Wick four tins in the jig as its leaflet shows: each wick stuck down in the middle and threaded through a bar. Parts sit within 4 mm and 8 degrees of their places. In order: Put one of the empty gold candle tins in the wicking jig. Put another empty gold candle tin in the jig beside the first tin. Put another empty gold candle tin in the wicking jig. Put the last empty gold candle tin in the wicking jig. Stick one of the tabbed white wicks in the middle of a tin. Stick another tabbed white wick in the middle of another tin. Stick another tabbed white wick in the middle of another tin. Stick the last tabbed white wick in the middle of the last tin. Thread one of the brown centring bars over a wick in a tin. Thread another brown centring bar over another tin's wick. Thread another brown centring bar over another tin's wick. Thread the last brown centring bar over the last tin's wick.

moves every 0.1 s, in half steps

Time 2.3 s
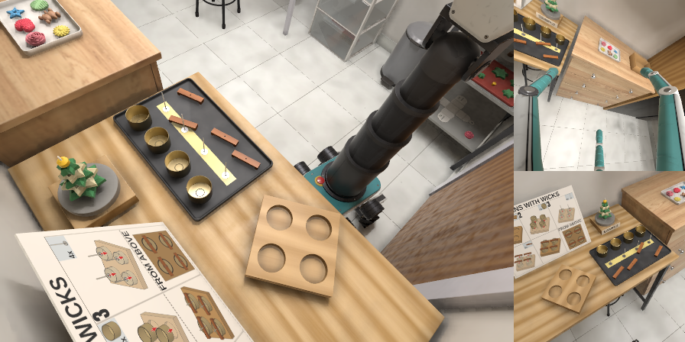C562 R498570464426562474457485589175t500404700i583548700m417548700e619584481

R499498496
R498502483500500498500t500506500i495497500m505497500
R496508460499498496500t500512500i490494500m510494500
R492514428500494492500t500512500i490494500m510494500
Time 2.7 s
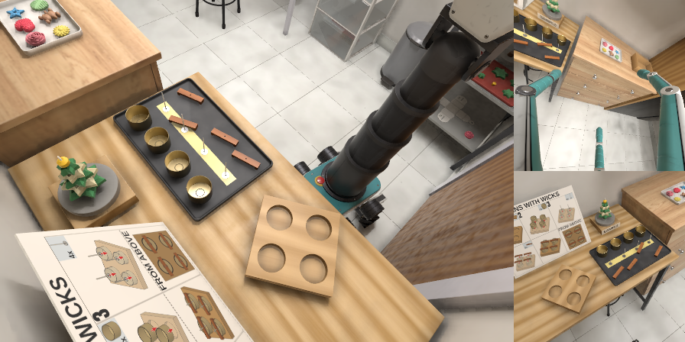C562 R498571460427563474456486589161t500413700i575543700m425543700e618584482

R488520400499492489500t500511500i491495500m509495500
R485524381497492487500t500511500i490495500m510495500
R485528372497492487500t500511500i490495500m510495500
R486528370497492487500t500511500i491495500m509495500
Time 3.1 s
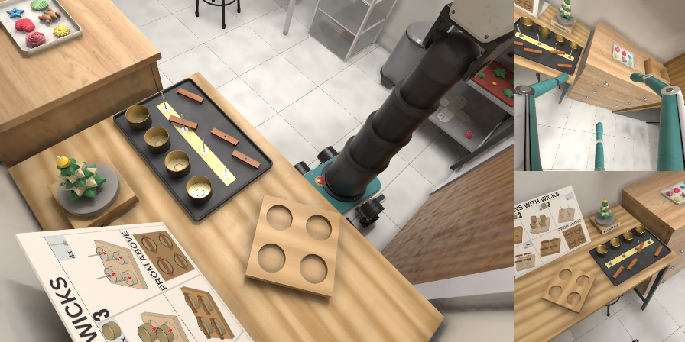C562 R496576440433568470451490587133t500427700i563537700m437537700e610583485

R486528370497490487500t500511500i491494500m509494500
R486526377497490487500t500511500i491494500m509494500
R486524387497492487500t500511500i490494500m510494500e407438563
R486522393497492487500t500511500i490494500m510495500e406370602
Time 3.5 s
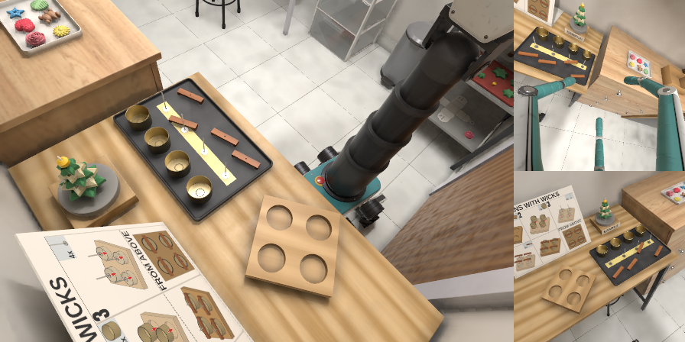C562 R494580422439571466447495585109t500440700i553531700m447531700e595580491

R489526388497492487500t500511500i490494500m510494500e384354596
R490528378495490486500t500511500i490494500m510494500e356384554
R488530369495490486500t500511500i490494500m510494500
R486528368495490486500t500504499i495498499m505498499
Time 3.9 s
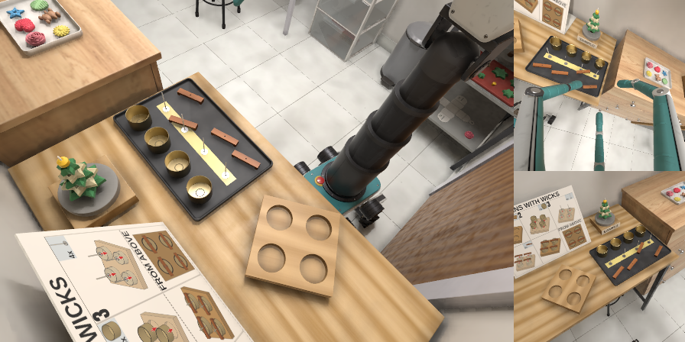C562 R492586399447576462442501582077t500456700i539522700m461523700e570559503

R489526373497492487500t500508499i490494499m510494499
R490526380497492487500t500501500i499500500m501500500
R492520401499492489500t500505500i495497500m505497500e358366466
R493514432498494491500t500498500i502501500m498501500e404380471
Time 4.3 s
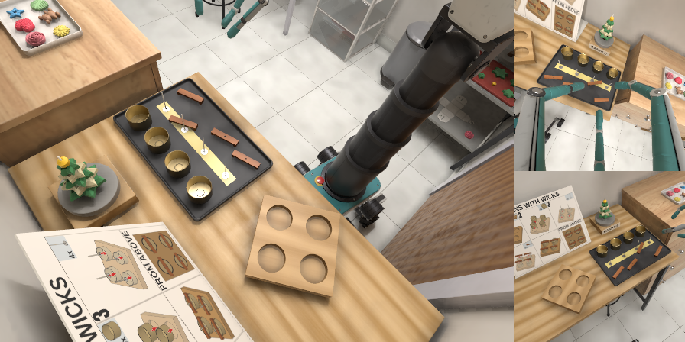C562 R490591380454579459439506579067t500460699i535520699m465520699e539538498

R494508459e455454480
R499506465497498495500e485544480
R500506461497498495500e493596471
R499506454e489598464
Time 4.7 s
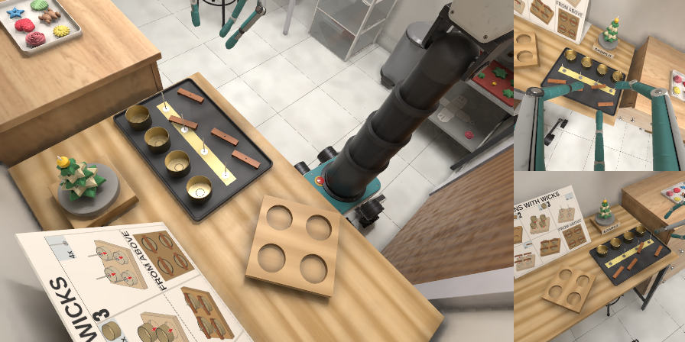C562 R489592375457580458439509578071t500458699i536521699m464521699e532538494

R499506456499496498500e489574464
R498508450499496496500e484570457
R494516426498494491500
R491522397499494489500
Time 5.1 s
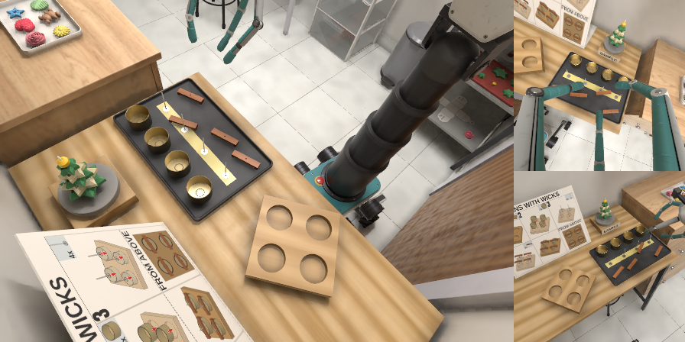C562 R488595365462581456437512577071t500458699i536521699m464521699e529554484

R489528375497492487500
R489528367497492487500
R490528369497490487500
R490528371497490487500
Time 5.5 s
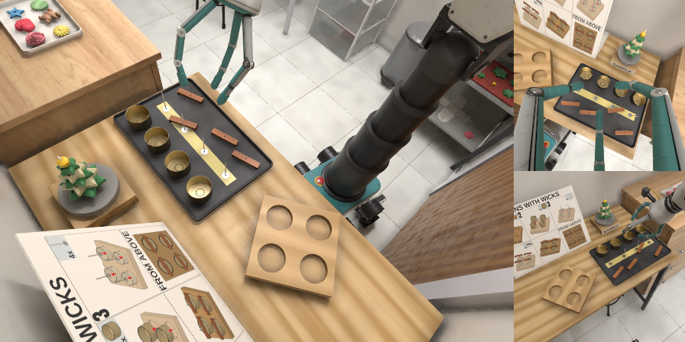C562 R486600346470583453435518574071t500458699i536521699m464521699e521571461

R488528371497492489500e477548379
R489532375497492489500e484542384
R489542388497492487500
R493554405497492489500
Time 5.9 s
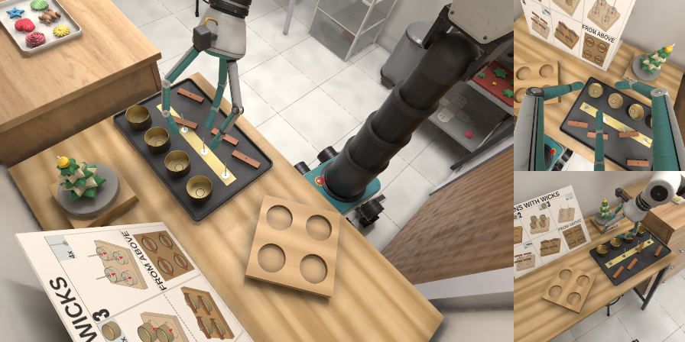C562 R484606324479585451433524570071t500458699i536521699m464521699e517578440

R497566433
R499572456
R501568480
R502556492
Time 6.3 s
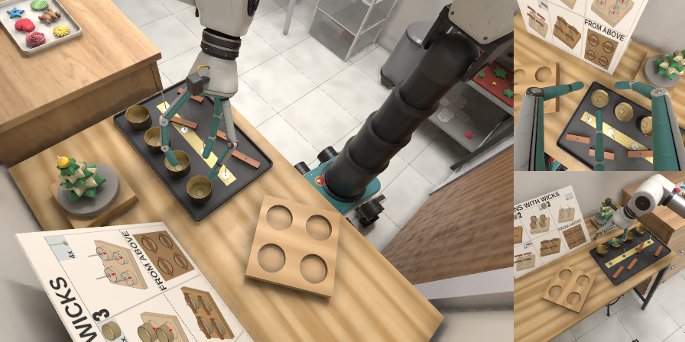C562 R484618315483585450432527568071t500458699i536521699m464521699e519583433

R503534497
hold
hold
hold
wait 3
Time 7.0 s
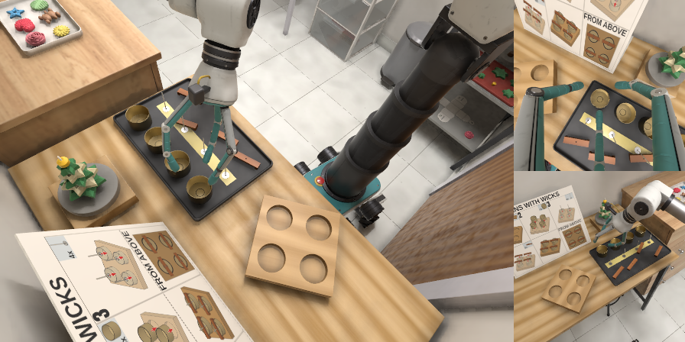C562 R484622314482584450432527568071t500458699i536521699m464521699e520584434

R504494499
hold
R504494499
hold
hold
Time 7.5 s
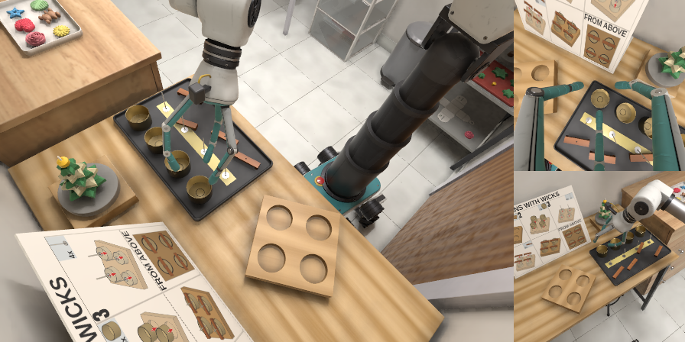C562 R484622314482584449432527568071t500458699i536521699m464521699e520584434

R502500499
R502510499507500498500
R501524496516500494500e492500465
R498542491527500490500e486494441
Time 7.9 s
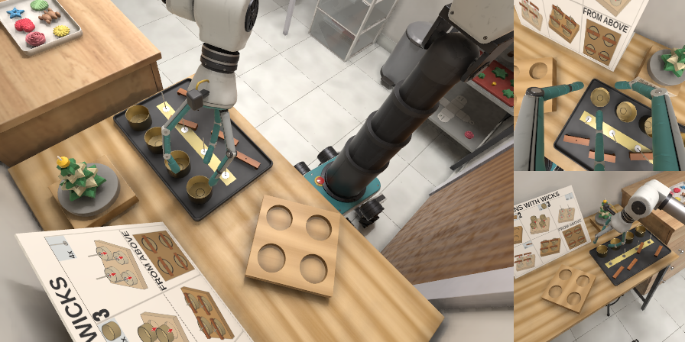C562 R484624314483586452432525569071t500458699i536521699m464521699e520584432

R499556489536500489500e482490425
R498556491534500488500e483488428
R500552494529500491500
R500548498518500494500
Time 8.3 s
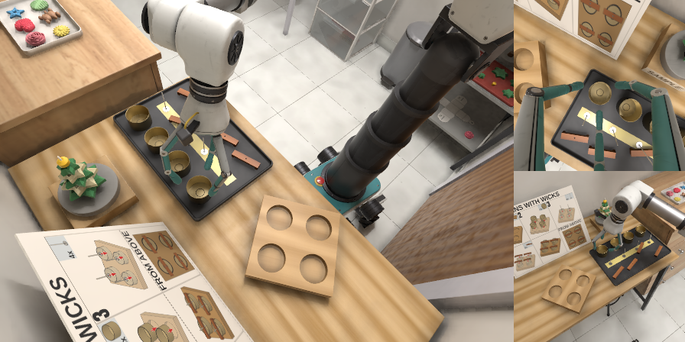C562 R483635314490595471434516573071t500458699i536521699m464521699e517582420

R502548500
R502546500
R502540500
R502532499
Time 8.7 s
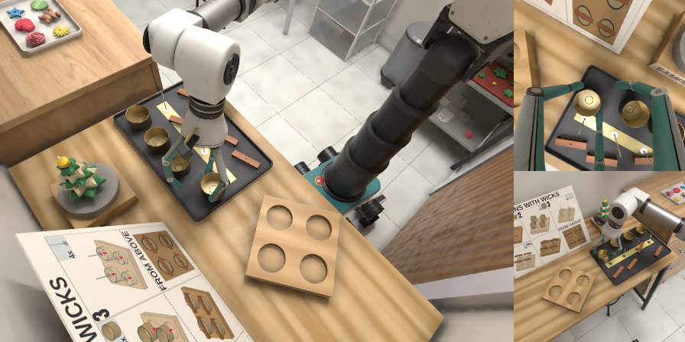C562 R483643314491596473434514574071t500458699i536521699m464521699e518583418

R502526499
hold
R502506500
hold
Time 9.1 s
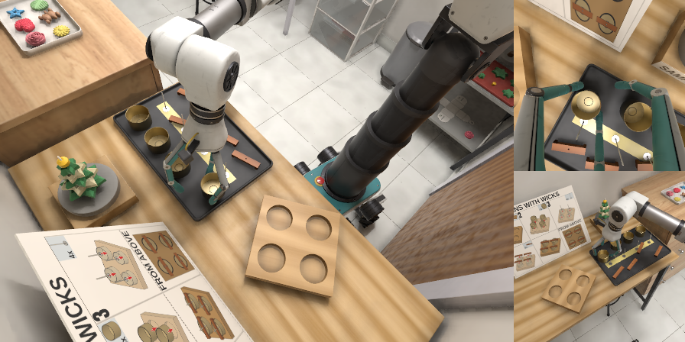C562 R483646314491596473434514574071t500458699i536521699m464521699e519584418

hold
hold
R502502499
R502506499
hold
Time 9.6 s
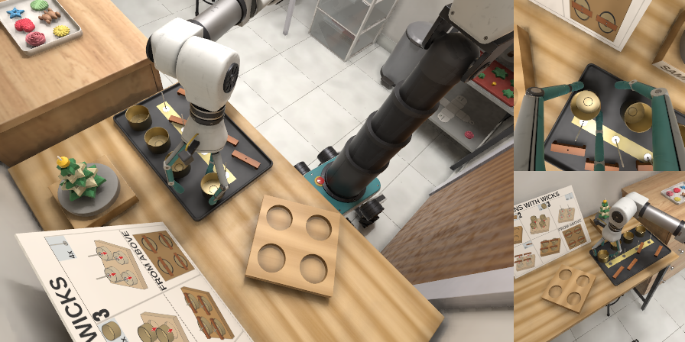C562 R483647314491596473434514574071t500458699i536521699m464521699e519584418

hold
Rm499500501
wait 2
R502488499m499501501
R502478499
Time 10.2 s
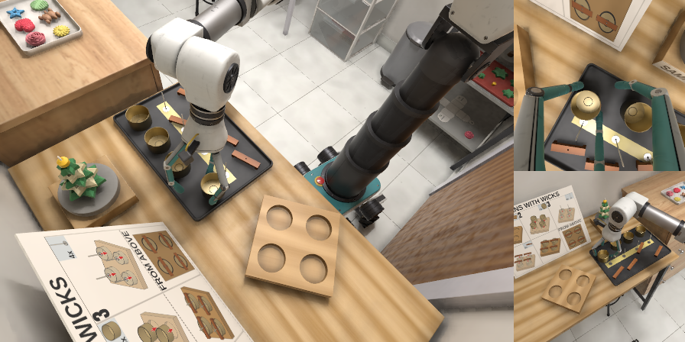C562 R483646314491596473434514574072t500458699i536521699m463521700e519584418

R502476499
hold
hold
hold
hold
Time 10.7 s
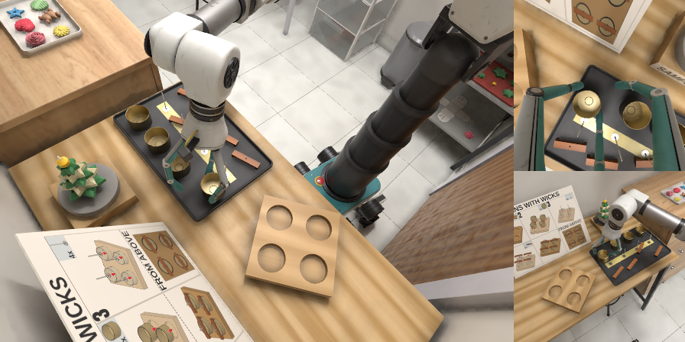C562 R483644314491596473434514574072t500458699i536521699m463522700e519584418

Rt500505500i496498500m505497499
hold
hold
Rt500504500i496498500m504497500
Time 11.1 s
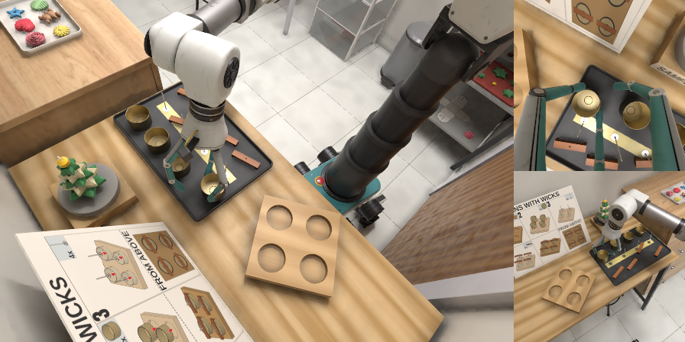C562 R483644314491596473434514574063t500462699i533519699m467519699e519584418

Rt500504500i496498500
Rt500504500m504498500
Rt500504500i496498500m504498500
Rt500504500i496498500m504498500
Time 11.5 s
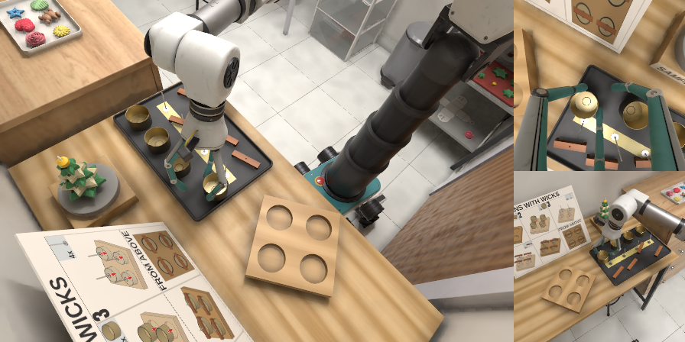C562 R483644314491596473434514574052t500467699i528516699m472517699e519584418

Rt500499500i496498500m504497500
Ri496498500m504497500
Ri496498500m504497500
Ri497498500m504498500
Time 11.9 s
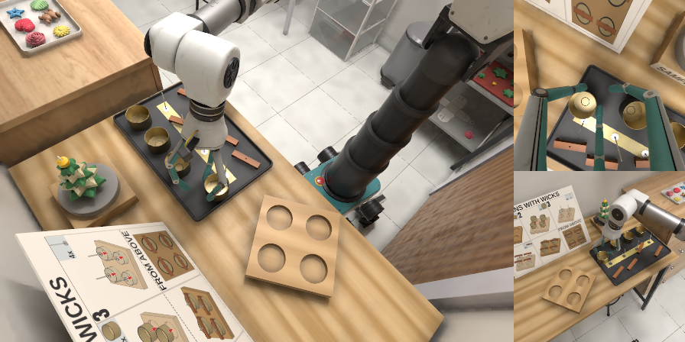C562 R483644314491596473434514574047t500466699i524514699m476514699e519584418

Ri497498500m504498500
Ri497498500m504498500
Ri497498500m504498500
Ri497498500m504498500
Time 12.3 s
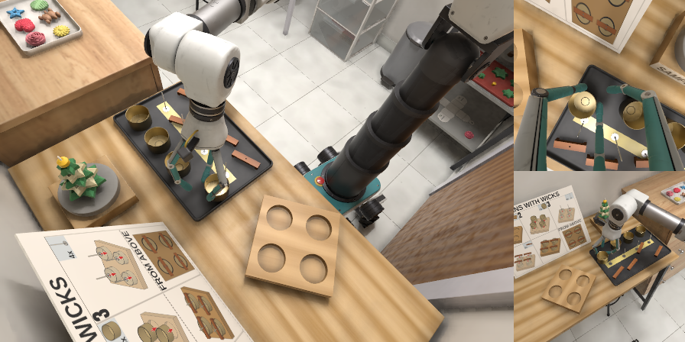C562 R483644314491596473434514574040t500466699i519512699m481511699e519584418

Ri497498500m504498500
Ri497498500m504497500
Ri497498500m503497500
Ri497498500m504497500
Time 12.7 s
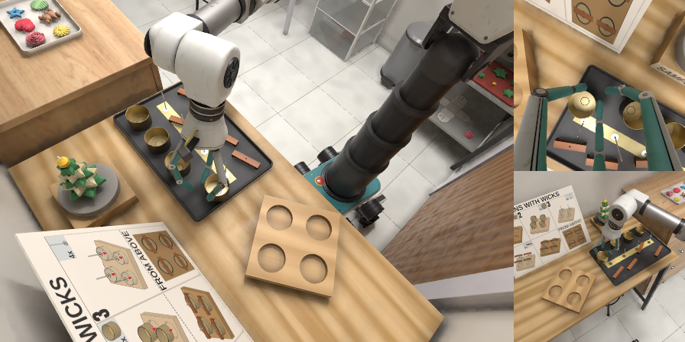C562 R483644314491596473434514574033t500466699i516509699m486508699e519584418

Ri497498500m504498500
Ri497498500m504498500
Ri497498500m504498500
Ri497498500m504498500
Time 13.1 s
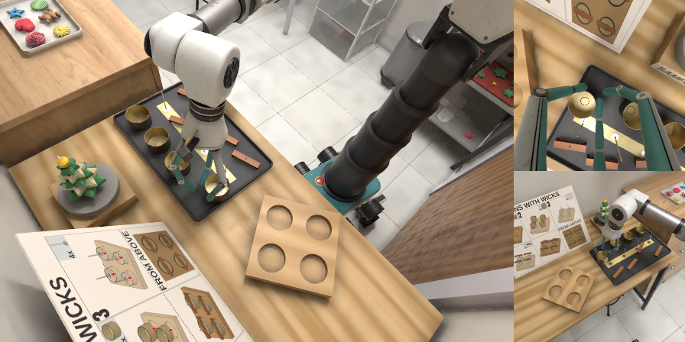C562 R483644314491596473434514574026t500466699i512507699m491505699e519584418

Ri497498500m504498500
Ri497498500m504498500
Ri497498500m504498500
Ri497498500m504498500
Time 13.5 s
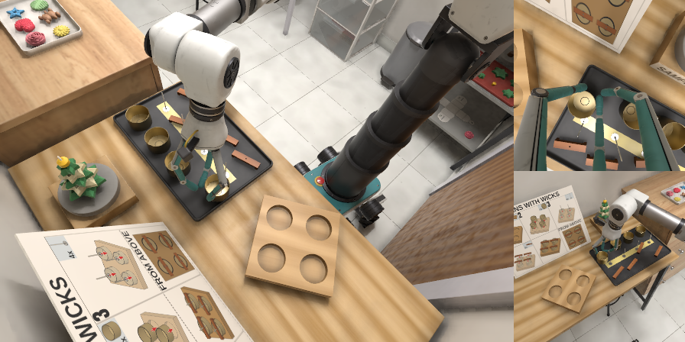C562 R483644314491596473434514574020t500466699i508505699m496503699e519584418

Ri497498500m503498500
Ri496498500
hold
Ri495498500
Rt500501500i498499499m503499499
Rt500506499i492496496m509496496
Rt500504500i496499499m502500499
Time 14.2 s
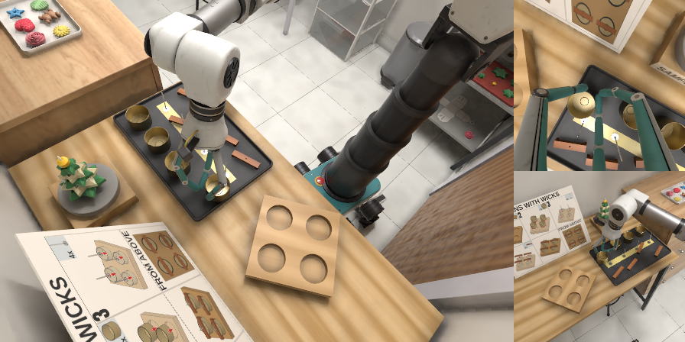C562 R483644314491596473434514574014t500469699i506501699m497500699e519584418

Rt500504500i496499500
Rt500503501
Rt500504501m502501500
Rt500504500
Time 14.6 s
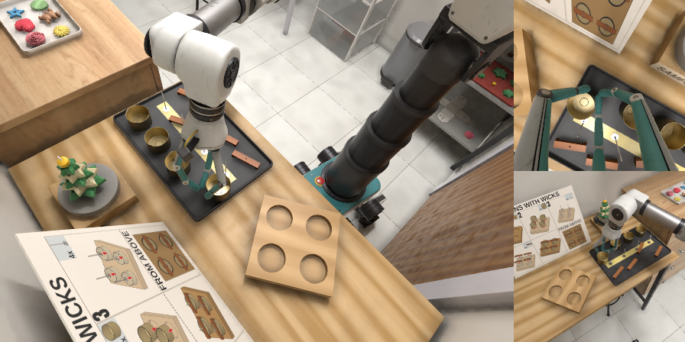C562 R483644314491596473434514574012t500473700i505502700m495501700e519584418

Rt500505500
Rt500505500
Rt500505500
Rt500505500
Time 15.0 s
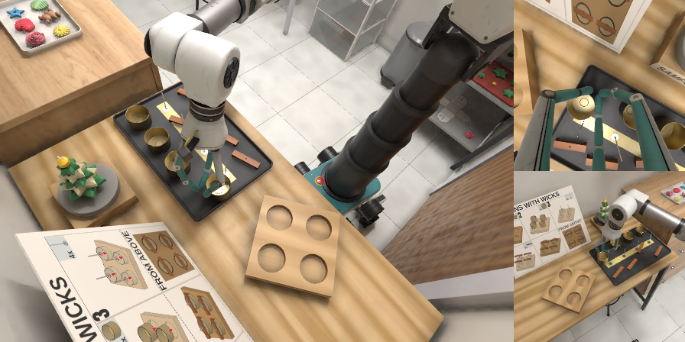C562 R483644314491596473434514574008t500479700i505502700m495501700e519584418

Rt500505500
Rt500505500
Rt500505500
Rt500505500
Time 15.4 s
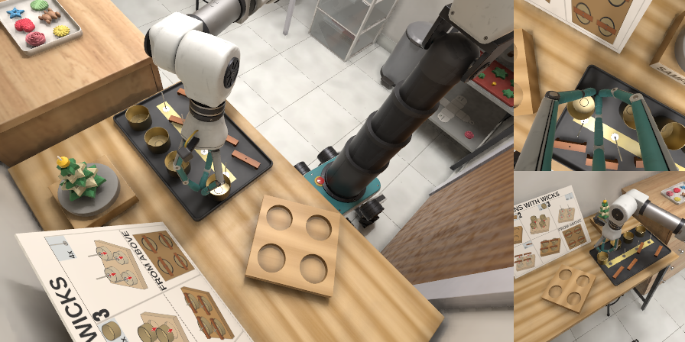C562 R483644314491596473434514574004t500486700i505502700m495501700e519584418

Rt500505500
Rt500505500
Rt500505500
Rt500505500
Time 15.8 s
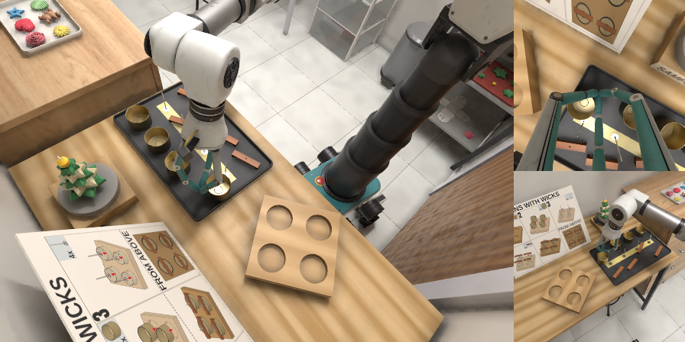C562 R483644314491596473434514574000t500491700i505502700m495501700e519584418

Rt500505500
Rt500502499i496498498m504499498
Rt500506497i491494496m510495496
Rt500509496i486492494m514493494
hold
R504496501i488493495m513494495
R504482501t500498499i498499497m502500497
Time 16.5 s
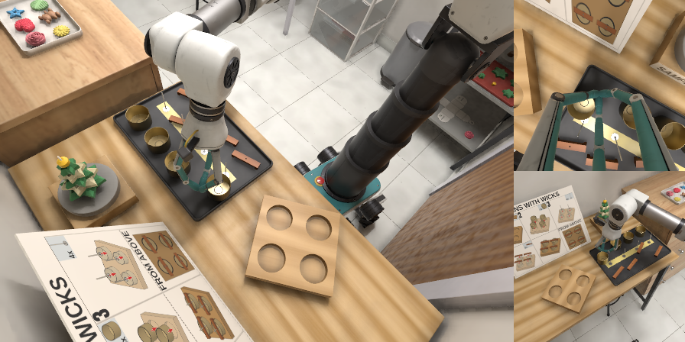C562 R483644314491596473434514574000t500494699i504502700m496502700e519584418

R502466500t500478501i518510500m482511500e496496499
R502452499t500465501i532518500m469519500
R504448499t500469501i531518501m469518501
R506446500m482510500
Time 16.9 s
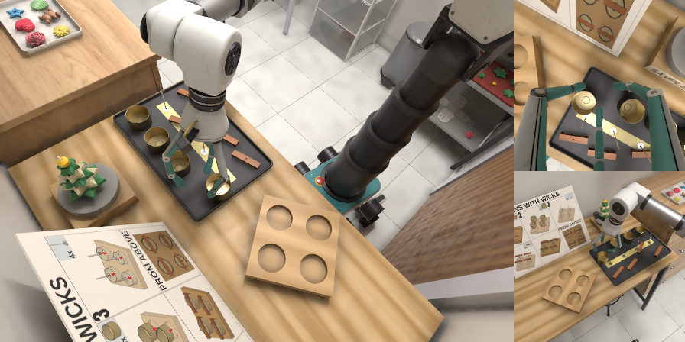C562 R483637314491596473434514574067t500459700i534519700m466520700e517582418

R510450501i505504499
R514458502500506500500m499501500
R518470501498514501500
R520478501497524503500
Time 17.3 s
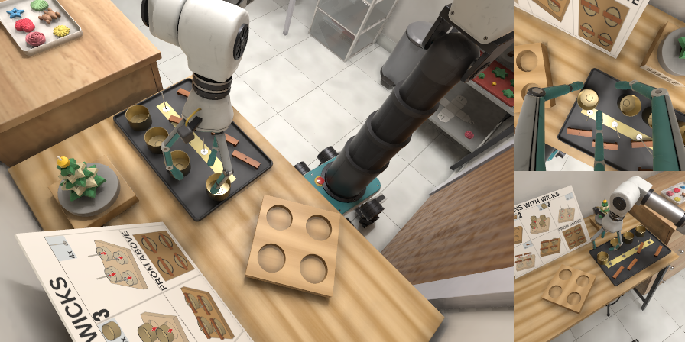C562 R485630314489596473437515577072t500458700i536522699m463521700e516581418

R522484504495534505500
R524488502494540507500
R526490503492544506500e523526506
R528492503492544506500
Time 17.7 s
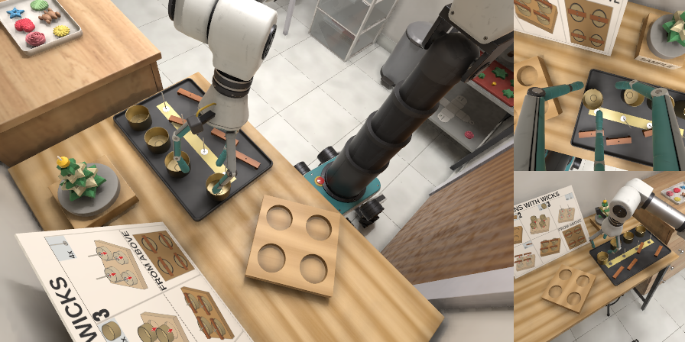C562 R488628315480594473456516589072t500458700i536522699m463521700e519584419

R530494504492544506500e518518503
R531494502492544506500e503502503
R531496502495542505500e493492502
R524496502495534505500e491490502
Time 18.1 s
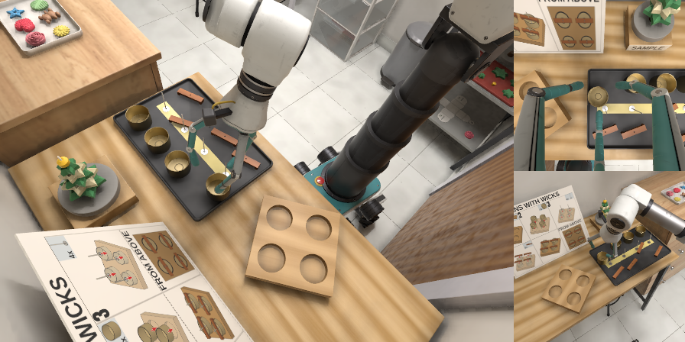C562 R492628316470592475480519596072t500458700i536522699m463521700e520585420

R520496501497526503500e491492502
hold
hold
R504498499500502500500
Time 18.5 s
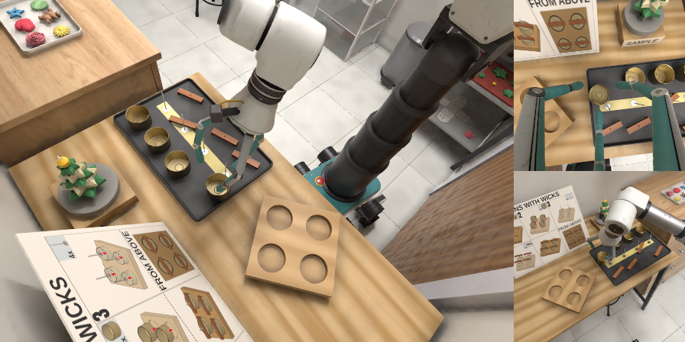C562 R494627316467591477488520597072t500458700i536522699m463521700e519584419

hold
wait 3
R502512499503498495500e489488501
R500528498507496487500e480478497
R499542498512494485500e482480491
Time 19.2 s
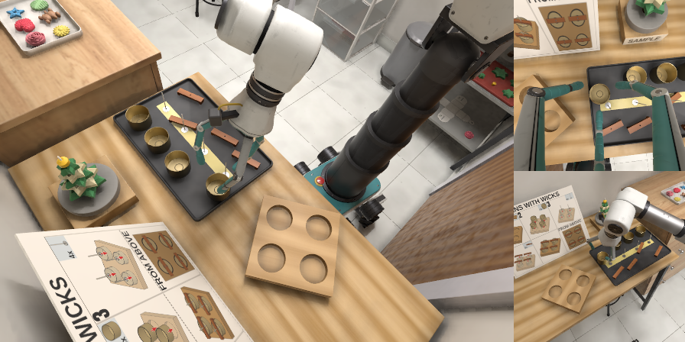C562 R494629316468592478488519597072t500458700i536522699m463521700e518583419

R500548498513494483500
R502550499
R504548499
R504544501
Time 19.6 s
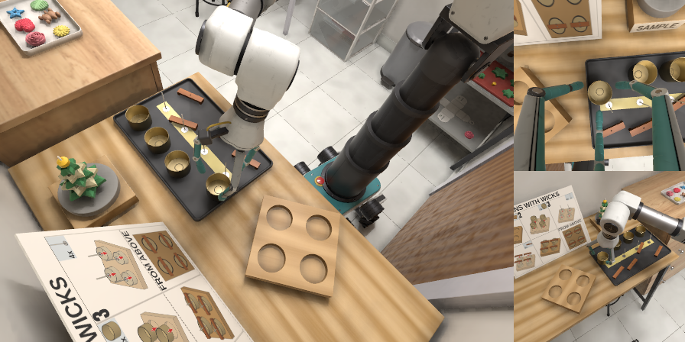C562 R494637316477596483486514598072t500458700i536522699m463521700e518582417

R502538500
R502526500500500500500
hold
hold
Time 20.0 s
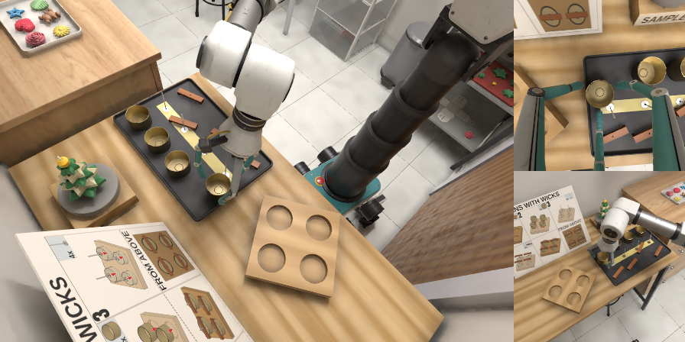C562 R494644316477596483486514598072t500458700i536522699m463521700e519584417

hold
hold
Rt500505500i496497501m505497500
hold
Rt500505500i496497500
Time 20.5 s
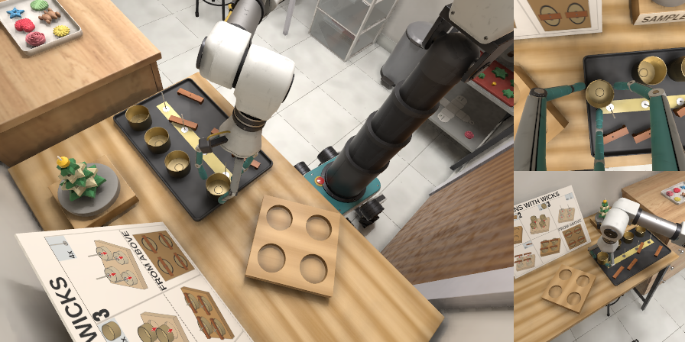C562 R494644316477596483486514598063t500462700i533519700m467519700e519584417

Rt500506500i495497500m505497500
Rt500506500i495497500m505497500
Rt500506500m505497500
Rt500501500i499499500m505497500
Rt500504499i495497499m504498499
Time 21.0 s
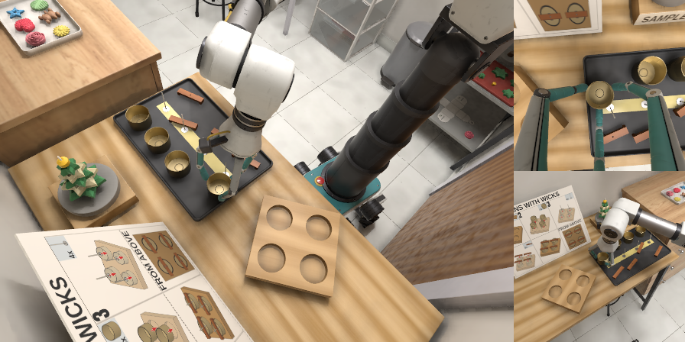C562 R494644316477596483486514598054t500467700i530517700m471516700e519584417

Rt500508497i489494497m509495497
Rt500510498i487493497m510494497
Rt500509498m511494497
Ri489492497
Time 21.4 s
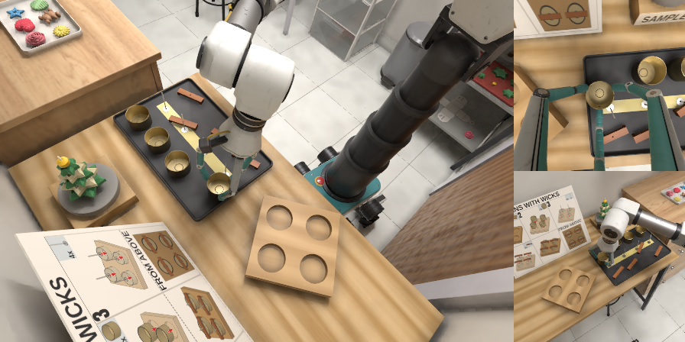C562 R494644316477596483486514598052t500468699i528517700m472516699e519584417

hold
hold
R502474499
R502450499
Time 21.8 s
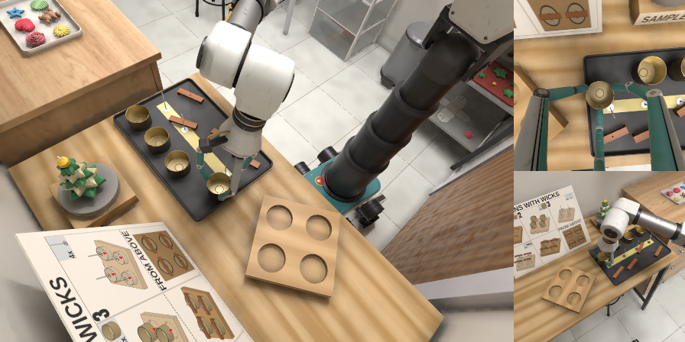C562 R494644316478596483486514598052t500468699i529517700m473516699e519584417

R505424497
R510414492
R526416480500494500500e471464476
R544426464500490500500e473464462
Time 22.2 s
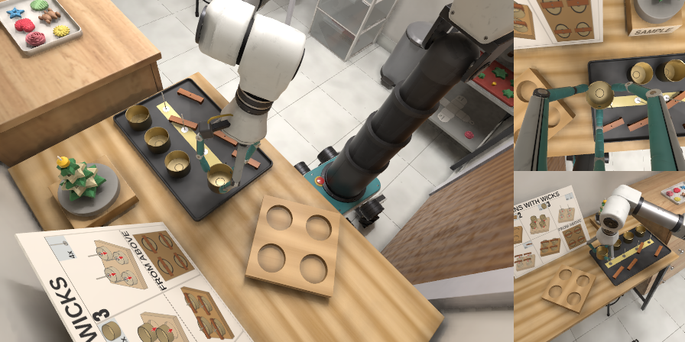C562 R496630315477596482486515598052t500468699i529517700m473516699e515579415

R566450445502482500500e474464448
R584472431502478500500e483470436
R595488421502476500500e498482429
R599496420500476498500
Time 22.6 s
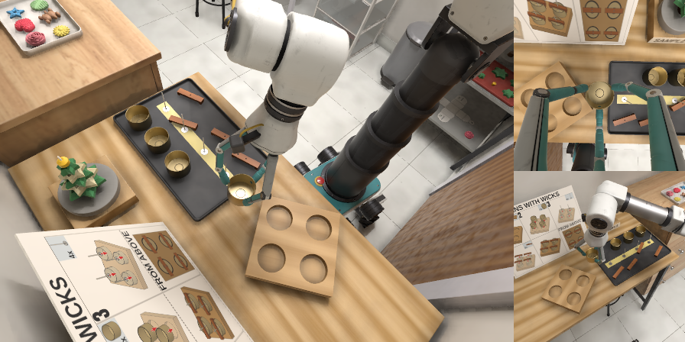C562 R506624306479596481476514596052t500468699i529517700m473516699e512574404

R601498419500476498500
R599500418498474500500
R599500418498474500500
R599500418498474500500e535504420
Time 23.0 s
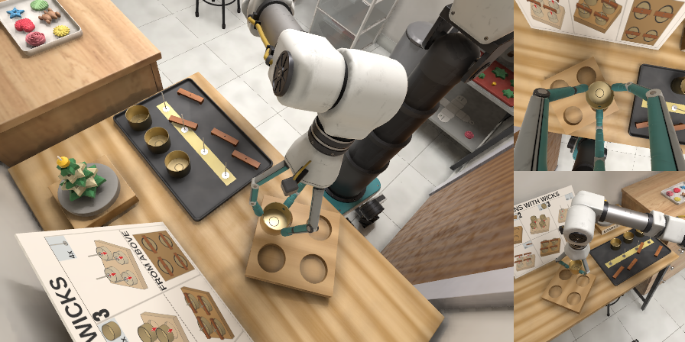C562 R523624292482596478462514592052t500468699i529517700m473516699e516574390

R599500420500476500500e539504419
R595506421500476500500e542502424
R579524434500482500500e540506440
R560544449498488500500e537514462
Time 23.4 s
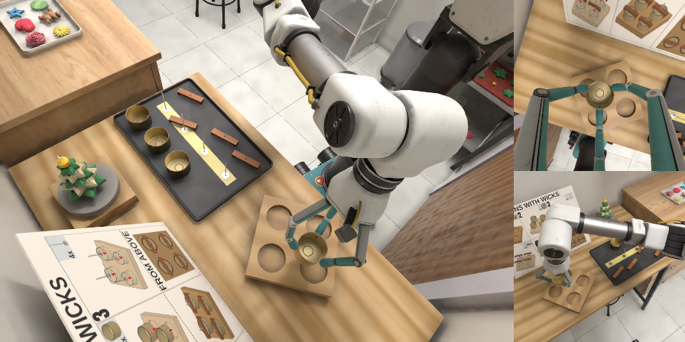C562 R541626276486596476449514585052t500468699i529517700m473516699e523575377

R541554469e529520483
R525550484e522520495
R514534493
hold
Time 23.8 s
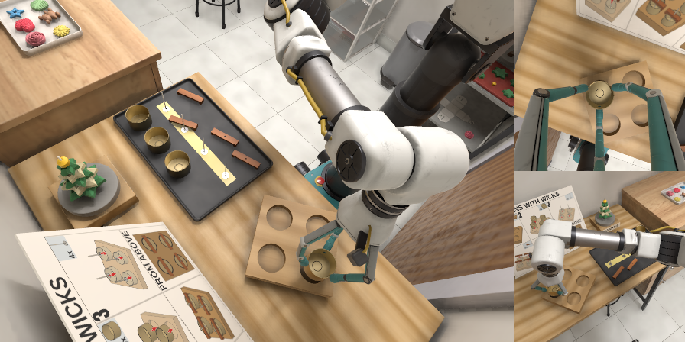C562 R546635272487596475447514583052t500468699i529517700m473516699e527578375

hold
hold
hold
R500502498
R499506496
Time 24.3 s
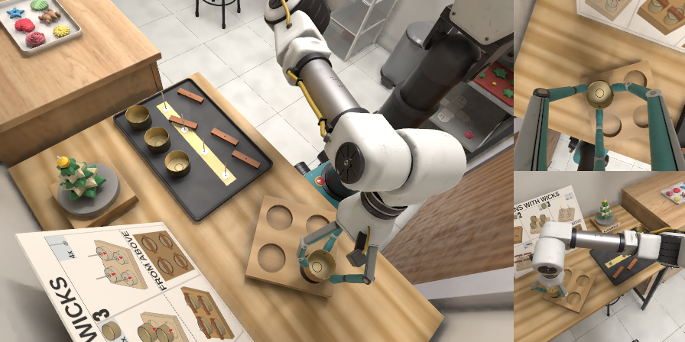C562 R546635272487596475447515583052t500468699i529517700m473516699e527578375

R499510496
R501512496
R502514499
R504514499
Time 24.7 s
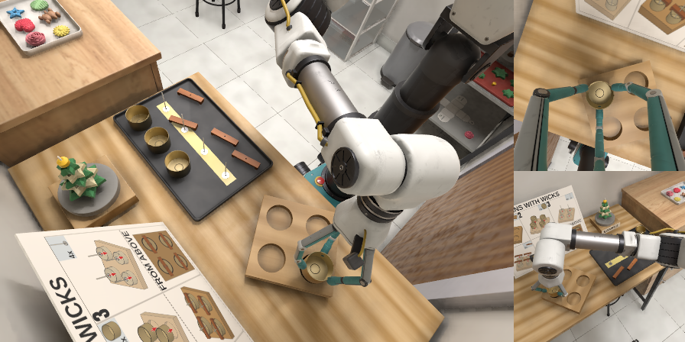C562 R546637272487596475447515583052t500468699i529517700m473516699e528578375

R504518499
R502518499
R502514500
hold
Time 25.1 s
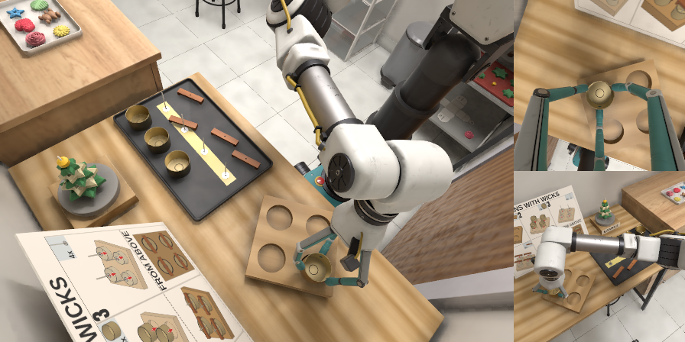C562 R546641272487596475447515583052t500469699i529517700m473516699e529579375

hold
hold
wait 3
R502500499
hold
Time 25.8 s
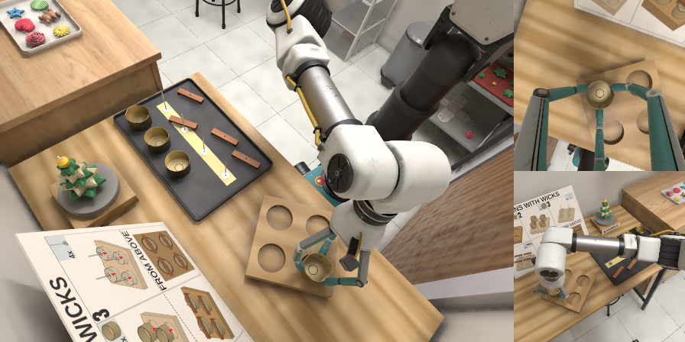C562 R546641272487596475447515583052t500468699i529517700m473516699e529579375

hold
Rt500504500i494496499m505497499
Rt500499500i500500501m500500501
Ri501500500m499500500
Rt500499500i501501500m499501500
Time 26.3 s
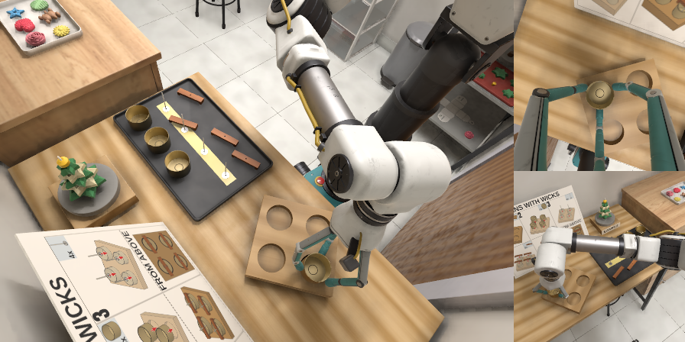C562 R546641272487596475447515583055t500467699i531518700m471517700e529579375

Rt500498500i502501500m498501500
Rt500497500i502501500m498501500
Rt500494500i504502500m495503500
Rm493503500
Rm493503500
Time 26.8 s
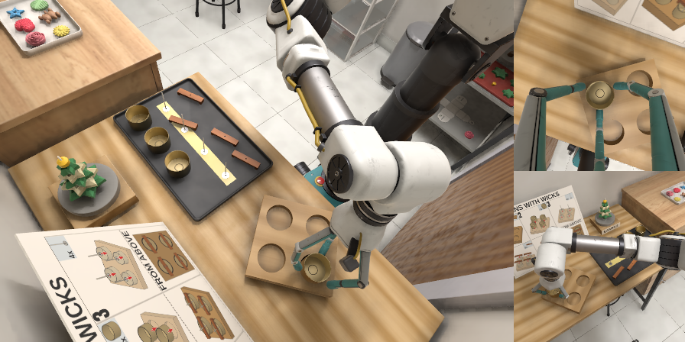C562 R546641272487596475447515583062t500462699i533519700m470518699e529579375

R502500500m493503500
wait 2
Rm495503501
hold
R502488500
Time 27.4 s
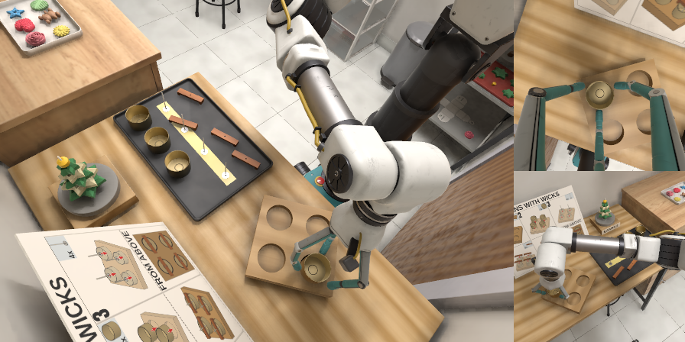C562 R546641272487596475447515583066t500461699i534520700m466519699e529579375

R502466500
R494444507500498502500m496502501
R479430517m502499500
R456440536497496503500m504498500e461484540
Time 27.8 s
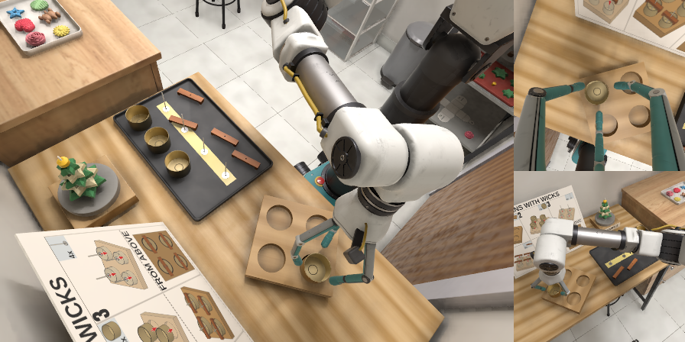C562 R543632273487596474446515583069t500460699i535520700m462522700e526577375

R430460554493496504500e453494572
R414480571491496504500e450500599
R406492577491494504500e449498611
R402494578491494504500e454494614
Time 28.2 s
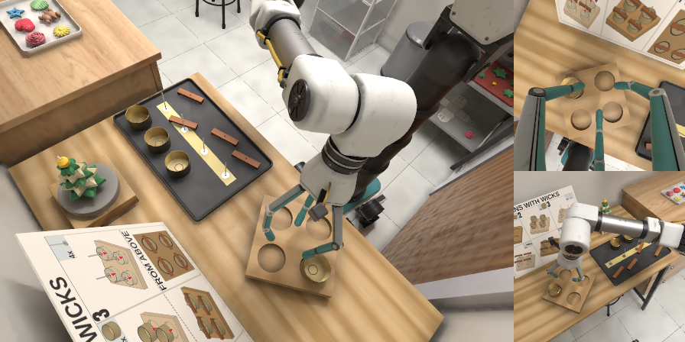C562 R528629285485594469443518580067t500460699i535520700m465520700e517576390

R402496578491494504500
R402496578491494504500
R403498579491494504500
R402498578490494506500
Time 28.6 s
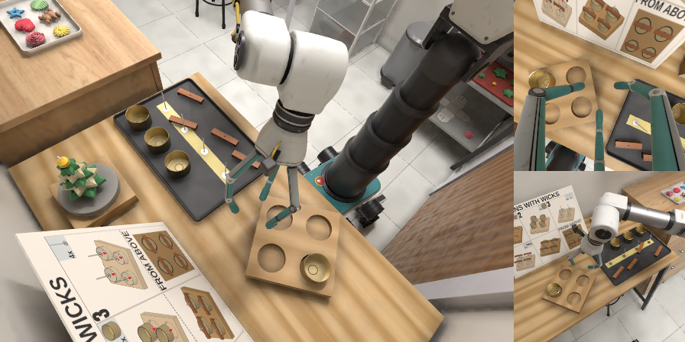C562 R511628298485592463440521577067t500460699i535520700m465520700e511574410

R402496578490494506500
R402496578491494504500
R402496578491494504500
R402498578491494504500
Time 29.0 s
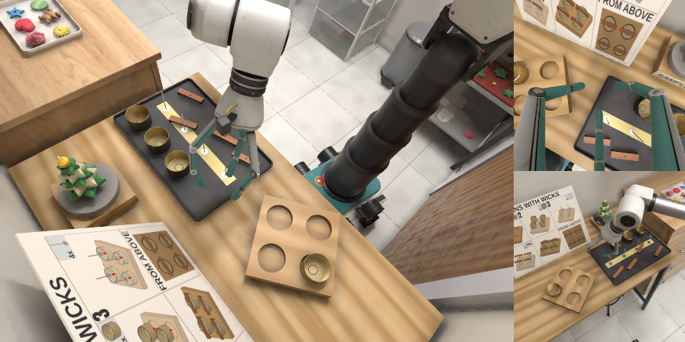C562 R494628311484589457436523573067t500460699i535520700m465520700e508570429

R402496578490494506500
R402496576490494506500
R404496575490496506500
R417496565491496504500
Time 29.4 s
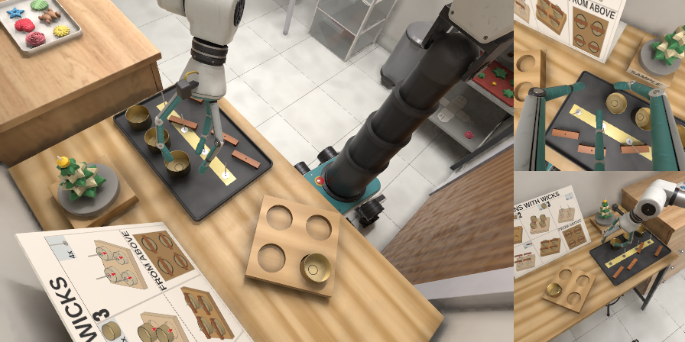C562 R477628324483586452433526570067t500460699i535520700m465520700e509565444

R435496553493496502500
R456496534495498503500
R479498517
hold
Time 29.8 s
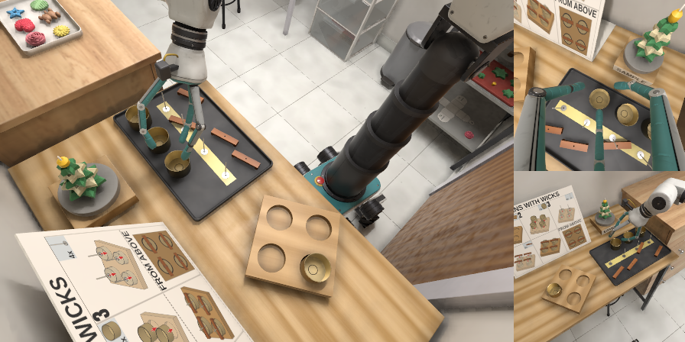C562 R469627330482584449432527568067t500460699i535520700m465520700e510562450

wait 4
R504496499
hold
R504496499
hold
hold
R503504497507500498500t500497500i502501500m498501500
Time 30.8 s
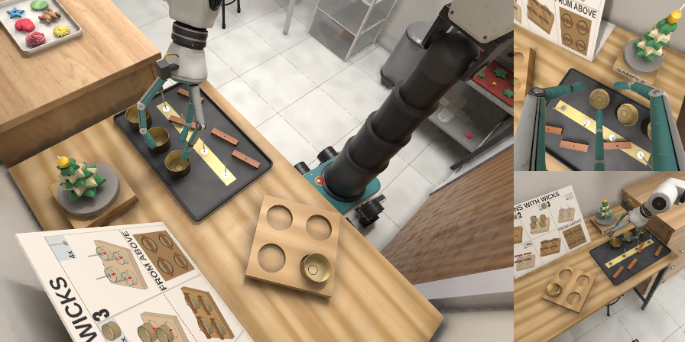C562 R469627330482584449432527569067t500460699i535520700m465520700e510562451

R503514497516500494500
R501526494525498490500
R501534494534500488500
R502534492534500490500
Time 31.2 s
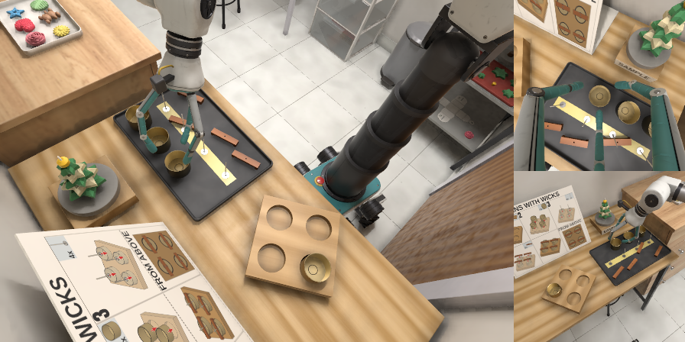C562 R469632330487591460433522571071t500458699i536521700m464521700e507563443

R503532495531500491500
R503534497520500495500
R502540499511500497500
R502542500
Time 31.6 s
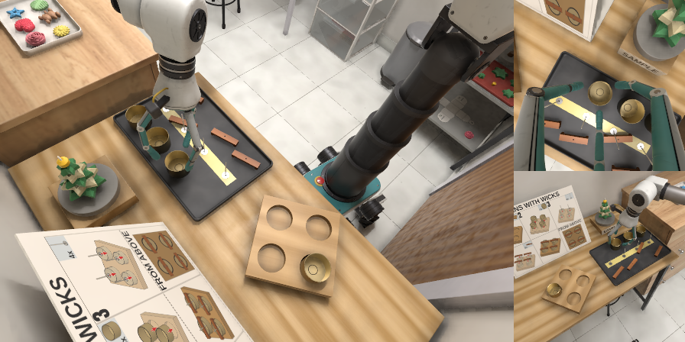C562 R469637330491596472434515573071t500458699i536521700m464521700e505563434

R504540501
R504526501
R502512500
hold
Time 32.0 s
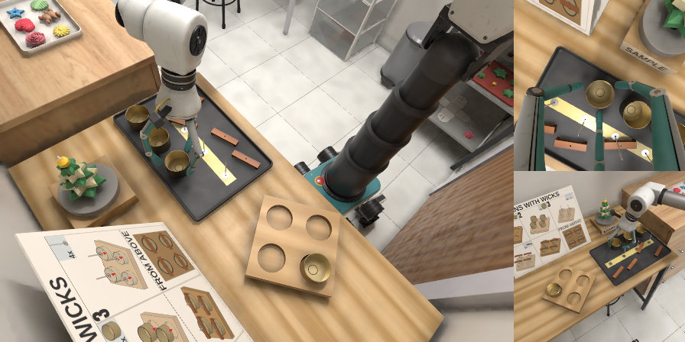C562 R470644330491596474434514574071t500458699i536521700m464521700e506565433

hold
hold
Rt500503500i497498500m503499500
Rt500505500i495497500m505497500
Rt500505500
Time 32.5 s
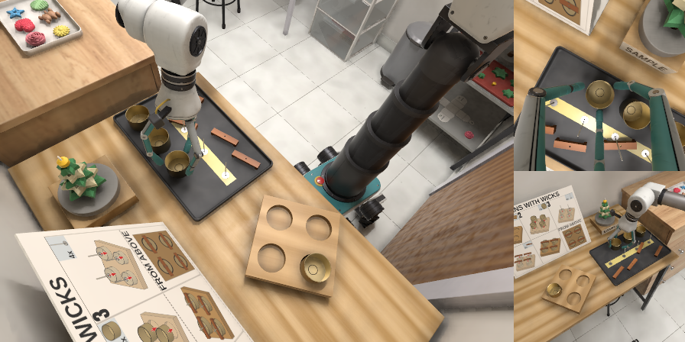C562 R469644330491596473434514574064t500461699i533519700m467519700e506565433

Rt500505500i495497500m505497500
Rt500505500i495497500m505497500
Rt500505500i495497500m505497500
Rt500505500i495497500m505497500
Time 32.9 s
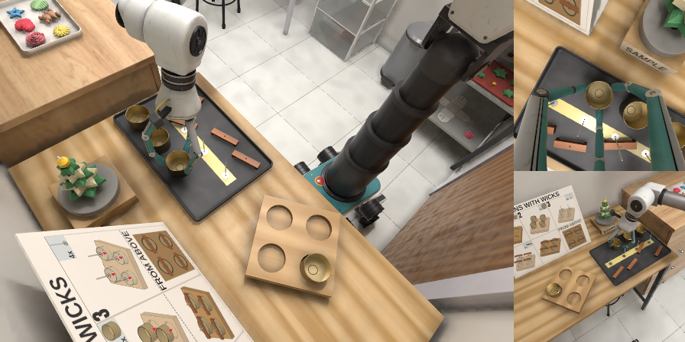C562 R469644330491596473434514574054t500466700i529517700m471517700e506565433

Rt500502500i496498499m503498499
Rt500506498i491495497m508495497
Rt500509498i488493497m511493497
Ri489493497m511494497
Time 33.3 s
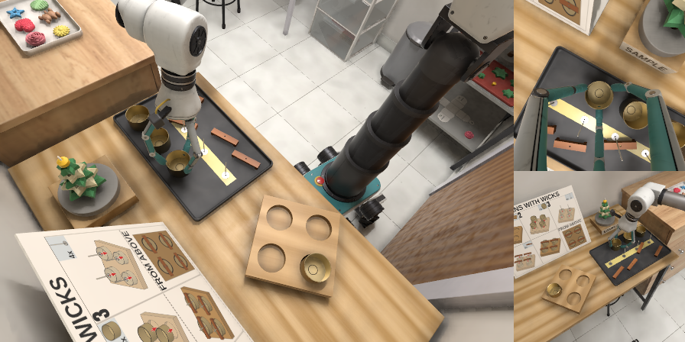C562 R469644330491596473434514574052t500467699i528516700m472516699e506565433

hold
hold
R502472499e499498504
R505448497
R516428487
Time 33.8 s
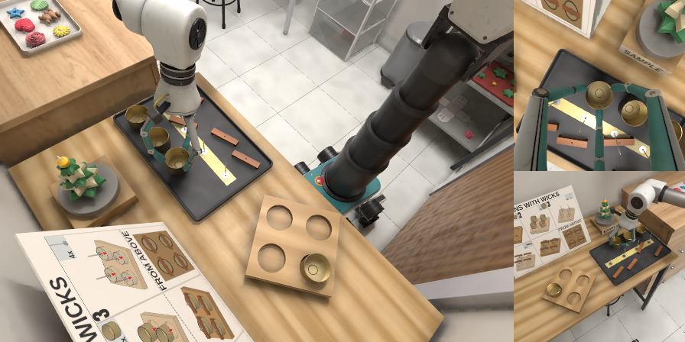C562 R469641330491596473434514574052t500467699i528516700m472516699e506565433

R530426473
R555444448
R577470427
R593488412
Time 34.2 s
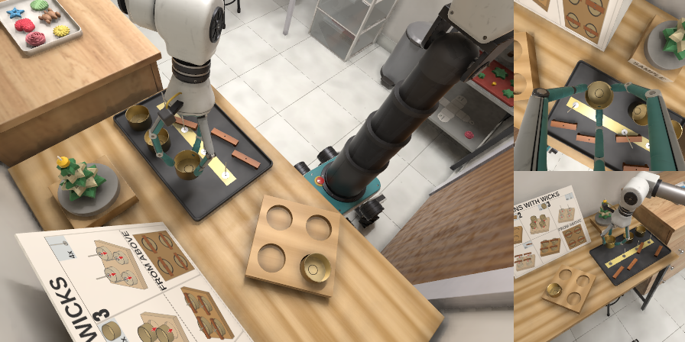C562 R479631321491596473434514574052t500467699i528516700m472516699e504563428

R598496407
R600498406
R599498405
R599498405
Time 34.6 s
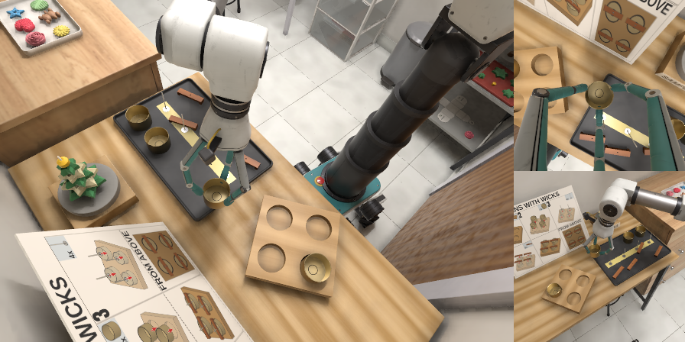C562 R495631305491596474434514574052t500467699i528516700m472516699e505566415

R600498406e523522411
R600500408i490492497
R600500408
R596502409
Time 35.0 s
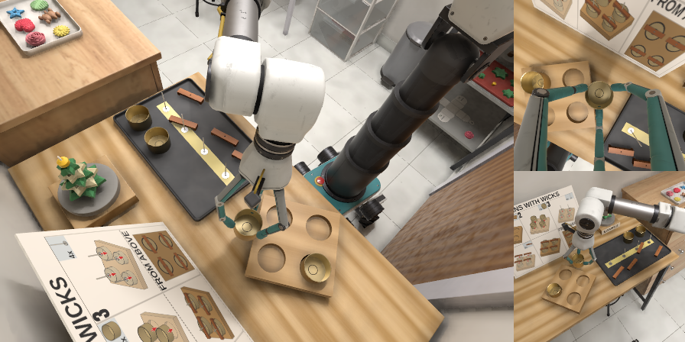C562 R512632289491596474434514574052t500467699i528516699m472516699e510569398

R590506414
R573516432
R554522452
R529520474
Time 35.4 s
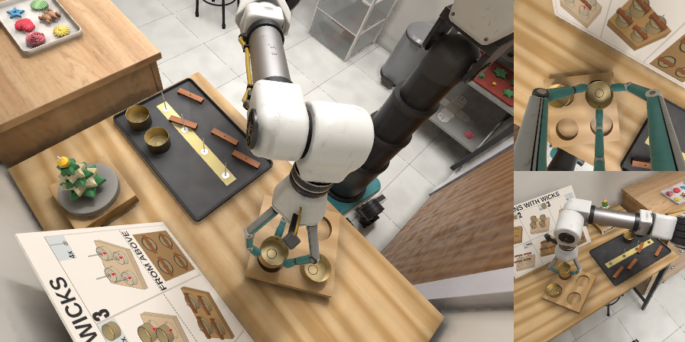C562 R523635277491596474434514574052t500467699i528516699m473516699e515570385

hold
hold
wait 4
R502498500
hold
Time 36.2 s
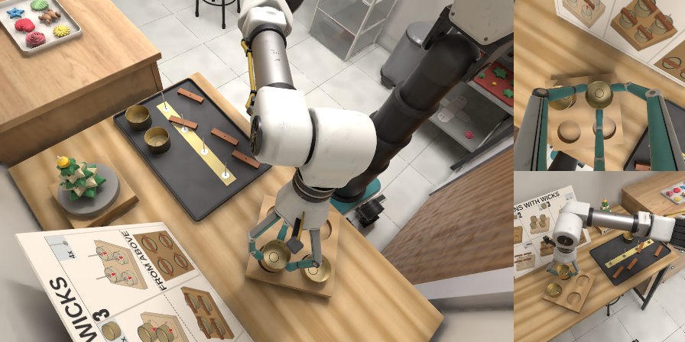C562 R524636277491596473434514574052t500467699i528516699m473516699e516571384

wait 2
R502502500
R500506500
R500510500
R500512498
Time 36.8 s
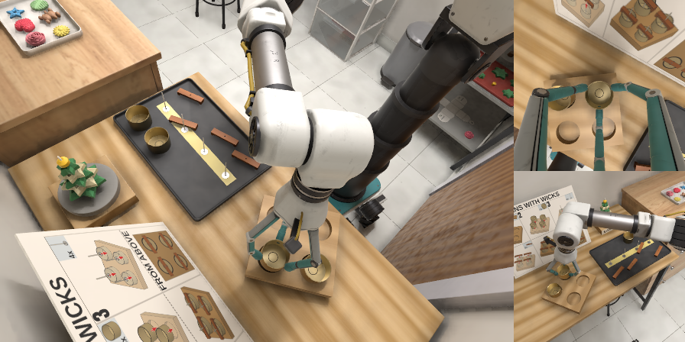C562 R524637277491596473434514574052t500467699i528516699m473516699e516571384

R502514499
R502514499
R502516499
R502516499
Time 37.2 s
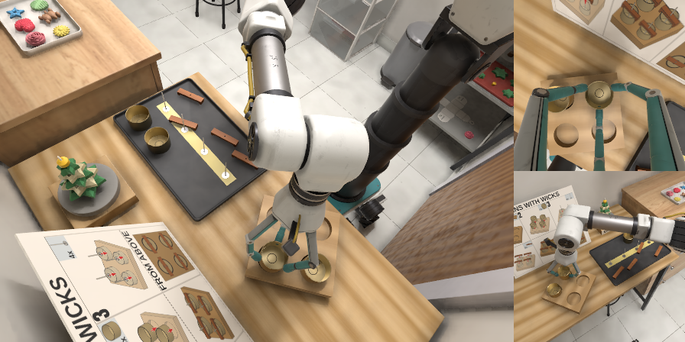C562 R523639277491596473434514574052t500467699i528516699m473516699e517572384

R502512499
hold
hold
R504500499
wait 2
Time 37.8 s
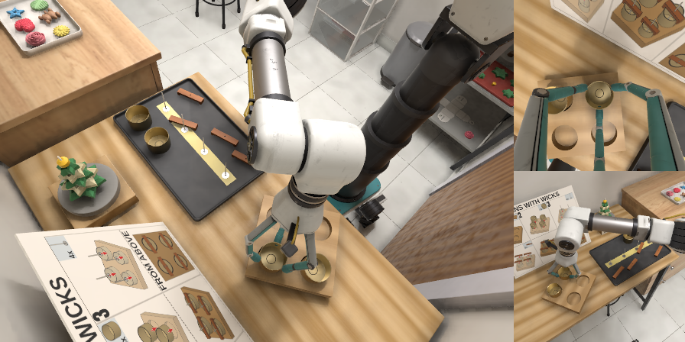C562 R523641277491596473434514574052t500467699i528516699m473516699e517573384

Rt500504499i495496499m505497499
Rt500499500i499500500m499500500
Ri501500500
Rt500498500i501500500m498501500
Rt500498500i502501500m498501500
R502498500t500497500i502501500m497501500
Rt500496500i505503500m494503500
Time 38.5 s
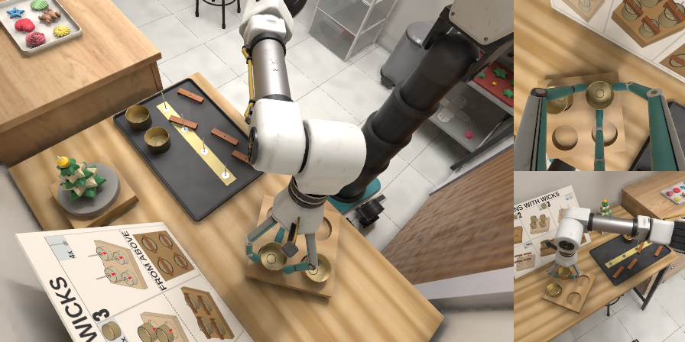C562 R524641277491596473434514574058t500464699i531518700m471517699e517573384

Ri504502500m493504501
Rt500497500m493504501
Rm493504501
hold
Rm493504501
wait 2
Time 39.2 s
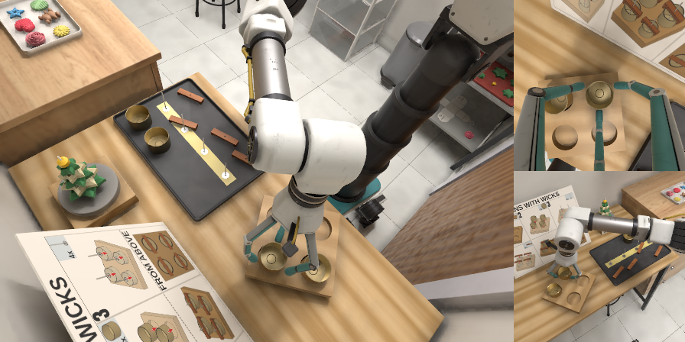C562 R524641277491596473434514574066t500460699i535520700m466519699e517573384

R502488500m493504501e501502502
R502466500
R496444507m495503501
R480430520498500501500m503498500
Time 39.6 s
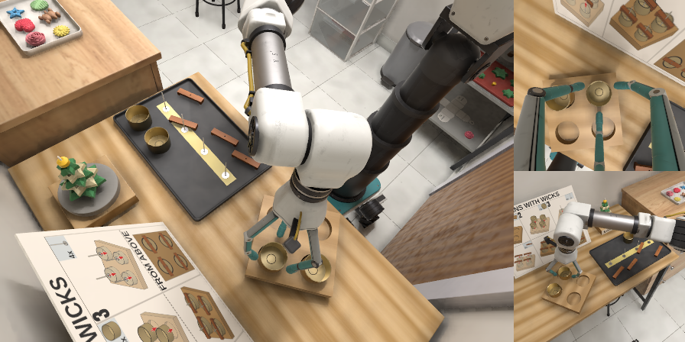C562 R523635277491596473434514574071t500460699i535520700m460523700e516572385

R460438541495500503500m505497500
R438460567493500502500
R423480583491500504500
R415492590489500503500e472500619
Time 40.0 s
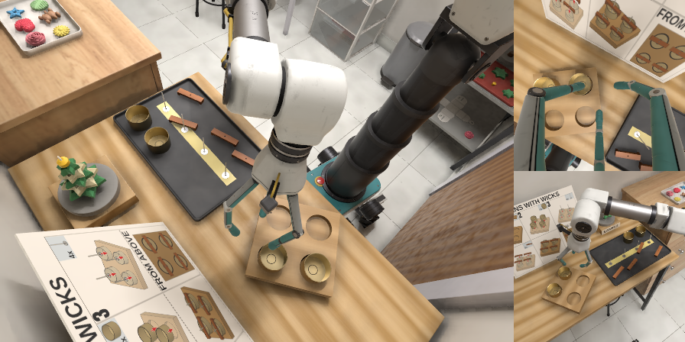C562 R512629288489594469434516573068t500460699i535520700m465520700e510569397

R415496592489500503500e479500621
R415496592491500504500e484496618
R413496591491500504500
R415498592491500504500
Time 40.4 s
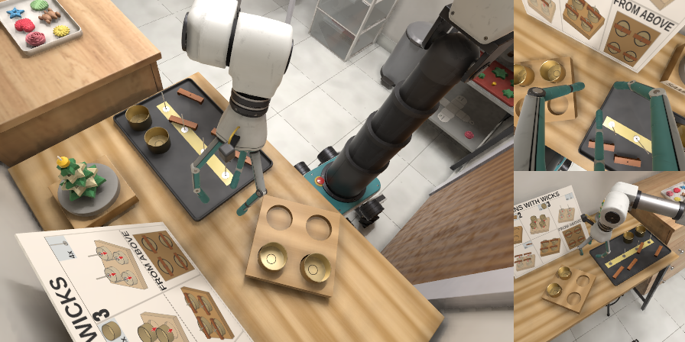C562 R498628302487592464433519572067t500460699i535520700m465520700e507568417

R413496591491500504500
R414496594491500504500
R412496593489500503500
R414496594489500503500
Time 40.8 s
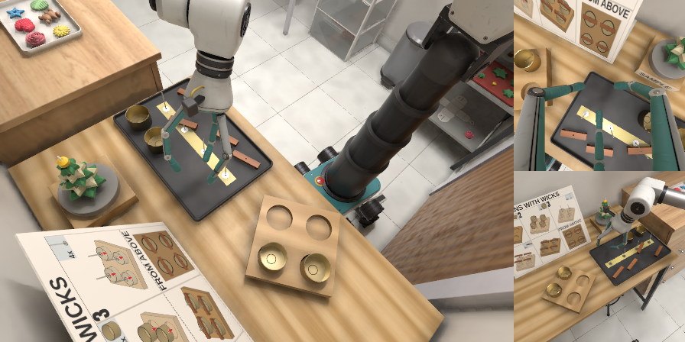C562 R481628319486589458433523571067t500460699i535519700m465520700e507565436

R413496591489500503500
R413496591489500503500
R413496589491500504500
R418496588491500504500
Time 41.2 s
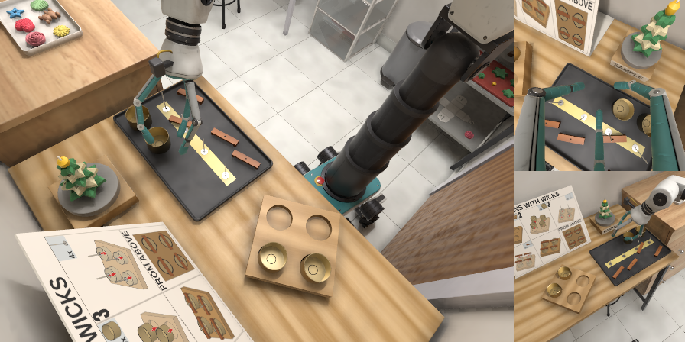C562 R466627335484586452432526569067t500460699i535519700m465520700e509561451

R426496578491500504500
R442496564493500504500
R462496542
hold
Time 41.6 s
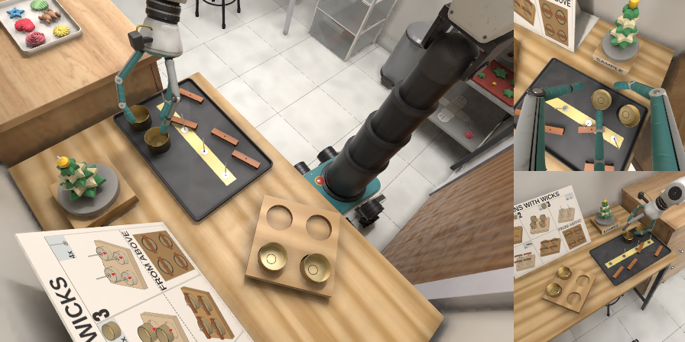C562 R456627345483584449432527568067t500460699i535520700m465520700e511558459

R495498505
R500498500
hold
hold
R502502499504494499500t500498501i502502500m499501500
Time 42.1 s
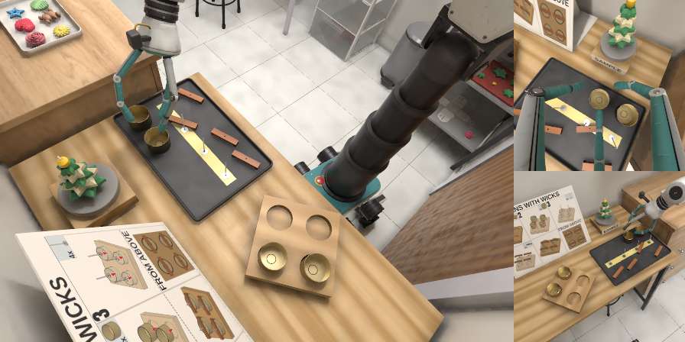C562 R455627345482584449432527568068t500460699i535520700m465520700e511558460

R502508499511488499500
R499516496517480496500t500498500
R499522496524474496500
R497526495528470495500
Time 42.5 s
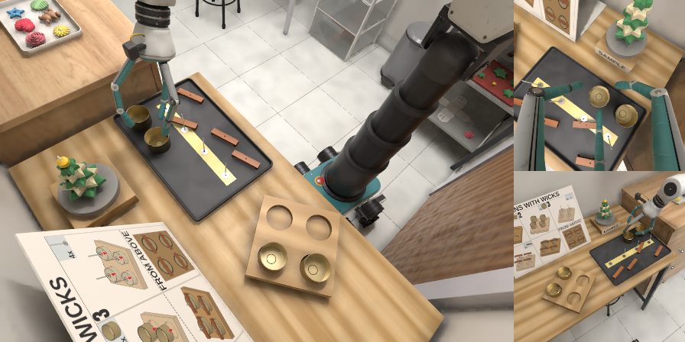C562 R455631345490589456424522562071t500458699i536521700m464521700e509558454

R497526495530468495500
R499524496528470495500
R499520496524476496500
R502528499515484498500
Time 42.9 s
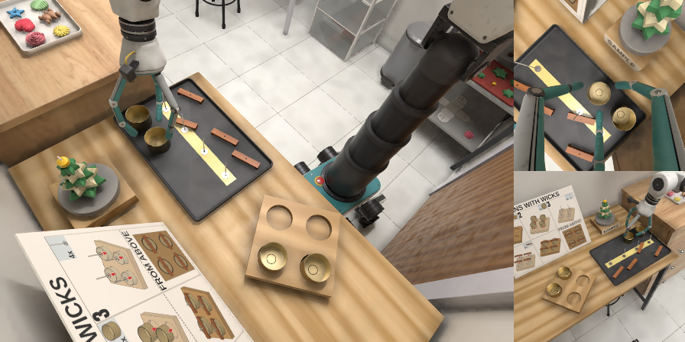C562 R455636346499595470415515551071t500458699i536521700m464521700e505558443

R502536500508492500500
R504542501
R502538500
R502526499
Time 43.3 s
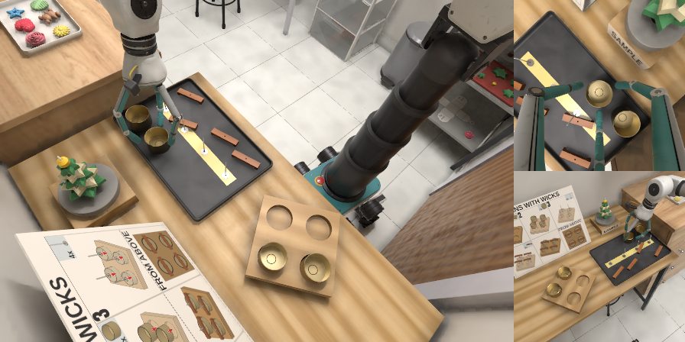C562 R455643346500596472414514549071t500458699i536521700m464521700e505560440

hold
R504502499
hold
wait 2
Rt500505500i496497500m505497499
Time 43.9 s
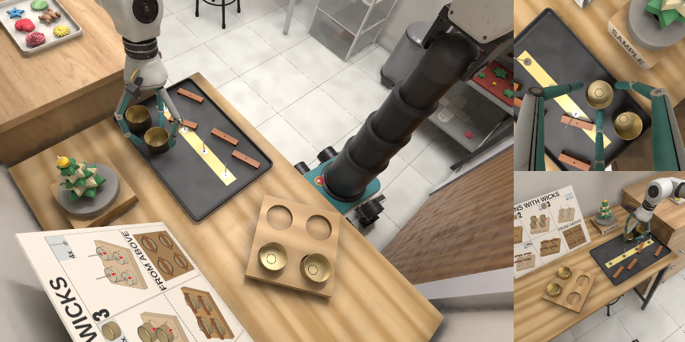C562 R455644346500596472414514550071t500458699i536521700m464521700e505561439

hold
Rt500505500i496497500
Rt500505500i495498500m504498500
Rt500505500i495498500m504498500
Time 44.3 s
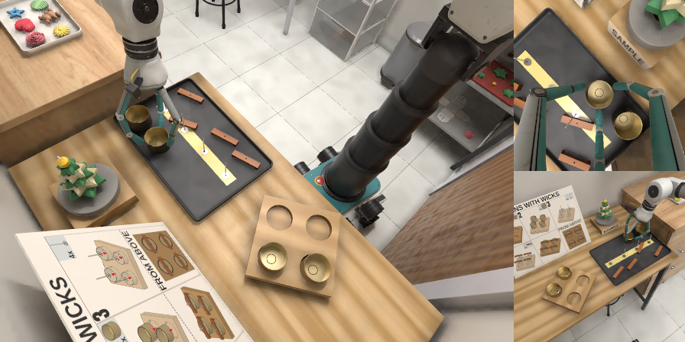C562 R455644346500596472414514550060t500464699i532518700m469518699e505561439

Rt500505500i495498500m504498500
Rt500505500i496497500m504498500
Rt500502500i497497499m503498500
Rt500506498i491494497m508495498
Rt500508498i488493497m510493498
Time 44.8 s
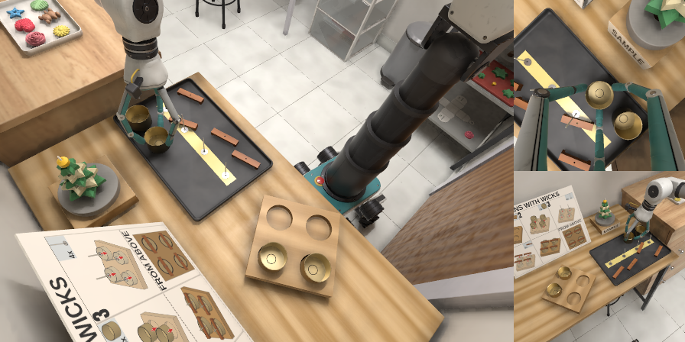C562 R455644346500596472414514550054t500467700i529517700m471517699e505561439

Ri489494498
Ri490494498m510494498
hold
hold
R502476499
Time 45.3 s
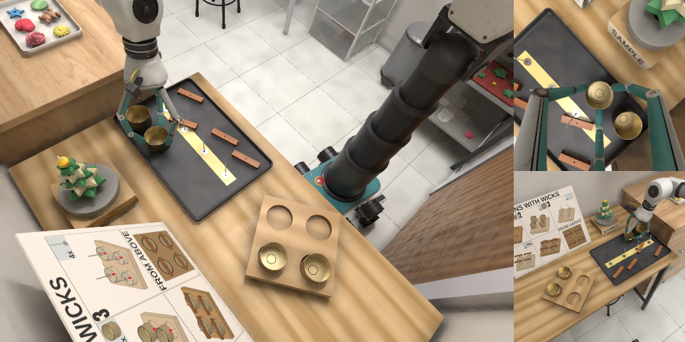C562 R455644346500596472414514550052t500467699i528517699m472516699e505561439

R502452499
R504426499
R511416497
R526414488
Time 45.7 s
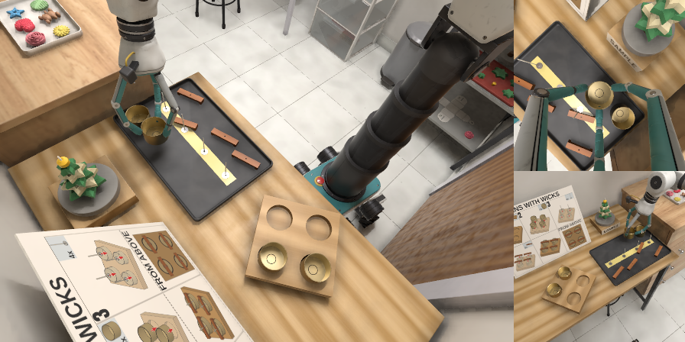C562 R455633345499596472414514550052t500467699i528517699m472516699e504557441

R548424475500502500500
R574446461500504500500
R595470450500506498500
R608488443500506498500
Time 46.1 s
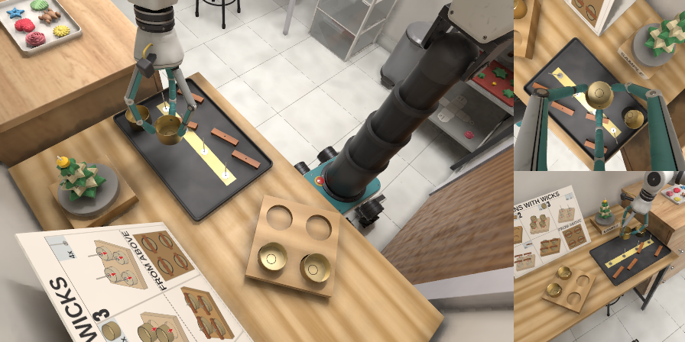C562 R468624339499596472416514552052t500467699i528517699m472516699e503555442

R612494440500506498500
R614498441
R615498439500504500500
R614498441500506500500e506528462
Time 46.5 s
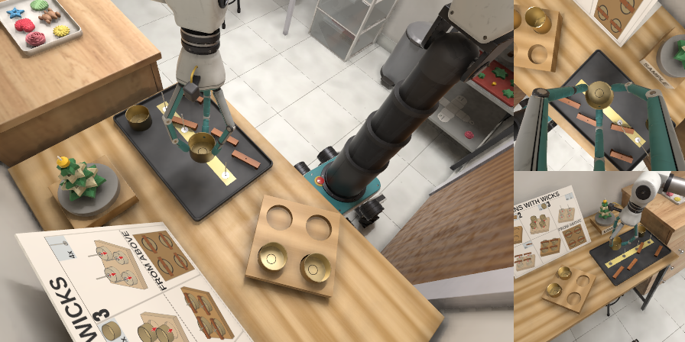C562 R486624329498596472417514554052t500467699i528517699m472516699e503557437

R615498439500506500500
R614498441500506498500
R614498441500506500500
R614498441500506500500
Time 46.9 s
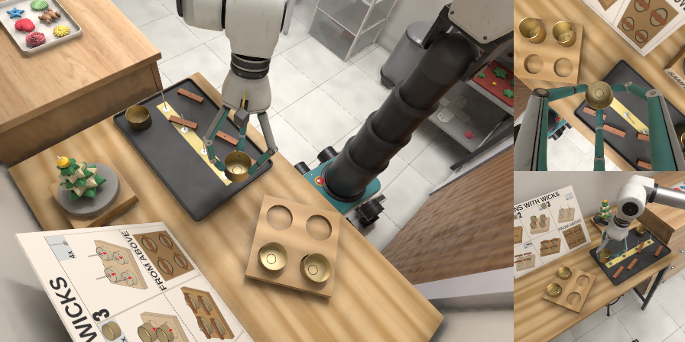C562 R506624318497596472419514557052t500467699i528517699m472516699e504562428

R614498441500506500500
R612498440500506500500
R612498440500506500500
R614498441500506500500
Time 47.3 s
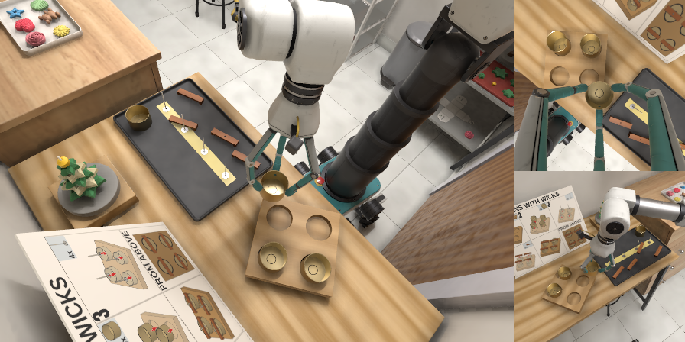C562 R524625308496596472422514560052t500467699i528517699m472516699e506567415

R614498441500506500500
R612502440500506500500
R608506443e538530417
R590526453500504500500
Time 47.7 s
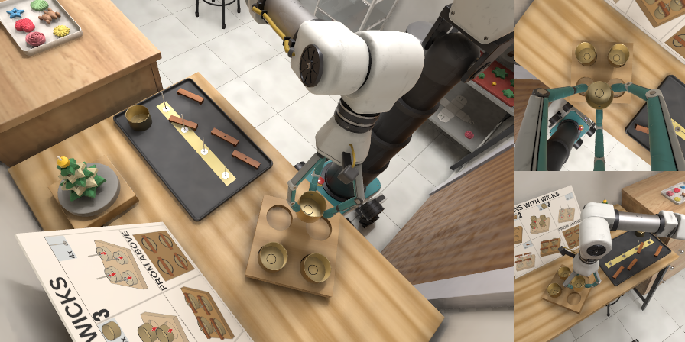C562 R541625299495596472423514563052t500467699i528517699m472516699e511571400

R569544466
R545554478
R526550488
R514534495
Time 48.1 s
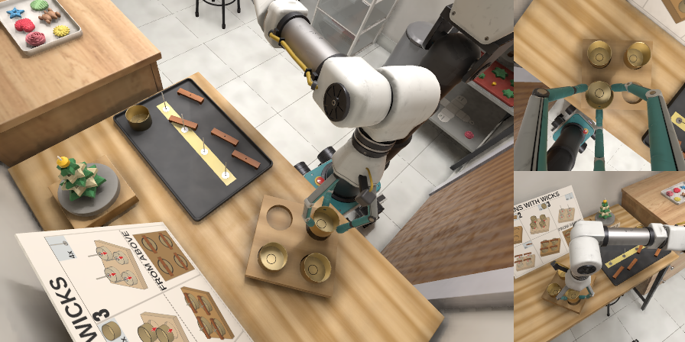C562 R550634294495596473424514564052t500467699i528517699m472516699e516576394

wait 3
R502498499
hold
hold
R502502499
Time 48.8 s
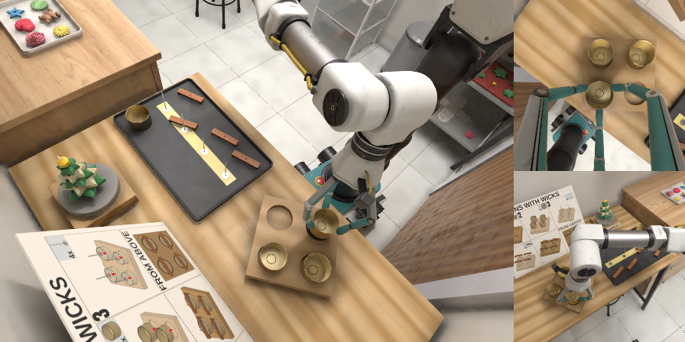C562 R550635294495596472424514564052t500467699i528517699m472516699e517577394

R502506499
R502510499i491494498m511494497
R502512499
R502514499
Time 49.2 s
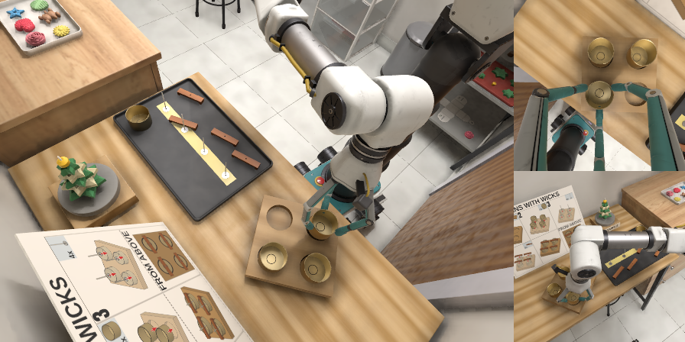C562 R550637294495596472424514564052t500467699i528516699m472516699e517577394

R502516499
R502516499
R502518500
hold
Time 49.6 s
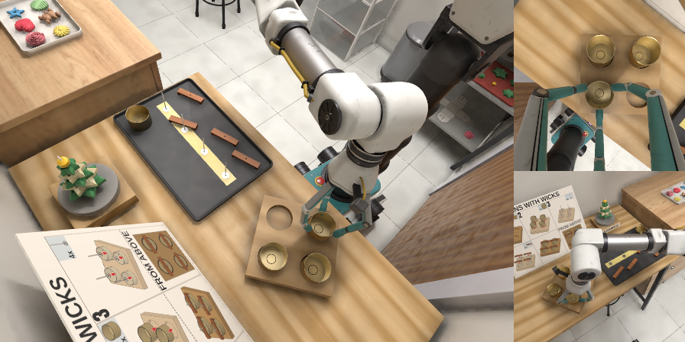C562 R550641294495596472424514564052t500467699i528516699m472516699e518578395

R504506501
hold
hold
hold
Rt500506499i492496498m507495498
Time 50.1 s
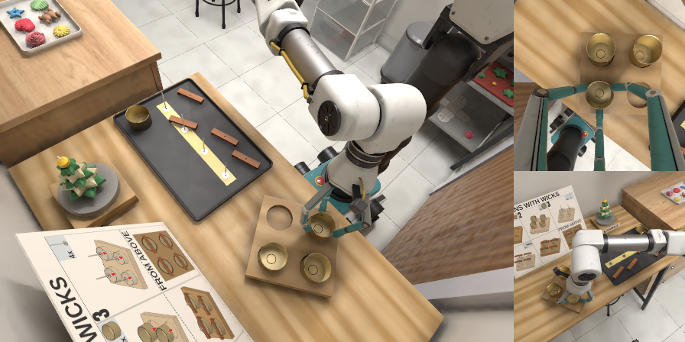C562 R550641294495596472424514564052t500467699i529516699m473516699e518579395

Rt500502500i497499500m502498500
Rt500499500i501500500m499500500
Rt500499500i501501500m499501500
Rt500498500i501501500m498501500
Rt500498500i502501500m498501500
Rt500495500i504502500m495502500
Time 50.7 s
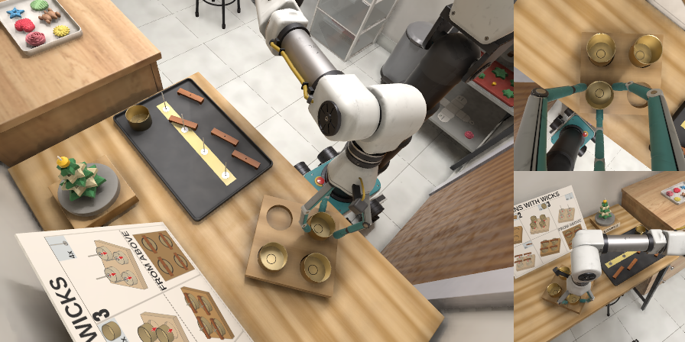C562 R550641294495596472424514564057t500465699i531517700m470518699e518579395

Ri504502500
Ri503502500
Rm497502501
Rm497502501
hold
Rm496502501
hold
R502496499m496502501
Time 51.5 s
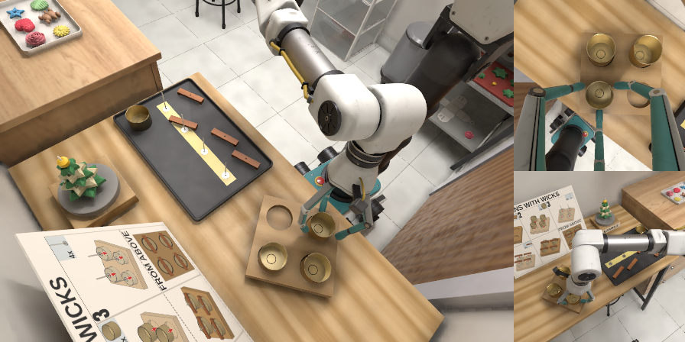C562 R550641294495596472424514564065t500461699i535520700m467519699e518579395

R502478499m495503500
R500456502
R485436509498500501500m499500500
R467432523498502501500m502499500
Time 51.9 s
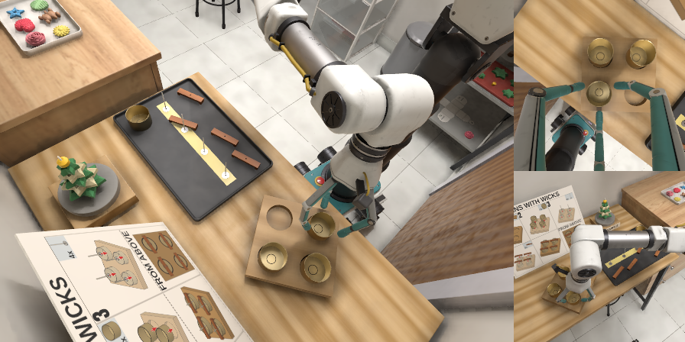C562 R550635294495596472424514563069t500461699i535520700m463522700e516577395

R439448538496504501500e467478558
R416470555493504502500m502499500
R403488564493504502500
R398494569493504502500
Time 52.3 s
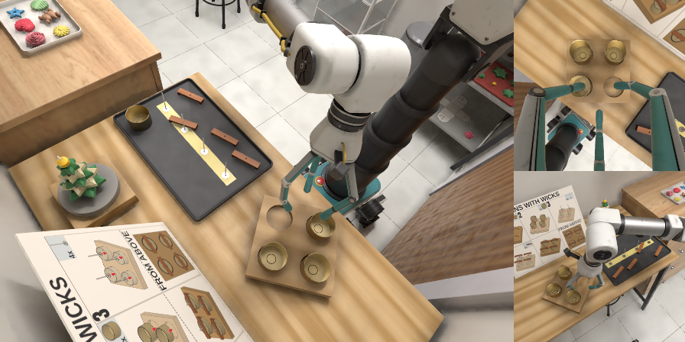C562 R539629301494595469425516564067t500461699i535520700m465520700e510573407

R396496568493504502500
R398498569491504502500
R396498566491504504500
R398498567491504504500
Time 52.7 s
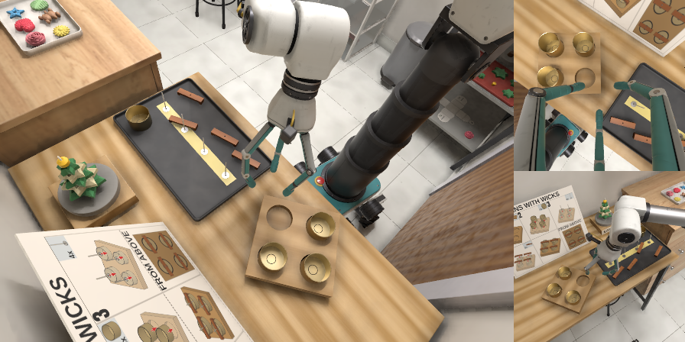C562 R519628314491593465427518565067t500461699i534520700m465520700e507568426

R396496566491504502500
R396496568493504502500
R396496568493504502500
R396496568491504504500
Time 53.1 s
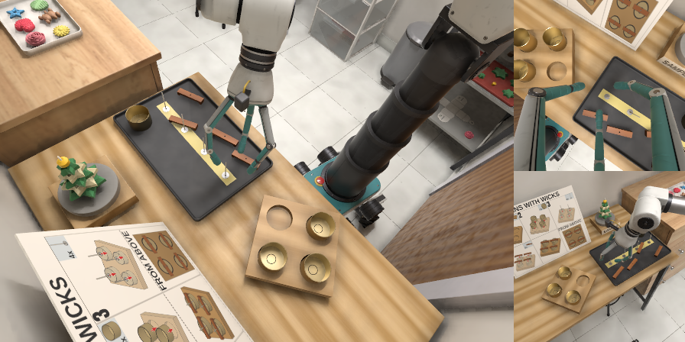C562 R500628325489591461428520566067t500461699i535520700m465520700e507563442

R396498568491504504500
R396496568491504502500
R398498567493504502500
R396496566491504502500
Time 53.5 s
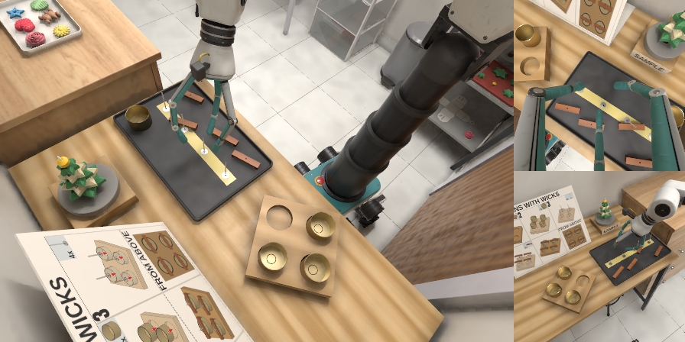C562 R482628337487589456429523567067t500461699i535520700m465520700e509557455

R396496566491504504500
R396496568491504504500
R396496568491504504500
R398496569491504504500
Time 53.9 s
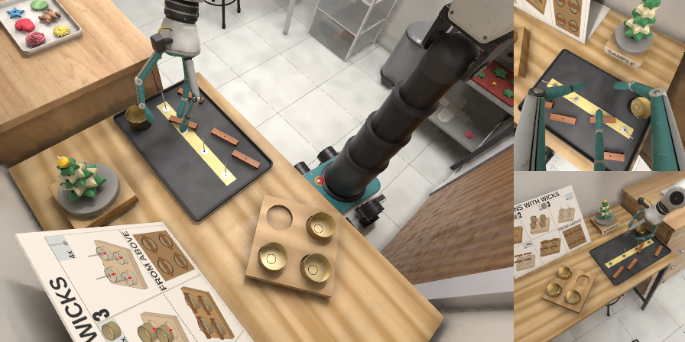C562 R463627348485587452430525567067t500461699i535520700m465520700e511554463

R399496565493506504500
R406498563493506502500
R421496550493504502500
R443498539
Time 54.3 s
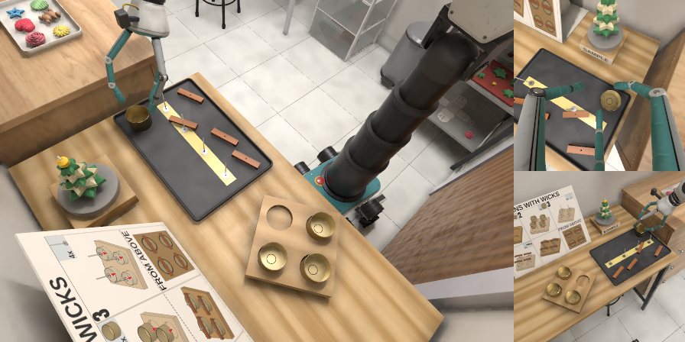C562 R448627357483584449432527568067t500461699i535520700m465520700e513553466

R467496523
R487496509
hold
hold
hold
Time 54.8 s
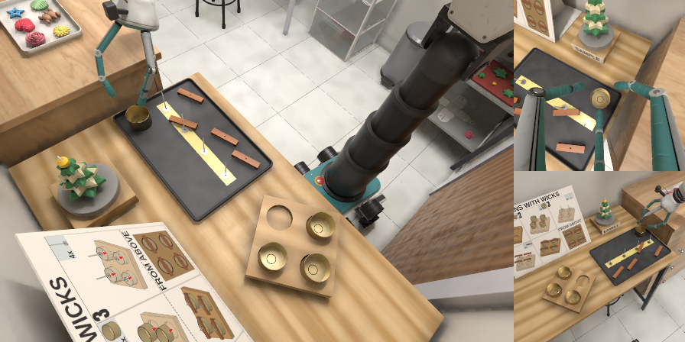C562 R442627361482584448432528568067t500461699i535520700m465520700e513553466

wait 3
R504496499
hold
hold
R503504497507500498500t500497500i502502500m498501500
R501512494516500496500
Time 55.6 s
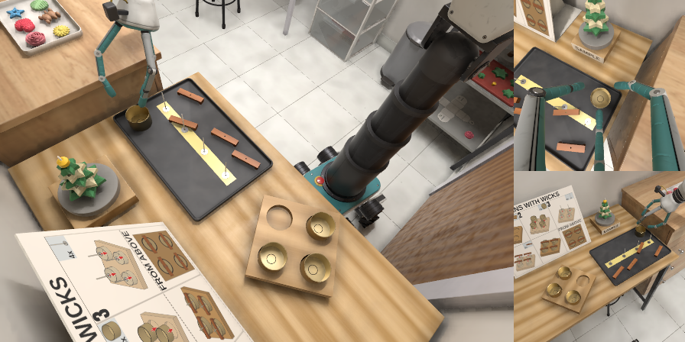C562 R442628361483585449432527568069t500459699i535521700m464520700e513553466

R498524491527500490500i502501500
R496532491534500488500
R498534491536500489500
R498530493534500490500
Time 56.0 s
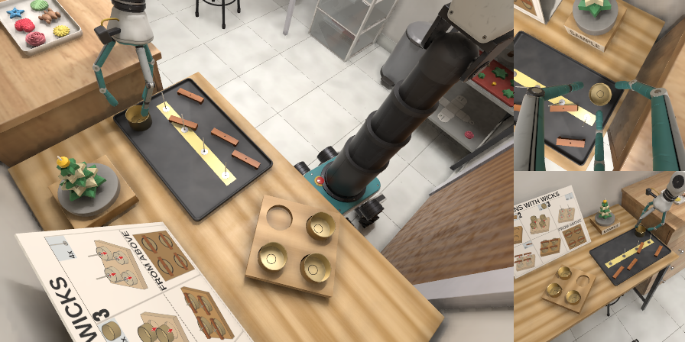C562 R442634361489593466433519572071t500458699i536521700m463521700e507554455

R499532496524500494500
R500538498
R502542500
R504540501
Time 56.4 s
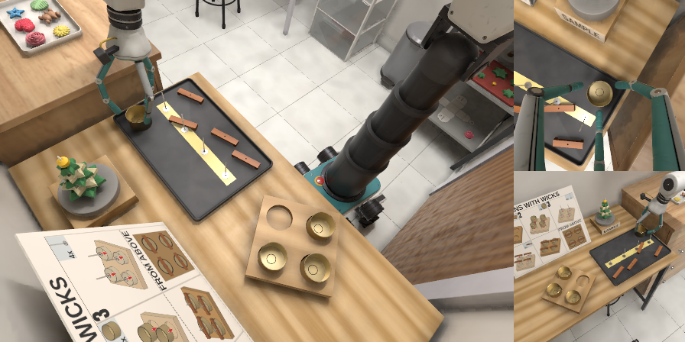C562 R441641361491596473434514573071t500458699i536521700m463521700e505555448

R504526501
hold
R502502499
hold
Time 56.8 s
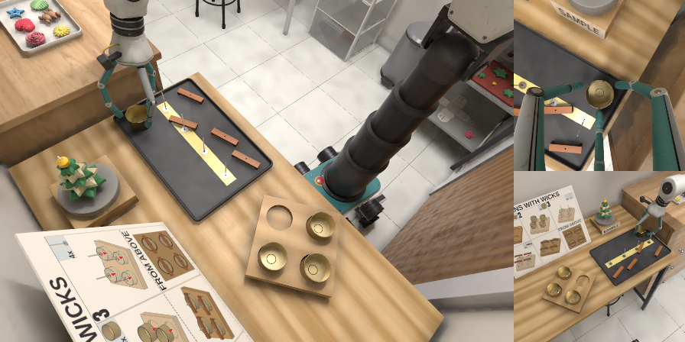C562 R441644361491596474434514573071t500458699i536521700m463521700e505557447

hold
hold
Rt500505500i496498500m505497500
hold
Rt500505500i496498500
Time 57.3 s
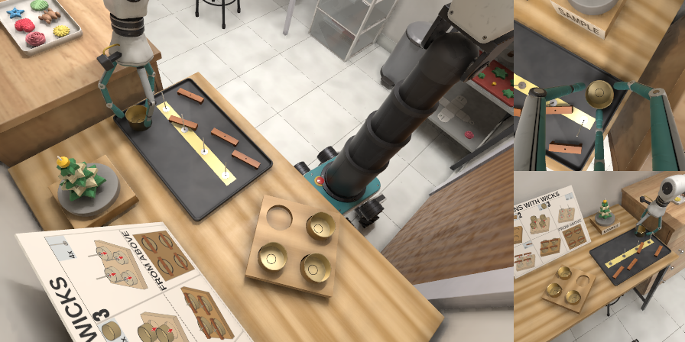C562 R441644361491596473434514573064t500462699i534520700m467519700e505557447

Rt500505500i496497500m505497500
Rt500505500i496497500m505497500
Rt500505500i495497500m505497500
Rt500505500i495498500m505497500
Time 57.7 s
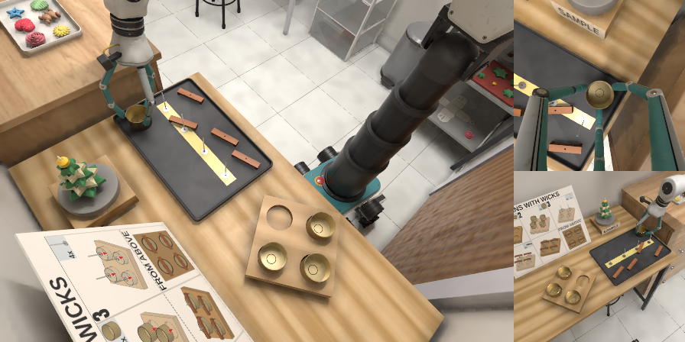C562 R441644361491596473434514573054t500467699i530517700m472516700e505557447

Rt500501500i497499499m503499499
Rt500505499i492495498m508495498
Rt500508498i489493497m512493497
Rm511494497
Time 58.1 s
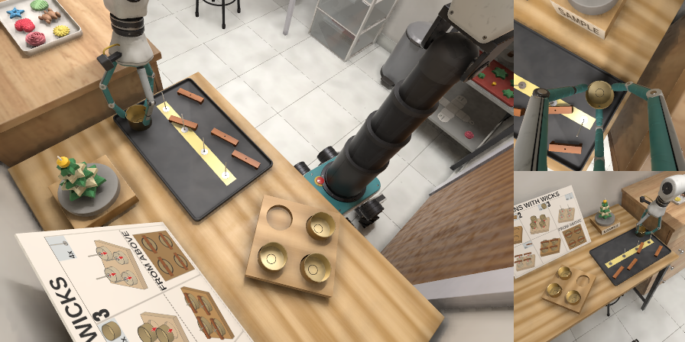C562 R441644361491596474434514573052t500468699i529517699m473515700e505557447

hold
hold
R502472499
R504446499
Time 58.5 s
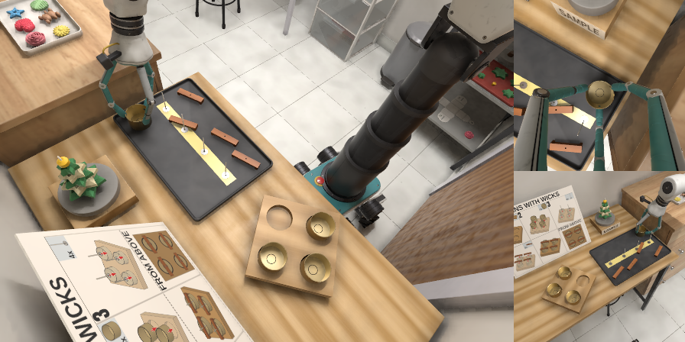C562 R441642361491596474434514573052t500468699i529517699m473516699e505556447

R505420495
R514410493
R533414477
R556426461
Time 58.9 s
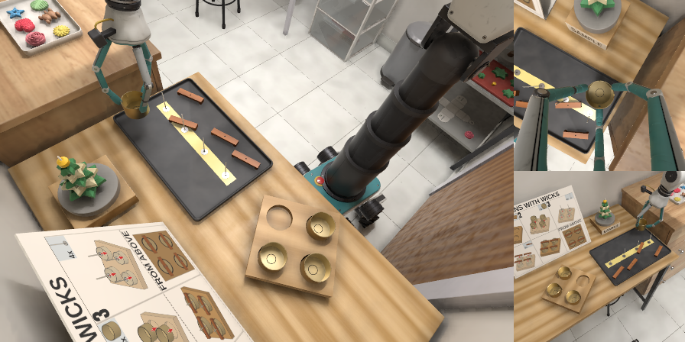C562 R444628359491596473434514573052t500468699i529517699m473516699e504551450

R580452444
R598474432
R608490424
R611496421
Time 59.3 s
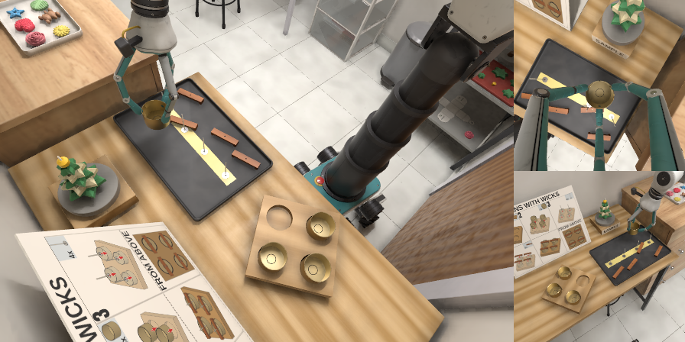C562 R460624348490596474434514574052t500468699i529517699m473516699e503551449

R613498422
R613498422
R613498422
R613498422i490492497
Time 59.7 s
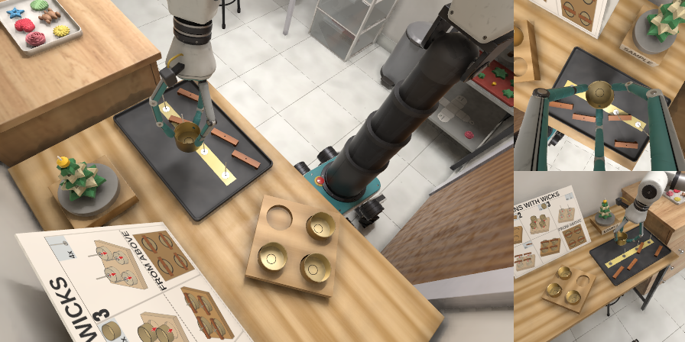C562 R479624334491596474434514574052t500468699i529517699m473516699e503554442

R613498422
R611498421
R611500421
R611498421
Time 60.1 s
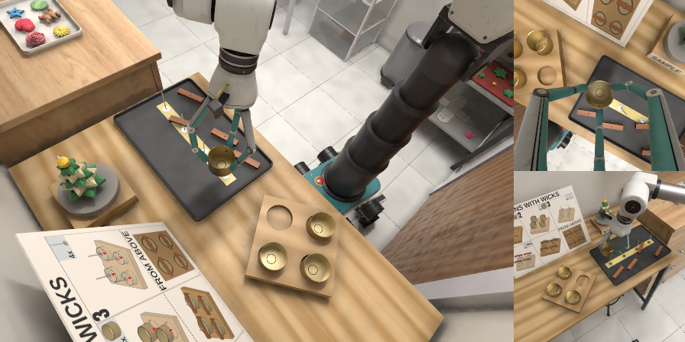C562 R497625321491596474434514574052t500467699i530516699m474515699e502558430

R613498422
R612498424
R612500424
R608504426
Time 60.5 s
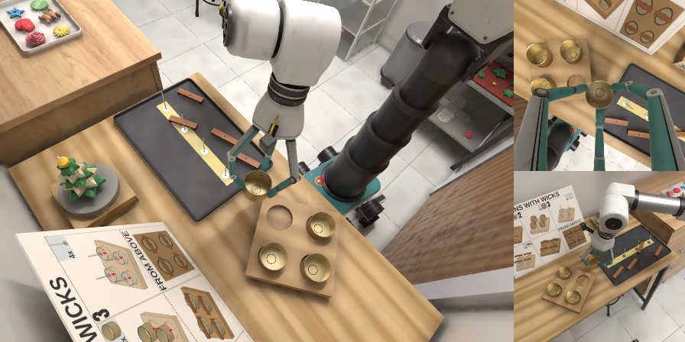C562 R516625308491596474434514574052t500467699i530516699m474515699e503562415

R593522437t500508498i489494498m509494498
R571540450e528536447
R548554467
R530554481
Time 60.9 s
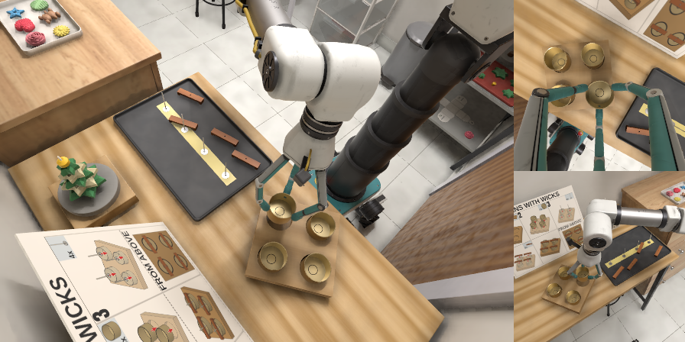C562 R527631300491596474434514574052t500468699i529517699m473515699e508568404

R515536491
R509518498
hold
hold
hold
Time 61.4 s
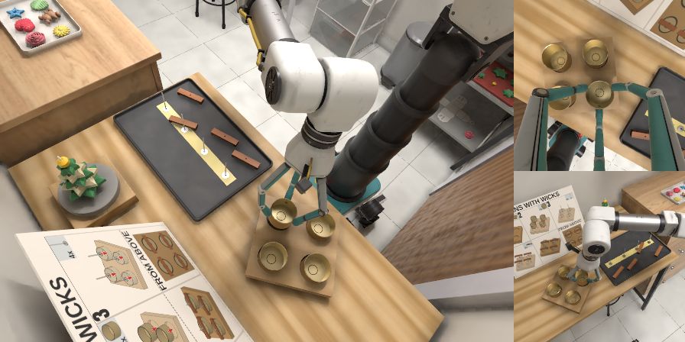C562 R529635299491596474434514574052t500468699i529517699m473515699e509570403

R502502499
R502506499
R502510499
R504512499
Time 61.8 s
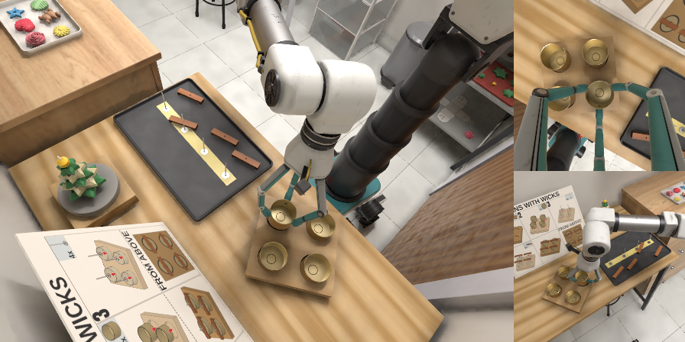C562 R529637299491596473434514573052t500468699i529517699m473515699e510570403

R504514499
R502514500
R502516500
R502518500
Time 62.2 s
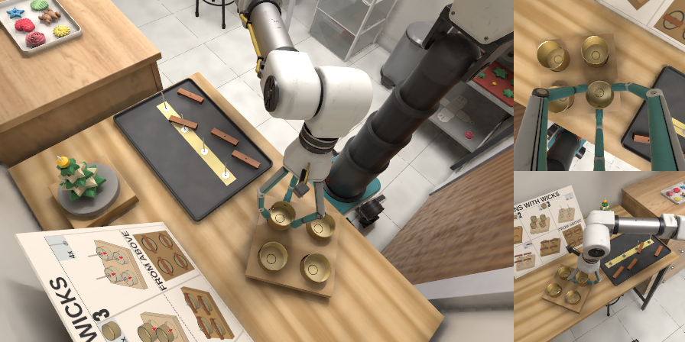C562 R529639299491596474434514573052t500468699i529517699m473515699e510571403

Ri490492498
R502506499
hold
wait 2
Rt500506499i492494498m507495498
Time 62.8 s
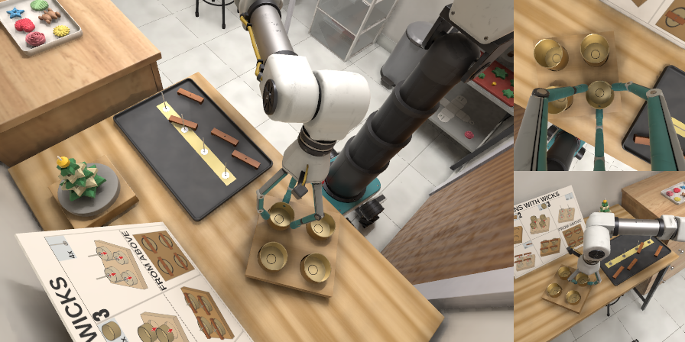C562 R529641299491596474434514574052t500468699i529516699m473516699e511572404

Rt500502500i497498500m503498500
Rt500499500i501500500m499500500
Rt500499500i501501500m499501500
Rt500498500i502501500m498501500
Rt500498500i502501500m498501500
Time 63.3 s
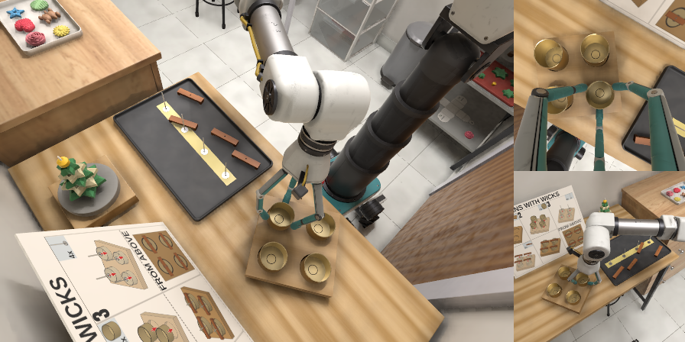C562 R529641299491596474434514573056t500466699i531518700m471517700e511572403

Rt500495500i504502500m494503500
Ri503502500
Rm494503500
Rt500498501m495503500
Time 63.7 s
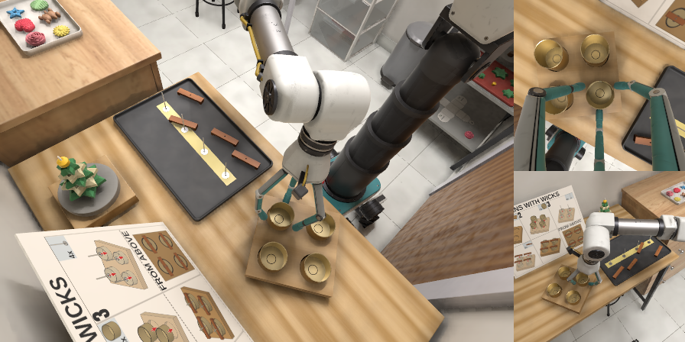C562 R529641299491596473434514573064t500462699i534520700m468519699e511572403

Rm495503500
Rm495503500
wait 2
R502496500m496502501
R502482500
R502462500
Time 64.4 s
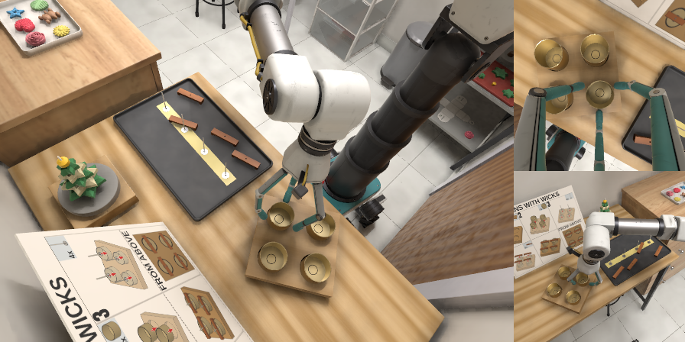C562 R529640299491596474434514574068t500460700i534520700m463521699e510572404

R499442504m500500501
R493436511m502499500
R485448517m503498500
R480466522
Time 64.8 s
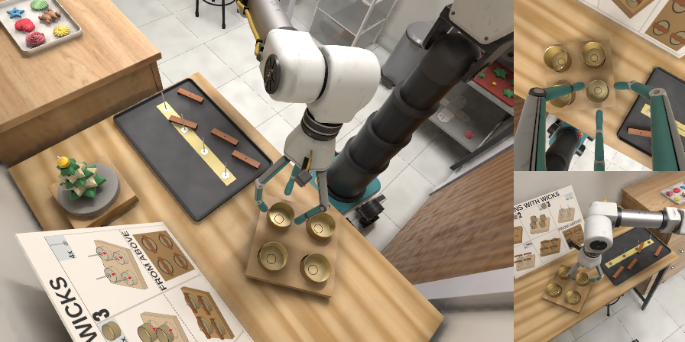C562 R527631300491596473434514573068t500460700i534520700m464521700e508568405

hold
R494492509
hold
hold
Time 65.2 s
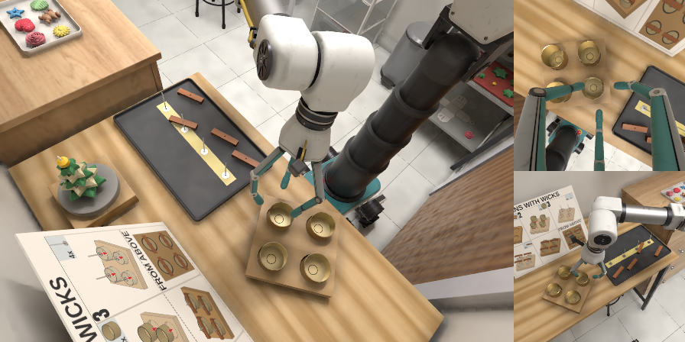C562 R525629303491596473434514573067t500460700i534520700m465520700e507567407

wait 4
R502500500
hold
hold
R488496515498500501500t500506500i495497500m505497500
R473492532495500503500t500512500i490494500m510494500
R451490555491500504500t500513500i489494500m511494500
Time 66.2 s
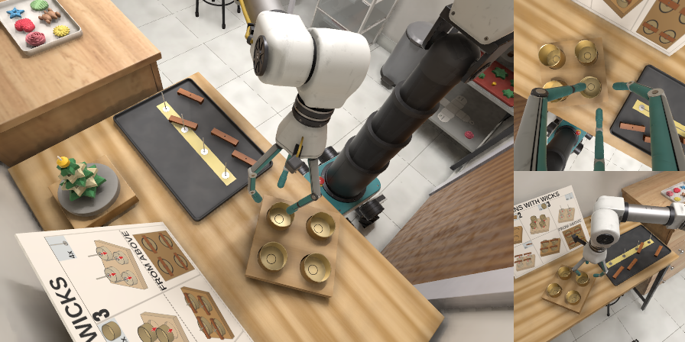C562 R523629305490596472434514573056t500466700i530517700m469517700e506566410

R438488573489500503500t500513500i489494500m511494500
R429486585486500505500t500513500i489494500m511494500
R426486588486500505500t500507500i489494500m511494500
R427484584486500505500t500506500i495497500m505497500
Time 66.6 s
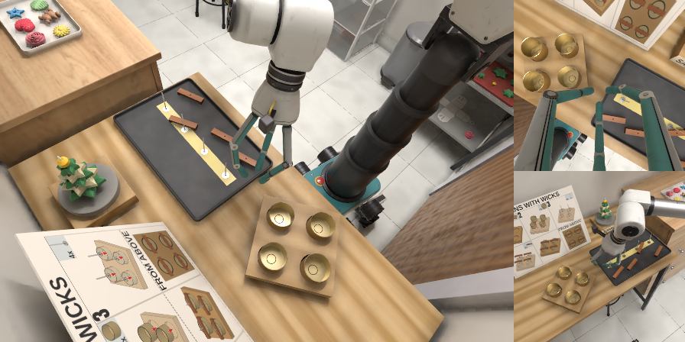C562 R511627318488593465433518572024t500482700i516509700m483510700e504562430

R432486580486500505500t500502499m502499499
R444488564489500503500t500508498i494497498m506496498
R459490547491500502500t500502500i498499500m502499500
R477494527t500503499i495497498m505497498
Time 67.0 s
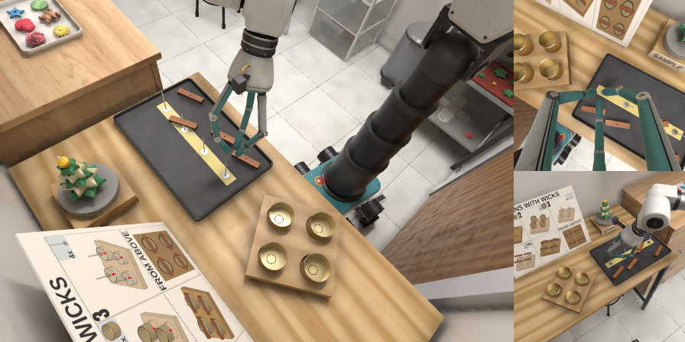C562 R501625328486590459433522571014t500487699i512507699m488507699e506558447

Rt500497501i502501501m498501501
R500498502500500502500
Rt500498501
hold
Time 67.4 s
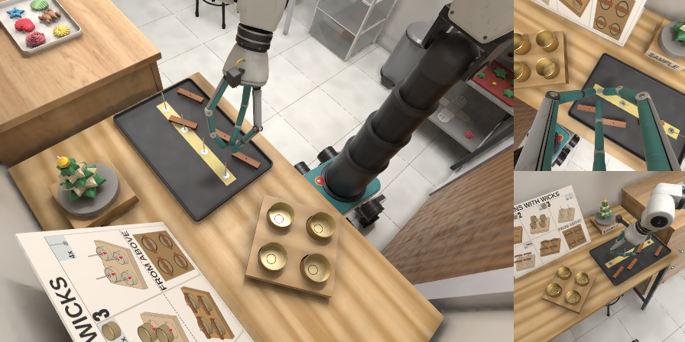C562 R499625331486590458433522571015t500486699i512507699m488507699e507557450

hold
R501500496507500498500
R499504489514500495500
R496508483523500491500
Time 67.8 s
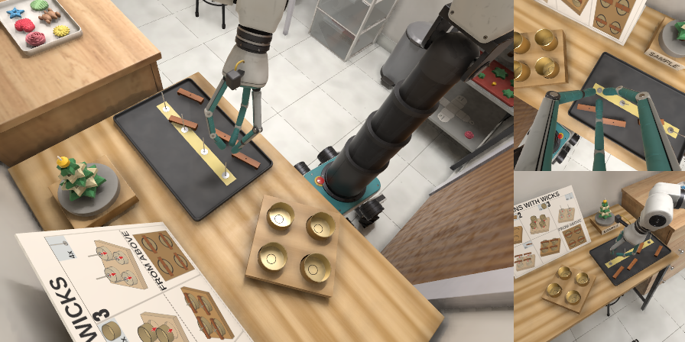C562 R498625330487591461433521571016t500485700i512507700m488507700e506557447

R495512478532500490500
R494514476536500489500
R494514476538500487500
R496514476538500487500
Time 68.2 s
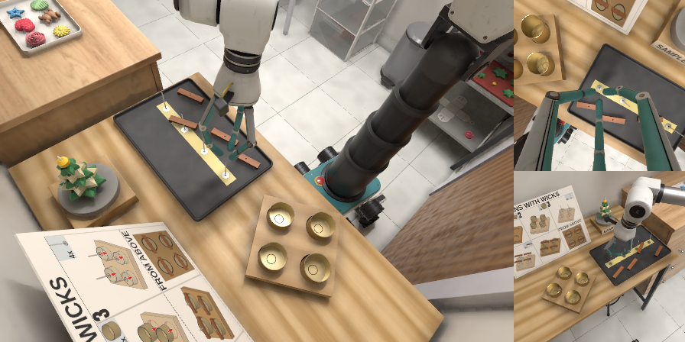C562 R497629328493598479434512574016t500485700i512507700m487507700e502558432

R495514478536500489500
R497514481529500491500
R498514485522500493500
R500518492513500497500
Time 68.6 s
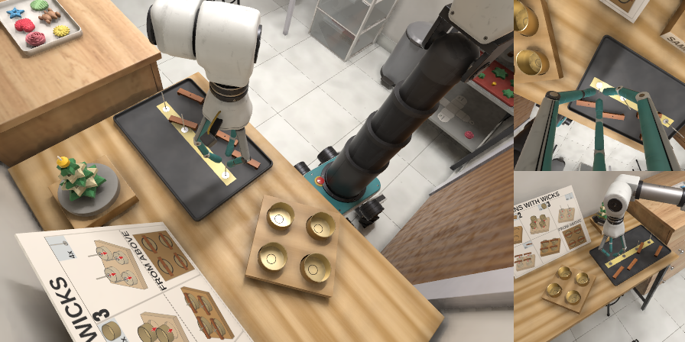C562 R497632326500600497434502575016t500485700i512507700m487507700e501557417

R503526497
R502530499
R502530500
R502520500
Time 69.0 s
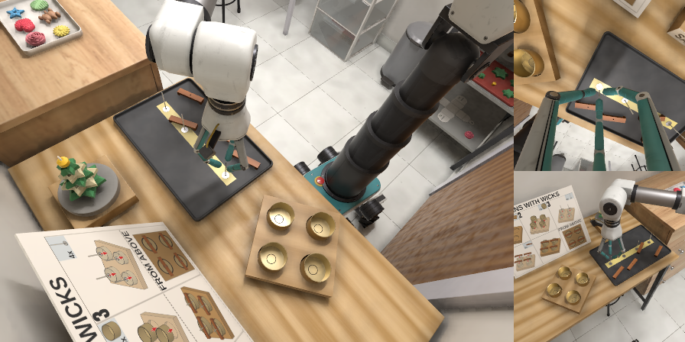C562 R497636325500600500434500575016t500485700i512507700m487507700e502559414

hold
hold
hold
Rt500503500i498498500m503499500
Rt500505500i496497500m505498500
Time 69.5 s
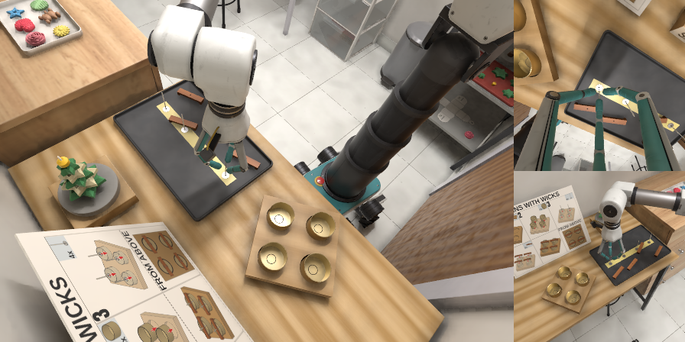C562 R497638325500600500434500575015t500486700i512507700m488507700e502559414

Rt500505500i496497500m505497500
Rt500505500i495498500m505497500
Rt500505500i495498500m504497500
Rt500505500i495498500m505497500
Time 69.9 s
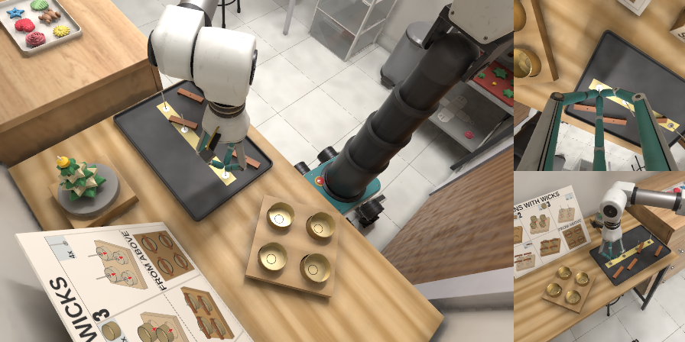C562 R497638325500600500434500575003t500492700i507504700m493504700e502559414

Rt500501500i499499500m501499500
Rt500504498i495496497m506497497
hold
Rt500506498i493496497m507496497
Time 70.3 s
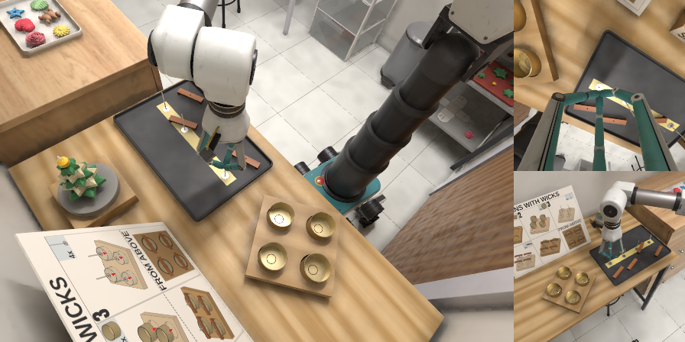C562 R497638325500600500434500576000t500494699i506503700m495503700e502559414

Rt500505499i493497498
Rm506497498
hold
R502484499
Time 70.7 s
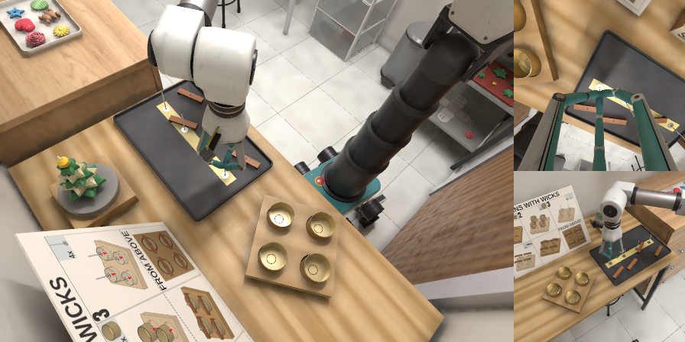C562 R497638325500600500434500576000t500495700i505503700m495503700e502559414

R502462499
R508438494
R516422487
R533426467
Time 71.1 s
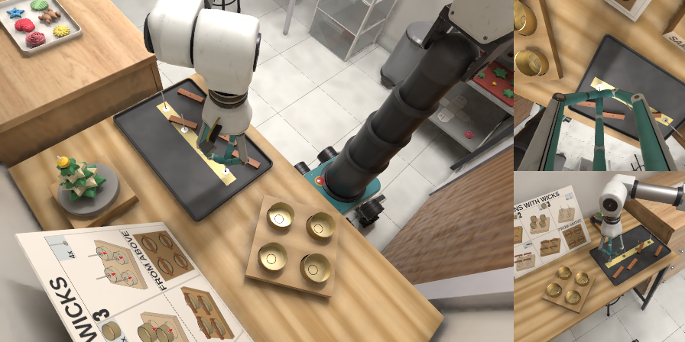C562 R497630325500600500435500576000t500495700i505504700m495503700e501556414

R554442444e502492443
R572464421
R583482408
R589494403502500500500
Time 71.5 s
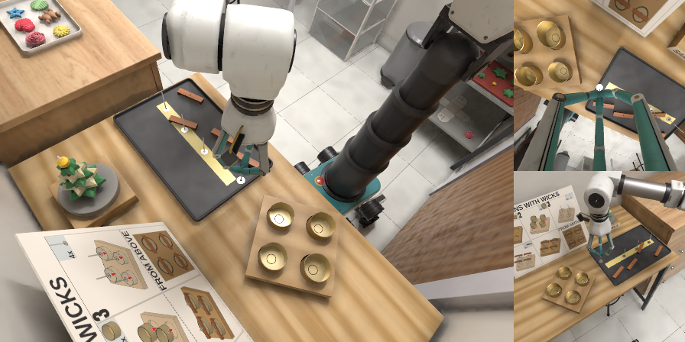C562 R507622313500600500434500576000t500495700i505504700m495503700e502555402

R591500402
R591500404
R589500403
R589500403
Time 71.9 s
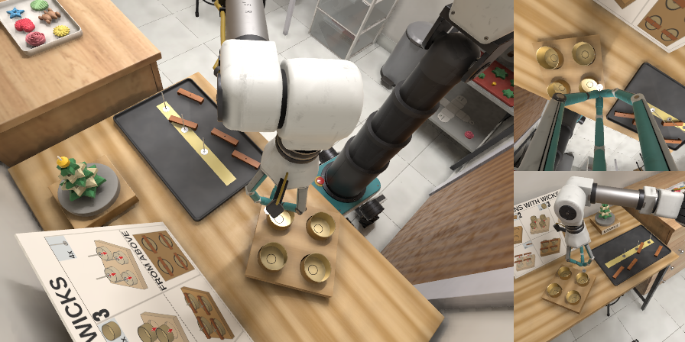C562 R522623297500600501434499576000t500495700i505504700m495503700e508556383

R591500402e554506402
R591502404
R588502407
R577500417
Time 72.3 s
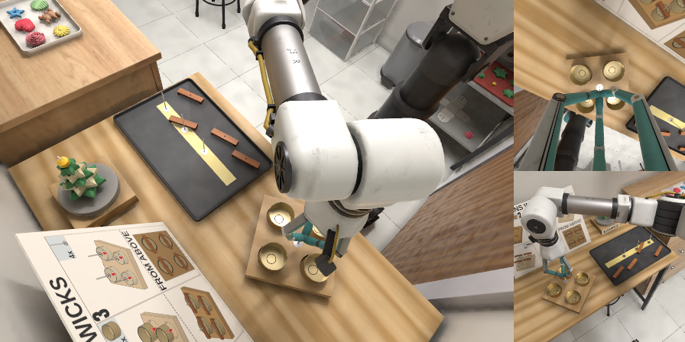C562 R537623280500600501435499576000t500495700i505504700m495503700e517556366

R562500433
R542500457
R522498477
hold
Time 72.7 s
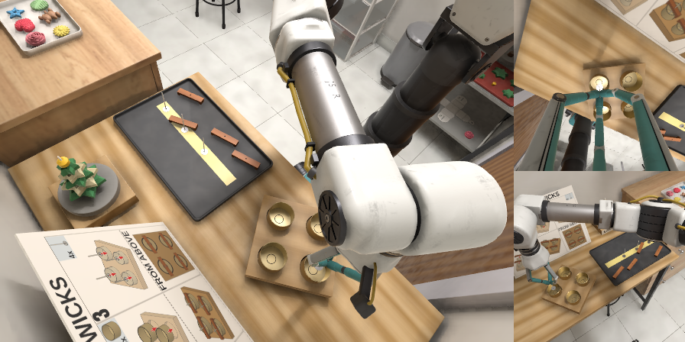C562 R545624271500600501434499576000t500495700i505504700m495503700e524555357

hold
R504498501498500500500
hold
hold
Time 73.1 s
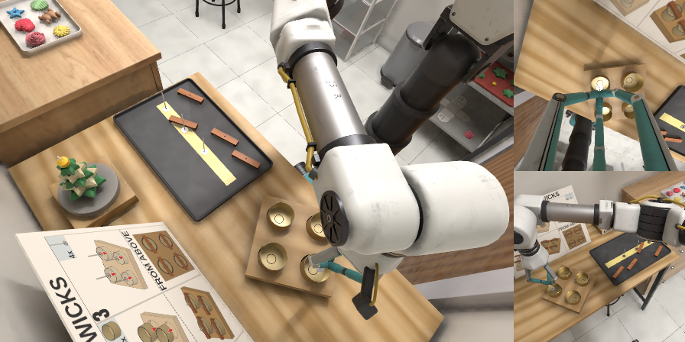C562 R546623271500600500434500576000t500495700i505504700m495503700e524555357

hold
R502508499
R502516499
R502526499i493497497m507498498
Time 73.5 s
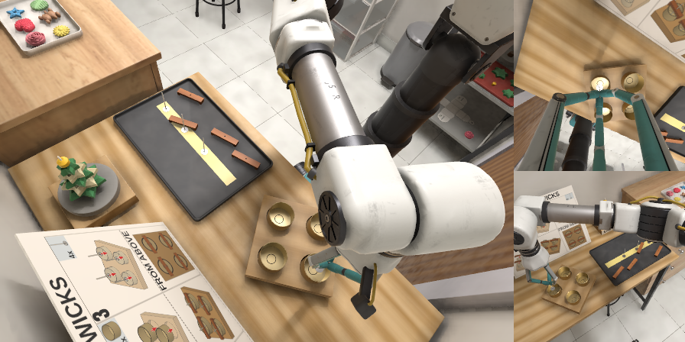C562 R546624270500600500434500576000t500495700i505504700m495503700e524556357

R502528499
R504532501
R504532501
R502528500
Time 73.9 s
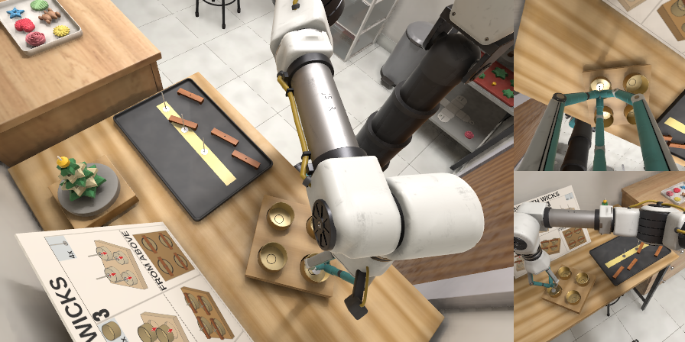C562 R546630271500600500434500576000t500495700i505504700m495504700e525558358

R502522499
R502512499
hold
hold
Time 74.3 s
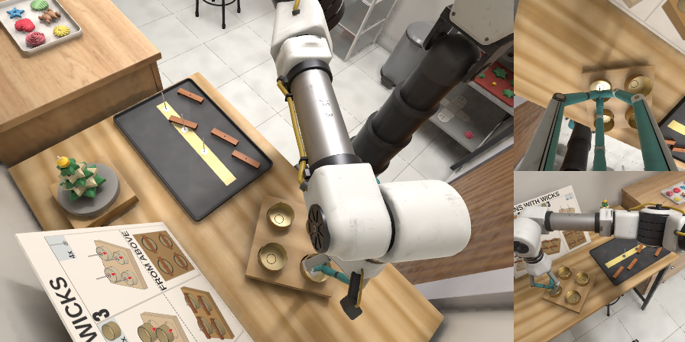C562 R546633270500600500434500576000t500495700i505504700m495504700e526559358

hold
R502500500
R503500503
R503504503
R504508501
R502510500
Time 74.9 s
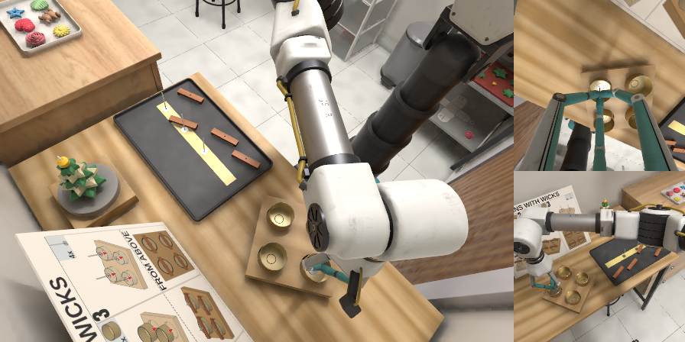C562 R546634271500600500435500576000t500495700i505504700m495504700e526559358

R502510500
hold
Rm506496498
R502504500
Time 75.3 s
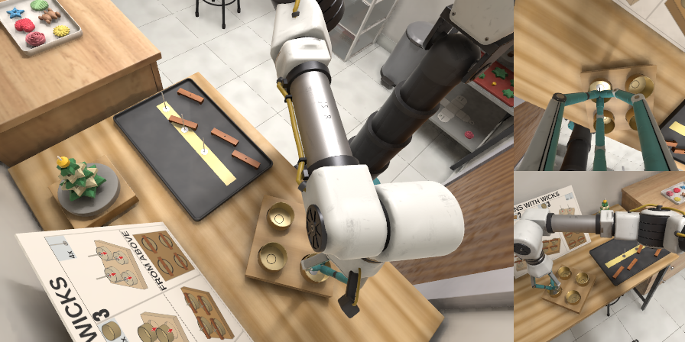C562 R546635271500600500434500575000t500495700i505504699m496504700e526560358

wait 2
Rt500502499i497498499m503498499
Rt500501500i500499500m500501500
Rt500499500i501500500m499501500
Rt500498500i501501500m498501500
Rt500498500i502501500m498501500
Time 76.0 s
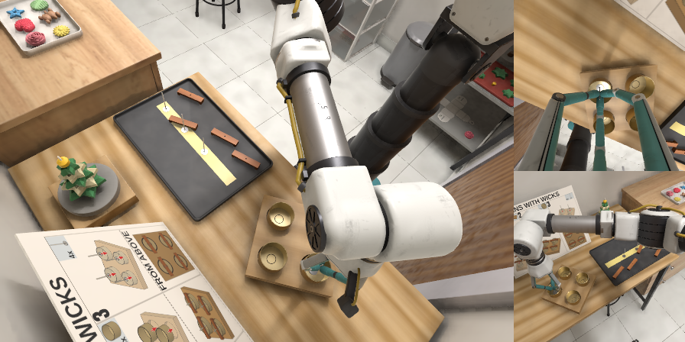C562 R546635271500600500434500576001t500494700i506504700m495505700e526560358

Rt500497500i502502500m497501500
Rt500493500i506503500m494503500
Ri505502500
Rm496501500
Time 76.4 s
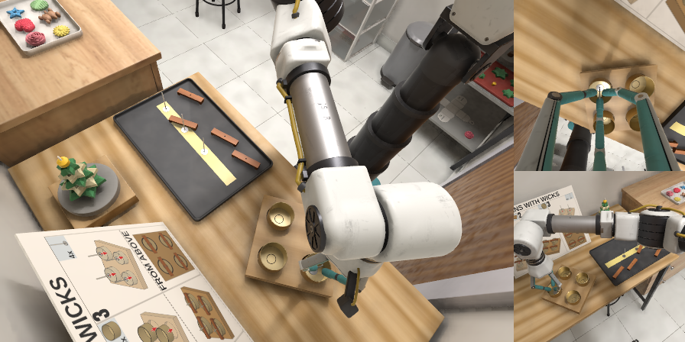C562 R546636271500600500434500576011t500488700i510507700m490507700e526560358

hold
hold
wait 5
R502486499
R502464500
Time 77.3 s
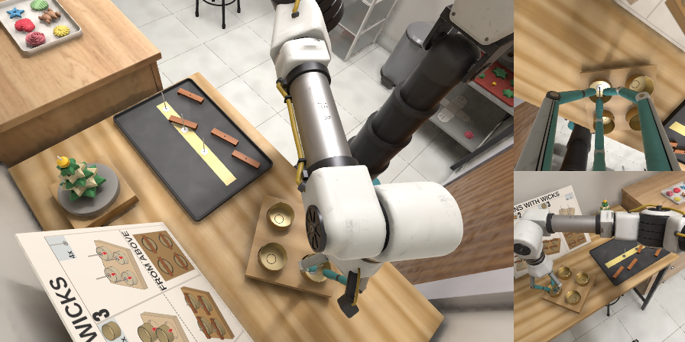C562 R546635271500600500434500576016t500486700i512507700m488507700e526560358

R493448511498500501500e482490512
R478442531495500503500
R458454557491500504500
R442470580488500505500
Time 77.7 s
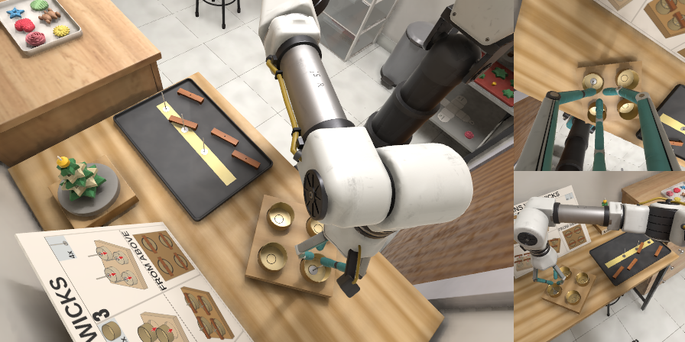C562 R541626276499600496434502575016t500486700i512507700m488507700e520558364

R430486596486500505500
R427494601486500505500
R424498602486500505500
R426498603484500504500e454510641
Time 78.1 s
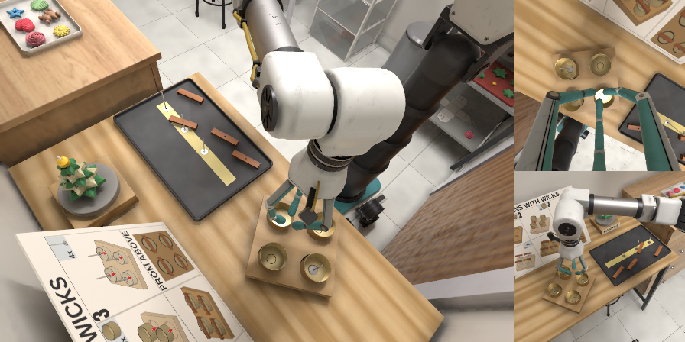C562 R529625291496599488434506575016t500486700i512507700m488507700e508560385

R426498603484500504500
R427500601484500504500
R425498600486500507500
R425500600486500507500
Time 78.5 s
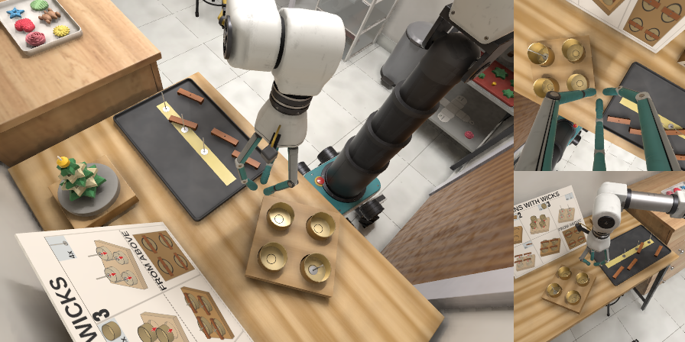C562 R514625310492597478434512574016t500486700i512507700m488507700e503560410

R425498600484500506500
R425498600484500506500
R427498601484500504500
R427498601484500504500
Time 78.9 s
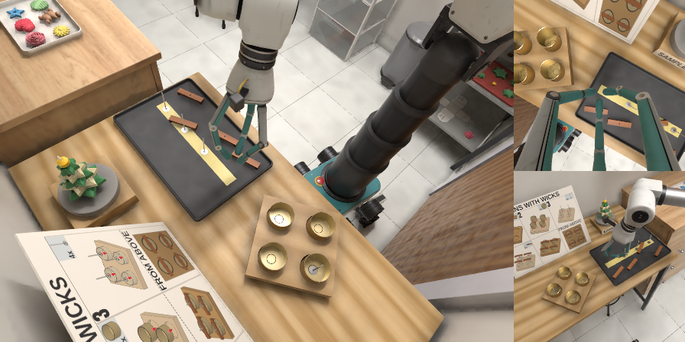C562 R502625325489595469434516573016t500486700i512507700m488507700e502557435

R427498599484500504500
R428498597484500506500
R437498585486500507500
R452500568490500506500
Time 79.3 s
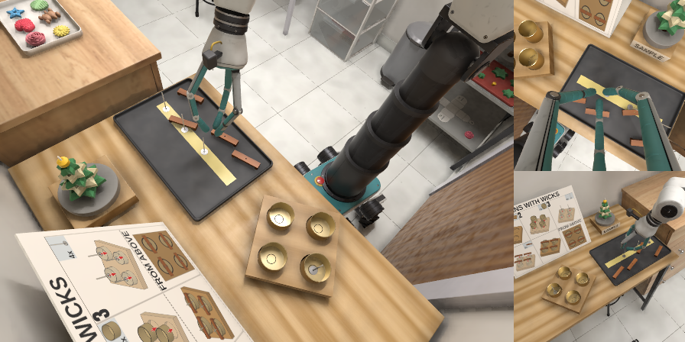C562 R488625342486591460433521571016t500486700i512507700m488507700e507551457

R468498543493500502500
R484498523
hold
hold
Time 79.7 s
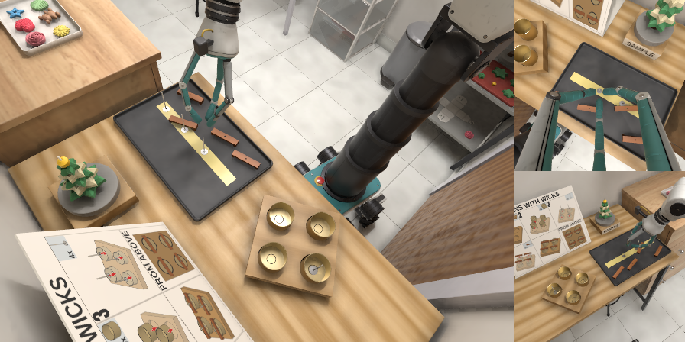C562 R485625346486590458433523571016t500486700i512507700m488507700e510549463

hold
R501502494506500500500
R501504490514500495500
R498508483523500491500
R495510480532500490500
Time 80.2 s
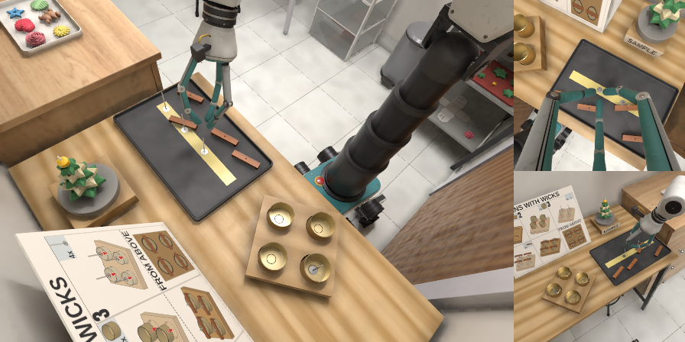C562 R484626346488592464433520572016t500486700i512507700m488507700e508550459

R493514478536500489500
R494514476538500489500
R494514476538500489500
R495512478538500489500
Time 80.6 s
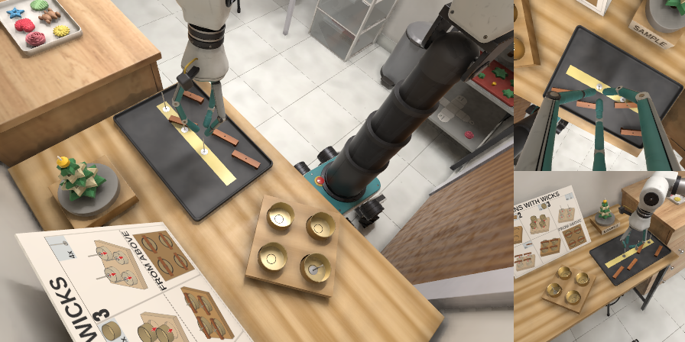C562 R483629343494598481434510575016t500486700i512507700m488507700e502552442

R496514483531500491500
R499514487522500493500
R500520494513500497500
R501524496
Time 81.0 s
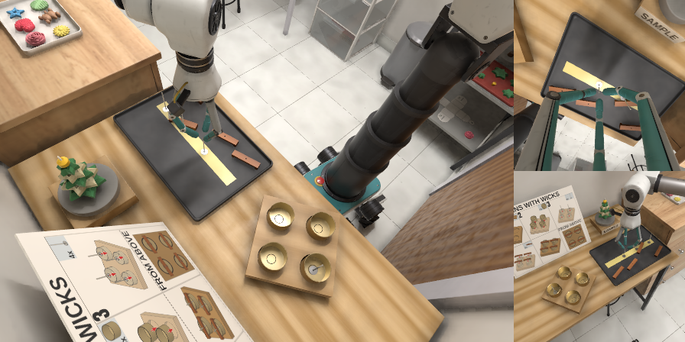C562 R483633342500600499435501576016t500486700i512507700m488507700e500553429

R502528499
R502528499
R502520500
hold
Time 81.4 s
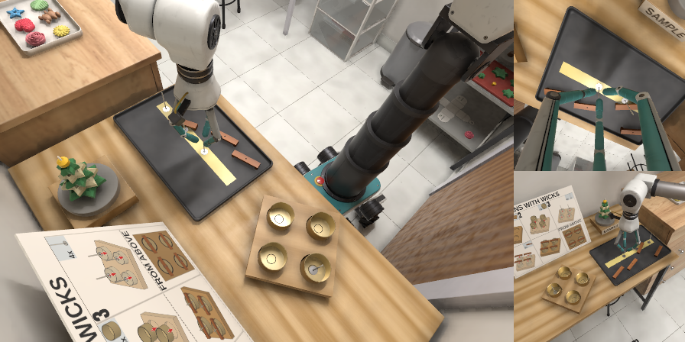C562 R482637341500600500434500575016t500486700i512507700m488507700e500555428

hold
hold
hold
Rt500506500i496497500m506497500
hold
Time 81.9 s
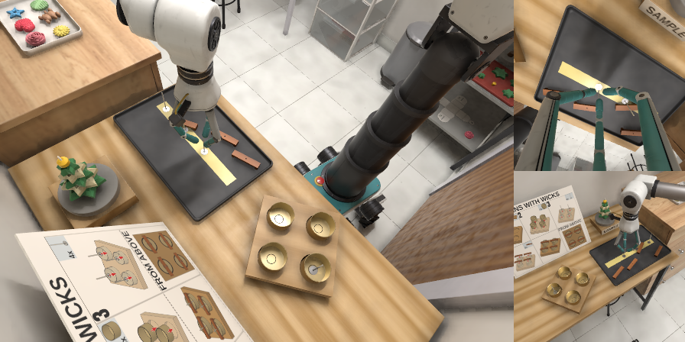C562 R482638342500600500434500576014t500487700i512507700m488507700e501555428

Rt500506500i496497500m506497500
Rt500506500i495497500m506496500
Rt500506500i495497500
Ri495497500m504498499
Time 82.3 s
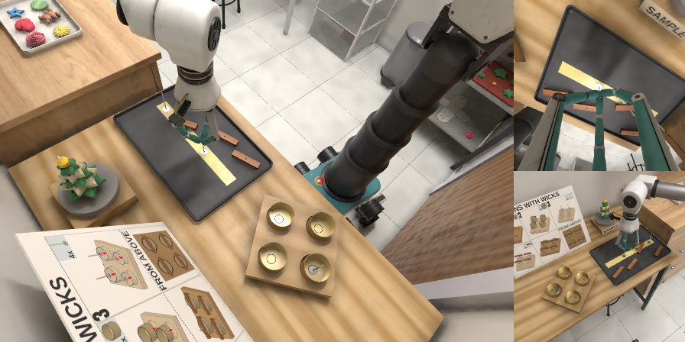C562 R482638342500600500434500576000t500494700i507504700m495503701e501555428

Rt500503498i495497498m506497497
Rt500504497i494496496m508496496
Rm507496497
Ri494497497
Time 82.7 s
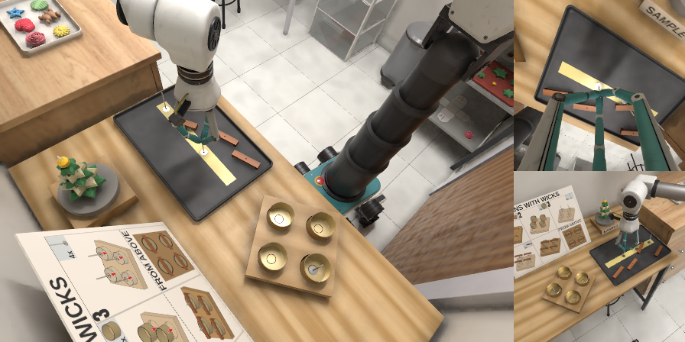C562 R482638342500600500434500576000t500495699i507503700m496502700e501555428

R504498499t500504499m505497498
hold
hold
hold
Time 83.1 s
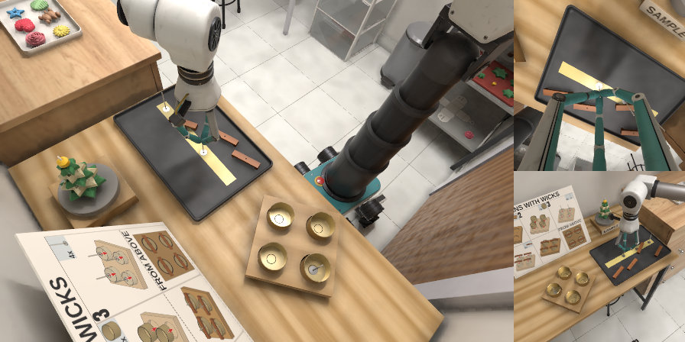C562 R483638342500600500434500576000t500495699i507503699m496502700e501555428

R502476499
R502452499
R506430491
R515424481
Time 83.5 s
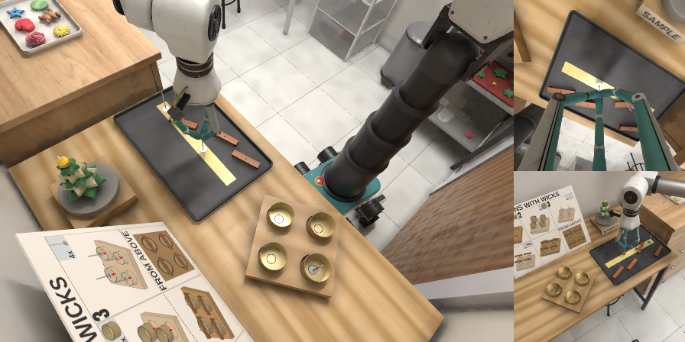C562 R483634341500600500435500576000t500495699i507503699m496502700e500553429

R529430458
R544446433
R555468413m506498498
R562486402
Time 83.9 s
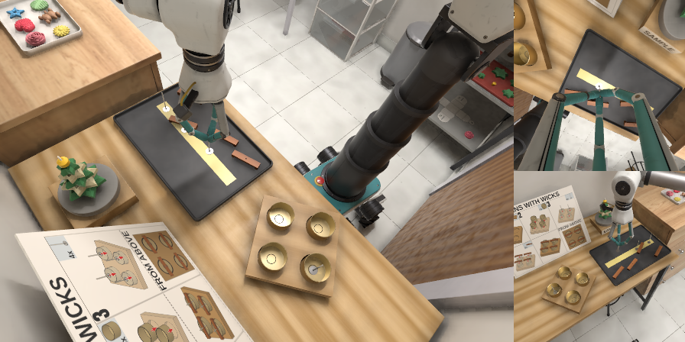C562 R489623332500600500434500576000t500495699i507503699m496502700e498550420

R566496397
R568500396
R568500396
R566500395
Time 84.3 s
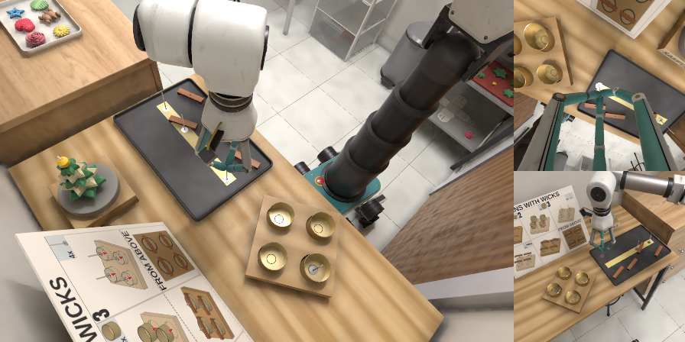C562 R499623314500600500434500576000t500495699i507503699m496503700e500552403

R566500395
R568500396
R568500396
R568500396
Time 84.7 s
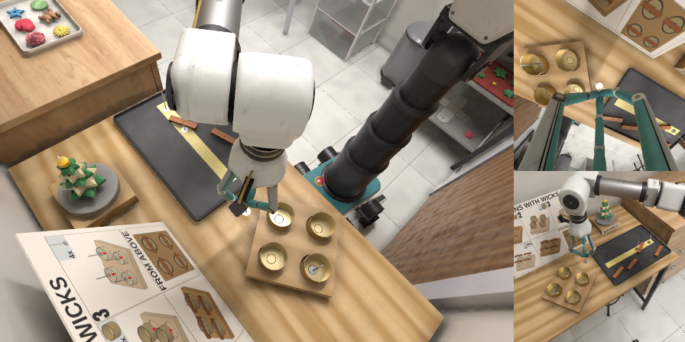C562 R509623298500600501434500576000t500495699i507503699m496503700e505552385

R565500399e548502403
R562500404
R551500422
R540498442
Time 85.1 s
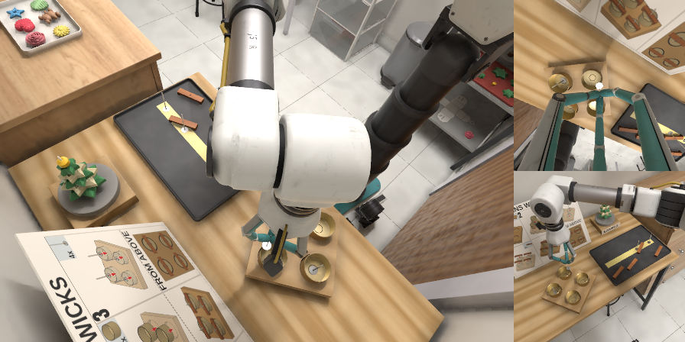C562 R520623280500600501434500576000t500495699i507503699m496503700e513552368

R523498467
hold
hold
hold
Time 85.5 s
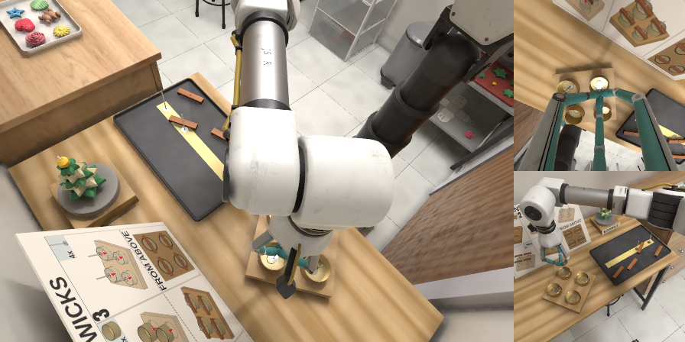C562 R523623276500600500435500576000t500495699i507503699m496503700e516551365

hold
R506508501
R508518502
R507526504
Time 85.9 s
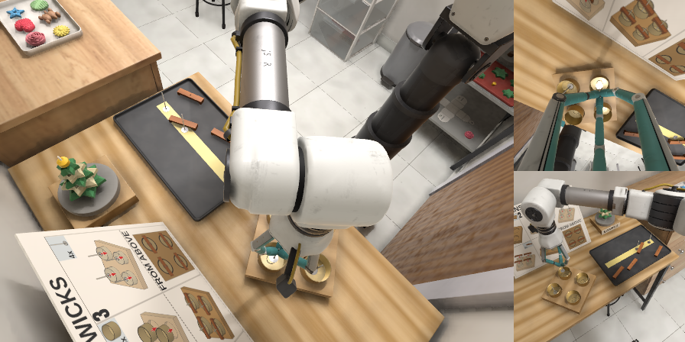C562 R523625276500600500434500576000t500495699i507503699m496503700e516552365

R505530503
R504532501
R504532501
R504528499
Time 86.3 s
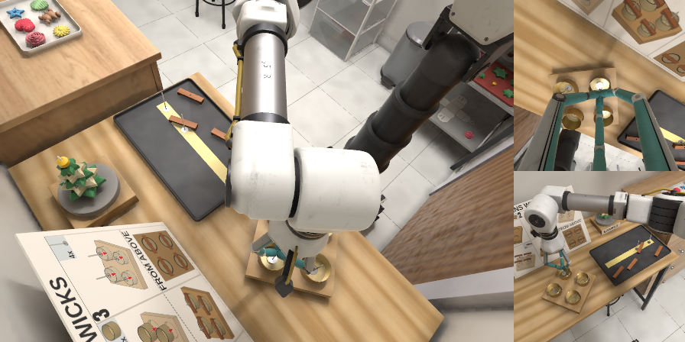C562 R524630276500600500434500576000t500495699i507503699m496503700e517554365

R502520499
R502510500
R502504500
hold
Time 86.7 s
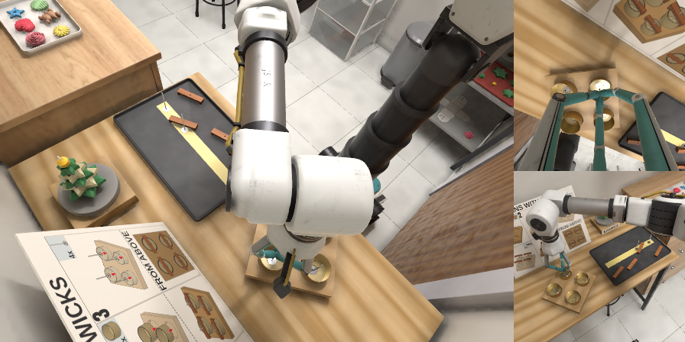C562 R524633276500600500434500576000t500495699i507503699m496503700e517555365

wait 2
R502498500
R501498502
hold
R501500502
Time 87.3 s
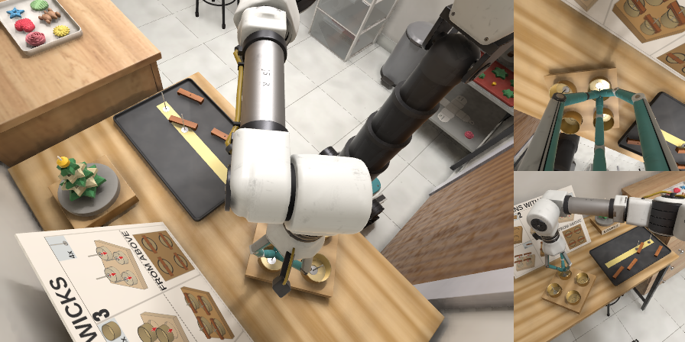C562 R524633276500600500434500576000t500495699i507503699m496503700e517555366

R501504502
R502508500
R504510501t500503499i493498497
R504510499
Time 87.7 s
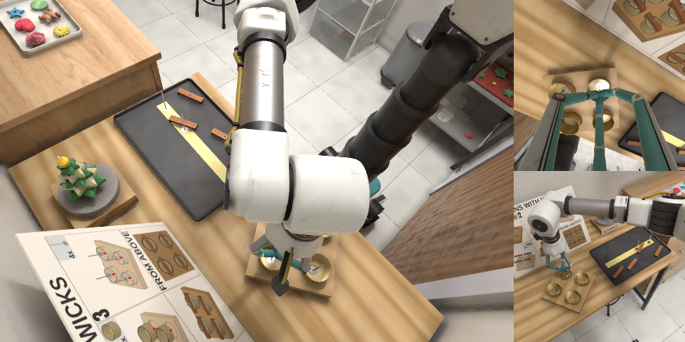C562 R523634277500600500434500576000t500495699i506504699m496503700e517556366

hold
hold
Ri495494498m504499498
Rt500504499i497496499m504497498
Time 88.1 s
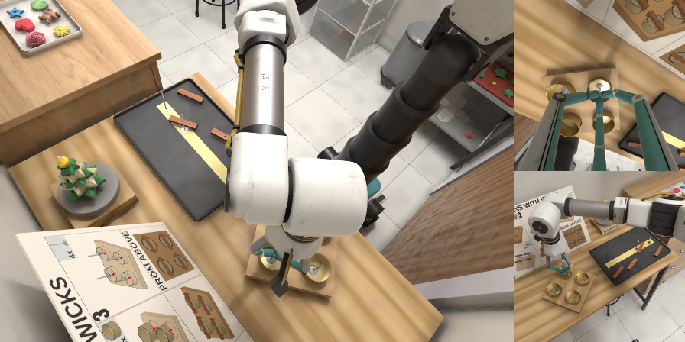C562 R523636277500600500435500576000t500495699i504505698m498502700e518556366

hold
hold
R502498500
Rt500503499i496499499m505496498
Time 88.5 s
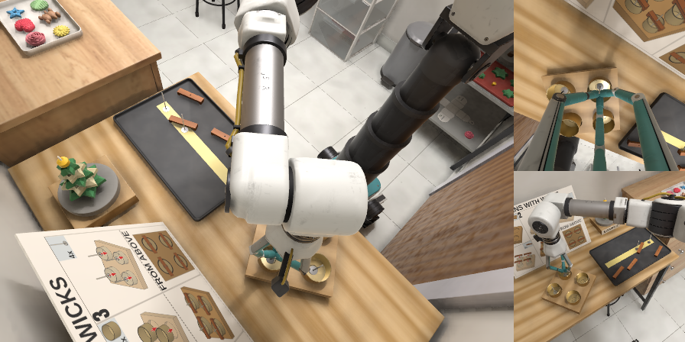C562 R524636277500600500434500576000t500495700i506503699m496503700e518556366

Rt500498499i500501500m499499499
Rt500493499i505503500m494503499
Rt500492500i506504501m492504500
Rm493504500
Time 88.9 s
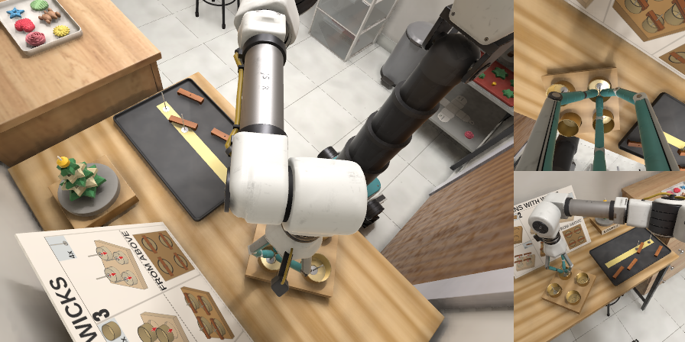C562 R523636277500600500434500576009t500488699i510505699m491505699e518556366

Ri503502500
hold
hold
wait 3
R502494499
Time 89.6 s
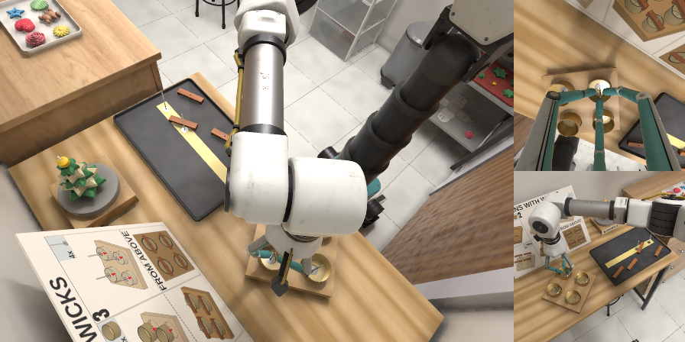C562 R523636277500600500434500576016t500486700i512507699m488507699e518556366

R500492498
R500490498
R500490498
R500490498
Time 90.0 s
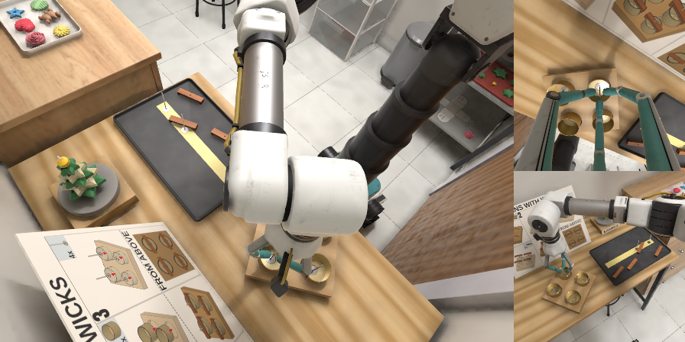C562 R523634277500600500434500576016t500486700i512507699m488507699e517556366

R500492498
hold
hold
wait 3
Rt500505500i496498500m504497500
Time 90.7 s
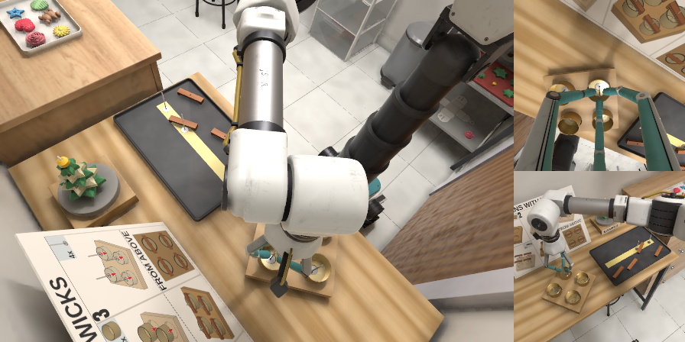C562 R523634276500600500434500576016t500486700i512507699m488507699e517555365

hold
Rt500505500m504497500
Rt500505500i496498500m504498500
Rt500505500i496498500m504498500
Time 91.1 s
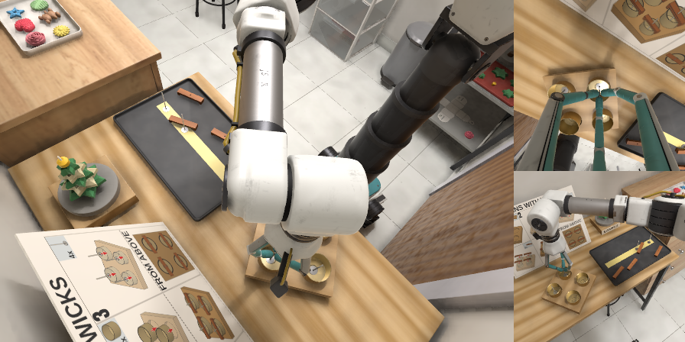C562 R523634276500600500434500576003t500493700i507505699m493504699e517555365

Rt500505500i496498500m504498500
Ri496498500m504497500
Rt500504498i496497498m504498498
Rt500504498i495497497m505497497
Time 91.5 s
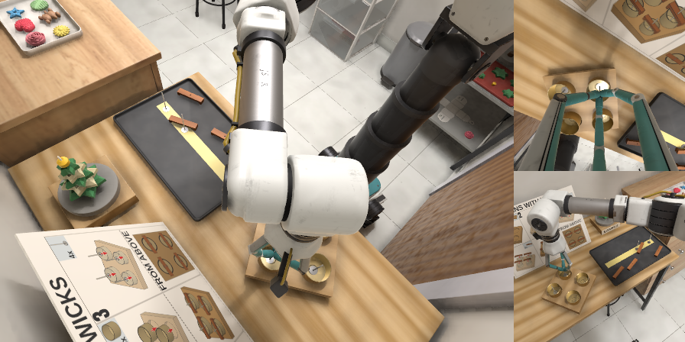C562 R523634276500600500434500576000t500496700i506504700m494503700e517555365

hold
Rm505498498
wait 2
R502496499
R502494499
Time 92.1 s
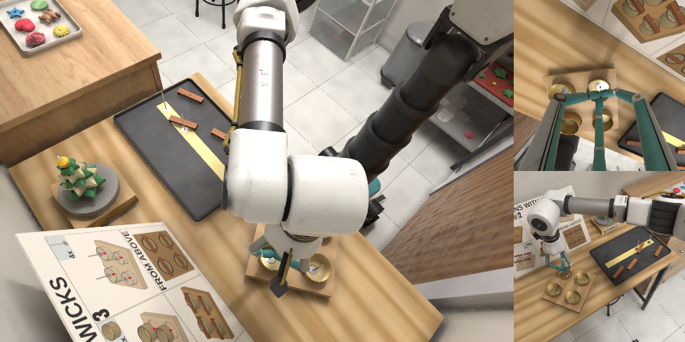C562 R523634276500600500434500576000t500496699i506504699m495503699e517555365

R504494499
R504494501
hold
R504496501
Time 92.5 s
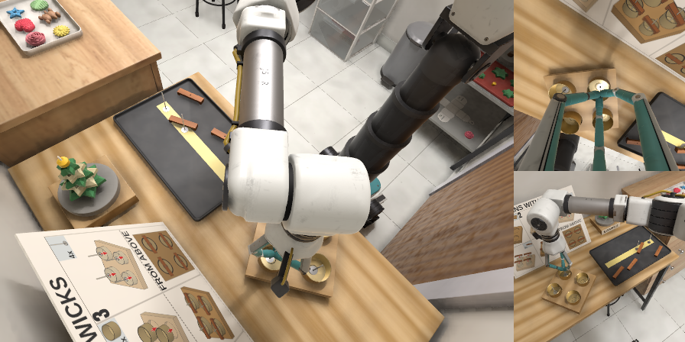C562 R523633276500600500434500576000t500496699i506504699m495503699e517555366

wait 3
R504498499
hold
R507498498
R507500498
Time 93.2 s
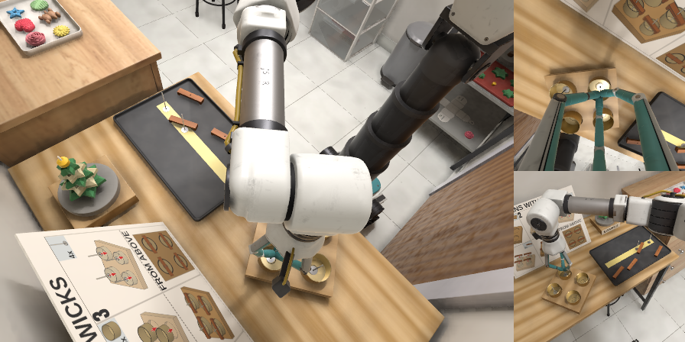C562 R523633276500600500434500576000t500496699i506504699m495503699e517555365

Ri494498498m506499498
R504500499
R504502501
R504504501
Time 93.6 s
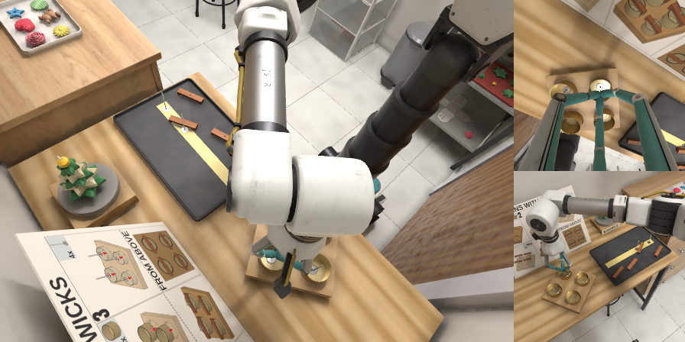C562 R524633276500600500434500576000t500496699i506504699m495504699e518555365

R502506500
R502506499
R502506499
R504506499
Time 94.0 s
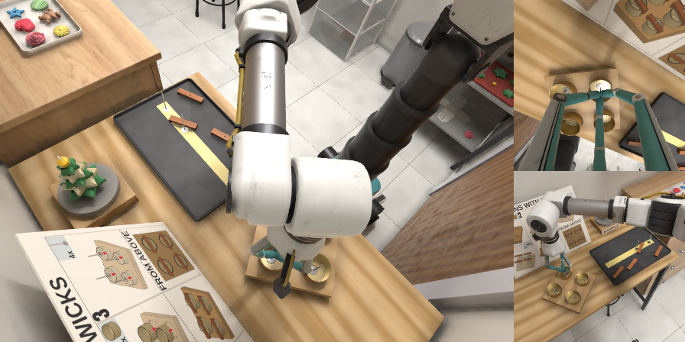C562 R524634276500600500434500576000t500496699i506504699m495504699e518556365

hold
hold
hold
R502504500
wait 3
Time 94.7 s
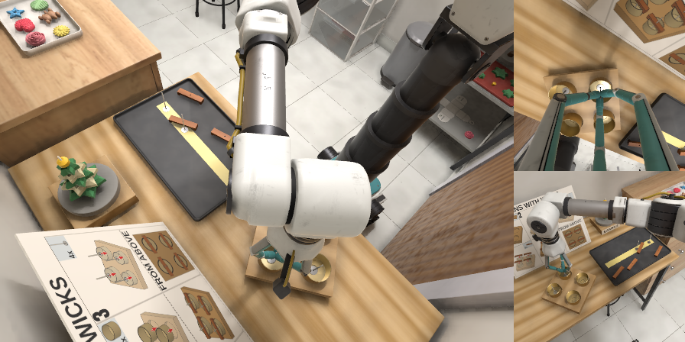C562 R524635276500600500434500576000t500497699i506504699m495504699e518556365

Rt500502500i496498499m504498499
Rt500501500i499499500m501499500
Rt500499500i501500500m499500500
Ri501501500m499501500
Rt500498500i501501500m498502500
Rt500497500i502502500m498502500
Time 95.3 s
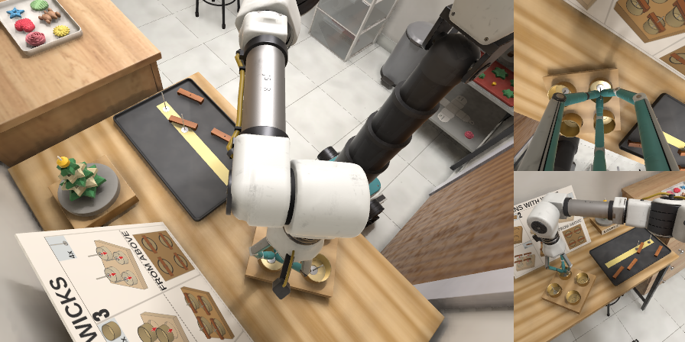C562 R524635276500600500434500576002t500495699i508505699m493505699e518556365

Rt500492500i505503500m495503500
Rt500492500
Rt500494500i503501500m496502500
hold
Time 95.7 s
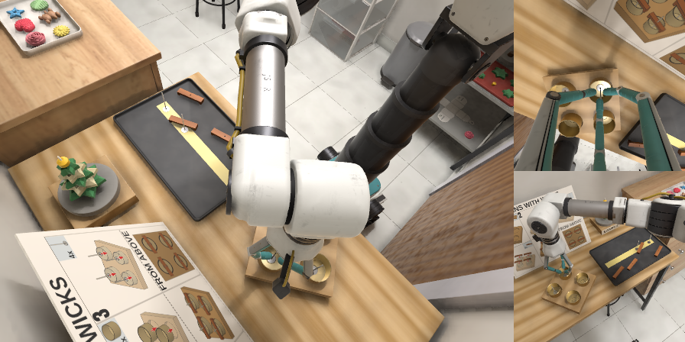C562 R524635276500600500434500576015t500487699i512508699m489507699e518556365

Rm499500500
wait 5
R504496501
R502476500
R499454506
R487440526496500501500
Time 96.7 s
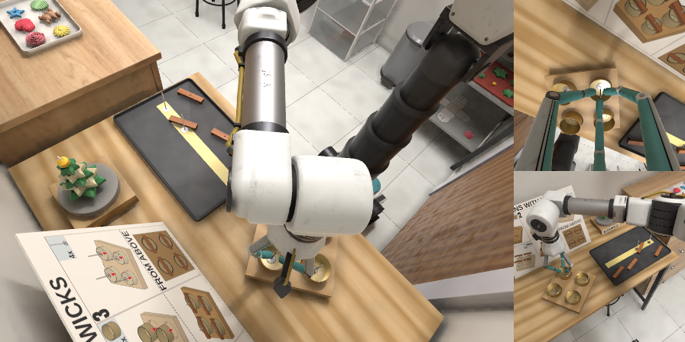C562 R524632276500600500434500575016t500486699i513507699m488507699e517555366

R472444553493500502500e454494567
R454462581489500503500e443506603
R443482601486500505500e443514628
R436494612484500504500
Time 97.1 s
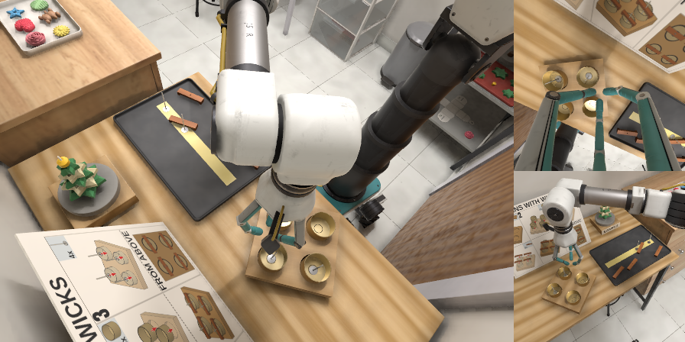C562 R517625288498600494434503575016t500486699i513507699m488507699e508555381

R436496614484500504500
R437498616486500505500
R438498614486500505500
R438498614484500506500
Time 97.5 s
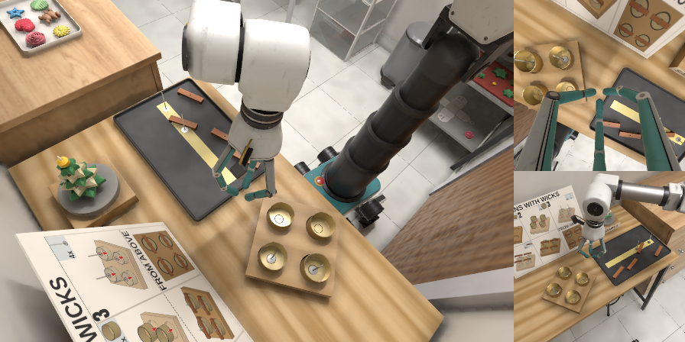C562 R506625304495599485434508575016t500486699i513507699m488507699e501556407

R436498614484500506500
R436498614484500506500
R436498614484500504500
R436498612484500504500
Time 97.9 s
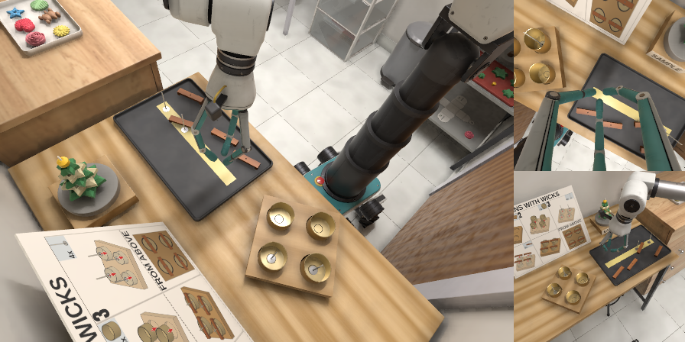C562 R493625326491596475434514574016t500486699i513507699m488507699e501554433

R436498614484500504500
R436498614484500506500
R436498614484500506500
R436500612484500506500
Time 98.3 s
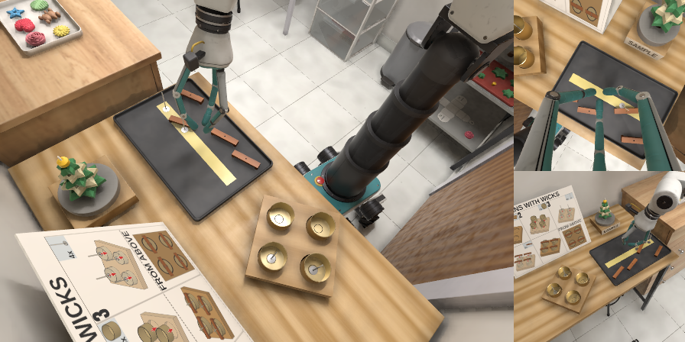C562 R481625345488593466433518572016t500486699i513507699m488507699e506549457

R440498604486500507500
R451498587488500505500
R463496565491500504500
R480498538
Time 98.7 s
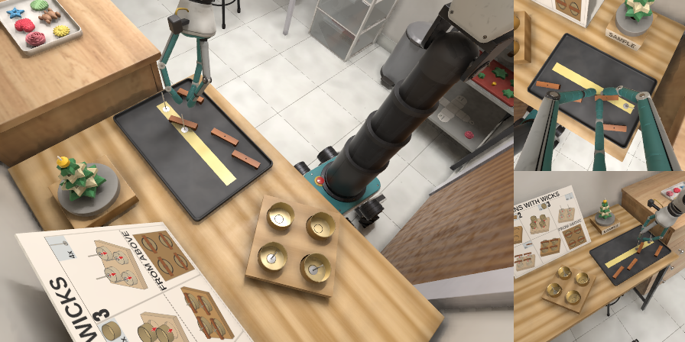C562 R472625360486590459433522571016t500486699i513507699m488507699e513543472

hold
hold
hold
hold
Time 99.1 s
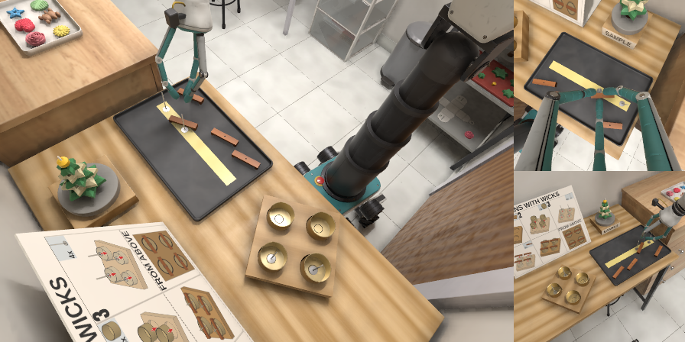C562 R471625362485589458433522570016t500486699i513507699m488507699e514543474

R501500496507500498500
R500504492514500495500
R498508483523500491500
R497512479532500490500
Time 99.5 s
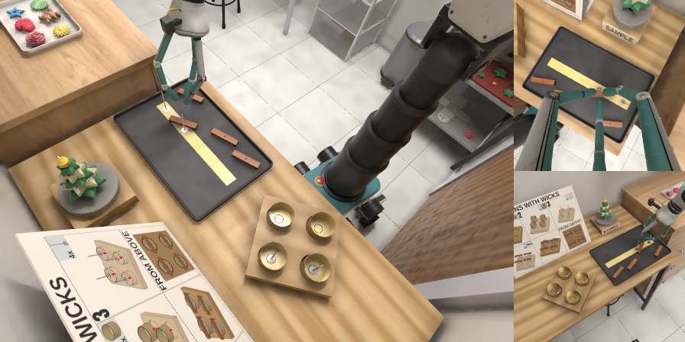C562 R470626362488592463433520572016t500486699i513507699m488507699e511544469

R496514476536500489500
R494514474538500487500
R494514476538500487500
R496512476538500489500
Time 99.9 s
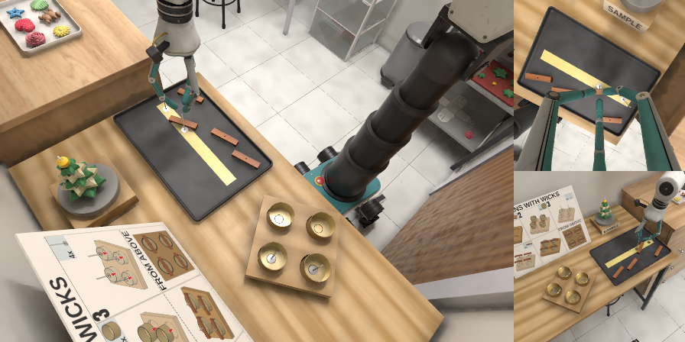C562 R469629359495599484434509575016t500486699i513507699m488507699e504548453

R496512483531500491500
R499512487524500494500
R500518492
R503526497
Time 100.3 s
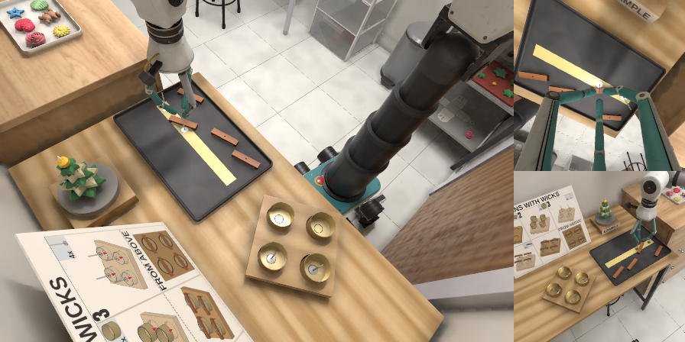C562 R469632357500600499434501575016t500486699i513507699m488507699e501549441

R502530499502500500500
R502528499
R502520499
hold
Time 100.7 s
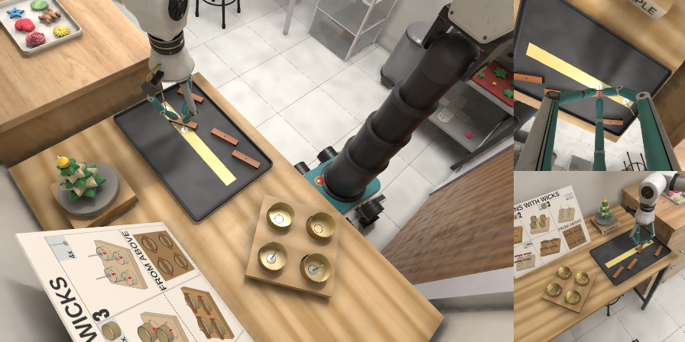C562 R469637357500600500434500575016t500486699i513507699m488507699e501551439

hold
hold
hold
Rt500505500i496498500m504497500
hold
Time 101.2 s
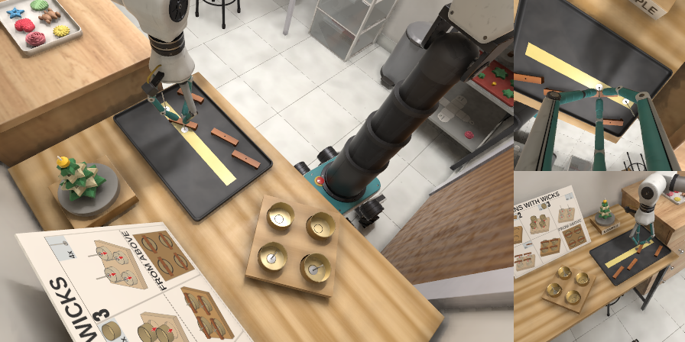C562 R469638357500600500434500575011t500489699i511506699m490506699e501552439

Rt500505500i496498500
Rt500505500i496497500m504498500
Rt500505500i496497500m504498500
Rt500505500i496497500m504498500
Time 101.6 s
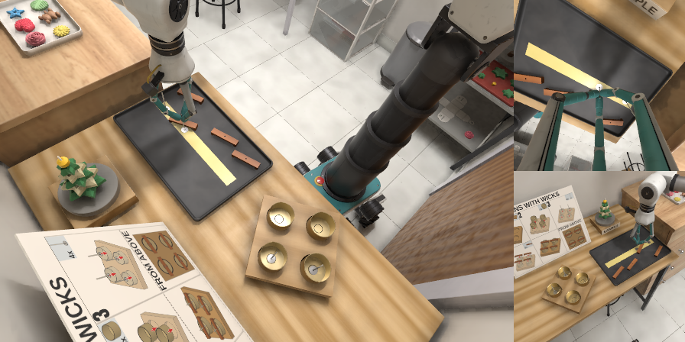C562 R469638357500600500434500575001t500494700i506503700m494504700e501552439

Rt500499500i495498500m504497500
Rt500503499i495497498m505497498
Rt500504498i495497497
Ri496498497
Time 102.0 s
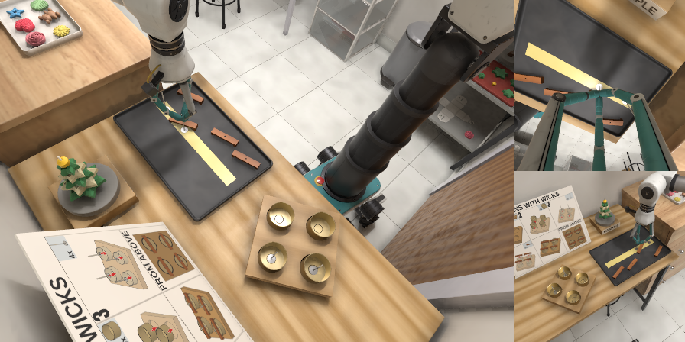C562 R469638357500600500434500575000t500494700i505503700m494503700e501552439

hold
hold
R501496494
R501496490m505497498
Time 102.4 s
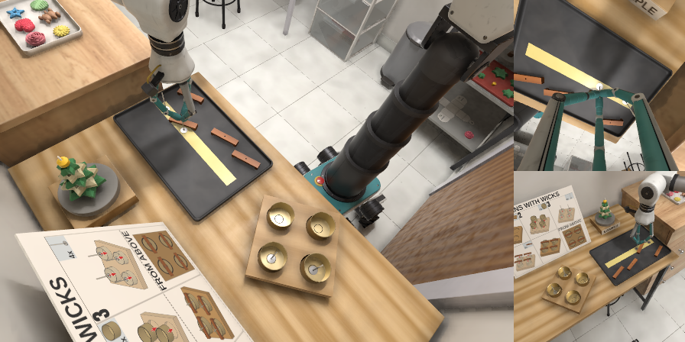C562 R469638357500600500434500575000t500495699i506503699m495503700e501552439

hold
hold
hold
hold
R502474499
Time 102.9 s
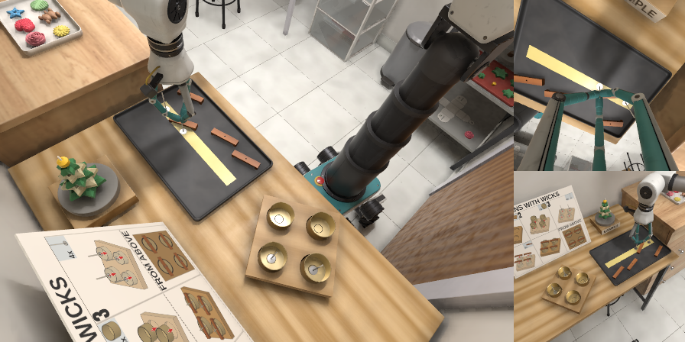C562 R468638356500600500434500575000t500495699i506503699m495503700e501552438

R505450497
R510428492
R525422484
R546432464
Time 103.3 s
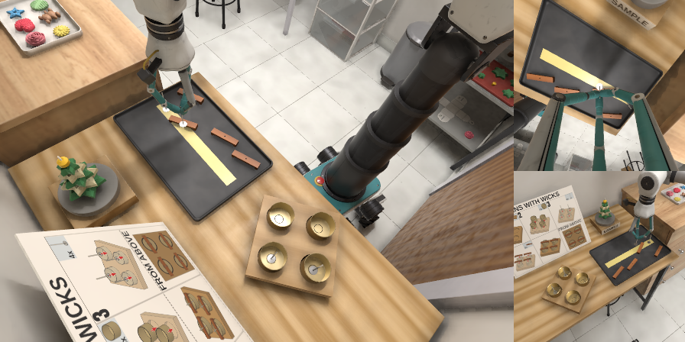C562 R471627354500600500434500576000t500495699i506503699m495503700e500548439

R571450448
R589472434
R599488426
R602496423
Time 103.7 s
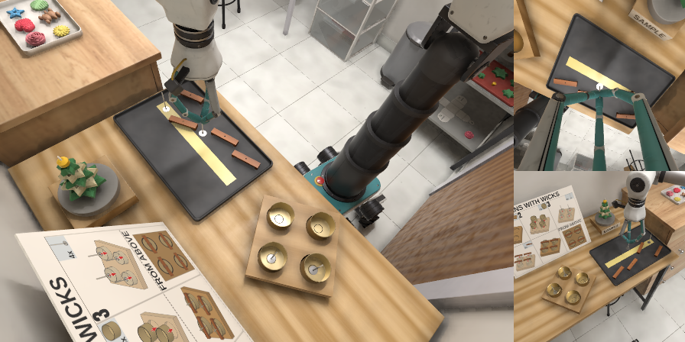C562 R485622343500600500434500575000t500495699i506503699m495503700e498548432

R603498421
R605498422
R604500423
R604500423
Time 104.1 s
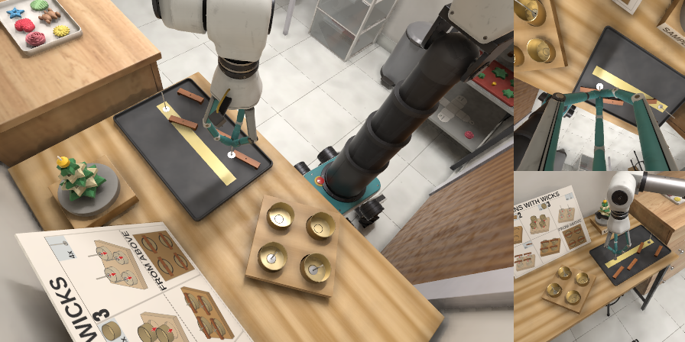C562 R500622331500600500434500575000t500495699i506503699m495503700e499552420

R604500423
R605500422
R602500423
R602500423
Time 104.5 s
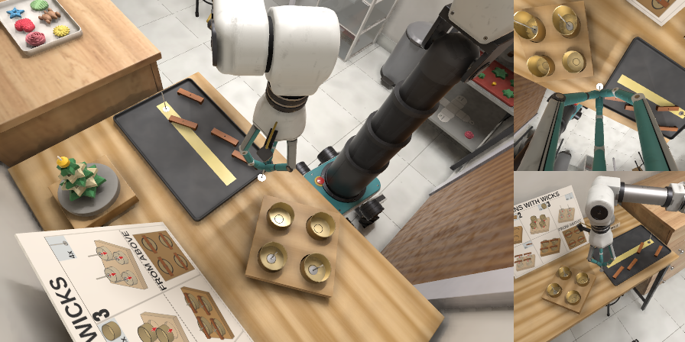C562 R517623318500600500434500575000t500495699i506503699m495503700e501555405

R602500423t500503499m506498497
R605500422
R604500423
R602500425
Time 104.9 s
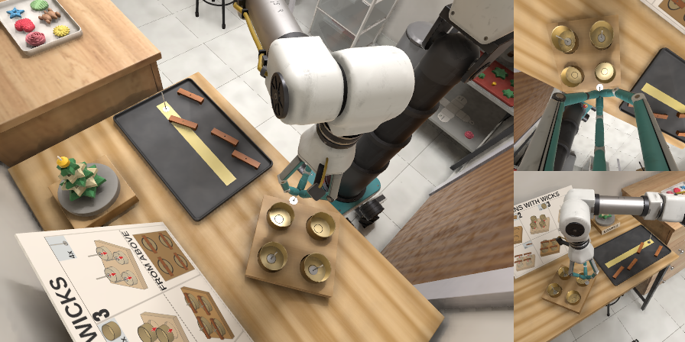C562 R537623303500600500434500576000t500495699i506503699m495503699e506557389

R596500430
R579500442e541512430
R561498456
R536498474
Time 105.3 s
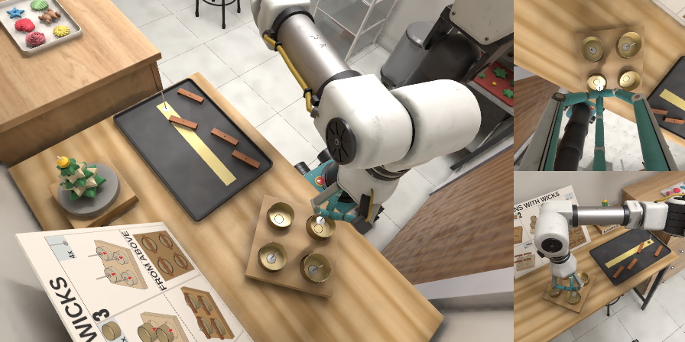C562 R549623294500600500434500575000t500495699i506503699m495503699e513559375

hold
Rm504497498
hold
hold
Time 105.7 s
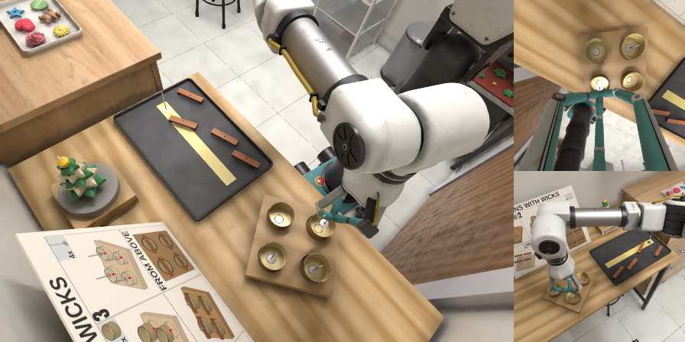C562 R550623293500600500434500575000t500495699i506503699m495503699e514559374

R502508499
R502518499
R502528499
R502530499
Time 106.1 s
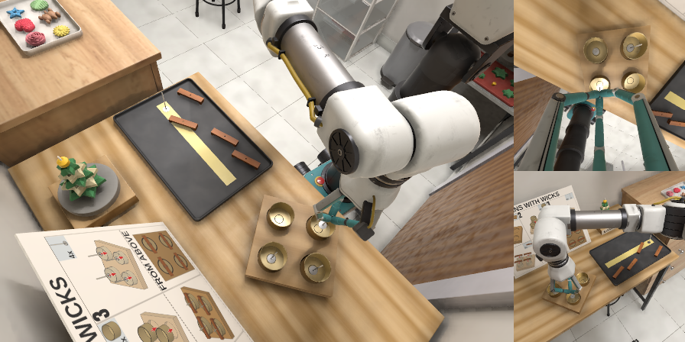C562 R550627293500600500434500576000t500495699i506503699m495503699e514560374

R502532500
R502530500
R502526500
R502520499
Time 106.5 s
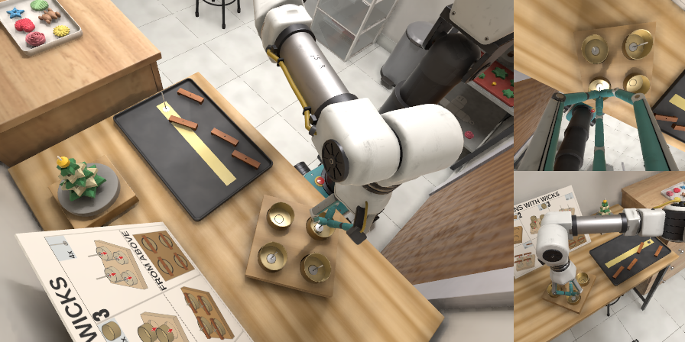C562 R550632293500600500434500575000t500495699i506503699m495503699e515562375

R504512499
hold
hold
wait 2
R502500500
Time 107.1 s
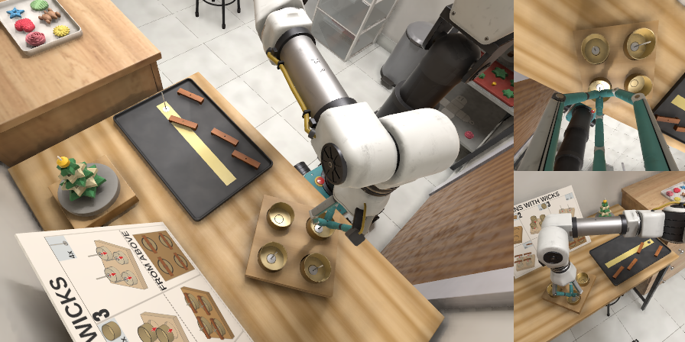C562 R551633293500600500434500575000t500495699i506503699m495503699e516563375

R502504500
R502506500
R502506500
R502506499
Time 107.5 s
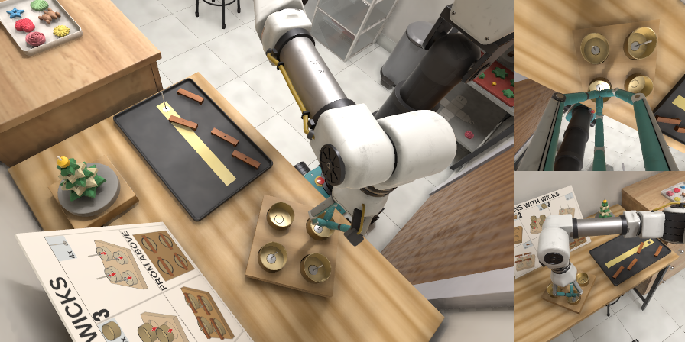C562 R550634293500600500434500575000t500495699i506503699m495503699e516564375

R502508500
hold
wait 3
Rt500502499i498499499m503499499
Rt500499500i499500500m501500500
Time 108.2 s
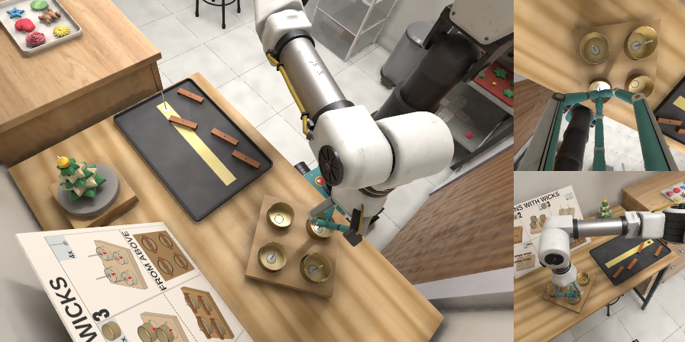C562 R550635293500600500434500575000t500495699i506503699m495503699e516564375

Ri501501500m499501500
Rt500498500i501501500m498501500
Rt500498500i502501500m498501500
Rt500497500i503501500m497501500
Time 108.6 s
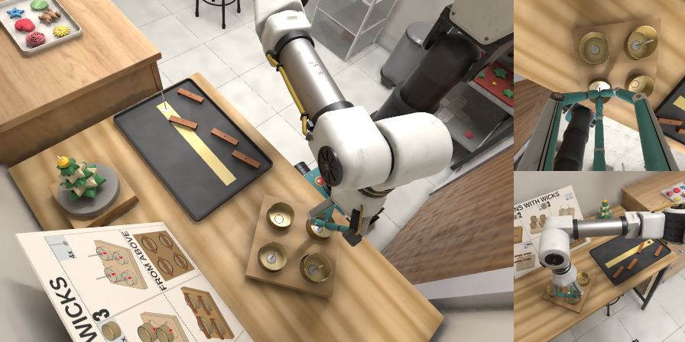C562 R550635293500600500434500575004t500493699i508504699m492504699e516564375

Rt500493500i505503500m495503500
hold
hold
Rm499501501
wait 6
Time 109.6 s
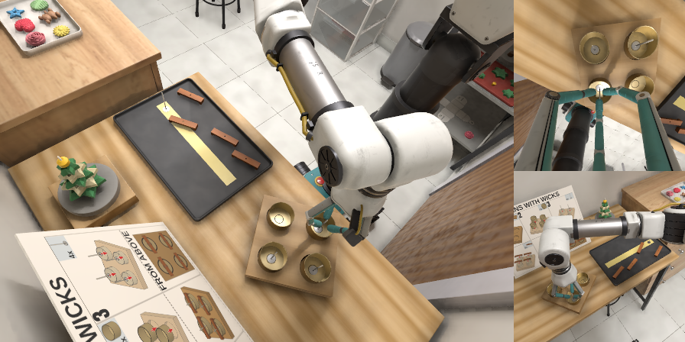C562 R550635293500600500434500575015t500486699i512507699m488507700e516564375

R502490499
R502474499
R503460497
R501454494
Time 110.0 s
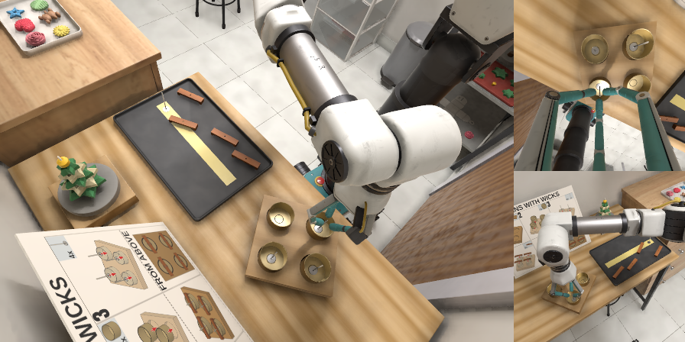C562 R550632293500600500434500575015t500486699i512507699m488507700e515563375

R499464487
R496480483
R496496483
R497504487
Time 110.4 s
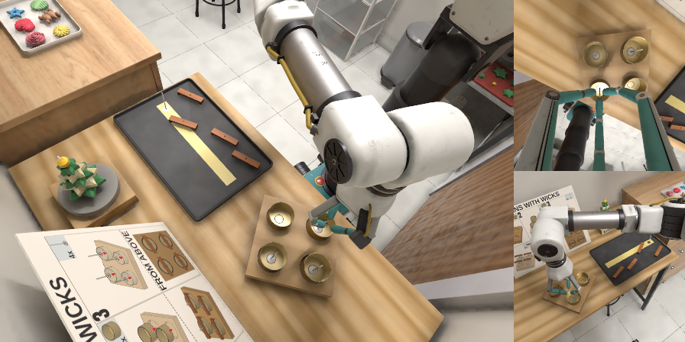C562 R549628290500600500434500575015t500486699i512507699m488507700e515560373

R501508494
R502508499
R502506499
R502506499
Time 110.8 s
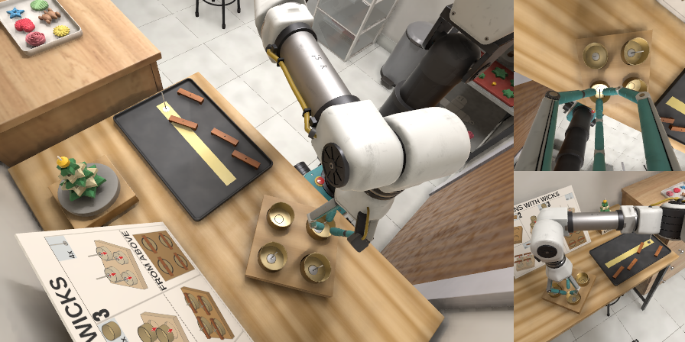C562 R549629290500600500434500575015t500486699i512507699m488507699e516560372

hold
R502506500
Rm498501501
hold
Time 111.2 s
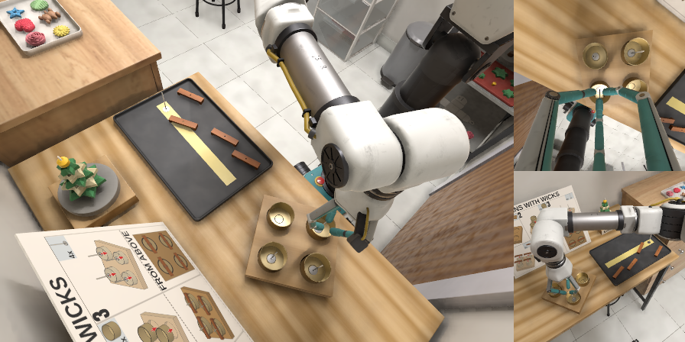C562 R549629290500600500434500575014t500486699i512507699m490506698e516561372

Rm497502502
Rm496502502
hold
Rm495503503
R502502500
R496486507m494503503
R485470519498500501500m494503503
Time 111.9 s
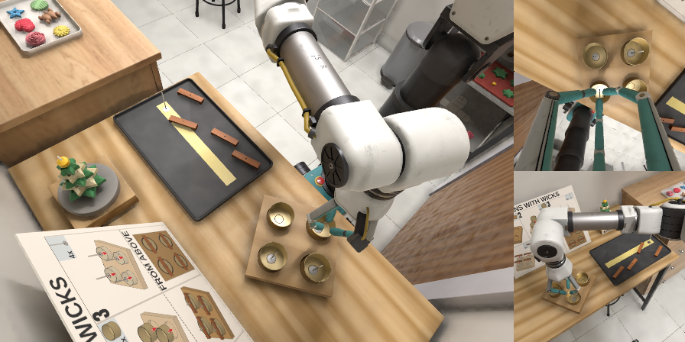C562 R549629290500600500434500575016t500486699i512507699m487507700e515560372

R460468541495500503500m497502501e465496557
R436478566491500504500m502499499
R419490582489500503500m503498498
R411496591486500505500m503499499
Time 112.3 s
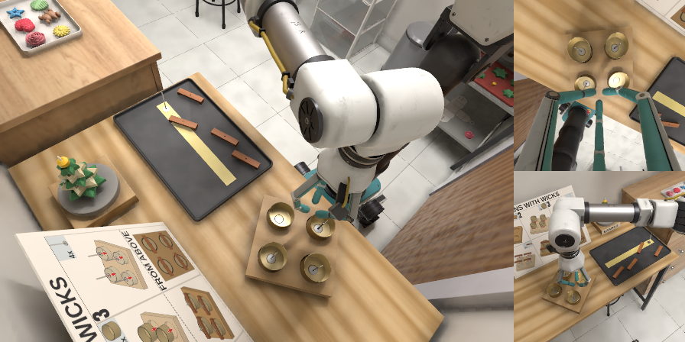C562 R541625297499600496434502575017t500486699i512507699m485508700e508560385

R408498592486500505500
R409498590486500505500m501500500
R411496589488500505500
R411498589488500505500
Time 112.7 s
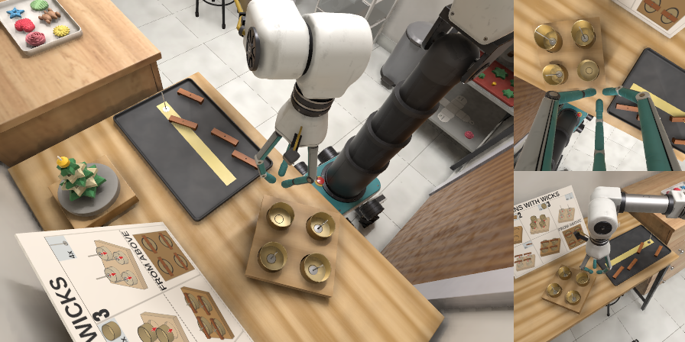C562 R525625312496599488434507575016t500486699i512507699m487508700e501558409

R411498589488500505500
R411498591488500505500
R411498591488500505500
R411498591486500505500
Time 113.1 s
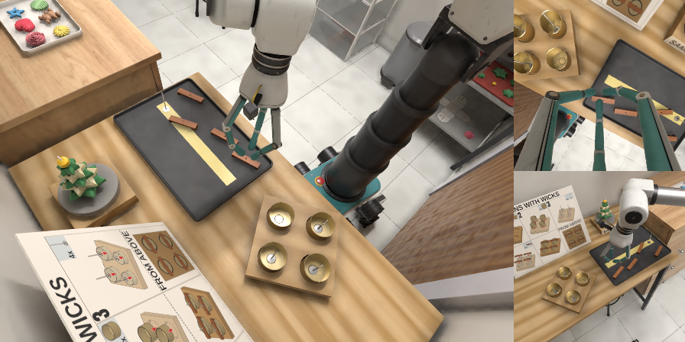C562 R507625329493598480434511574016t500486699i512507699m487508700e500554432

R411498591487500503500
R409498590486500505500
R409498590486500505500
R409498590486500505500
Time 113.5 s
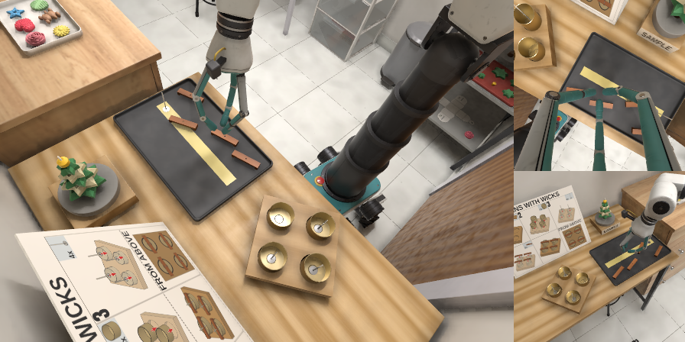C562 R491625344491595472434515573016t500486699i512507699m487508700e504549453

R409498590486500505500
R409498590486500505500
R409498590488502505500
R411498589486502505500
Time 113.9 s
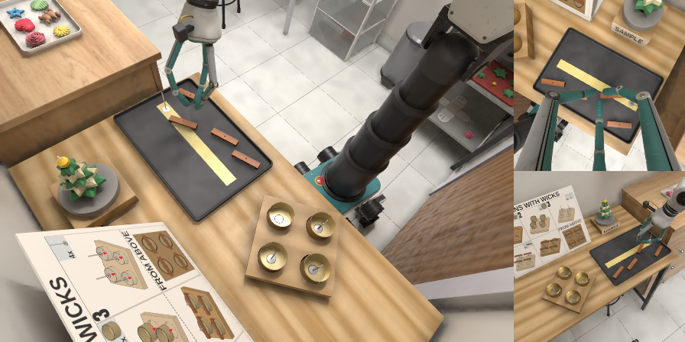C562 R475625359488593465433519572016t500486699i512507699m487508700e511543468

R412498587486500505500
R417498584488500505500
R430498571490500506500
R449498553493500504500
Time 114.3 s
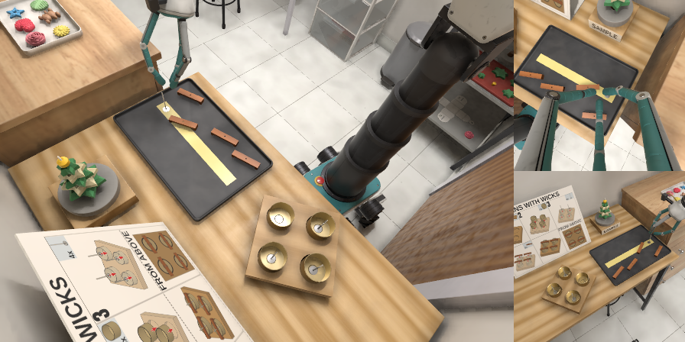C562 R460625373486590458433523571016t500486699i512507699m487508700e516539477

R472498530
hold
R498496501
hold
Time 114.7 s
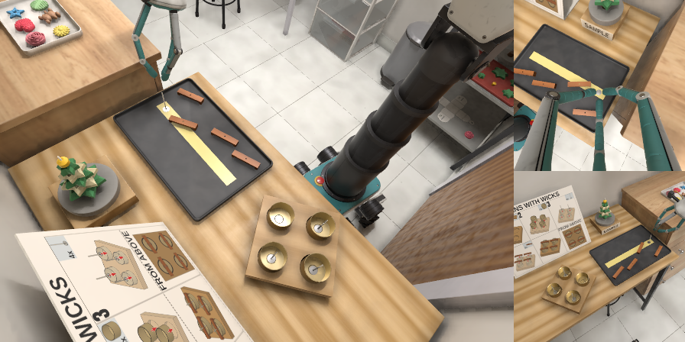C562 R456625377485589456433523570016t500486699i512507699m487508700e517539479

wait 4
R505496497
hold
hold
hold
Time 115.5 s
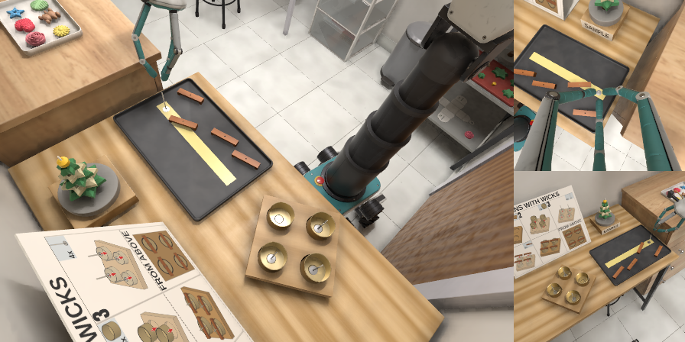C562 R456625377485589456433523570016t500486699i512507699m487508700e517539479

R503500495506500500500
R502504490514500495500
R502508484523500491500
R501512482532500490500
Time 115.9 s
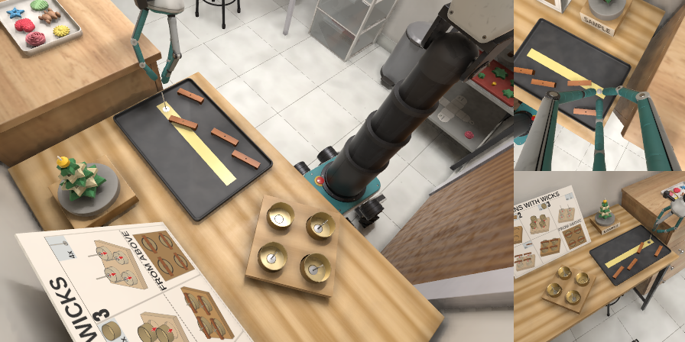C562 R456626376488593464433519572016t500486699i512507699m487508700e514540475

R499512479538500489500
R497512479540500488500
R498512477540500488500
R499514479538502487500
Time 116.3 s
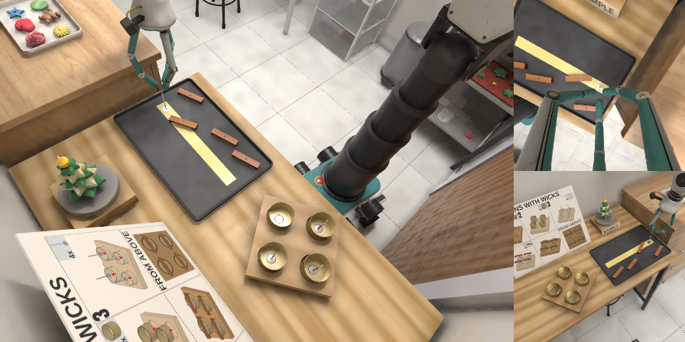C562 R456629374495598483434509575016t500486699i512507699m487508700e506544461

R500512484534502490500
R501512488527500492500
R502516492
R501524496
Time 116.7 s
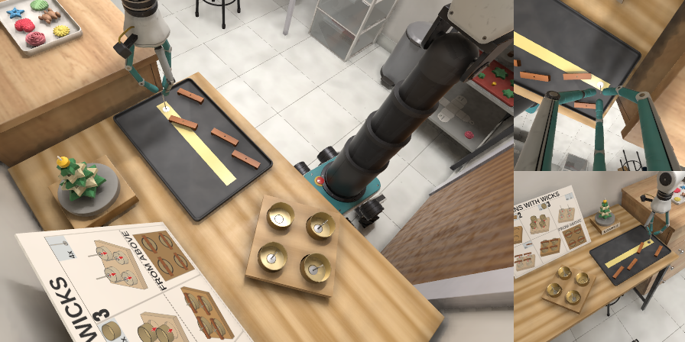C562 R456633373500600500434500575016t500486699i512507699m487508700e502546449

R502530499
R502530500
R502520499
hold
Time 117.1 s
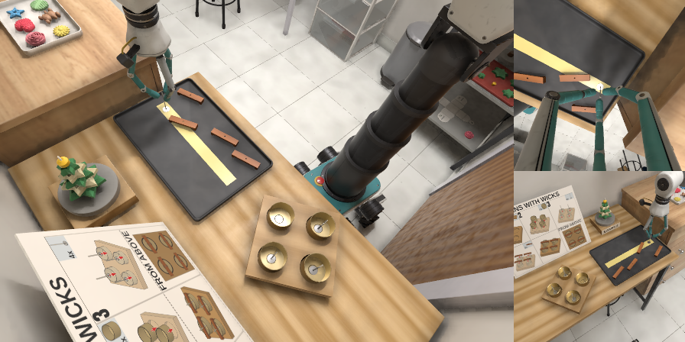C562 R455638373500600500434500575016t500486699i512507699m487508700e502548447

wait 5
R504498501
hold
hold
R502496500
hold
hold
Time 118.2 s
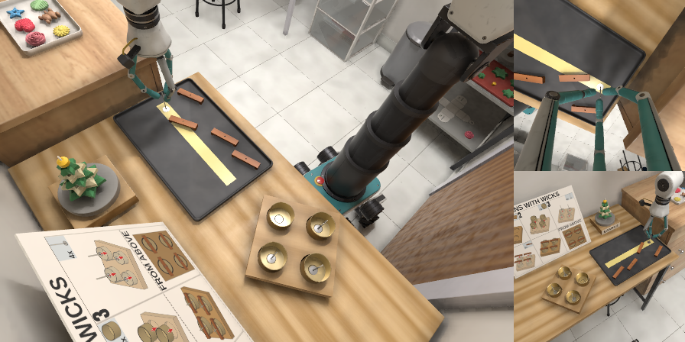C562 R455638373500600500434500575016t500486699i512507699m487508700e502548447

Rt500504501i497498501m505497500
R500498500
Rt500504500i496498500m505497500
R502498500t500506500i495497500m505497500
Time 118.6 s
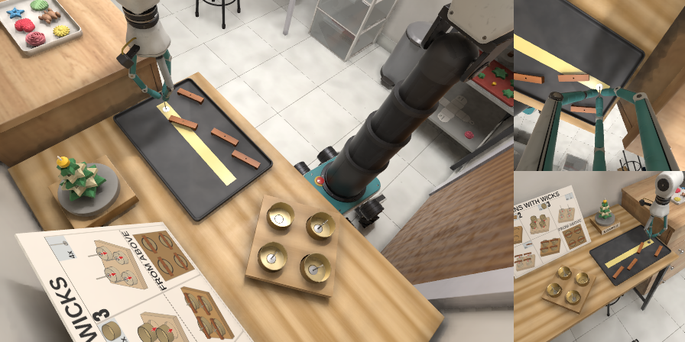C562 R455638373500600500434500575006t500490700i509505700m492504700e502548447

Rt500506500i495497500m505497500
Rt500505500i495498500m505497500
Rt500502499i497499499m503498499
Rt500504498i494497497m506496497
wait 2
Rm505498498
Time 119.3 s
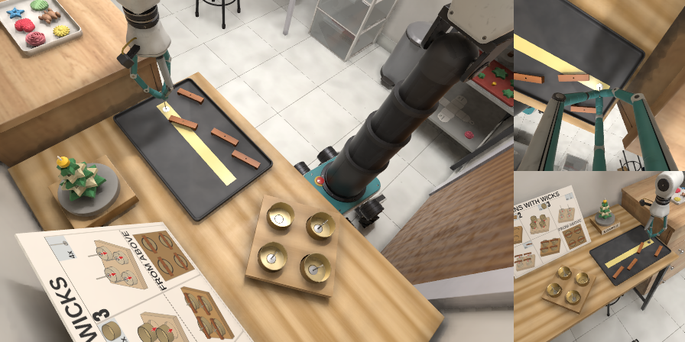C562 R455638373500600500434500575000t500495700i506503700m495502700e502548447

hold
hold
R502472499
R504448499
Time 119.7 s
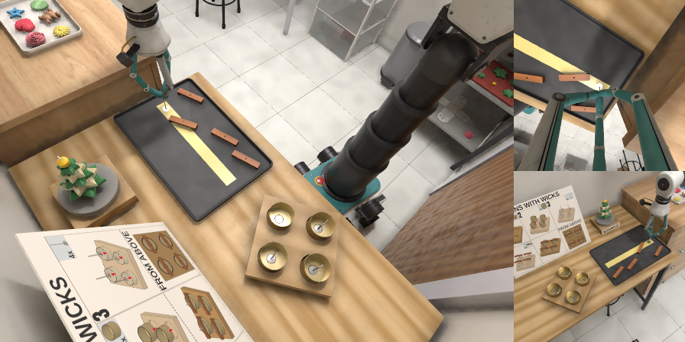C562 R455636373500600500434500575000t500495699i506503700m495503700e502548447

R510426492
R521420481
R541430459
R561448437
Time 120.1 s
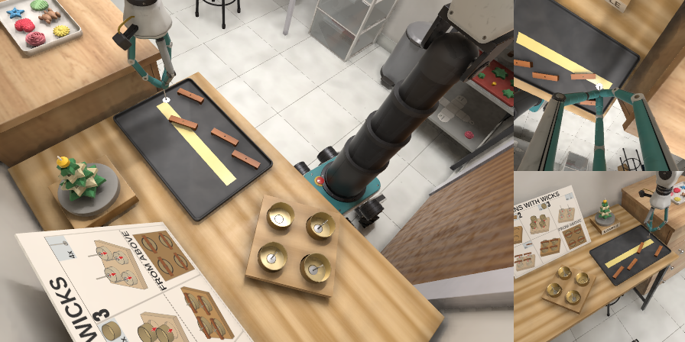C562 R459624369500600500434500575000t500495699i506503700m495503700e501544448

R581472419
R589488411
R594496408
R592498408
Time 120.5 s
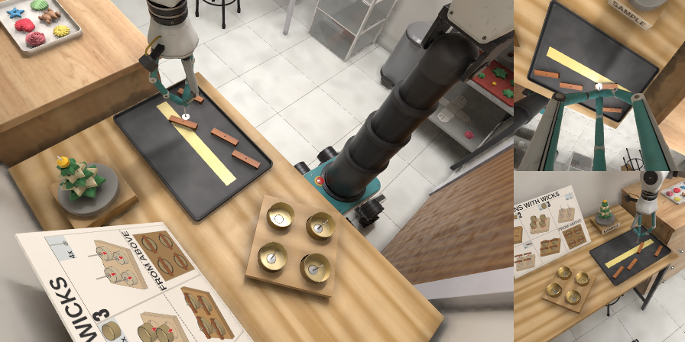C562 R472622356500600500434500575000t500495699i506503700m495503700e499545441

R592498408
R594500408
R594500406
R594500408
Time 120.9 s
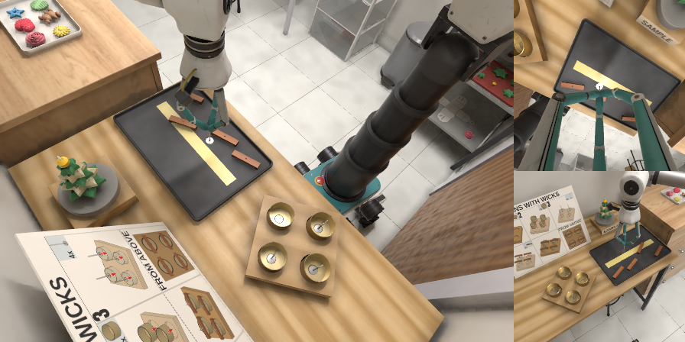C562 R489622338500600500434500575000t500495699i506503700m495503700e498549428

R594500408
R594500408
R594500408
R594500408
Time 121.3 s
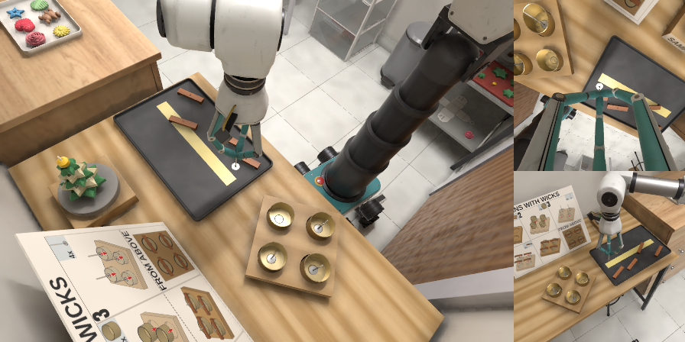C562 R504623322500600500434500575000t500495699i506503700m495503700e499552413

R594500408
R592498408
R589500409
R586500415m506497497
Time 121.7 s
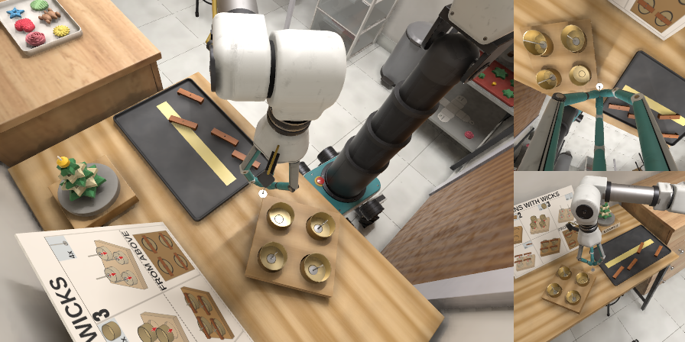C562 R520623307500600500434500575000t500495699i506503700m495503700e502554396

R574500430
R557498446
R533498469
hold
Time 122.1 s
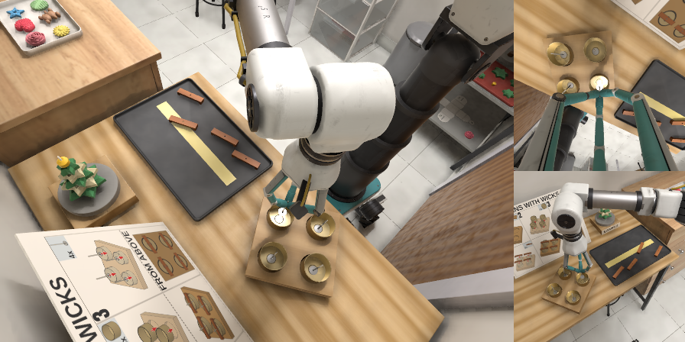C562 R528623298500600500434500575000t500495699i506503700m496503699e506555384

hold
hold
hold
R504506499
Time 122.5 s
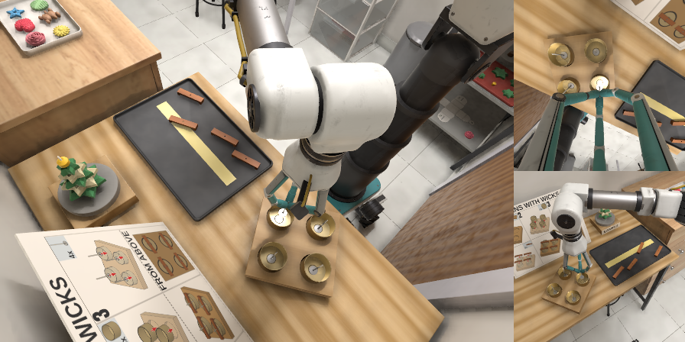C562 R528623298500600500434500575000t500495699i506503700m496503699e506555384

R502516499
R502526499
R502530499
R504532499
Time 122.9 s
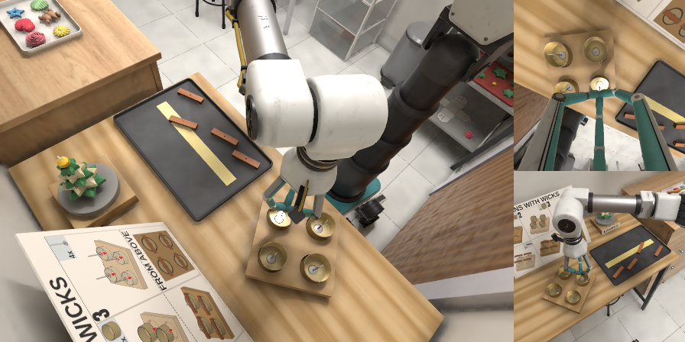C562 R528627298500600500434500575000t500495699i506503700m496503699e507556384

R504532499
R502528500
R502520500
hold
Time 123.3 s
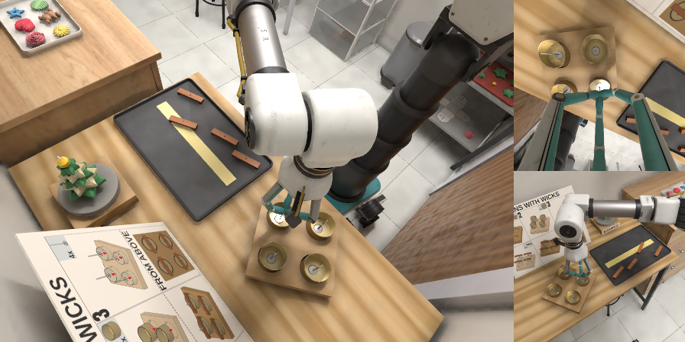C562 R528632298500600500434500575000t500495699i506503700m496503699e508558385

R502504499
hold
hold
Rm505498498
hold
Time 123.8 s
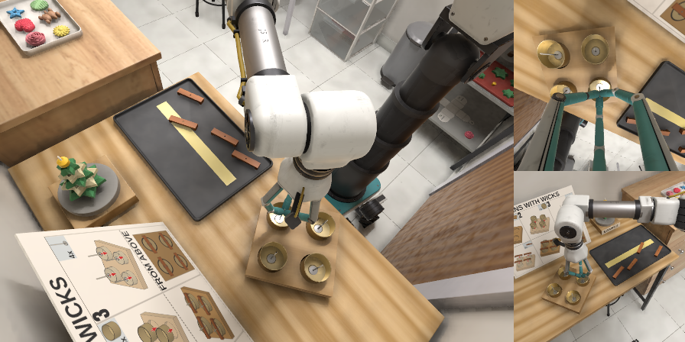C562 R528633298500600500434500575000t500495699i506503700m496503699e508559385

hold
R502500500
R501502502
R501506502
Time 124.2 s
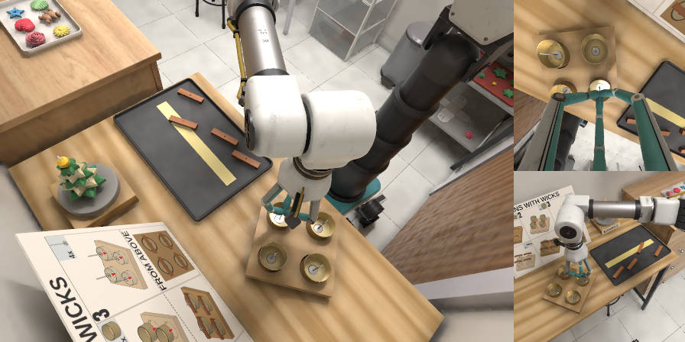C562 R528633298500600500434500575000t500495699i506503700m495503699e508559385

R502506500
R502506499
R502506499
hold
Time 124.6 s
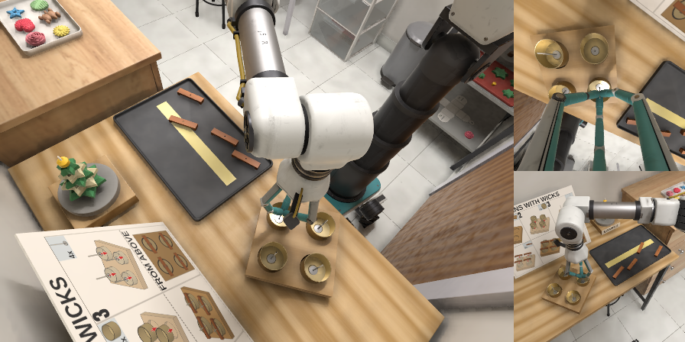C562 R528634298500600500434500575000t500495699i506503699m495503699e508559385

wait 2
Rt500502499i496497498m504498498
Rt500501500i499499500m501499500
Rt500499500i501500500m499500500
Rt500499500i501501500m499501500
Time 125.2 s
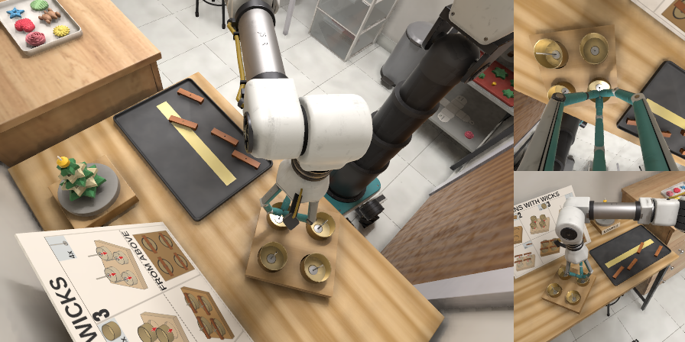C562 R528635298500600500434500575001t500494699i507503700m494503700e508559385

Rt500498500i502501500m499501500
Rt500497500i502502500m498502500
Rt500494500i505503500m495503500
Rt500489500i509506500m491505500
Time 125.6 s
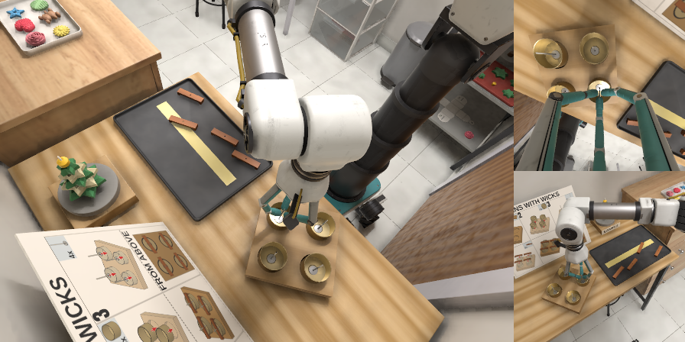C562 R528635298500600500434500575010t500489699i510506699m491506699e508559385

Rt500485500i512507500m487507500
hold
hold
hold
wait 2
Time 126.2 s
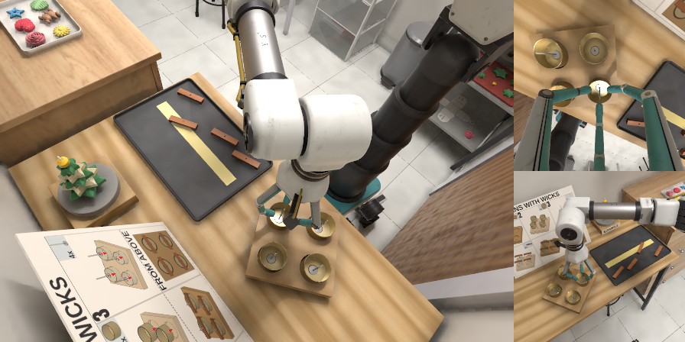C562 R528635298500600500434500575036t500476699i521512700m479512700e508559385

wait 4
R504494501
R504476501
R501454504
R496442522495504503500
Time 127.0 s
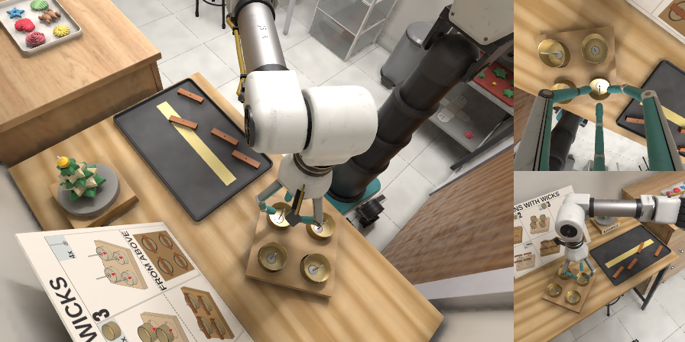C562 R528632298500600500434500575036t500476699i521512700m479512700e508558385

R491442545490506508500
R480460577484510514500
R473478605479512519500
R469494620474514522500
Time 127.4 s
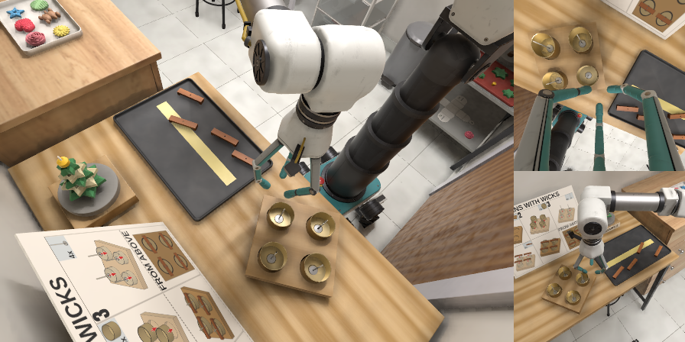C562 R524624311491599489439503579036t500476699i521512700m479512700e502555400

R470500626473514524500
R470502624471514524500
R471506621474514522500
R476520603479510517500
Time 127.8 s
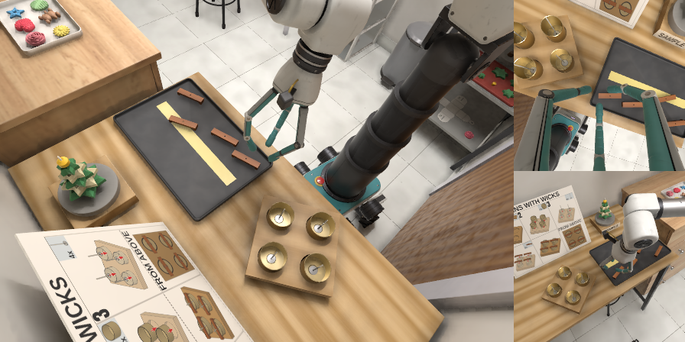C562 R517625332476594474445509583036t500476699i521512700m479512700e500555429

R482536580486508513500
R489548553492504508500
R494548531
R498532514
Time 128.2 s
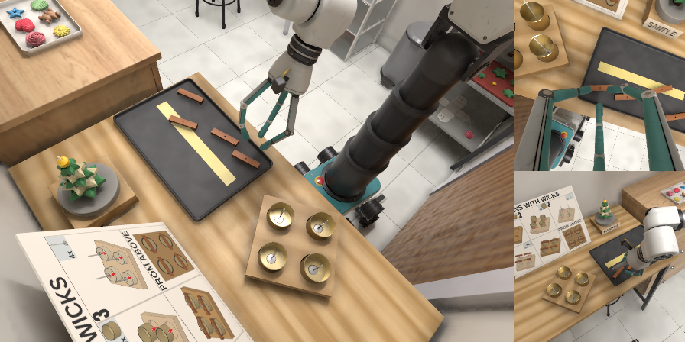C562 R514632340471591470446511584036t500476699i521512700m479512700e504555444

R501516504
hold
R502500500
hold
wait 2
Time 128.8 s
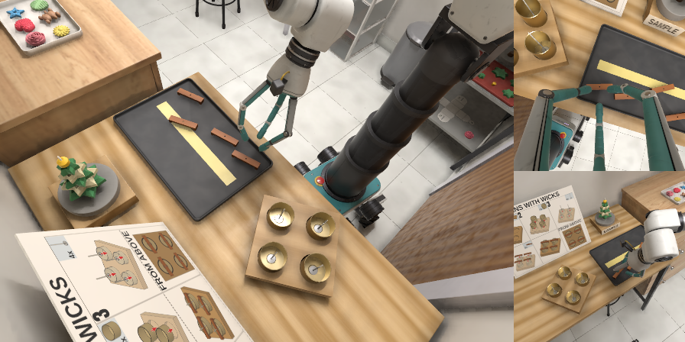C562 R514634341471591470446510584036t500476699i521512700m479512700e504556445

R499502496505500495500
R494508490511500490500
R488514482519500484500
R483520479524498479500
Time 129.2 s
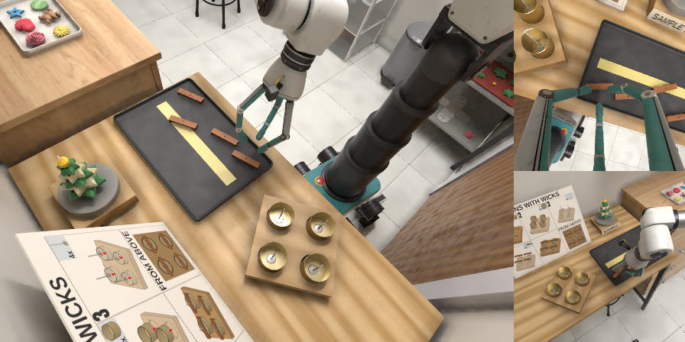C562 R513636340475594475447508584036t500476699i521512700m479512700e503556442

R479524476527498474500
R479526476528498472500
R479524476525500473500
R483522477525498475500
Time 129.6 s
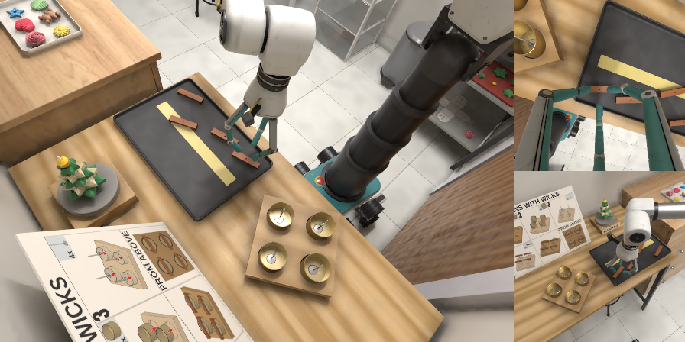C562 R510641337491599491447503585036t500476699i521512700m479512700e502557431

R488520482519498482500
R493518488514498487500
R497520495
R500524498
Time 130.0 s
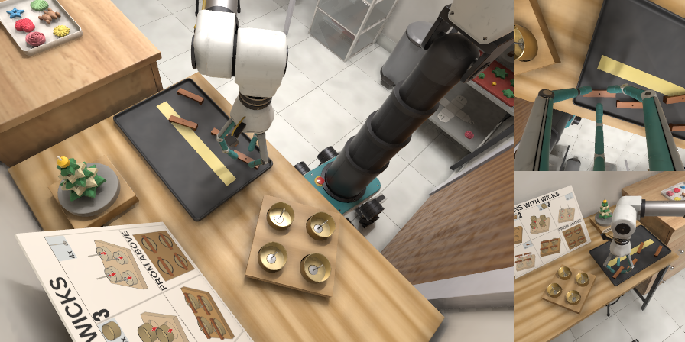C562 R508644336500600500446500584036t500476699i521512700m479512700e501558423

R502528500
R502526499
hold
R502508500
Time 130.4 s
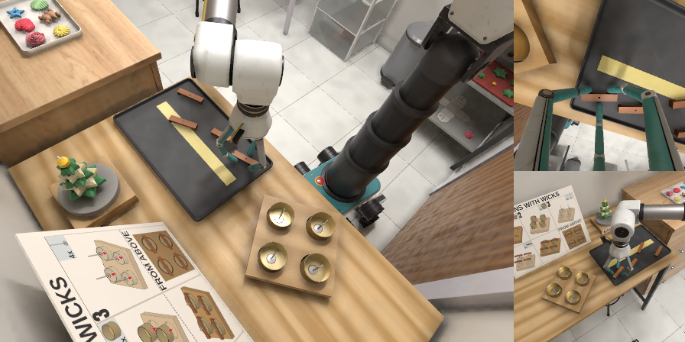C562 R508649335500600500446500584036t500476699i521512700m479512700e502560423

hold
hold
hold
hold
Rt500505500i496498500m504497500
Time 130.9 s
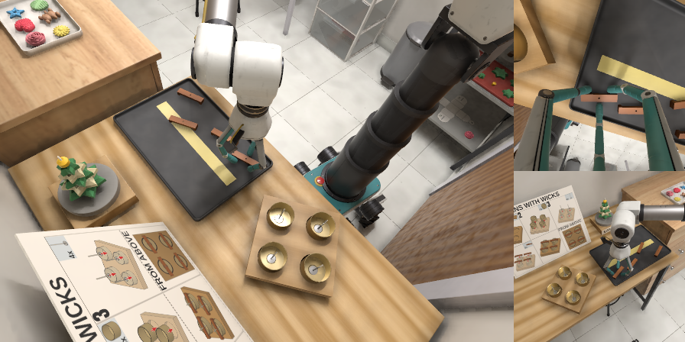C562 R508649336500600500446500584036t500476699i521512700m479512700e502560423

hold
Rt500505500i496498500m504498500
Rt500505500i496497500m505498500
Rt500505500i496497500m505498500
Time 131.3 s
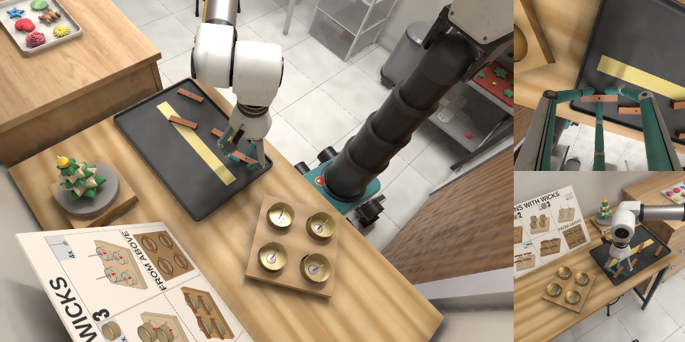C562 R508649336500600500446500584023t500483699i516509700m484509700e502560423

Rt500505500i496497500
Rt500499500i495498500m500500499
Ri495498500m500500499
R502498499i494498500
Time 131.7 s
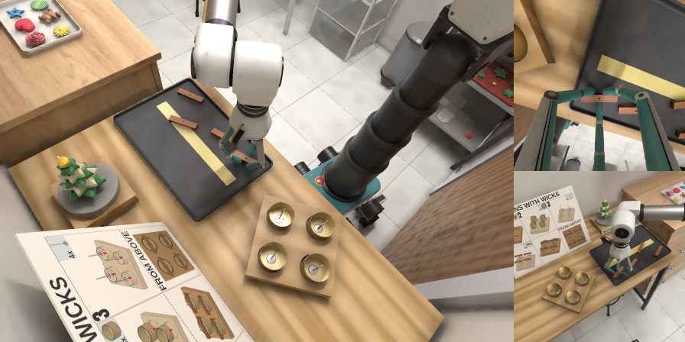C562 R508649336500600500446500584020t500483700i512506700m483510700e502560423

Rt500501499i498500499
Rt500506498i494497497m507496498
Rt500507498i493497496m508495497
Ri494497498
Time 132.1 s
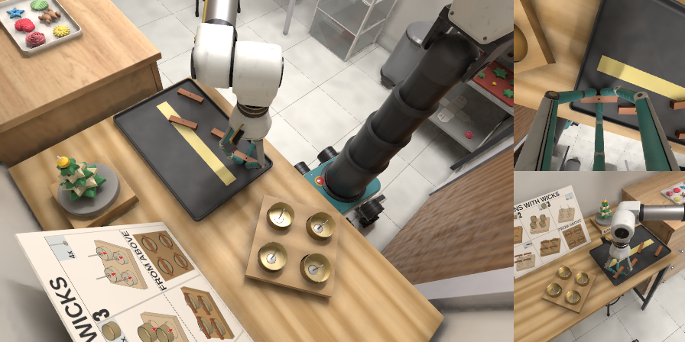C562 R508649336500600500446500584014t500487698i509503698m484509699e502560423

Ri495500499m508495498
Rt500502500m508496498
hold
Ri495501499
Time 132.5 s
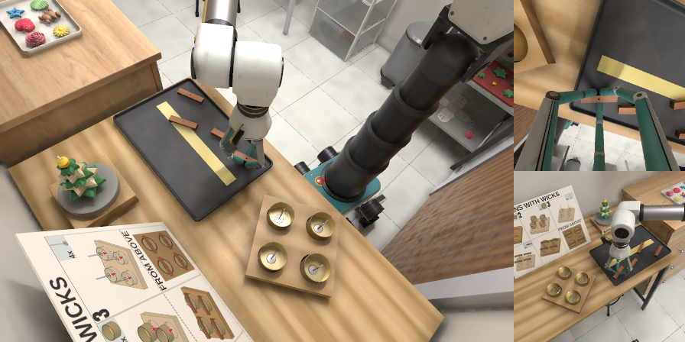C562 R508649336500600500446500584014t500488698i509502698m484510700e502560423

hold
R502494499i495502499
R502476499
R502454499m507495497
R502430500
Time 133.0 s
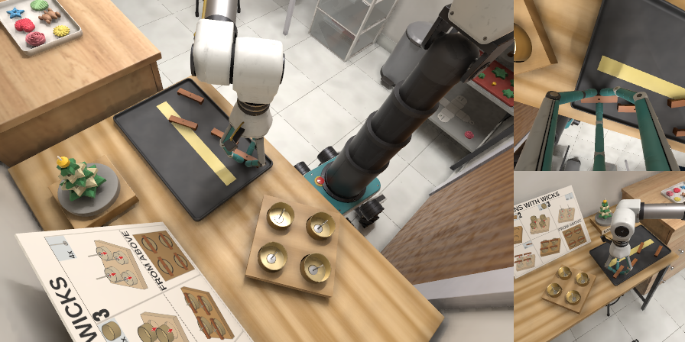C562 R508646335500600500446500584014t500488698i509503698m484510700e502559423

R502416499
R506410493i496499498
R512412485m508496498
R524424463502496500500i496499499
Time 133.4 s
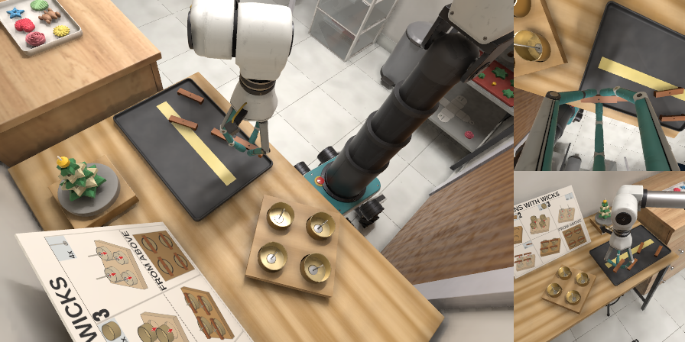C562 R508634335500600500446500584014t500488698i508503698m483509699e499554423

R537440437502492500500i496501499
R550462416500490500500
R558482401500488500500i495501499
R562494396500488500500m507495497
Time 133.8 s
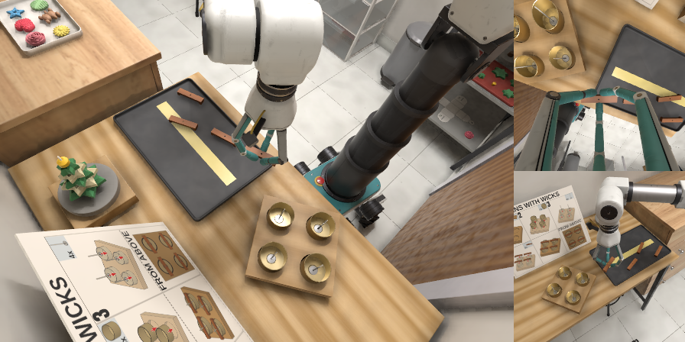C562 R516625322500600500442500581014t500488698i509502698m484509700e499552409

R563498392500488500500
R563498392500488500500
R565500393500486500500
R565500393500486502500m508496498
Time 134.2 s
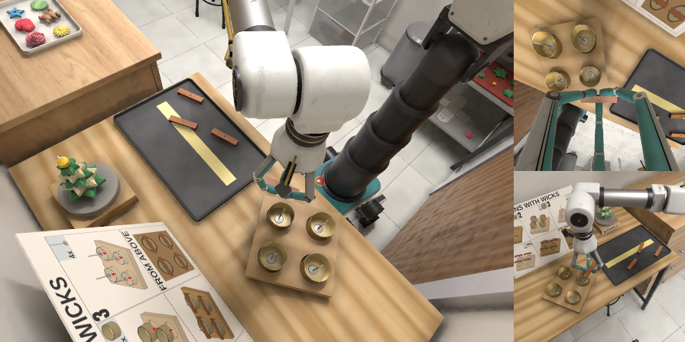C562 R526625304501600501436500577014t500488698i508502698m483509699e504553389

R563500392498486501500
R563498392498488501500
R562500394498488500500m508495498
R562502396498488500500i495501499
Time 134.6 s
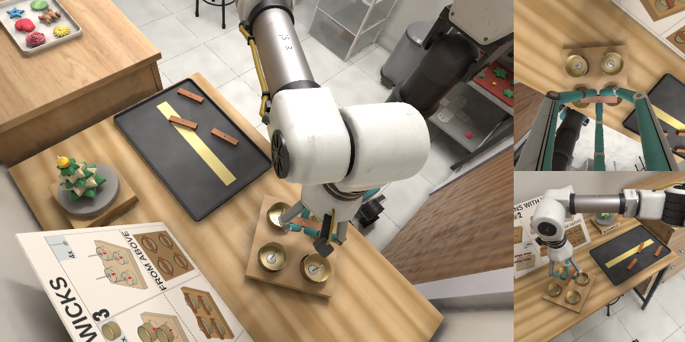C562 R536625285500600501430500572014t500488698i508502698m483509699e512552370

R558504403498488501500
R547510421
R535512443
R521510468500498500500
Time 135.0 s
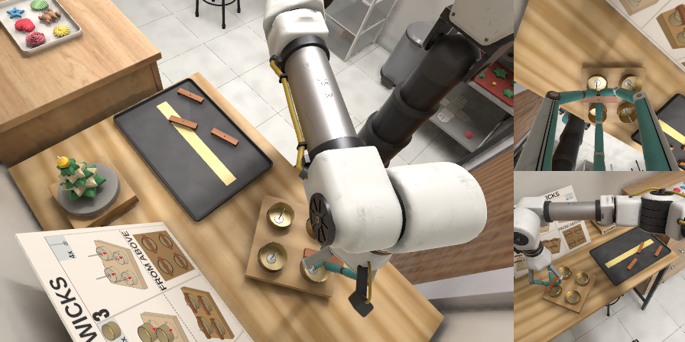C562 R544627271500600501427500568014t500488698i508502698m483509700e522551357

Ri496502499
hold
R504500501498500501500i496500499m508496497
hold
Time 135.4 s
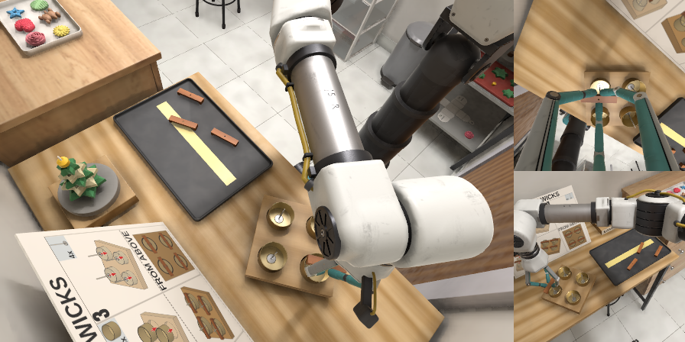C562 R545628269500600501426500568014t500488698i508503698m483509700e523551355

hold
R502498500500500500500
hold
hold
R500500498
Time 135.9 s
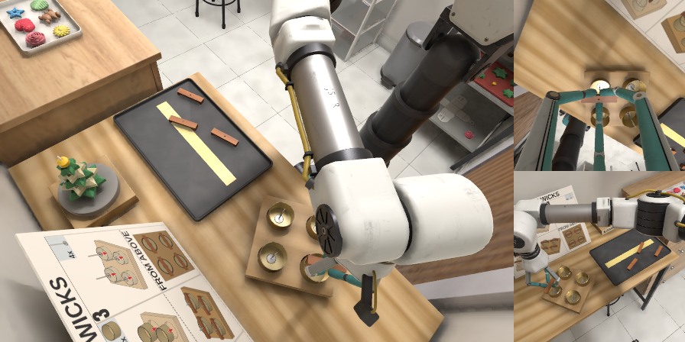C562 R545628269500600500426500568014t500488698i509502698m483509699e523551356

R499502498i495501499
R499504498
R500506500
R502508500m507495498
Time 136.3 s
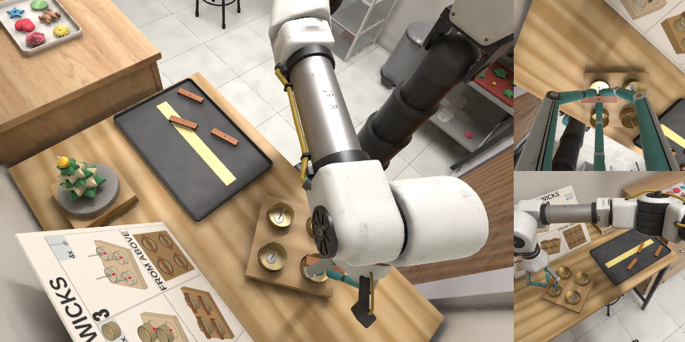C562 R545628269500600500426500568014t500488698i508502698m483509699e523551356

R502510500
R502514500
R502514499
R502516499i496500499m509496498e508514500
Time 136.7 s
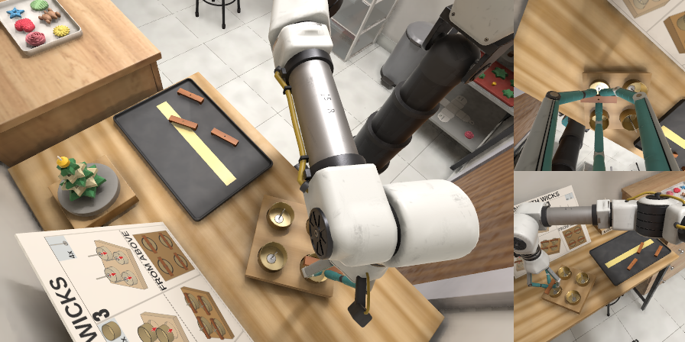C562 R545631269500600500426500568014t500488698i508502698m483509700e524552356

R502514499
R502510500
Rm508496497
hold
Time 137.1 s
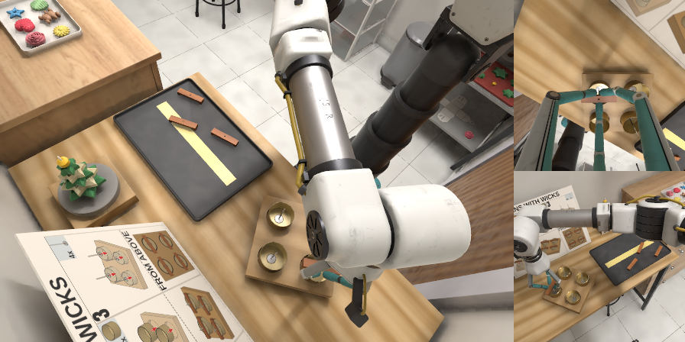C562 R545633269500600500426500568014t500488698i508502698m484509700e525554356

Rm507495497
hold
hold
Ri495501499
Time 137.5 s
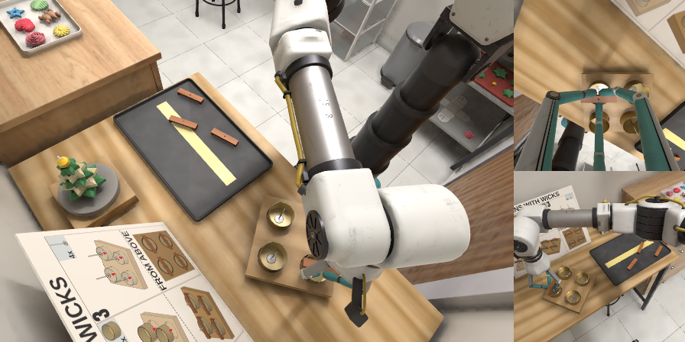C562 R545633269500600500426500568014t500488698i508502698m483509700e525554356

R504502499
R504512499
R504518501
R502522500
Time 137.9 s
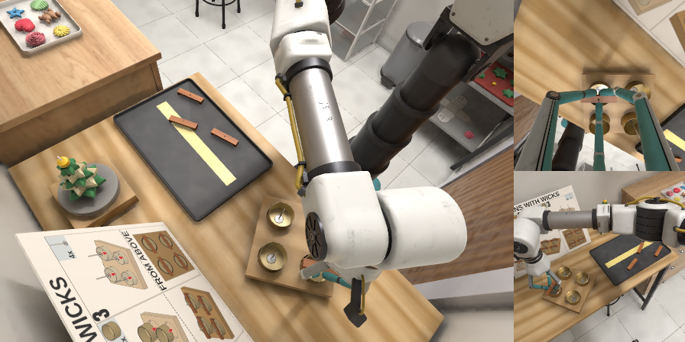C562 R545634269500600500426500568014t500488698i508502698m483509700e525554356

R502520500
R502516499
R502510499
hold
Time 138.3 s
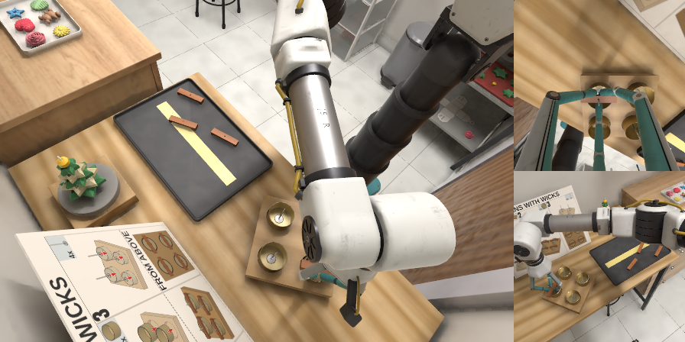C562 R545638269500600500426500568014t500488698i508502698m483509700e526556356

hold
hold
hold
hold
R502500500
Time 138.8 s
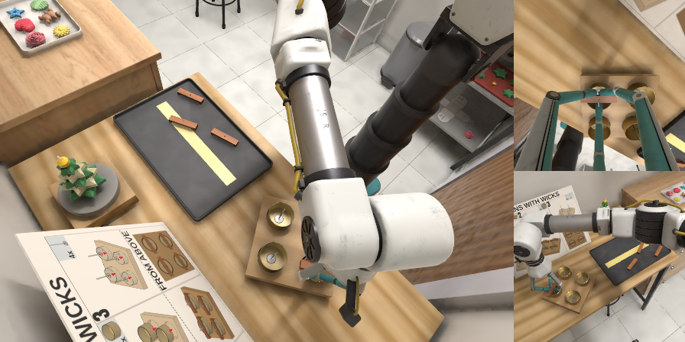C562 R545638269500600500426500568014t500488698i508502698m483509700e526556356

hold
hold
Rt500498500i502501500m498501500
hold
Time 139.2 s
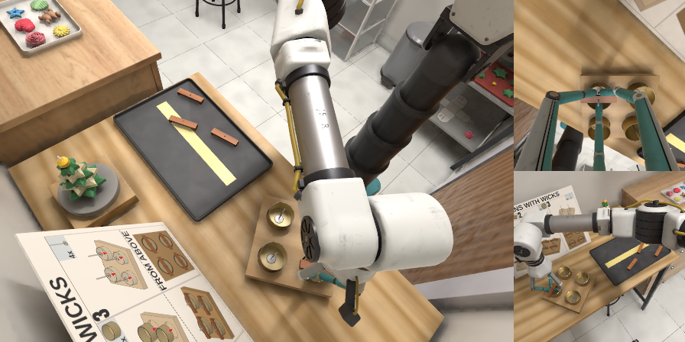C562 R545638269500600500426500568014t500488698i508502698m483509700e526556356

hold
Rt500498500i502501500m498501500
Rt500498500m498501500
Ri501502499
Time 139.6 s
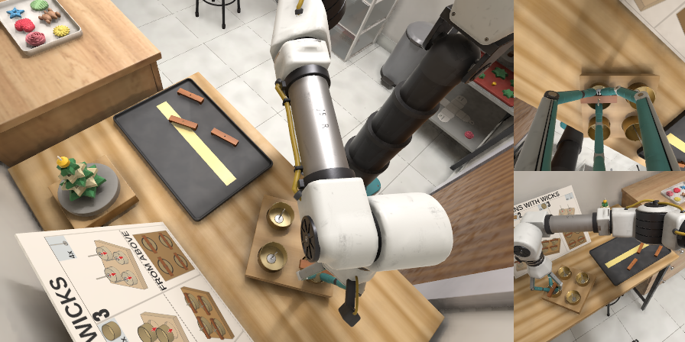C562 R545638269500600500426500568019t500486698i510503698m480510700e526556356

Rt500498500i502502499
Rt500497501i502502500m498501500
Rt500498501i503501501m498502500
Rt500499501i503501501
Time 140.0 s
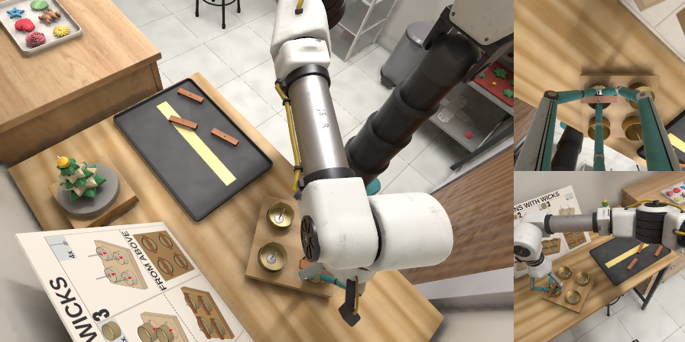C562 R545638269500600500426500568021t500486698i512505697m479511699e526556356

Rt500500501i505501502
Rm498501501
Rm499500501
Ri505500501m499499501
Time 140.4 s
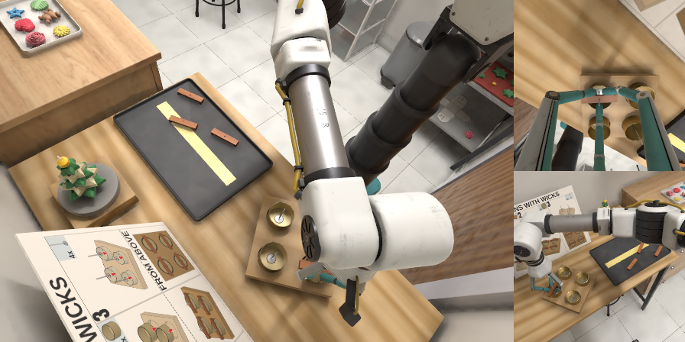C562 R545638269500600500426500568021t500487699i513505698m479512700e526556356

R502496499t500498500m500498500
R502486499
R502470499
R502456500t500501500i498501500m500501500
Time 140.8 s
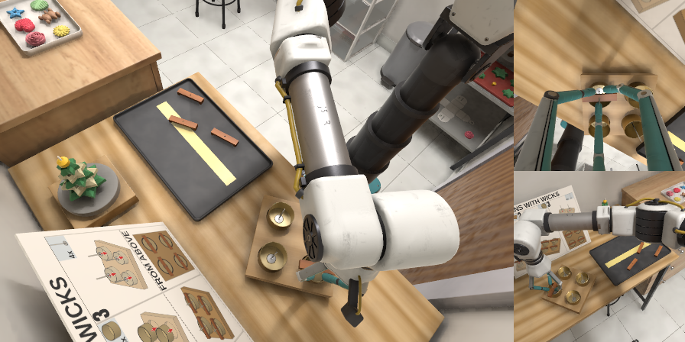C562 R545635269500600500426500568025t500485699i517505699m479510700e525555356

R502450499t500499500
R503452495i497502500
R502464486t500498501m500501500
R502478478i499501501
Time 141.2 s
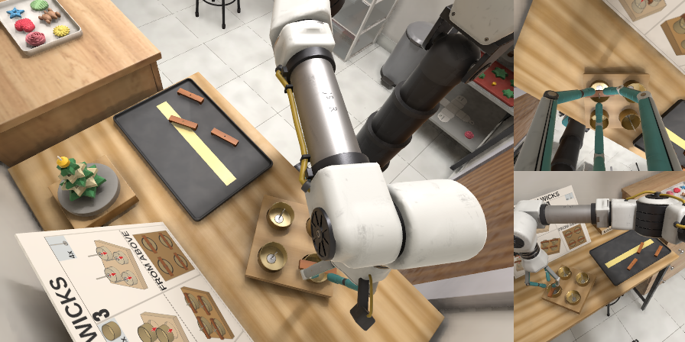C562 R544628268500600500426500568024t500483699i514507699m479511700e524551355

R502494478t500499501
R502504484t500499500
R502508492
R502508499
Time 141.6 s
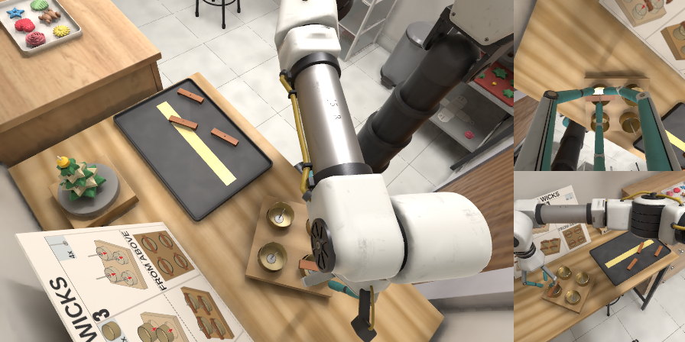C562 R544629265500600500426500568025t500482700i513507700m479512700e526550353

R502506500
R502504500
R502502500
R501502502m499501500
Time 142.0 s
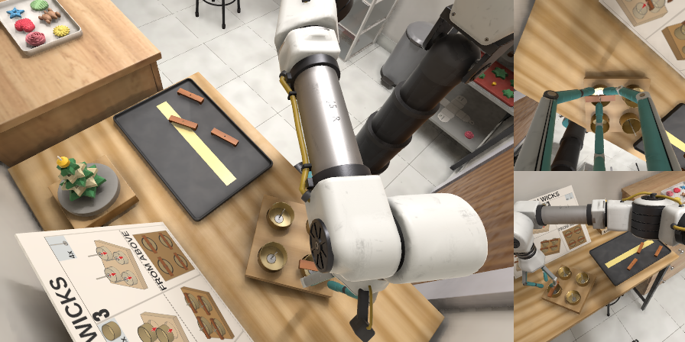C562 R544630265500600500426500568025t500482700i513507700m479512700e526551353

R501502502
Rm499502500
Rm500501500
hold
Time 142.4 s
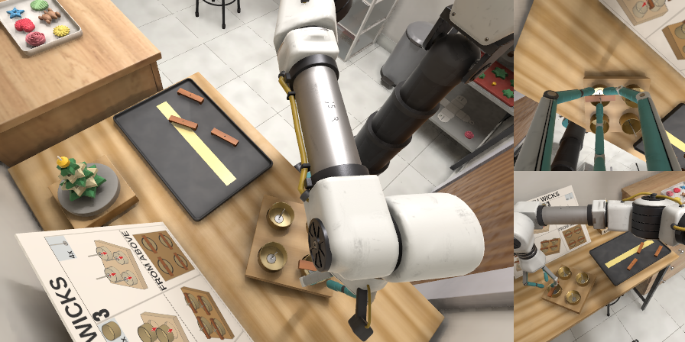C562 R544630266500600500426500568026t500482700i513507700m479513700e526551353

Rm500499500
hold
hold
R504496499
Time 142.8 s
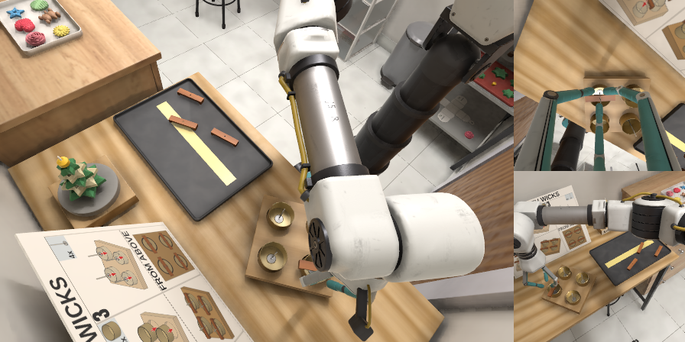C562 R544630266500600500426500568026t500482700i513507700m478512700e526551353

R504492499
R504488499
R502488500
hold
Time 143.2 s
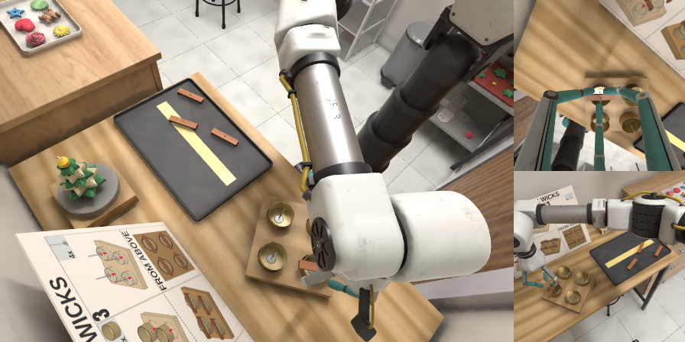C562 R544629265500600500426500568026t500482700i513507700m478512700e526551353

hold
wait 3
R500498498
R499500498
R499500496
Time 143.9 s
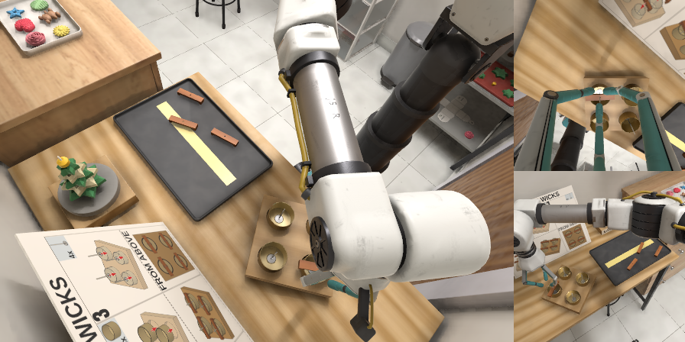C562 R544629265500600500426500568026t500482700i513507700m478512700e526550353

R500502498
R500502498
R502504500
R502504500
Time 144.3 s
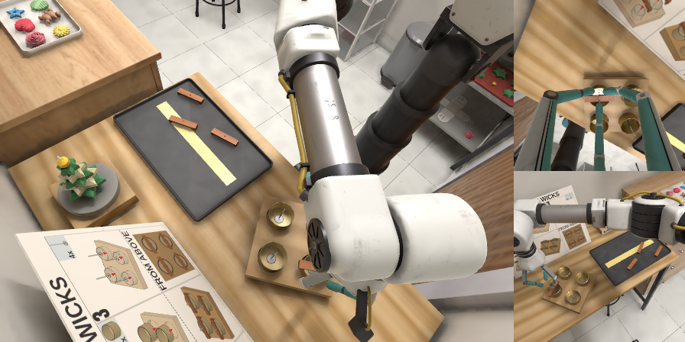C562 R544629265500600500426500568026t500482700i513507700m478512700e526550353

hold
R504502501m501500500
R504504501
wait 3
R502504500
hold
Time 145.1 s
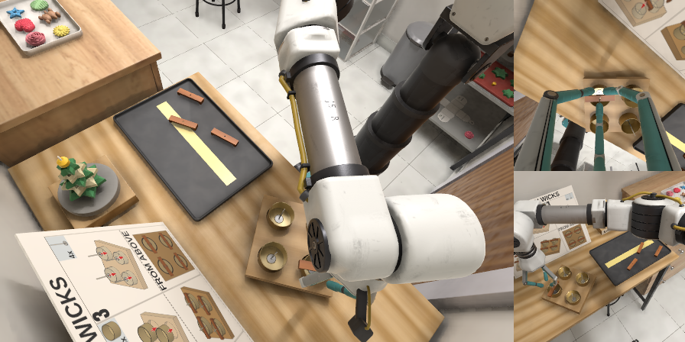C562 R544630265500600500426500568025t500482700i513507700m480512699e526551352

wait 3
R502502499
R502500499
R502494499
R500486500
R497474512
R489464528497502503500
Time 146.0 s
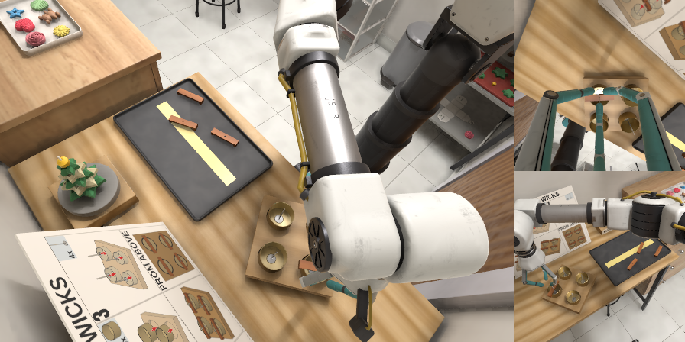C562 R544629265500600500426500568025t500482700i513507700m479512699e525550353

R477470558494506507500e447504561
R463484588491508510500
R456498608491510510500
R452502616489510512500
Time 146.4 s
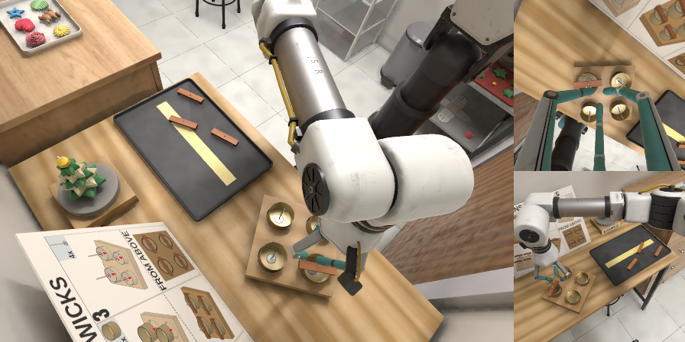C562 R538625278495600495429500571025t500482700i513507700m479512699e515551366

R451504618491512512500
R453502618491512512500
R454504616491510510500
R454504616491510510500
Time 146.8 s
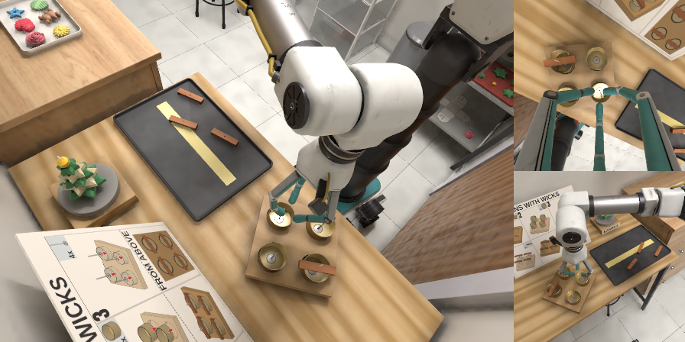C562 R528625298487599489434500575025t500482700i513507700m479512699e504552388

R452504616491510512500e468504632
R452502616491512512500e474500634
R452504616491512512500
R452504616491510512500
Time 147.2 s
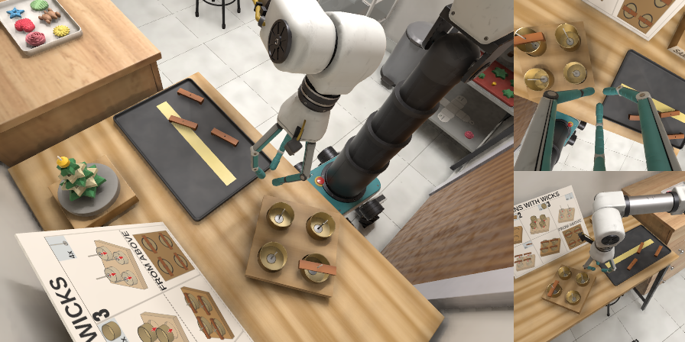C562 R519626317480597484439501579025t500482700i513507700m479512699e499552411

R452504616491510512500
R452504616491510512500
R454504614489512512500
R455506612489510512500
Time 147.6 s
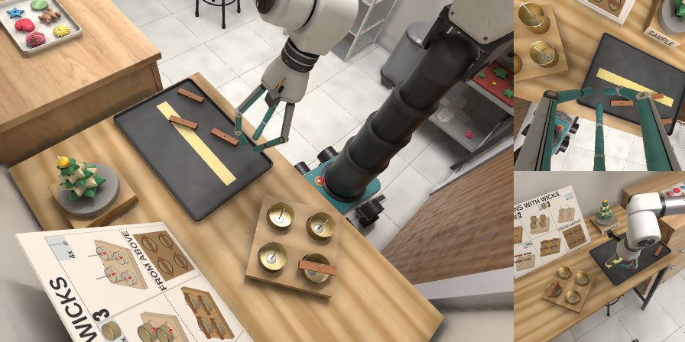C562 R511627334473594480443501582025t500482700i513507700m479512699e499549435

R457516603491510510500
R463526590496506507500
R472532567499504506500
R480532546
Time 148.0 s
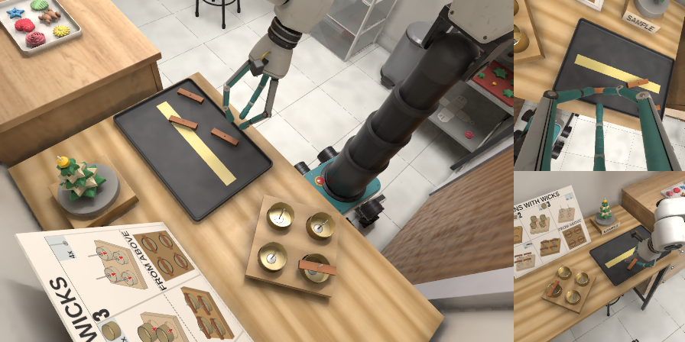C562 R503630352467591477447503585025t500482700i513507700m479512699e504546453

R489522526
R497510512500500500500
hold
hold
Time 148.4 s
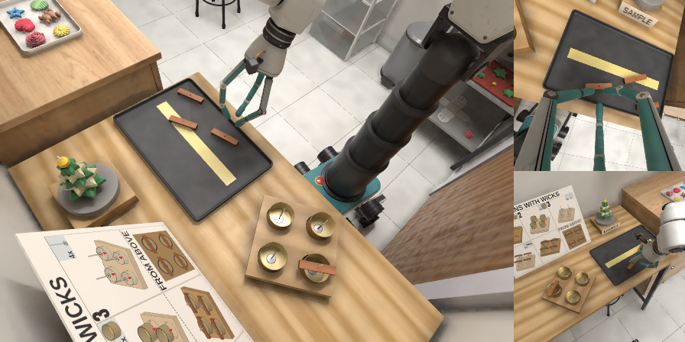C562 R501634356466591476448503585025t500482700i513507700m479512699e505546457

hold
R499504496503500495500t500494500i508505500
R494508492509498488500t500493500m499500500
R485516486515498481500
R480520482519498474500
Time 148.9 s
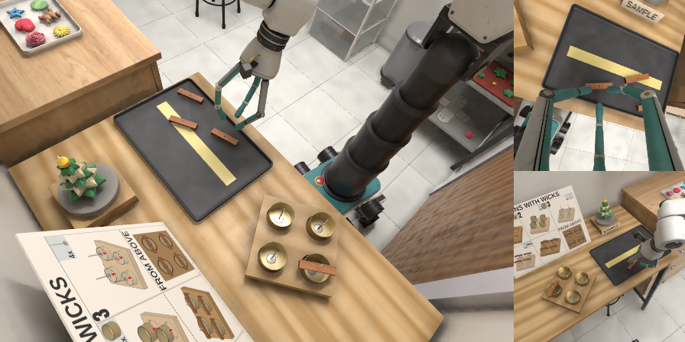C562 R499636356471594480447502585036t500476700i521512700m479512699e504546454

R478524480522498471500
R476524479522496469500
R478524480520496470500
R480524480520498472500
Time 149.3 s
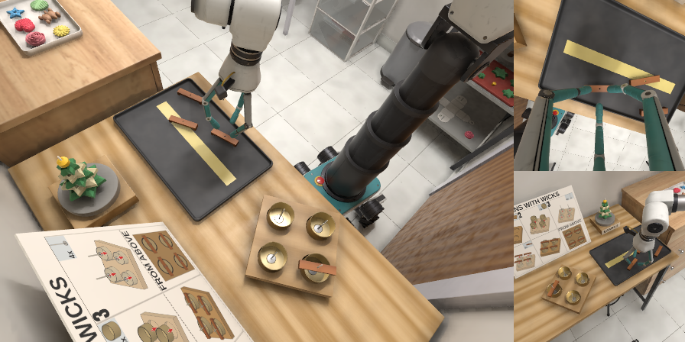C562 R496641353489599493446500584036t500475700i521512700m479512699e501548445

R486520484516498479500
R491518487510498484500e492502465
R497520495e497504479
R499524498
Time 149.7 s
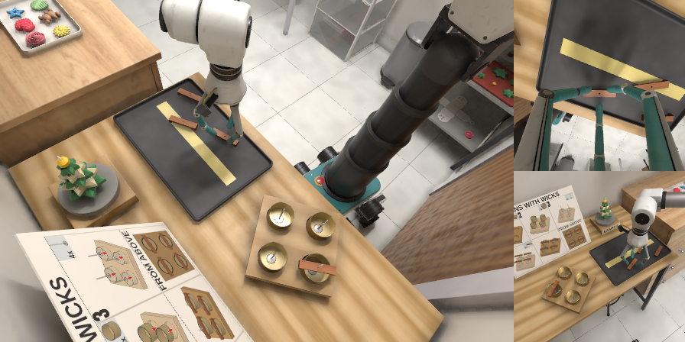C562 R495644352500600500445500584036t500475700i521512700m479512699e500549437

R502526500
R502526500
hold
hold
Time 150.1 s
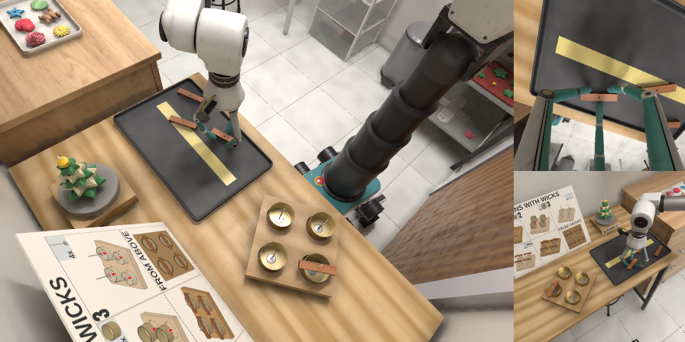C562 R494649351501600500445500584036t500475700i521512700m479512699e500551436

hold
hold
Rt500503500i497499500m502499500
Rt500505500i495497500m504498500
Rt500505500
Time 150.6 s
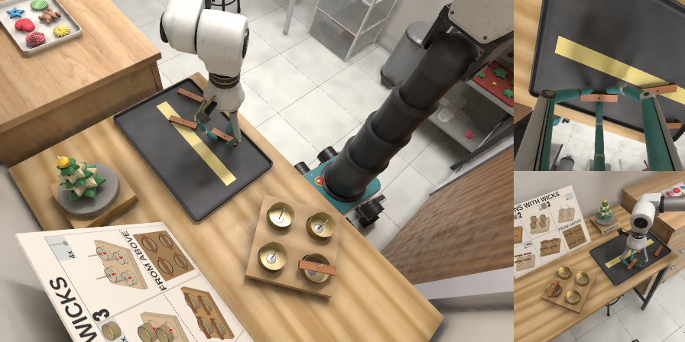C562 R494649351500600500445500584032t500478700i519511700m480511699e500551436

Rt500505500i495497500m504498500
Rt500505500i495497500m504497500
Rt500505500i495497500m504497500
Rt500505500i495497500m501500500
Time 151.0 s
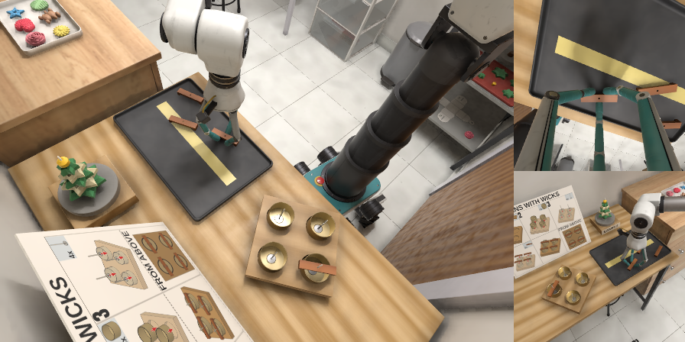C562 R494649351500600500445500584020t500485700i513507700m484509700e500551437

Rt500501500i499500500
Rt500504499i495498498m507496498
Rt500504498i494498497m511493496
Rt500505498i492498497
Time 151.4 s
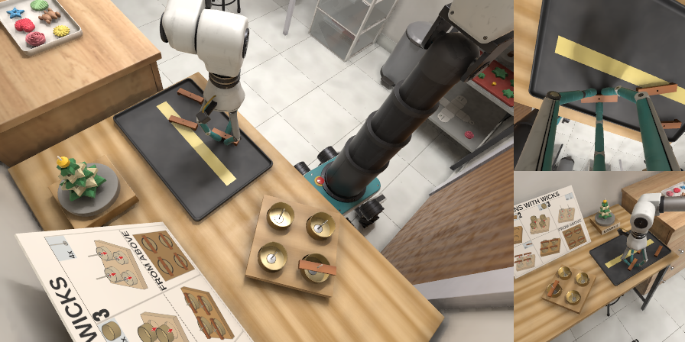C562 R494649351500600500445500584015t500488699i511504698m484509700e500551437

hold
Ri494501499m509494497
hold
Ri494502499
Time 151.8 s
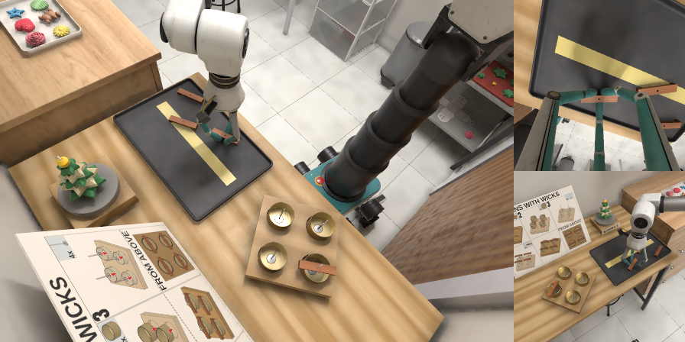C562 R494649351500600500445500584015t500488699i510504698m484509700e500551437

hold
hold
R502476499
R502450499
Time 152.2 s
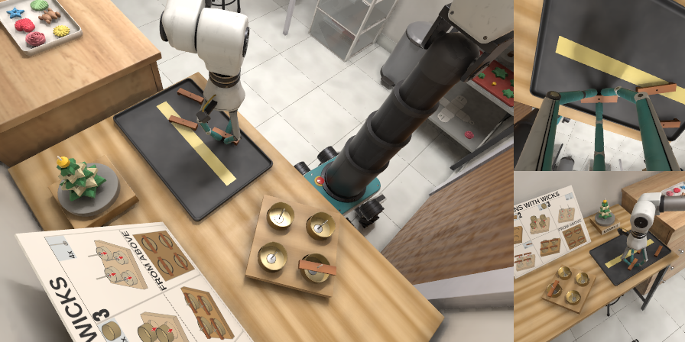C562 R494648351500600500445500583015t500488699i510505699m484509700e500551437

R502424499
R504412499
R507408489
R510410478
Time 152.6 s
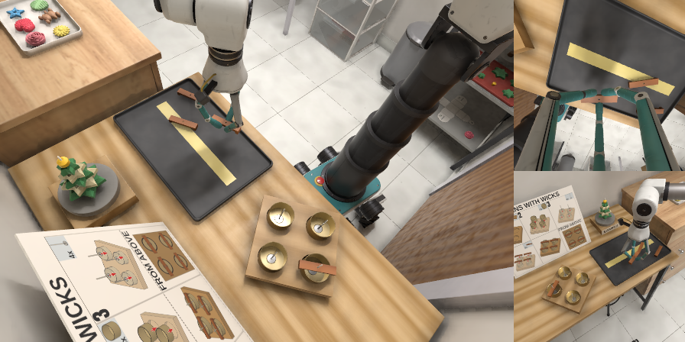C562 R495633351500600500445500584015t500488699i510505699m484509700e499546438

R521426450502496500500
R532444422502492500500i495502499
R541468397502490500500
R546486386500488500500t500504499i495498498
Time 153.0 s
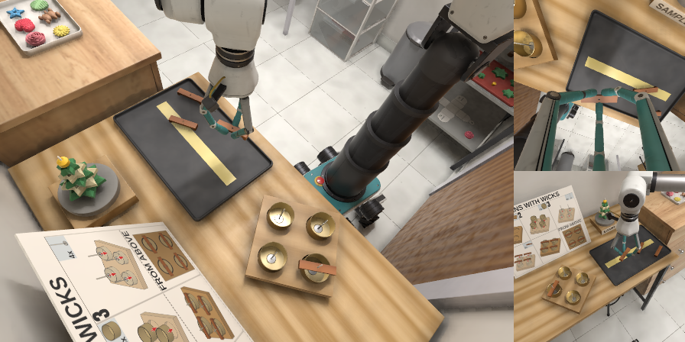C562 R500625337500600500441500581015t500488699i510505699m484509700e496544428

R549496382500488500500
R549498380500488500500
R550498379500488500500
R548498378500488500500i495502499
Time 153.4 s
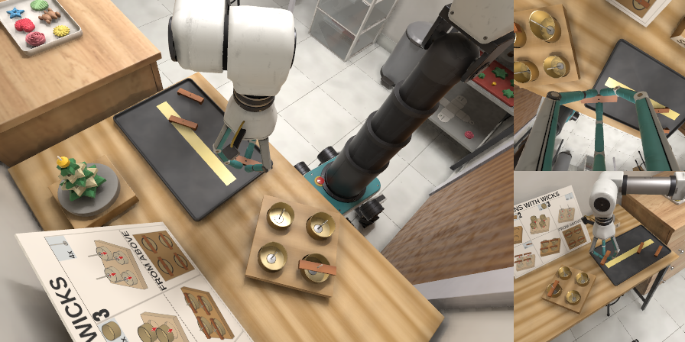C562 R507625317501600501436500577013t500489698i509503698m484509700e497546407

R550498379500488502500
R549498380498488501500
R549500380498488501500
R547500380498488501500
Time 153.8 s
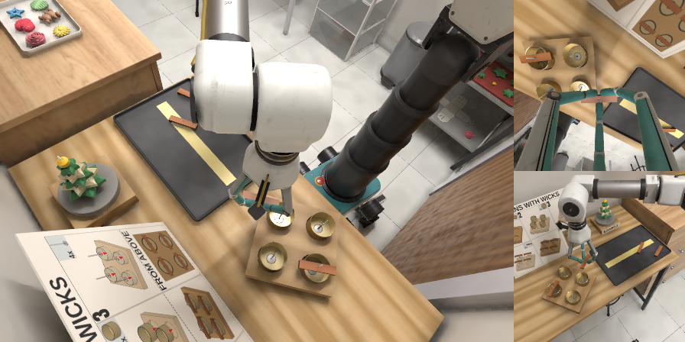C562 R515625296500600501430500572013t500489698i509503698m484509700e502546386

R547502382500488502500
R545504390500490502500i495503500
R539510411
R529514435498496500500
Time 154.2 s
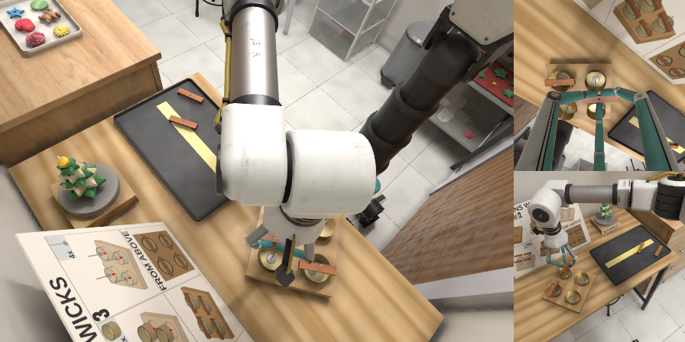C562 R521626280500600501427499568014t500489698i509504699m483509700e512545367

R518510463
hold
hold
hold
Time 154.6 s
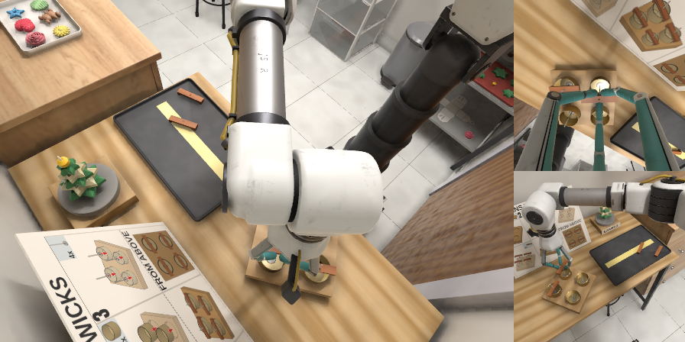C562 R523628275501600500426500568014t500489698i509504699m483510700e515546363

hold
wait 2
R500500498500502502500
R499502496500506502500
hold
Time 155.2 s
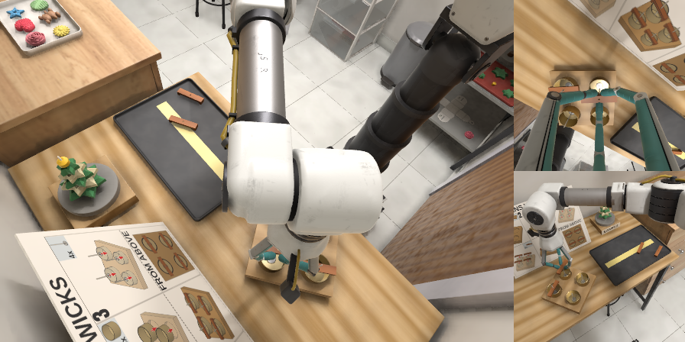C562 R523628275500600500427500568014t500489698i509504699m483510700e515546363

R501504496500506500500
R501506496
R502508499
R502508499
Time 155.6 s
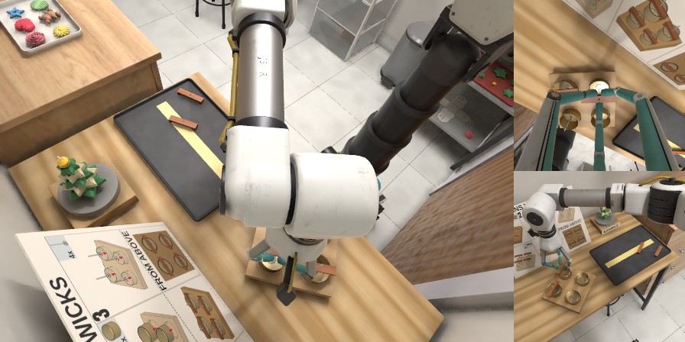C562 R523629274500600500429500570014t500489698i509504699m483510700e515546363

R502510500
R502510500
R502512500
R502512499
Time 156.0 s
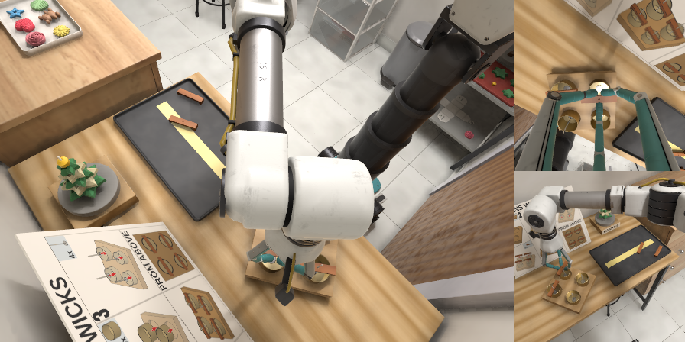C562 R523631275500600500429500570014t500489698i509504699m483510700e516547363

R502512499t500502500m509493497
hold
hold
R504500501
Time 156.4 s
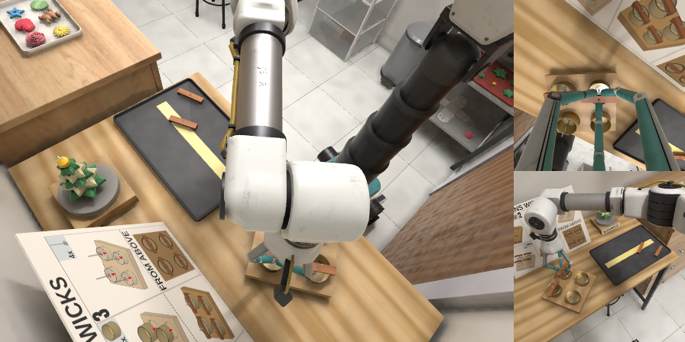C562 R523633274500600500429500570014t500489699i509504699m483509700e516548363

hold
hold
hold
R502506499500498500500
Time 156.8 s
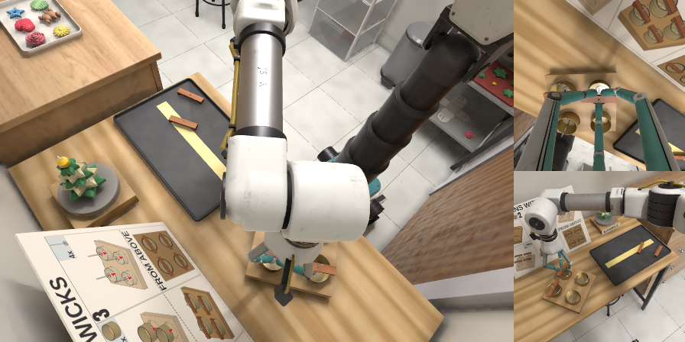C562 R523633274500600500429500570014t500489699i508504699m483509700e516548363

R502516499500494500500
R502522499
R504520499500494500500m511495497
R504518501
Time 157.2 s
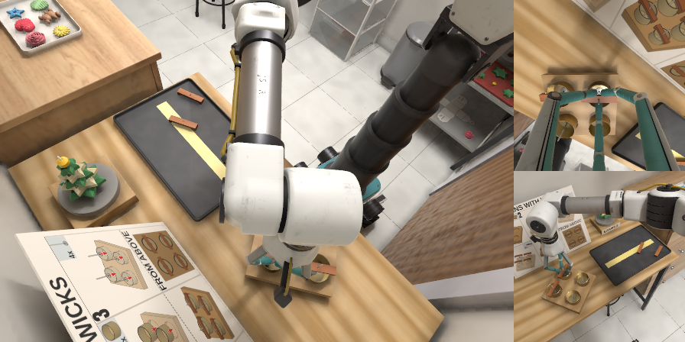C562 R523637274500600500427500568014t500489699i509504699m483509700e517550362

R504514501t500503499i496498498
hold
hold
Ri496501499
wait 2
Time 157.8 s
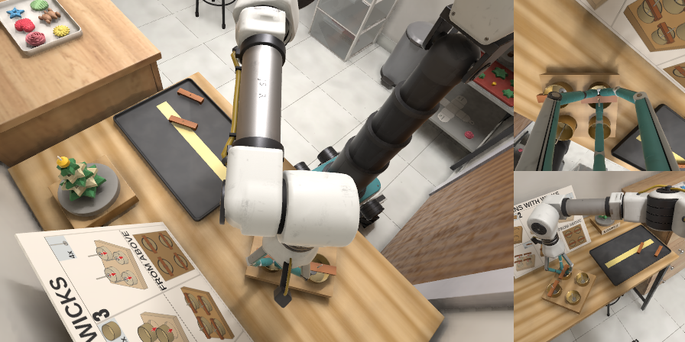C562 R523638274500600500426500568013t500490699i508502698m484510700e517551362

Rt500496501i502501500m498501500
hold
Rt500496501
Rt500496500i502501499m498501499
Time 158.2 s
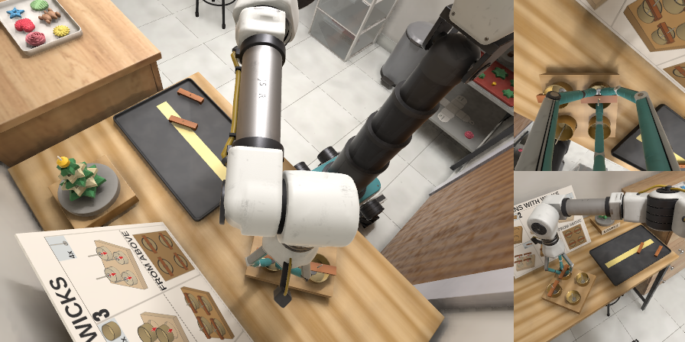C562 R523638274500600500426500568018t500486699i510503698m482511700e517551362

Ri502501500m498501500
Rm497502500
Rt500497501m496503501
Ri501501500
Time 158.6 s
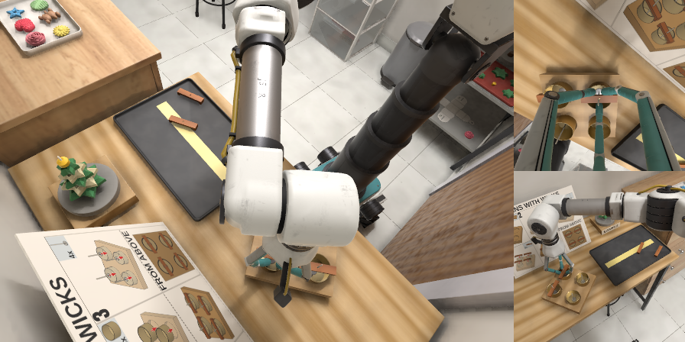C562 R523638275500600500426500568020t500485699i512504698m480511700e517551362

Rt500498501
Rm498502501
Rm499502501
hold
hold
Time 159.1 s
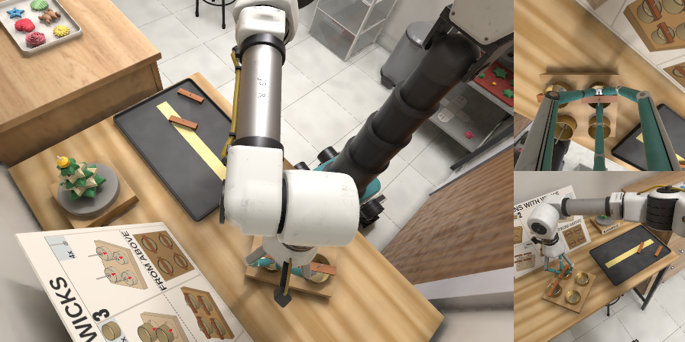C562 R523638275500600500426500568021t500486699i512505698m479512700e517551362

R502490499
R502478499
R502460499
R502450500t500501500i500500501m501499500
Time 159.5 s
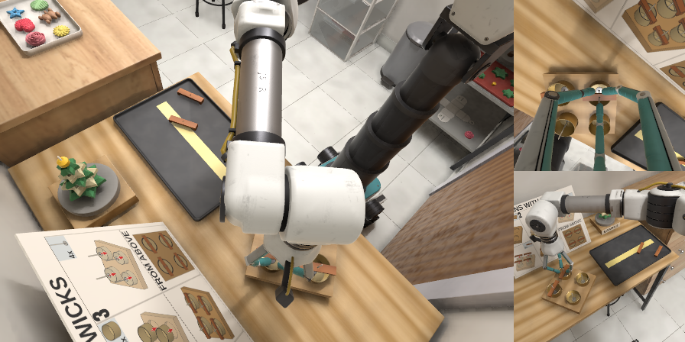C562 R523634274500600500426500568024t500484700i512505698m479514701e517549362

R503450497i499501501m500499499
R502458492i498501501
R500474485i499501501
R501488482i500501501
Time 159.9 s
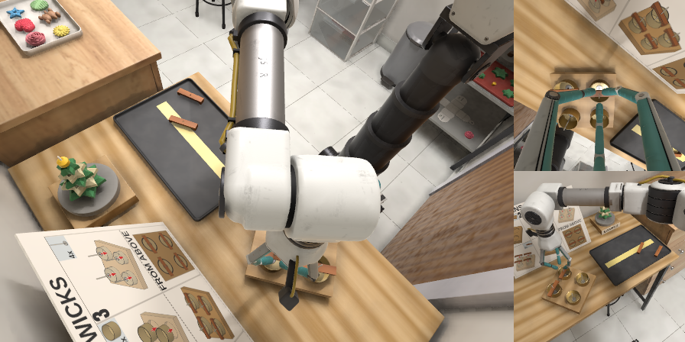C562 R522628273500600500426500568022t500485700i511506699m479513700e516546362

R500498484
hold
hold
hold
hold
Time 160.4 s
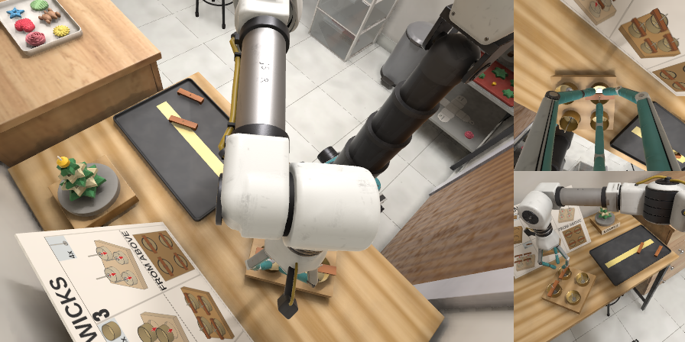C562 R522628271500600500426500568023t500485700i512506699m479513700e517545360

R502498499
R503500497
R501500494
R501500494
R503500495
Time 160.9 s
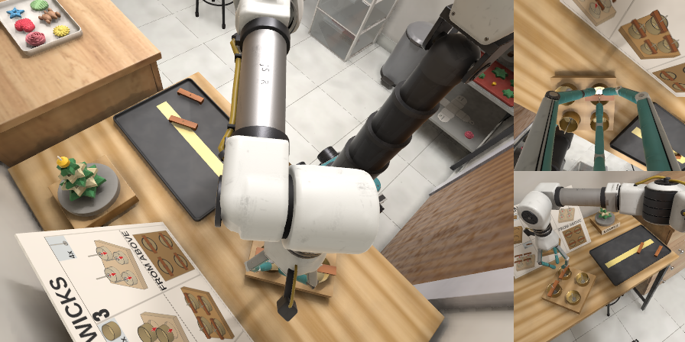C562 R522629271500600500426500568023t500485700i512506699m479513700e518545359

R503502497
hold
R502502499
R504502501
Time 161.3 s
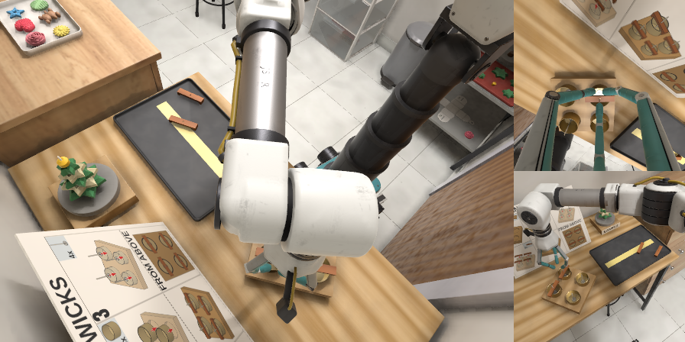C562 R522629270500600500426500568022t500485700i512506699m479512699e518545359

R504504501
Rm500499500
R502504500
R502506500
Rm499500500
R504506501
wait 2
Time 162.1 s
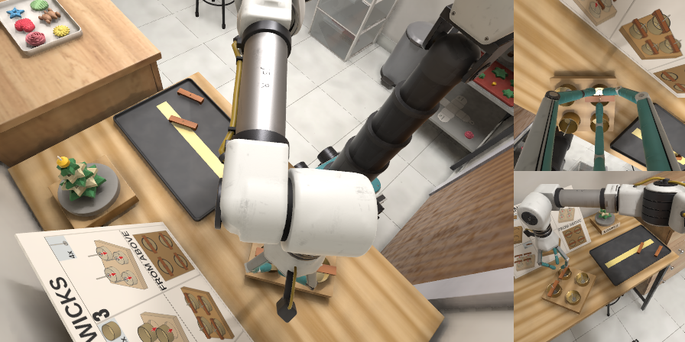C562 R522630270500600500426500568022t500485700i512506699m480512698e518546359

Rm499500501
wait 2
R502502499
R502498499
R502492499m499500501
R500484500
R494472515499500504500
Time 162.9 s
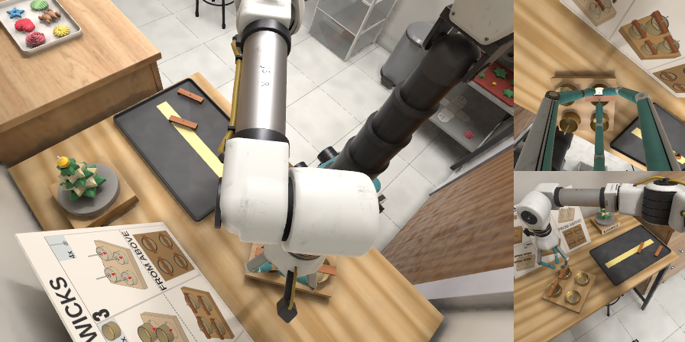C562 R522628270500600500426500568022t500485700i512506699m479512699e518545359

R485466535497502505500
R471474567496502509500
R457488594493502513500
R451498611492502515500
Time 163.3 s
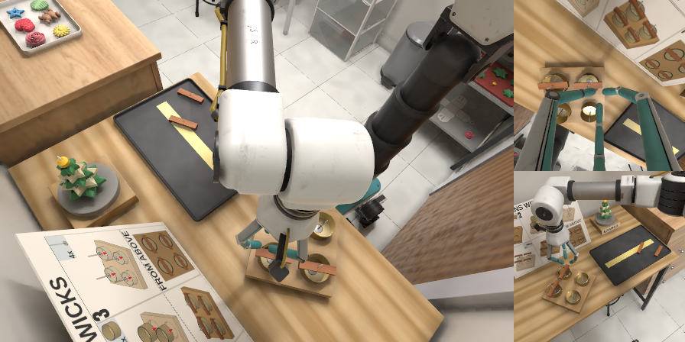C562 R516625282494600497427498568022t500485700i512506699m479512699e509543370

R449502619494502515500
R449502619494502515500e450502623
R449502617494504515500
R449504617494504515500
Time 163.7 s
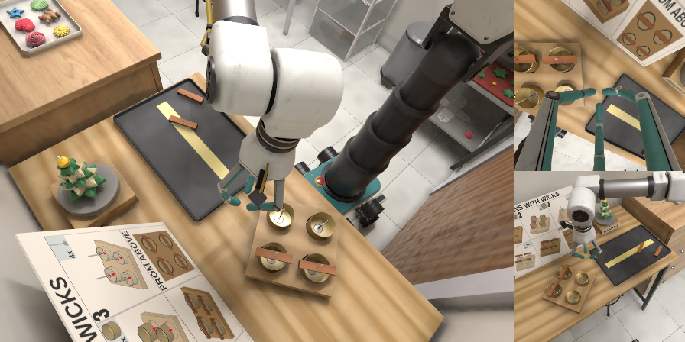C562 R506625302485599492429495570022t500485700i512506699m479512699e500543391

R447504617494504515500
R447504617494502515500
R447504617494502515500
R447502617494502515500
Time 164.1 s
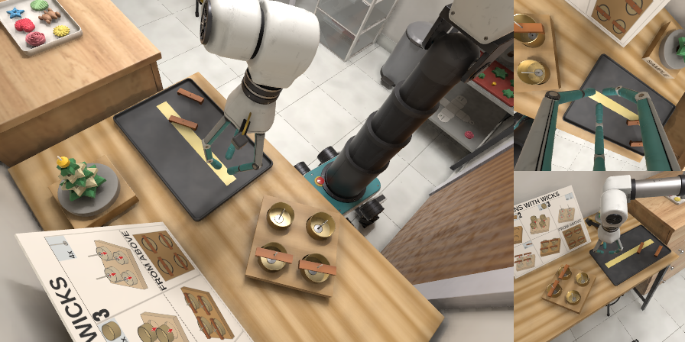C562 R496626322476596488430491571022t500485700i512506699m479512699e496542413

R447502617492504515500
R449502617492504516500
R449504617494502517500
R449504617494502517500
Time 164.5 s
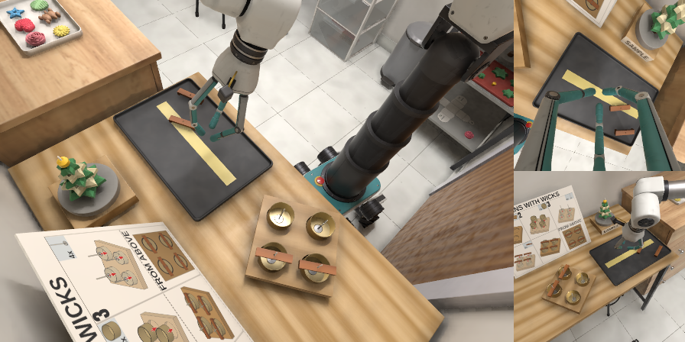C562 R486627342467593484432488573022t500485700i512506699m479512699e497539436

R448506615494502515500
R452516605495502513500
R460526591496502509500
R470534571
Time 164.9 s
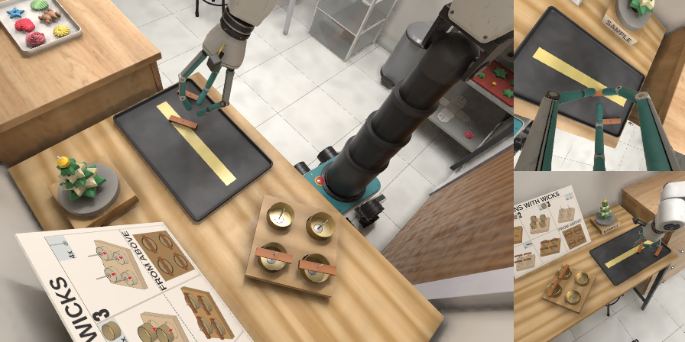C562 R477630359460590481434486574022t500485700i512506699m479512699e502537455

R477532550
R487522528500500502500
hold
hold
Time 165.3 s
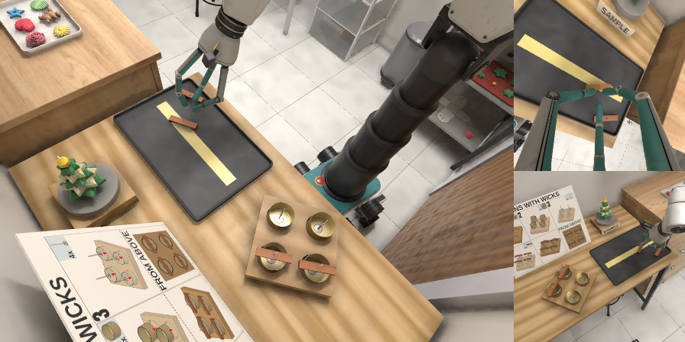C562 R474634364459589481434486574022t500485700i512506699m479512699e505537461

hold
hold
R499502498503500495500t500492500i508505500m501500501
R493508494507500487500t500491500i509506500m500500501
R484514490512502476500i508505500
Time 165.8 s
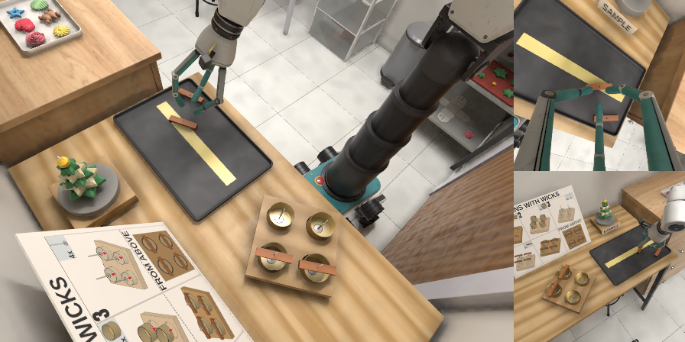C562 R474635364463592483434487574033t500477700i519511700m480512700e504537460

R479518486514502469500e480500456
R473522483515502465500
R473524483516500463500
R475524485516500463500
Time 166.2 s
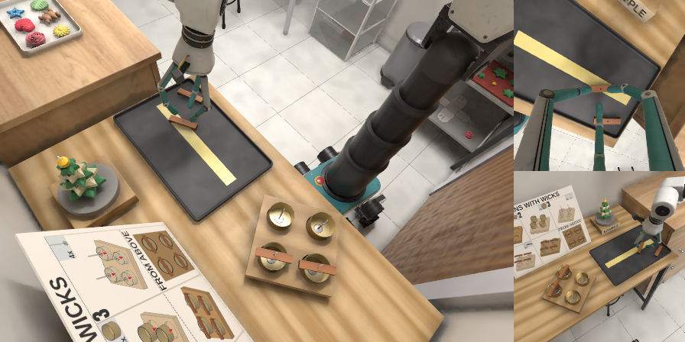C562 R470640362483598493432494574035t500476700i521512700m479512700e500538451

R477522486515500465500
R483518487511500472500
R490518491509500482500
R495520495504500491500
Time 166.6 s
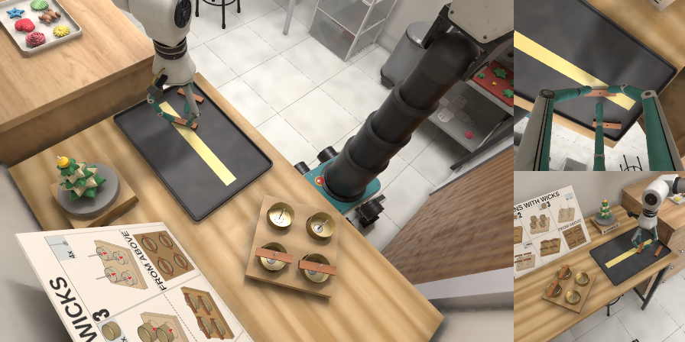C562 R468644361499600500432500573035t500476700i521512700m479512700e498541441

R499524498
R502526500
R504526501
R504518499
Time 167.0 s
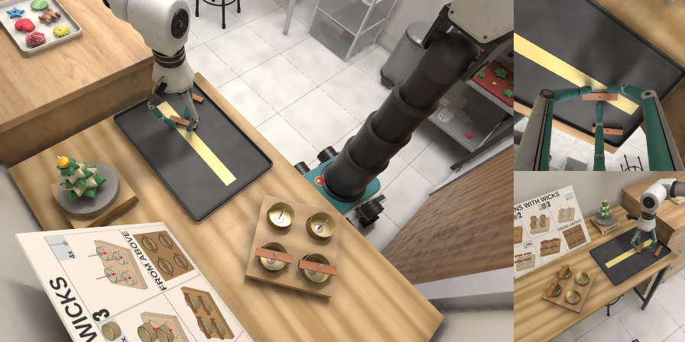C562 R468649361500600500432500573035t500476700i521512700m479512700e498544438

R502508499
hold
hold
Rt500503500i497498500m503498500
Rt500505500i496497500m505497500
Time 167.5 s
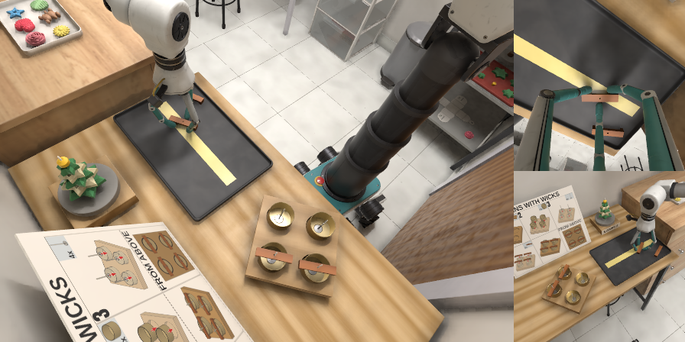C562 R468650360500600500432500573033t500478700i520511700m480511700e498544438

Rt500505500i496497500
Rt500505500i495497500m505497500
Rt500505500i495498500m505497500
Rt500505500i495498500m505497500
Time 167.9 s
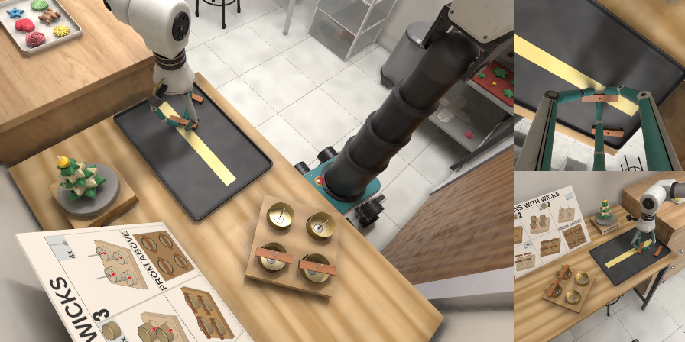C562 R468649361500600500432500573022t500483700i515508700m484509700e498544438

Rt500501500i495498500m502499499
Ri495497500
Ri495497500
Ri494497499
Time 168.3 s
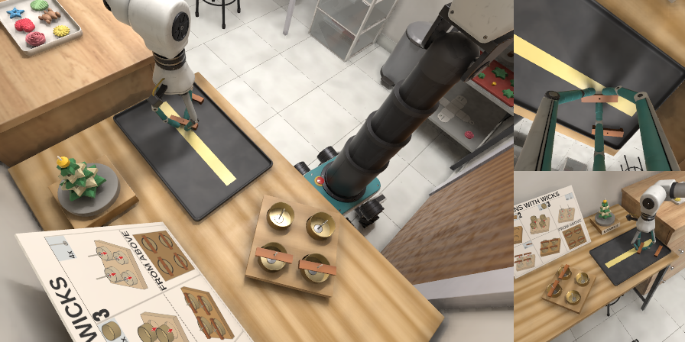C562 R468649360500600500432500573019t500484700i512506700m483509700e498544438

Rt500502499i497499499
Rt500506498i492497497m508496497
Rt500506498i492497497m509495497
hold
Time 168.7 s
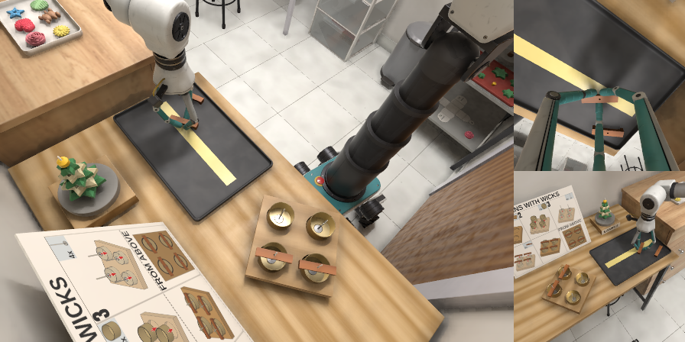C562 R468650360500600500432500573013t500488698i508501699m483509700e498544438

Ri494500498
Ri496502499
Ri496503499
hold
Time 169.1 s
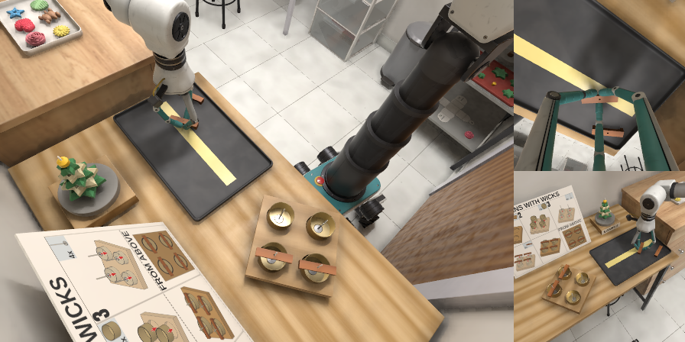C562 R468650360500600500432500573012t500489698i507501698m483509700e498544438

Ri495503499
R502484500m509494497
R502462500i496503499
R502434499
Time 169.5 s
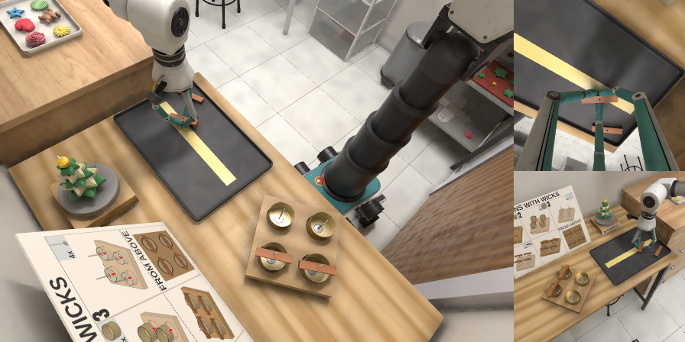C562 R467646361500600500432500573012t500489698i507502698m483509700e498543439

R502416499
R510408494
R516406487
R536418472
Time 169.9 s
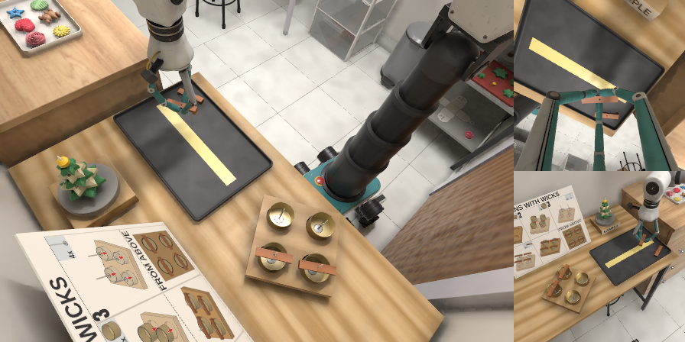C562 R468633360500600500432500573012t500489698i507502698m483509700e497537441

R560436451
R583460435502498499500e489490462
R597480421502496499500e489498448
R602492417
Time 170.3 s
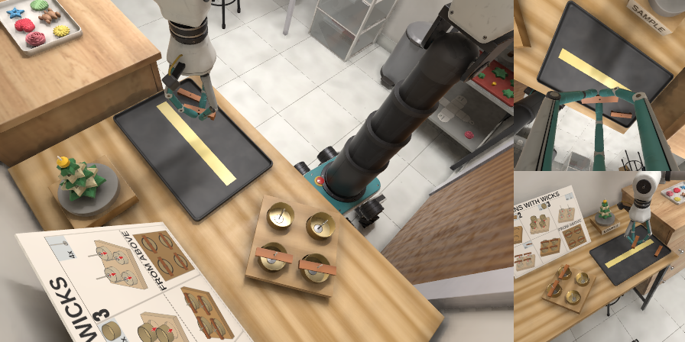C562 R480625350500600500431500573012t500489698i507502698m483509700e496535436

R604496415500496500500i497503500
R606498416
R606498418
R606500418500498500500
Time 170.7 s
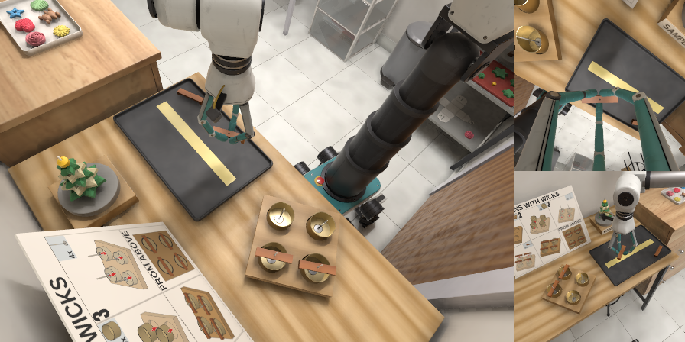C562 R500625334500600500430500571013t500489698i507503698m483509700e494537423

R604500417500496500500
R606500416
R604498415500496500500
R604498415i495499498m509496497
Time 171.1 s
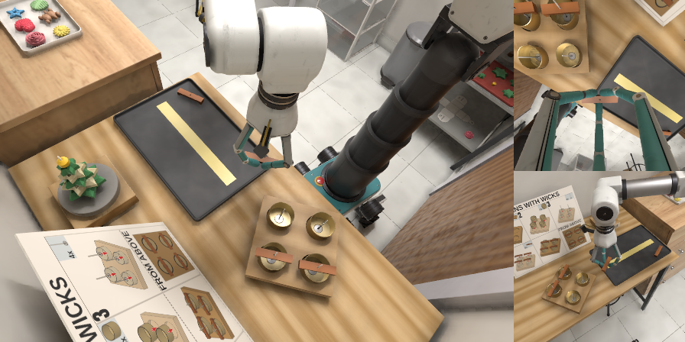C562 R517625320500600501428500570013t500489698i508503699m483509700e496540407

R604498415498496500500
R606498418
R606498418i495501499m509494497
R604500417500498500500i495502499m508494497
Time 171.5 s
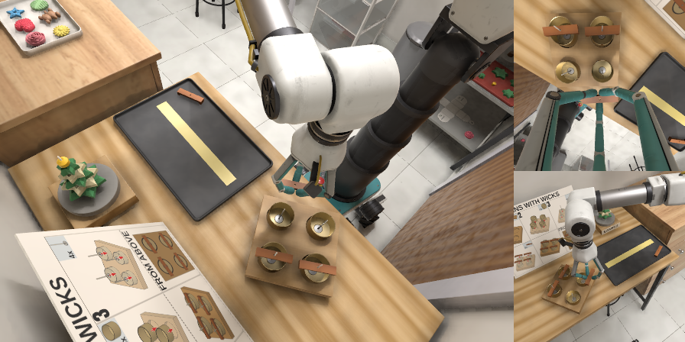C562 R535625305500600500427500569012t500489698i508501698m483509700e500543389

R601502419500496500500
R589508428
R570514446t500502499
R546514464
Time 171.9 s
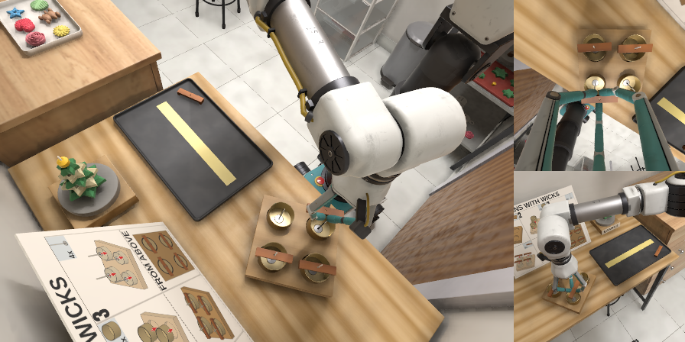C562 R549627294500600501426500568012t500489698i507501698m483509700e508545373

R525508484
hold
hold
hold
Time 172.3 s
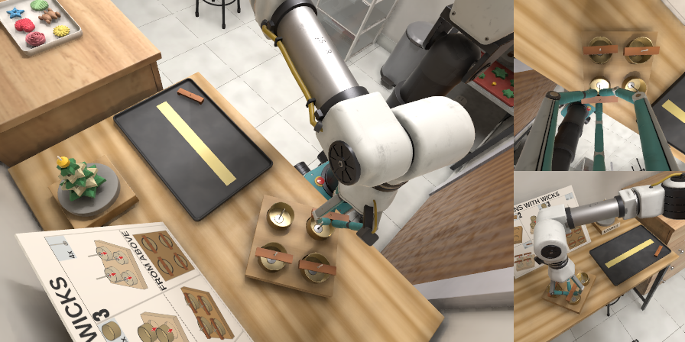C562 R550628293500600500426500568012t500489698i507501698m483509700e510546371

hold
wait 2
R503498497500502500500t500502500i495503499m509494497
R501500494500504500500
R500502492500506500500
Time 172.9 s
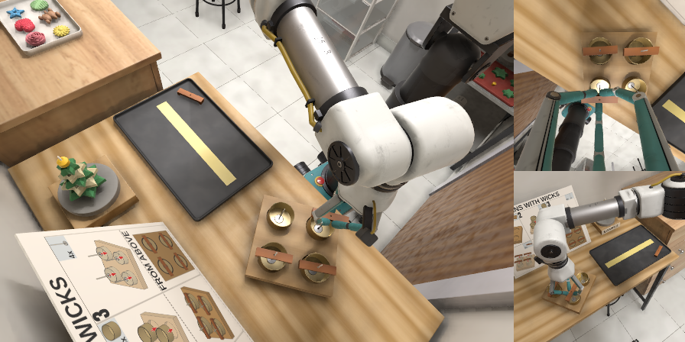C562 R550628292500600500427500568012t500489698i507502698m483509700e510546371

Ri495500498m509496497
R501504494
R503506497
R502510499
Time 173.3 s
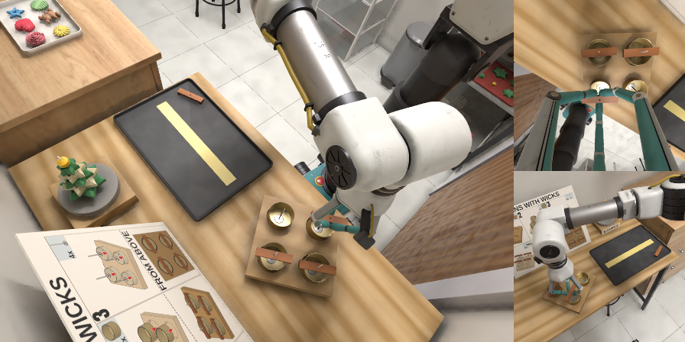C562 R550629291500600500428500570012t500489698i507501697m483510700e510546370

R502512500i496501499m509494497
R502512500
R502514500
R502514499
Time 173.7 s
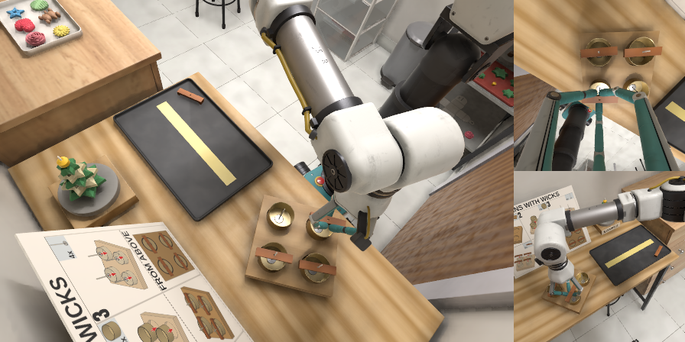C562 R550631291500600500428500570012t500489698i507501697m483509700e511547370

R504514499
hold
R502504500
R502500500
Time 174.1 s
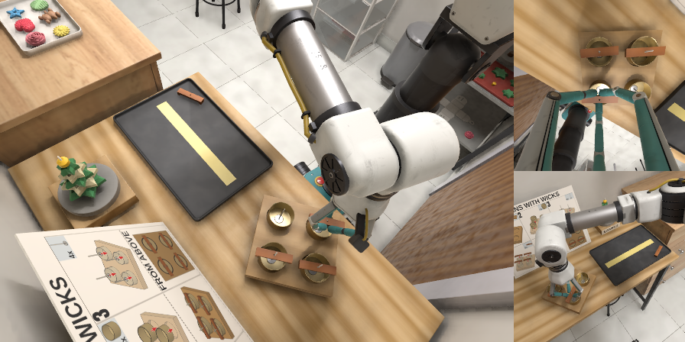C562 R550633291500600500428500570012t500489698i507501697m483509700e511548370

hold
hold
R502508499i495502499
R502516499
R502522500
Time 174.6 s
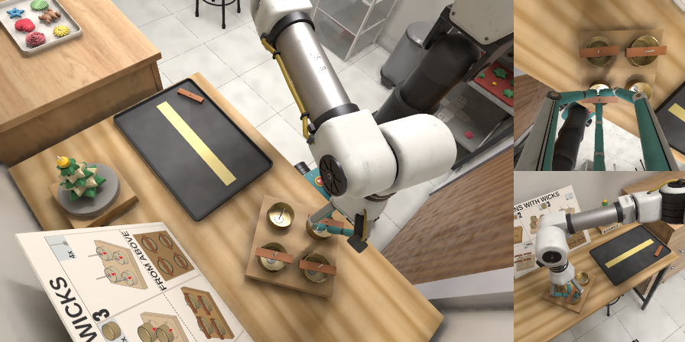C562 R550635291500600500428500570012t500489698i507501698m483509700e511549370

R502520500
R502518500
R504514499
R504508499
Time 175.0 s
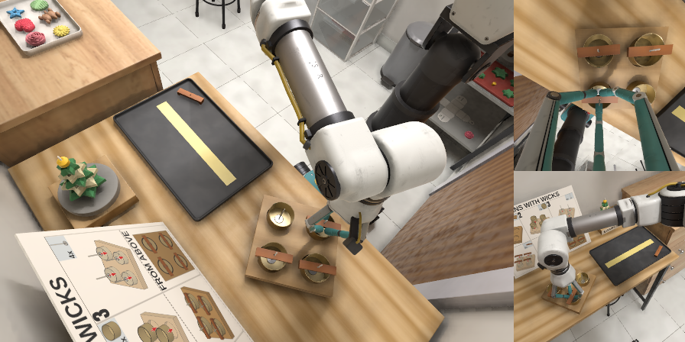C562 R550638291500600500428500570012t500489698i507502698m483509700e512551370

hold
hold
Rt500497500i502501500m498501500
Rt500498500
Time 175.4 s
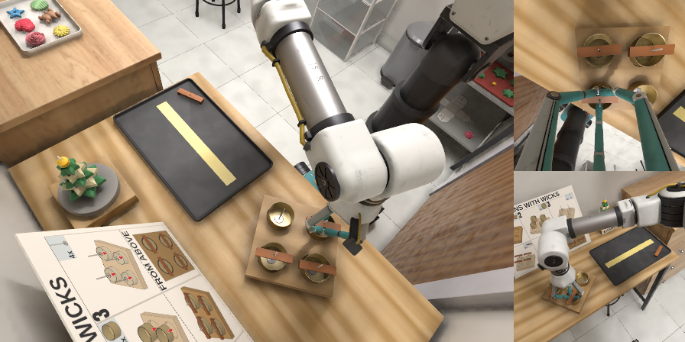C562 R550639291500600500428500570012t500489698i507502698m483509700e512551370

hold
Rt500498500i501501500m498501500
Ri502501500m498501500
hold
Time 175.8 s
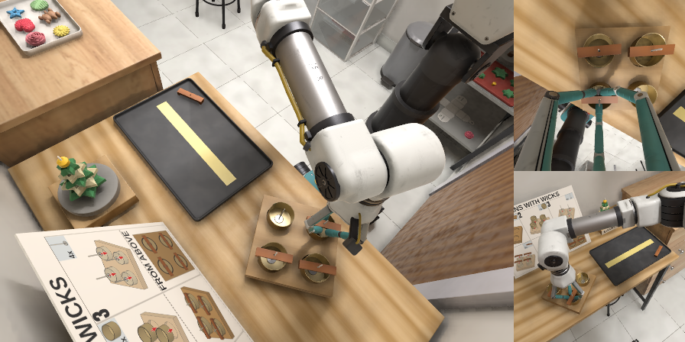C562 R550639291500600500428500570018t500487698i510503698m480511700e512551370

Ri502501500m498501500
Rt500499501i502502500m497502500
hold
Rt500500501i502501500
Rm498501501
Rm499500501
Ri502501500m500499501
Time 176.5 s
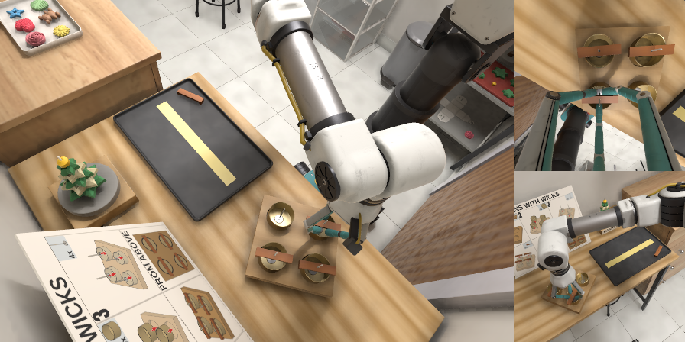C562 R550638291500600500428500570020t500488699i512505697m479511700e512551370

Rt500499500i503501501m501499501
R502494499t500498499m501499500
R502484499
R502468499t500500499i500500501m499501499
R502452500t500500501i498500500
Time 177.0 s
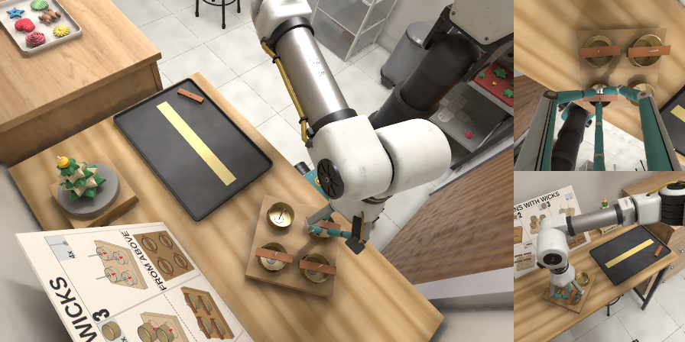C562 R550636291500600500428500570022t500486698i514505698m480511700e512550370

R500446498t500501501i497501501
R500450492t500500501
R499466487t500499501
R499482481t500498501
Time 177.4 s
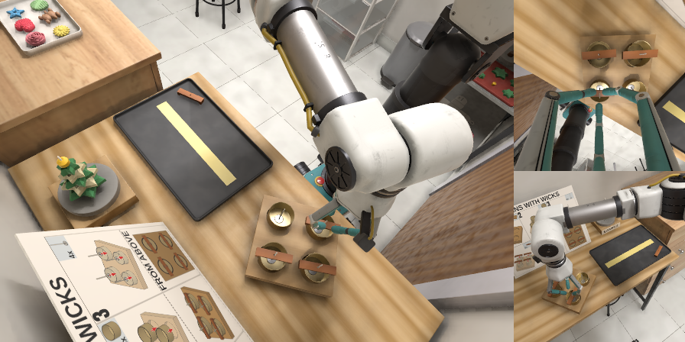C562 R549628290500600500428500570022t500486699i512506699m479512699e510546370

R498494483
R499500489
R501502496
R502502499
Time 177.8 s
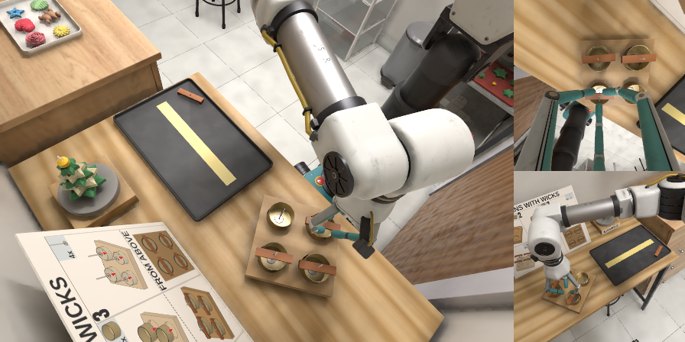C562 R549628288500600500428500570022t500485700i512506699m479512699e511546368

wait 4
R502498499
R501500496
R501500494
R501502494
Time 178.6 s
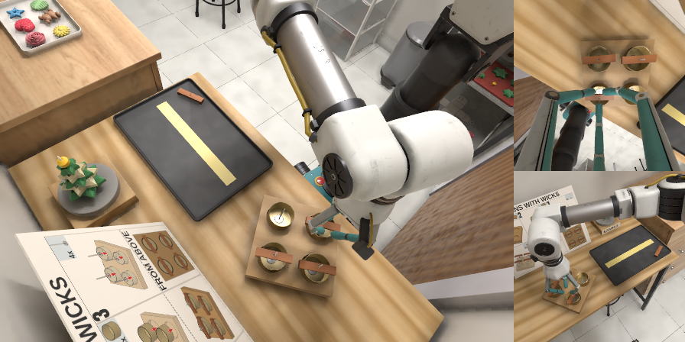C562 R549628288500600500428500570022t500485700i512506699m479512699e511546368

R501502496
R500502498
R502502500
R502504500
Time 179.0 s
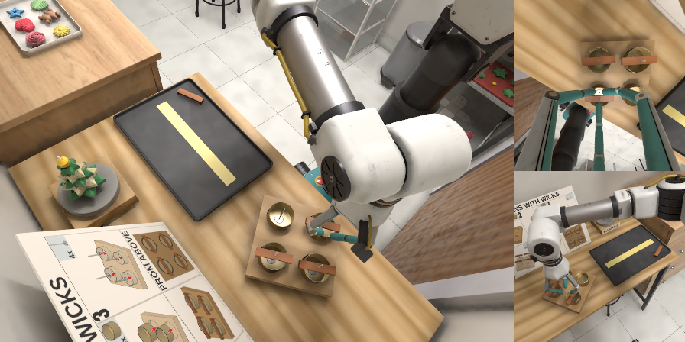C562 R549629287500600500428500570022t500485700i512506699m479512699e512546368

hold
R502504500
Rm500501500
R504504501m500502500
Rm500501500
Rm500501501
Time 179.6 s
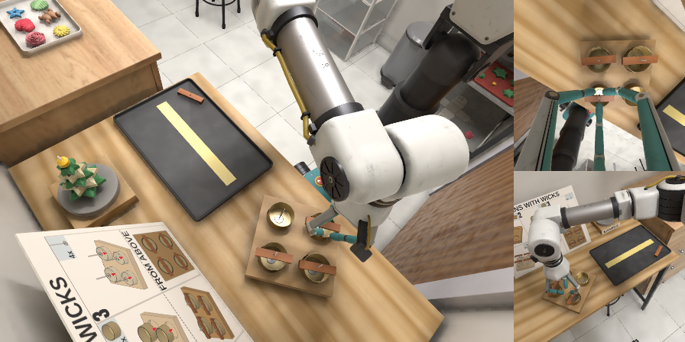C562 R549630287501600500428500570022t500485700i512506699m480512698e512546368

hold
hold
hold
R502504500
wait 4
R500502498m499500500
R500500498
R501494496
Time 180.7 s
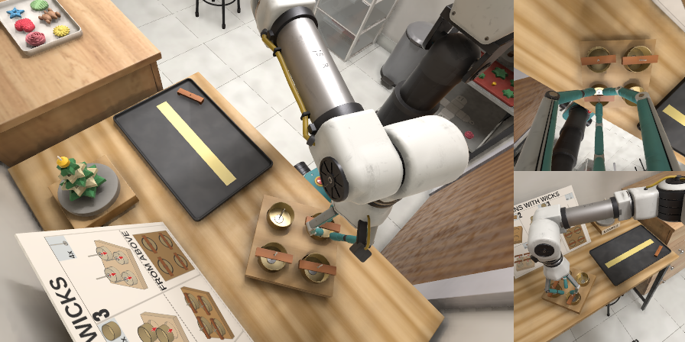C562 R549630288501600500428500570022t500485700i512506699m479511698e512546368

R502488499m500501501
R499474506500502502500
R489462518499502504500
R470468546499504506500
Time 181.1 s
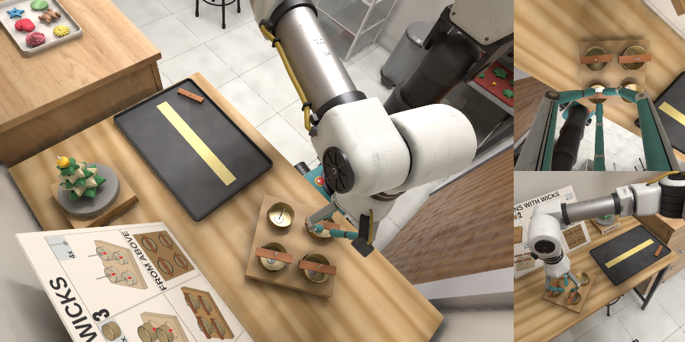C562 R547626289499600500429500570022t500485700i512506699m479512699e510544369

R453482572498504510500
R439496594497504512500
R432500602497504514500
R432502604497504514500
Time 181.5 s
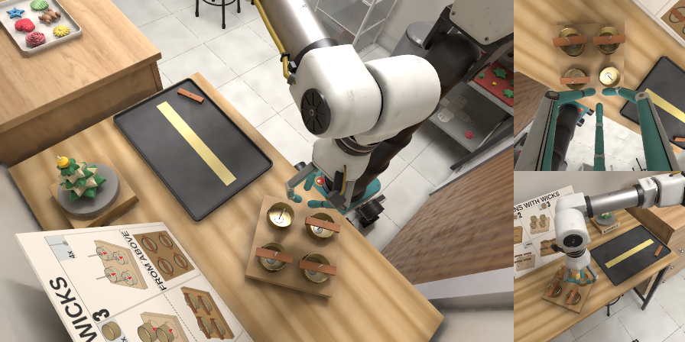C562 R536625304492600497431497572022t500485700i512506699m479512699e502541383

R432502604497504514500
R432504604497504514500
R432502604497506514500
R432502604497506514500
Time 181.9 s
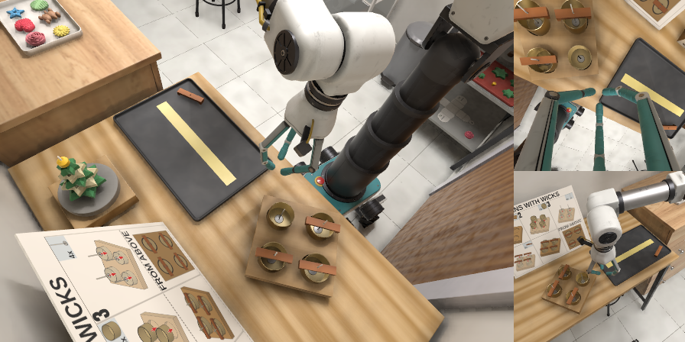C562 R523625322484599495433494574022t500485700i512506699m479512699e496539402

R432502604497506514500
R432502602497504514500
R432502602497504514500
R432502604497504514500
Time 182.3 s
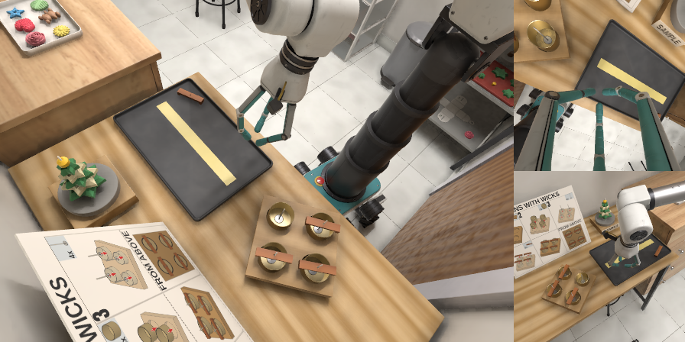C562 R512626338478597493436491576022t500485700i512506699m479512699e494536423

R432502604497506514500e511476625
R432502604497506514500e519476627
R431502602497506514500e526476624
R432504604497504514500e534476624
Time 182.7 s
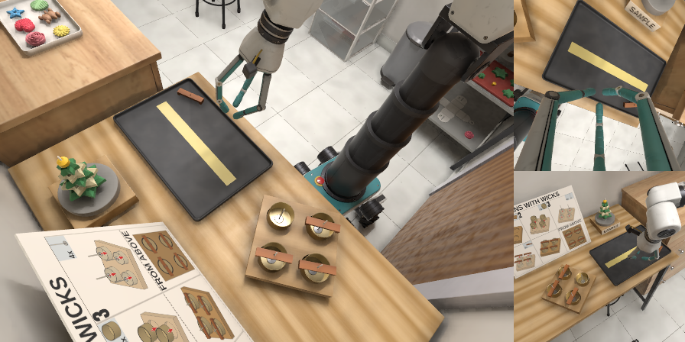C562 R499627356470595491439488578022t500485700i512506699m479512699e497532444

R432502602497504514500
R431502602497506514500
R433504601497506514500
R439516594497504512500
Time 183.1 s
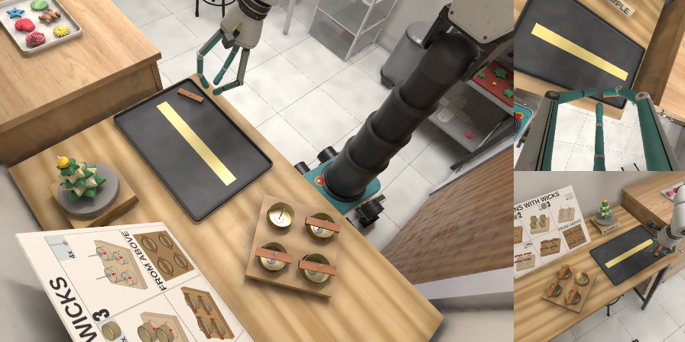C562 R486627373462592490442485580022t500485700i512506699m479512699e504529463

R446526581498502510500
R459532562
R470532544
R485522525
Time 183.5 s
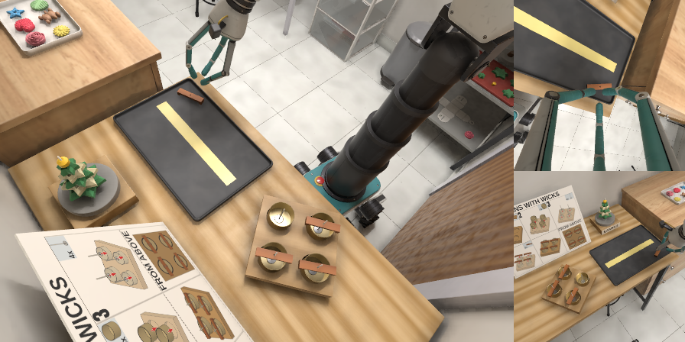C562 R477633386459590489444484581022t500485700i512506699m479512699e510528473

hold
hold
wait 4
R503496497
hold
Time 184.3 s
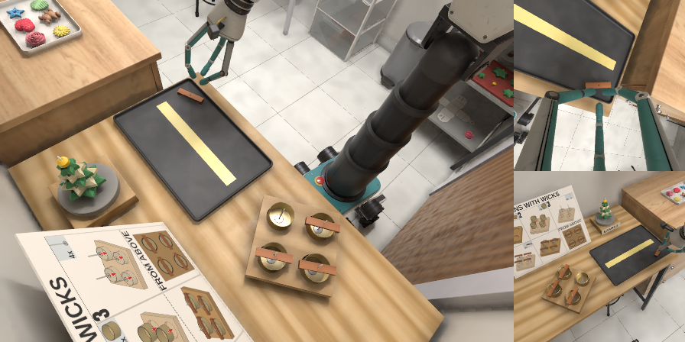C562 R477634387459590489444484581022t500485700i512506699m479512699e511528474

hold
hold
R497502497501502494500t500495500i506504500m503498500
R491508496503502486500t500491500i510506500m499500500
R484514490506502475500
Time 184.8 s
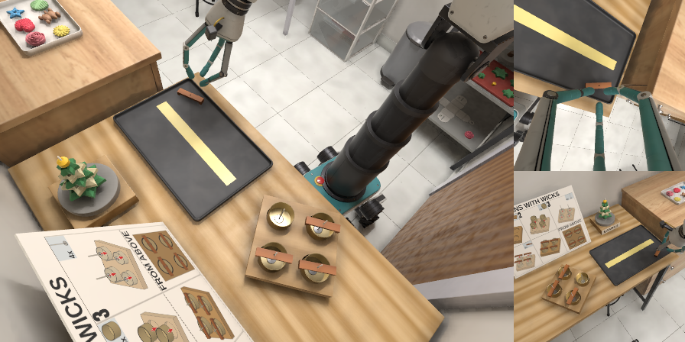C562 R476635386461592490444485581028t500480700i516510699m481511699e510529473

R479520486508502469500m498501500
R473522485509502463500
R471524484510502461500e470508447
R473524485508502461500
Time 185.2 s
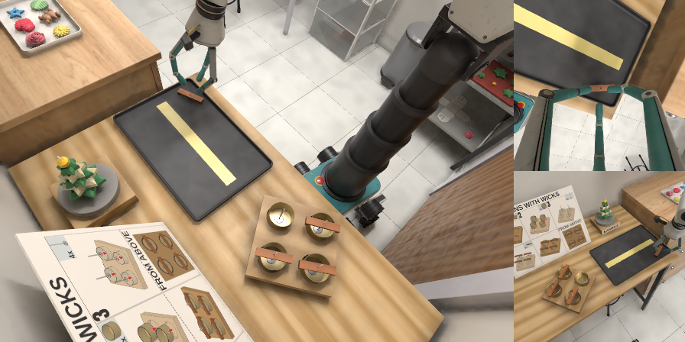C562 R473639385480598496442492581036t500476700i521512699m479512699e506530466

R477522486507502465500
R482520489505502472500
R488518491504502483500
R495520495502502490500
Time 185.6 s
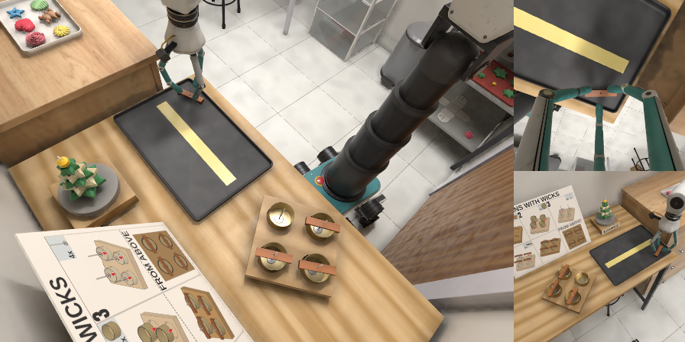C562 R470644383498600500443499582036t500476700i522512699m479512699e502532458

R499524498
R500526500
R502524500
R504516499
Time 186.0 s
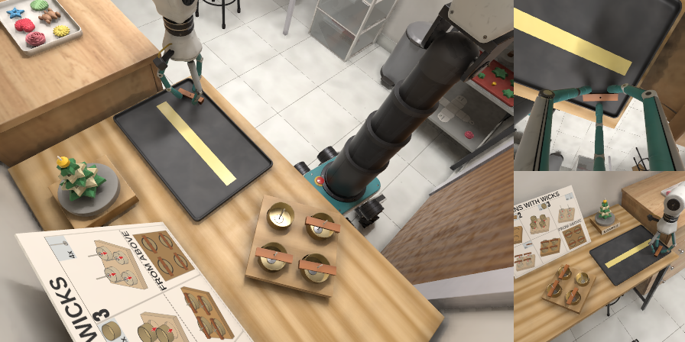C562 R470648383500600500443500582036t500476700i522512699m479512699e501535455

R504508499
hold
hold
hold
Rt500503500i498499500m502499500
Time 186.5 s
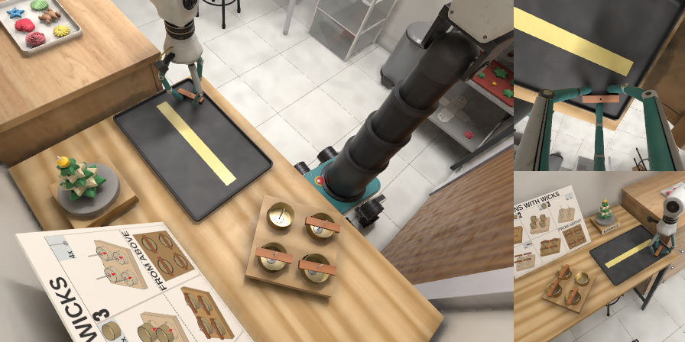C562 R470650383500600500443500582036t500476700i522512699m479512699e501535455

Rt500505500i496498500m504498500
Rt500505500m504498500
Rt500505500i496498500m504498500
Rt500505500i496498500m504498500
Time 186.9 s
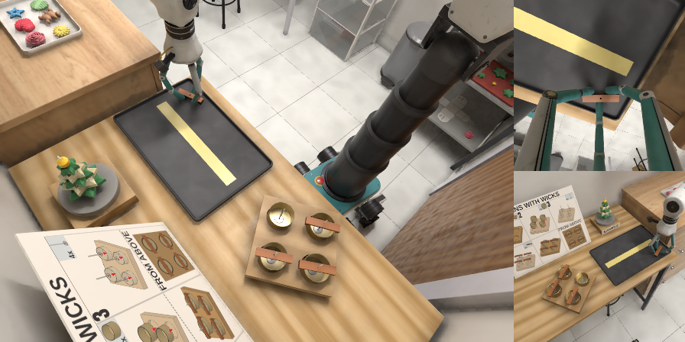C562 R470650383500600500443500582026t500481700i518510699m483510699e501535455

Rt500505500i496498500m504498500
Rt500505500i496498500m500500501
Rt500499500i496498500m499500500
Rt500499500i496498500m500500499
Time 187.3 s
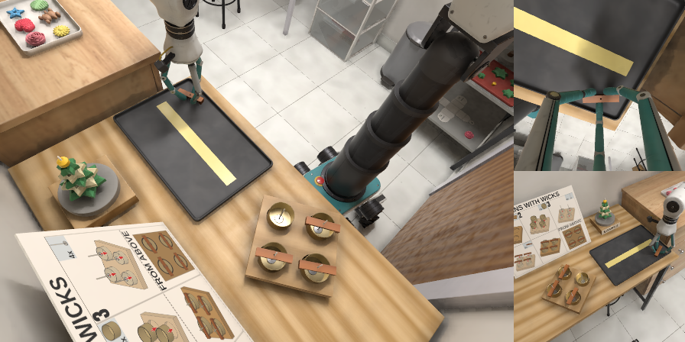C562 R470649383500600500443500582021t500485700i513508700m483510700e501535455

Rt500498500i496498500
Ri496497500
Rt500504499i496498499m505497499
Rt500507498i494497497m509495498
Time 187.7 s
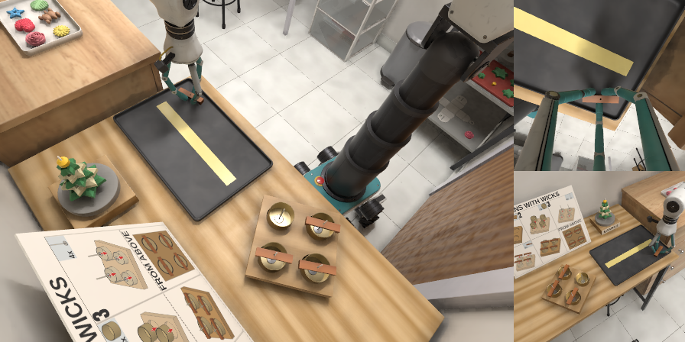C562 R470649383500600500443500582017t500486699i510505700m483510700e501535455

hold
Ri494498498
Ri496500499
Ri496501499m508495497
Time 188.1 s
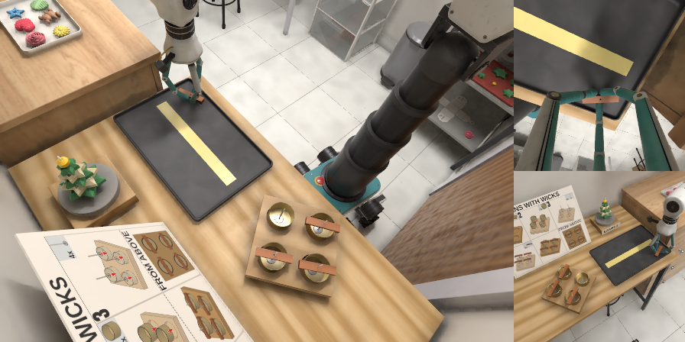C562 R470650383500600500443500582013t500489698i509503698m483510700e501535455

hold
hold
R502472499
R502448499
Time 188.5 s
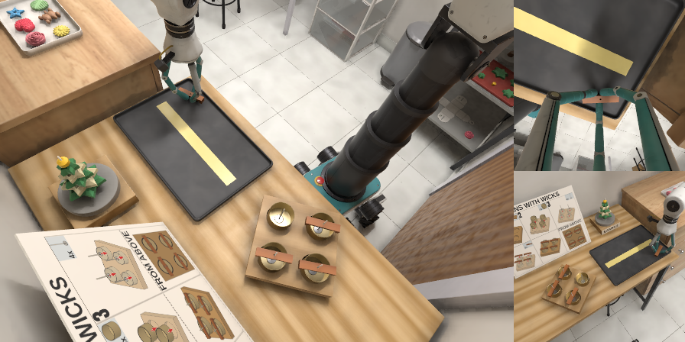C562 R470649383500600500443500582013t500489698i509503698m483510700e501535455

R502422499i495502499
R504412499
R508406492
R518410480
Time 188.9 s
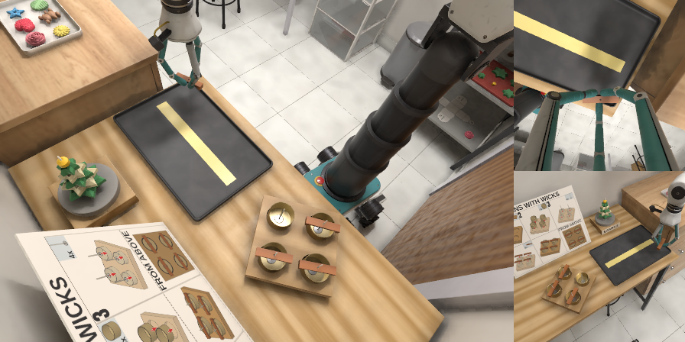C562 R470635382500600500443500582013t500489698i508503698m483510700e502530459

R532426455500496500500e491474487
R549446430502494500500
R565470407502492500500
R572486397502492499500
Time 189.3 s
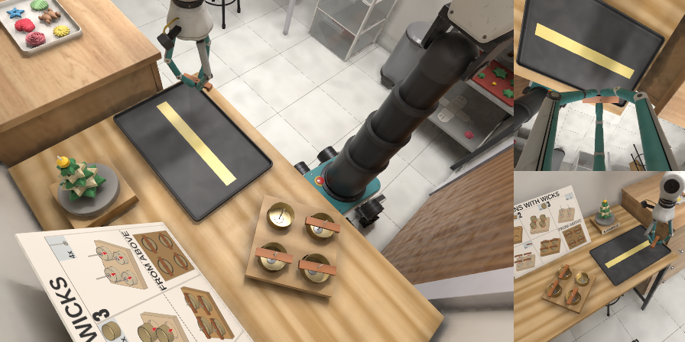C562 R477625372500600500441500581013t500489698i508504698m483510700e500526454

R575494393500492498500
R577498394500492498500
R577498394500492500500e479508412
R575498391498492500500i496502500m509495497e483508407
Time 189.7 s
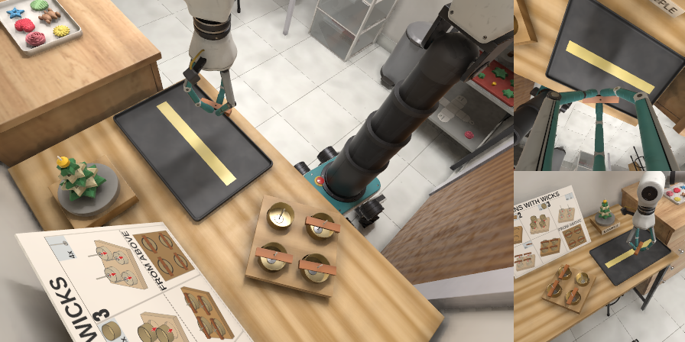C562 R491625352500600501437500577013t500489698i508504698m483510700e495528439

R575498391498492500500
R575500393498492500500
R577500394500492502500
R577498394500492502500
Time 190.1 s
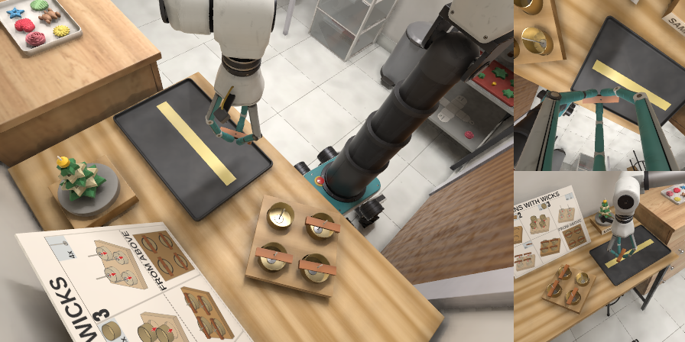C562 R503625333500600500433500574014t500489698i509504699m483510700e493530421

R577498392500492502500
R575498393498492500500
R577498392498492500500
R577500394498492500500
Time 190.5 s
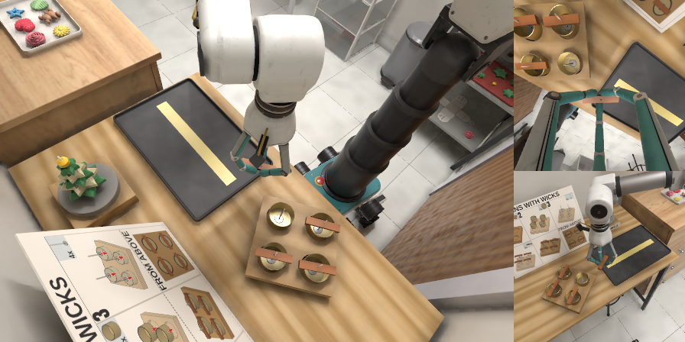C562 R516625315500600500429500571014t500489698i509504699m483510700e495533401

R574502395500492500500e528504390
R570504402500492502500e533506395
R558508420500494502500
R544512441
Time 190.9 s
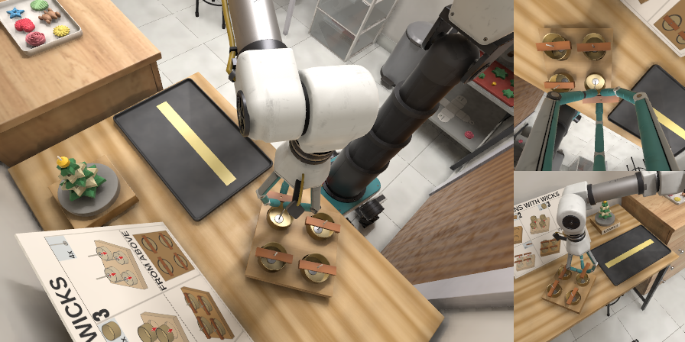C562 R527626299500600501427500568014t500489698i509504699m483510700e500534383

R525512467
hold
hold
hold
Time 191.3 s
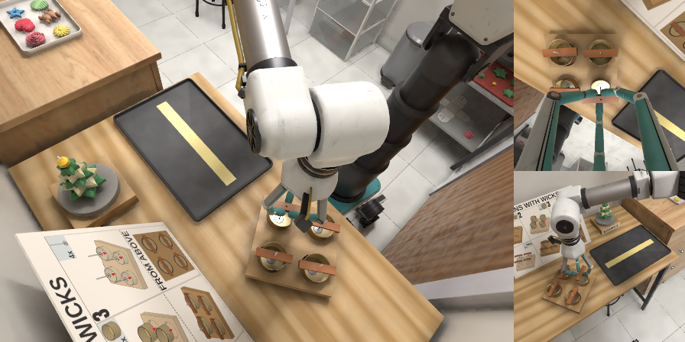C562 R528628296500600500426500568014t500489698i509504699m483510700e502535379

Rt500501500m510495497
hold
hold
R502500499
R502504499
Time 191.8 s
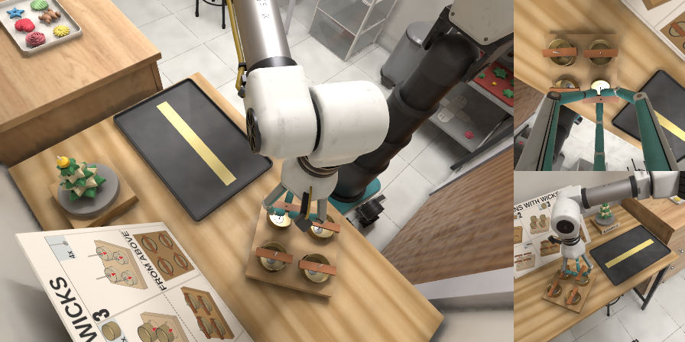C562 R528628296500600500426500568014t500489699i509504699m483510700e502535379

R502506499
R502508499
R504510499
R504512501
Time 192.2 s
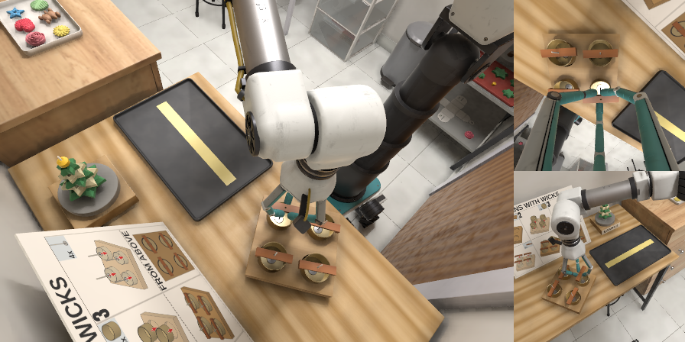C562 R528629296500600500426500568014t500489699i509504699m483510700e503536379

R504512501
R502512500
R502514499
R502516499
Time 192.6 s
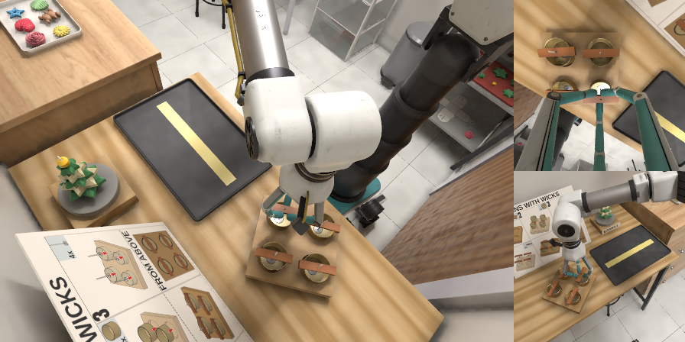C562 R528632296500600500427500568014t500489699i509504699m483510700e503537379

R504518499
R504520501
R502520500
R502520500
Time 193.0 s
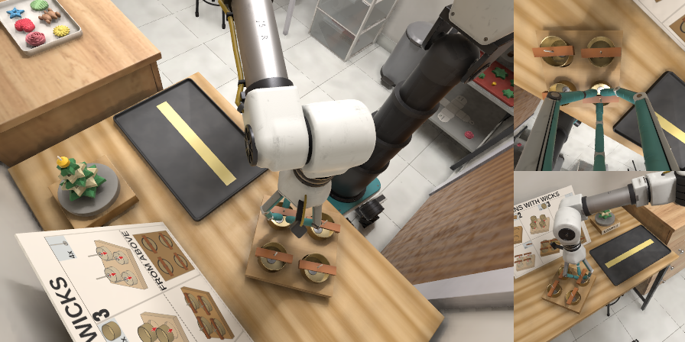C562 R529635296500600500426500568014t500489699i509504699m483510700e504539378

R502516499
R502514499
hold
hold
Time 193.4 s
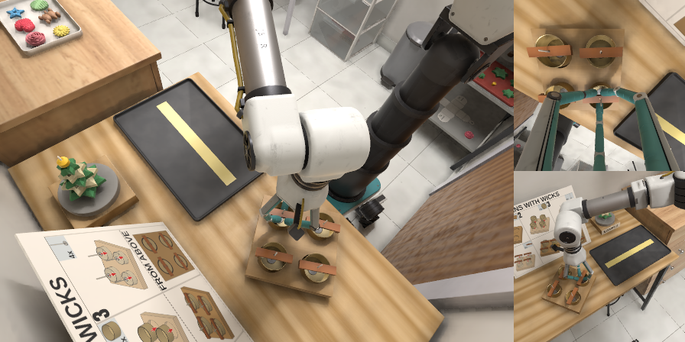C562 R528638296500600500426500568014t500489699i509504699m483510700e504541378

hold
hold
Rt500497501i502501500m498501500
Rt500496502
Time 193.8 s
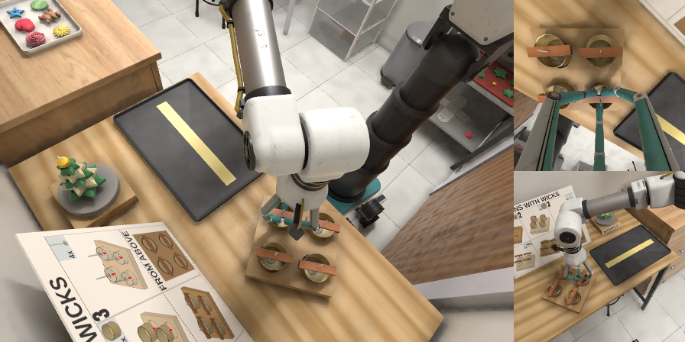C562 R528638296500600500426500568014t500489699i509504699m483510700e504541378

Rt500495501
Rt500496501i501501500m498501499
hold
Ri501502500m498503500
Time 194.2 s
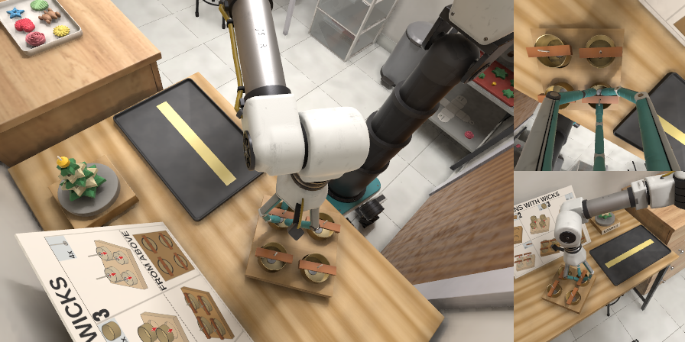C562 R528638296500600500426500568018t500486699i511505699m481511699e504541378

hold
hold
hold
R504488499
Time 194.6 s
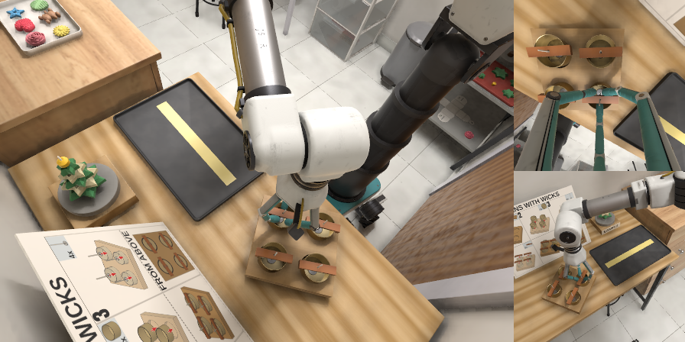C562 R528638296500600500426500568019t500487699i511506699m481512699e504541378

R504476499
R502456499
R502446500t500503499i499499500m499499500
R499448496t500503499i500499500
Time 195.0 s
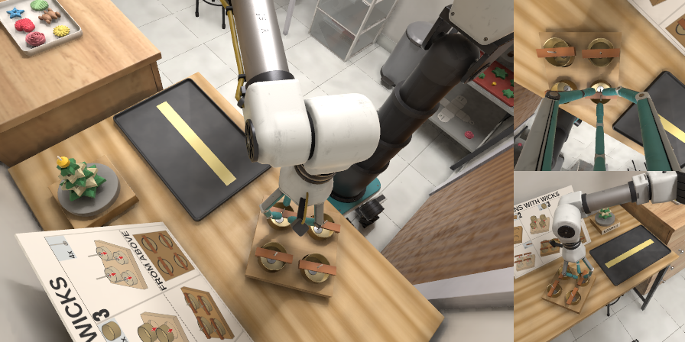C562 R528633296500600500426500568022t500484700i511506699m480513699e503538378

R499460489i500500501
R496476483
R497490481
R498498485
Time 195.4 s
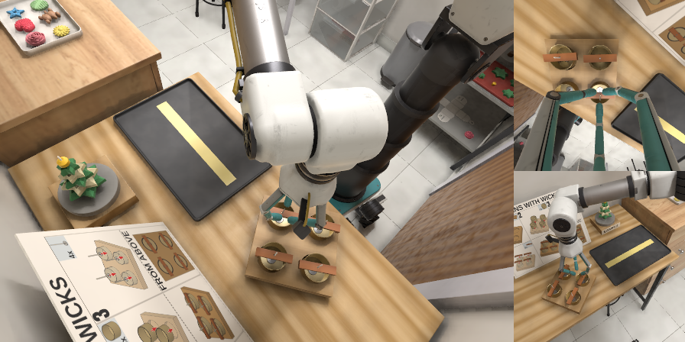C562 R528628293500600500426500568021t500487699i511506700m479512699e503535377

R498502491
hold
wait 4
R502500499
hold
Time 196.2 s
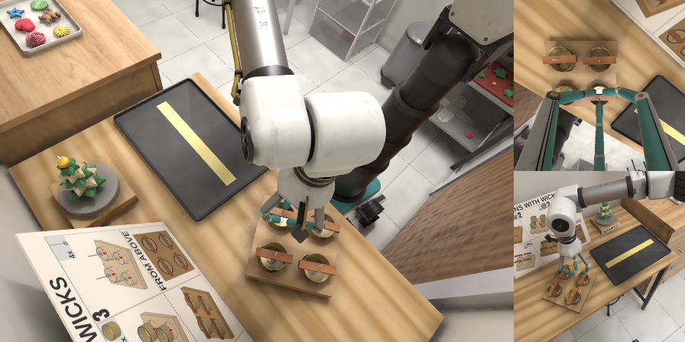C562 R527628293500600500426500568021t500487699i511506700m479512699e504536376

R503502497
R503502497
R502502499
R502502499
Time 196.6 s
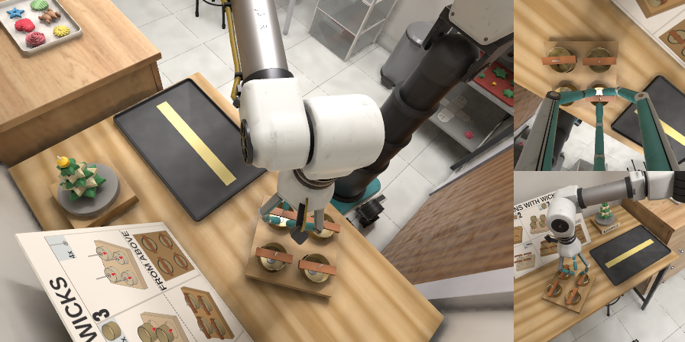C562 R527629292500600500426500568021t500487699i511506700m479512699e504536376

R502502500
R502504500
hold
R504502501
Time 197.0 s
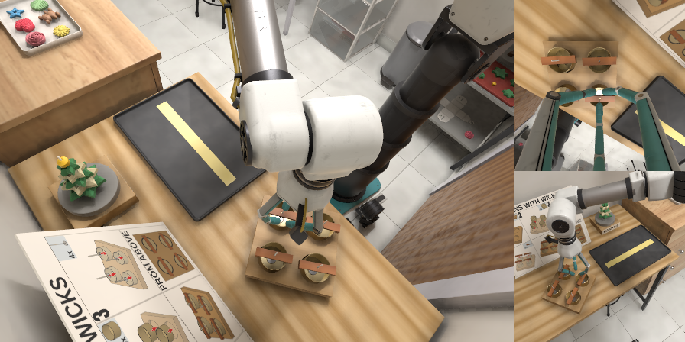C562 R527629292500600500426500568020t500487699i511506700m480512699e504536376

R504504501
hold
hold
R502504500
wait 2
R502502499
R502498499
R503494497
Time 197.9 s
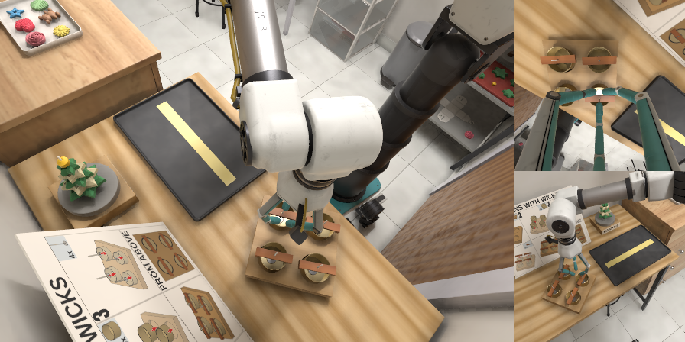C562 R527630293500600500426500568020t500487699i511506700m480511698e504537376

R503488497
R502478499
R502472499
R502476500
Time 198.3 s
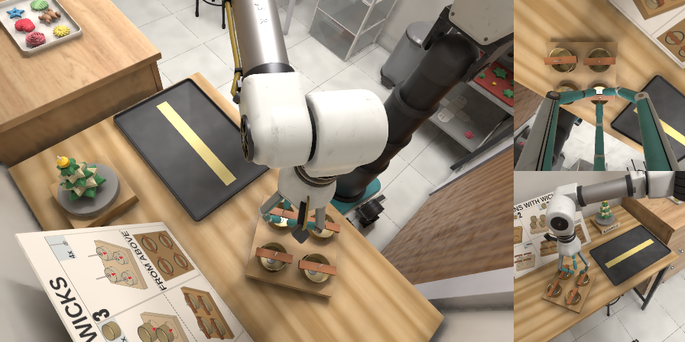C562 R527626292500600500426500568021t500487699i511506700m479512699e504535376

hold
hold
hold
hold
R506476501t500492500i507505500m502499500
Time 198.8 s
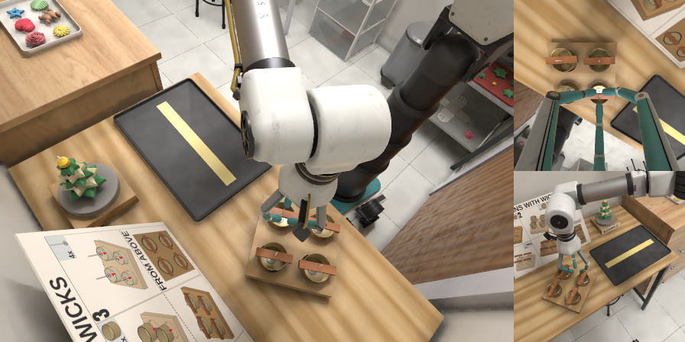C562 R527625292500600500426500568021t500487699i512506700m479512699e503534376

R509456504t500486500i512507500m497502500
R519444515491500502500t500482500i516509500m492505500
R530448528483502504500t500482500i516509500m487508500
R542460544471504507500t500483500i516509500m485508500
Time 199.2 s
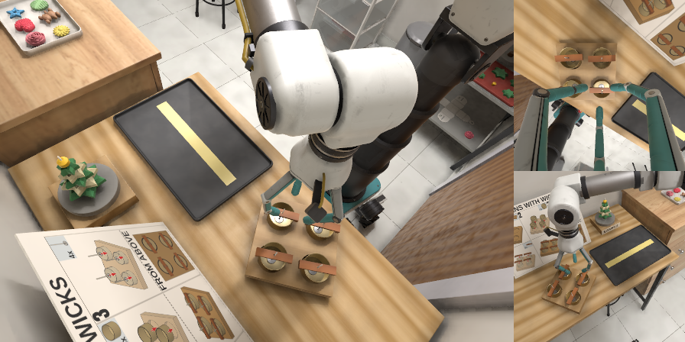C562 R530617295498600494427503568057t500464699i530517700m470518699e501530380

R554470555465506509500t500486500i513508499m488507500
R561478561462506511500t500492500i508505500m492504500
R565482562460506510500
R563484561463506509500
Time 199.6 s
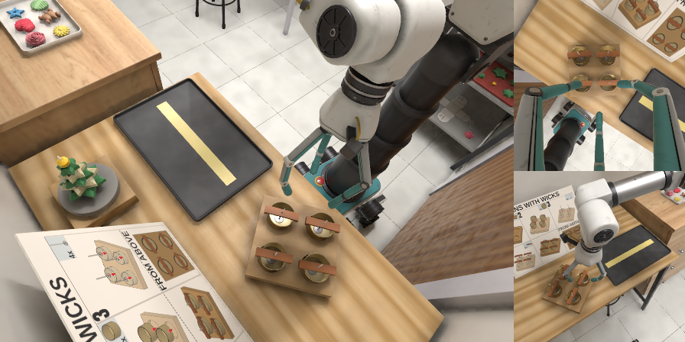C562 R539613304491595471429514569080t500454699i540523700m460523699e496529395

R560486557465504508500
R550488546472504505500
R539492533478502505500
R522494518
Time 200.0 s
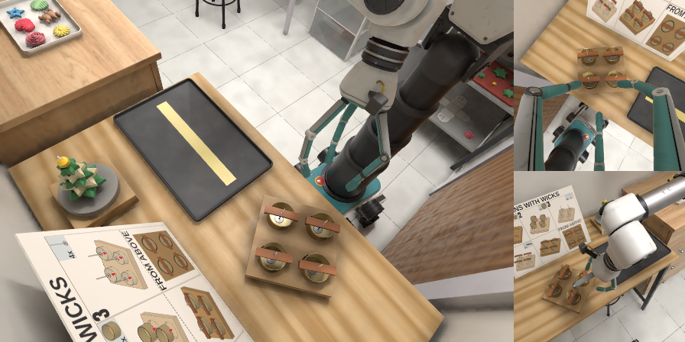C562 R546611310488589457430523567080t500454699i540523700m460523699e494531404

hold
R506498501
hold
hold
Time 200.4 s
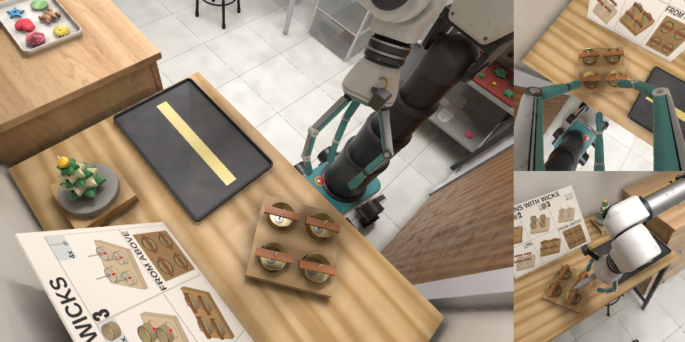C562 R547611311487588455429524567080t500454699i540523700m460523699e494531405

hold
hold
hold
hold
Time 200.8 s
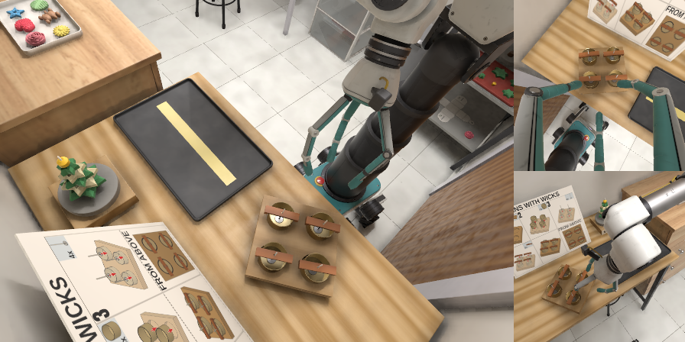C562 R547611311487588455429523567080t500454699i540523700m460523699e494531405

done
